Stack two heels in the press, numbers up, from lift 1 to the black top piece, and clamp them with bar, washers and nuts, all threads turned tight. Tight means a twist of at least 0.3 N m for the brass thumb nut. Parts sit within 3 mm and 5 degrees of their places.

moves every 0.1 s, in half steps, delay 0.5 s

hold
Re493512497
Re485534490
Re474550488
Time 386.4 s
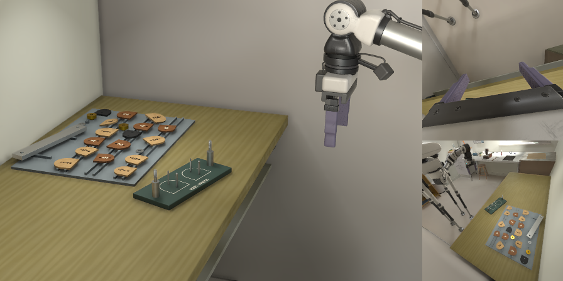C522 R562626570500600500465500406110e643594537

Re478542490
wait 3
B502500500
B509498500
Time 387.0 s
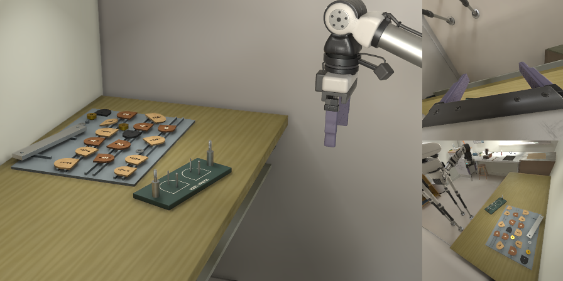C522 R562626570499600500465500406110e640600536

B520497500
B532495500
B543493500
B551491500
B558490500
B564490500
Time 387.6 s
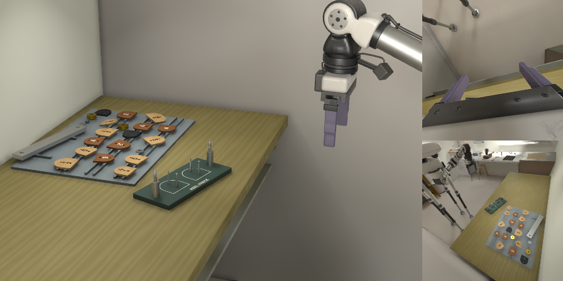C522 R561626571499600500465500406110e638602536

B568489500
B570489500
B570488500
B569489500
B566489500
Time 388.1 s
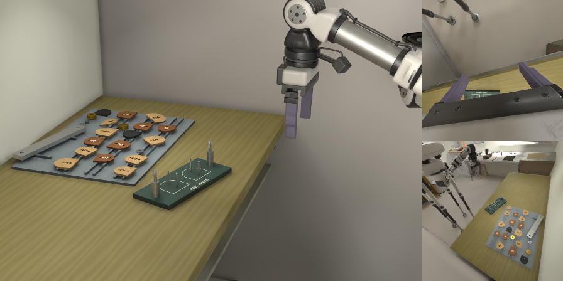C522 R539626584499600500465500406110e613602551

B561490500
B554491501
B546493501
B537494500
B527496500
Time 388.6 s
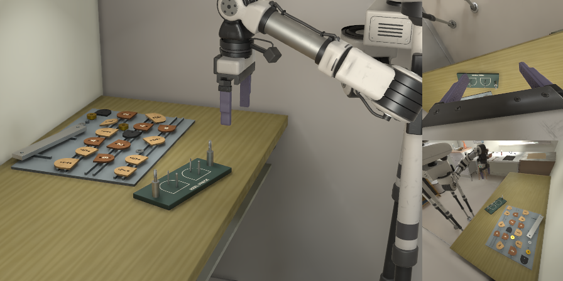C522 R511626600500600500465500406110e587602565

B516497500
hold
hold
hold
hold
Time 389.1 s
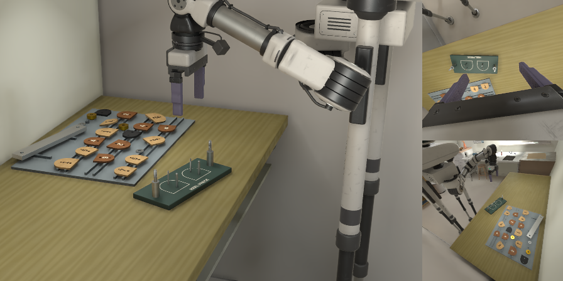C522 R487626613500600500465500406110e564602578

hold
hold
hold
R491504505500502500460e498492501
R480508514500508500460e489480504
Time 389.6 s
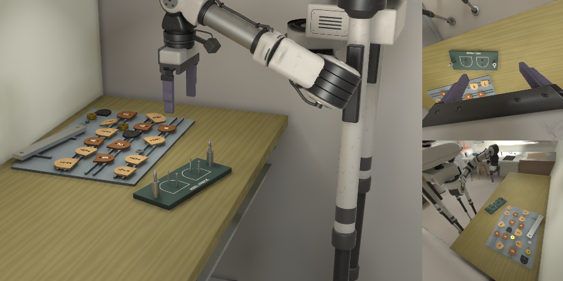C522 R484626615500600500465500406110e561602580

R453520530500518500460e469458511
R429530545500528500464e445452517
R411540557500540500500e412476517
R402544563501546502500e394508517
R399548565501552502500e384528520
R399548565501554502500e388528527
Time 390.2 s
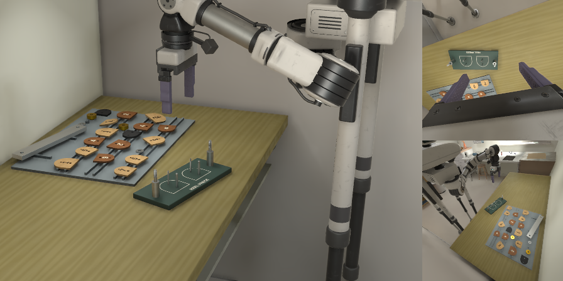C522 R482627616500600500463500407103e560601581

R401550564501556502500e390530535
R401554564501556502500e394532542
R401558564501558502500e398538547
R402558563499558503500e405538552
R404560562499558503500e411536557
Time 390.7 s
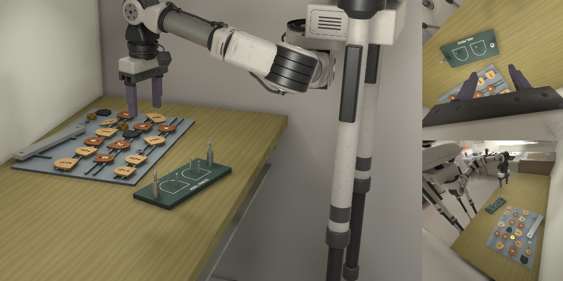C522 R461636630500600500434500425067e538597585

R406564561499556503500e415534564
R407568560501554502500e421536567
R411572557501550502500e426538572
R416574554501544502500e433536575
R426572548499538503500
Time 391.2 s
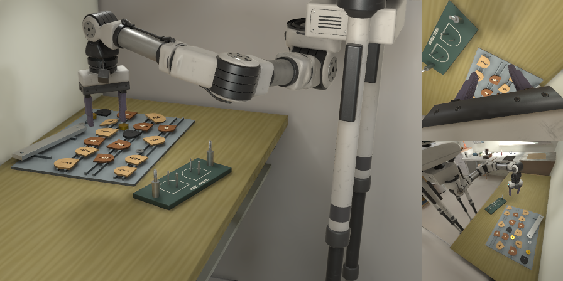C522 R434651648500600500404500471067e507607600

R446556534499526503500
R466536520499516503500
R485518509
hold
hold
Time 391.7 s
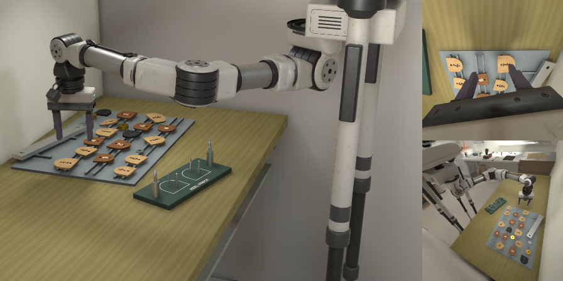C522 R411669663500600501401500514067e489616618

hold
R502506499
R503514501
R504522502
R502526503499500498500
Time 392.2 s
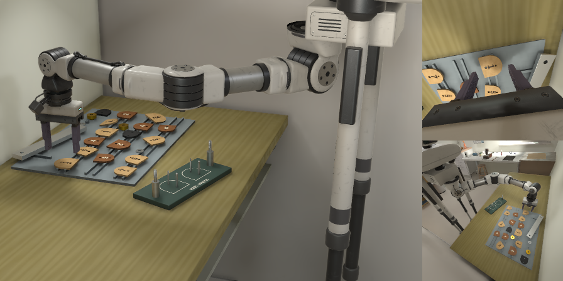C522 R405675667499600500403499524067e486619623

R503530501
R500530500
R500526500
R500518500
R500510500
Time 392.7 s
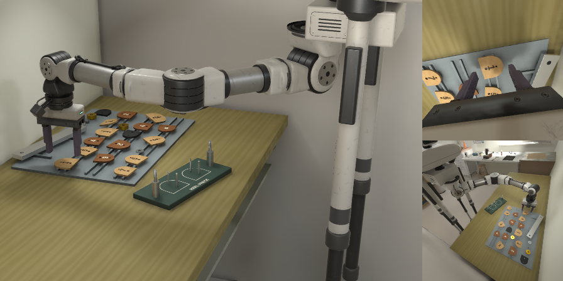C522 R406679668499600500403499524067e486621622

hold
hold
hold
R500500500500498500483
hold
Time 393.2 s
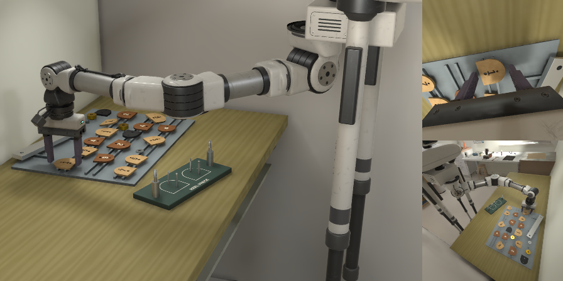C522 R406685668499600500403499524067e486624623

R500500500500500500500
hold
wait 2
R500496500
R500492500500500500495
R502476499
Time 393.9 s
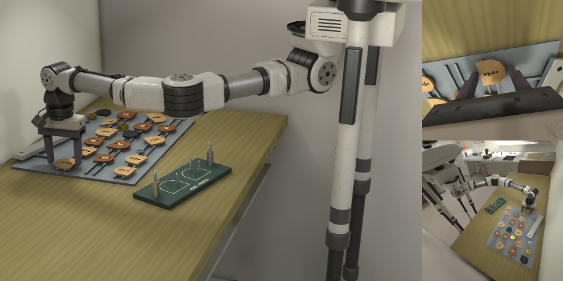C522 R406685667499600500403499523058e486624623

R506454499500502500500
R524432490500506500500
R551418477500512500500e534450452
R583426463500514500500e557450427
R605448454500516500500e577472410
R619472450502518499500e588488409
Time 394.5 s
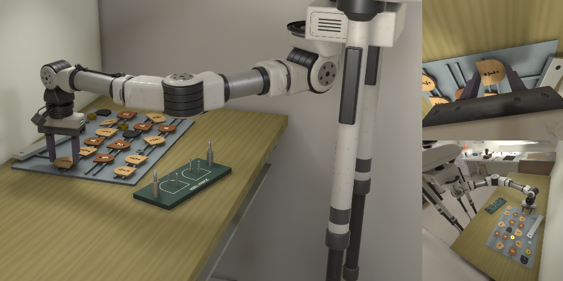C522 R406682667499600500403499524054e486622622

R624490447501518497500e597498412
R626498446501518497500e600504422
R624498447501518497500e608508427
R624500447502518499500e615508434
R625500449502518499500e621508442
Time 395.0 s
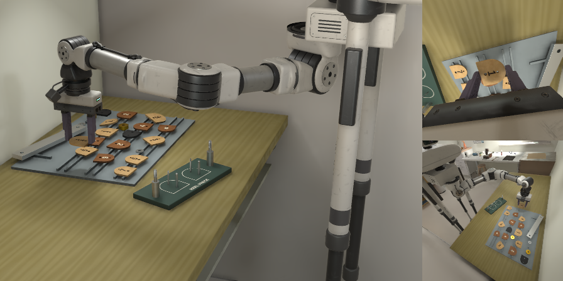C522 R424665659498600500406498534054e501613604

R622510451501516497500e620514452
R612526454499516498500e616518464
R584538464499512498500
R549542480
R518530494502504499500
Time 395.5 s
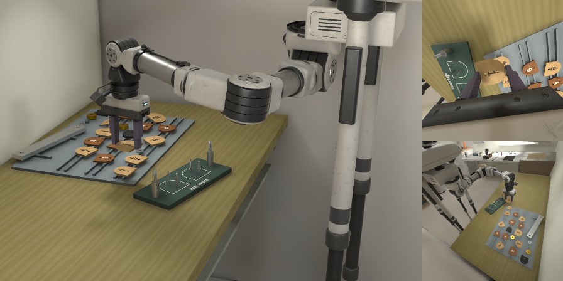C522 R455665646498600500413498549054e529615585

R503516498
R500504500500500500500
hold
R500500500
R500502500
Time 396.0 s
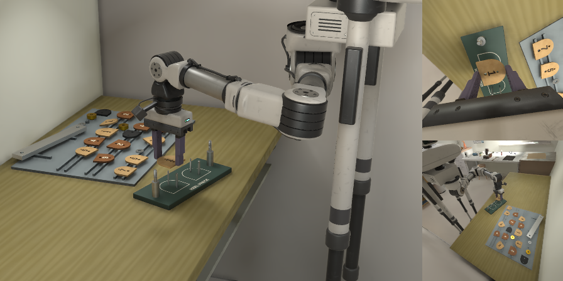C522 R476671637499600500418499557054e548619580

R502506499
R503508501
R503506501499498498500
R503508501
R500514500
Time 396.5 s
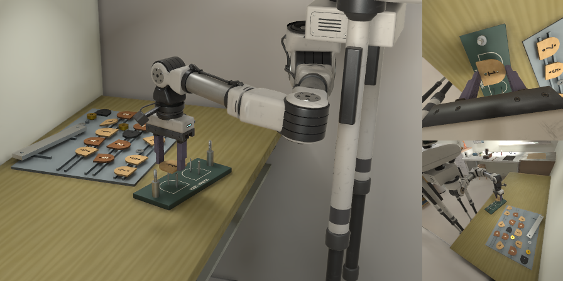C522 R477673637499600501418499557054e548621580

R500522500
R500530500
R500538500
R500540500
R500534500
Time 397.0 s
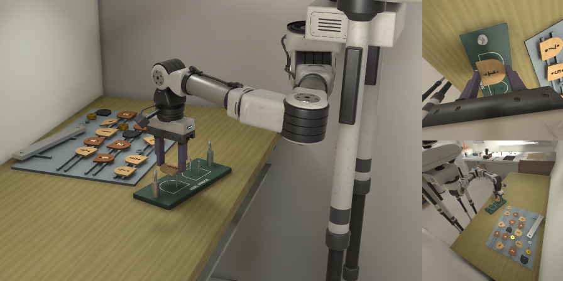C522 R477675637500600500418500557054e548622580

R500522500
R500512500
hold
R500502500
hold
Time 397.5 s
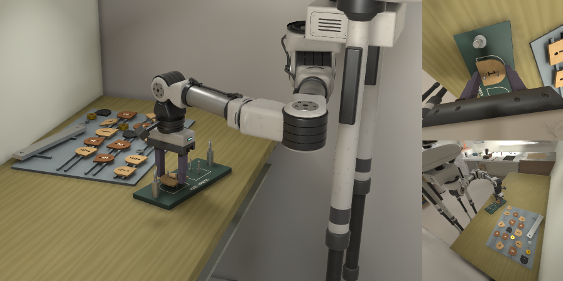C522 R477683637500600500418500557054e548626580

hold
R500502500500500500513
Re500494500
hold
hold
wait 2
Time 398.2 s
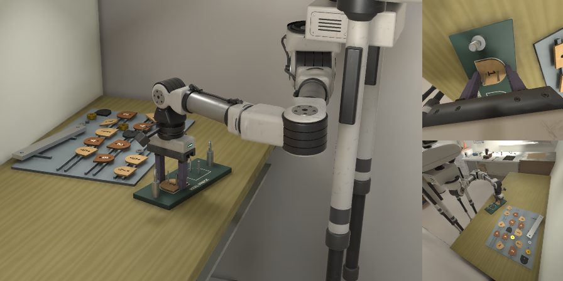C522 R477686636500600500418500557054e549627580

R500494500
R500486500
R500470500
R500450500
R491428512
R476414535500496500500
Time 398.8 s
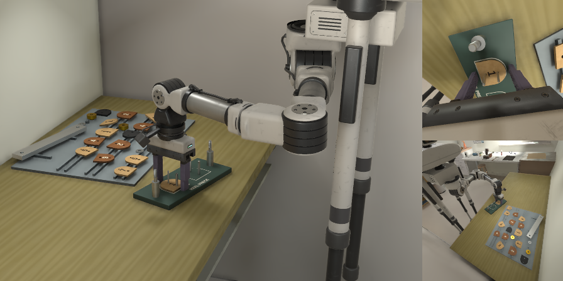C522 R477686636500600500418500557067e549627580

R458424567500494500500e418452518
R441456593500492500500e388460534
R432484608500492500500e372476548
R426498614500492500500e369488561
R426500614500492500500e375486572
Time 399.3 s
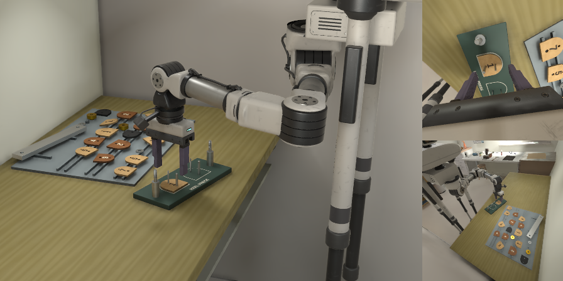C522 R476674638500600500418500557067e547622580

R427502616500490500500e385490577
R427502616501490502500e393490587
R427502616499490503500
R426502614499490503500
R426502614501490502500
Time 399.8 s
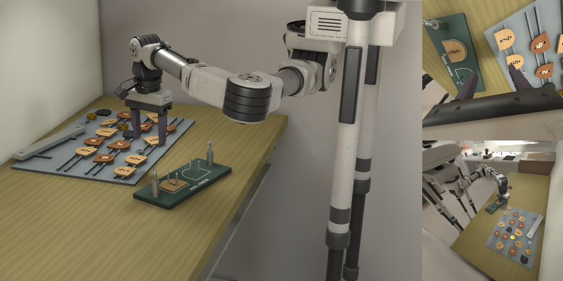C522 R459665666500600500413500550067e513613594

R427506613501492502500e426502611
R427512613500492500500e436504615
R432528605500492500500e446510613
R438552592501492502500e458528602
R454562567e474530574
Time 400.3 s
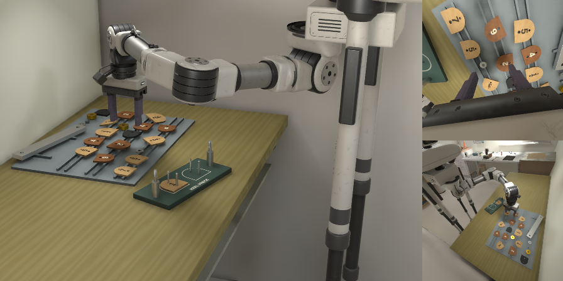C522 R442665693499600499410500543067e493612613

R475556536
R490540511501498502500
hold
hold
hold
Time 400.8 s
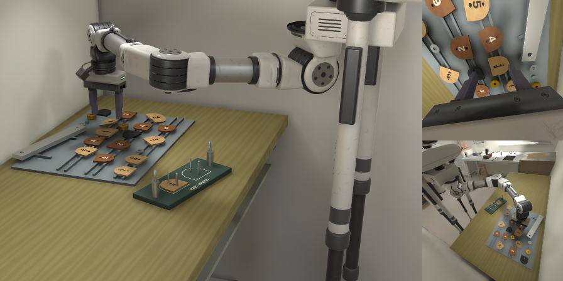C522 R425674722500600500407500536067e476616646

R499502498
hold
hold
hold
hold
R502508499
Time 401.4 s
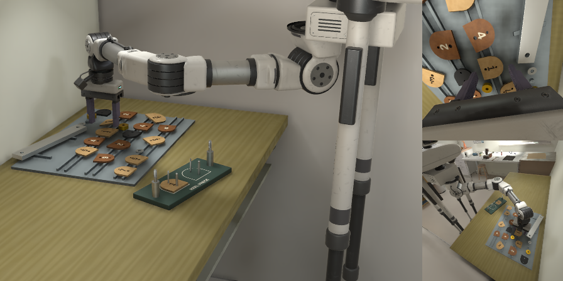C522 R424679723499600500407499535067e475619647

R504514500
R503522501
R503526501
R501524502
R501520502
hold
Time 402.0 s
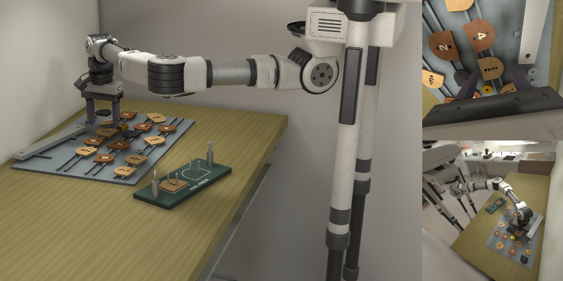C522 R424680723499600500407499536067e476620647

hold
hold
hold
hold
hold
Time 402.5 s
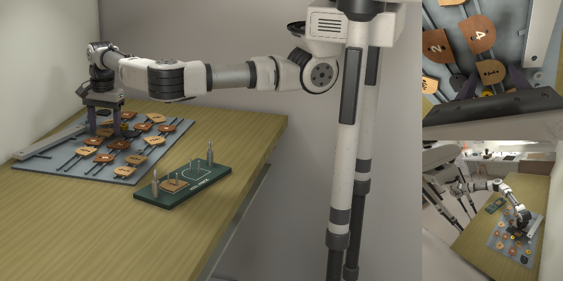C522 R425685723499600500407499536067e476622647

R500498500
hold
hold
hold
R500500500500500500483
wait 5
R500496500
R500490500500500500495
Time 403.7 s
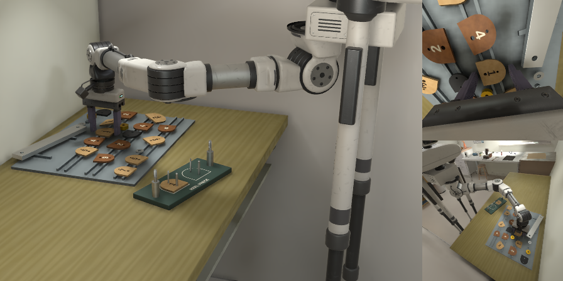C522 R424685723499600500407499536067e476623647

R502474499
R506452494500502500500
R522430478500504500500e509456472
R545418455500506500500
R569428429499508498500
R585454412499508498500e547476395
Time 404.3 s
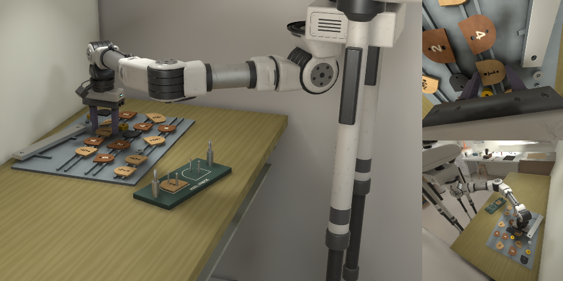C522 R424684723499600500407499536054e476622647

R594478404499510498500e559484388
R600492401499510498500e570492386
R600496401501510497500e577502391
R600498401501510497500e584506399
R599500400499510498500e595506402
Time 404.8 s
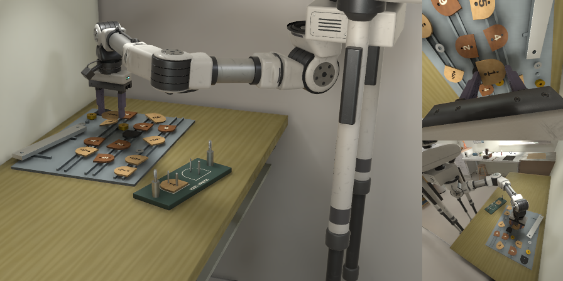C522 R435667713498600500408498540054e482612630

R597502401499510498500e604508408
R598502402499510498500e616514410
R600502401501510497500e630514418
R596510406500508500500e634520432
R588530413500508500500e635528446
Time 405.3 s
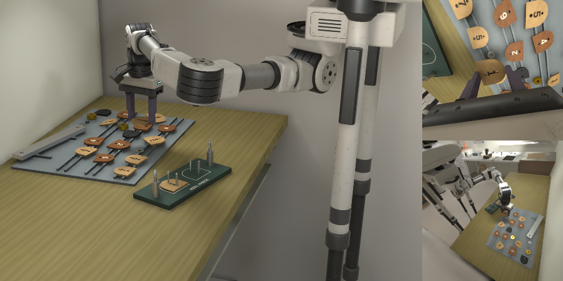C522 R457665690499600500412499547054e497612608

R564542436
R537546464501504497500
R513536487
hold
hold
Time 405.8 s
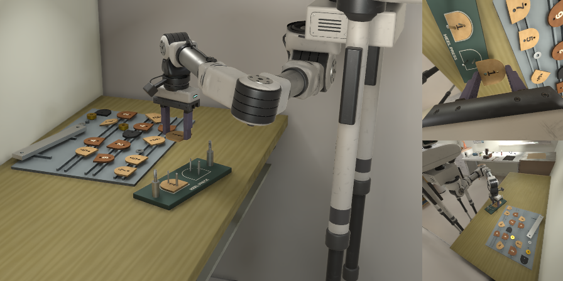C522 R484667662498600500416499555054e535616583

hold
R500504500
R499508498
R500514500
R500518500
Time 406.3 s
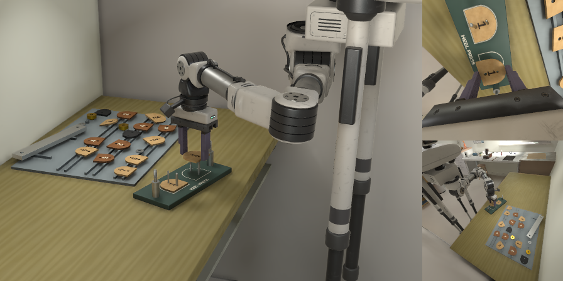C522 R490675655500600500418500557054e543621581

R500528500
R500534500
R500536500
R500534500
R500524500
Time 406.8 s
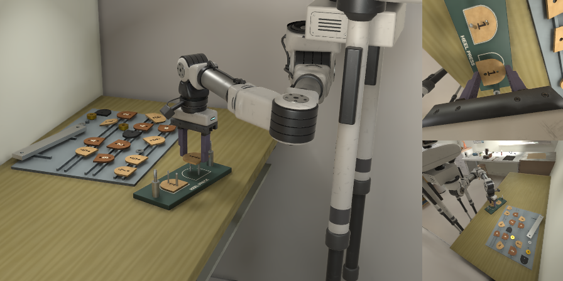C522 R490677655500600500418500557054e543622581

R500514500
hold
hold
R500502500500500500512
hold
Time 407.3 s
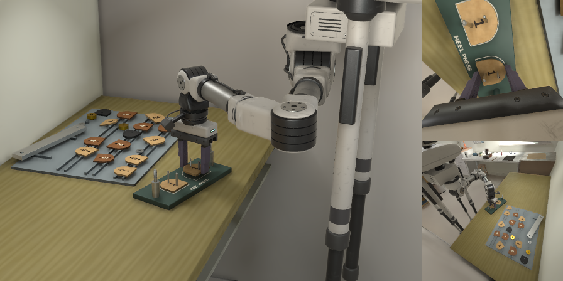C522 R490684655500600500418500557054e543626581

hold
hold
hold
hold
R500500500
R500494500
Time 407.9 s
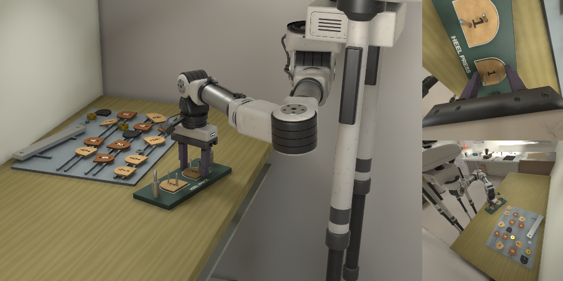C522 R490686655500600500418499557054e544627581

R500482500
R500462500e501472497
R497442502e495462499
R484422512
R465412528500498500500
R437434551500496500500
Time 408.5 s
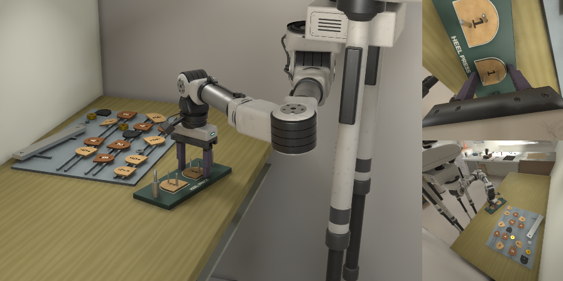C522 R490685655500600500418499557066e543627581

R414466570500494500500e378470549
R400490582499494498500e369478561
R397498582500494500500e378482572
R398502583500494500500
R397504582500494500500
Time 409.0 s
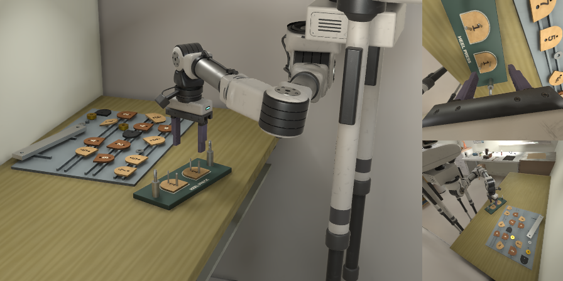C522 R484667661499600500417499556066e533617584

R397512582500494500500e407504586
R401522580e418508586
R412542571499496503500e433514579
R429560556499496503500
R455562534501496502500
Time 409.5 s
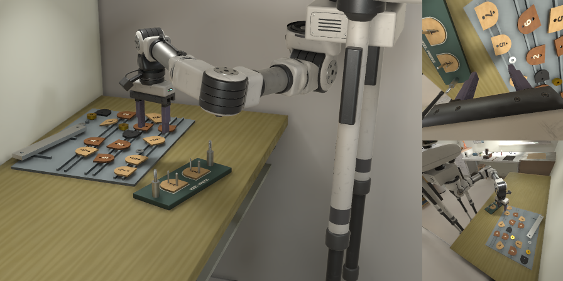C522 R461665680500600500414500552066e508613598

R480548514
R494528501
hold
hold
hold
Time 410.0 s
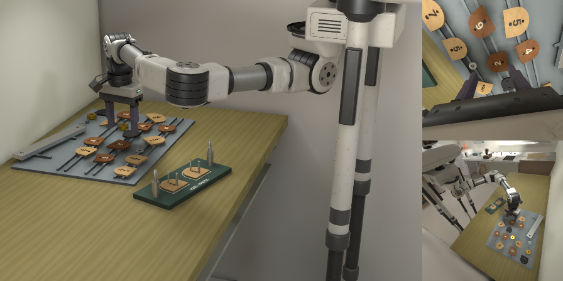C522 R440674698500600500412500548066e488616619

R502506499
R503514501
R503522501498498501500e498502501
R503526501
R501524502
R500522500
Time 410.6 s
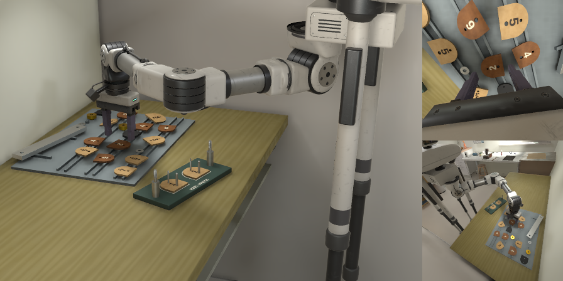C522 R438679699500600500412500548066e487620621

hold
R499502498501500502500
hold
R500500500
R501500502500500500483
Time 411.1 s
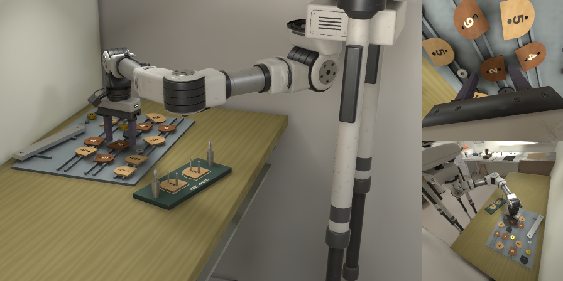C522 R439684699499600499412500547066e486622621

hold
R500500500
hold
hold
hold
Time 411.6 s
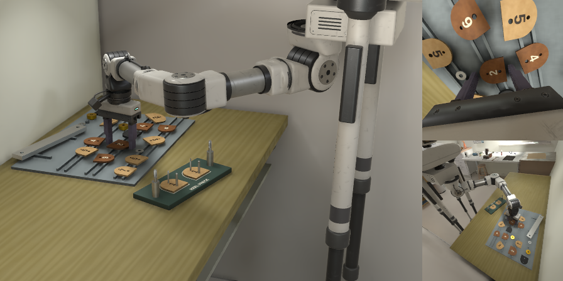C522 R439685699499600500412499547066e487622621

R500498500500500500495
R500494500
R500484500500498500500
R502464496500484500500
R506444490500466500500
R513434478500446500500e514464480
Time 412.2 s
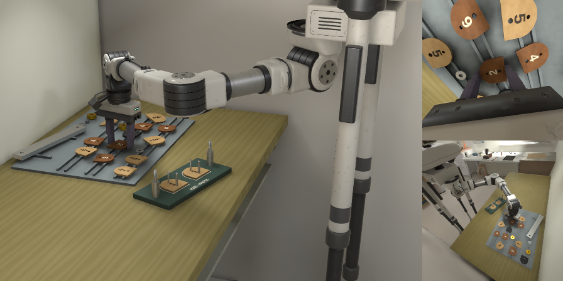C522 R439685699499600500412499547053e487622621

R522436466499434498500e522458471
R529448455502428499500e535464456
R534466447502428499500
R535474445500428500500
R537484445499428498500
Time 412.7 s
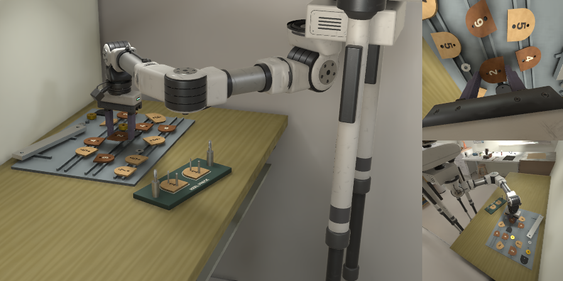C522 R440675697498600500404498527053e488618619

R536490446499428498500e547484454
R533494446501428497500
R534498447502428499500
R534500447500428500500
R534500447500428500500e554488461
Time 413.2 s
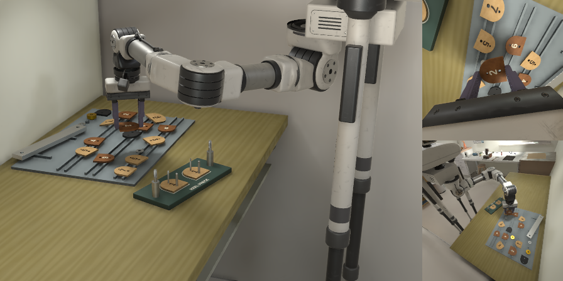C522 R447666685498600500405498470053e496612609

R534500447499426498500e555484463
R534500447499426498500e556488465
R534500447499428498500e557494466
R536500446500428500500e561494469
R536500446500428500500e563488472
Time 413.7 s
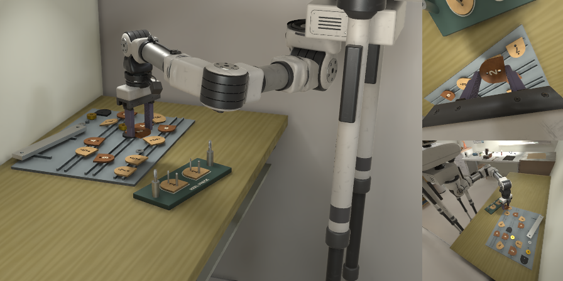C522 R456665671499600500441499419053e508610598

R536500444500428500500e569490471
R536500444502428499500e569490475
R537502441502428499500e574494475
R539510440499428498500e570492482
R538524443499430498500e569500483
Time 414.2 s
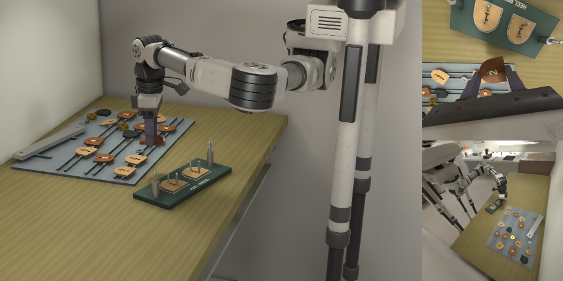C522 R465665656499600500508500400053e526607588

R533538450499436498500e559510486
R520540467500452500500e539512491
R510536485500472500500
R502522496500488500500
R500508500500496500500
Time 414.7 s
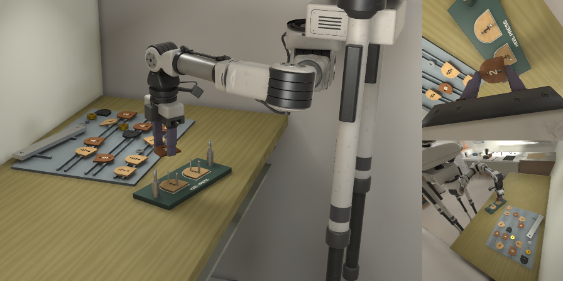C522 R475668641500600500566500425053e544606582

hold
hold
R499502498
R499504498
R497506499
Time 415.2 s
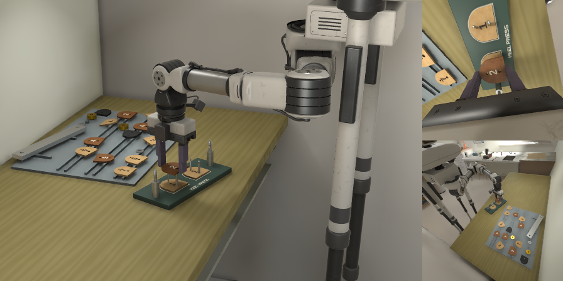C522 R478675636500600500582500443053e549608581

R497506499
R499510498
R499516498
R500526500
R500534500
R500532500
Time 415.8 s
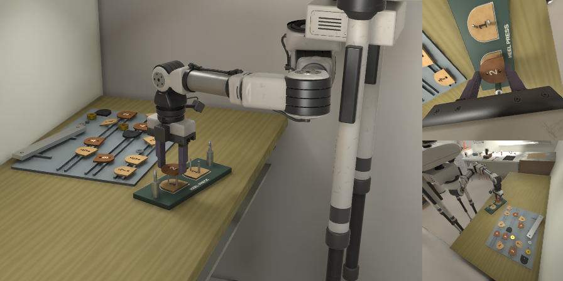C522 R477676636500600500582500443053e549609581

R500526500
R500518500
R500510500
R500504500
hold
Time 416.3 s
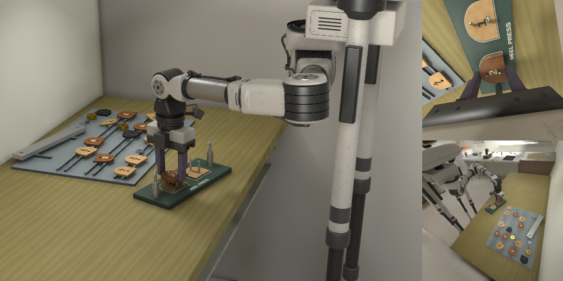C522 R477682636500600500582500443053e548612580

hold
R500502500500500500513
hold
hold
hold
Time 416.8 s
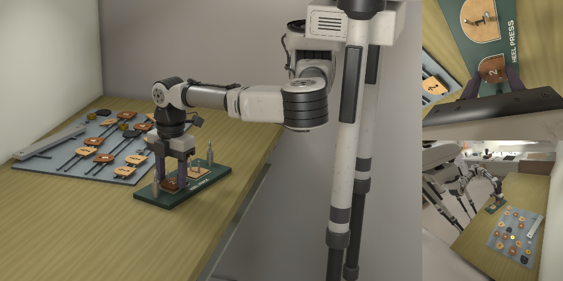C522 R477685636500600500582500443053e548614580

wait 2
R500494500
R500484500
R500466500
R500442500500504500500e504466502
R493424520500520500500e486454508
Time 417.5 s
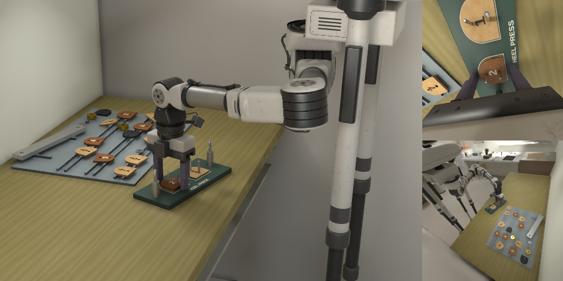C522 R477685636500600500582500443066e548614580

R480418556500542500500
R468436591500560500500
R460464612500568500500
R456490619500572500500e376498546
R456500619500572500500e378504554
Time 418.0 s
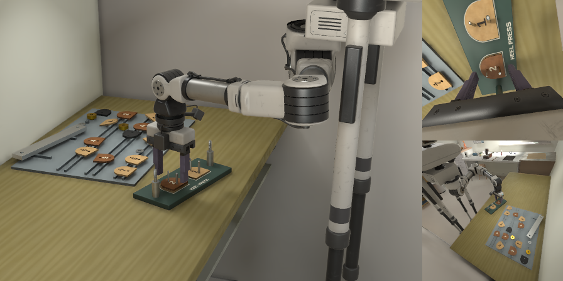C522 R477676636500600500581500441066e548608581

R459502615500572500500e387504560
R461502611500572500500e395508567
R461500607500572500500e405506570
R462500604500572500500e413510573
R463500603502572499500e421510575
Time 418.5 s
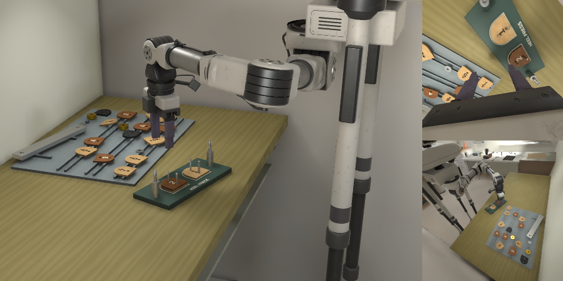C522 R468665661500600499538500407066e521605591

R463502603503572501500e427512581
R463500603501572502500e433510584
R463500603501574502500e437510591
R463500603500574500500e444508594
R462502604500572500500
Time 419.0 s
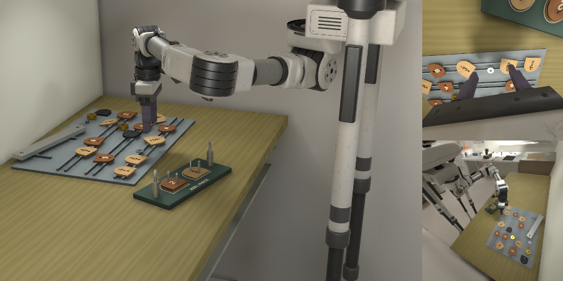C522 R460665687500600499481499402066e500606606

R461500607500572500500
R460500610501572502500
R459504615501572502500e470504613
R456512619501572502500
R457526616501570502500
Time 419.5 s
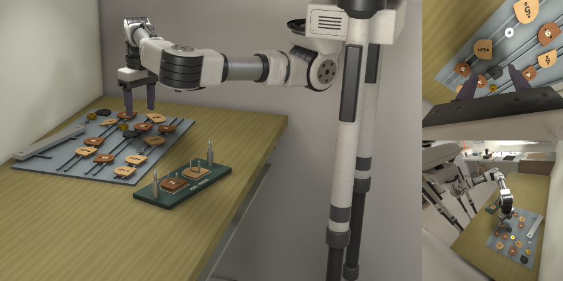C522 R450665716500600499421500438066e481609634

R461550607501566502500
R471562580500552500500
R483558545501534502500e500528551
R492538514501518502500e500514516
R496518500
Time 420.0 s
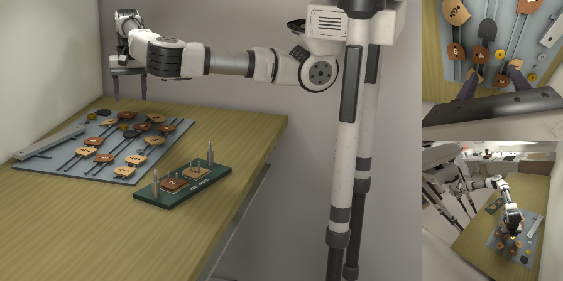C522 R440667745500600499400500497066e473613664

hold
hold
hold
R500506500
R501512502
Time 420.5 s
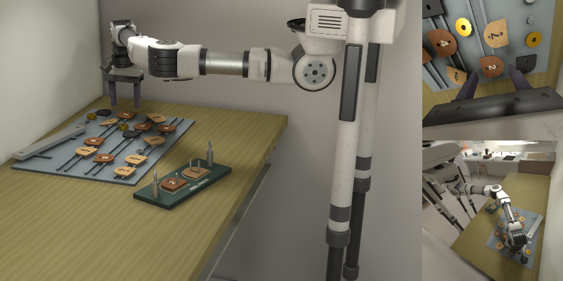C522 R435678760499600499405500531066e473618677

R503522501503498501500
R503524501
R500524500
R498518501
hold
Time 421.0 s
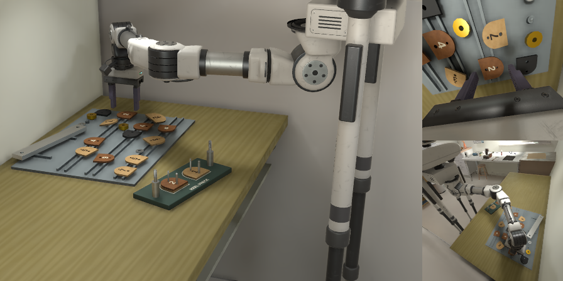C522 R435680760499600499405499531066e473619677

hold
hold
R500500500500500500483
hold
hold
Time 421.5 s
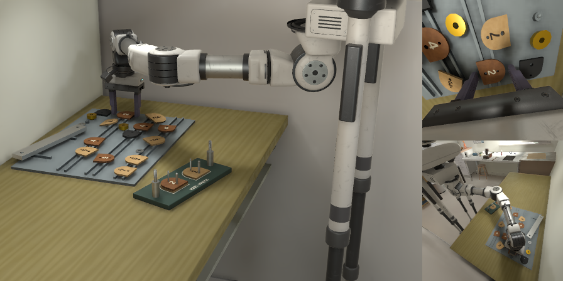C522 R435685760499600500405499530066e473622677

hold
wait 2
R500498500
R500492500500500500495
R501476497
R501454495500502500500
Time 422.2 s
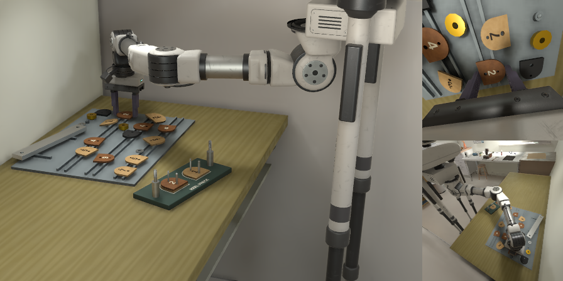C522 R435685760499600501405498530053e473622677

R512432477500504500500e498462473
R528418449500506500500e500450437
R546426417499508498500e504456405
R557448396499508498500e511474382
R563474386499508498500e519488375
R564490381499508498500e530490371
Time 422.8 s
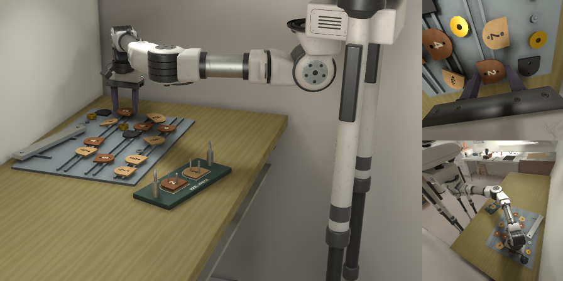C522 R435679759499600501405498531053e473618674

R566498380499510498500
R566500380499510498500
R565500382499510498500e555506381
R565500382499510498500e567502381
R566502380499510498500e577502387
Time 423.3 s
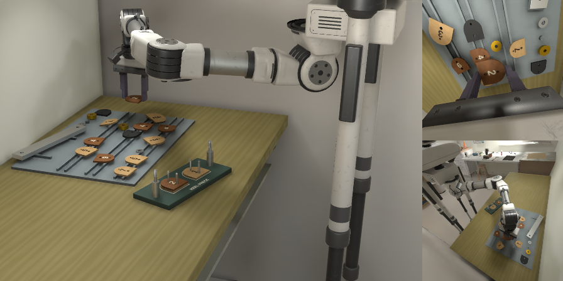C522 R448665736498600500407498537053e477611645

R566502380499510498500e588506390
R567500381499510498500e599512392
R565500382499510498500e611512397
R564500381499510498500e622516407
R564500381500510500500e639514413
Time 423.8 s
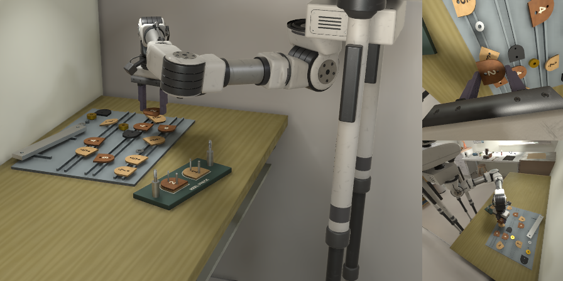C522 R462665708498600500410498544053e487611620

R563512386500508500500
R557530396499506498500
R541544424499506498500
R522546459
R508534486
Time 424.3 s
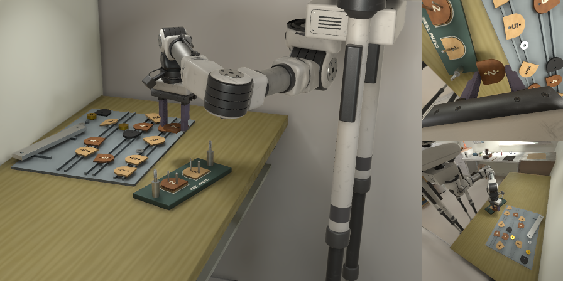C522 R480665675499600500415499553053e521615589

R501518497
hold
hold
hold
R501502502
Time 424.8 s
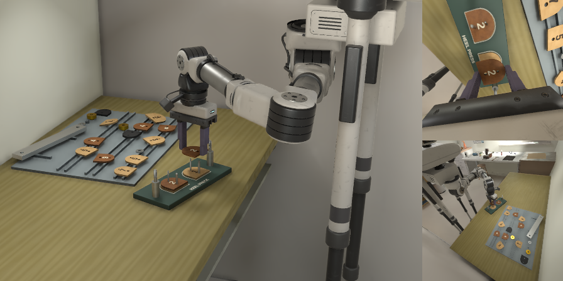C522 R490674655499600500418499557053e543622581

R503508501
R501514502
R501518502
R500526500e503506498
R500532500
R500532500
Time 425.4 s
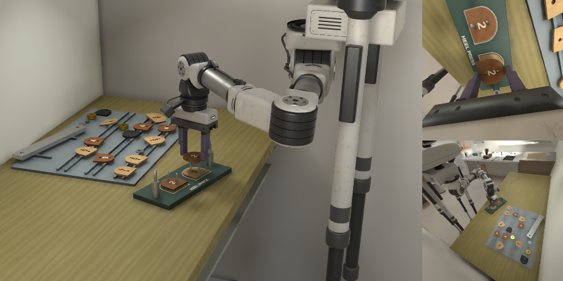C522 R490675655499600499418499557053e543623581

R500526500
R500518500
R500512500
hold
hold
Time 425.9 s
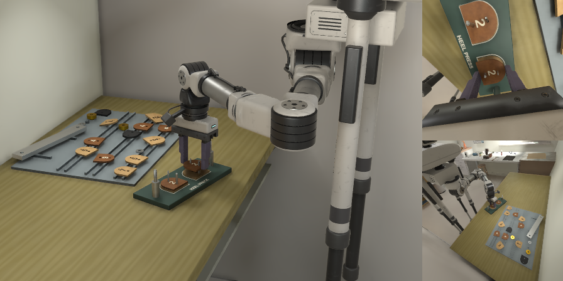C522 R491682655499600499418500557053e543625581

R500502500500502500512
hold
R500502500500500500500
hold
hold
hold
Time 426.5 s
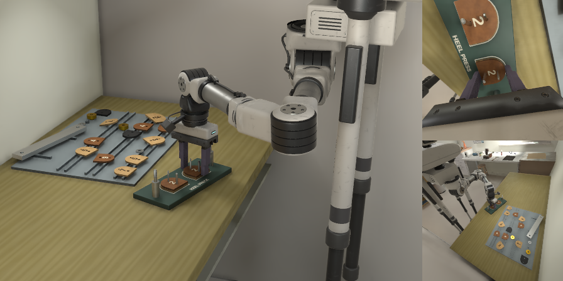C522 R491685655499600500418499557053e543627581

R500498500
R500490500
R500480500
R500458500
R498438504500494500500
R484422528500476500500
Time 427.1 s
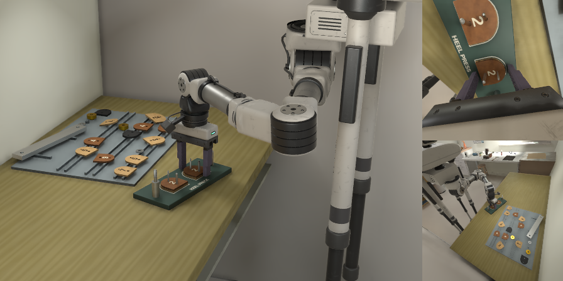C522 R491685655499600500418499557065e543627581

R468420556500458500500
R450444588501444502500e381446543
R439474606501436502500e366452561
R436494615501432502500e364464576
R435502618501430502500e371478588
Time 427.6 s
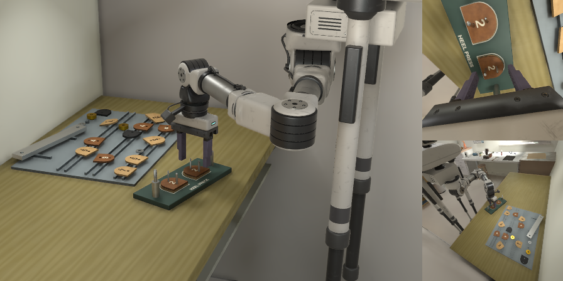C522 R490675656499600500416499554065e540622582

R434510616502430503500e386482593
R436520615502432503500
R442540602504438502500
R453558586504446502500
R471560552501464502500
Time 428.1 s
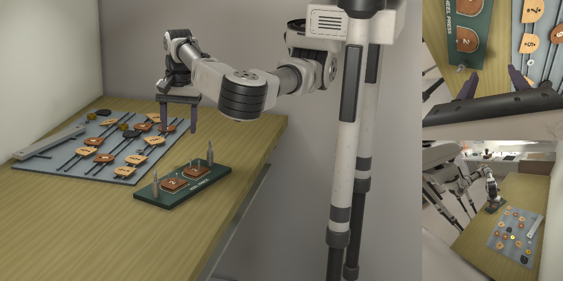C522 R478665677498600500401498511065e514612594

R486548524501480502500
R494526506501492502500
hold
R499502498
Re502494496
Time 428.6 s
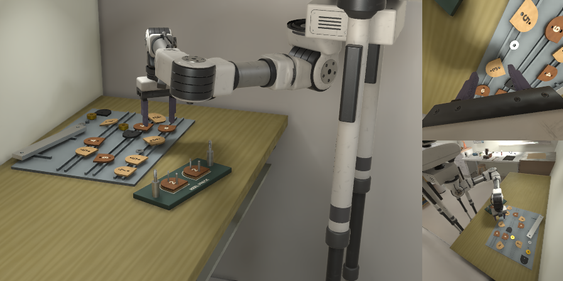C522 R463674706496600500412497453065e488614619

hold
hold
R500506500501498497500
R498514501500498496500
R499524503
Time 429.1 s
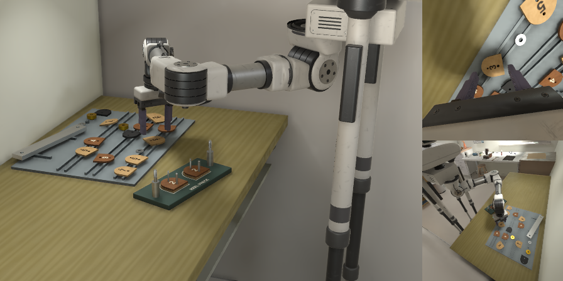C522 R462679708496600500414496448065e487616620

R501528502500500496500
R500524500
R500518500
R500510500
R500504500
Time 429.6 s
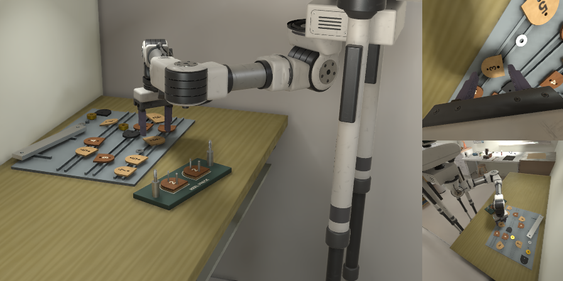C522 R462681708498600500415498448065e487617620

hold
hold
R500500500500500500483
hold
hold
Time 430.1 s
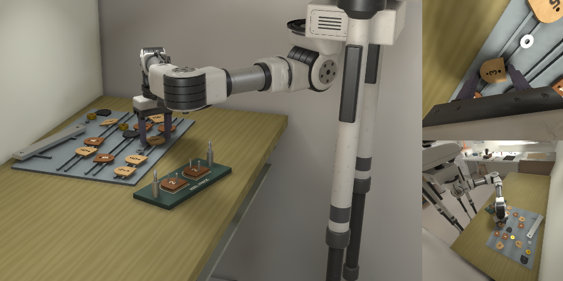C522 R462685708499600500415499448065e487619621

hold
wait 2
R500498500500500500495
R500492500
R500478500500496500500
R501458497500488500500e505474492
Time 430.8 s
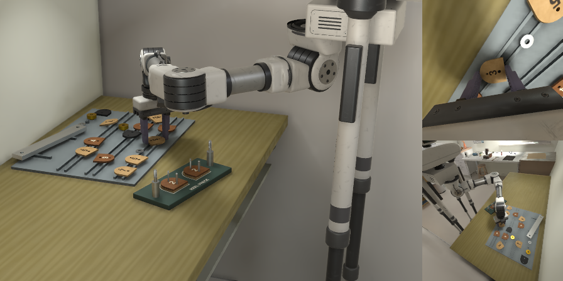C522 R462685708499600500415499448052e487619621

R505440481500472500500e512462486
R509424457500452500500e528460465
R515428435500438500500e545460446
R519448422500434500500e558468433
R521470413500434500500e565478433
R520484412500434500500e571484432
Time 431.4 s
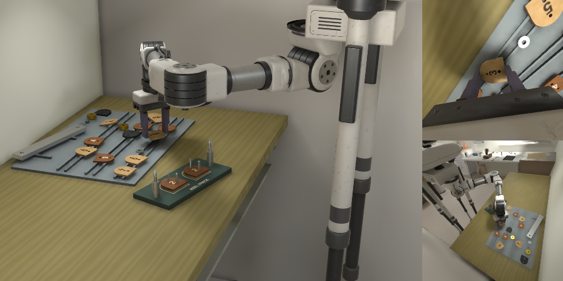C522 R462678707499600500420499440052e488615619

R520492412499434498500
R521496413501434497500
R521500413500434500500
R521500413500434500500e583494448
R521500413500434500500e582488458
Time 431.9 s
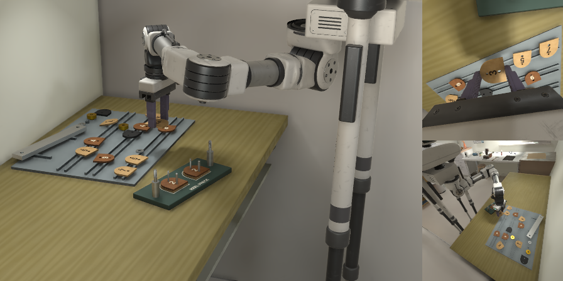C522 R466666689499600500460499409052e499608607

R521500413499434498500e583488463
R521500411499434498500e586494465
R522502408500434500500e591496469
R522512408500436500500
R520532412500440500500
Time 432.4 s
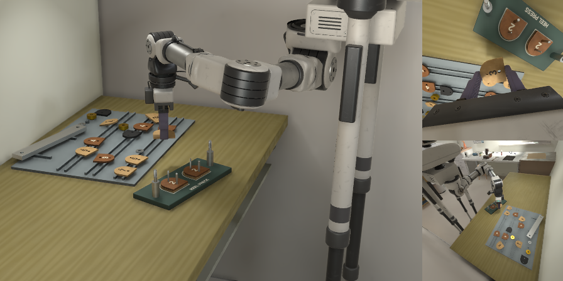C522 R471665665499600500523500403052e523606589

R516544433500452500500
R508542463500468500500
R502530487500484500500
R501516497
R500504500
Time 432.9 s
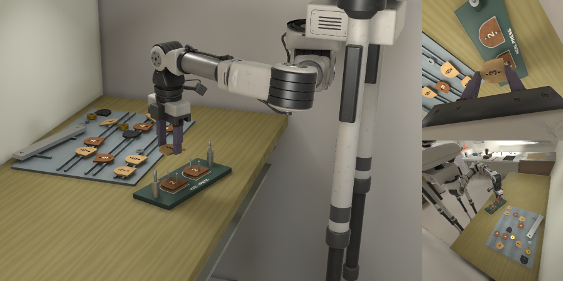C522 R477668641500600500572500431052e545607581

hold
hold
R499504498
R498508497
R499514498
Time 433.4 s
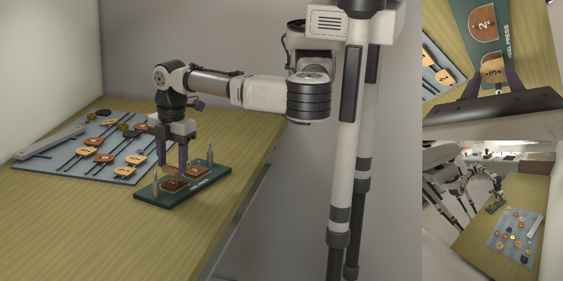C522 R478675636499600500582501443052e550610580

R498518501e494502501
R498528501e494502501
R500534500e494508501
R502528499e498512501
R500516500e498510501
R500510500e499510498
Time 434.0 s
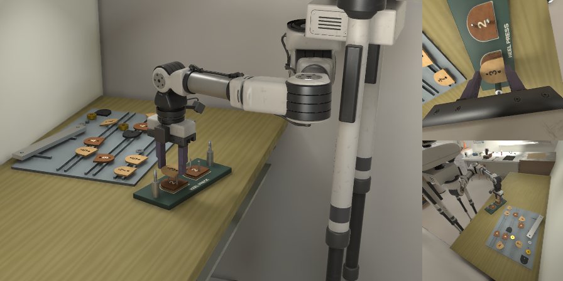C522 R477677636500600500582501443052e549611580

R500508500
hold
hold
hold
hold
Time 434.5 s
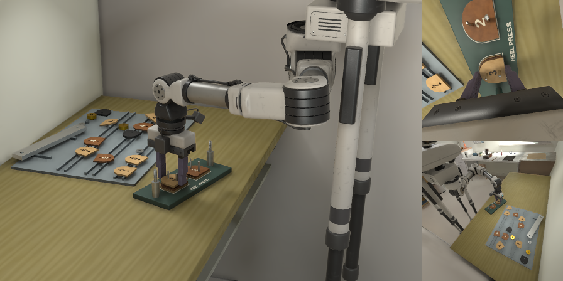C522 R477683636500600500582500443052e549613580

R500502500500500500512
hold
hold
hold
hold
hold
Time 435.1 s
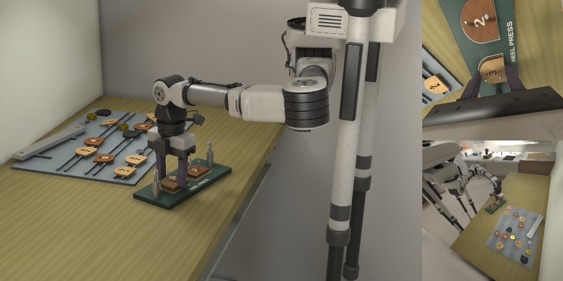C522 R477684636500600500582500443052e549614580

R500494500
R500486500
R500468500
R499444503498504501500
R495426524499514503500
R491422559500530504500e464464510
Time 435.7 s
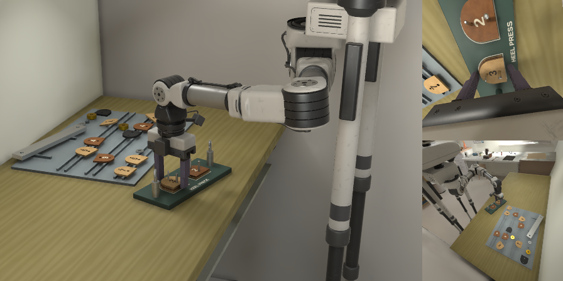C522 R477684636500600500582500443064e548614580

R484440595500542504500e430468518
R481468621501548506500e403478529
R478492632500552507500
R477500634500556507500
R480500635498558508500
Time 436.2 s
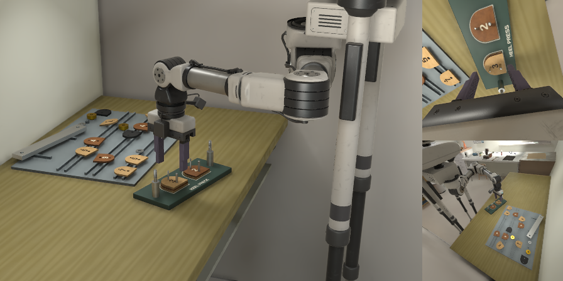C522 R477671639498600500578501437064e548609580

R480500635499560510500e384498571
R480500635499560510500e388494582
R477500634497560511500e394496591
R477500634495560512500e400498601
R477500634494560510500e409494610
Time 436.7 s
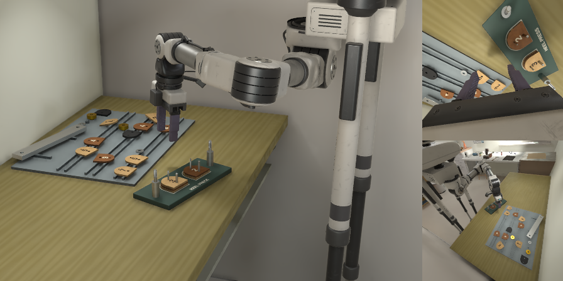C522 R472665674492600501538504407064e518605592

R479500633494560510500e420492617
R479500633493558511500e430496618
R479504633493556511500e440500622
R477512634493554511500e450504623
R480530623494548510500e462510616
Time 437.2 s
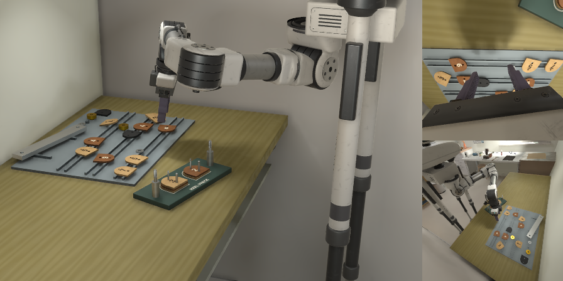C522 R467665709485599504485501401064e491603617

R484550610493542509500
R486560578495534508500
R492556542496522505500
R495538512499510503500
R498516501
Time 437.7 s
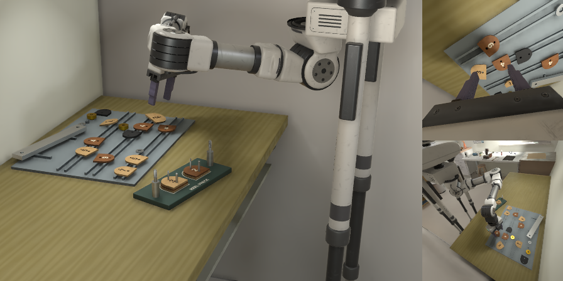C522 R462668743478597506440492420064e477603648

hold
hold
R498506501
R497514502
R495524503
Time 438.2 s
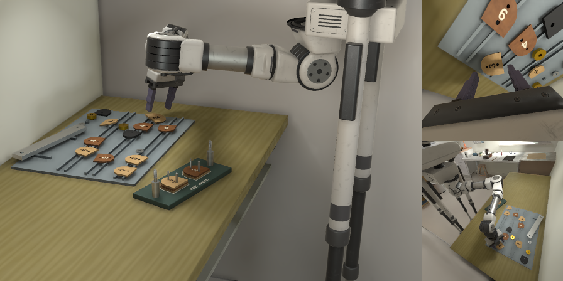C522 R461679754476597507428487432064e474610659

R493526504501500502500
R494524501
R496520500e499506503
Re500496504
hold
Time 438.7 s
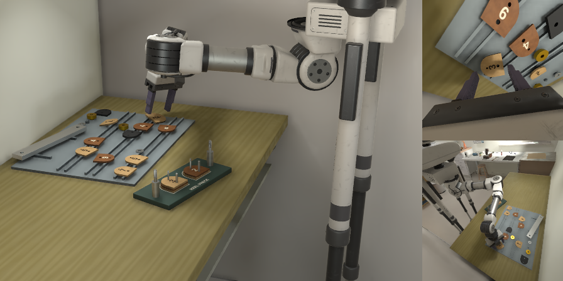C522 R460681754476597507428487432064e474610660

R500500500
hold
R500500500500500500484
hold
hold
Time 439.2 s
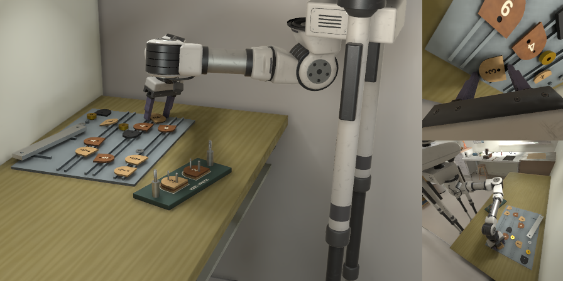C522 R459685755475597508428487432064e474613660

hold
hold
hold
R500500500500500500495
R500496500
R500486500500498500500
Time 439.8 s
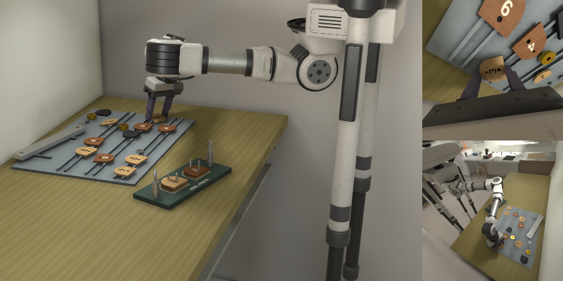C522 R459685755475597508428487432052e474612660

R501464497502492499500
R505442488502484496500
R513424460505472492500
R523420428507458491500e517458427
R530436398508448490500e526464403
R536460381509444488500e537478385
R542484371509440488500e546496377
R544494370508436486500e556498379
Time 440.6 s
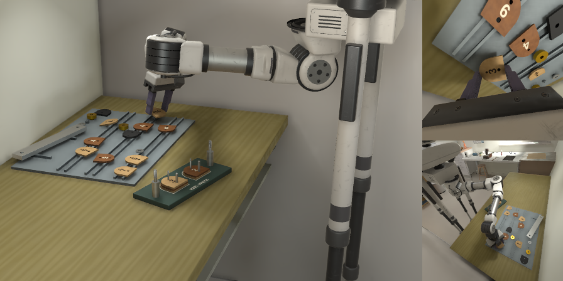C522 R460677753476597507433489427052e474608657

R544500370506434487500e565500382
R541502369506432487500e579500381
R543502368505432488500
R544500370505432488500
R544500370503434489500
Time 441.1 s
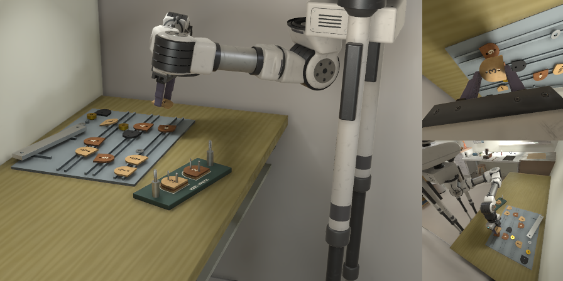C522 R468665725482598505474500404052e484603628

R542502371503436489500e625504405
R542502371500438488500e632498417
R542506371498440489500e638500430
R539522382498446492500e631510443
R533538399499454494500e612518462
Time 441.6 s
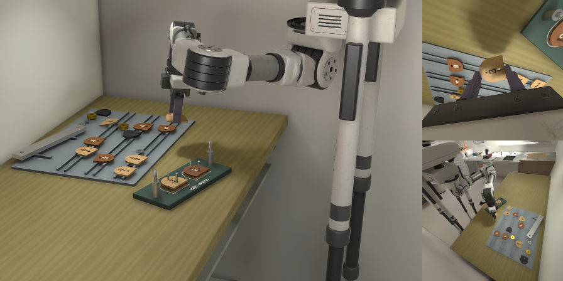C522 R478665692490599503532506405052e508604599

R521546437500470496500e566518482
R509542472498484497500e526516489
R503526493499492498500
hold
hold
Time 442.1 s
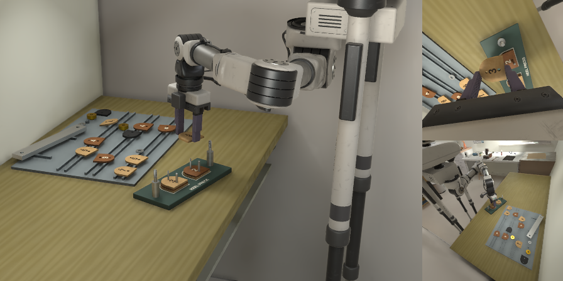C522 R487667663497600500572502431052e535605584

hold
R500502500500502500500
R500508500
R500514500
R500518500
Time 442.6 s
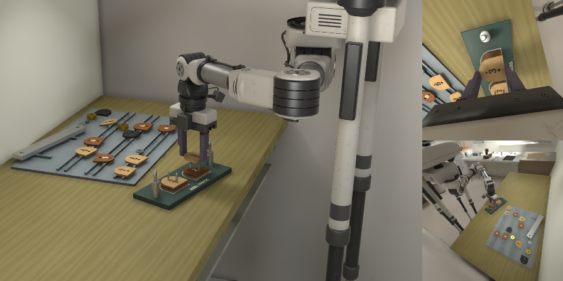C522 R490675654500600499582500443052e544609581

R500526500
R500532500
R500528500
R500518500
R500510500
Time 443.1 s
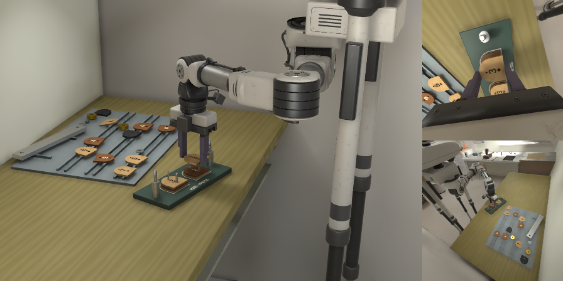C522 R490677654500600499582500443052e544610581

R500508500
hold
hold
hold
R500502500500500500512
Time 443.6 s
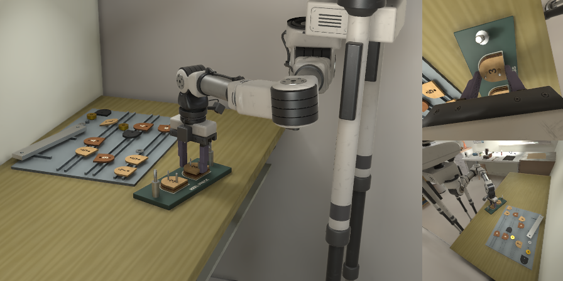C522 R490683654499600499582500443052e543613581

hold
hold
hold
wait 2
R500494500
R500486500
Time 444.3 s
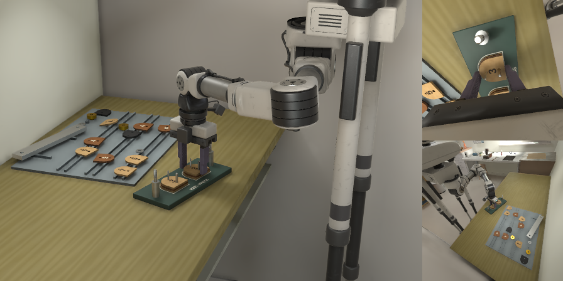C522 R490684654500600499582500443060e543614581

R500468500
R500446500e505468501
R483430510500496500500e485460506
R454424532500490500500e442456520
R422438553500488500500e400464536
R403466567500486500500e380478548
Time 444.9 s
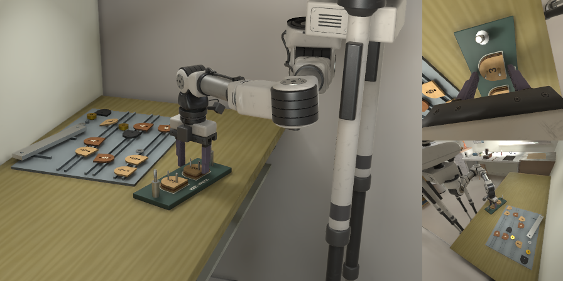C522 R490681654499600499582500443064e543613581

R393490575500484500500e373488561
R391500579500482500500e377496571
R390502577500482500500e387500576
R390502577501482502500e400502578
R390502577501482502500e407504586
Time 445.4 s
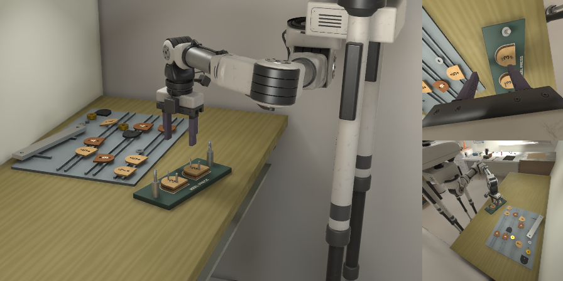C522 R479666661499600499585500448064e533604585

R390502577501484502500e414506590
R389508575501484502500e420512596
R391516574501484502500e428516598
R399534569499484503500
R412556559499486503500
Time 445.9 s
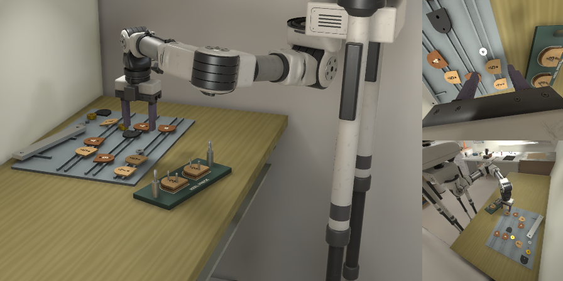C522 R452665682500600500592500462064e503603603

R436566540498490501500
R464558521500494500500
R485538506
R497518499
R499506498499500503500
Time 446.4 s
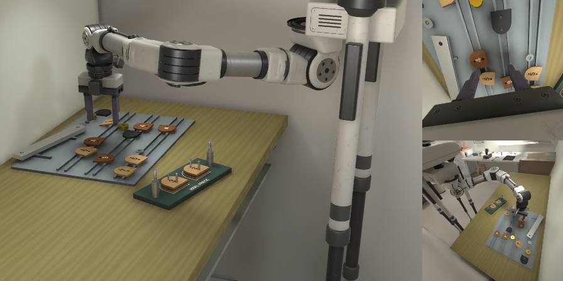C522 R423671703500600500597500476064e481608632

R501502497
hold
hold
hold
R500506500e502494499
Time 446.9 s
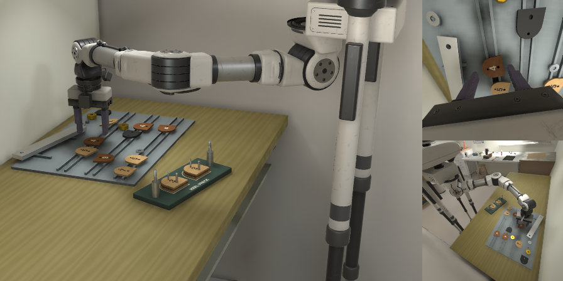C522 R418679706500600500598500479064e479614638

R499514498
R499520498500498500500
R499524498
R500524500
R500520500
hold
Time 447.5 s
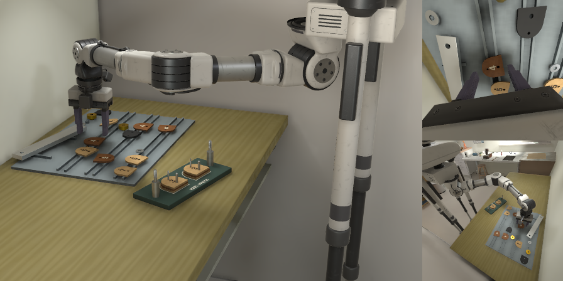C522 R419680705499600500598501479064e479613637

hold
hold
R500500500500500500483
hold
hold
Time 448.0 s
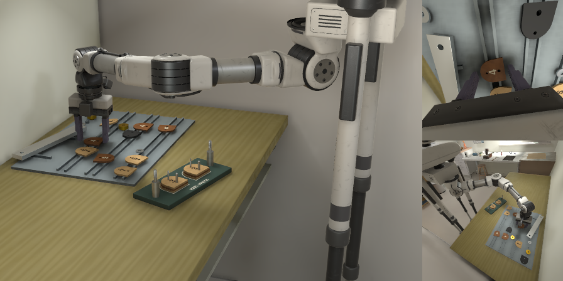C522 R418685705499600500598501480064e479616637

hold
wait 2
R500498500
R500494500
R500484500500500500495
R501464497500502500500
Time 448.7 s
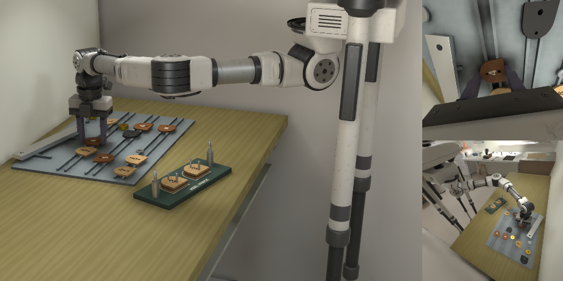C522 R418685705499600500598501480051e479616637

R507442491500504500500
R528424469500508500500e520456460
R551420442500512500500e536448432
R572436418500514500500e554456407
R584462406499514498500e569474396
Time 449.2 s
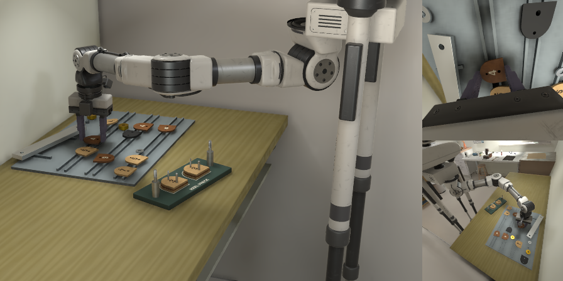C522 R418682705499600500598501479051e479615637

R588484401501516497500e578486396
R590496398501516497500e585492401
R589500396499518498500e594494404
R592500397499518498500e601500412
R590500398499518498500e610500419
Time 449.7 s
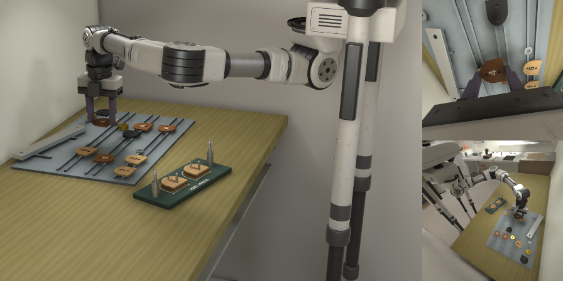C522 R432666690498600499595502470051e489604619

R590500398502516499500e622506423
R590500398502516499500e628506433
R590504400499514498500e631508443
R582522407499514498500e623516457
R571540420499512498500e609526468
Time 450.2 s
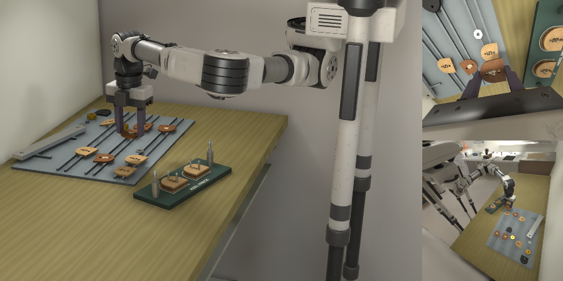C522 R452665666499600499590501457051e508603599

R546546447499508498500e570524482
R521542476500504500500
R504526495
R500510500
hold
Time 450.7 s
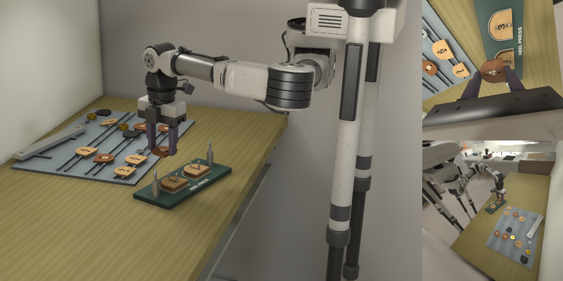C522 R475669639499600500583501445051e545607581

hold
R500504500
R500508500
R500514500
R500520500
R500528500
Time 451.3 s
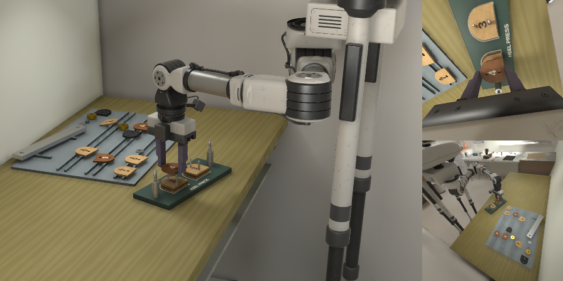C522 R477675636499600500582501443051e549610580

R500532500
R500526500
R500514500
R500506500
hold
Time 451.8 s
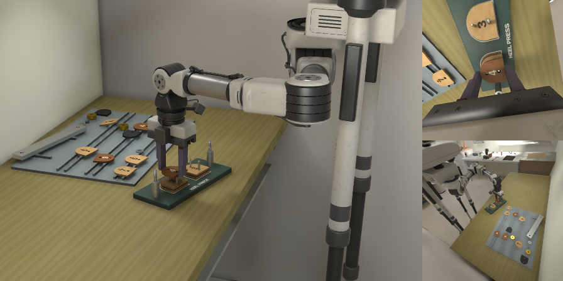C522 R477677636499600500582500443051e549611580

hold
R500500500500500500514
hold
hold
hold
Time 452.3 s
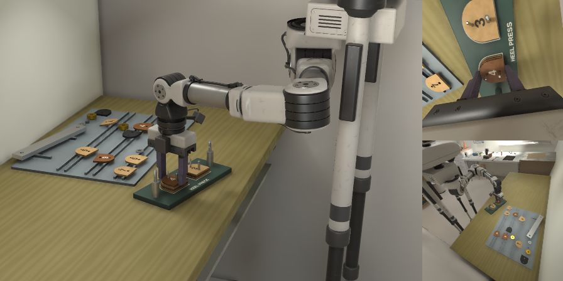C522 R477682636499600500582500443051e549614580

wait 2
R500496500
R500488500
R498470501500502500500
R498446501500506500500e499468503
R493430523500514500500e481460507
R484428559500524500500e448460514
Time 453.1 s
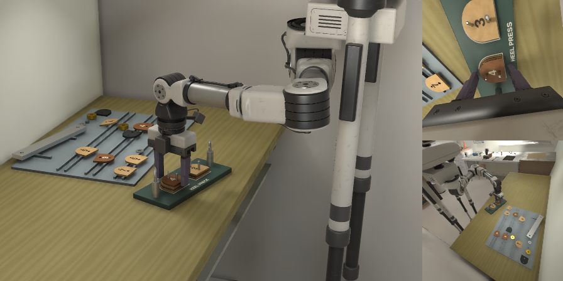C522 R478682636499600500582501443065e549614580

R475446596499534498500e409468526
R469470616497538499500
R467492624500542500500
R465500625500544500500
R465502625500546500500e381498566
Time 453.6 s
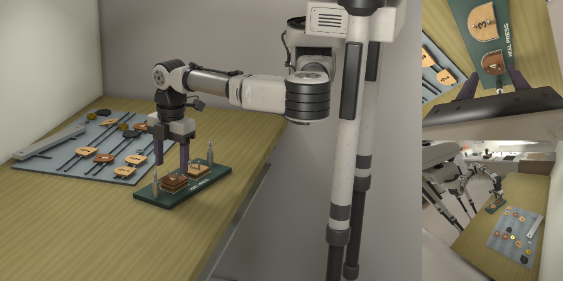C522 R477672637499600500580501440065e548609580

R464500628500548500500e384496578
R466500627501548502500e391500588
R466500627501548502500e401504591
R465502625500548500500e408508599
R466502627500546500500e416506606
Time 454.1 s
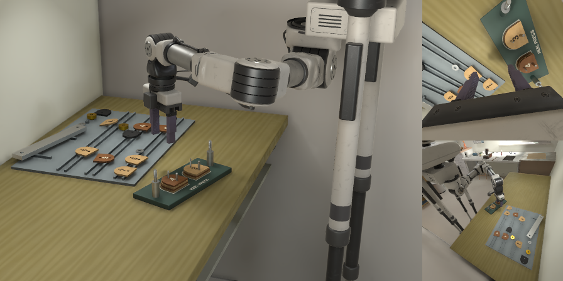C522 R470665666499600499555499416065e520605591

R465506625500544500500e427506608
R467512624501542502500e436512612
R469530616500540500500e447524606
R473550600500536500500e458534594
R479560571501526502500e474534569
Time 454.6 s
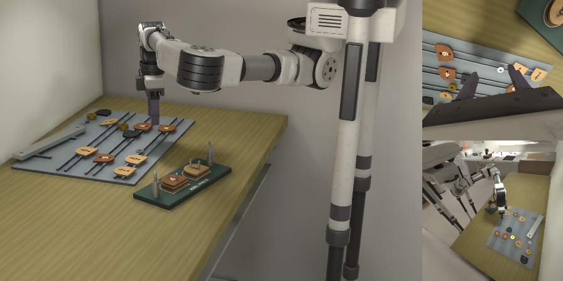C522 R460665702499600499511499401065e489605620

R487554538501516502500e488526535
R494536510501508502500
hold
hold
R500500500
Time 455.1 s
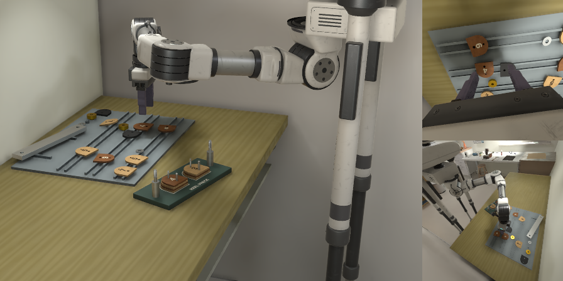C522 R454671729499600498479498402065e477609642

hold
R500504500
R500510500501500497500
R500518500
R500524500
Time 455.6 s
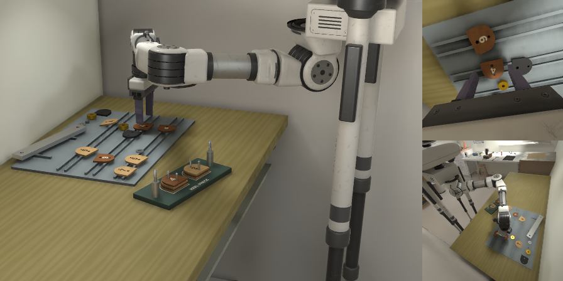C522 R452679734498600499471498404065e476613646

R500526500502500499500
R500522500
R500514500
R500506500
hold
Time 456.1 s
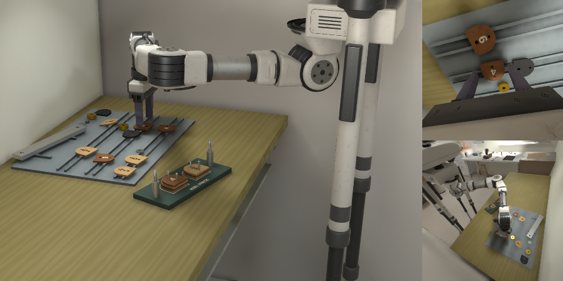C522 R452681734499600499471499404065e476615647

hold
R500500500500500500484
hold
hold
hold
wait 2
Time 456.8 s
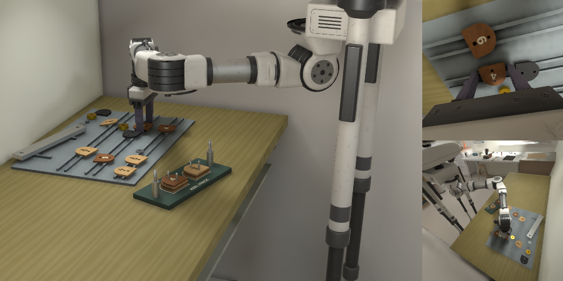C522 R452685734499600500471500404065e476618646

R500498500500500500494
R500492500
R501476497
R501454495
R510432478500504500500e509460476
R526418450500508500500e521448446
R540426418500510500500
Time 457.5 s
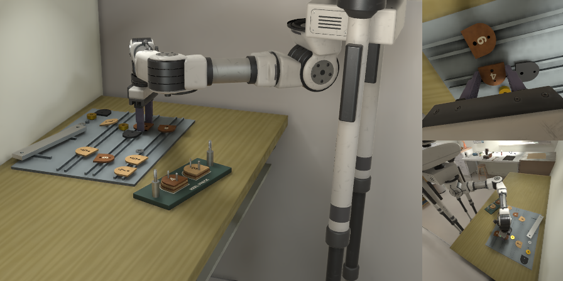C522 R452685734499600500471500404053e476618646

R553450397500512500500
R558474386499512498500
R562490382499512498500e570494386
R563498379499514498500e581498389
R563500379499514498500e592502392
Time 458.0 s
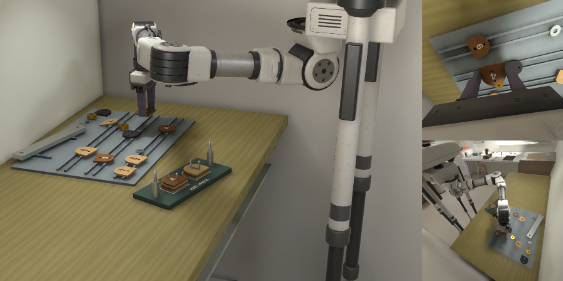C522 R457669725499600500467500406053e480608636

R561502380499514498500e602508398
R561502380499514498500e616508401
R563500379500514500500
R563500379498512501500
R558512386497512499500
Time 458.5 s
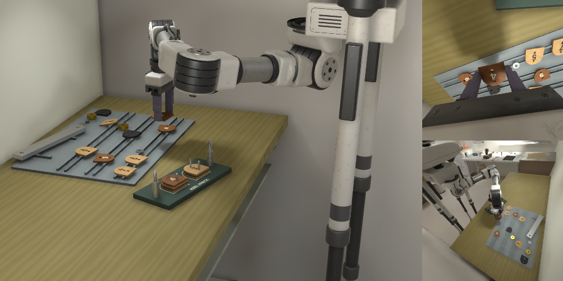C522 R472665695499600500456500410053e498607607

R553532397499510498500
R540544423499508498500
R521544457e561522482
R508534486
R501518497500502500500
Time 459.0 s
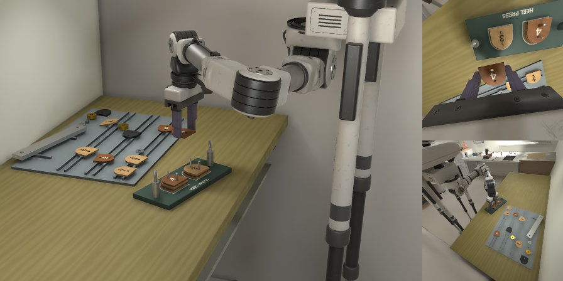C522 R485665667498600500447499415053e524610588

hold
hold
hold
R501504502
R501508502
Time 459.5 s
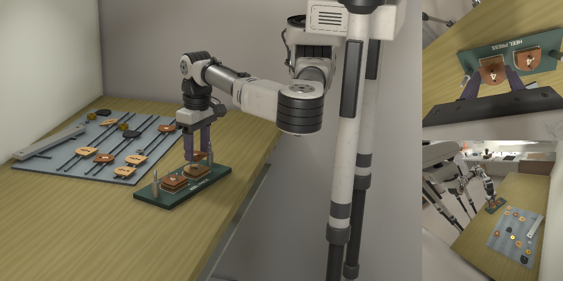C522 R492675653499600499443499418053e546617580

R501514502
R500518500
R500526500
R500532500
R500526500
R500516500
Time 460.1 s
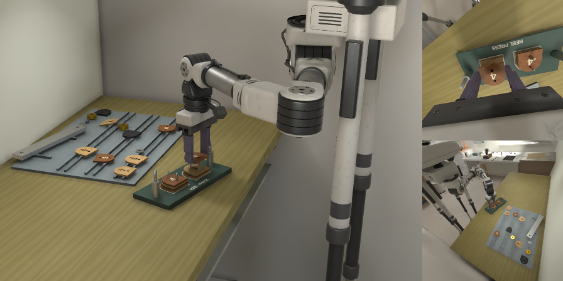C522 R492676654499600500443499418053e546618580

hold
hold
R500500500500500500510
hold
hold
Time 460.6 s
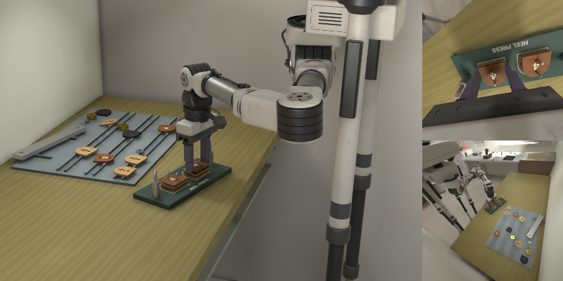C522 R492682654499600500442499418053e546621580

hold
hold
hold
hold
R500494500
R500482500
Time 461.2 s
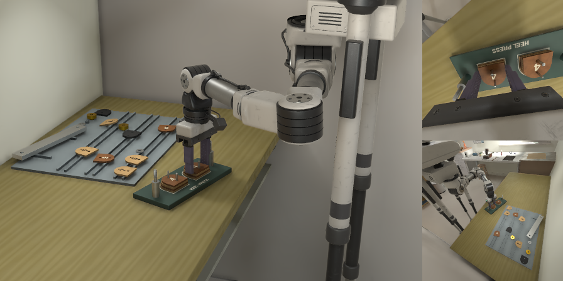C522 R492682654499600500443499418057e546621580

R500460500500504500500
R494442501500514500500
R476432510500534500500
R452436521500554500500e443466513
R437456531500564500500e423474523
R430476535501566502500e422490525
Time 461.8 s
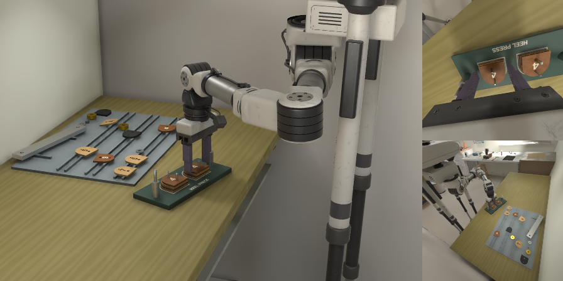C522 R492678654499600500442499419063e546619580

R428492536501566502500e422500530
R427500534501566502500
R429504533499564503500
R430508535499564503500
R428516536499566503500
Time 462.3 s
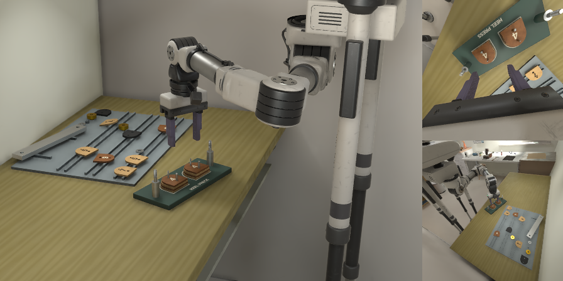C522 R482666659499600500415499447063e536613583

R430526535501566502500e443510536
R435540532501562502500
R445550525499556503500
R465550516499540503500
R485540506499524503500
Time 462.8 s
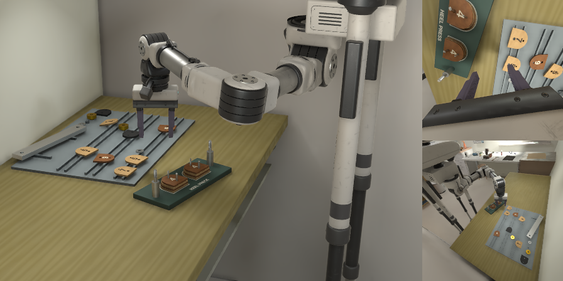C522 R464666668498600501400498502063e518615591

R497522502501510502500
hold
R500500500
hold
R500500500
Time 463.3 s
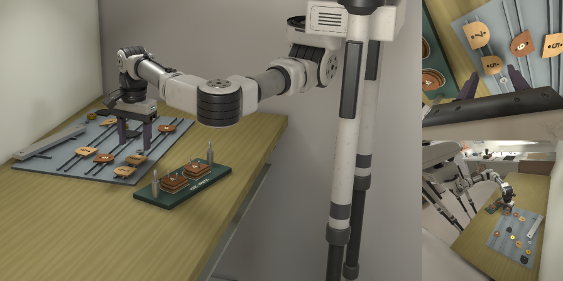C522 R451677674498600501411498546063e506620599

R500506500499500498500
R500514500
R500522500496498498500
R500528500
R500526500
R500520500
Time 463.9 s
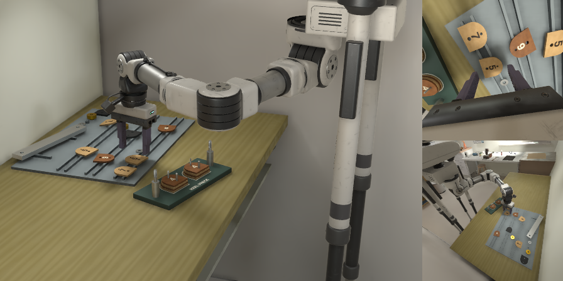C522 R451679674498600501413497549063e505622600

hold
R500504500
hold
hold
R500500500500500500483
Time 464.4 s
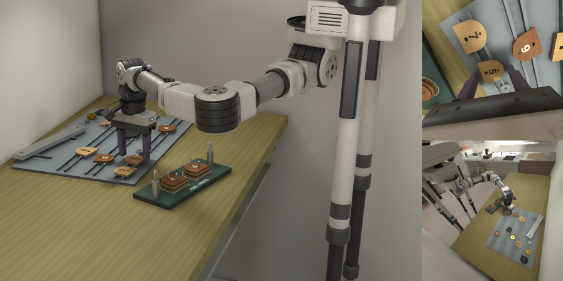C522 R451685674499600500412499548063e505625601

hold
hold
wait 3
R500498500
R500492500500500500495
R501476497
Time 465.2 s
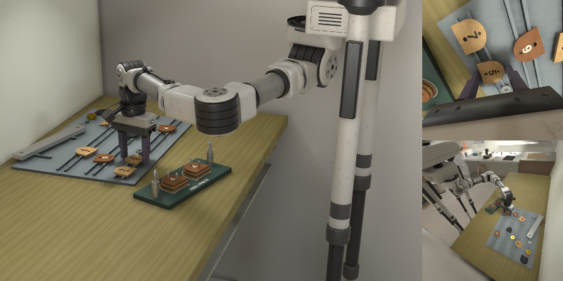C522 R451685674499600500412499548050e505625601

R502456496
R512436481500504500500
R531420458500506500500
R550424431500506500500
R566446412499506498500
R574472401501508497500
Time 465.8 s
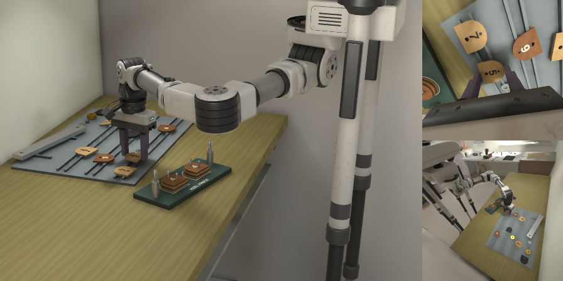C522 R451682674499600500412499548050e505624600

R578490396501508497500e626494442
R573508399500506500500e628500452
R567528409498506501500
R549544434
R525544464499502498500
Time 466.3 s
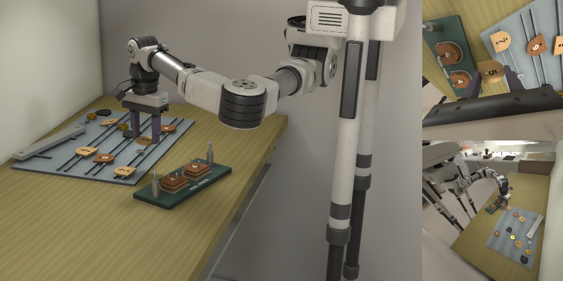C522 R464665656499600500415499553050e523618588

R509534488499502498500
hold
hold
hold
R498504501
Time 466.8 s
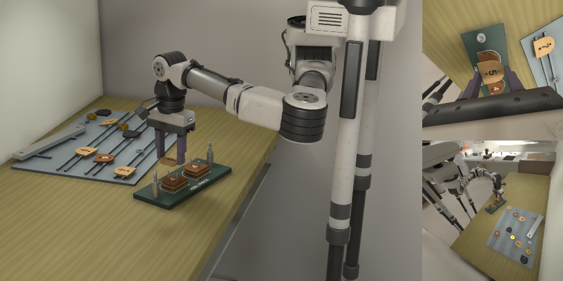C522 R478672637499600500417499556050e549622580

R498510501
R500516500
R500520500
R500524500
R500524500
R500520500
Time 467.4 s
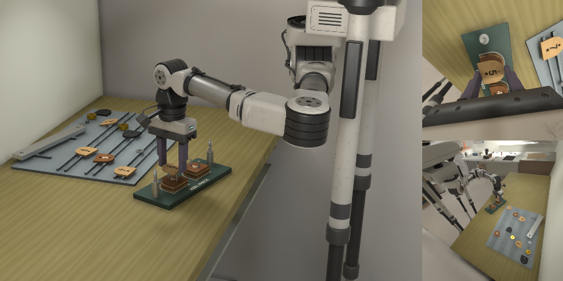C522 R478675636499600499418500557050e549623580

R500512500
hold
hold
R500502500500500500513
hold
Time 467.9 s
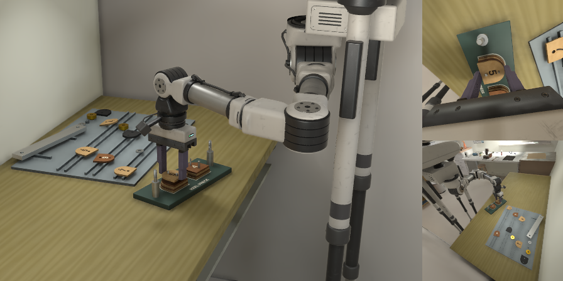C522 R478680636499600499418500557050e549626580

hold
hold
R499498498
R499490498
R500478500
R496452505
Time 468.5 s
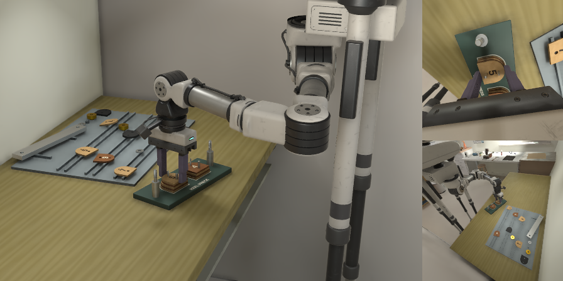C522 R478681636499600500418499557055e550627580

R485428514
R454430536500498500500
R423448562e391462525
R401474580500498500500e368472541
R394490584500496500500e368486552
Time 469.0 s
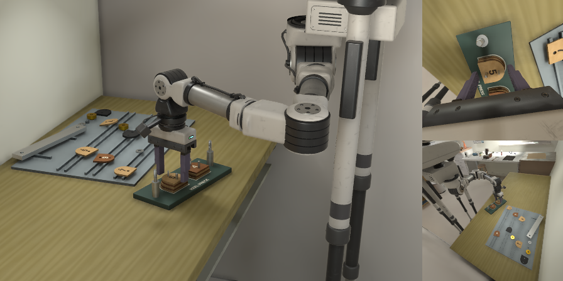C522 R478678636499600500418500557063e549625580

R395500586e378494561
R395502586503496501500e386492570
R393502587e393492578
R392504585501496502500e398500586
R392510585e404498594
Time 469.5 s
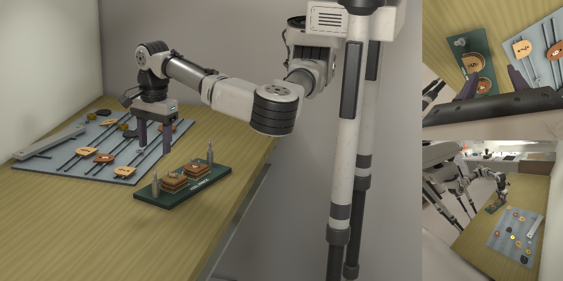C522 R461665650499600500417499556063e523617588

R396522583501496502500
R405540575
R423560562501498502500
R451564538e470528551
R477552516e489516521
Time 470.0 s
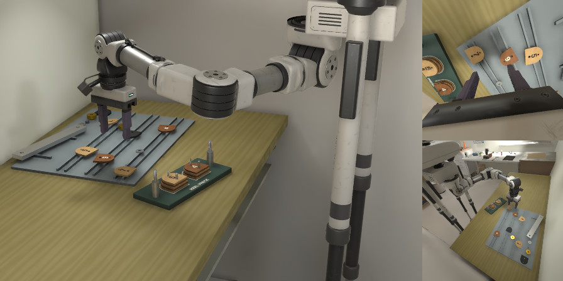C522 R437665670499600500415499553063e500616604

R493528500e498508504
R499512498
hold
hold
R500506500
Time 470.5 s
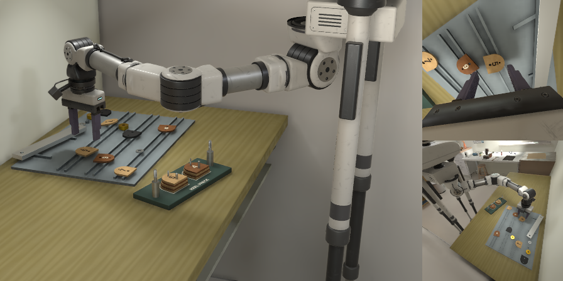C522 R416676688499600501414499551063e484621626

R500514500499498498500
R500522500497498499500
R500526500
R500524500
R500520500
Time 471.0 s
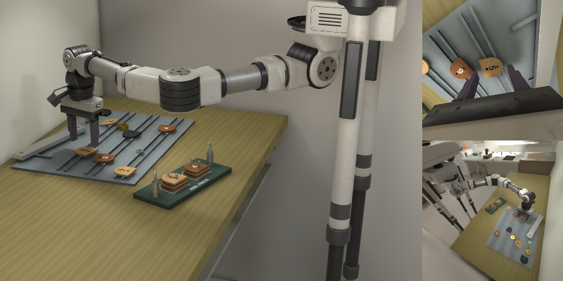C522 R416679688498600501414498551063e484622626

hold
hold
hold
R502500499500500500483
hold
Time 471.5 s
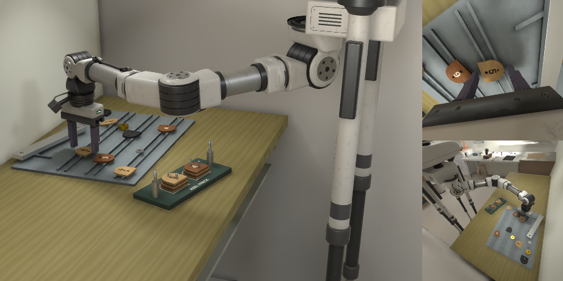C522 R415684688499600500414499551063e484625627

R500500500
hold
hold
hold
R500498500500500500495
R500494500
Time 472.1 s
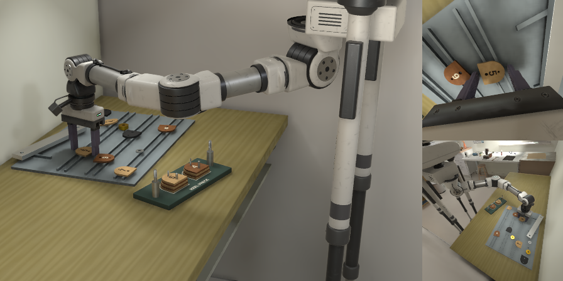C522 R416685688499600500414499551063e484625626

R500484500
R503460498
R515436494
R546422480500502500500e522462459
R579420465
R607440453499504498500e559474416
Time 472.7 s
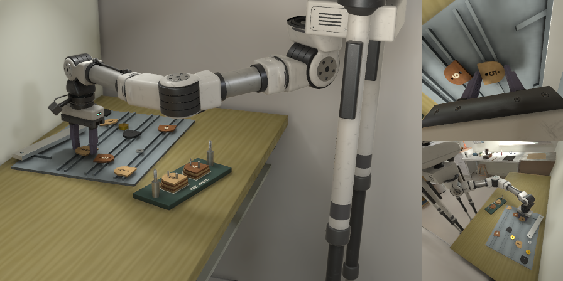C522 R416684688499600500414499551050e484625627

R620466447e573486411
R628488445501504497500e581498413
R631498443501504497500e591508414
R632498445e598506419
R632500445499504498500e602508428
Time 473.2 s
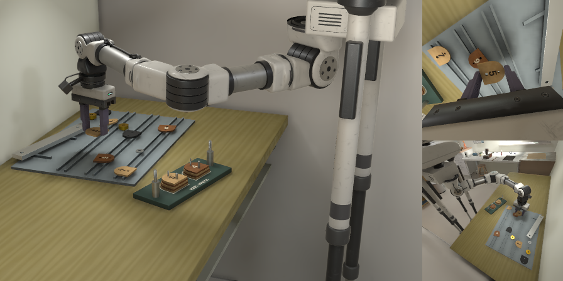C522 R427668683498600500414498552050e488618619

R632502445e610512435
R630506444501504497500e617512442
R621520449e621516449
R605538457501502497500
R568548474
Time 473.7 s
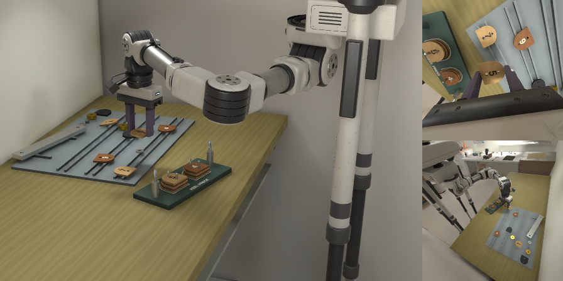C522 R459665669498600500416499554050e509617596

R532544488500502500500
R510528497
hold
R500502500
hold
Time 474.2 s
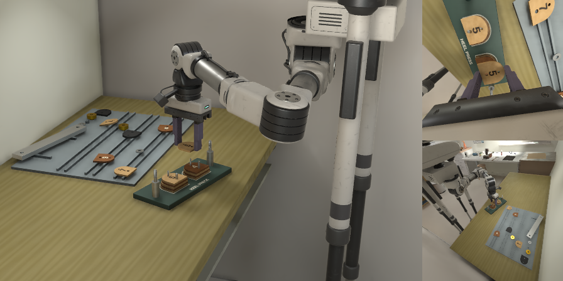C522 R488670656499600500417499556050e538621582

hold
R500502500
R500506500
R500514500
R500518500
R500522500
R500526500
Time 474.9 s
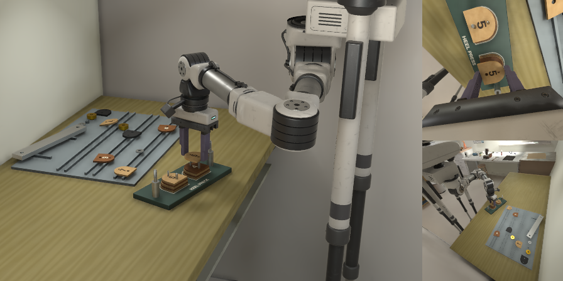C522 R491675655499600500418499557050e544625581

R500520500
R500512500
hold
hold
hold
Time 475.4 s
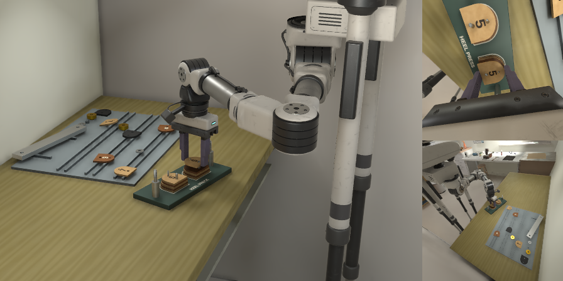C522 R491680655499600500418499557050e544628581

R500500500500500500512
hold
hold
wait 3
R500496500
R500488500
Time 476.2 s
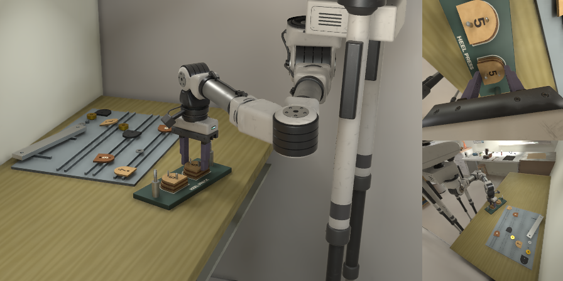C522 R491681655499600500418499557054e544628581

R496468500500498500500
R492442502500496500500
R468430509500490500500e458458508
R432436522500484500500e422454521
R398456532502480499500e397462533
R382480540502476499500
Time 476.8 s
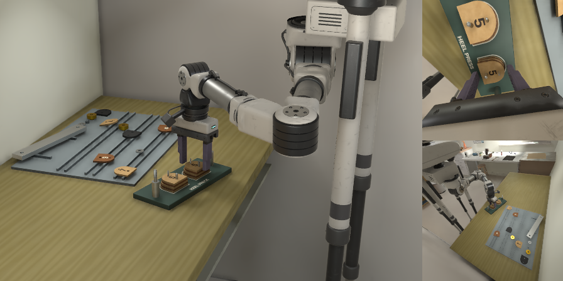C522 R491680655499600500418499557062e544627581

R377494543502474499500
R374500542500474500500
R374508542500474500500e404494562
R376516541500474500500e413494565
R384532539501476502500e422504565
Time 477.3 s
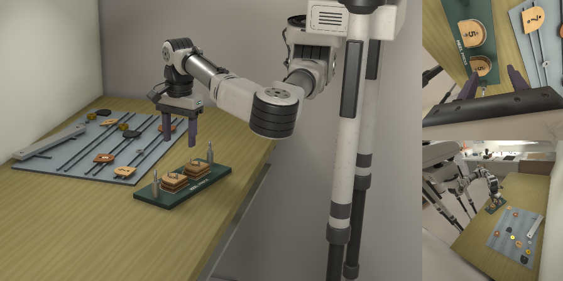C522 R475666660499600500411499546062e525618587

R398554532501478502500
R425562523501484502500
R460556512498490501500
R488538503
R497518499501498502500
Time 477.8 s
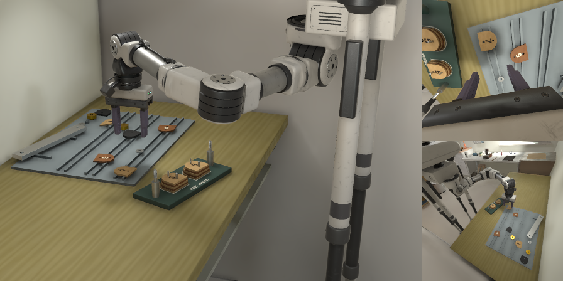C522 R447666670500600501404500527062e505617600

R499506498
hold
hold
hold
R500506500498500501500
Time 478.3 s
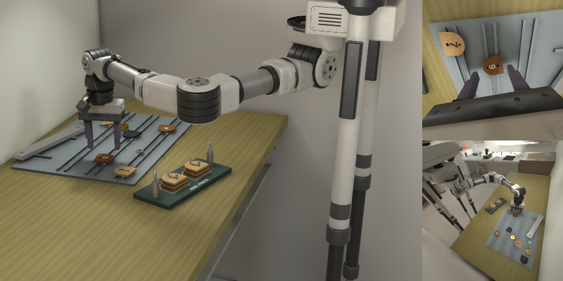C522 R431678676500600500401500515062e494623611

R501514502
R501522502498500501500
R502526499
R502524499
R500520500
hold
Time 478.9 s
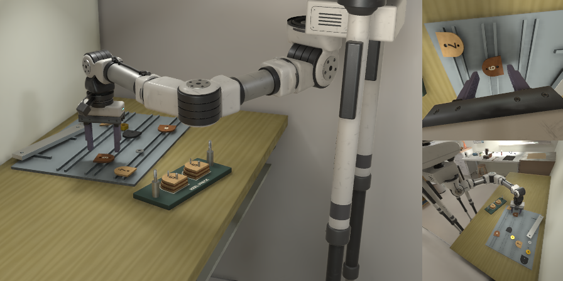C522 R431679676499600501401499514062e495624610

hold
hold
R500500500498498501483
hold
R500500500500500500500
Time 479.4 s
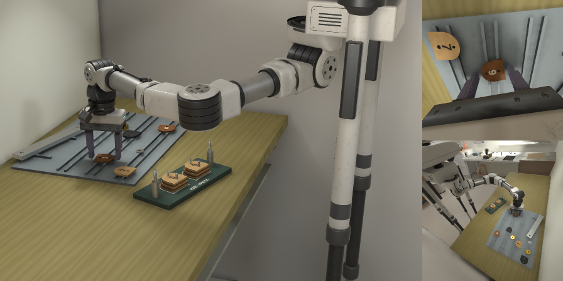C522 R431685676499600500401499514062e495627610

hold
hold
hold
R500500500500500500495
R500494500
R500486500500498500500
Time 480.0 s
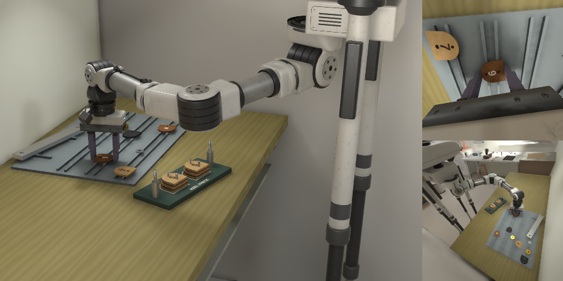C522 R431685676499600500401499514049e495627610

R502466499500484500500
R506446494500468500500
R517436485499450498500
R528438476499438498500e519466477
R538450470500430500500
R542460466500430500500
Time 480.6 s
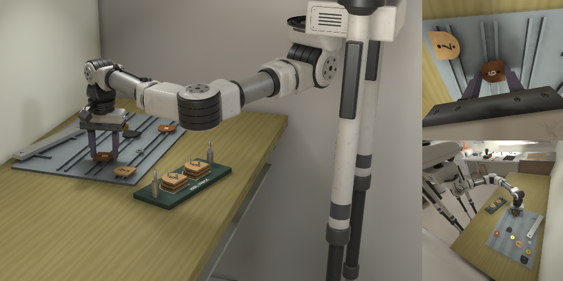C522 R431683676499600500401499513048e495626610

R546474464502430499500
R547482461502430499500e543490463
R547490461499430498500
R547492461499430498500
R546496464500430500500
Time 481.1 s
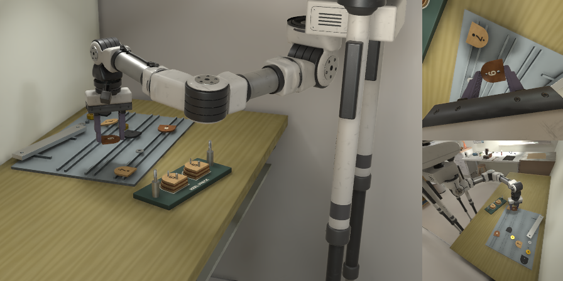C522 R438668670499600500409498458049e501620604

R546498464500430500500e550498466
R546498464500430500500e552496469
R547500461499428498500e552496469
R547500461502428499500e555500472
R547500461502430499500
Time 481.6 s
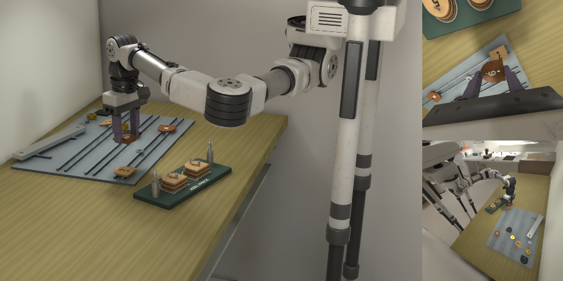C522 R450665660499600500451499413048e513619594

R548498463500430500500
R551500460499430498500
R552506458500430500500e566500475
R552512458500430500500e571498479
R547524461500432500500
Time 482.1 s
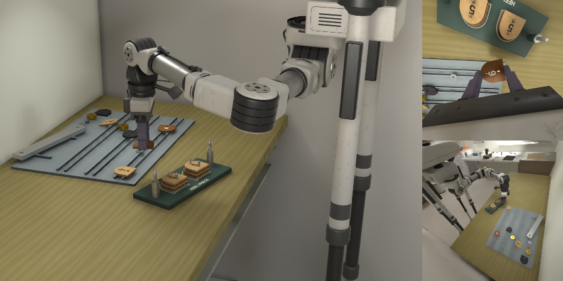C522 R462665650499600500511500401048e527619586

R541538467500438500500
R527540479500456500500
R514534492500474500500
R503520498499488498500
hold
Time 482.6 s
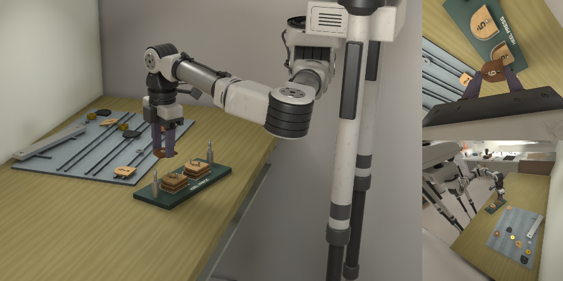C522 R475668639499600499567500425048e544619581

hold
hold
R499502498
R499504498502498499500
R497506499
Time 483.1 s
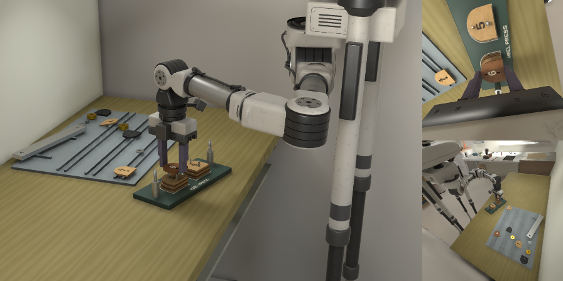C522 R478675636500600499582500443048e549623580

R497506499
R499510498
R500516500
R500518500
R500518500
R500514500
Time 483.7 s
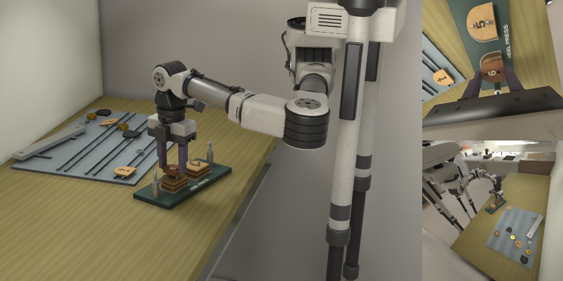C522 R478675636500600500583500444048e549624580

R500508500
R500504500
hold
hold
R500500500500500500513
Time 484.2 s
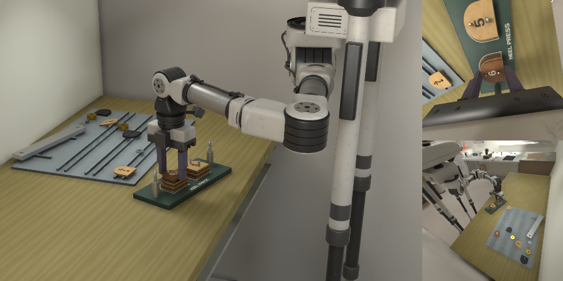C522 R478680636500600500582499443049e549626580

hold
hold
hold
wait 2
R500498500
R500492500
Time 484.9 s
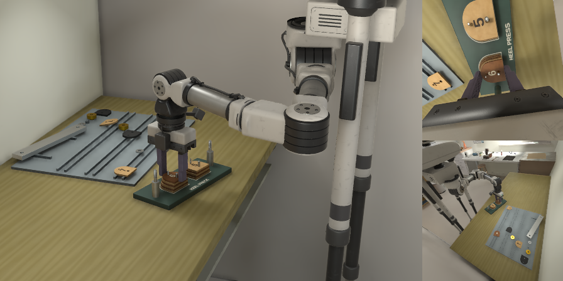C522 R478680636500600500582500443054e549627580

R499478503
R499452510500506500500e488470500
R496430525500514500500e476458503
R494434564500526500500e442460511
R488454602500532500500e407472523
R487482626500538500500e385488533
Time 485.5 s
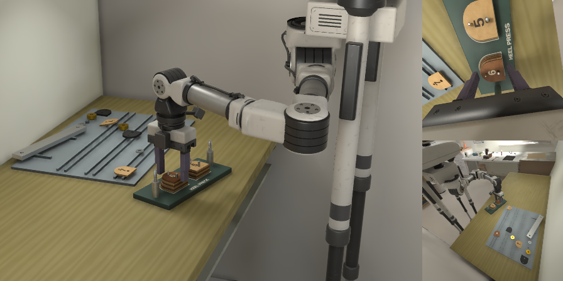C522 R478679636500600500582500443062e549626580

R484492633498542501500e378488545
R485500635498544501500e374488558
R484502633500544500500e377490571
R484500633500544500500
R484498633501546502500
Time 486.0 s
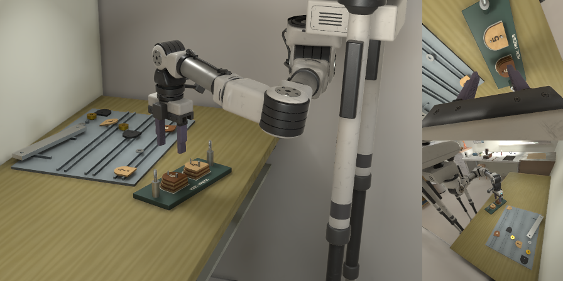C522 R476666651500600499570500429062e538618582

R485502635501546502500
R484504633501544502500e406494609
R485508632500542500500e417492614
R486518629500540500500
R488540617500536500500
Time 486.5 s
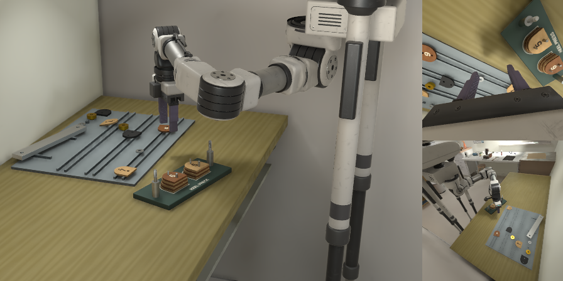C522 R472665689499600498534499406062e501615604

R489556595501532502500
R492558558501522502500
R496546525501512502500
R499526505e499506505
hold
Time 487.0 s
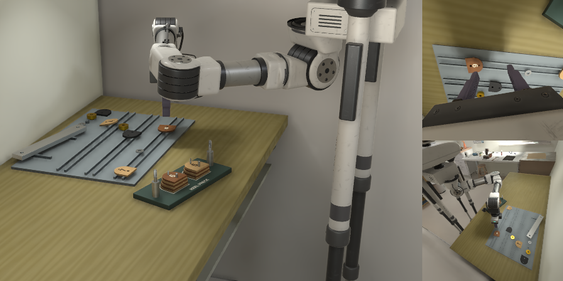C522 R469669722498600498498498400062e480616633

hold
R499502498
hold
hold
R500506500
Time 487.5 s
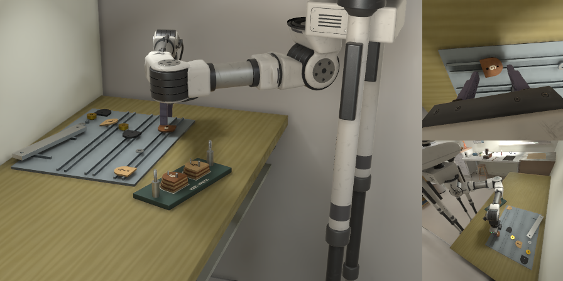C522 R468679730497600499487498401062e478620640

R500514500501500497500
R498524501502500496500
R498528501
R500526500
R500518500
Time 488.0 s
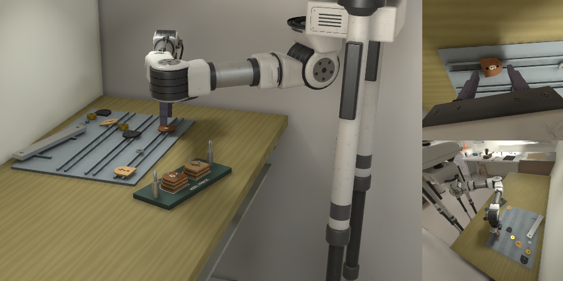C522 R468679730497600499487498401062e478620640

R500510500
hold
hold
hold
R500500500500500500483
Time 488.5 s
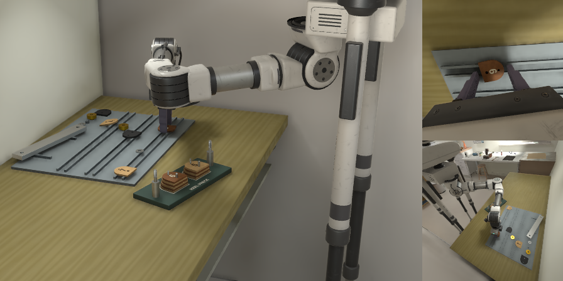C522 R468685730499600500487500401062e478624640

hold
hold
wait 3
R500498500
R500492500500500500495
R501476497500504500500
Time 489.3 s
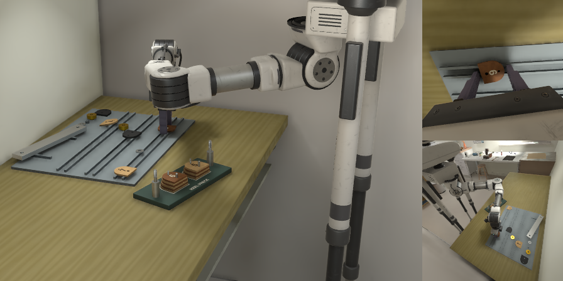C522 R468686730499600500487500401049e478625640

R501456495500514500500
R507436480500530500500
R513422455499550498500
R521428429499562498500
R526448415500568500500e541476415
R529470408500568500500e549488410
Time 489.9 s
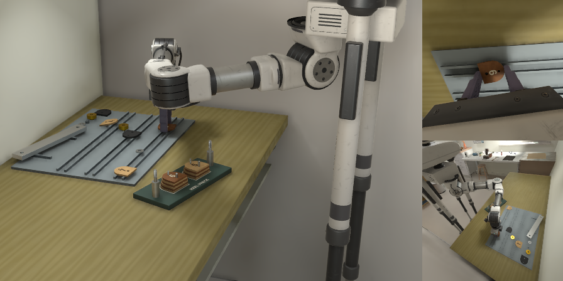C522 R468682730499600500485500401049e478623639

R531484407499568498500e555498412
R529494408499568498500e559510416
R529498411499570498500e563514421
R529500411500570500500e571518423
R529502411498568501500e576514427
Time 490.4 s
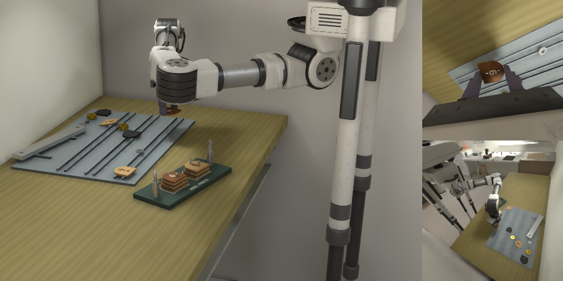C522 R472667717499600500446500416049e483617627

R528500409498568501500e584508427
R528500409499568498500e594482431
R530500405499570498500e603484434
R531500403500570500500e612498438
R531512403500568500500
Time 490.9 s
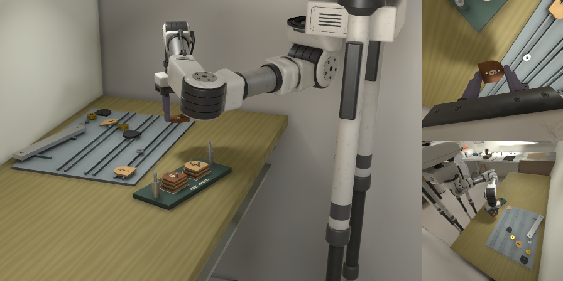C522 R479665694499600501408500462049e499619606

R528532407500564500500
R523544428500552500500
R513544460498534501500
R504532486498518501500
R502516499
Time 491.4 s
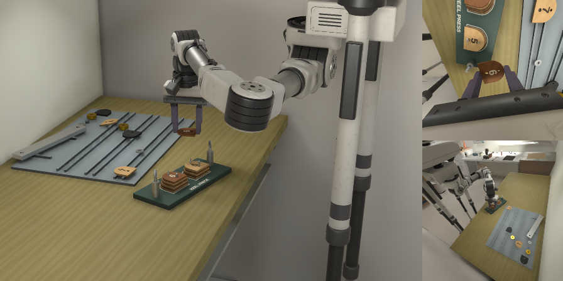C522 R486665670499600500402499521049e524619588

R500504500
hold
hold
R501504502
R501508502
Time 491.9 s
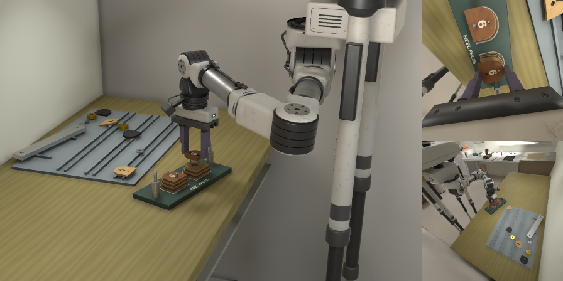C522 R491675655499600500418499557049e544628581

R501514502
R500516500
R502518499
R500518500e501500502
R500514500
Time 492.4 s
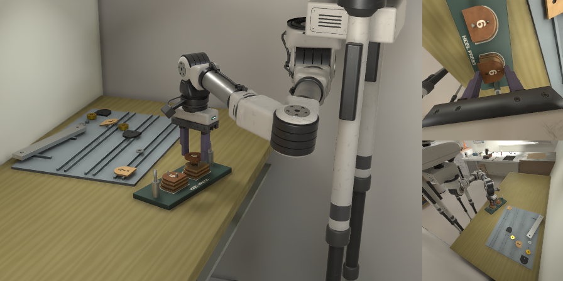C522 R491675655499600500418499557049e544628581

R500508500
R500504500
hold
hold
R500500500500500500512
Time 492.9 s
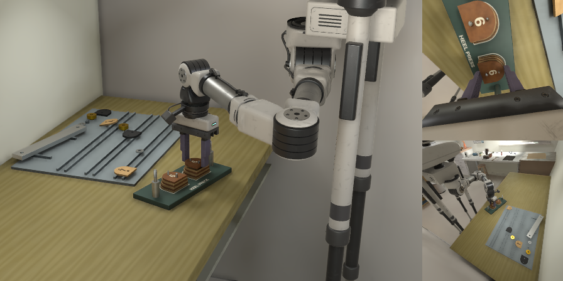C522 R491680655499600500418499557049e544630581

hold
hold
hold
hold
R500494500
R500482500
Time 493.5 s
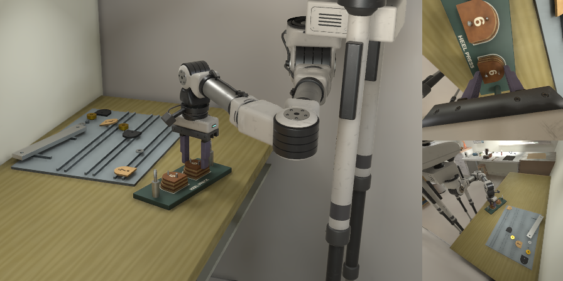C522 R491680655499600500418499557050e544630581

R496460500500498500500
R486440499500496500500
R451436499500492500500
R417446501500490500500
R390468502502486499500e419472525
R380490501503486501500
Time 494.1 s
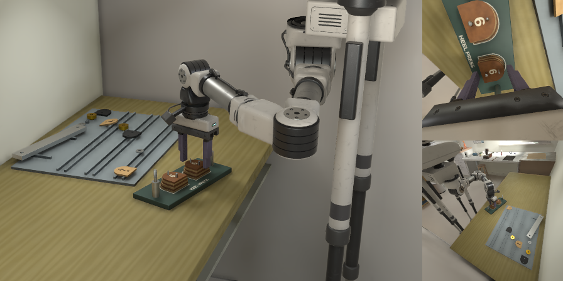C522 R491679655499600500418499557061e544629581

R377510501501484502500
R382526500501484502500
R398544500501486502500e440516533
R418558500502490503500e460520523
R451556499499494503500
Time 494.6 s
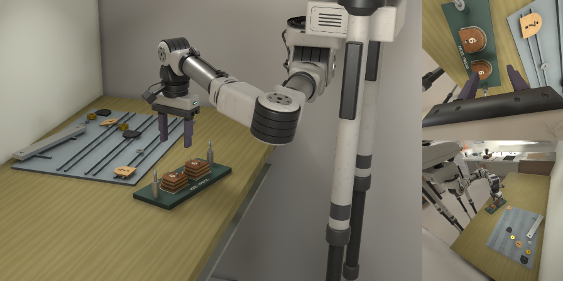C522 R476665655500600501414499551061e532622584

R478544499499496503500
R496524500
R500510500
hold
hold
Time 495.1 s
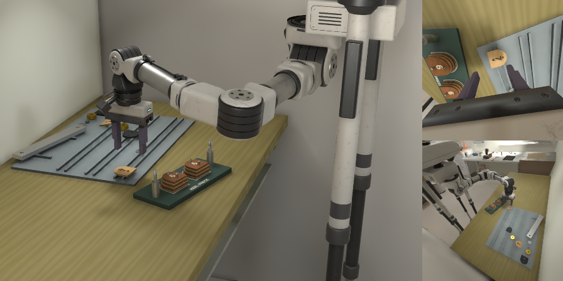C522 R447674656499600503408498539061e514625593

R500508500499500498500
R500514500
R500524500496498498500
R500528500
R500526500
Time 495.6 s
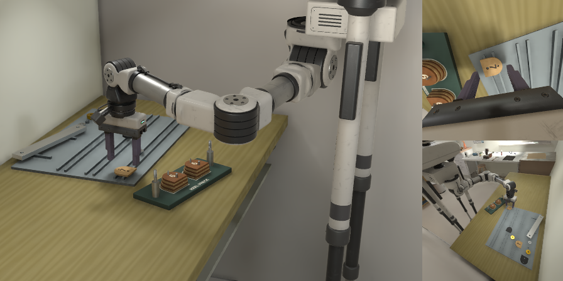C522 R446679656498600502408497538061e514627593

R500520500
R500510500
hold
hold
R500500500500500500483
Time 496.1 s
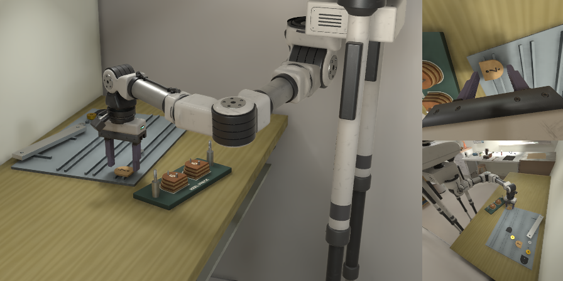C522 R446684656499600500407499537061e513629594

hold
hold
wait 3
R500498500
R500494500500500500495
R500484500
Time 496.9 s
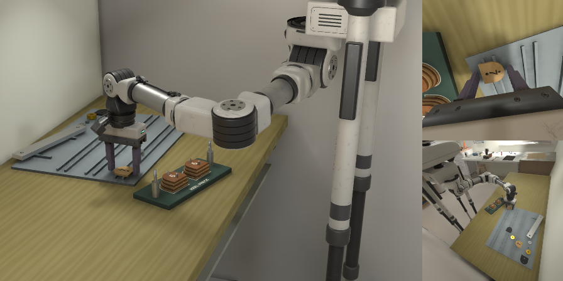C522 R446685656499600500407499537048e514630594

R503460498500504500500
R512438493500506500500
R539420475500510500500
R571418458499514498500e566460459
R598438442499518498500e594468451
R612470434499520498500e620492447
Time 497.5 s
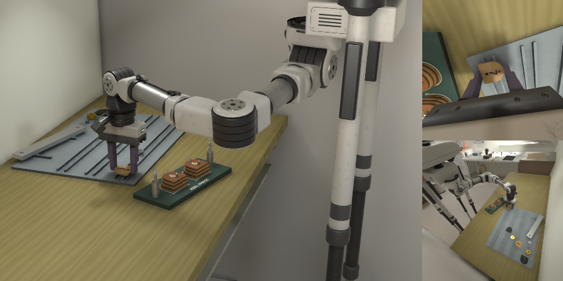C522 R446684656499600500407499537047e513629594

R610508435502518499500e628516457
R598534442501516497500e619530469
R564544462501510497500e581530484
R530544484499506498500e539526495
R508530498e511512498
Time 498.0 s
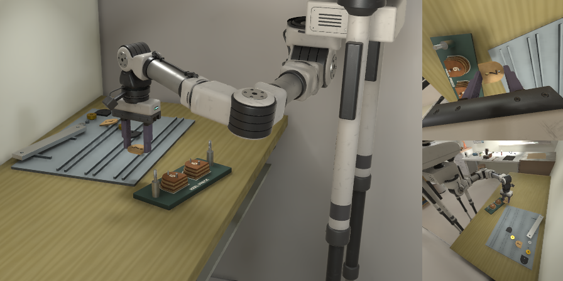C522 R461666646499600500412499548047e532621584

hold
hold
hold
R498504501
R497508499501500502500
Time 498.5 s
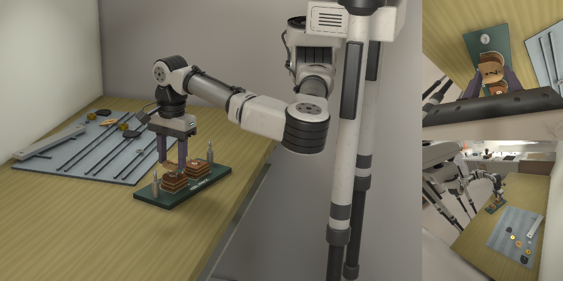C522 R478674636500600500418500557047e549627580

R497514499
R500518500
R500518500
R500514500
hold
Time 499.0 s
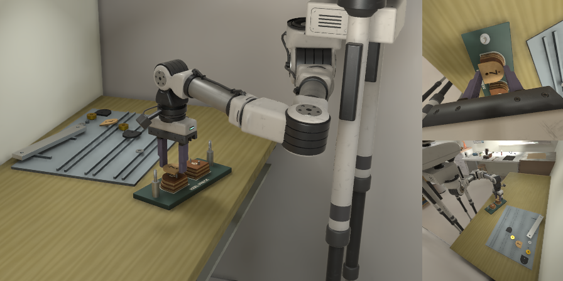C522 R478675636500600500418500557047e549627580

hold
R500500500
hold
R500500500500500500513
hold
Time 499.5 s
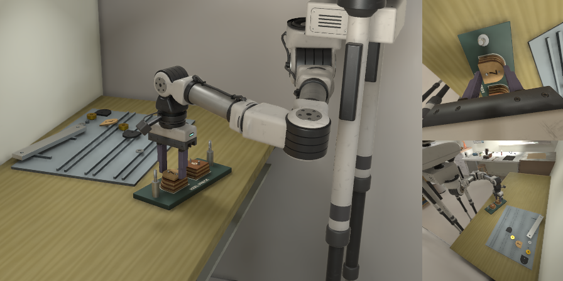C522 R478679636499600500418499557047e550630580

hold
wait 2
R500492500
R499478503
R492450514499508498500
R483430534498516497500e449434505
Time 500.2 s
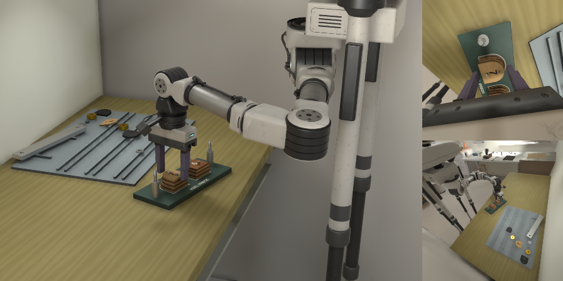C522 R478679636499600500418499557060e550630580

R464440568500526496500
R447464599499530494500
R438486618500534493500e359462553
R437496621500536493500e364466564
R438500618500538493500e371480576
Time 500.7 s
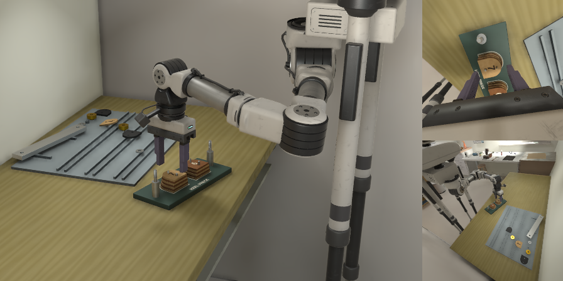C522 R477672638499600500420500559060e548628580

R438502618500540493500
R437502617500540493500
R438500616503540493500
R442500614503540493500e412498603
R442502614503540493500e421496610
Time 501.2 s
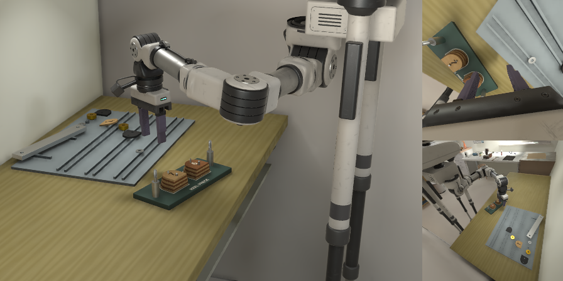C522 R463665664505600499440504580060e518615591

R439500613503538493500e427500620
R437502614504538491500e437504626
R437504617505538492500e448502631
R435504618505538492500e456502645
R435510618505538492500e469504651
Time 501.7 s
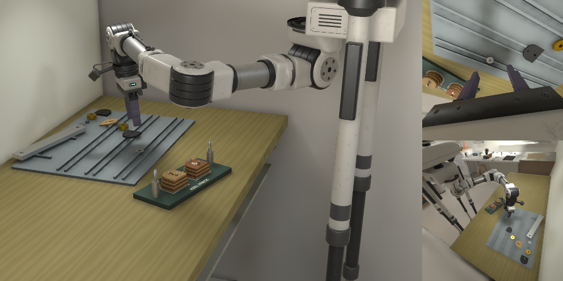C522 R448665694511599496472507596060e490615616

R438522616505536492500e481508660
R445546603506530494500
R454566583505526497500
R469566549503518498500
R484552521502512499500
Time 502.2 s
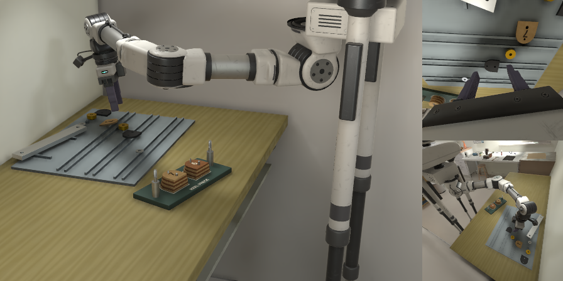C522 R431666728519598494509504600060e474615658

R493530500
hold
hold
hold
R502506499
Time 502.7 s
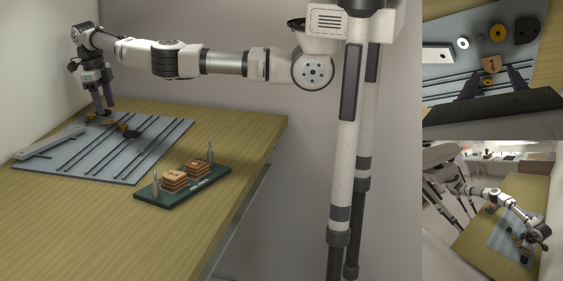C522 R422677746522597493528500596060e474620685

R504514500499498503500
R504522500
R506524499
R505522497
R503518498501500502500
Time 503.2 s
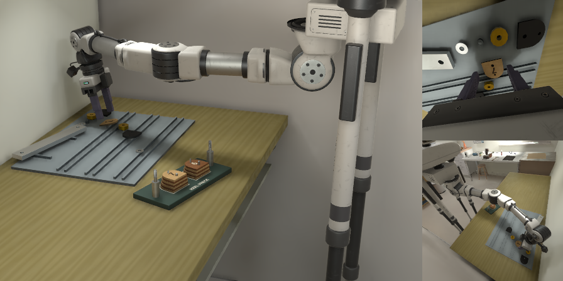C522 R422680746521597493530500595060e475622686

hold
hold
hold
R500500500500500500483
hold
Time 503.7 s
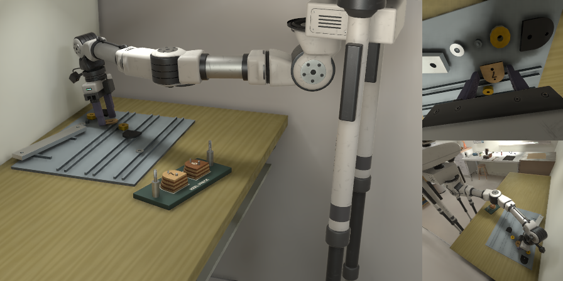C522 R423685745520598493529501596060e474625684

hold
hold
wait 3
R500494500500500500494
R500484500500498500500e499484498
R501464497498490501500
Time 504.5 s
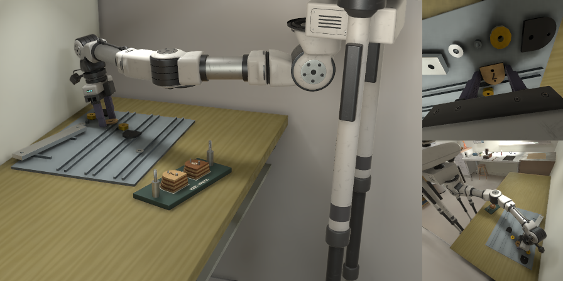C522 R423686746520598494529500596048e474625683

R507442491495478503500
R522424471491460505500
R540418446491444508500
R556434425491434508500e501464372
R564458416490432506500
R566480415490430506500
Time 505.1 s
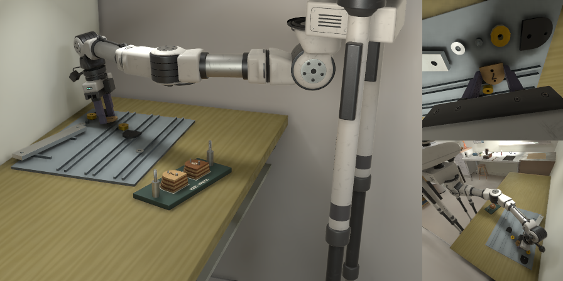C522 R424681745519598494525501597048e474621681

R565490417490430506500
R563498418490430506500e529490397
R561500419490430506500e536488400
R563500421492430507500e540486407
R562500424492430507500e548490404
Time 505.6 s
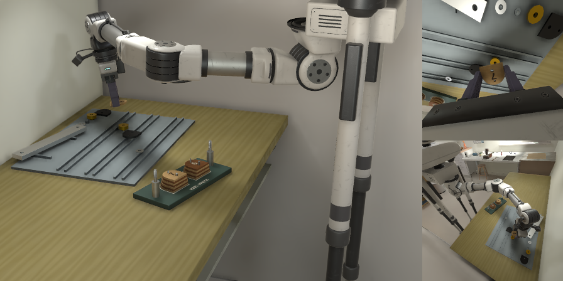C522 R434666731515599495479508597048e474615658

R559500423494430506500e552488411
R559500423494430506500e557486415
R559500423494430506500
R559500423494432506500
R559500423496432505500
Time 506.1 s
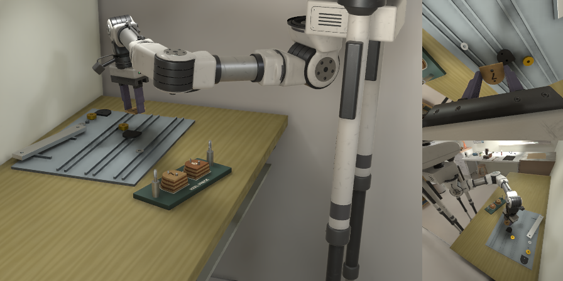C522 R451665709511599496422511562048e484612626

R561500422497430507500e582486426
R563500418499430505500e593484429
R565500417499430505500e604484429
R567500414499430505500
R568504411499432505500
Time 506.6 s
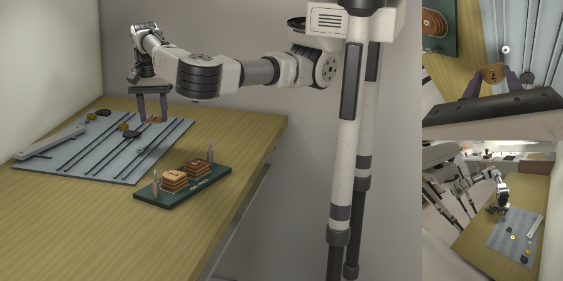C522 R466665689507600497400507505048e500609605

R567520414499434503500
R560538425499440503500e622514458
R539546452499456503500e580512478
R519542477501476502500
R505526492500490500500
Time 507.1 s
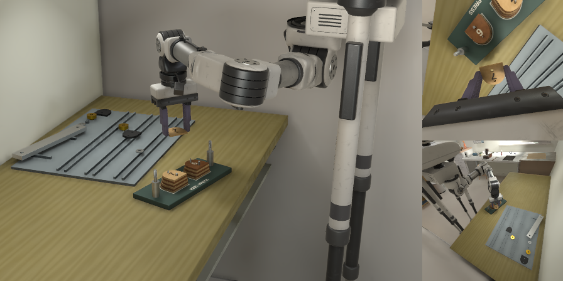C522 R482665667502600499416501446048e528606586

hold
hold
hold
R498502501
R498508501
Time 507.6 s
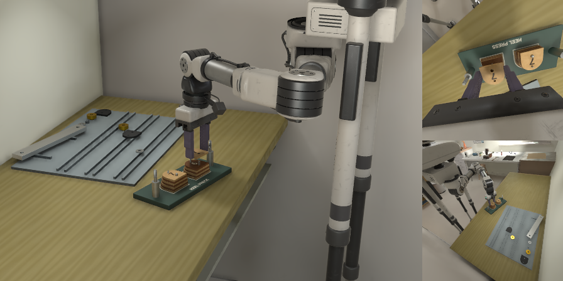C522 R492674654500600500442500419048e546609581

R500514500
R500516500
R500516500
R500514500
R500508500
R500504500
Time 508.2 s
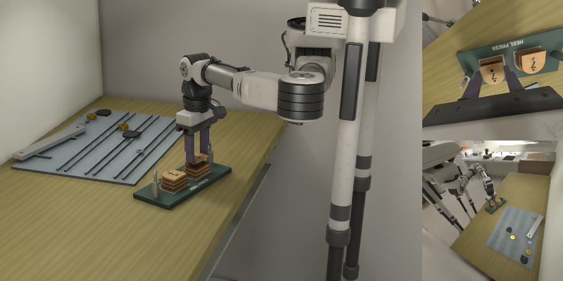C522 R492676654500600499443499418048e546611581

hold
hold
R500502500500500500512
hold
hold
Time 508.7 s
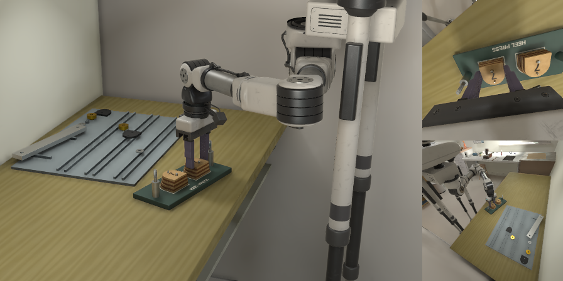C522 R492679654500600499443499418048e546612581

hold
R500500500
hold
R500494500
R500488500
R496466505
R486438515500498500500
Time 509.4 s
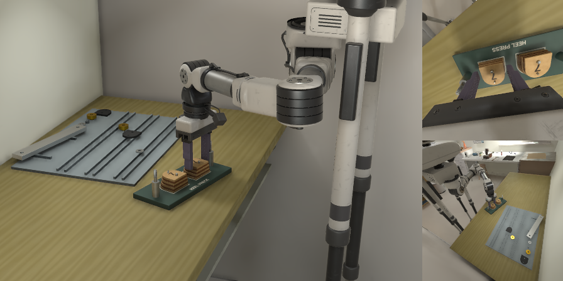C522 R492679654500600499443500418060e546613581

R468432540500494500500
R442450571500492500500e391462536
R426474595500490500500e361466557
R418490605500490500500
R419498606500490500500
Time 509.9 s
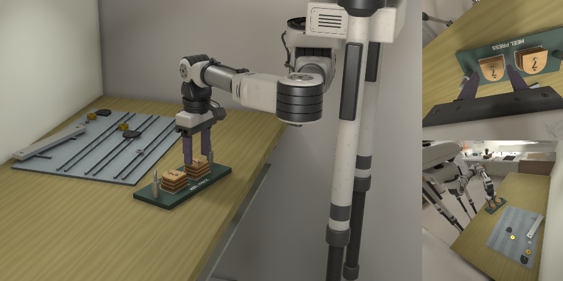C522 R492674654500600499443499418060e545611581

R419502606500490500500
R418502605500488500500e393498589
R418502605501488502500e404498597
R418506605501490502500e413504600
R418514605501490502500e423508601
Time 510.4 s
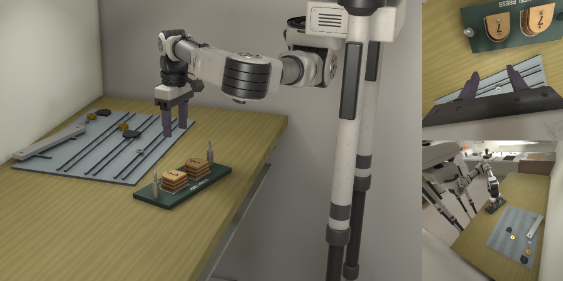C522 R476665675500600499449499414060e519603592

R423532597501490502500e434520597
R433554584501490502500e448532584
R451564559e463538564
R473558530501496502500e482530532
R489538509
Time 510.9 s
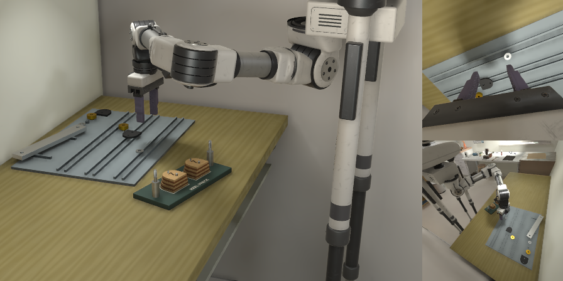C522 R456666702500600499458499409060e492603616

R497518499
R499506498500500500500
hold
hold
R502506499
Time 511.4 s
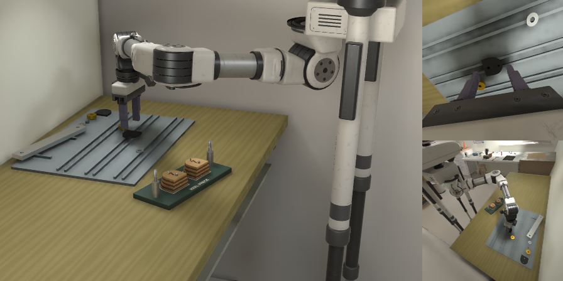C522 R443678718500600500464500407060e480610635

R500514500
R500522500
R500526500501500502500
R500524500
R500518500
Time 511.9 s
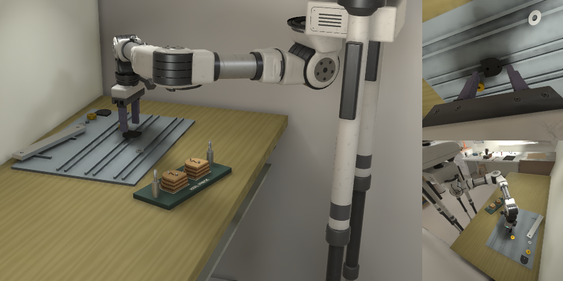C522 R443679718500600500464500407060e480611635

hold
hold
hold
R500500500500500500483
hold
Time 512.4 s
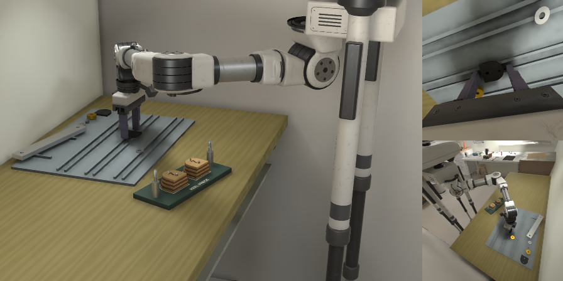C522 R443685718499600500464500407060e480614635

hold
hold
hold
hold
R500500500500500500495
R500494500
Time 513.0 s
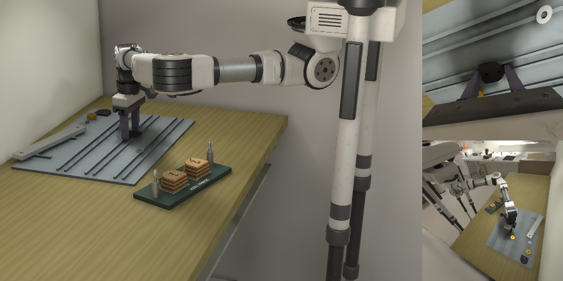C522 R443685718499600500464500407047e480615635

R499484498
R500462496500508500500
R506440487500520500500
R519422458500538500500e524456458
R532418425500554500500
R544438397499564498500
R551464386499570498500
R552486383499572498500e579498398
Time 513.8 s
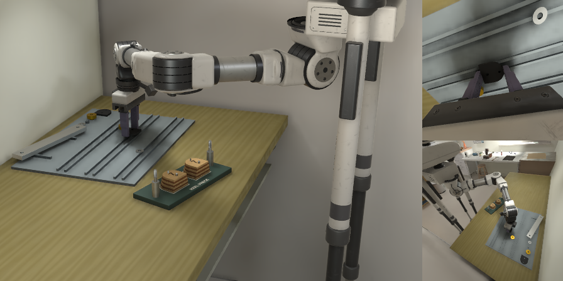C522 R443680718499600500460500408046e480612634

R552496383499572498500e586502402
R551500386499572498500e590508412
R551500386499572498500e597514417
R551500386500572500500e604518424
R550500384500572500500e615518427
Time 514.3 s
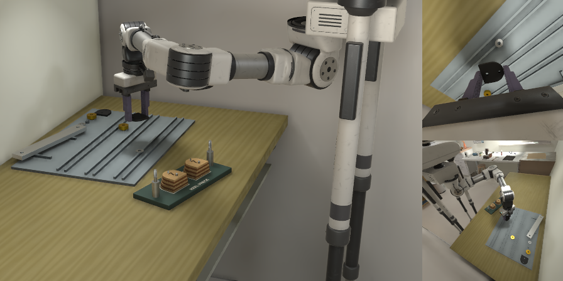C522 R453665696499600500420499440046e495606611

R552500381500572500500e623520437
R554504380499570498500e626522446
R551520386497564499500e618526460
R543536400498556501500e608532471
R528546437500540500500e571530486
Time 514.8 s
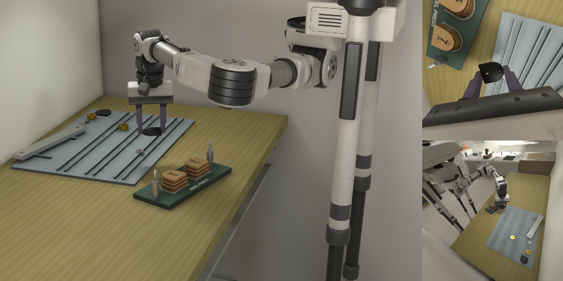C522 R465665666499600500400499499046e521609590

R513542471499524498500
R503528493
hold
hold
hold
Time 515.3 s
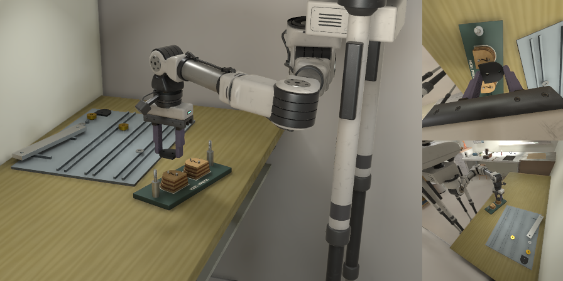C522 R476669640499600500412499548046e546615580

R500506500
R500510500
R500512500
R500512500
R500512500
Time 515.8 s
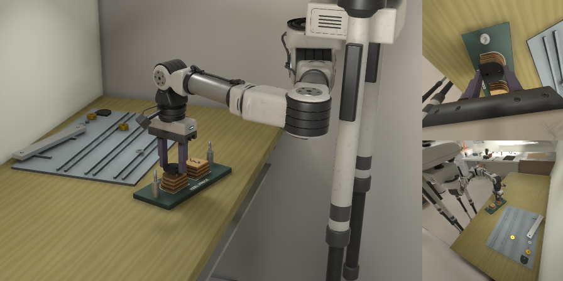C522 R478674636500600499418500557046e549618580

R500510500
hold
hold
hold
R500500500500500500512
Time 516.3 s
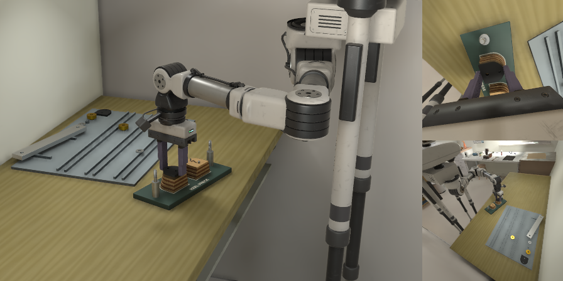C522 R478677636500600499418500557046e549619580

hold
hold
hold
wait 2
R500496500
R500490500
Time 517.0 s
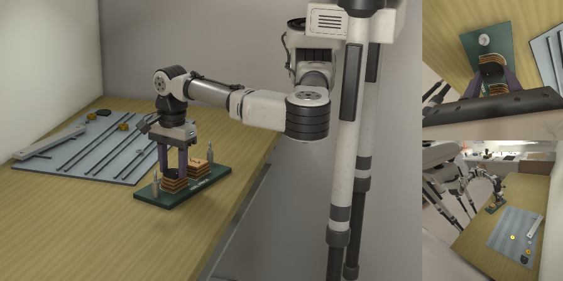C522 R478678636500600499418500557047e549620580

R500476500
R500460500
R500448500
R500444500
R500452500e500472500
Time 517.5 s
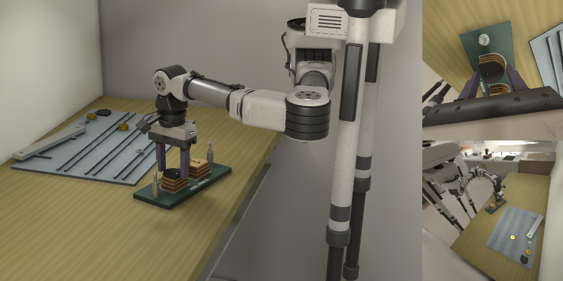C522 R478677636500600499418500557058e549619580

R500466500e498478501
R500482500e498488501
Re498498501
hold
hold
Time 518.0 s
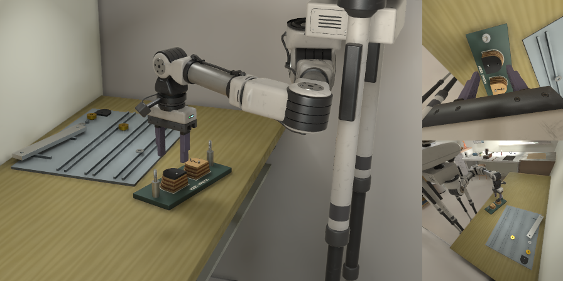C522 R478665636500600499418500557058e549614580

R500500500
B500498495
B500494481
B500489464
B501486455
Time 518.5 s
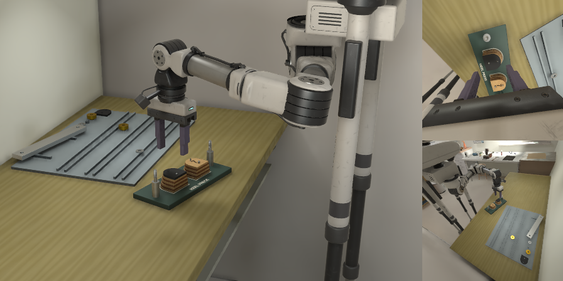C522 R478663636500600499418500557058e549612580

B501487459
B501492475
hold
hold
hold
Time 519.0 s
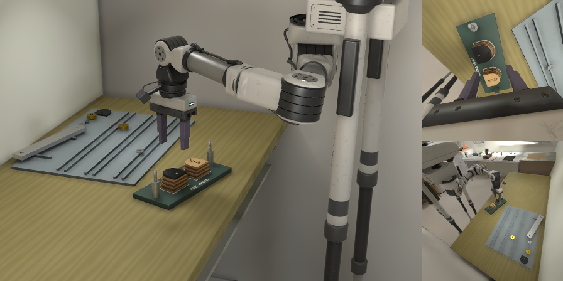C522 R479663651500600500423500564058e545612589

hold
hold
R495498508500498500500
R489496521500492500500
R471496550500482500500
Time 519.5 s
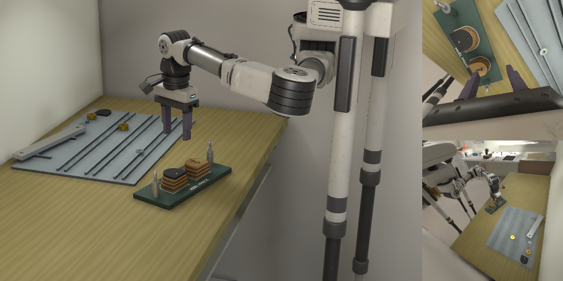C522 R479663659500600499426500567058e543612595

R454498576500470500500
R442500597500460500500e389482552
R436502608498454501500e384478564
R435500613498448501500e384478578
R435500613498444501500e392484585
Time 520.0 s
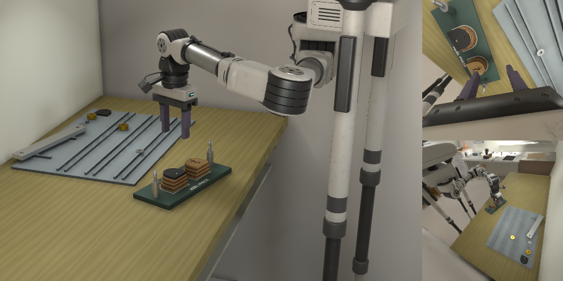C522 R477662664500600499422500562058e537611597

R435500613499442503500e401490591
R434500611499440503500e412490594
R434500611501440502500e421490598
R434500611501438502500e428492606
R434502611499438503500e435494610
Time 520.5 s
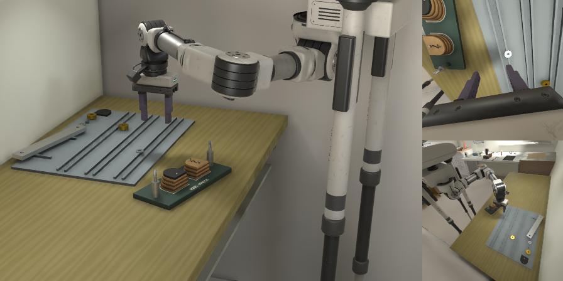C522 R463662688500600498405501530058e514608610

R434502611499438503500e443498615
R434500611499438503500e452500619
R434502611499438503500e461500626
R432502612499440503500
R434506611499442503500
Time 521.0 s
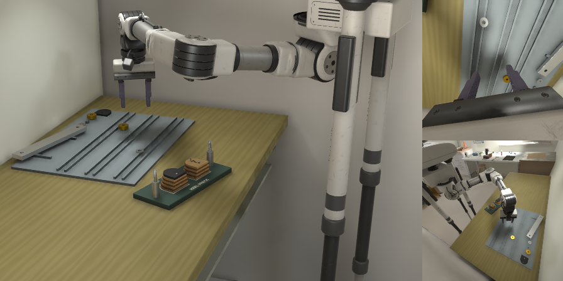C522 R447662717500600498403500478058e492605635

R434518609499446503500
R436536603500448504500
R446560585500454504500
R459578564499460503500
R476572535499472503500e515534568
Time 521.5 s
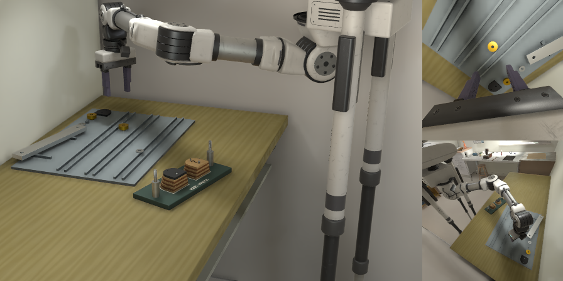C522 R429662750500600497431498427058e479606675

R489552513501484502500
R495526499
hold
hold
R499500498
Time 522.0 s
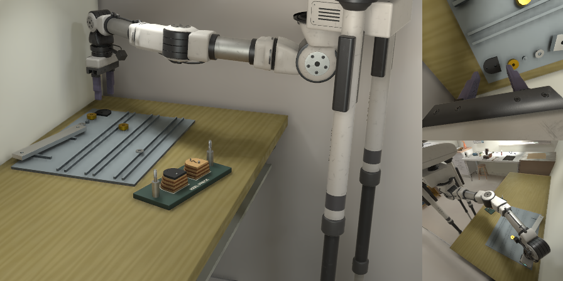C522 R418675769500600497461497408058e481614703

R499500498500500500503
hold
R500502500
R498508501
R498516501503500501500
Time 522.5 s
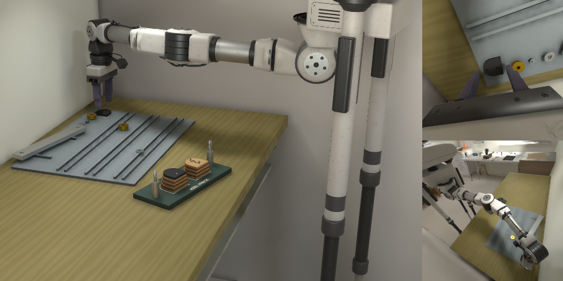C522 R417679770499600498465497406058e481617707

R498524501
R497528499503498501500
R498526501503500501500
R498522501
hold
R500504500
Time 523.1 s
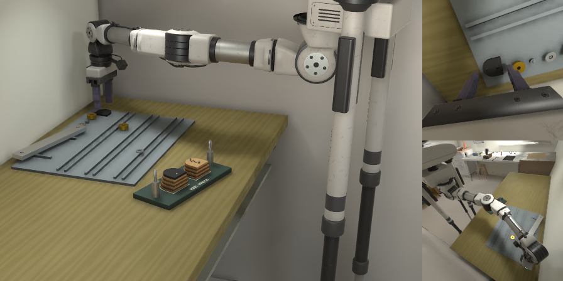C522 R417681770499600498465498406061e481618707

hold
hold
R500500500500500500481
hold
hold
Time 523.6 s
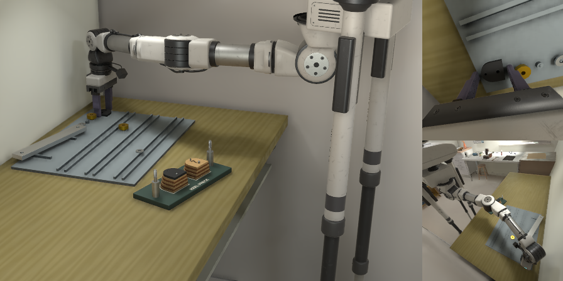C522 R416687770498600500465499406061e481621706

hold
hold
hold
R500498500
R500494500500500500495
R500484500500498500500
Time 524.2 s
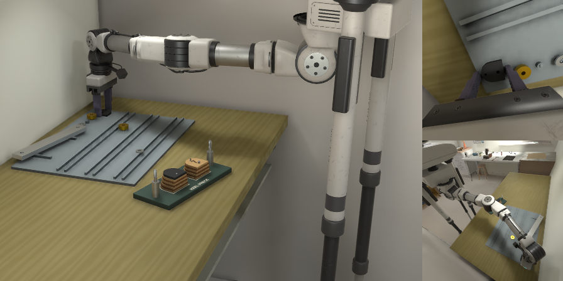C522 R416687770498600500465499406048e481621706

R501460497500494500500
R506436490500490500500
R524416462500482500500e486448425
R545414434500476500500e483438382
R561432406500470500500e491444352
R571460393501466497500e504460346
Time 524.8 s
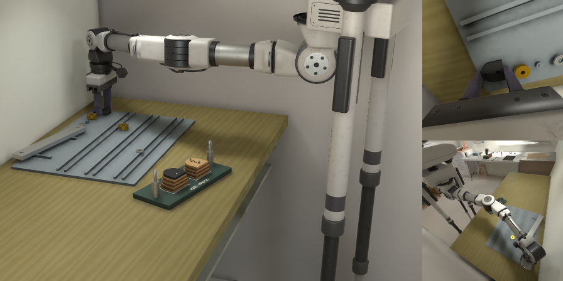C522 R416685770498600500466499406046e481620706

R578482384501464497500
R580494380501464497500
R580498380499462498500e538484364
R580500383499460498500e548478374
R580500383501460497500e559480376
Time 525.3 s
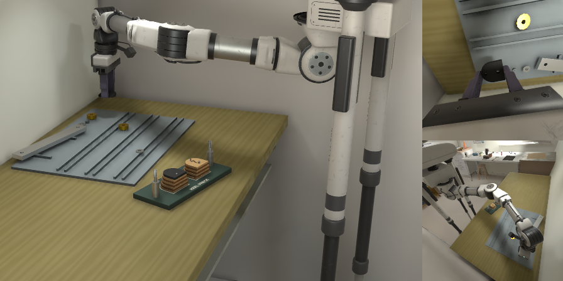C522 R426666755497600500485499401046e479606676

R580500383501460497500e569486380
R579500381501460497500e577486387
R578500384499460498500e586486393
R578500384499460498500e596486399
R580500383499460498500e608490404
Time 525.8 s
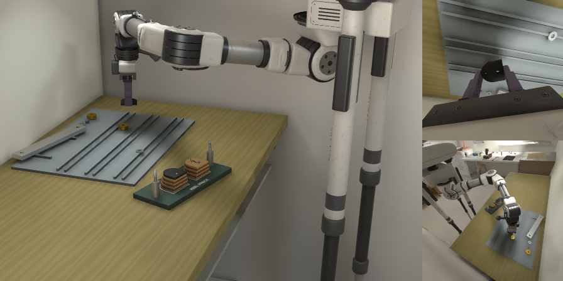C522 R445665725497600500518500402046e489601641

R579500381501462497500e619490411
R579500381501464497500e629492419
R577500382499464498500e638494427
R576504385500466500500e644500440
R571520393500470500500e640506454
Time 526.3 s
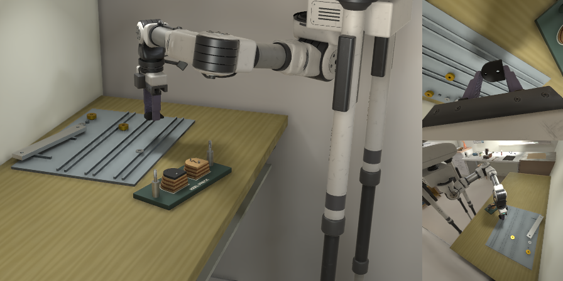C522 R465665695498600499551500414046e512598613

R563538407500474500500
R541546441499482498500
R517542474499488498500
R503526493
hold
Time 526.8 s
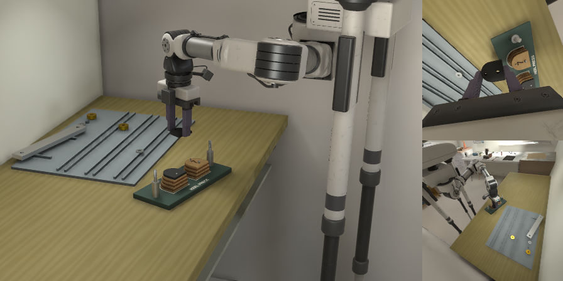C522 R484666665499600500575501433046e547597596

hold
R500500500
hold
R499504498501500502500
R499508498
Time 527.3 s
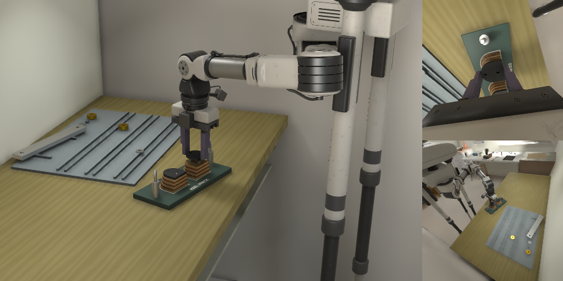C522 R491675654500600499582500443046e556601593

R499512498
R500514500
R498512501
R500508500
R500504500
hold
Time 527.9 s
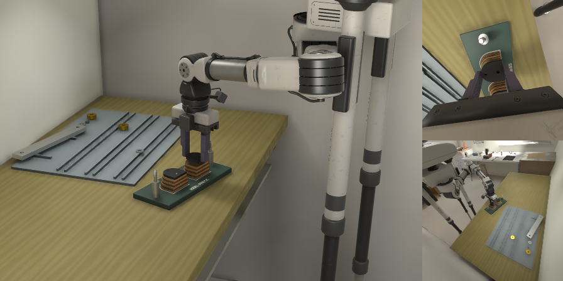C522 R491676654499600499582501443046e557602593

hold
R500500500500500500510
R500500500500500500509
hold
hold
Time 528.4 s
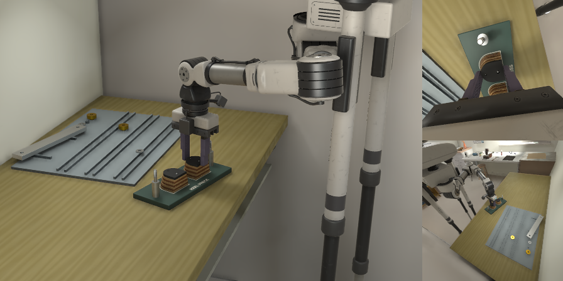C522 R491678654499600499582501443046e557603593

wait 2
R500498500
R500492500
R497478502
R483454507
R465434519e465464511
R432444538500498500500e420468522
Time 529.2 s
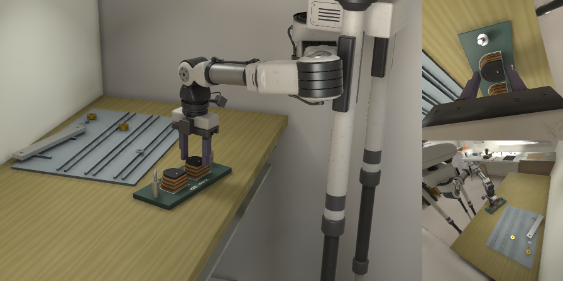C522 R491678654499600499582501443055e557603593

R403468555e384484532
R386490567e366496545
R383498569500498500500e369500554
R383500569e378506561
R384500567500496500500e385510568
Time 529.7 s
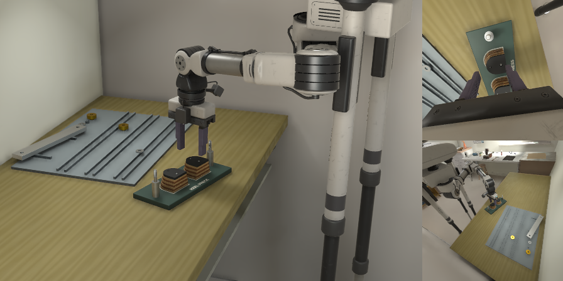C522 R486668657499600499582501443055e549598595

R384502567e393512575
R382502568e400512582
R382502568499498503500e405514591
R382502568e413516596
R383502565499498503500e418518605
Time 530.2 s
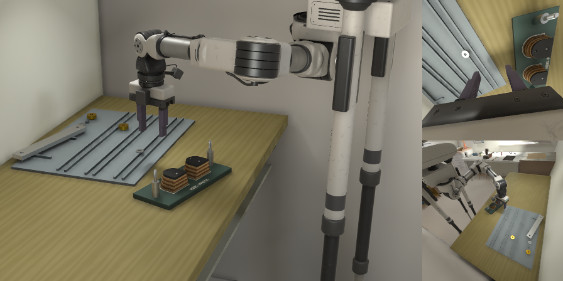C522 R460665672499600499583500444055e522597606

R383506565498498501500e426522614
R381510566498496501500e433526626
R385518566e438530639
R396536557
R412554548
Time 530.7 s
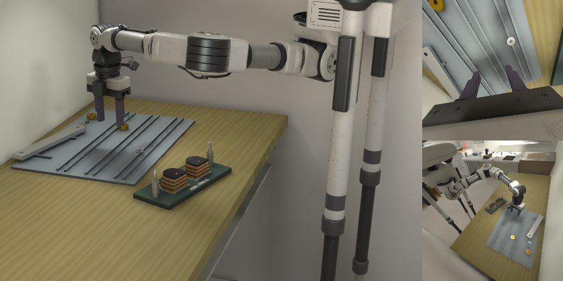C522 R428665692499600499584500446055e493602634

R441558530499498503500
R470550513
R490530499
hold
R499502498
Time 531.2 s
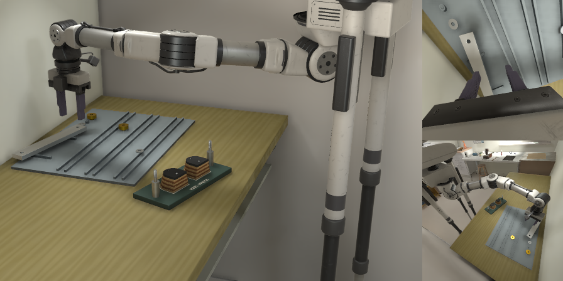C522 R400669709500600499585499448055e479611669

hold
R499502498
R499506498502500499500
R498512497
R499520498503500501500
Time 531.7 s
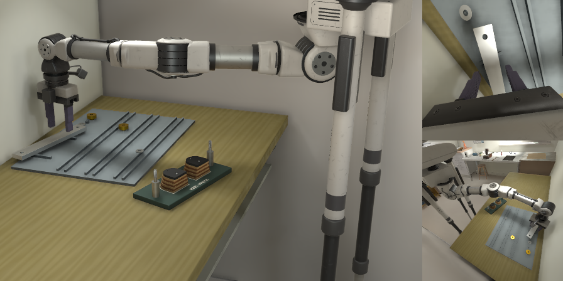C522 R395677712499600498586500449055e478616675

R500524500503502501500
R502522499
R499518498
hold
R500504500
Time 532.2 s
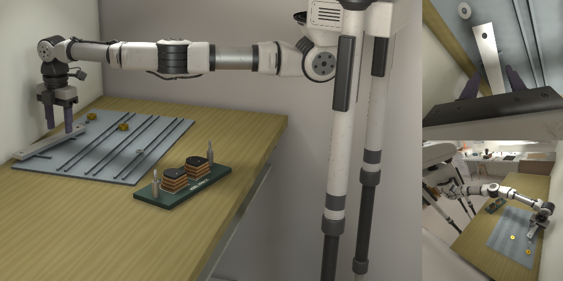C522 R394679711499600499586500449055e478616676

hold
hold
R500500500500500500472
hold
hold
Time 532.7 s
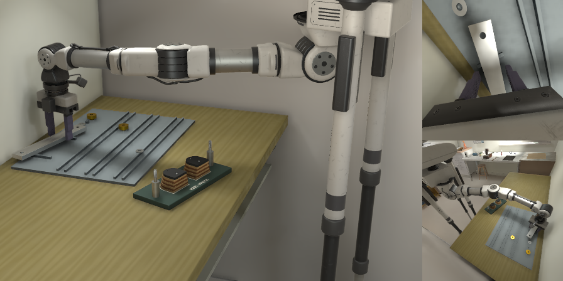C522 R394683711499600500585501448055e478619675

hold
hold
hold
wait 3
R500494500
R500486500
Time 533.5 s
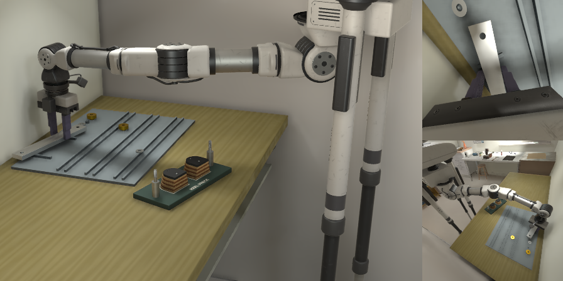C522 R394683711499600500585501448036e478619675

R502462499
R509438495
R532418479
R561414462e522440392
R588428445500502500500
R608454436
R617478431499504498500e566474361
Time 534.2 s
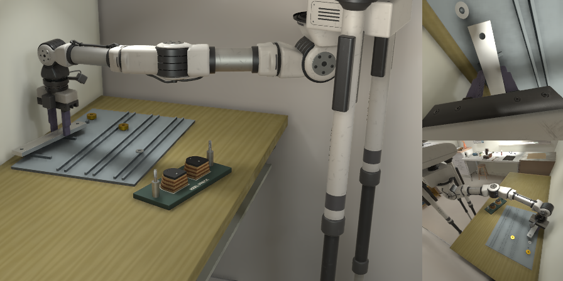C522 R395677711499600501585501448036e478616673

R620490429e573474376
R621496430e581480385
R621498430500502500500e587488392
R620498429e592488404
R620498429499504498500e599488411
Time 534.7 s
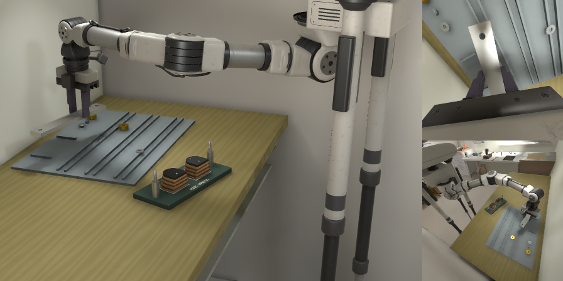C522 R417663697498600500585501447036e489605640

R620498429e604490420
R620498431e613492424
R619498430500502500500e621494433
R619498430e631498439
R617500431499504498500e632498452
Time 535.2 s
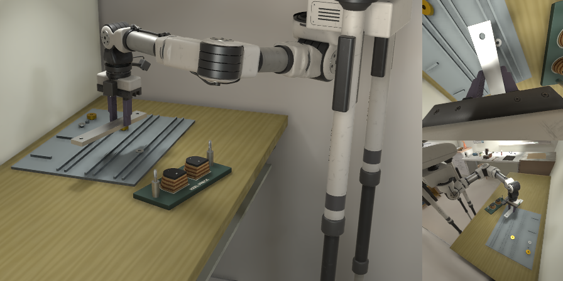C522 R447663679498600500584501445036e511601613

R611504436e631504462
R585510452e604508476
R553516468500500500500e569510487
R523514484
R509506495
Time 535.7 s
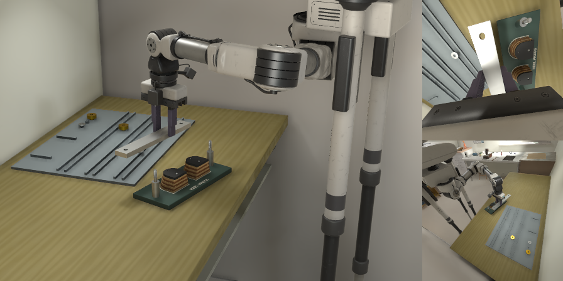C522 R474663663499600500583501444036e535600599

hold
R500498500
hold
R500500500
R500502500
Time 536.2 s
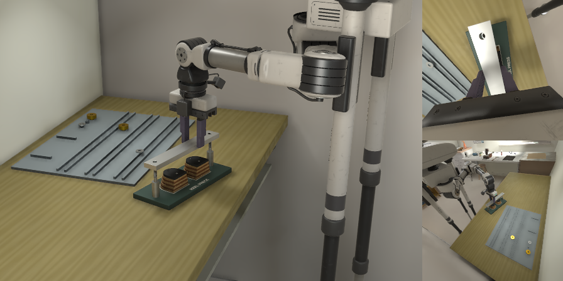C522 R490666653499600500582501443036e558602593

R500504500
R500502500501502502500
R500504500
R502508499
R500510500
R500510500
R500510500
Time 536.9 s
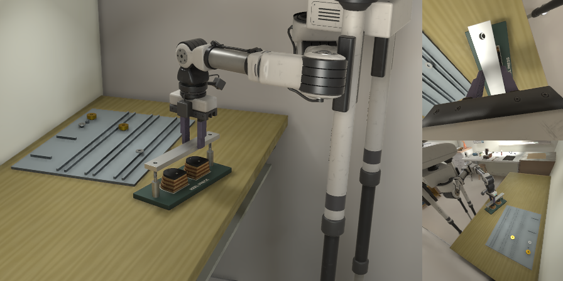C522 R490667653499600500582501443036e558603593

R500510500
R500510500
R500510500
R500510500
R500510500
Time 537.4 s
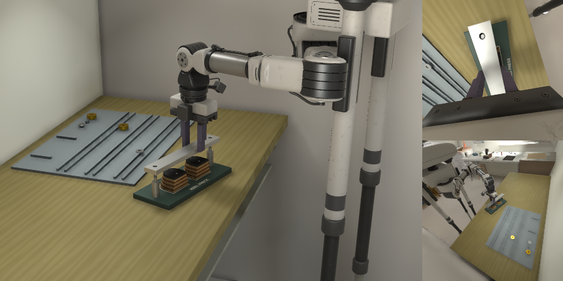C522 R490669653499600501582501442036e558604592

R500510500
R500512500
R500512500
R500508500
R500504500
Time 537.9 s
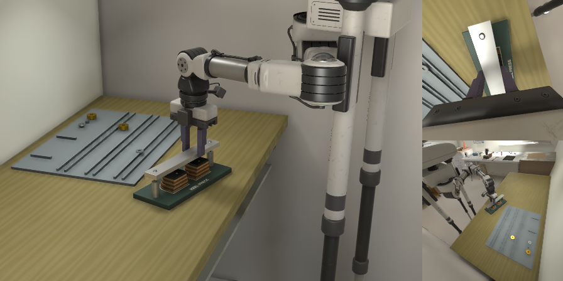C522 R490672653499600501582501442036e558606592

hold
hold
R500498500
hold
hold
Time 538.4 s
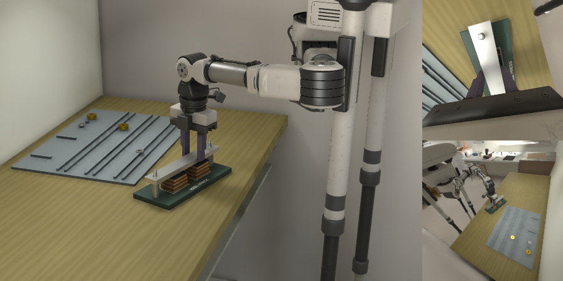C522 R490675653499600501582501442036e558607592

hold
R500500500500500500510
R500500500500500500509
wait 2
R500498500
R499490498
R495476503500506500500
R485458514501524502500
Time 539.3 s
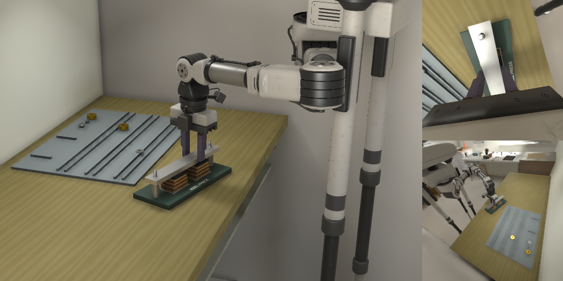C522 R490675653499600501582501442045e558607592

R473452525502544503500
R458464539502558503500
R449482547502566503500e429500514
R446494550503568505500e429510514
R447498548504568507500e436516514
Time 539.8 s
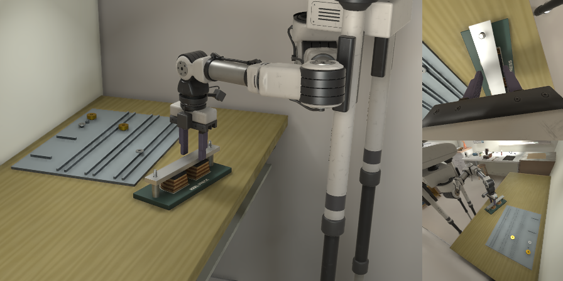C522 R490673653499600501581501441045e558606592

R449500547502568508500e437514519
R450502546502570508500
R452502545501570509500
R451504543501568509500
R451508543501568509500e445516525
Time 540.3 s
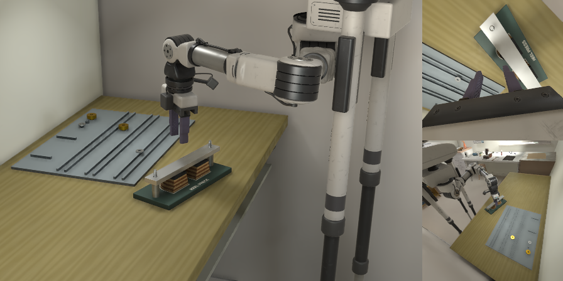C522 R478665665496600504537505407045e541607596

R452514545501568509500e448516526
R452522545500568512500e451522527
R454534544500566512500e454526528
R460546538500564512500e460530523
R471554529499556510500
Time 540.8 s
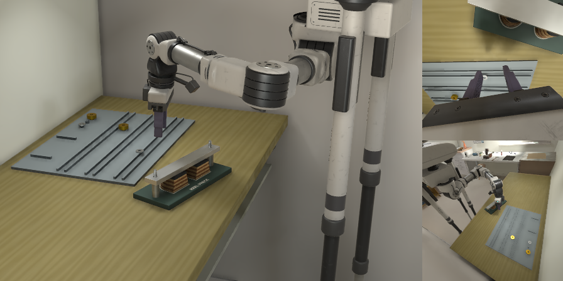C522 R467666675494599508483507402045e529611600

R481546516500538507500
R492532507500522504500
R498516501
R500504500
hold
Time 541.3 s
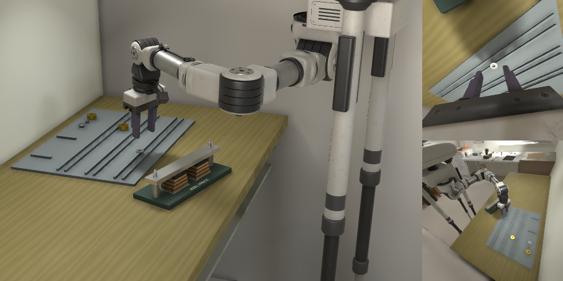C522 R454674687491599513427502432045e515618608

hold
R500504500493500497500
R498510501486500492500
R498518504481500488500
R499522503481500488500
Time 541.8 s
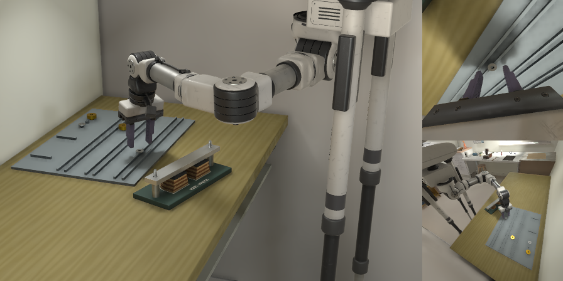C522 R453680688491599514418500443045e515621609

R500522500486500492500
R500518500
R500512500
hold
hold
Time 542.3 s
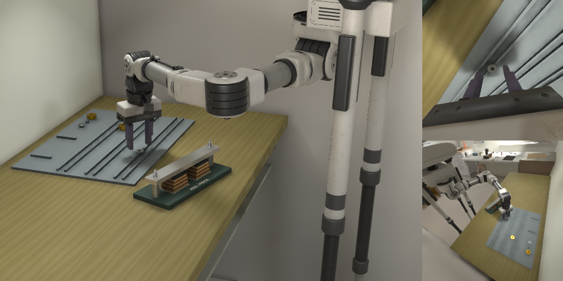C522 R452682689496600504418500443045e510619612

R500500500500500500471
hold
hold
hold
hold
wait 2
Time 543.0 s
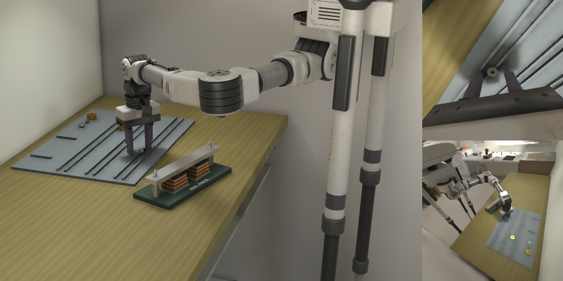C522 R452685689499600500418499443045e506619615

R500494500500500500493
R500484500500500500504
R501462497
R503440489
R509418464e530454475
R517408434
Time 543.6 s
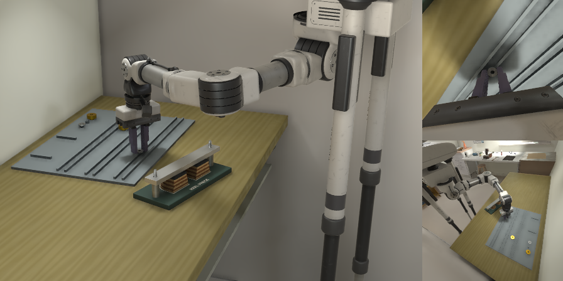C522 R452685689499600500418499443021e506619615

R525424404
R530452382
R533478371e602496440
R534492368e600496450
R534498368e600502457
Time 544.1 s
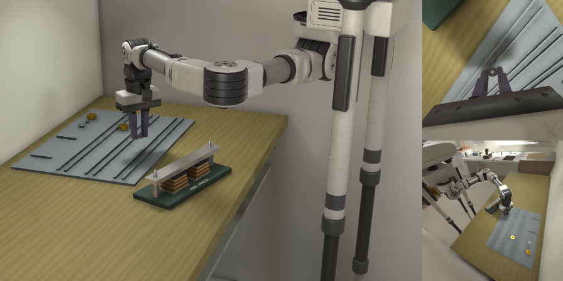C522 R454669682498600500418499443021e512611611

R532502369e593508466
R532502374e590510472
R530502382e581504480
R522504412
R513506443498500501500
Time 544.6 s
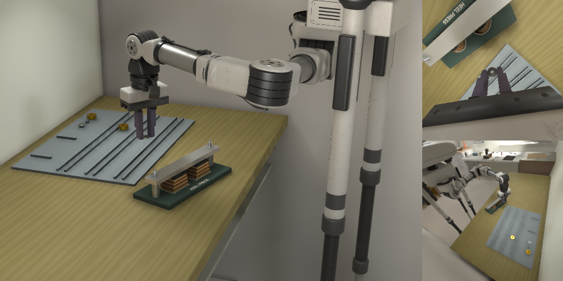C522 R462662650499600500418499443021e536609597

R506506475
R502502492
hold
hold
hold
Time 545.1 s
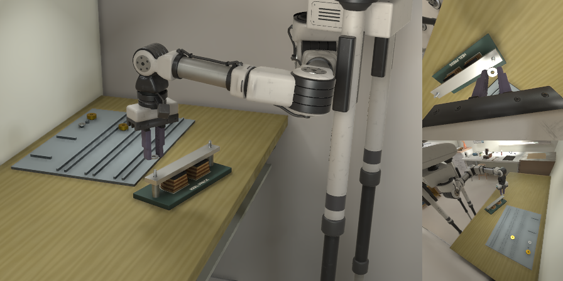C522 R468663625499600500418499443021e552611593

R499504498
R501508497
R501508497501500497500
R502508499
R500512500
R500518500
R500526500
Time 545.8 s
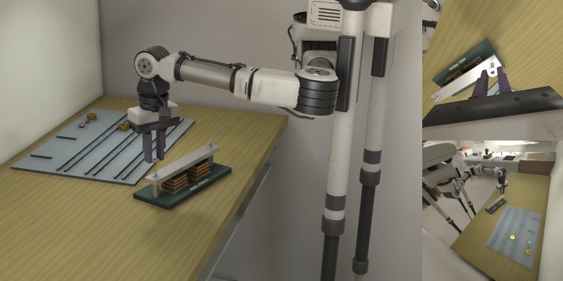C522 R468664623498600499418498443021e554612592

R500532500
R500530500
R500522500
R499514498
R500508500e500500500
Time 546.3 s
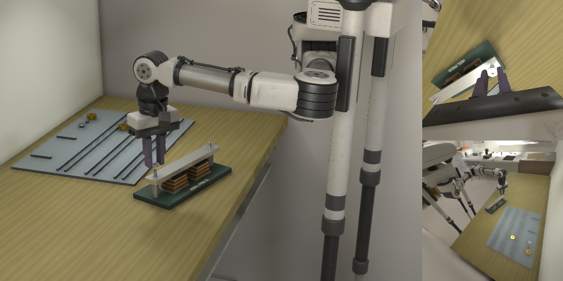C522 R468667623500600500418499443021e554613592

R498504501e500492500
Re500492500
R500502500
hold
R500502500500500500512
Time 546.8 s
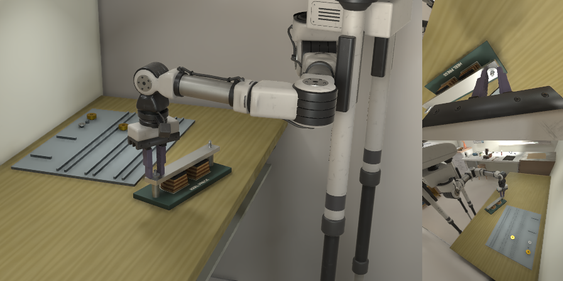C522 R468673623500600500418499443021e554617592

hold
hold
hold
R501500502
R500492500
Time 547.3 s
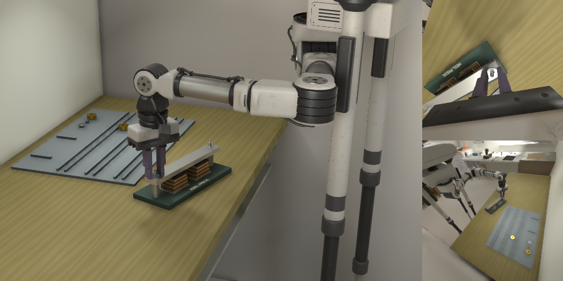C522 R468673623499600500418499443021e554616592

R500480500
R500464500
R500452500
R500456500
R500470500
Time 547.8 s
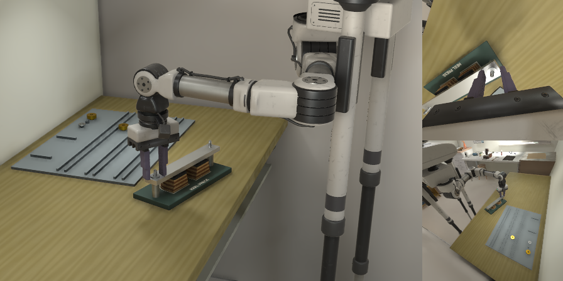C522 R468673623500600500418499443033e554616592

R500486500
hold
hold
hold
R500500500
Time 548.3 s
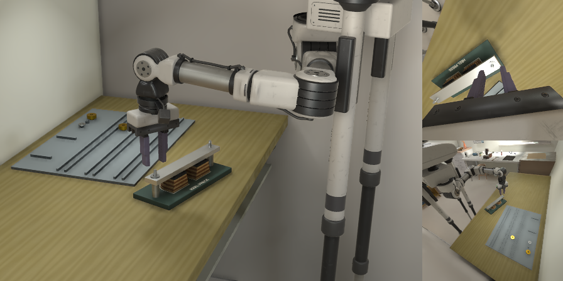C522 R468663623499600499418499443033e554612592

R500498500
Re498504501
Re498512501
Re499516503
Re499518503
Re499520503
R500500500e499518503
Re499516503
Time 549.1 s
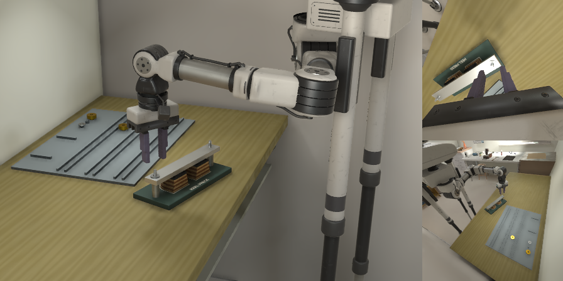C522 R468663623499600499418499443033e554613592

hold
Re498510501
hold
hold
hold
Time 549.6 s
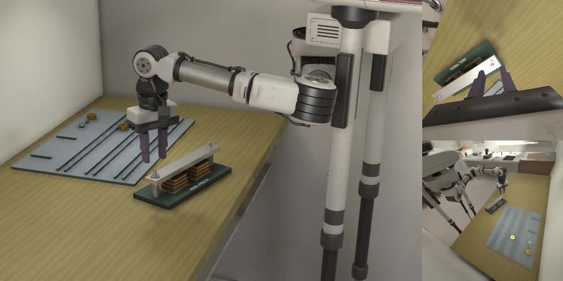C522 R468663623499600500418499443033e554616593

hold
R495500508
R487498522
R471498552
R455498580
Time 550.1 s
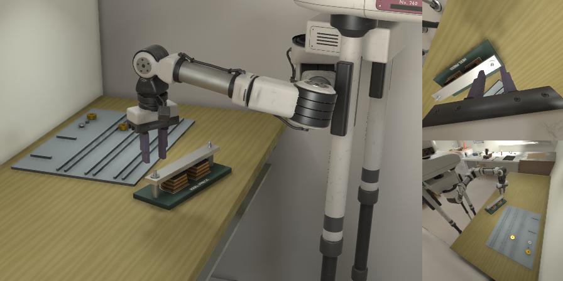C522 R468663623499600500418499443033e553618593

R443500604e411488527
R436500612501500502500e405484536
R435500618e400488543
R435500618e400492550
R435502618499500503500e402492558
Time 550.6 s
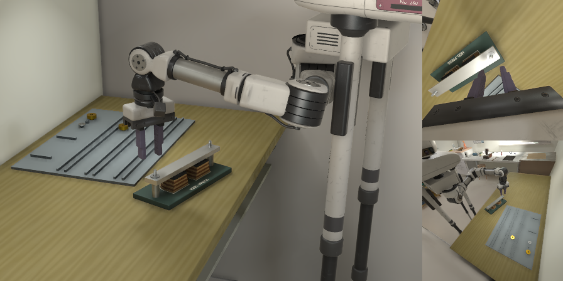C522 R464662630499600500418499443033e549618594

R434502616e404492566
R434500616502500503500e407492574
R434500616
R435500618
R435502618499500503500e422500593
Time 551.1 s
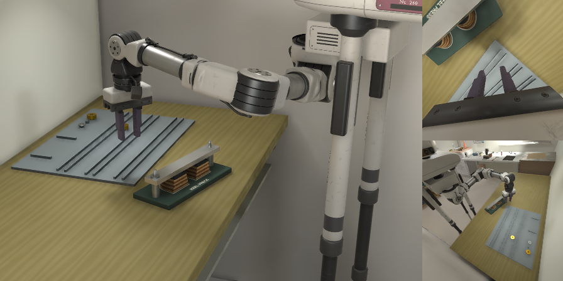C522 R448662659499600500418499443033e524615604

R434502616e427498601
R434500616500500504500e435500606
R434502616e440504615
R434506616e449506621
R434514616e455512631
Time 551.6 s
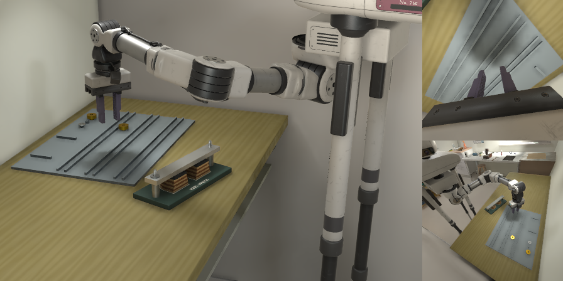C522 R430662693497600500418498443033e497614629

R437528609e463522634
R447554594500500504500e474534613
R457574572e485542588
R473570541e491538552
R489552516e495526519
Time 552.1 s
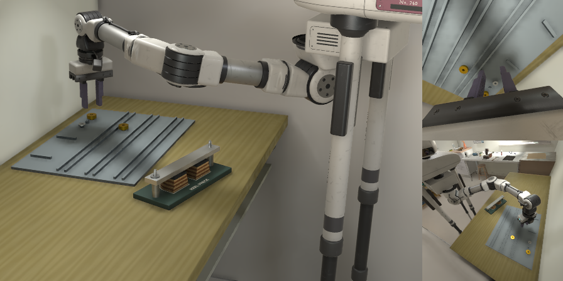C522 R416663720496600501418497443033e484614653

R496528500
R498510497
hold
hold
R500504500501492497503
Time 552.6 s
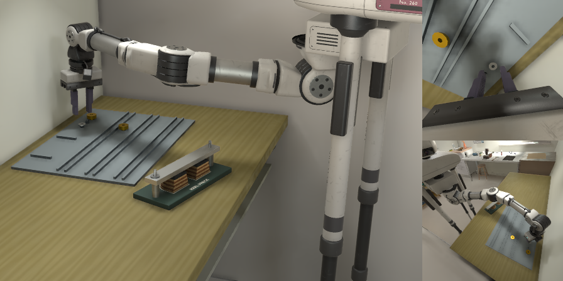C522 R406677739494600500418496443033e478622680

R498510501501484495500
R498518504500476493500
R497524502499476491500
R499524503499484494500
R500522500499492498500
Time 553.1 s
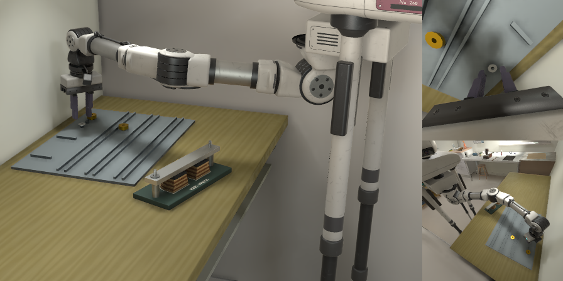C522 R405679739494600501418495443033e478624680

hold
hold
hold
R500500500500502500480
hold
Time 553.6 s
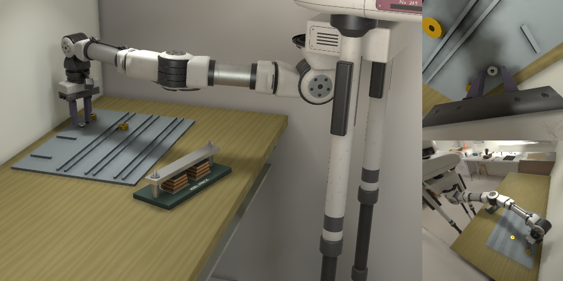C522 R405684739499600500429500430036e478627685

R500500500500500500500
hold
hold
hold
R500500500500500500493
R500494500500500500504
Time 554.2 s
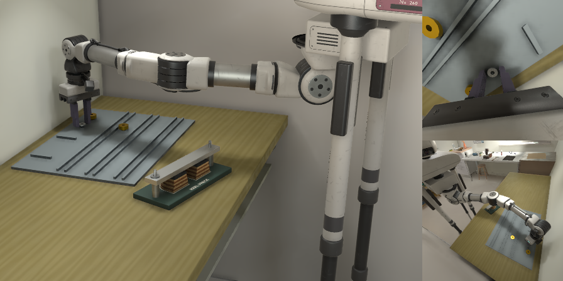C522 R405685739499600500429499430021e478628685

R500486500
R502466499
R507446496
R525422480e506454455
R550412463e512446414
R576426441e519450379
R594450431e528466367
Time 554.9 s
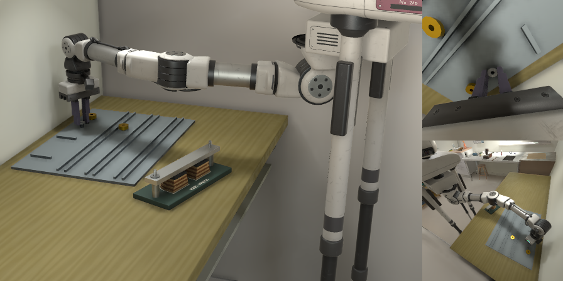C522 R405683739499600500429499429021e478627685

R603474423e538480364
R606490421e546488370
R609498421e555490377
R609500421e559492388
R609498421e564494397
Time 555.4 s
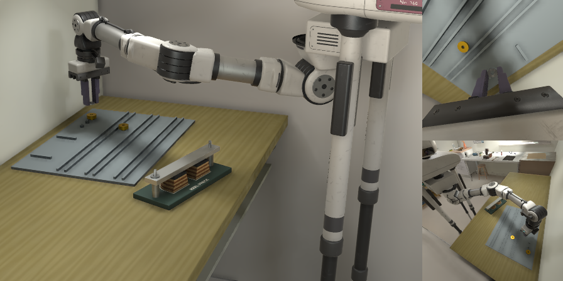C522 R419664729498600500429499429021e481615662

R607500422e573498399
R607500422e578500405
R609500421e586502410
R609500421e593504414
R609502421e601508419
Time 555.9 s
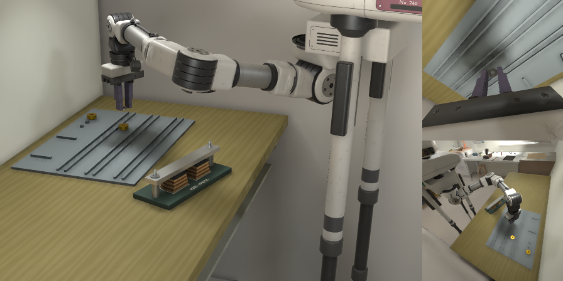C522 R446663709499600500429499429021e495613632

R607500422e606510428
R607500422e617516431
R602502425e620518440
R594504431e618524451
R572504448e593520468
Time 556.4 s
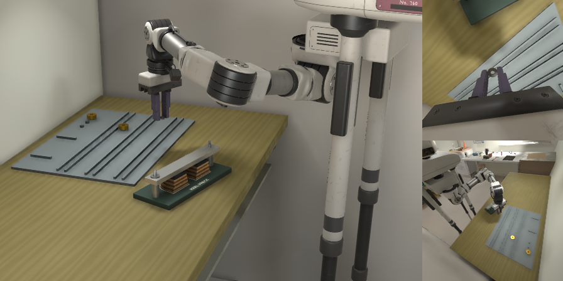C522 R470663690499600500429499429021e512613613

R546506468
R521506485
hold
hold
hold
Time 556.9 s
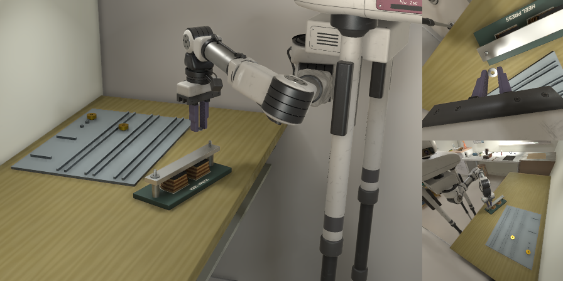C522 R496663671499600500429500429021e546618595

R502504499
R505508497
R505510497
R503508498
R502508499
R502512499
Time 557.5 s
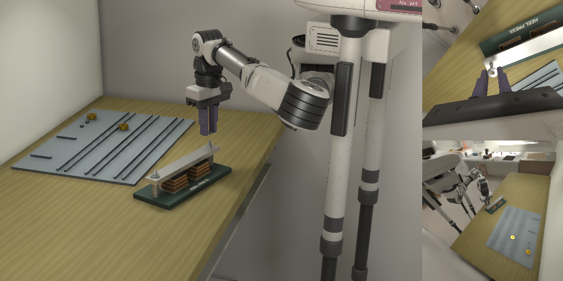C522 R499664669500600500429500429021e549619594

R500522500
R500532500
R500530500
R500522500
R500514500
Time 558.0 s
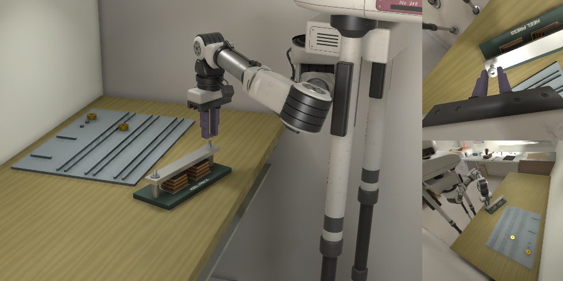C522 R500666668500600500429500429021e551620593

R500508500
R500504500
hold
hold
R500500500
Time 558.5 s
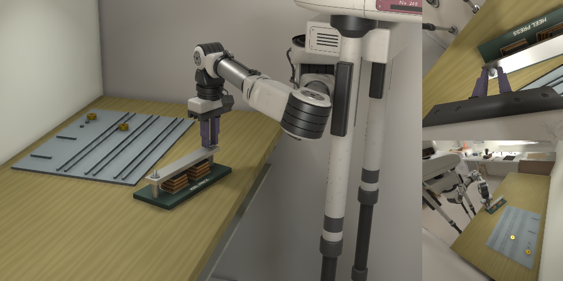C522 R500673668500600500429500429021e551624593

hold
hold
hold
R500500500500500500521
hold
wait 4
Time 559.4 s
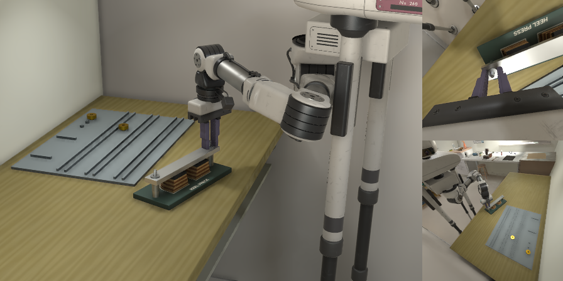C522 R500673668500600500429500429021e551625593

R500498500
R500490500
R491478508500498500500
R471462529501494502500
R447458555501490502500
R423472578500484500500e380452548
R408490592500480500500e367456565
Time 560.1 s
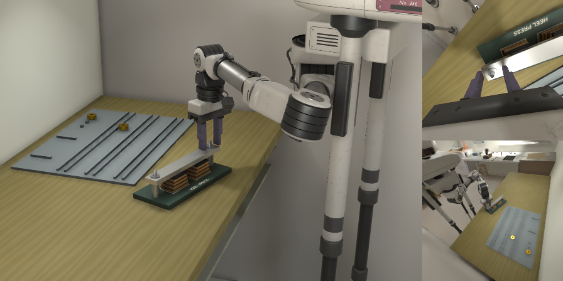C522 R500673668500600500429500429042e551625593

R400498599501478502500e370468575
R400500601501478502500e378476584
R401502600501476502500e390482589
R401502600501474502500e400488594
R399502600502474503500e411492597
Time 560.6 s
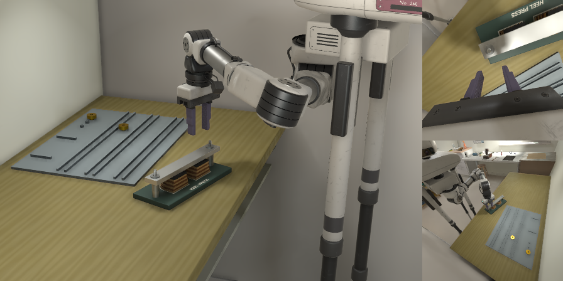C522 R488665680500600500436500423042e528615602

R399504600502476503500e418498605
R400508599501478502500e426504607
R403520595501478502500e433514610
R412542587501480502500e445522600
R430558570502484503500
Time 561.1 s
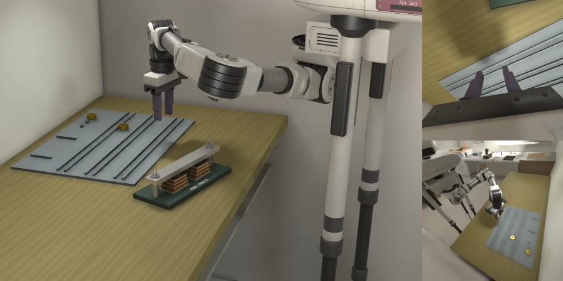C522 R466665704499600501451500413042e505611621

R458558539499490503500
R480544514499494503500
R494524501
hold
hold
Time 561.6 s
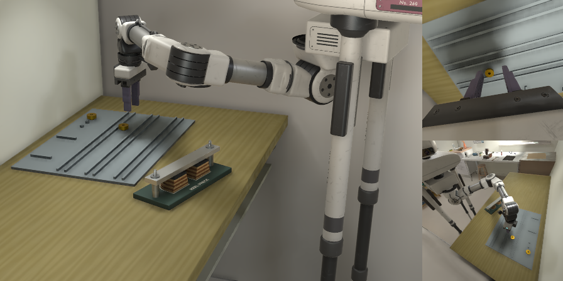C522 R442669729498600501469501405042e486613648

hold
hold
R500506500
R498512501501500497500
R498520501500500496500
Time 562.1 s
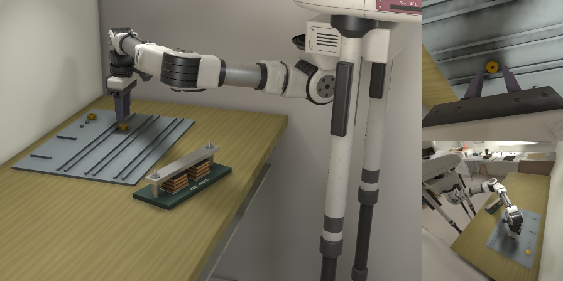C522 R436678734497600501474500403042e483618655

R499524503
R501528502499500498500
R500526500
R499522498
R500516500
R500510500
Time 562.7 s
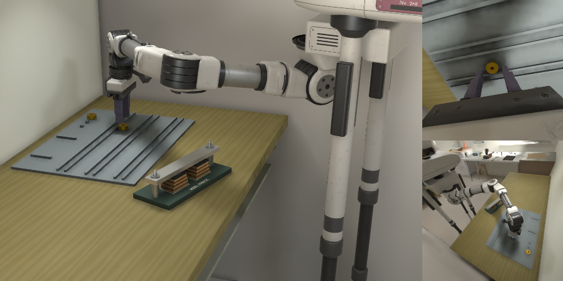C522 R436681734498600501474500404042e483620655

hold
hold
hold
R500500500500500500482
hold
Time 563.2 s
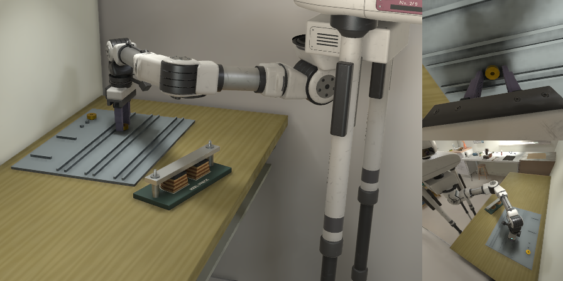C522 R436686735499600501474500403042e482623655

hold
hold
hold
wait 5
R500496500500500500494
R500490500e501486502
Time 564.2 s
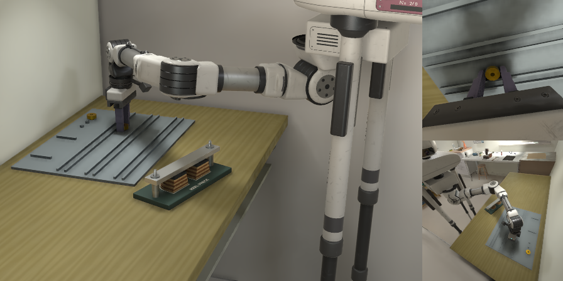C522 R436686735499600501474500403028e482623655

R501474497500494500500
R500452496500486500500
R505426481500470500500
R512404458500452500500e524444465
R523408428499438498500e537440441
R530430405499432498500e548450420
R535460394499432498500e556462411
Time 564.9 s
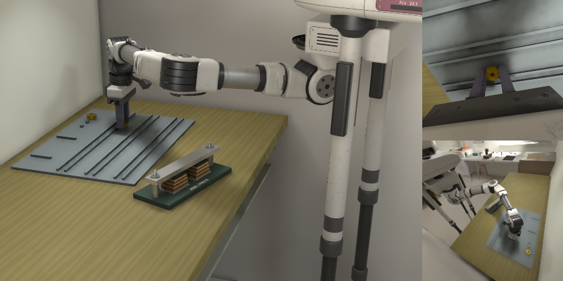C522 R436683734499600501476500403028e482621655

R536482388500430500500
R535494391502430499500
R535498394501430497500e568480423
R533500395499430498500
R532500397499430498500e569500431
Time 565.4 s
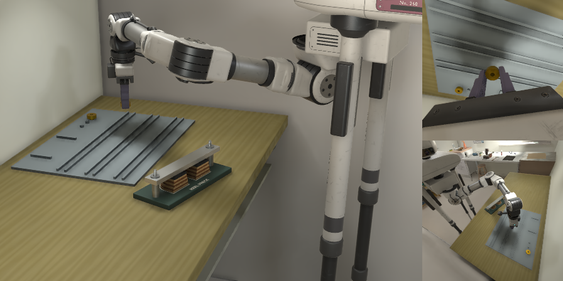C522 R441663718499600500524500403028e489609644

R532500397500430500500e568520430
R532500397499430498500
R532500397499430498500
R534500396499430498500
R535500394500430500500e587488458
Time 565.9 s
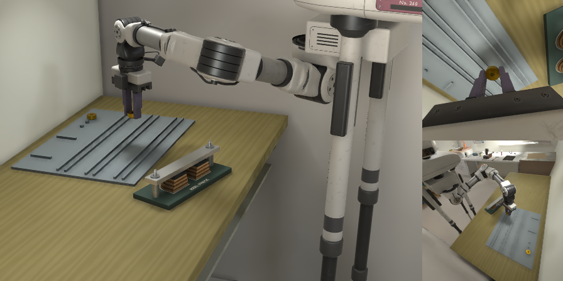C522 R450662688499600500580501440028e510603619

R534500392500430500500e588484464
R536500388500430500500e589484470
R537500383499432498500e591486474
R538500380499434498500
R536500381500438500500
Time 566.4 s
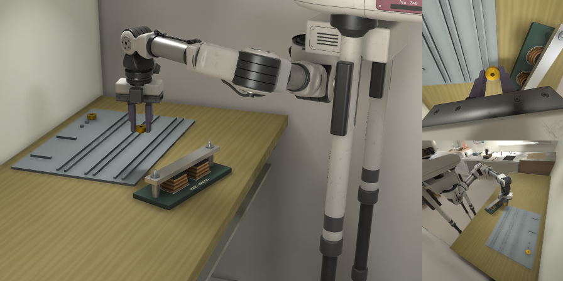C522 R457662664500600500600500491028e525605607

R531504400500452500500
R523506428500470500500
R513506462497484499500
hold
R501500497
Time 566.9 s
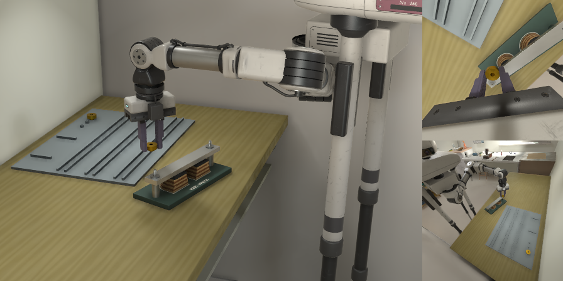C522 R467662631500600500584500554028e552601598

hold
hold
R498502501
R495504503
R491508505
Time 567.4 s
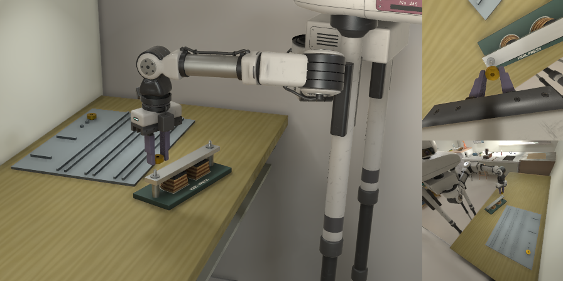C522 R470663621500600499575501566028e558602597

R491508505501500502500
R493508504
R497510502
R499512503
R501512502e498498501
R500510500
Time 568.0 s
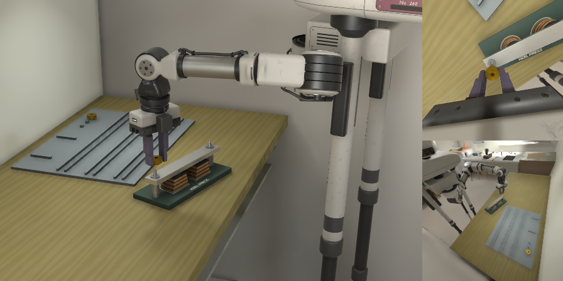C522 R469664622500600499575501566028e557603597

R500510500
R500512500
R500514500
R500512500
R500512500
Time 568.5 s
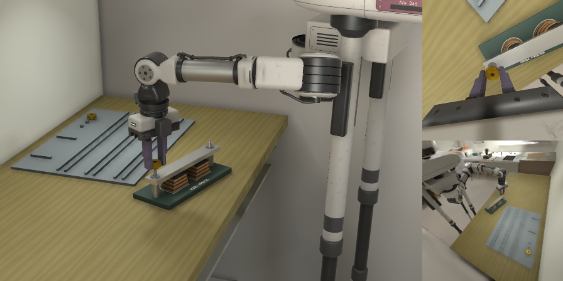C522 R468667622499600500575501566028e556603597

R500510500
R499508498
R499510498
R500500500
hold
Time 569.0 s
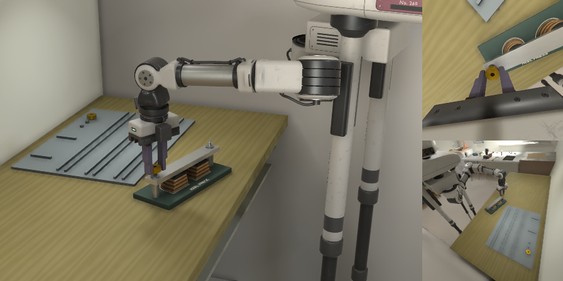C522 R468670622499600500575501566028e556605596

hold
R499500498
hold
hold
R499500498500534500500
R499500498500568500500
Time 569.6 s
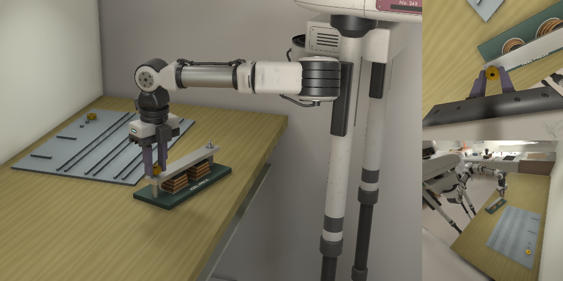C522 R468670622499600500575501566028e556605596

R499500498500596500500e499522494
R499500498500610500500
R499500498500618500500e500526493
R499500498500620500500
R501500497500620500500e501522495
R502500499498618501500
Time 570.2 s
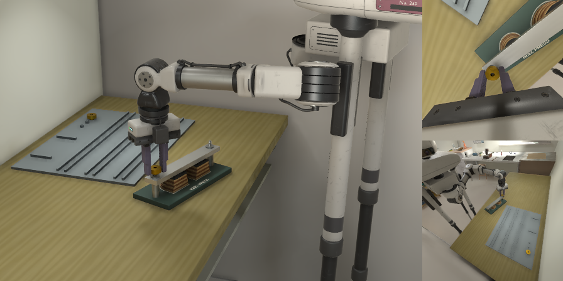C522 R468670622499600500595501532028e556609595

R502500499498618501500e498520497
R502500499500620500500
R501500497500620500500e498522497
R502500496500618500500e501516497
R502500496500618500500
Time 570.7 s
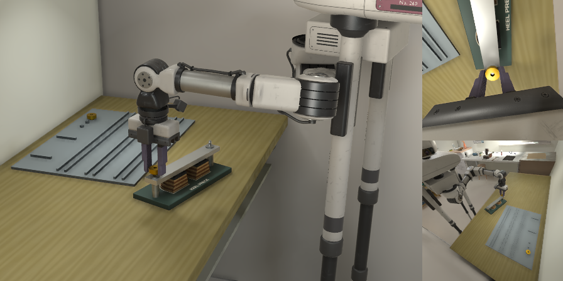C522 R468670622499600500582501442028e555614594

R502500496500620500500e501518497
R502500496498620501500
R502500496498618501500e503512498
R502500496500618500500
R501500495498618501500e497514499
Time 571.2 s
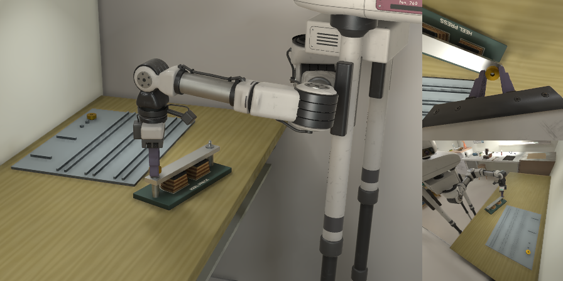C522 R468670623499600500481500402028e554621593

R501500495498620501500e497514499
R500502496498620501500
R500500496498620501500e500508500
R500500496498618501500
R500502496498618501500e502510499
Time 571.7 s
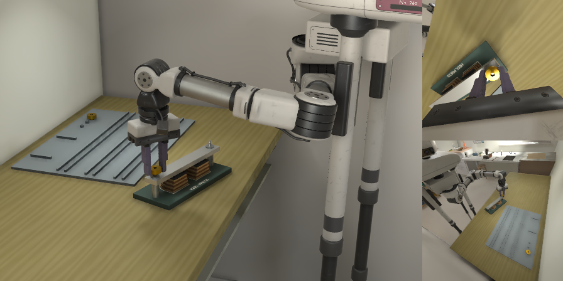C522 R468671623499600500409500458028e554624592

R500502496498618501500
R500502496499620503500e500506500
R500502496499620503500
R500502496499618503500e506506499
R500502496499610503500
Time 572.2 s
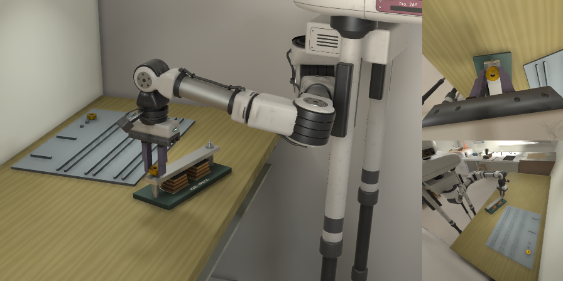C522 R468671623500600500425500566027e553628592

R500500496501572502500
R500500496501530502500
hold
hold
R500500500500500500500
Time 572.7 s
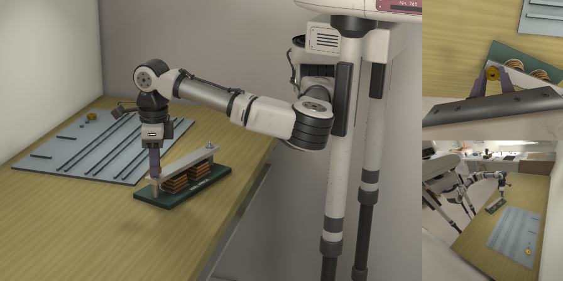C522 R468671623500600500518500598027e552630592

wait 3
R501500497500496500510
R500500496500490500508
R500502496500468500500e507466500
R500502496500440500500e512458500
R501500497500410500500
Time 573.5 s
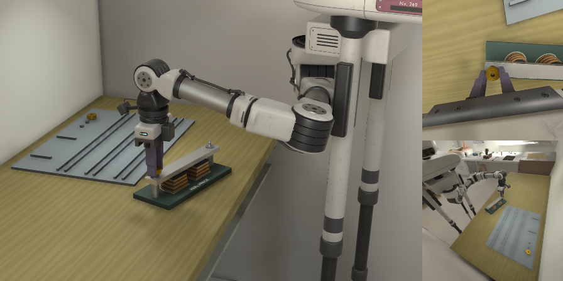C522 R468671623500600500531500595027e552631592

R501500502500392500500e507482500
R498500501500382500500
R500498500500380500500e505478501
R500500500500380500500
R500500500500380500500e505480501
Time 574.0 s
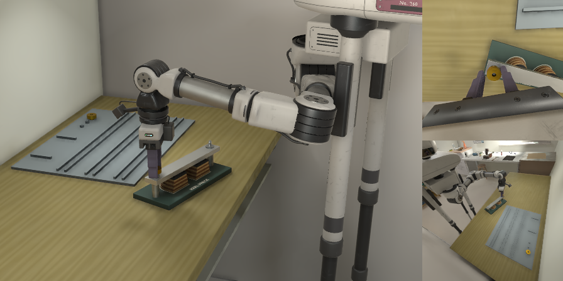C522 R468671622500600500503500600035e554626592

R501500502500378500500
R500498500500378500500e504478502
R500500500500380500500
R500500500500380500500e500476504
R500500500500380500500
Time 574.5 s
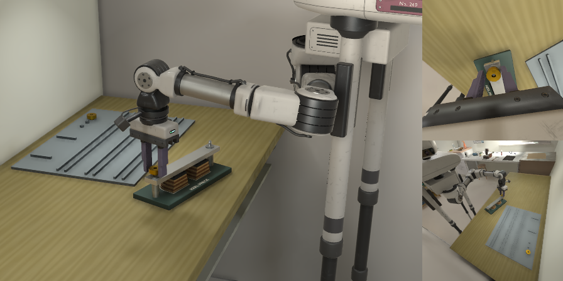C522 R468671622499600500415500553035e554622593

R500498500500378500500e503474505
R500500500502378499500
R500500500502380499500
R500500500500380500500
R500500500500380500500
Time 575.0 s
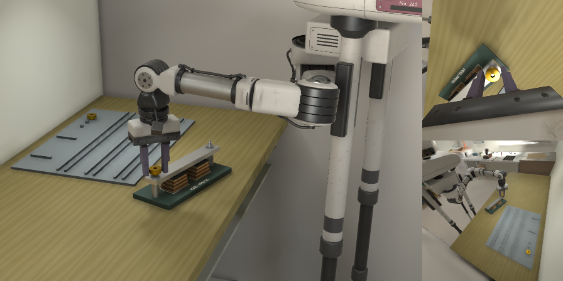C522 R468671622499600499418499443035e555616593

R500500500500380500500e503476505
R500500500500380500500
R500500500500378500500e502468508
R500500500500378500500
R500500500502380499500
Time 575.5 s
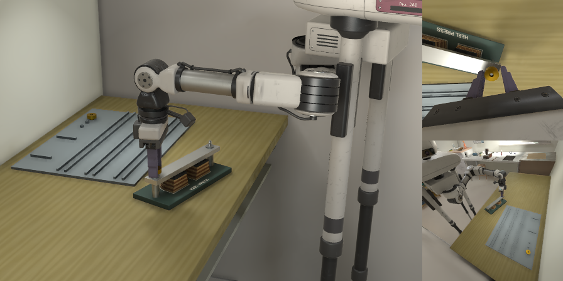C522 R468671622499600500510500400035e555612594

R500500500500380500500e501494502
R500500500500380500500e501510497
R501498502500380500500
R500498500500378500500
R500498500500386500500e501472509
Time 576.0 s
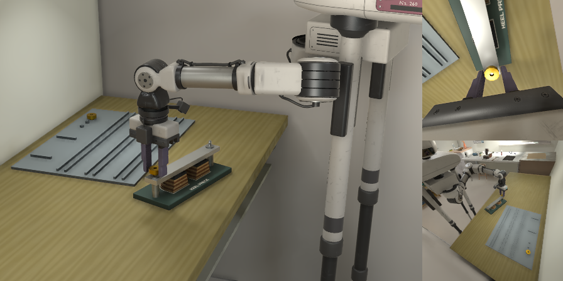C522 R468671622499600499587500451035e556606596

R500500500500426500500
hold
hold
R500500500501500502500
hold
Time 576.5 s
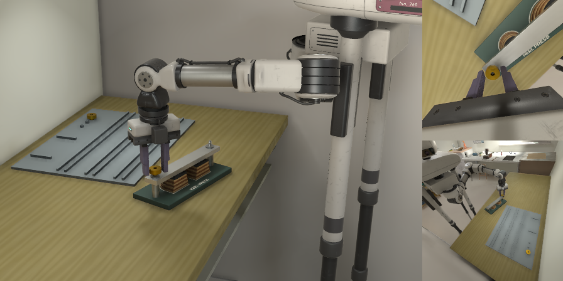C522 R468670622500600499580501560035e556603597

R500500500500500500500
R498500501500502500487
R498500501500504500500
R500500500500512500500
R500500500500538500500
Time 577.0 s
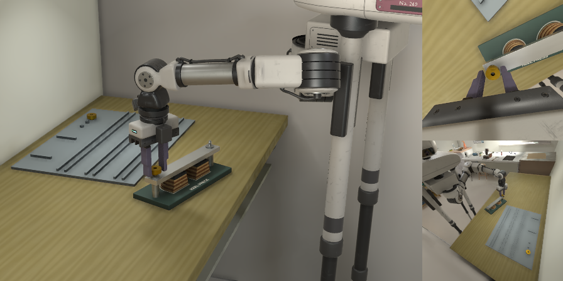C522 R468670622499600500572501570035e556602597

R499500498500568500500e500516496
R499500498500596500500
R499500498498614501492e499528491
R499500498498622501500
R501500497500624500500e498528492
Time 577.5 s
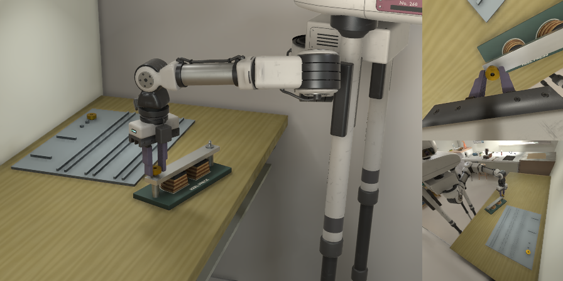C522 R468670622499600500579501561028e556603597

R501500497500624500500
R501500497498624501500e503524493
R501500497499624503500
R501500497501624502500e501524495
R501500497500624500500
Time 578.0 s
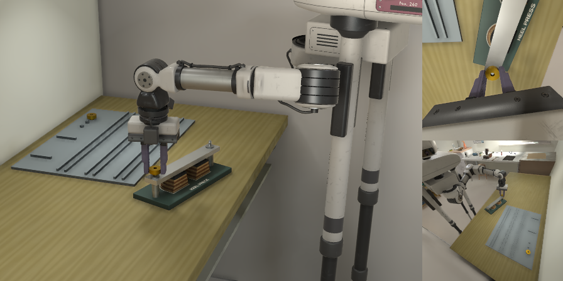C522 R468671622500600500595500469028e555610595

R501500497498624501500e498522497
R501500497499624503500e501520497
R502500496500624500500
R502500496500624500500e502520496
R502500496500624500500
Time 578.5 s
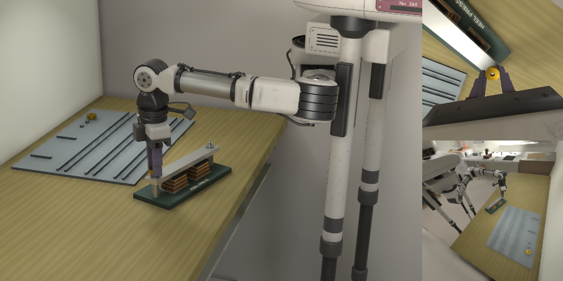C522 R468671623500600500517500401028e555617593

R501500495500624500500e499516498
R501500495498624501500
R501500495498624501500e497516499
R501500495498624501500e497514499
R500500496498624501504e502508499
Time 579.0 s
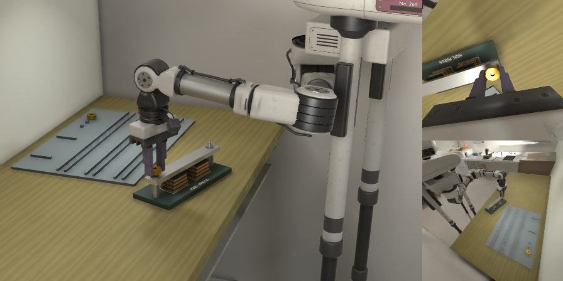C522 R468671623499600500427499431028e554621593

R500500496498624501500
R500500496498624501500e502510499
R500500496498624501500
R500500496499624503500e502512499
R500500496499616503500
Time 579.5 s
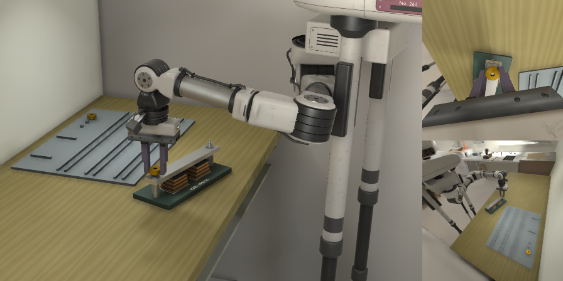C522 R468671623500600500410500543028e553626592

R500500496498576501500
R500500496500530500500
hold
hold
R500500500500500500500
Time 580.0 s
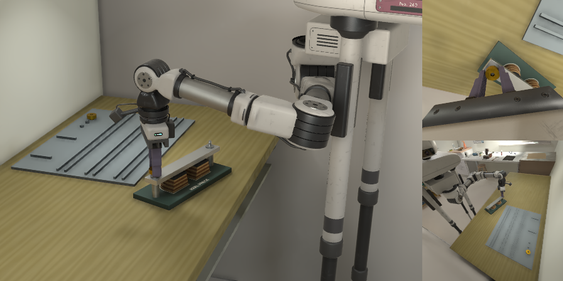C522 R468671623499600500495500600028e553630592

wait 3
R501500497500496500510e504488500
R500500496500490500507e509476499
R500500496500468500500e505466501
R500500496500440500500
R499500498500410500500e507478500
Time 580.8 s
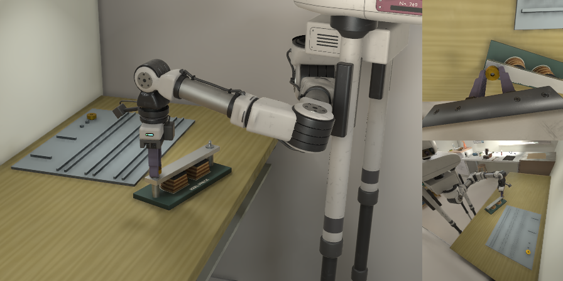C522 R468671623500600500509500600028e553631592

R498502501500388500500
R500500500500376500500e505480501
R500500500500374500500
R501500502500374500500e504478502
R500500500500372500500
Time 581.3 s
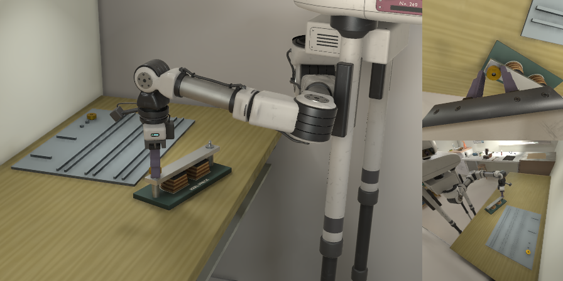C522 R468671622499600500471500596035e554625592

R500500500500372500500e502476503
R500500500502374499500
R500500500502374499500e500474504
R500500500500374500500
R500498500500372500500
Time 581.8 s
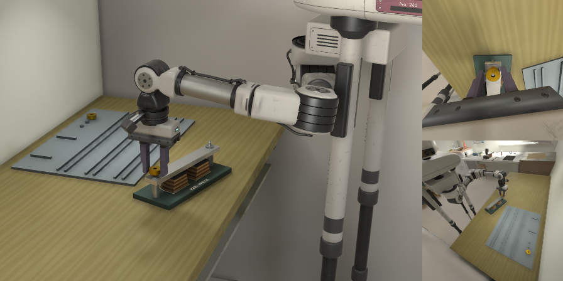C522 R468671622499600499401499517035e555620593

R501500502500372500500
R500500500502374499500
R500500500502374499500e499478505
R499500498500374500500
R500500500500374500500e502470508
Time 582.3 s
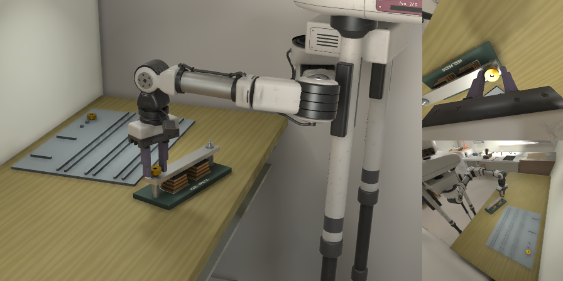C522 R468671622499600500441499419035e555615594

R500500500500374500500
R500500500500372500500e499468510
R500500500502372499500
R500500500502374499500
R500500500500374500500e499506498
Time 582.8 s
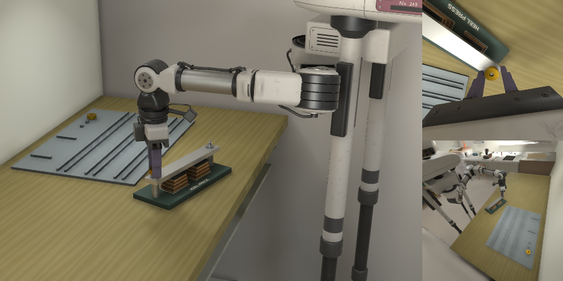C522 R468671622499600500546500411035e556610595

R500500500500374500500
R501500502500374500500
R500498500500382500500
R500500500500422500500
hold
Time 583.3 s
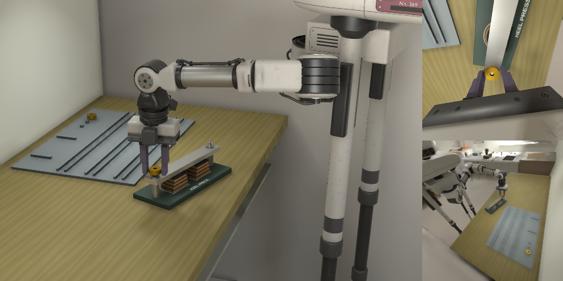C522 R468671622500600499600500503035e556605596

R500500500500494500500
hold
hold
R500500500500504500488
R500500500500512500500
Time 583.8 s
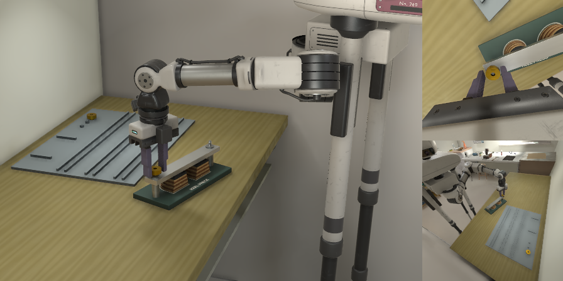C522 R468671622499600500568501573035e556602597

R500500500500538500500e501508497
R500500500500570500500
R500500500500598500500e502524492
R499500498500616500500
R500500500500624500500e499530491
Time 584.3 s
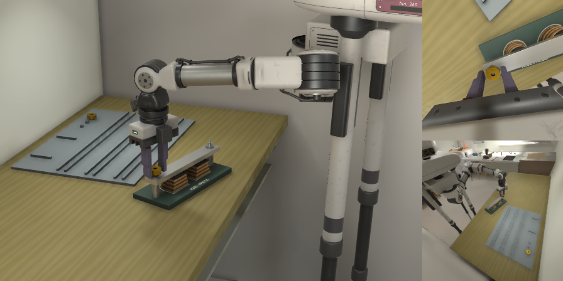C522 R468671622499600499569501572035e556602597

R500500500500626500493
R500500500500626500504e502526492
R502500499501626502500
R502500499501626502500e501524495
R502500499500626500500
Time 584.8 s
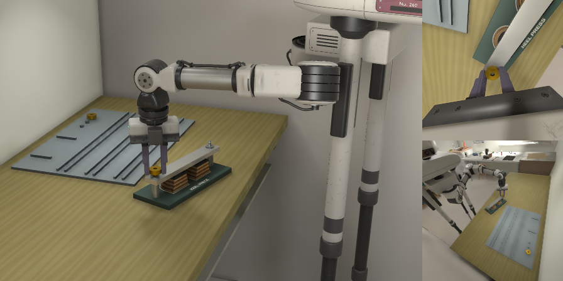C522 R468671622500600500600500494027e555609595

R502500499500628500500e500524496
R502500499500628500500
R502500496500626500500e502518496
R502500496500626500500
R502500496500626500500e501518497
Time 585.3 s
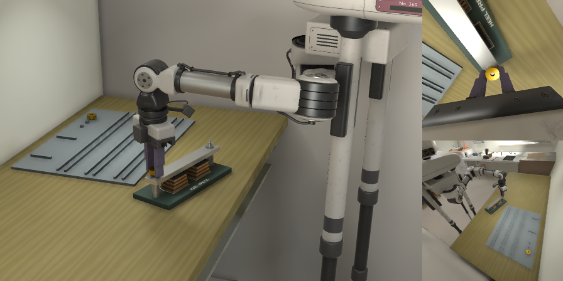C522 R468671622499600500549500413027e555615594

R502500496500626500500
R502500496500626500500e499516498
R501500495498626501500
R501500495498626501500e503512498
R501500495498626501500
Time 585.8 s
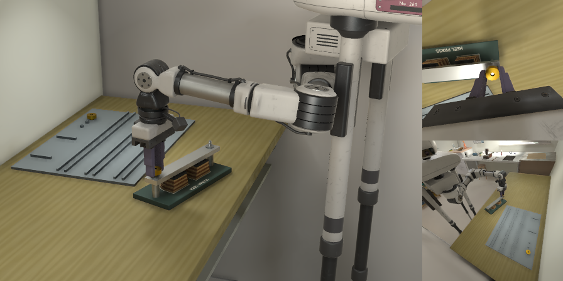C522 R468671623499600500435500424027e554622593

R501500495498626501500e502510499
R499500494499626503500
R499500494499626503500e502512499
R499500494499626503500
R499500494501626502500e500508500
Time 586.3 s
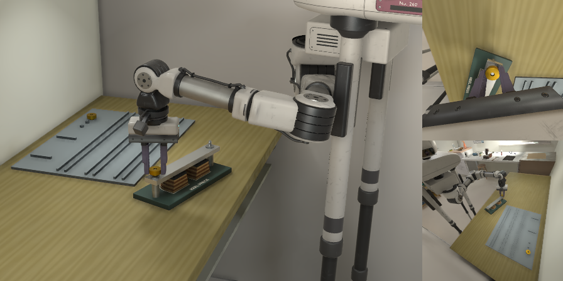C522 R468671623500600500403500525027e553626592

R500500496501618502500
R498500497501576502500
R498500497500532500500
hold
hold
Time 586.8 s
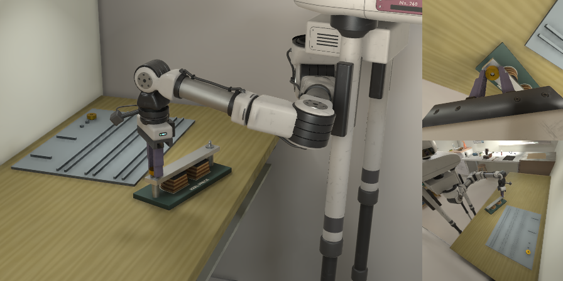C522 R469671623500600500469500595027e553629592

R500500500500500500500
hold
hold
hold
R499500498500496500510
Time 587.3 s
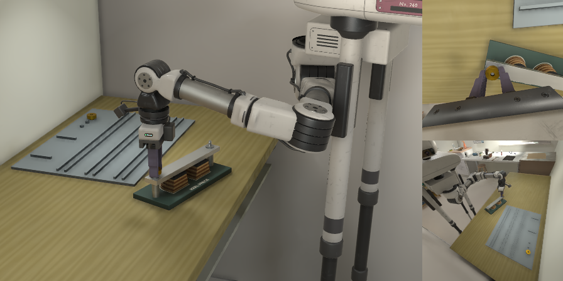C522 R469671623500600500515500599027e553631592

R498500497500490500508
R498500497500466500500
R498500497500440500500e504484500
R500500500500410500500e510456501
R500500500500390500500e508454502
R501500502500378500500e504470502
R500500500500376500500e505478501
R500500500500376500500
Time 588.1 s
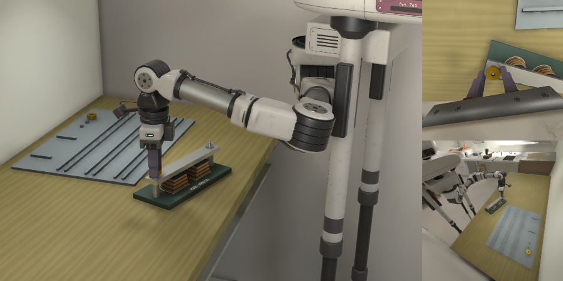C522 R468671622500600500499500600036e553630592

R500500500500376500500e505482501
R500500500500376500500
R500500500500376500500e502476503
R498500501500376500500
R500500500500376500500e505474504
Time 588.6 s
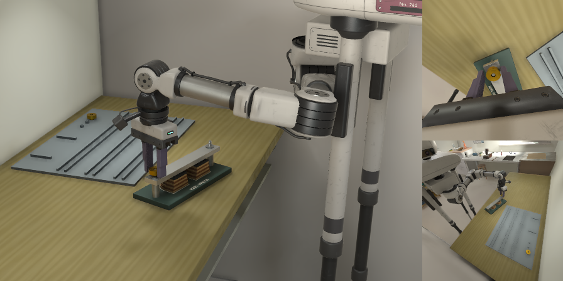C522 R468671622500600499422500563035e554622593

R500500500501376502500
R502498499500374500500
R500500500502374499500
R498500501502376499500
R500500500500376500500e499478505
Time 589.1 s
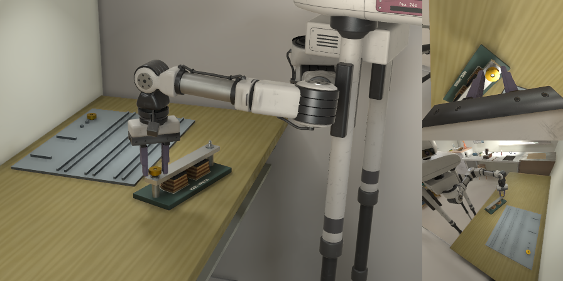C522 R468671622500600499408499460035e555617593

R500500500500376500500
R500500500500376500500e502468508
R500500500502376499500
R500500500500376500500e502464511
R501500502500376500500
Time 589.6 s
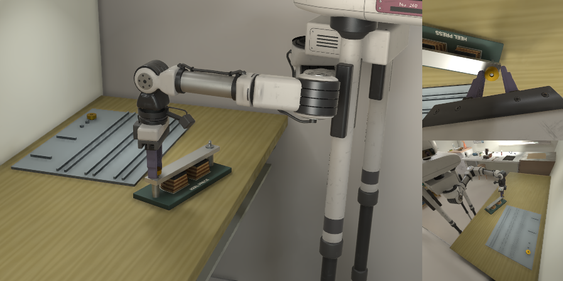C522 R468671622499600500494500400035e555614594

R500500500500376500500e501496502
R500500500500384500500e500520493
R500500500500424500500
R500498500500468500500
R500500500
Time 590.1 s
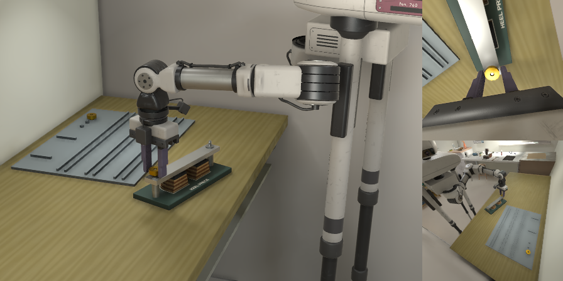C522 R468671622499600500586500449035e556606596

hold
R500500500500502500487
R500500500500504500500
R500500500500512500500
R500500500500538500500
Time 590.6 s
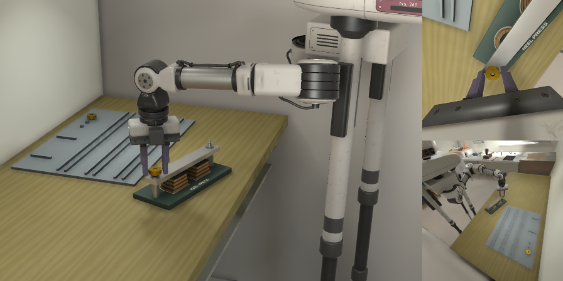C522 R468671622499600499597501524035e556606596

R500500500500568500500
R500500500500594500491e497522495
R500500500500610500500
R500500500500618500500e497524495
R500500500500618500500
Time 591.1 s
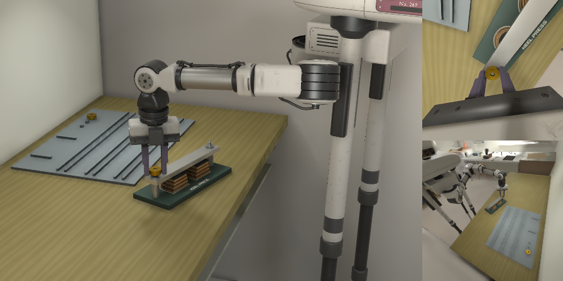C522 R468671622500600499598501518029e556607596

R502500499500618500500e500522496
R502500499500618500500
R502500499500618500500e498520497
R502500499500618500500
R502500499500618500500e502518496
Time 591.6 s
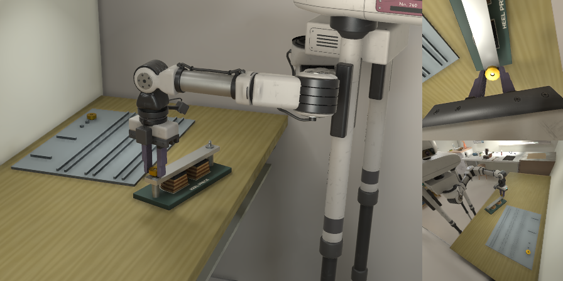C522 R468671622500600499569500427029e555614594

R502500496500618500500
R502500496500620500500e501518497
R502500496500620500500
R502500496500618500500e499516498
R501500495500618500500e503512498
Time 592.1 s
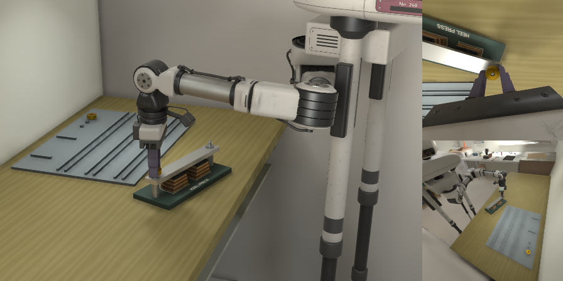C522 R468671623499600499482499402029e554619593

R501500495500618500500
R501500495500618500500e497514499
R500500496500618500500
R499500494500618500500e502508499
R499500494500618500500
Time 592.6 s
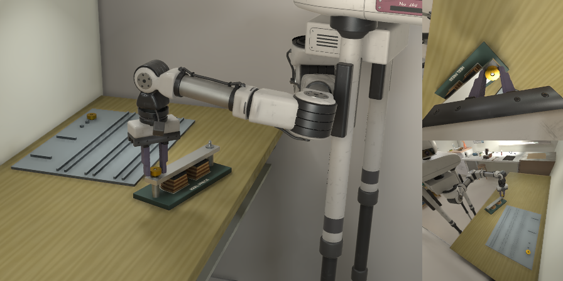C522 R468671623500600500403499476029e554624593

R499500494499610503500e500508500
R499500494499572503500
hold
hold
hold
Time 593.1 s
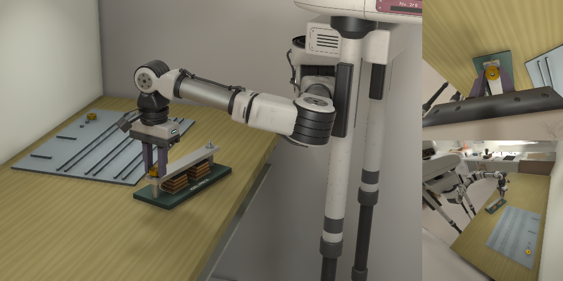C522 R469671623500600500423500564029e553627592

R500500500500500500500
hold
hold
hold
R500500500500500500500
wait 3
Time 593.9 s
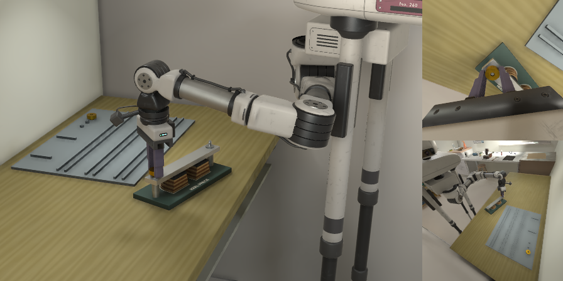C522 R469671623500600500457500590029e553629592

R499500498500496500510
R498500497501490502506
R498500497501468502500
R498500497500442500500
R498500497500412500500e504488500
R500500500500392500500
R500500500500382500500e503486501
R500500500500382500500
R500500500500382500500e501482502
R500500500500380500500
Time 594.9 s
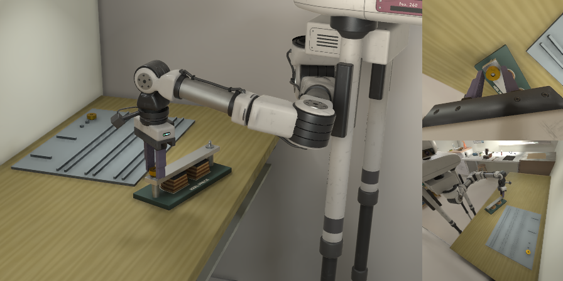C522 R468671622500600500433500574035e553628592

R500500500500380500500e501484502
R500500500500380500500e501484502
R500500500500382500500e504476502
R500500500500382500500
R500500500500380500500e504480502
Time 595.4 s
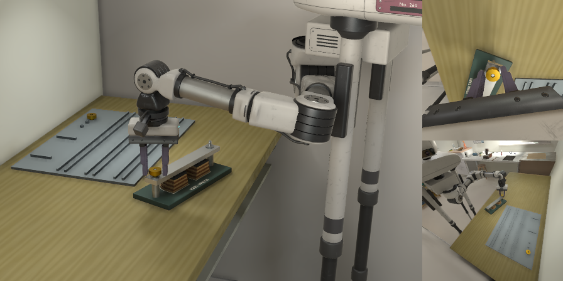C522 R468671622499600500402499481035e554624592

R498498501500380500500
R500498500502380499500e502478503
R500500500502382499500
R500500500500380500500e507476503
R500500500500380500500
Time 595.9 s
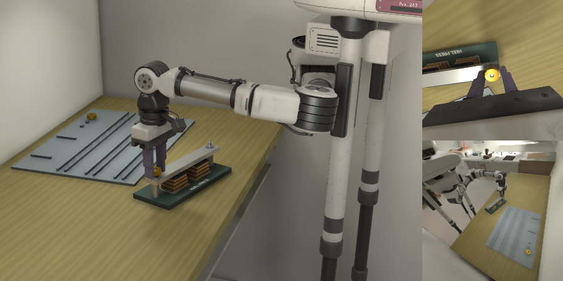C522 R468671622499600499467499406035e555620593

R500500500500380500500e503474505
R500500500500382500500
R500498500500382500500e502470508
R500500500500380500500
R500500500500380500500e501468509
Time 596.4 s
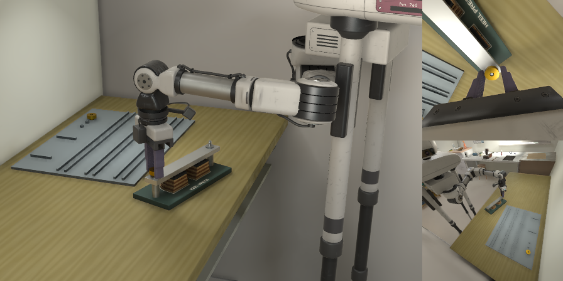C522 R468671622499600500566500425035e555614594

R500500500500380500500
R500500500500382500500e502466511
R500500500501388502500
R498500501501428502500
R500500500500470500500
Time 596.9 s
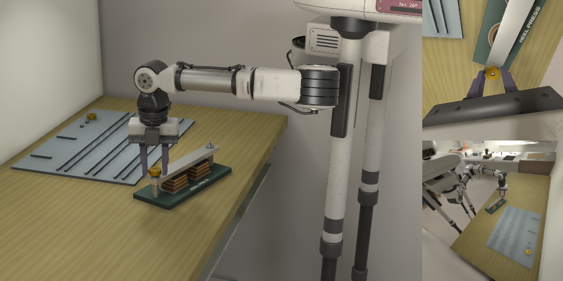C522 R468671622499600499598501520035e555607596

hold
hold
R500500500500504500488
R500500500500512500500
R500500500500540500500e501508497
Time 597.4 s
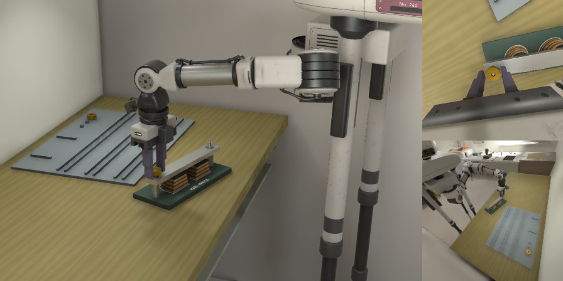C522 R468671622499600499552501585035e556602597

R500500500500568500500
R500500500500588500500
R499500498500596500500e499526491
R499500498501600502500
R499500498501602502493e500522493
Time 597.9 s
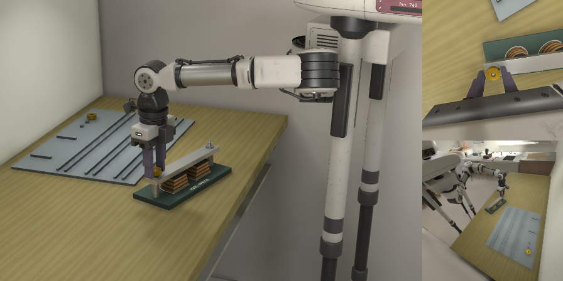C522 R468671622499600499555501584035e555602597

R499500498500602500500
R499500498498602501500
R499500498498600501500e501522495
R499500498498600501500
R499500498500602500500e500520496
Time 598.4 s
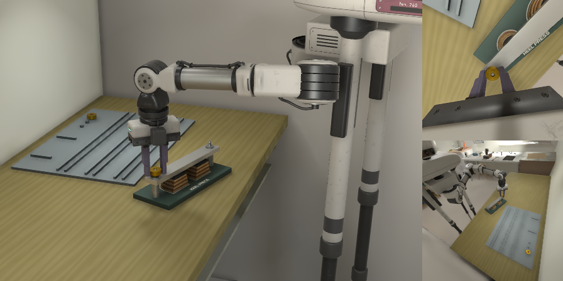C522 R468671622500600500596501527028e556608595

R499500498500602500500
R499500498501602502500e502516496
R499500498501602502500
R499500498501602502500
R499500498500600500500e496518498
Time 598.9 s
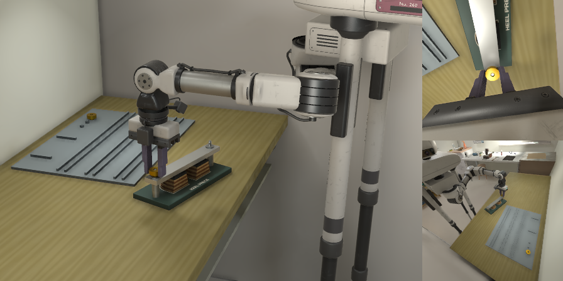C522 R468671622500600500576500435028e555615594

R499500498500600500500
R499500498500602500500e499512498
R498500497500602500500
R498500497500602500500e499512498
R498500497501602502500
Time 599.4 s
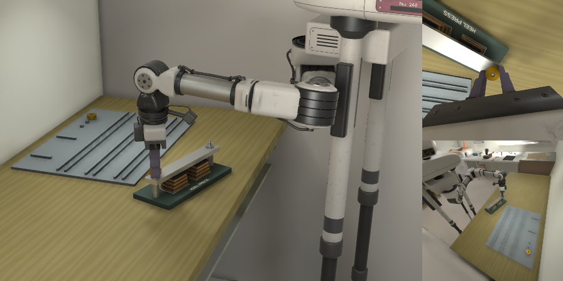C522 R468671623500600500497500400028e554620593

R498500497501602502500e497514499
R498500497498600501500
R498500497498600501500e502506499
R498500497498602501500
R498500497499602503500
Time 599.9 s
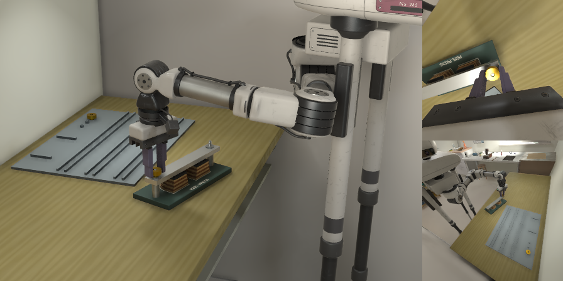C522 R468671623500600500420500440028e554624593

R498500497499602503500e502510499
R498500497499600503500
R498500497499600503500
R498500497499602503500e500506500
R498500497499602503500
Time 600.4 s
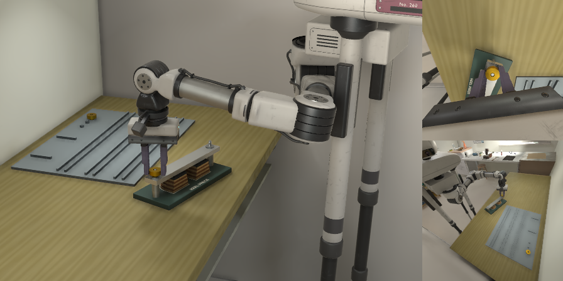C522 R468671623500600500403500525028e553627592

R498500497501602502500
R498500497500602500500e496510500
R498500497500594500500
R498500497500560500500
R498500497500524500500
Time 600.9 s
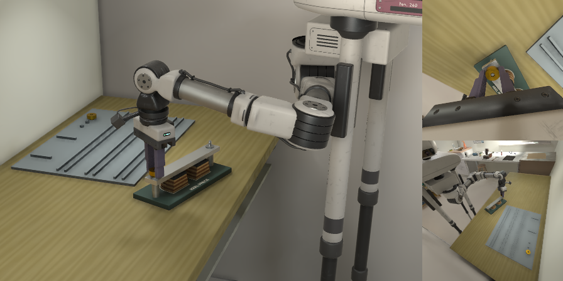C522 R468672623500600500450500587028e553629592

hold
hold
R500500500500500500500
hold
hold
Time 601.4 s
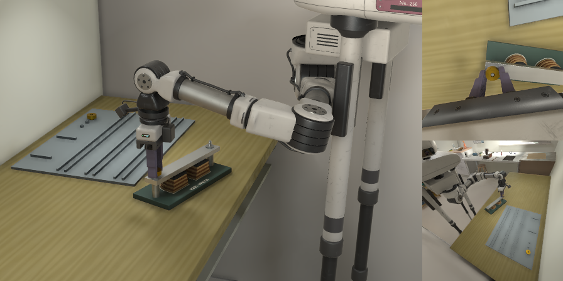C522 R468672623500600500528500596028e552632592

hold
R499500498500496500510e504488500
R498500497500490500507e504478500
R498500497500468500500e509470499
R499500498500442500500e509472499
R500502500500412500500
R498498501500392500500e503484501
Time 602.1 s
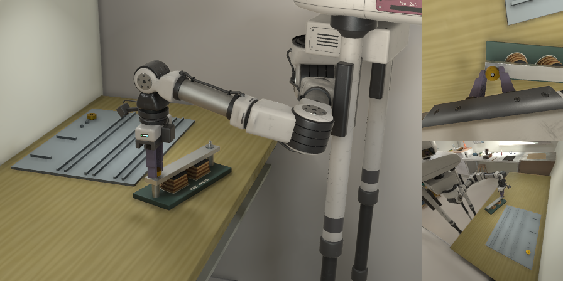C522 R468672623500600500529500596028e552632592

R500500500500382500500
R500500500500378500500e507482500
R500500500500378500500
R500500500500378500500e505480501
R501500502500378500500
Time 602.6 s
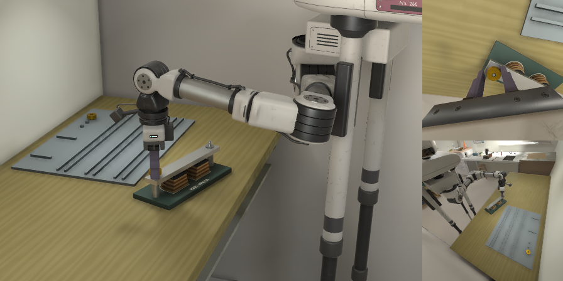C522 R468672622500600500481500598035e554626592

R500500500500378500500e504478502
R500500500500378500500
R500500500500378500500e502478503
R500500500502380499500
R500498500502380499500e502476503
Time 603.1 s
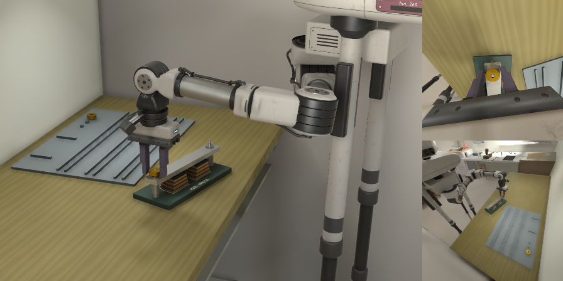C522 R468672622499600500402499521035e554621593

R500500500500378500500
R500500500500386500500
R500502500500426500500
R500498500500470500500
R500498500500494500500
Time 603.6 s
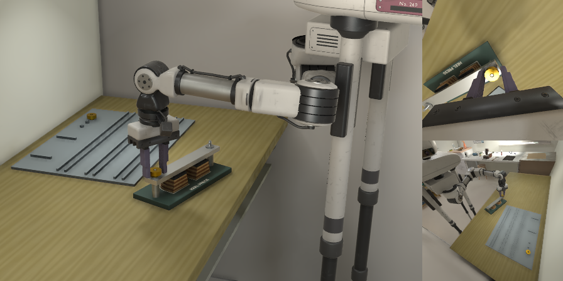C522 R468672622499600500434500424035e555616593

hold
R500500500500502500488
R500500500500504500500
R500500500500512500500
R500500500500538500500
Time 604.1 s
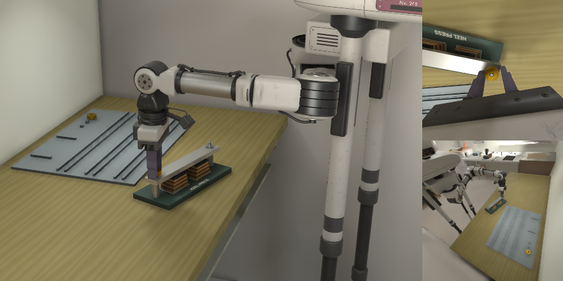C522 R468671622499600500484499401035e555614594

R500500500500568500500
R500502500500588500500
R500502496498598501500e501518497
R500502496498604501500
R500502496498600501500e499514498
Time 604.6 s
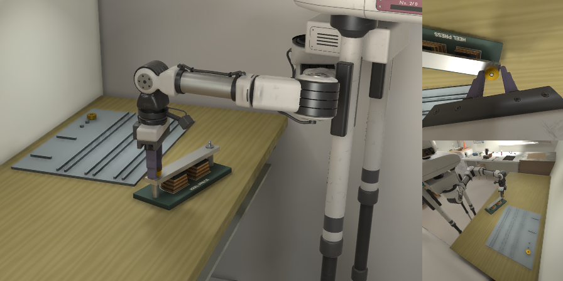C522 R468671622499600500478500403035e555614594

R500500500500480500492
R498500501500440500490
R498500501500458500490
hold
hold
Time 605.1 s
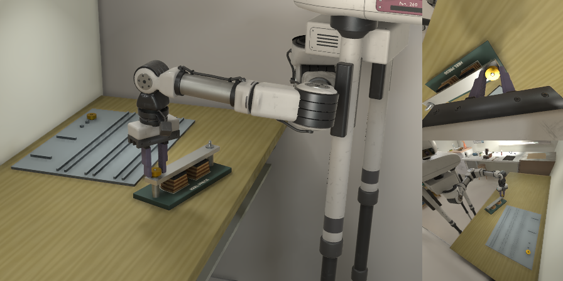C522 R468671623500600500414500449030e555619593

R498500501500512500500e498496501
R498500501500522500500
R498500501500518500500
hold
hold
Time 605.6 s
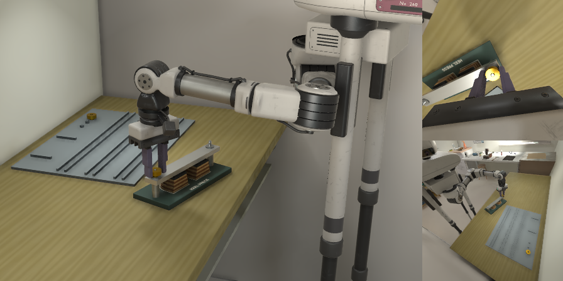C522 R468671622500600500425500434029e555620593

R498500501500514500500
R498500501500526500500
R498500501501532502500
R498500501501530502500e500500500
R498500501501520502500
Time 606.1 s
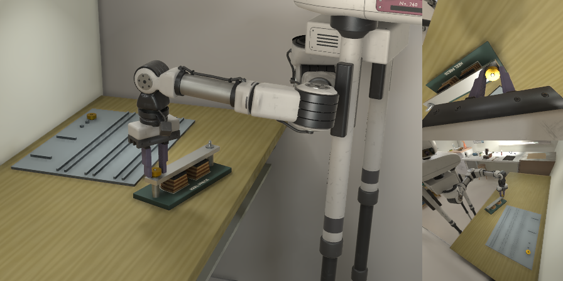C522 R468671622500600500419500442029e555620593

R498500501500510500500
hold
hold
R498500501500504500513
hold
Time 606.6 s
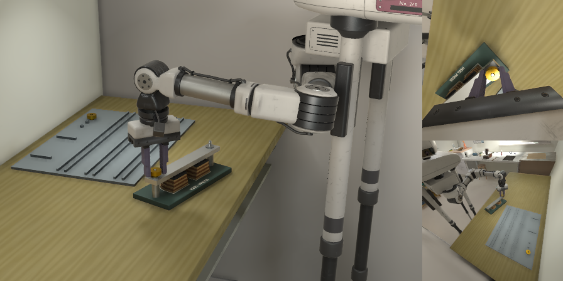C522 R468671622500600500409500459029e555620593

hold
hold
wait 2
R502496499
R502486499
R493476516500494500500
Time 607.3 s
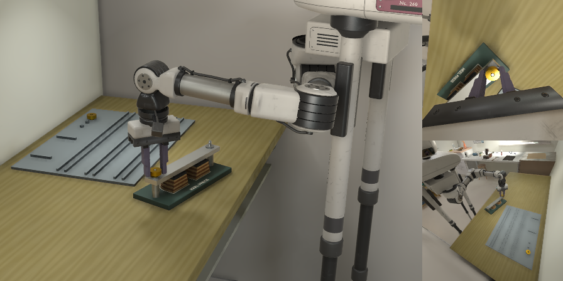C522 R468671623500600500408500460036e554620593

R480468544500482500500
R464472580500468500500e440472517
R453486605500458500500e422468525
R446496620500450500500
R443500624500444500500
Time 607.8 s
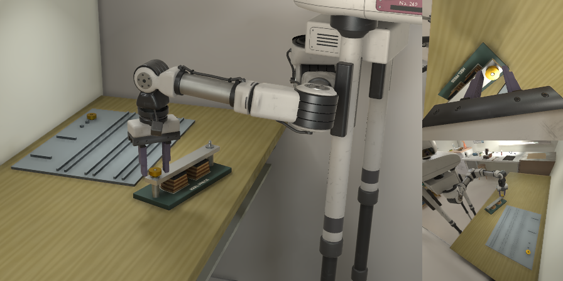C522 R468670623500600500408500461042e554620593

R442500625500440500500e398476551
R443500624500438500500e400474559
R444500626500436500500e403476567
R444500626501434502500e405480575
R443500624501434502500e409484582
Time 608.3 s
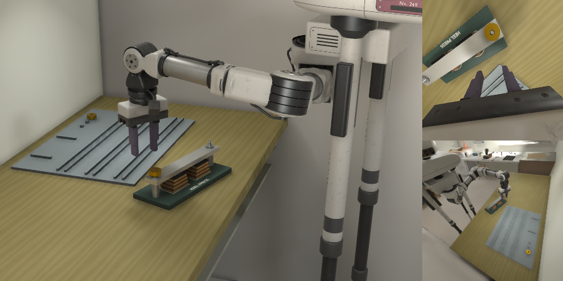C522 R458665646499600500426500433042e533612600

R443500624500432500500e415488588
R443500624500432500500e418490597
R443500624501432502500e424492603
R443500624501432502500e432496608
R443500624501434502500e438500616
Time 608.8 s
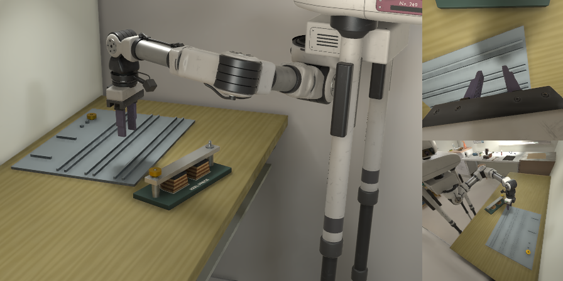C522 R445665676499600500467499405042e513607614

R443502624500436500500e445506623
R443502624500438500500e452512631
R443504624501440502500e459518638
R442512622499442503500e470528646
R446526616499446503500e480540647
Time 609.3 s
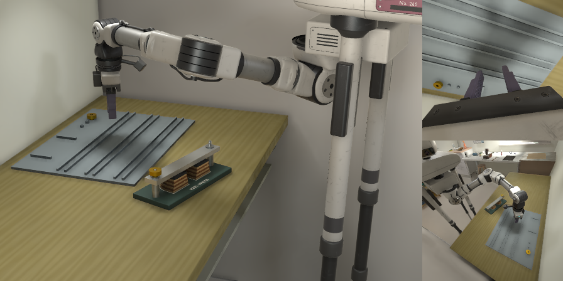C522 R430665711499600500532500405042e490605646

R451546606499452503500e491552645
R464558577501462502500e499550612
R480554540501476502500
R490538511501488502500
R496518500
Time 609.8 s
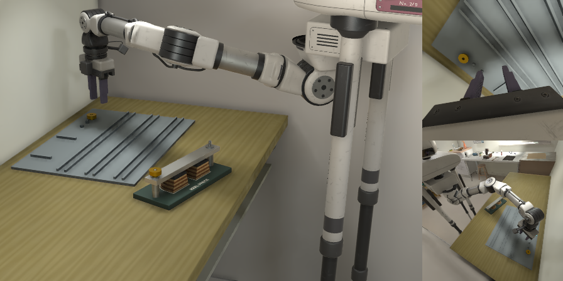C522 R417666740499600500572500431042e481609675

hold
R499500498500500500500
hold
hold
R497506499
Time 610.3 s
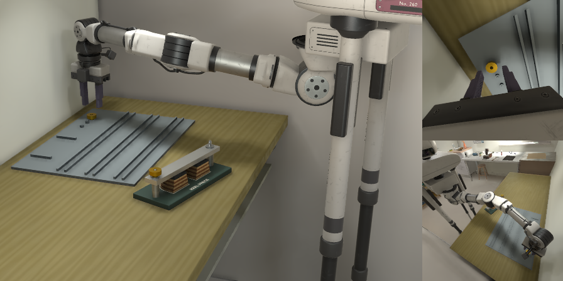C522 R410677757498600500589501455042e481619699

R497512499
R495518499
R496524498
R497528499
R500528500
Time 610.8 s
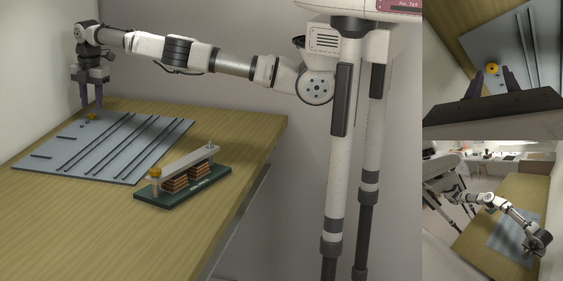C522 R410677757498600500589501455042e481620699

R500522500
R500516500
hold
R500504500
hold
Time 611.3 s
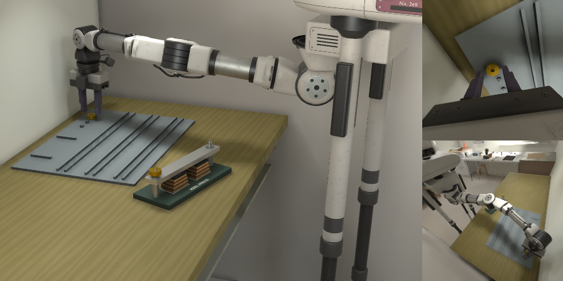C522 R409683757499600500589501455042e480623699

hold
R500500500500500500482
hold
hold
hold
hold
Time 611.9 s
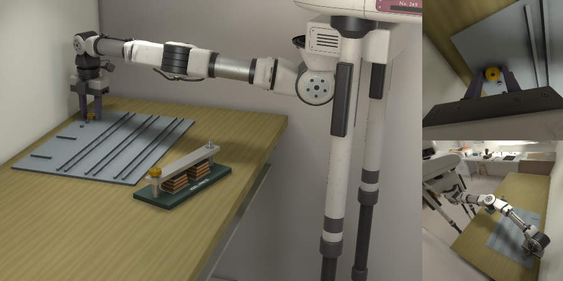C522 R409686757498600500589501455042e480624699

hold
R500496500500500500492
R500490500
R502470499500498500500
R503446498500494500500
R516420484500490500500e502448468
R539402460499486498500e505426423
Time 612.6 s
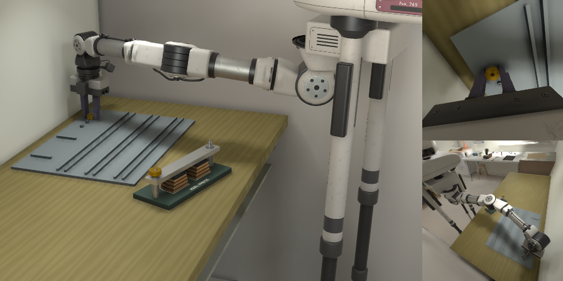C522 R409686757498600500589501455029e480624699

R563408434500482500500e508418377
R586434417502480499500e519424352
R599468404501478497500e527452345
R604486401500476496500e536476349
R604496401499474498500e538504356
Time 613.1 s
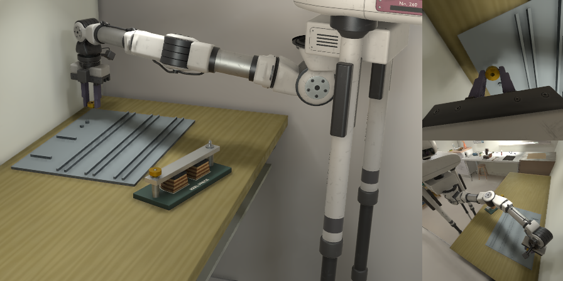C522 R413671753498600500592501460029e480614692

R604498401499474498500e549500366
R603498399499474498500e562488377
R603496399501474497500e576476385
R604500401501474497500e585478392
R604500401499474498500e593480398
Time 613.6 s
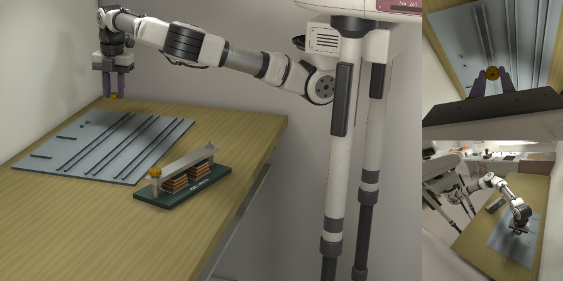C522 R433662732498600500597502477029e485603661

R604500401499474498500e603482404
R603500399500474500500
R603500399500476500500
R604500401499478498500
R603500404501480497500e641506433
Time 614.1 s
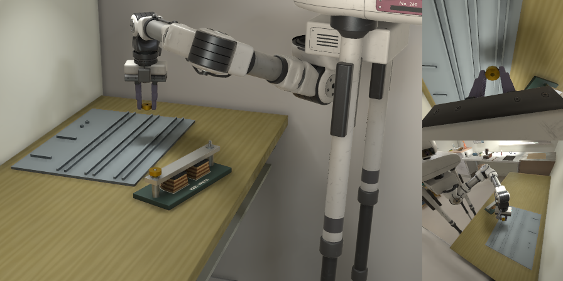C522 R459662707499600500600501499029e502600630

R598500407501480497500e648508445
R583502421500484500500
R560506444500490500500
R533506469
R512502486499498498500
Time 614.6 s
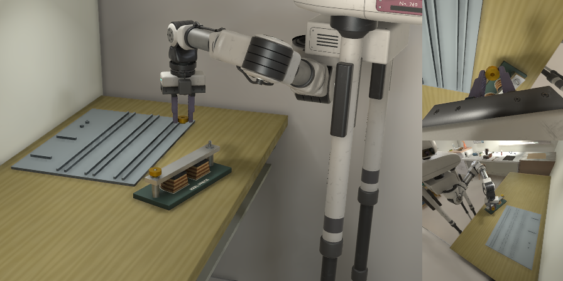C522 R487662679499600499598501522029e538598603

R502500496
hold
hold
hold
hold
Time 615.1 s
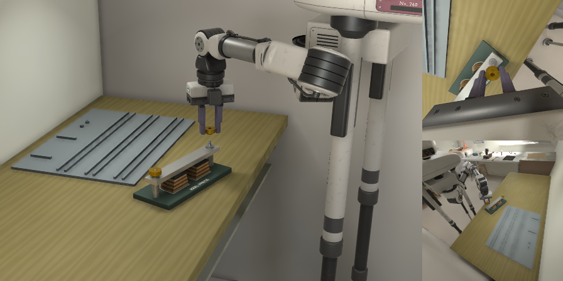C522 R500663666499600500596501529029e559602597

R499502503
R500506507502500499500
R499508510
R500506507
R500508504
R499510503
R499512503
R500510500
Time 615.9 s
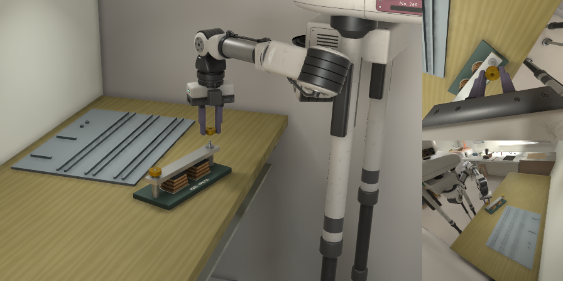C522 R500664667500600500595500530029e558602597

R500512500
R500512500
R500512500
R500510500
R500512500
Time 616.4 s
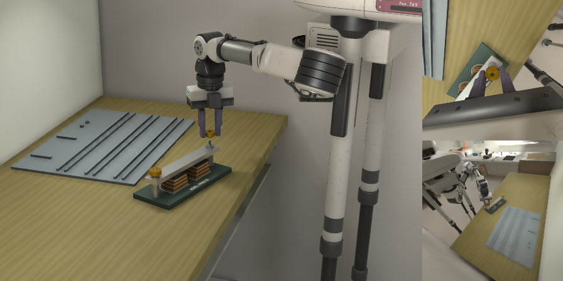C522 R500666668500600500596500530029e557602597

R500512500
R500512500
R500508500
R500508500
R500500500
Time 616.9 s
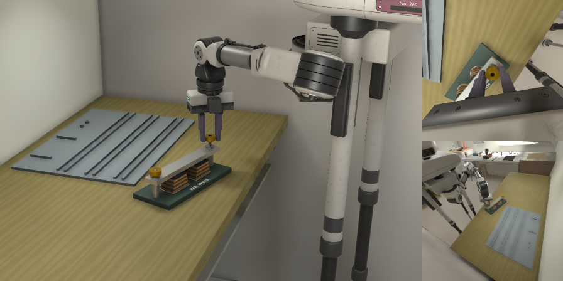C522 R500669668500600500595500530029e556603597

hold
hold
hold
hold
hold
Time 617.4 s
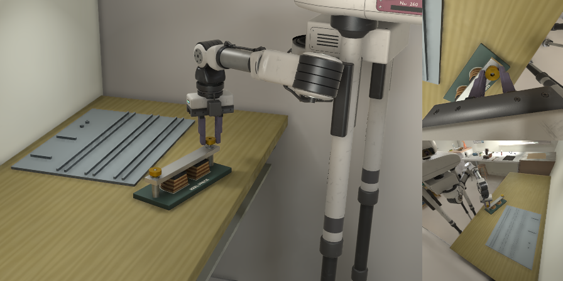C522 R500671668500600500595500530029e556604596

R500500500500506500500
R500500500501534502500
R500500500501566502500
R500500500500594500500e489540490
R500500500500612500500
R500500500500620500500e487550489
R500500500500620500500
R500500500500620500500e489544493
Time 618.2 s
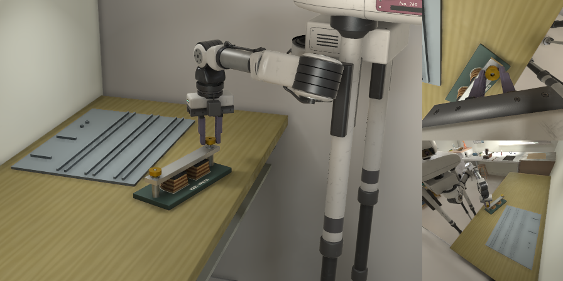C522 R500671668500600500599500515029e556607595

R502500499500620500500
R502500499500620500500e491542496
R502500499500620500500
R502500499500620500500e500504500
R502500499500620500500e503500498
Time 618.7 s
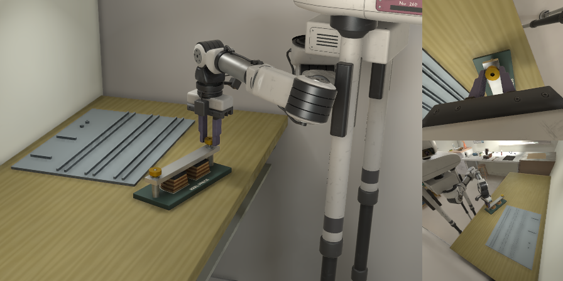C522 R500671668500600500567500426029e552619593

R502500499500620500500e504494500
R501500497500622500500e504498500
R501500497500622500500e502508499
R501500497500620500500e503504498
R501500497500620500500e503496501
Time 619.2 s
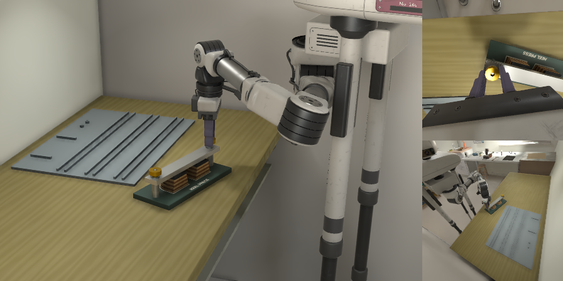C522 R500671668500600500468500405029e550625593

R501500497500620500500e502506499
R500500496500620500500e506496499
R500500496500620500500e503498501
R500500496498620501500e503494501
R498500497498620501500e502498499
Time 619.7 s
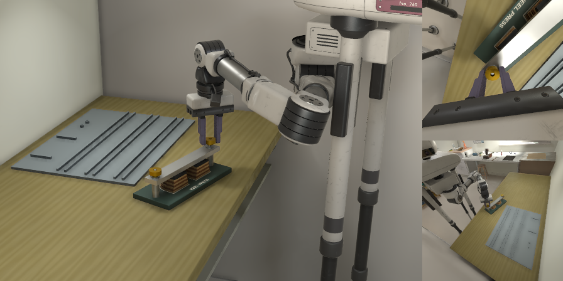C522 R500671668499600500402500482029e550626593

R498500497498620501500e499508498
R498500497498620501500e501490502
R498502497498620501500e503492501
R498502497500620500500e499514498
R496502498500620500500e492534498
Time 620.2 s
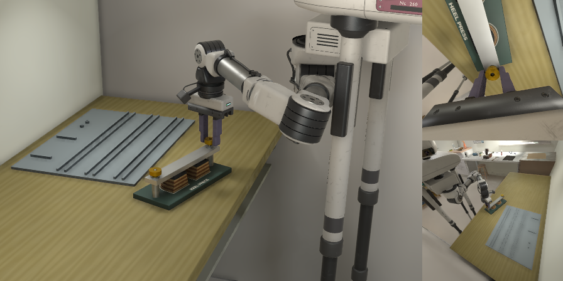C522 R500671668500600500436500577029e550626593

R497502499499612503500
R497502499501574502500
hold
hold
hold
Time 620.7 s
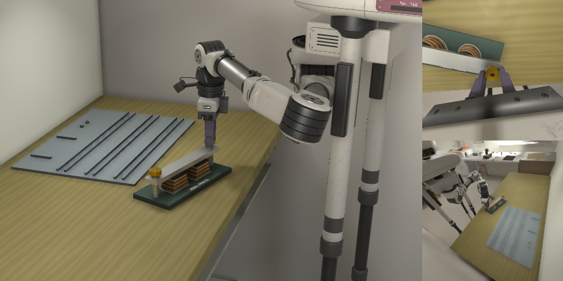C522 R500671668500600500536500593029e549629593

R497502499500498500510
R497502499500490500506
R497502499500468500500e504484500
R500500500500440500500
R500498500500412500500e512468497
R500500500500392500500
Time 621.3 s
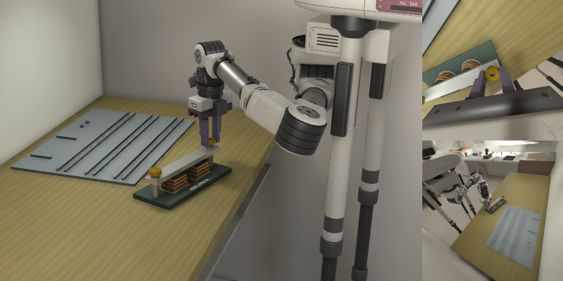C522 R500671668500600500572500570029e548633593

R500500500500382500500e514456501
R500500500500380500500
R500498500500380500500e514452504
R500500500500380500500
R500500500500380500500e513454506
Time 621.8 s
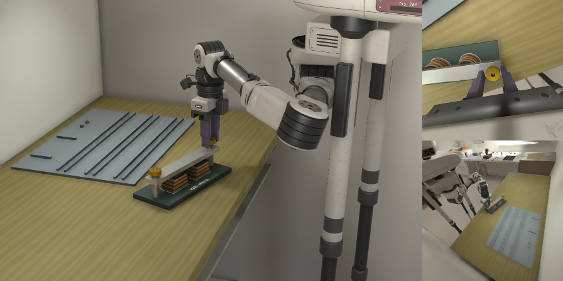C522 R500671668500600500532500595035e550627593

R501500502500380500500e514452508
R500500500500380500500
R500500500500380500500e514448512
R500500500500380500500
R500498500500380500500e506478506
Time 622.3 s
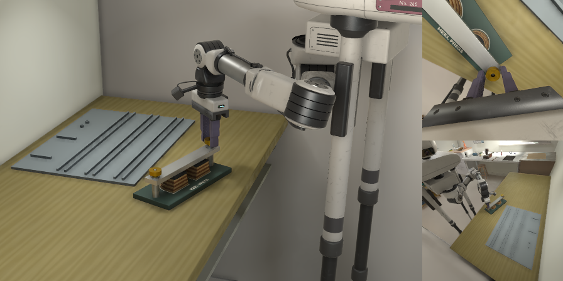C522 R500671668500600500433500574035e553615594

R500500500500380500500
R500500500500380500500e498508497
R500500500500380500500
R500500500500380500500e499504498
R500500500500380500500e501494502
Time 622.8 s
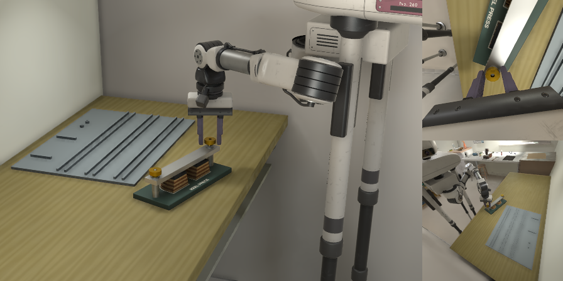C522 R500671668500600500401500489035e556605596

R501500502500380500500e499504498
R500500500500380500500e501496502
R500500500500380500500e499504498
R500498500500380500500e502500499
R500500500500380500500e501504497
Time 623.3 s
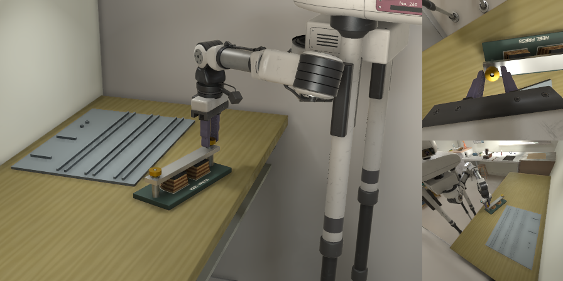C522 R500671668500600500461499408035e556604597

R500500500500380500500e502498499
R500500500500380500500e503492501
R500500500500380500500e502498499
R500500500500388500500
R498500501500428500500
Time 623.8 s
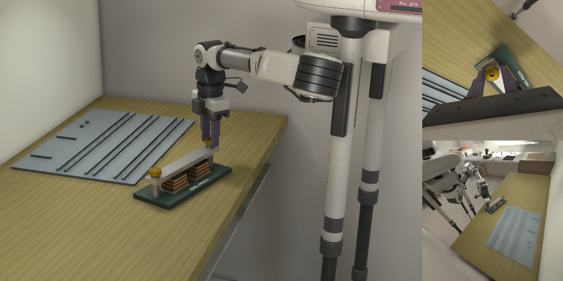C522 R500671668500600500569500427035e556604597

R500500500500470500500
hold
hold
R500500500500504500488
R500500500500512500500
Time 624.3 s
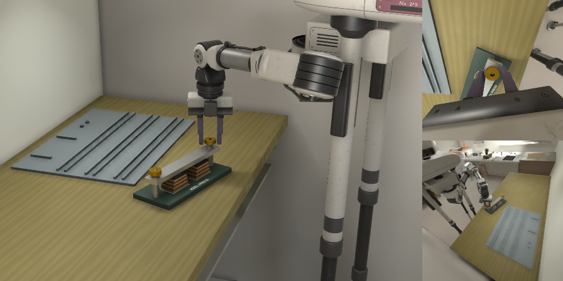C522 R500671668500600500598500520035e557601597

R500500500500540500500
R500500500500570500500
R500500500500596500500e490542487
R500500500500610500500
R500500500500618500492e488548488
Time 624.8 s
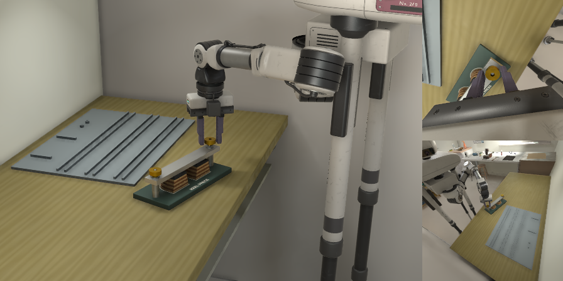C522 R500671668500600500597500525035e557601597

R500500500500620500500
R500500500500622500500e489548490
R500500500500622500500
R502500499500620500500e489540497
R502500499500620500500
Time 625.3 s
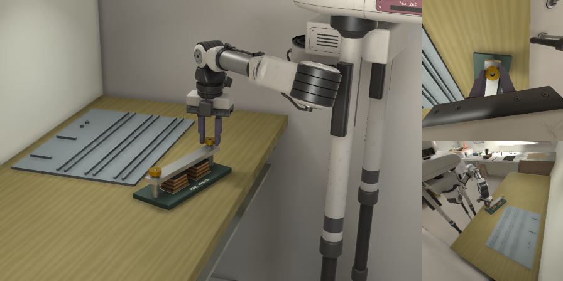C522 R500671668500600500588500453029e554612594

R502500499500620500500
R502500499500620500500e498508501
R501500497500620500500e504496500
R501500497500620500500e503498501
R501500497500622500500e504496500
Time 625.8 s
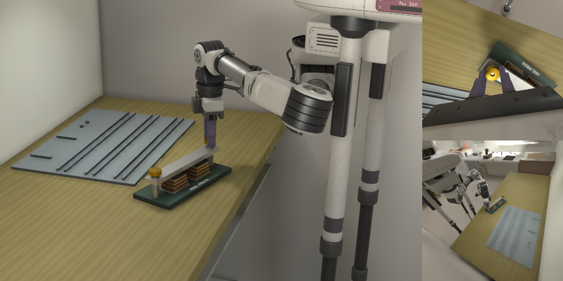C522 R500671668500600500502500400028e551624593

R501500497500622500500e503504498
R501500497500620500500e504494500
R501500497500620500500e503496501
R501500497500620500500e502504499
R500500496500620500500e504498500
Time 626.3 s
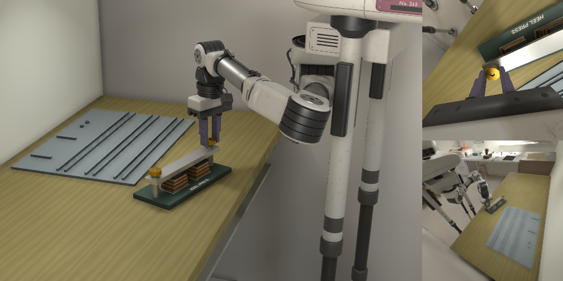C522 R500671668500600500419500441028e550626593

R498500497498620501500e498500501
R498500497498620501500e497508499
R498500497500620500500e501494502
R498500497498620501500e500500500
R498500497498620501500e503494498
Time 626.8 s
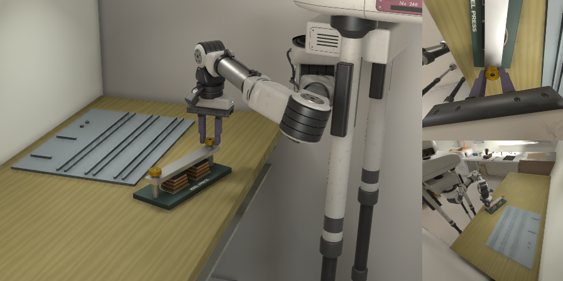C522 R500671668500600500409500542028e550626593

R499500498500622500500e502498499
R499500498500622500500e501508497
R499500498500612500500
R499500498500572500500
R499500498500530500500
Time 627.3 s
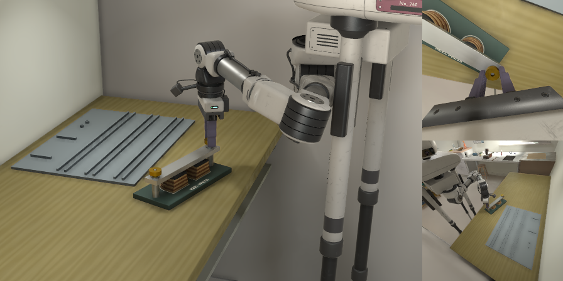C522 R500671668500600500502500600028e550627593

hold
hold
R499500498500496500510
R499500498500490500506
R499500498500468500500e506486499
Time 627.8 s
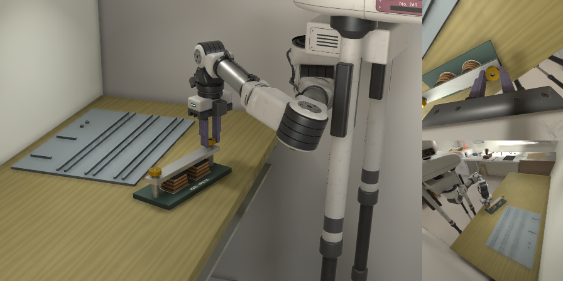C522 R500671668500600500577500564028e549631593

R499500498500440500500
R500500500500410500500e512464500
R499500503500390500500
R500500500500380500500e514452504
R500500500500376500500
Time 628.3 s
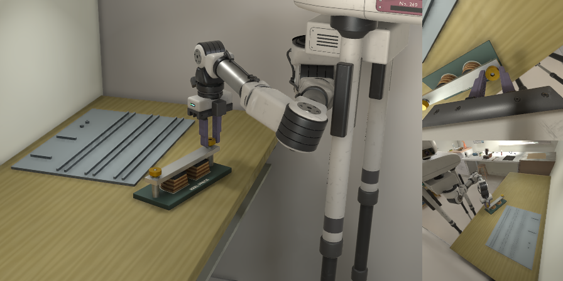C522 R500671668500600500572500570034e549630593

R500500500500376500500e516450504
R501500502500376500500
R500498500500376500500e515448510
R500498500500376500500
R500500500500376500500e514446512
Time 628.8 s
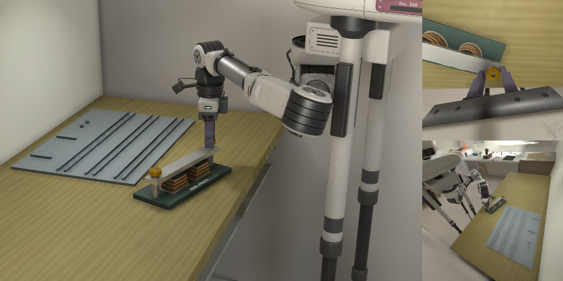C522 R500671668500600500498500600034e551622593

R500500500500376500500
R500500500500378500500e506480506
R500500500500378500500
R500500500500376500500e499506498
R500498500500376500500
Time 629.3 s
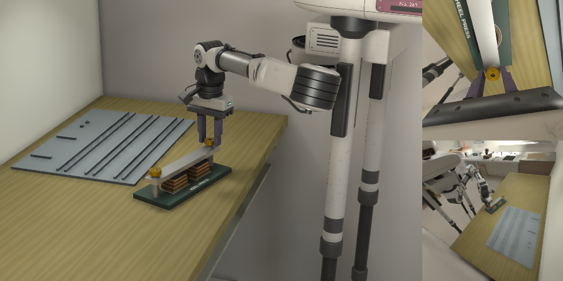C522 R500671668500600500406500534034e556607596

R501500502500376500500e496508498
R500500500500376500500
R500500500500376500500e498508497
R500500500500376500500
R500500500500378500500e496508498
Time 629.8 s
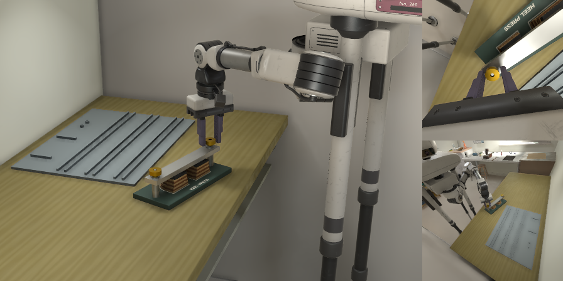C522 R500671668499600500426500432034e557603597

R500500500500376500500
R500500500502376499500e499510498
R500500500500376500500e499506498
R500500500500378500500e499514494
R500498500500376500500
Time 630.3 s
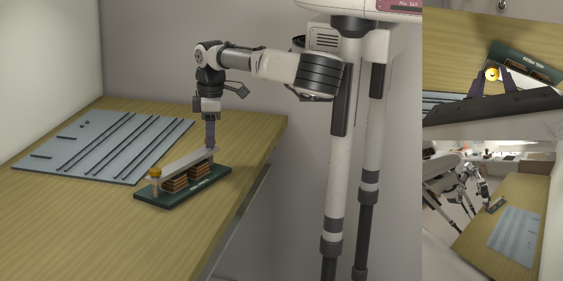C522 R500671668499600500515500401034e557603597

R500500500500376500500e507482503
R500500500500384500500e504490502
R500500500500424500500
hold
hold
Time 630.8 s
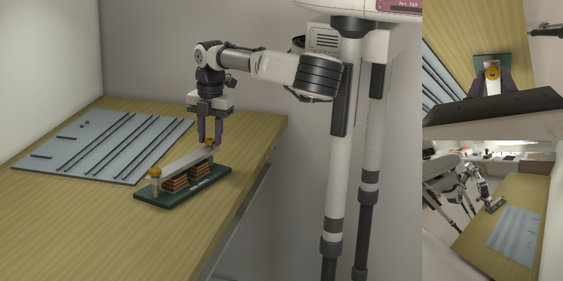C522 R500671668500600500594500467034e556604596

hold
R500500500500504500488
R500500500500512500500
R500500500500538500500
R500500500500568500500
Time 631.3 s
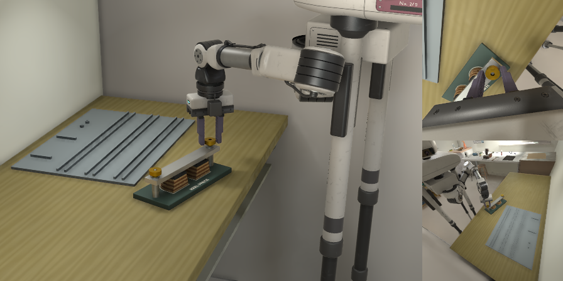C522 R500671668500600500595500532034e557601597

R500500500500596500500
R500500500500614500500e489550486
R500500500500622500500
R500500500500624500493e488548491
R500500500500624500504
R500500500500624500500e489546493
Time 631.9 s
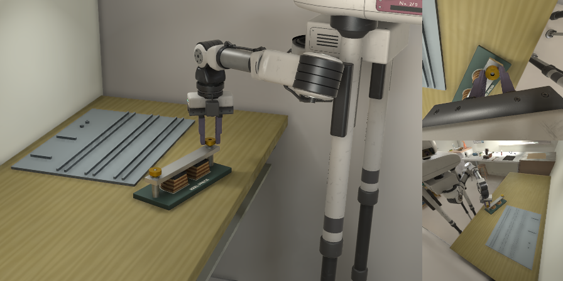C522 R500671668500600500600500499028e555608595

R502500499500624500500
R502500499500624500500e489544497
R502500499500624500500e496524498
R502500499500624500500e503502498
R502500499500624500500e500506500
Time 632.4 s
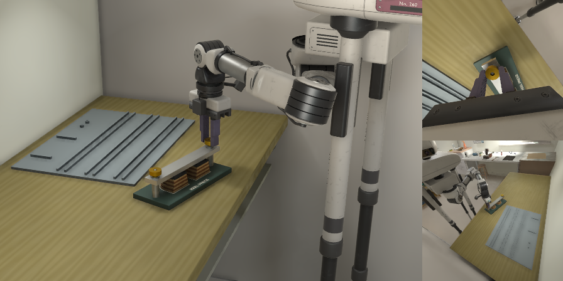C522 R500671668500600500547500412027e552620593

R501500497500624500500e504496500
R501500497500624500500e503502498
R501500497500622500500e503502498
R501500497500622500500e504496500
R500500496500624500500e503506498
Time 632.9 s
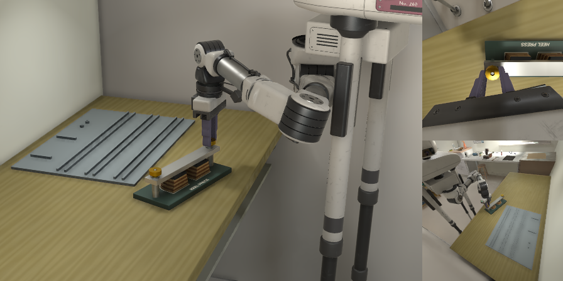C522 R500671668500600500444500417027e550626593

R500500496500624500500e506496499
R500500496500624500500e504496500
R498500497498622501500e498502501
R498500497498624501500e502496499
R498500497500624500500e502500499
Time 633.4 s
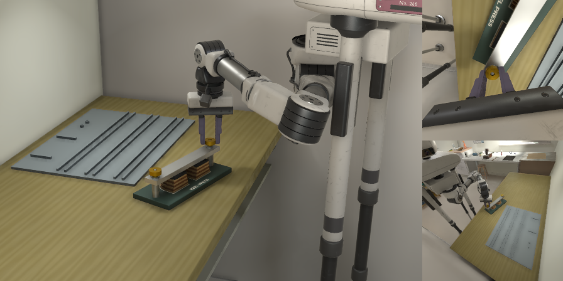C522 R500671668500600500400500500027e550626593

R498500497500624500500e504490500
R498502497500622500500e501494502
R496502498501622502500e500510500
R497502499501624502500
R497502499501616502500e489540502
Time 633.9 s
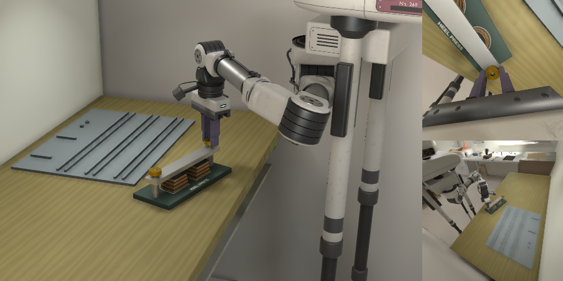C522 R501671668500600500465500593027e550626593

R497500499501576502500
hold
hold
R497500499501500502500
hold
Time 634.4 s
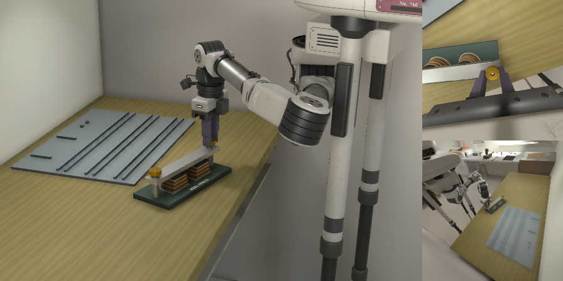C522 R500671668500600500557500582027e549629593

hold
R498500501500496500510
R498500501500490500508
R498500501501468502500
R500500500501442502500e511482498
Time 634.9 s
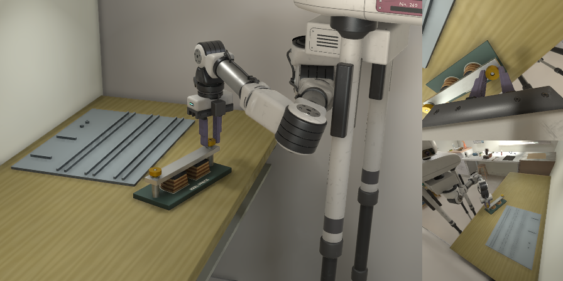C522 R500671668500600500582500558027e548632593

R500500500500412500500
R500502500500392500500e512460500
R500502500500382500500
R500500500500382500500e514456501
R500500500500382500500
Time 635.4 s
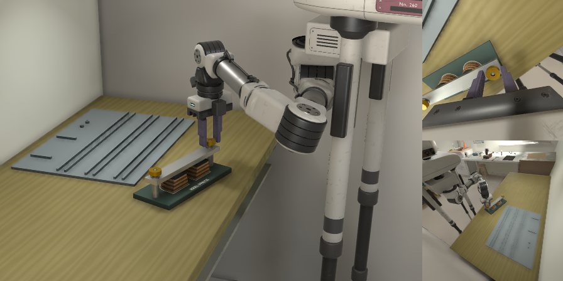C522 R500671668500600500572500569035e549631593

R500500500500380500500e513450506
R500500500500380500500
R500500500500380500500e515454505
R500500500500382500500e514452508
R500500500500382500500
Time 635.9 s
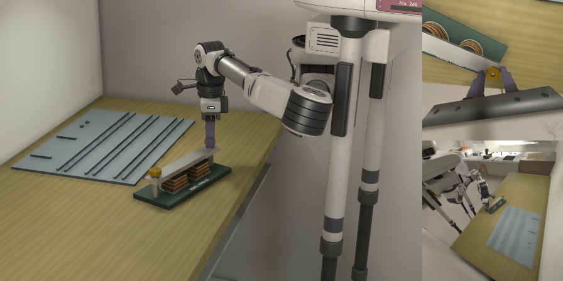C522 R500671668500600500475500597035e552620593

R500500500500382500500e514450512
R500500500500380500500e509472507
R500500500500380500500e507484503
R500500500501380502500e502504499
R500500500500382500500e502500499
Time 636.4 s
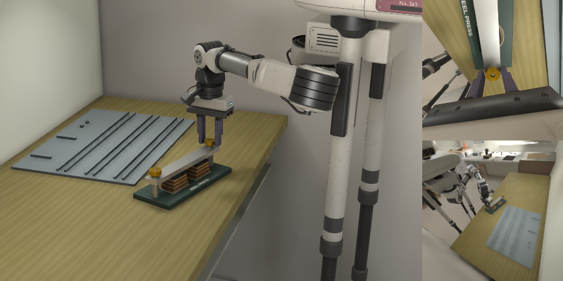C522 R500671668500600500404500527035e555608595

R500500500500382500500e500508496
R500500500500380500500e498502501
R500500500500380500500
R500500500500380500500e500496500
R500500500500382500500e499502498
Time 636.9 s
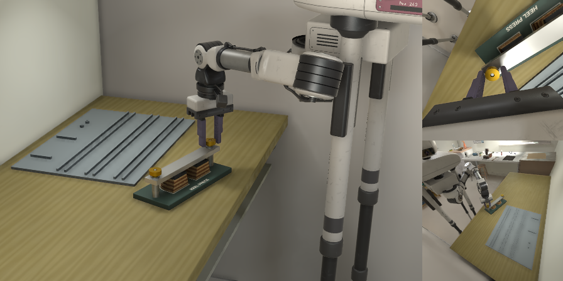C522 R500671668499600500429500430035e556604596

R500500500502382499500e498512497
R500500500500380500500e500500500
R500500500500380500500e499506498
R500502500500388500500
R500500500500428500500
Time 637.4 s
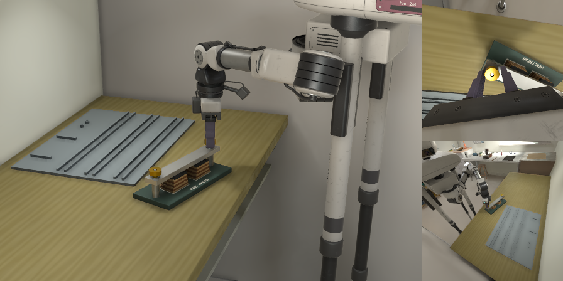C522 R500671668499600500516500401035e556603597

R500500500500470500500
hold
hold
R500500500500504500487
R500500500500512500500
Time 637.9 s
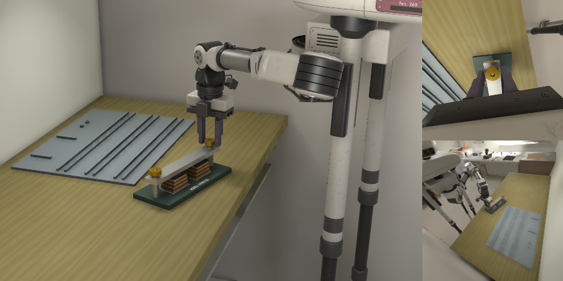C522 R500671668500600500592500460035e556604597

R500500500500540500500
R500500500500570500500
R500500500500596500500e492542486
R500500500500612500500
R500500500500620500500e488544491
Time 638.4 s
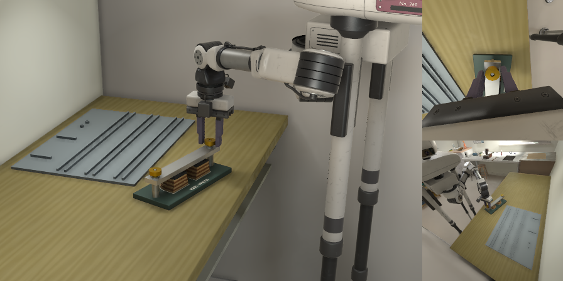C522 R500671668500600500593500462035e557603597

R502500499500622500500
R502500499500622500490
R502500499500622500500e488544495
R502500499500622500500
R501500497500622500500
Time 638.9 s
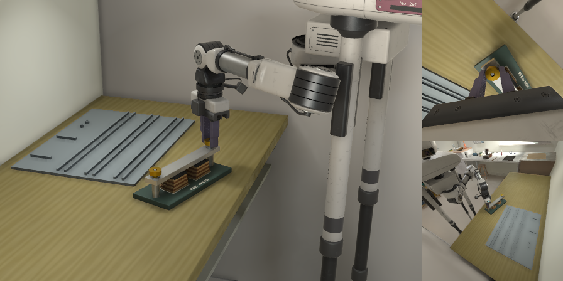C522 R500671668500600500545500411029e554611595

R501500497500622500500e492538498
R501500497500622500500e503502498
R501500497500622500500e504494500
R501500497500622500500e503504498
R501500497500622500500e503496501
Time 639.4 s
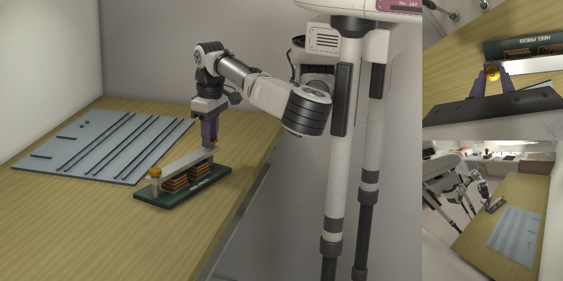C522 R500672668500600500434500425029e550625593

R501500497500622500500e502504499
R500500496500622500500e504496500
R498500497500622500500e503500498
R498500497500620500500e499512498
R498500497500620500500e503494501
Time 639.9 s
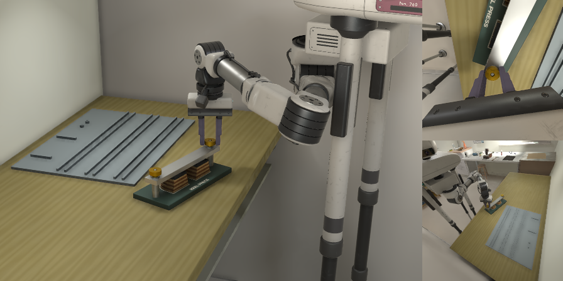C522 R500672668500600500401500511029e550627593

R499500498500622500500e503492501
R499500498500614500500
R499500498500574500500
R499500498500530500500
hold
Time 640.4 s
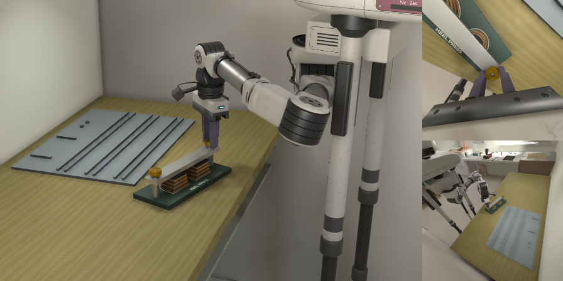C522 R500672668500600500462500593029e550627593

hold
R499500498500498500510
R499500498500490500506e504490500
R499500498500468500500e505480501
R499500498500440500500
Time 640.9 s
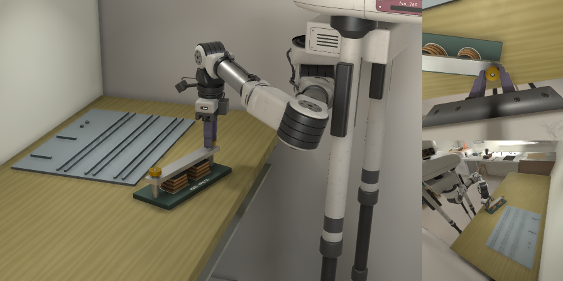C522 R500672668500600500527500596029e549629593

R499500498500410500500
R499500498500388500500e513458502
R500500500500378500500
R500500500500378500500e514452504
R500500500500378500500
R500498500500378500500e512450509
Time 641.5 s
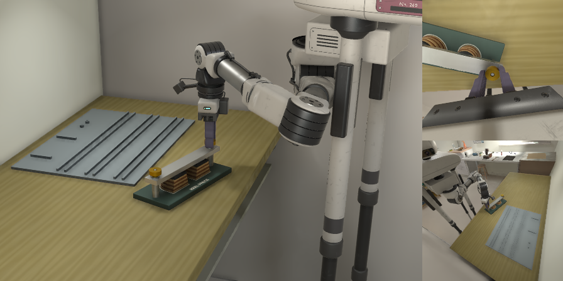C522 R500672668500600500507500600029e550627593

R500500500500378500500
R500500500500378500500e513450511
R500500500500378500500e514448512
R500498500500378500500
R500500500500378500500e505486504
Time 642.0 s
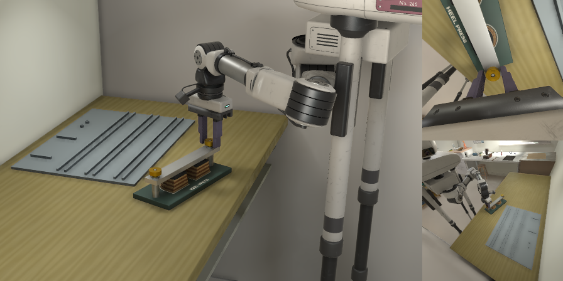C522 R500672668500600500412500548035e554614594

R500500500500378500500e500500500
R500500500500380500500e498510497
R500500500500380500500e500500500
R500500500500378500500e499506498
R500500500500378500500e500498500
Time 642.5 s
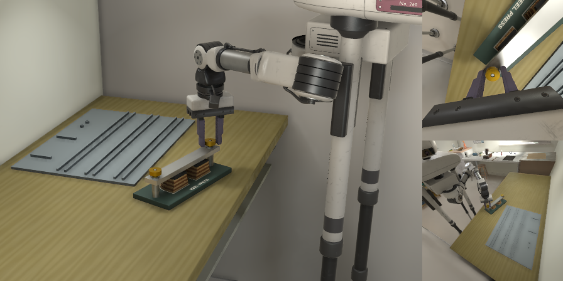C522 R500672668500600500410500456035e556604597

R500500500500378500500e499504498
R500500500500378500500
R500500500500378500500e500502500
R500498500500378500500
R499500503500378500500e497510495
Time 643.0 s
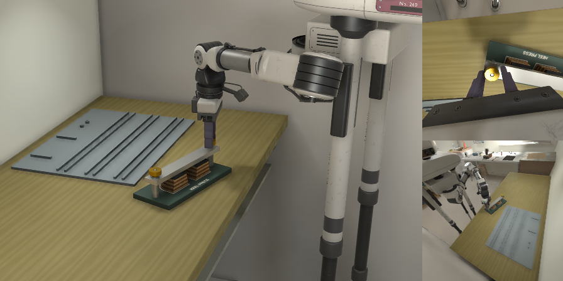C522 R500671668500600500507500400035e556604596

R500500500500378500500
R500500500500378500500e504480507
R502500499500386500500e504492502
R500500500500426500500
R498500501500470500500
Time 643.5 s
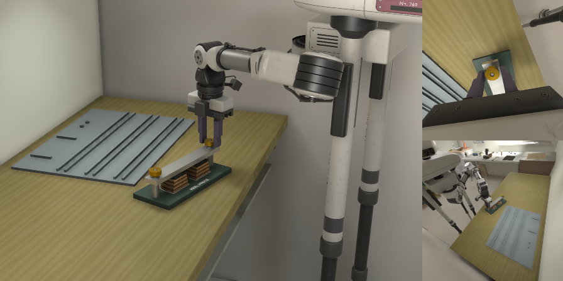C522 R500671668500600500586500449035e556603597

hold
hold
R500500500501504502488
R500500500501512502500
R502500499500538500500
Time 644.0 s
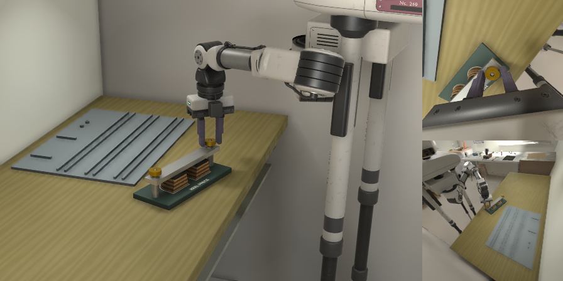C522 R500671668500600500592500540035e557602597

R500500500500568500500
R500500500500588500500
R500500500500596500500
R500500500500600500500
R500500500500602500494e489540493
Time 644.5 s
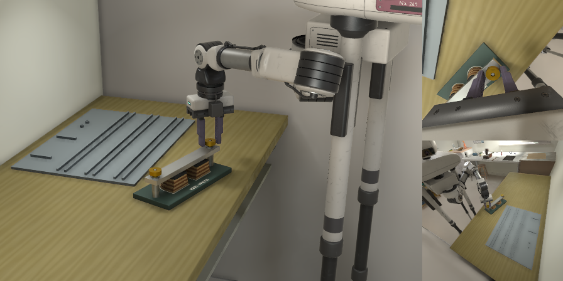C522 R500671668499600500593501537035e557603597

R500500500500602500500
R500500500500602500500
R500502500500602500500e491532496
R500502500500602500500
R502502499500600500500
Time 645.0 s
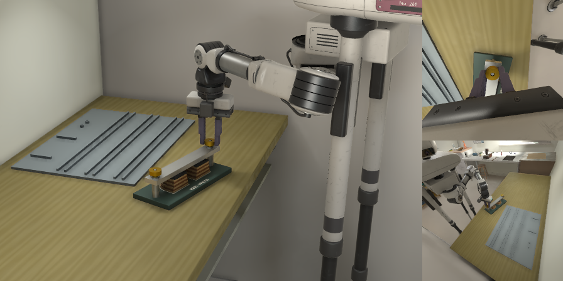C522 R500671668500600500591500459027e554615594

R502502499500600500500
R502502499500602500500e496524498
R502502499500602500500e503492501
R501502497500602500500e504494500
R501502497500602500500
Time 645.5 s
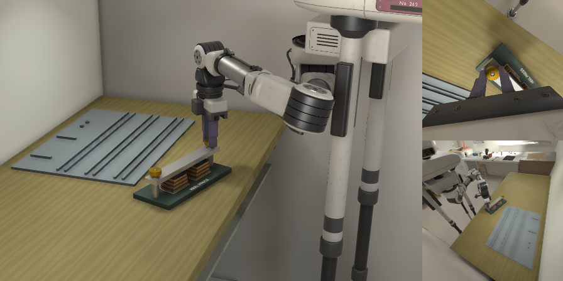C522 R500671668500600500533500406027e551622593

R501502497500602500500e503496501
R501502497501600502500e507492500
R501502497501600502500
R501502497500602500500e503506498
R501502497500602500500e505488501
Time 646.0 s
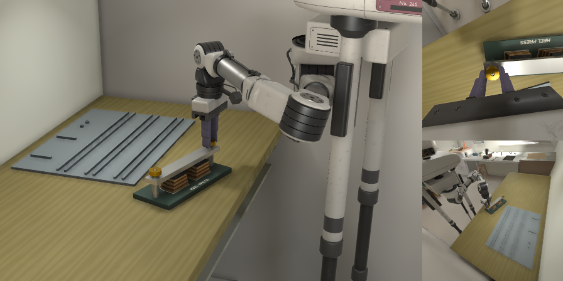C522 R500671668500600500448500415027e550625593

R501502497500600500500
R501502497500600500500e503496501
R499502498500602500500e504488500
R499502498500602500500
R498502497500602500500e499514498
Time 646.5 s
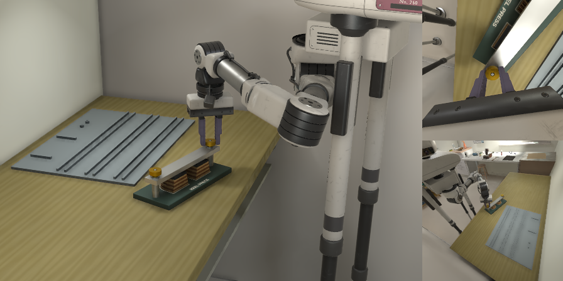C522 R500671668500600500400500497027e550626593

R499502498500600500500e504490500
R499502498500600500500e505496497
R499502498500602500500e499514498
R499502498500602500500e505498497
R499502498500602500500e504490500
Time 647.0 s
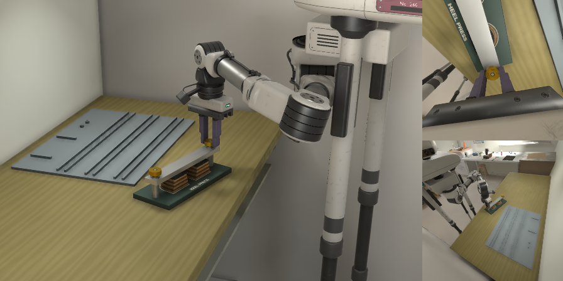C522 R500671668500600500428500570027e550626593

R499502498500600500500
R499502498500602500500e493530500
R500500500500500500500
hold
hold
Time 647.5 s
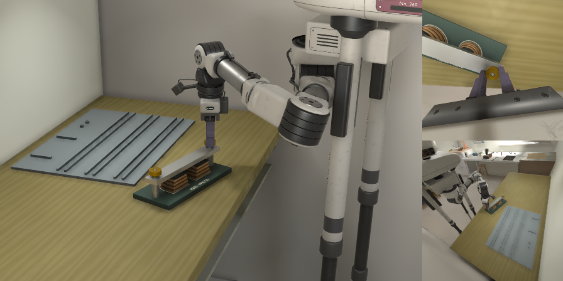C522 R500672668500600500509500600027e550627593

hold
hold
R500500500500500500490
R500500500500510500500
R500500500500520500500
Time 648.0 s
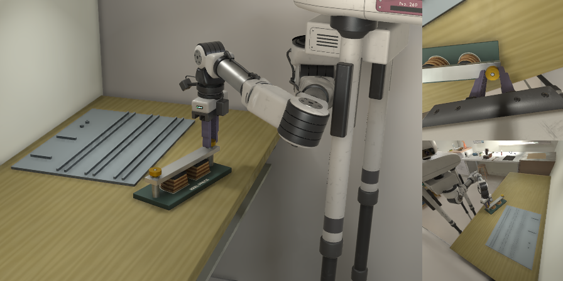C522 R500672668500600500544500590027e550628593

R500500500500520500500e500500500
hold
hold
hold
hold
R500500500500504500533
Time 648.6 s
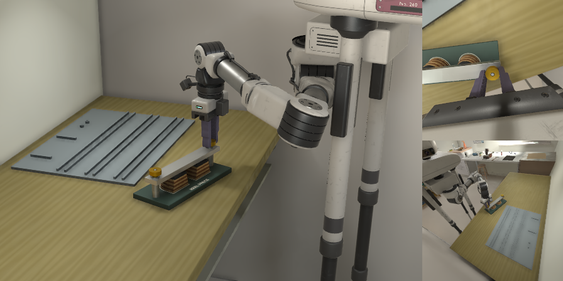C522 R500672668500600500550500587027e550628593

hold
hold
hold
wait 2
R500494500
R500484500
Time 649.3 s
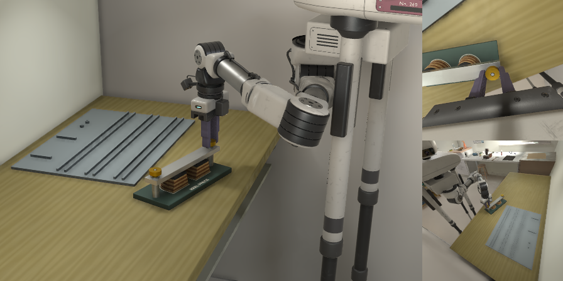C522 R500672668500600500551500586035e550628593

R500464500
R500440500
R500424500e496458505
R500420500e499450505
R500430500e500454507
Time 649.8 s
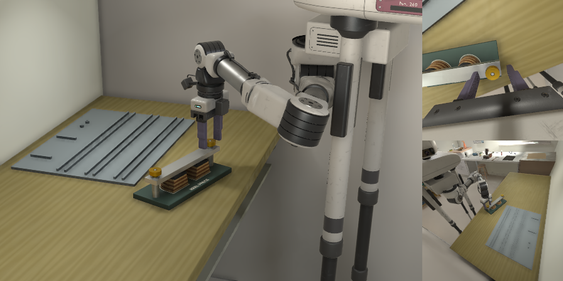C522 R500670668500600500552500585060e549627593

R500450500e504458507
R500472500e508468505
hold
hold
hold
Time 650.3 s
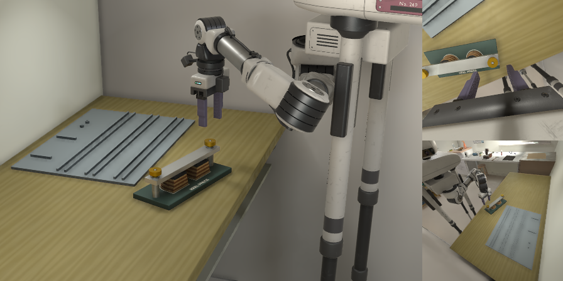C522 R500654668500600500552500585060e549620594

hold
hold
hold
hold
hold
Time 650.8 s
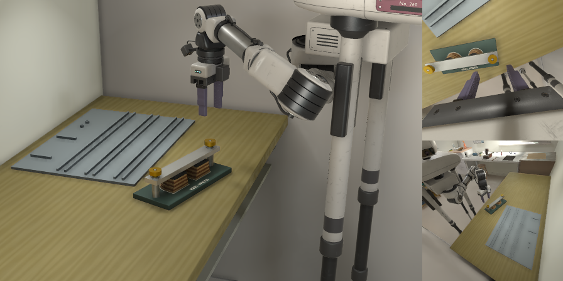C522 R500649668500600500552500585060e550613595

hold
hold
hold
hold
hold
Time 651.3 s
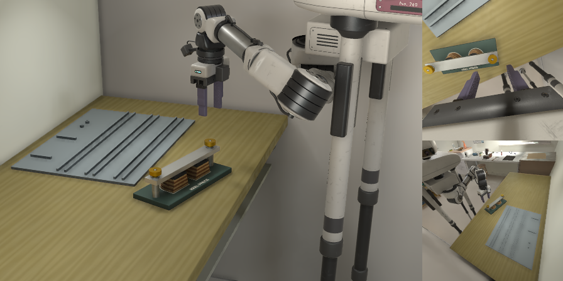C522 R500649668500600500552500585060e550613595

done
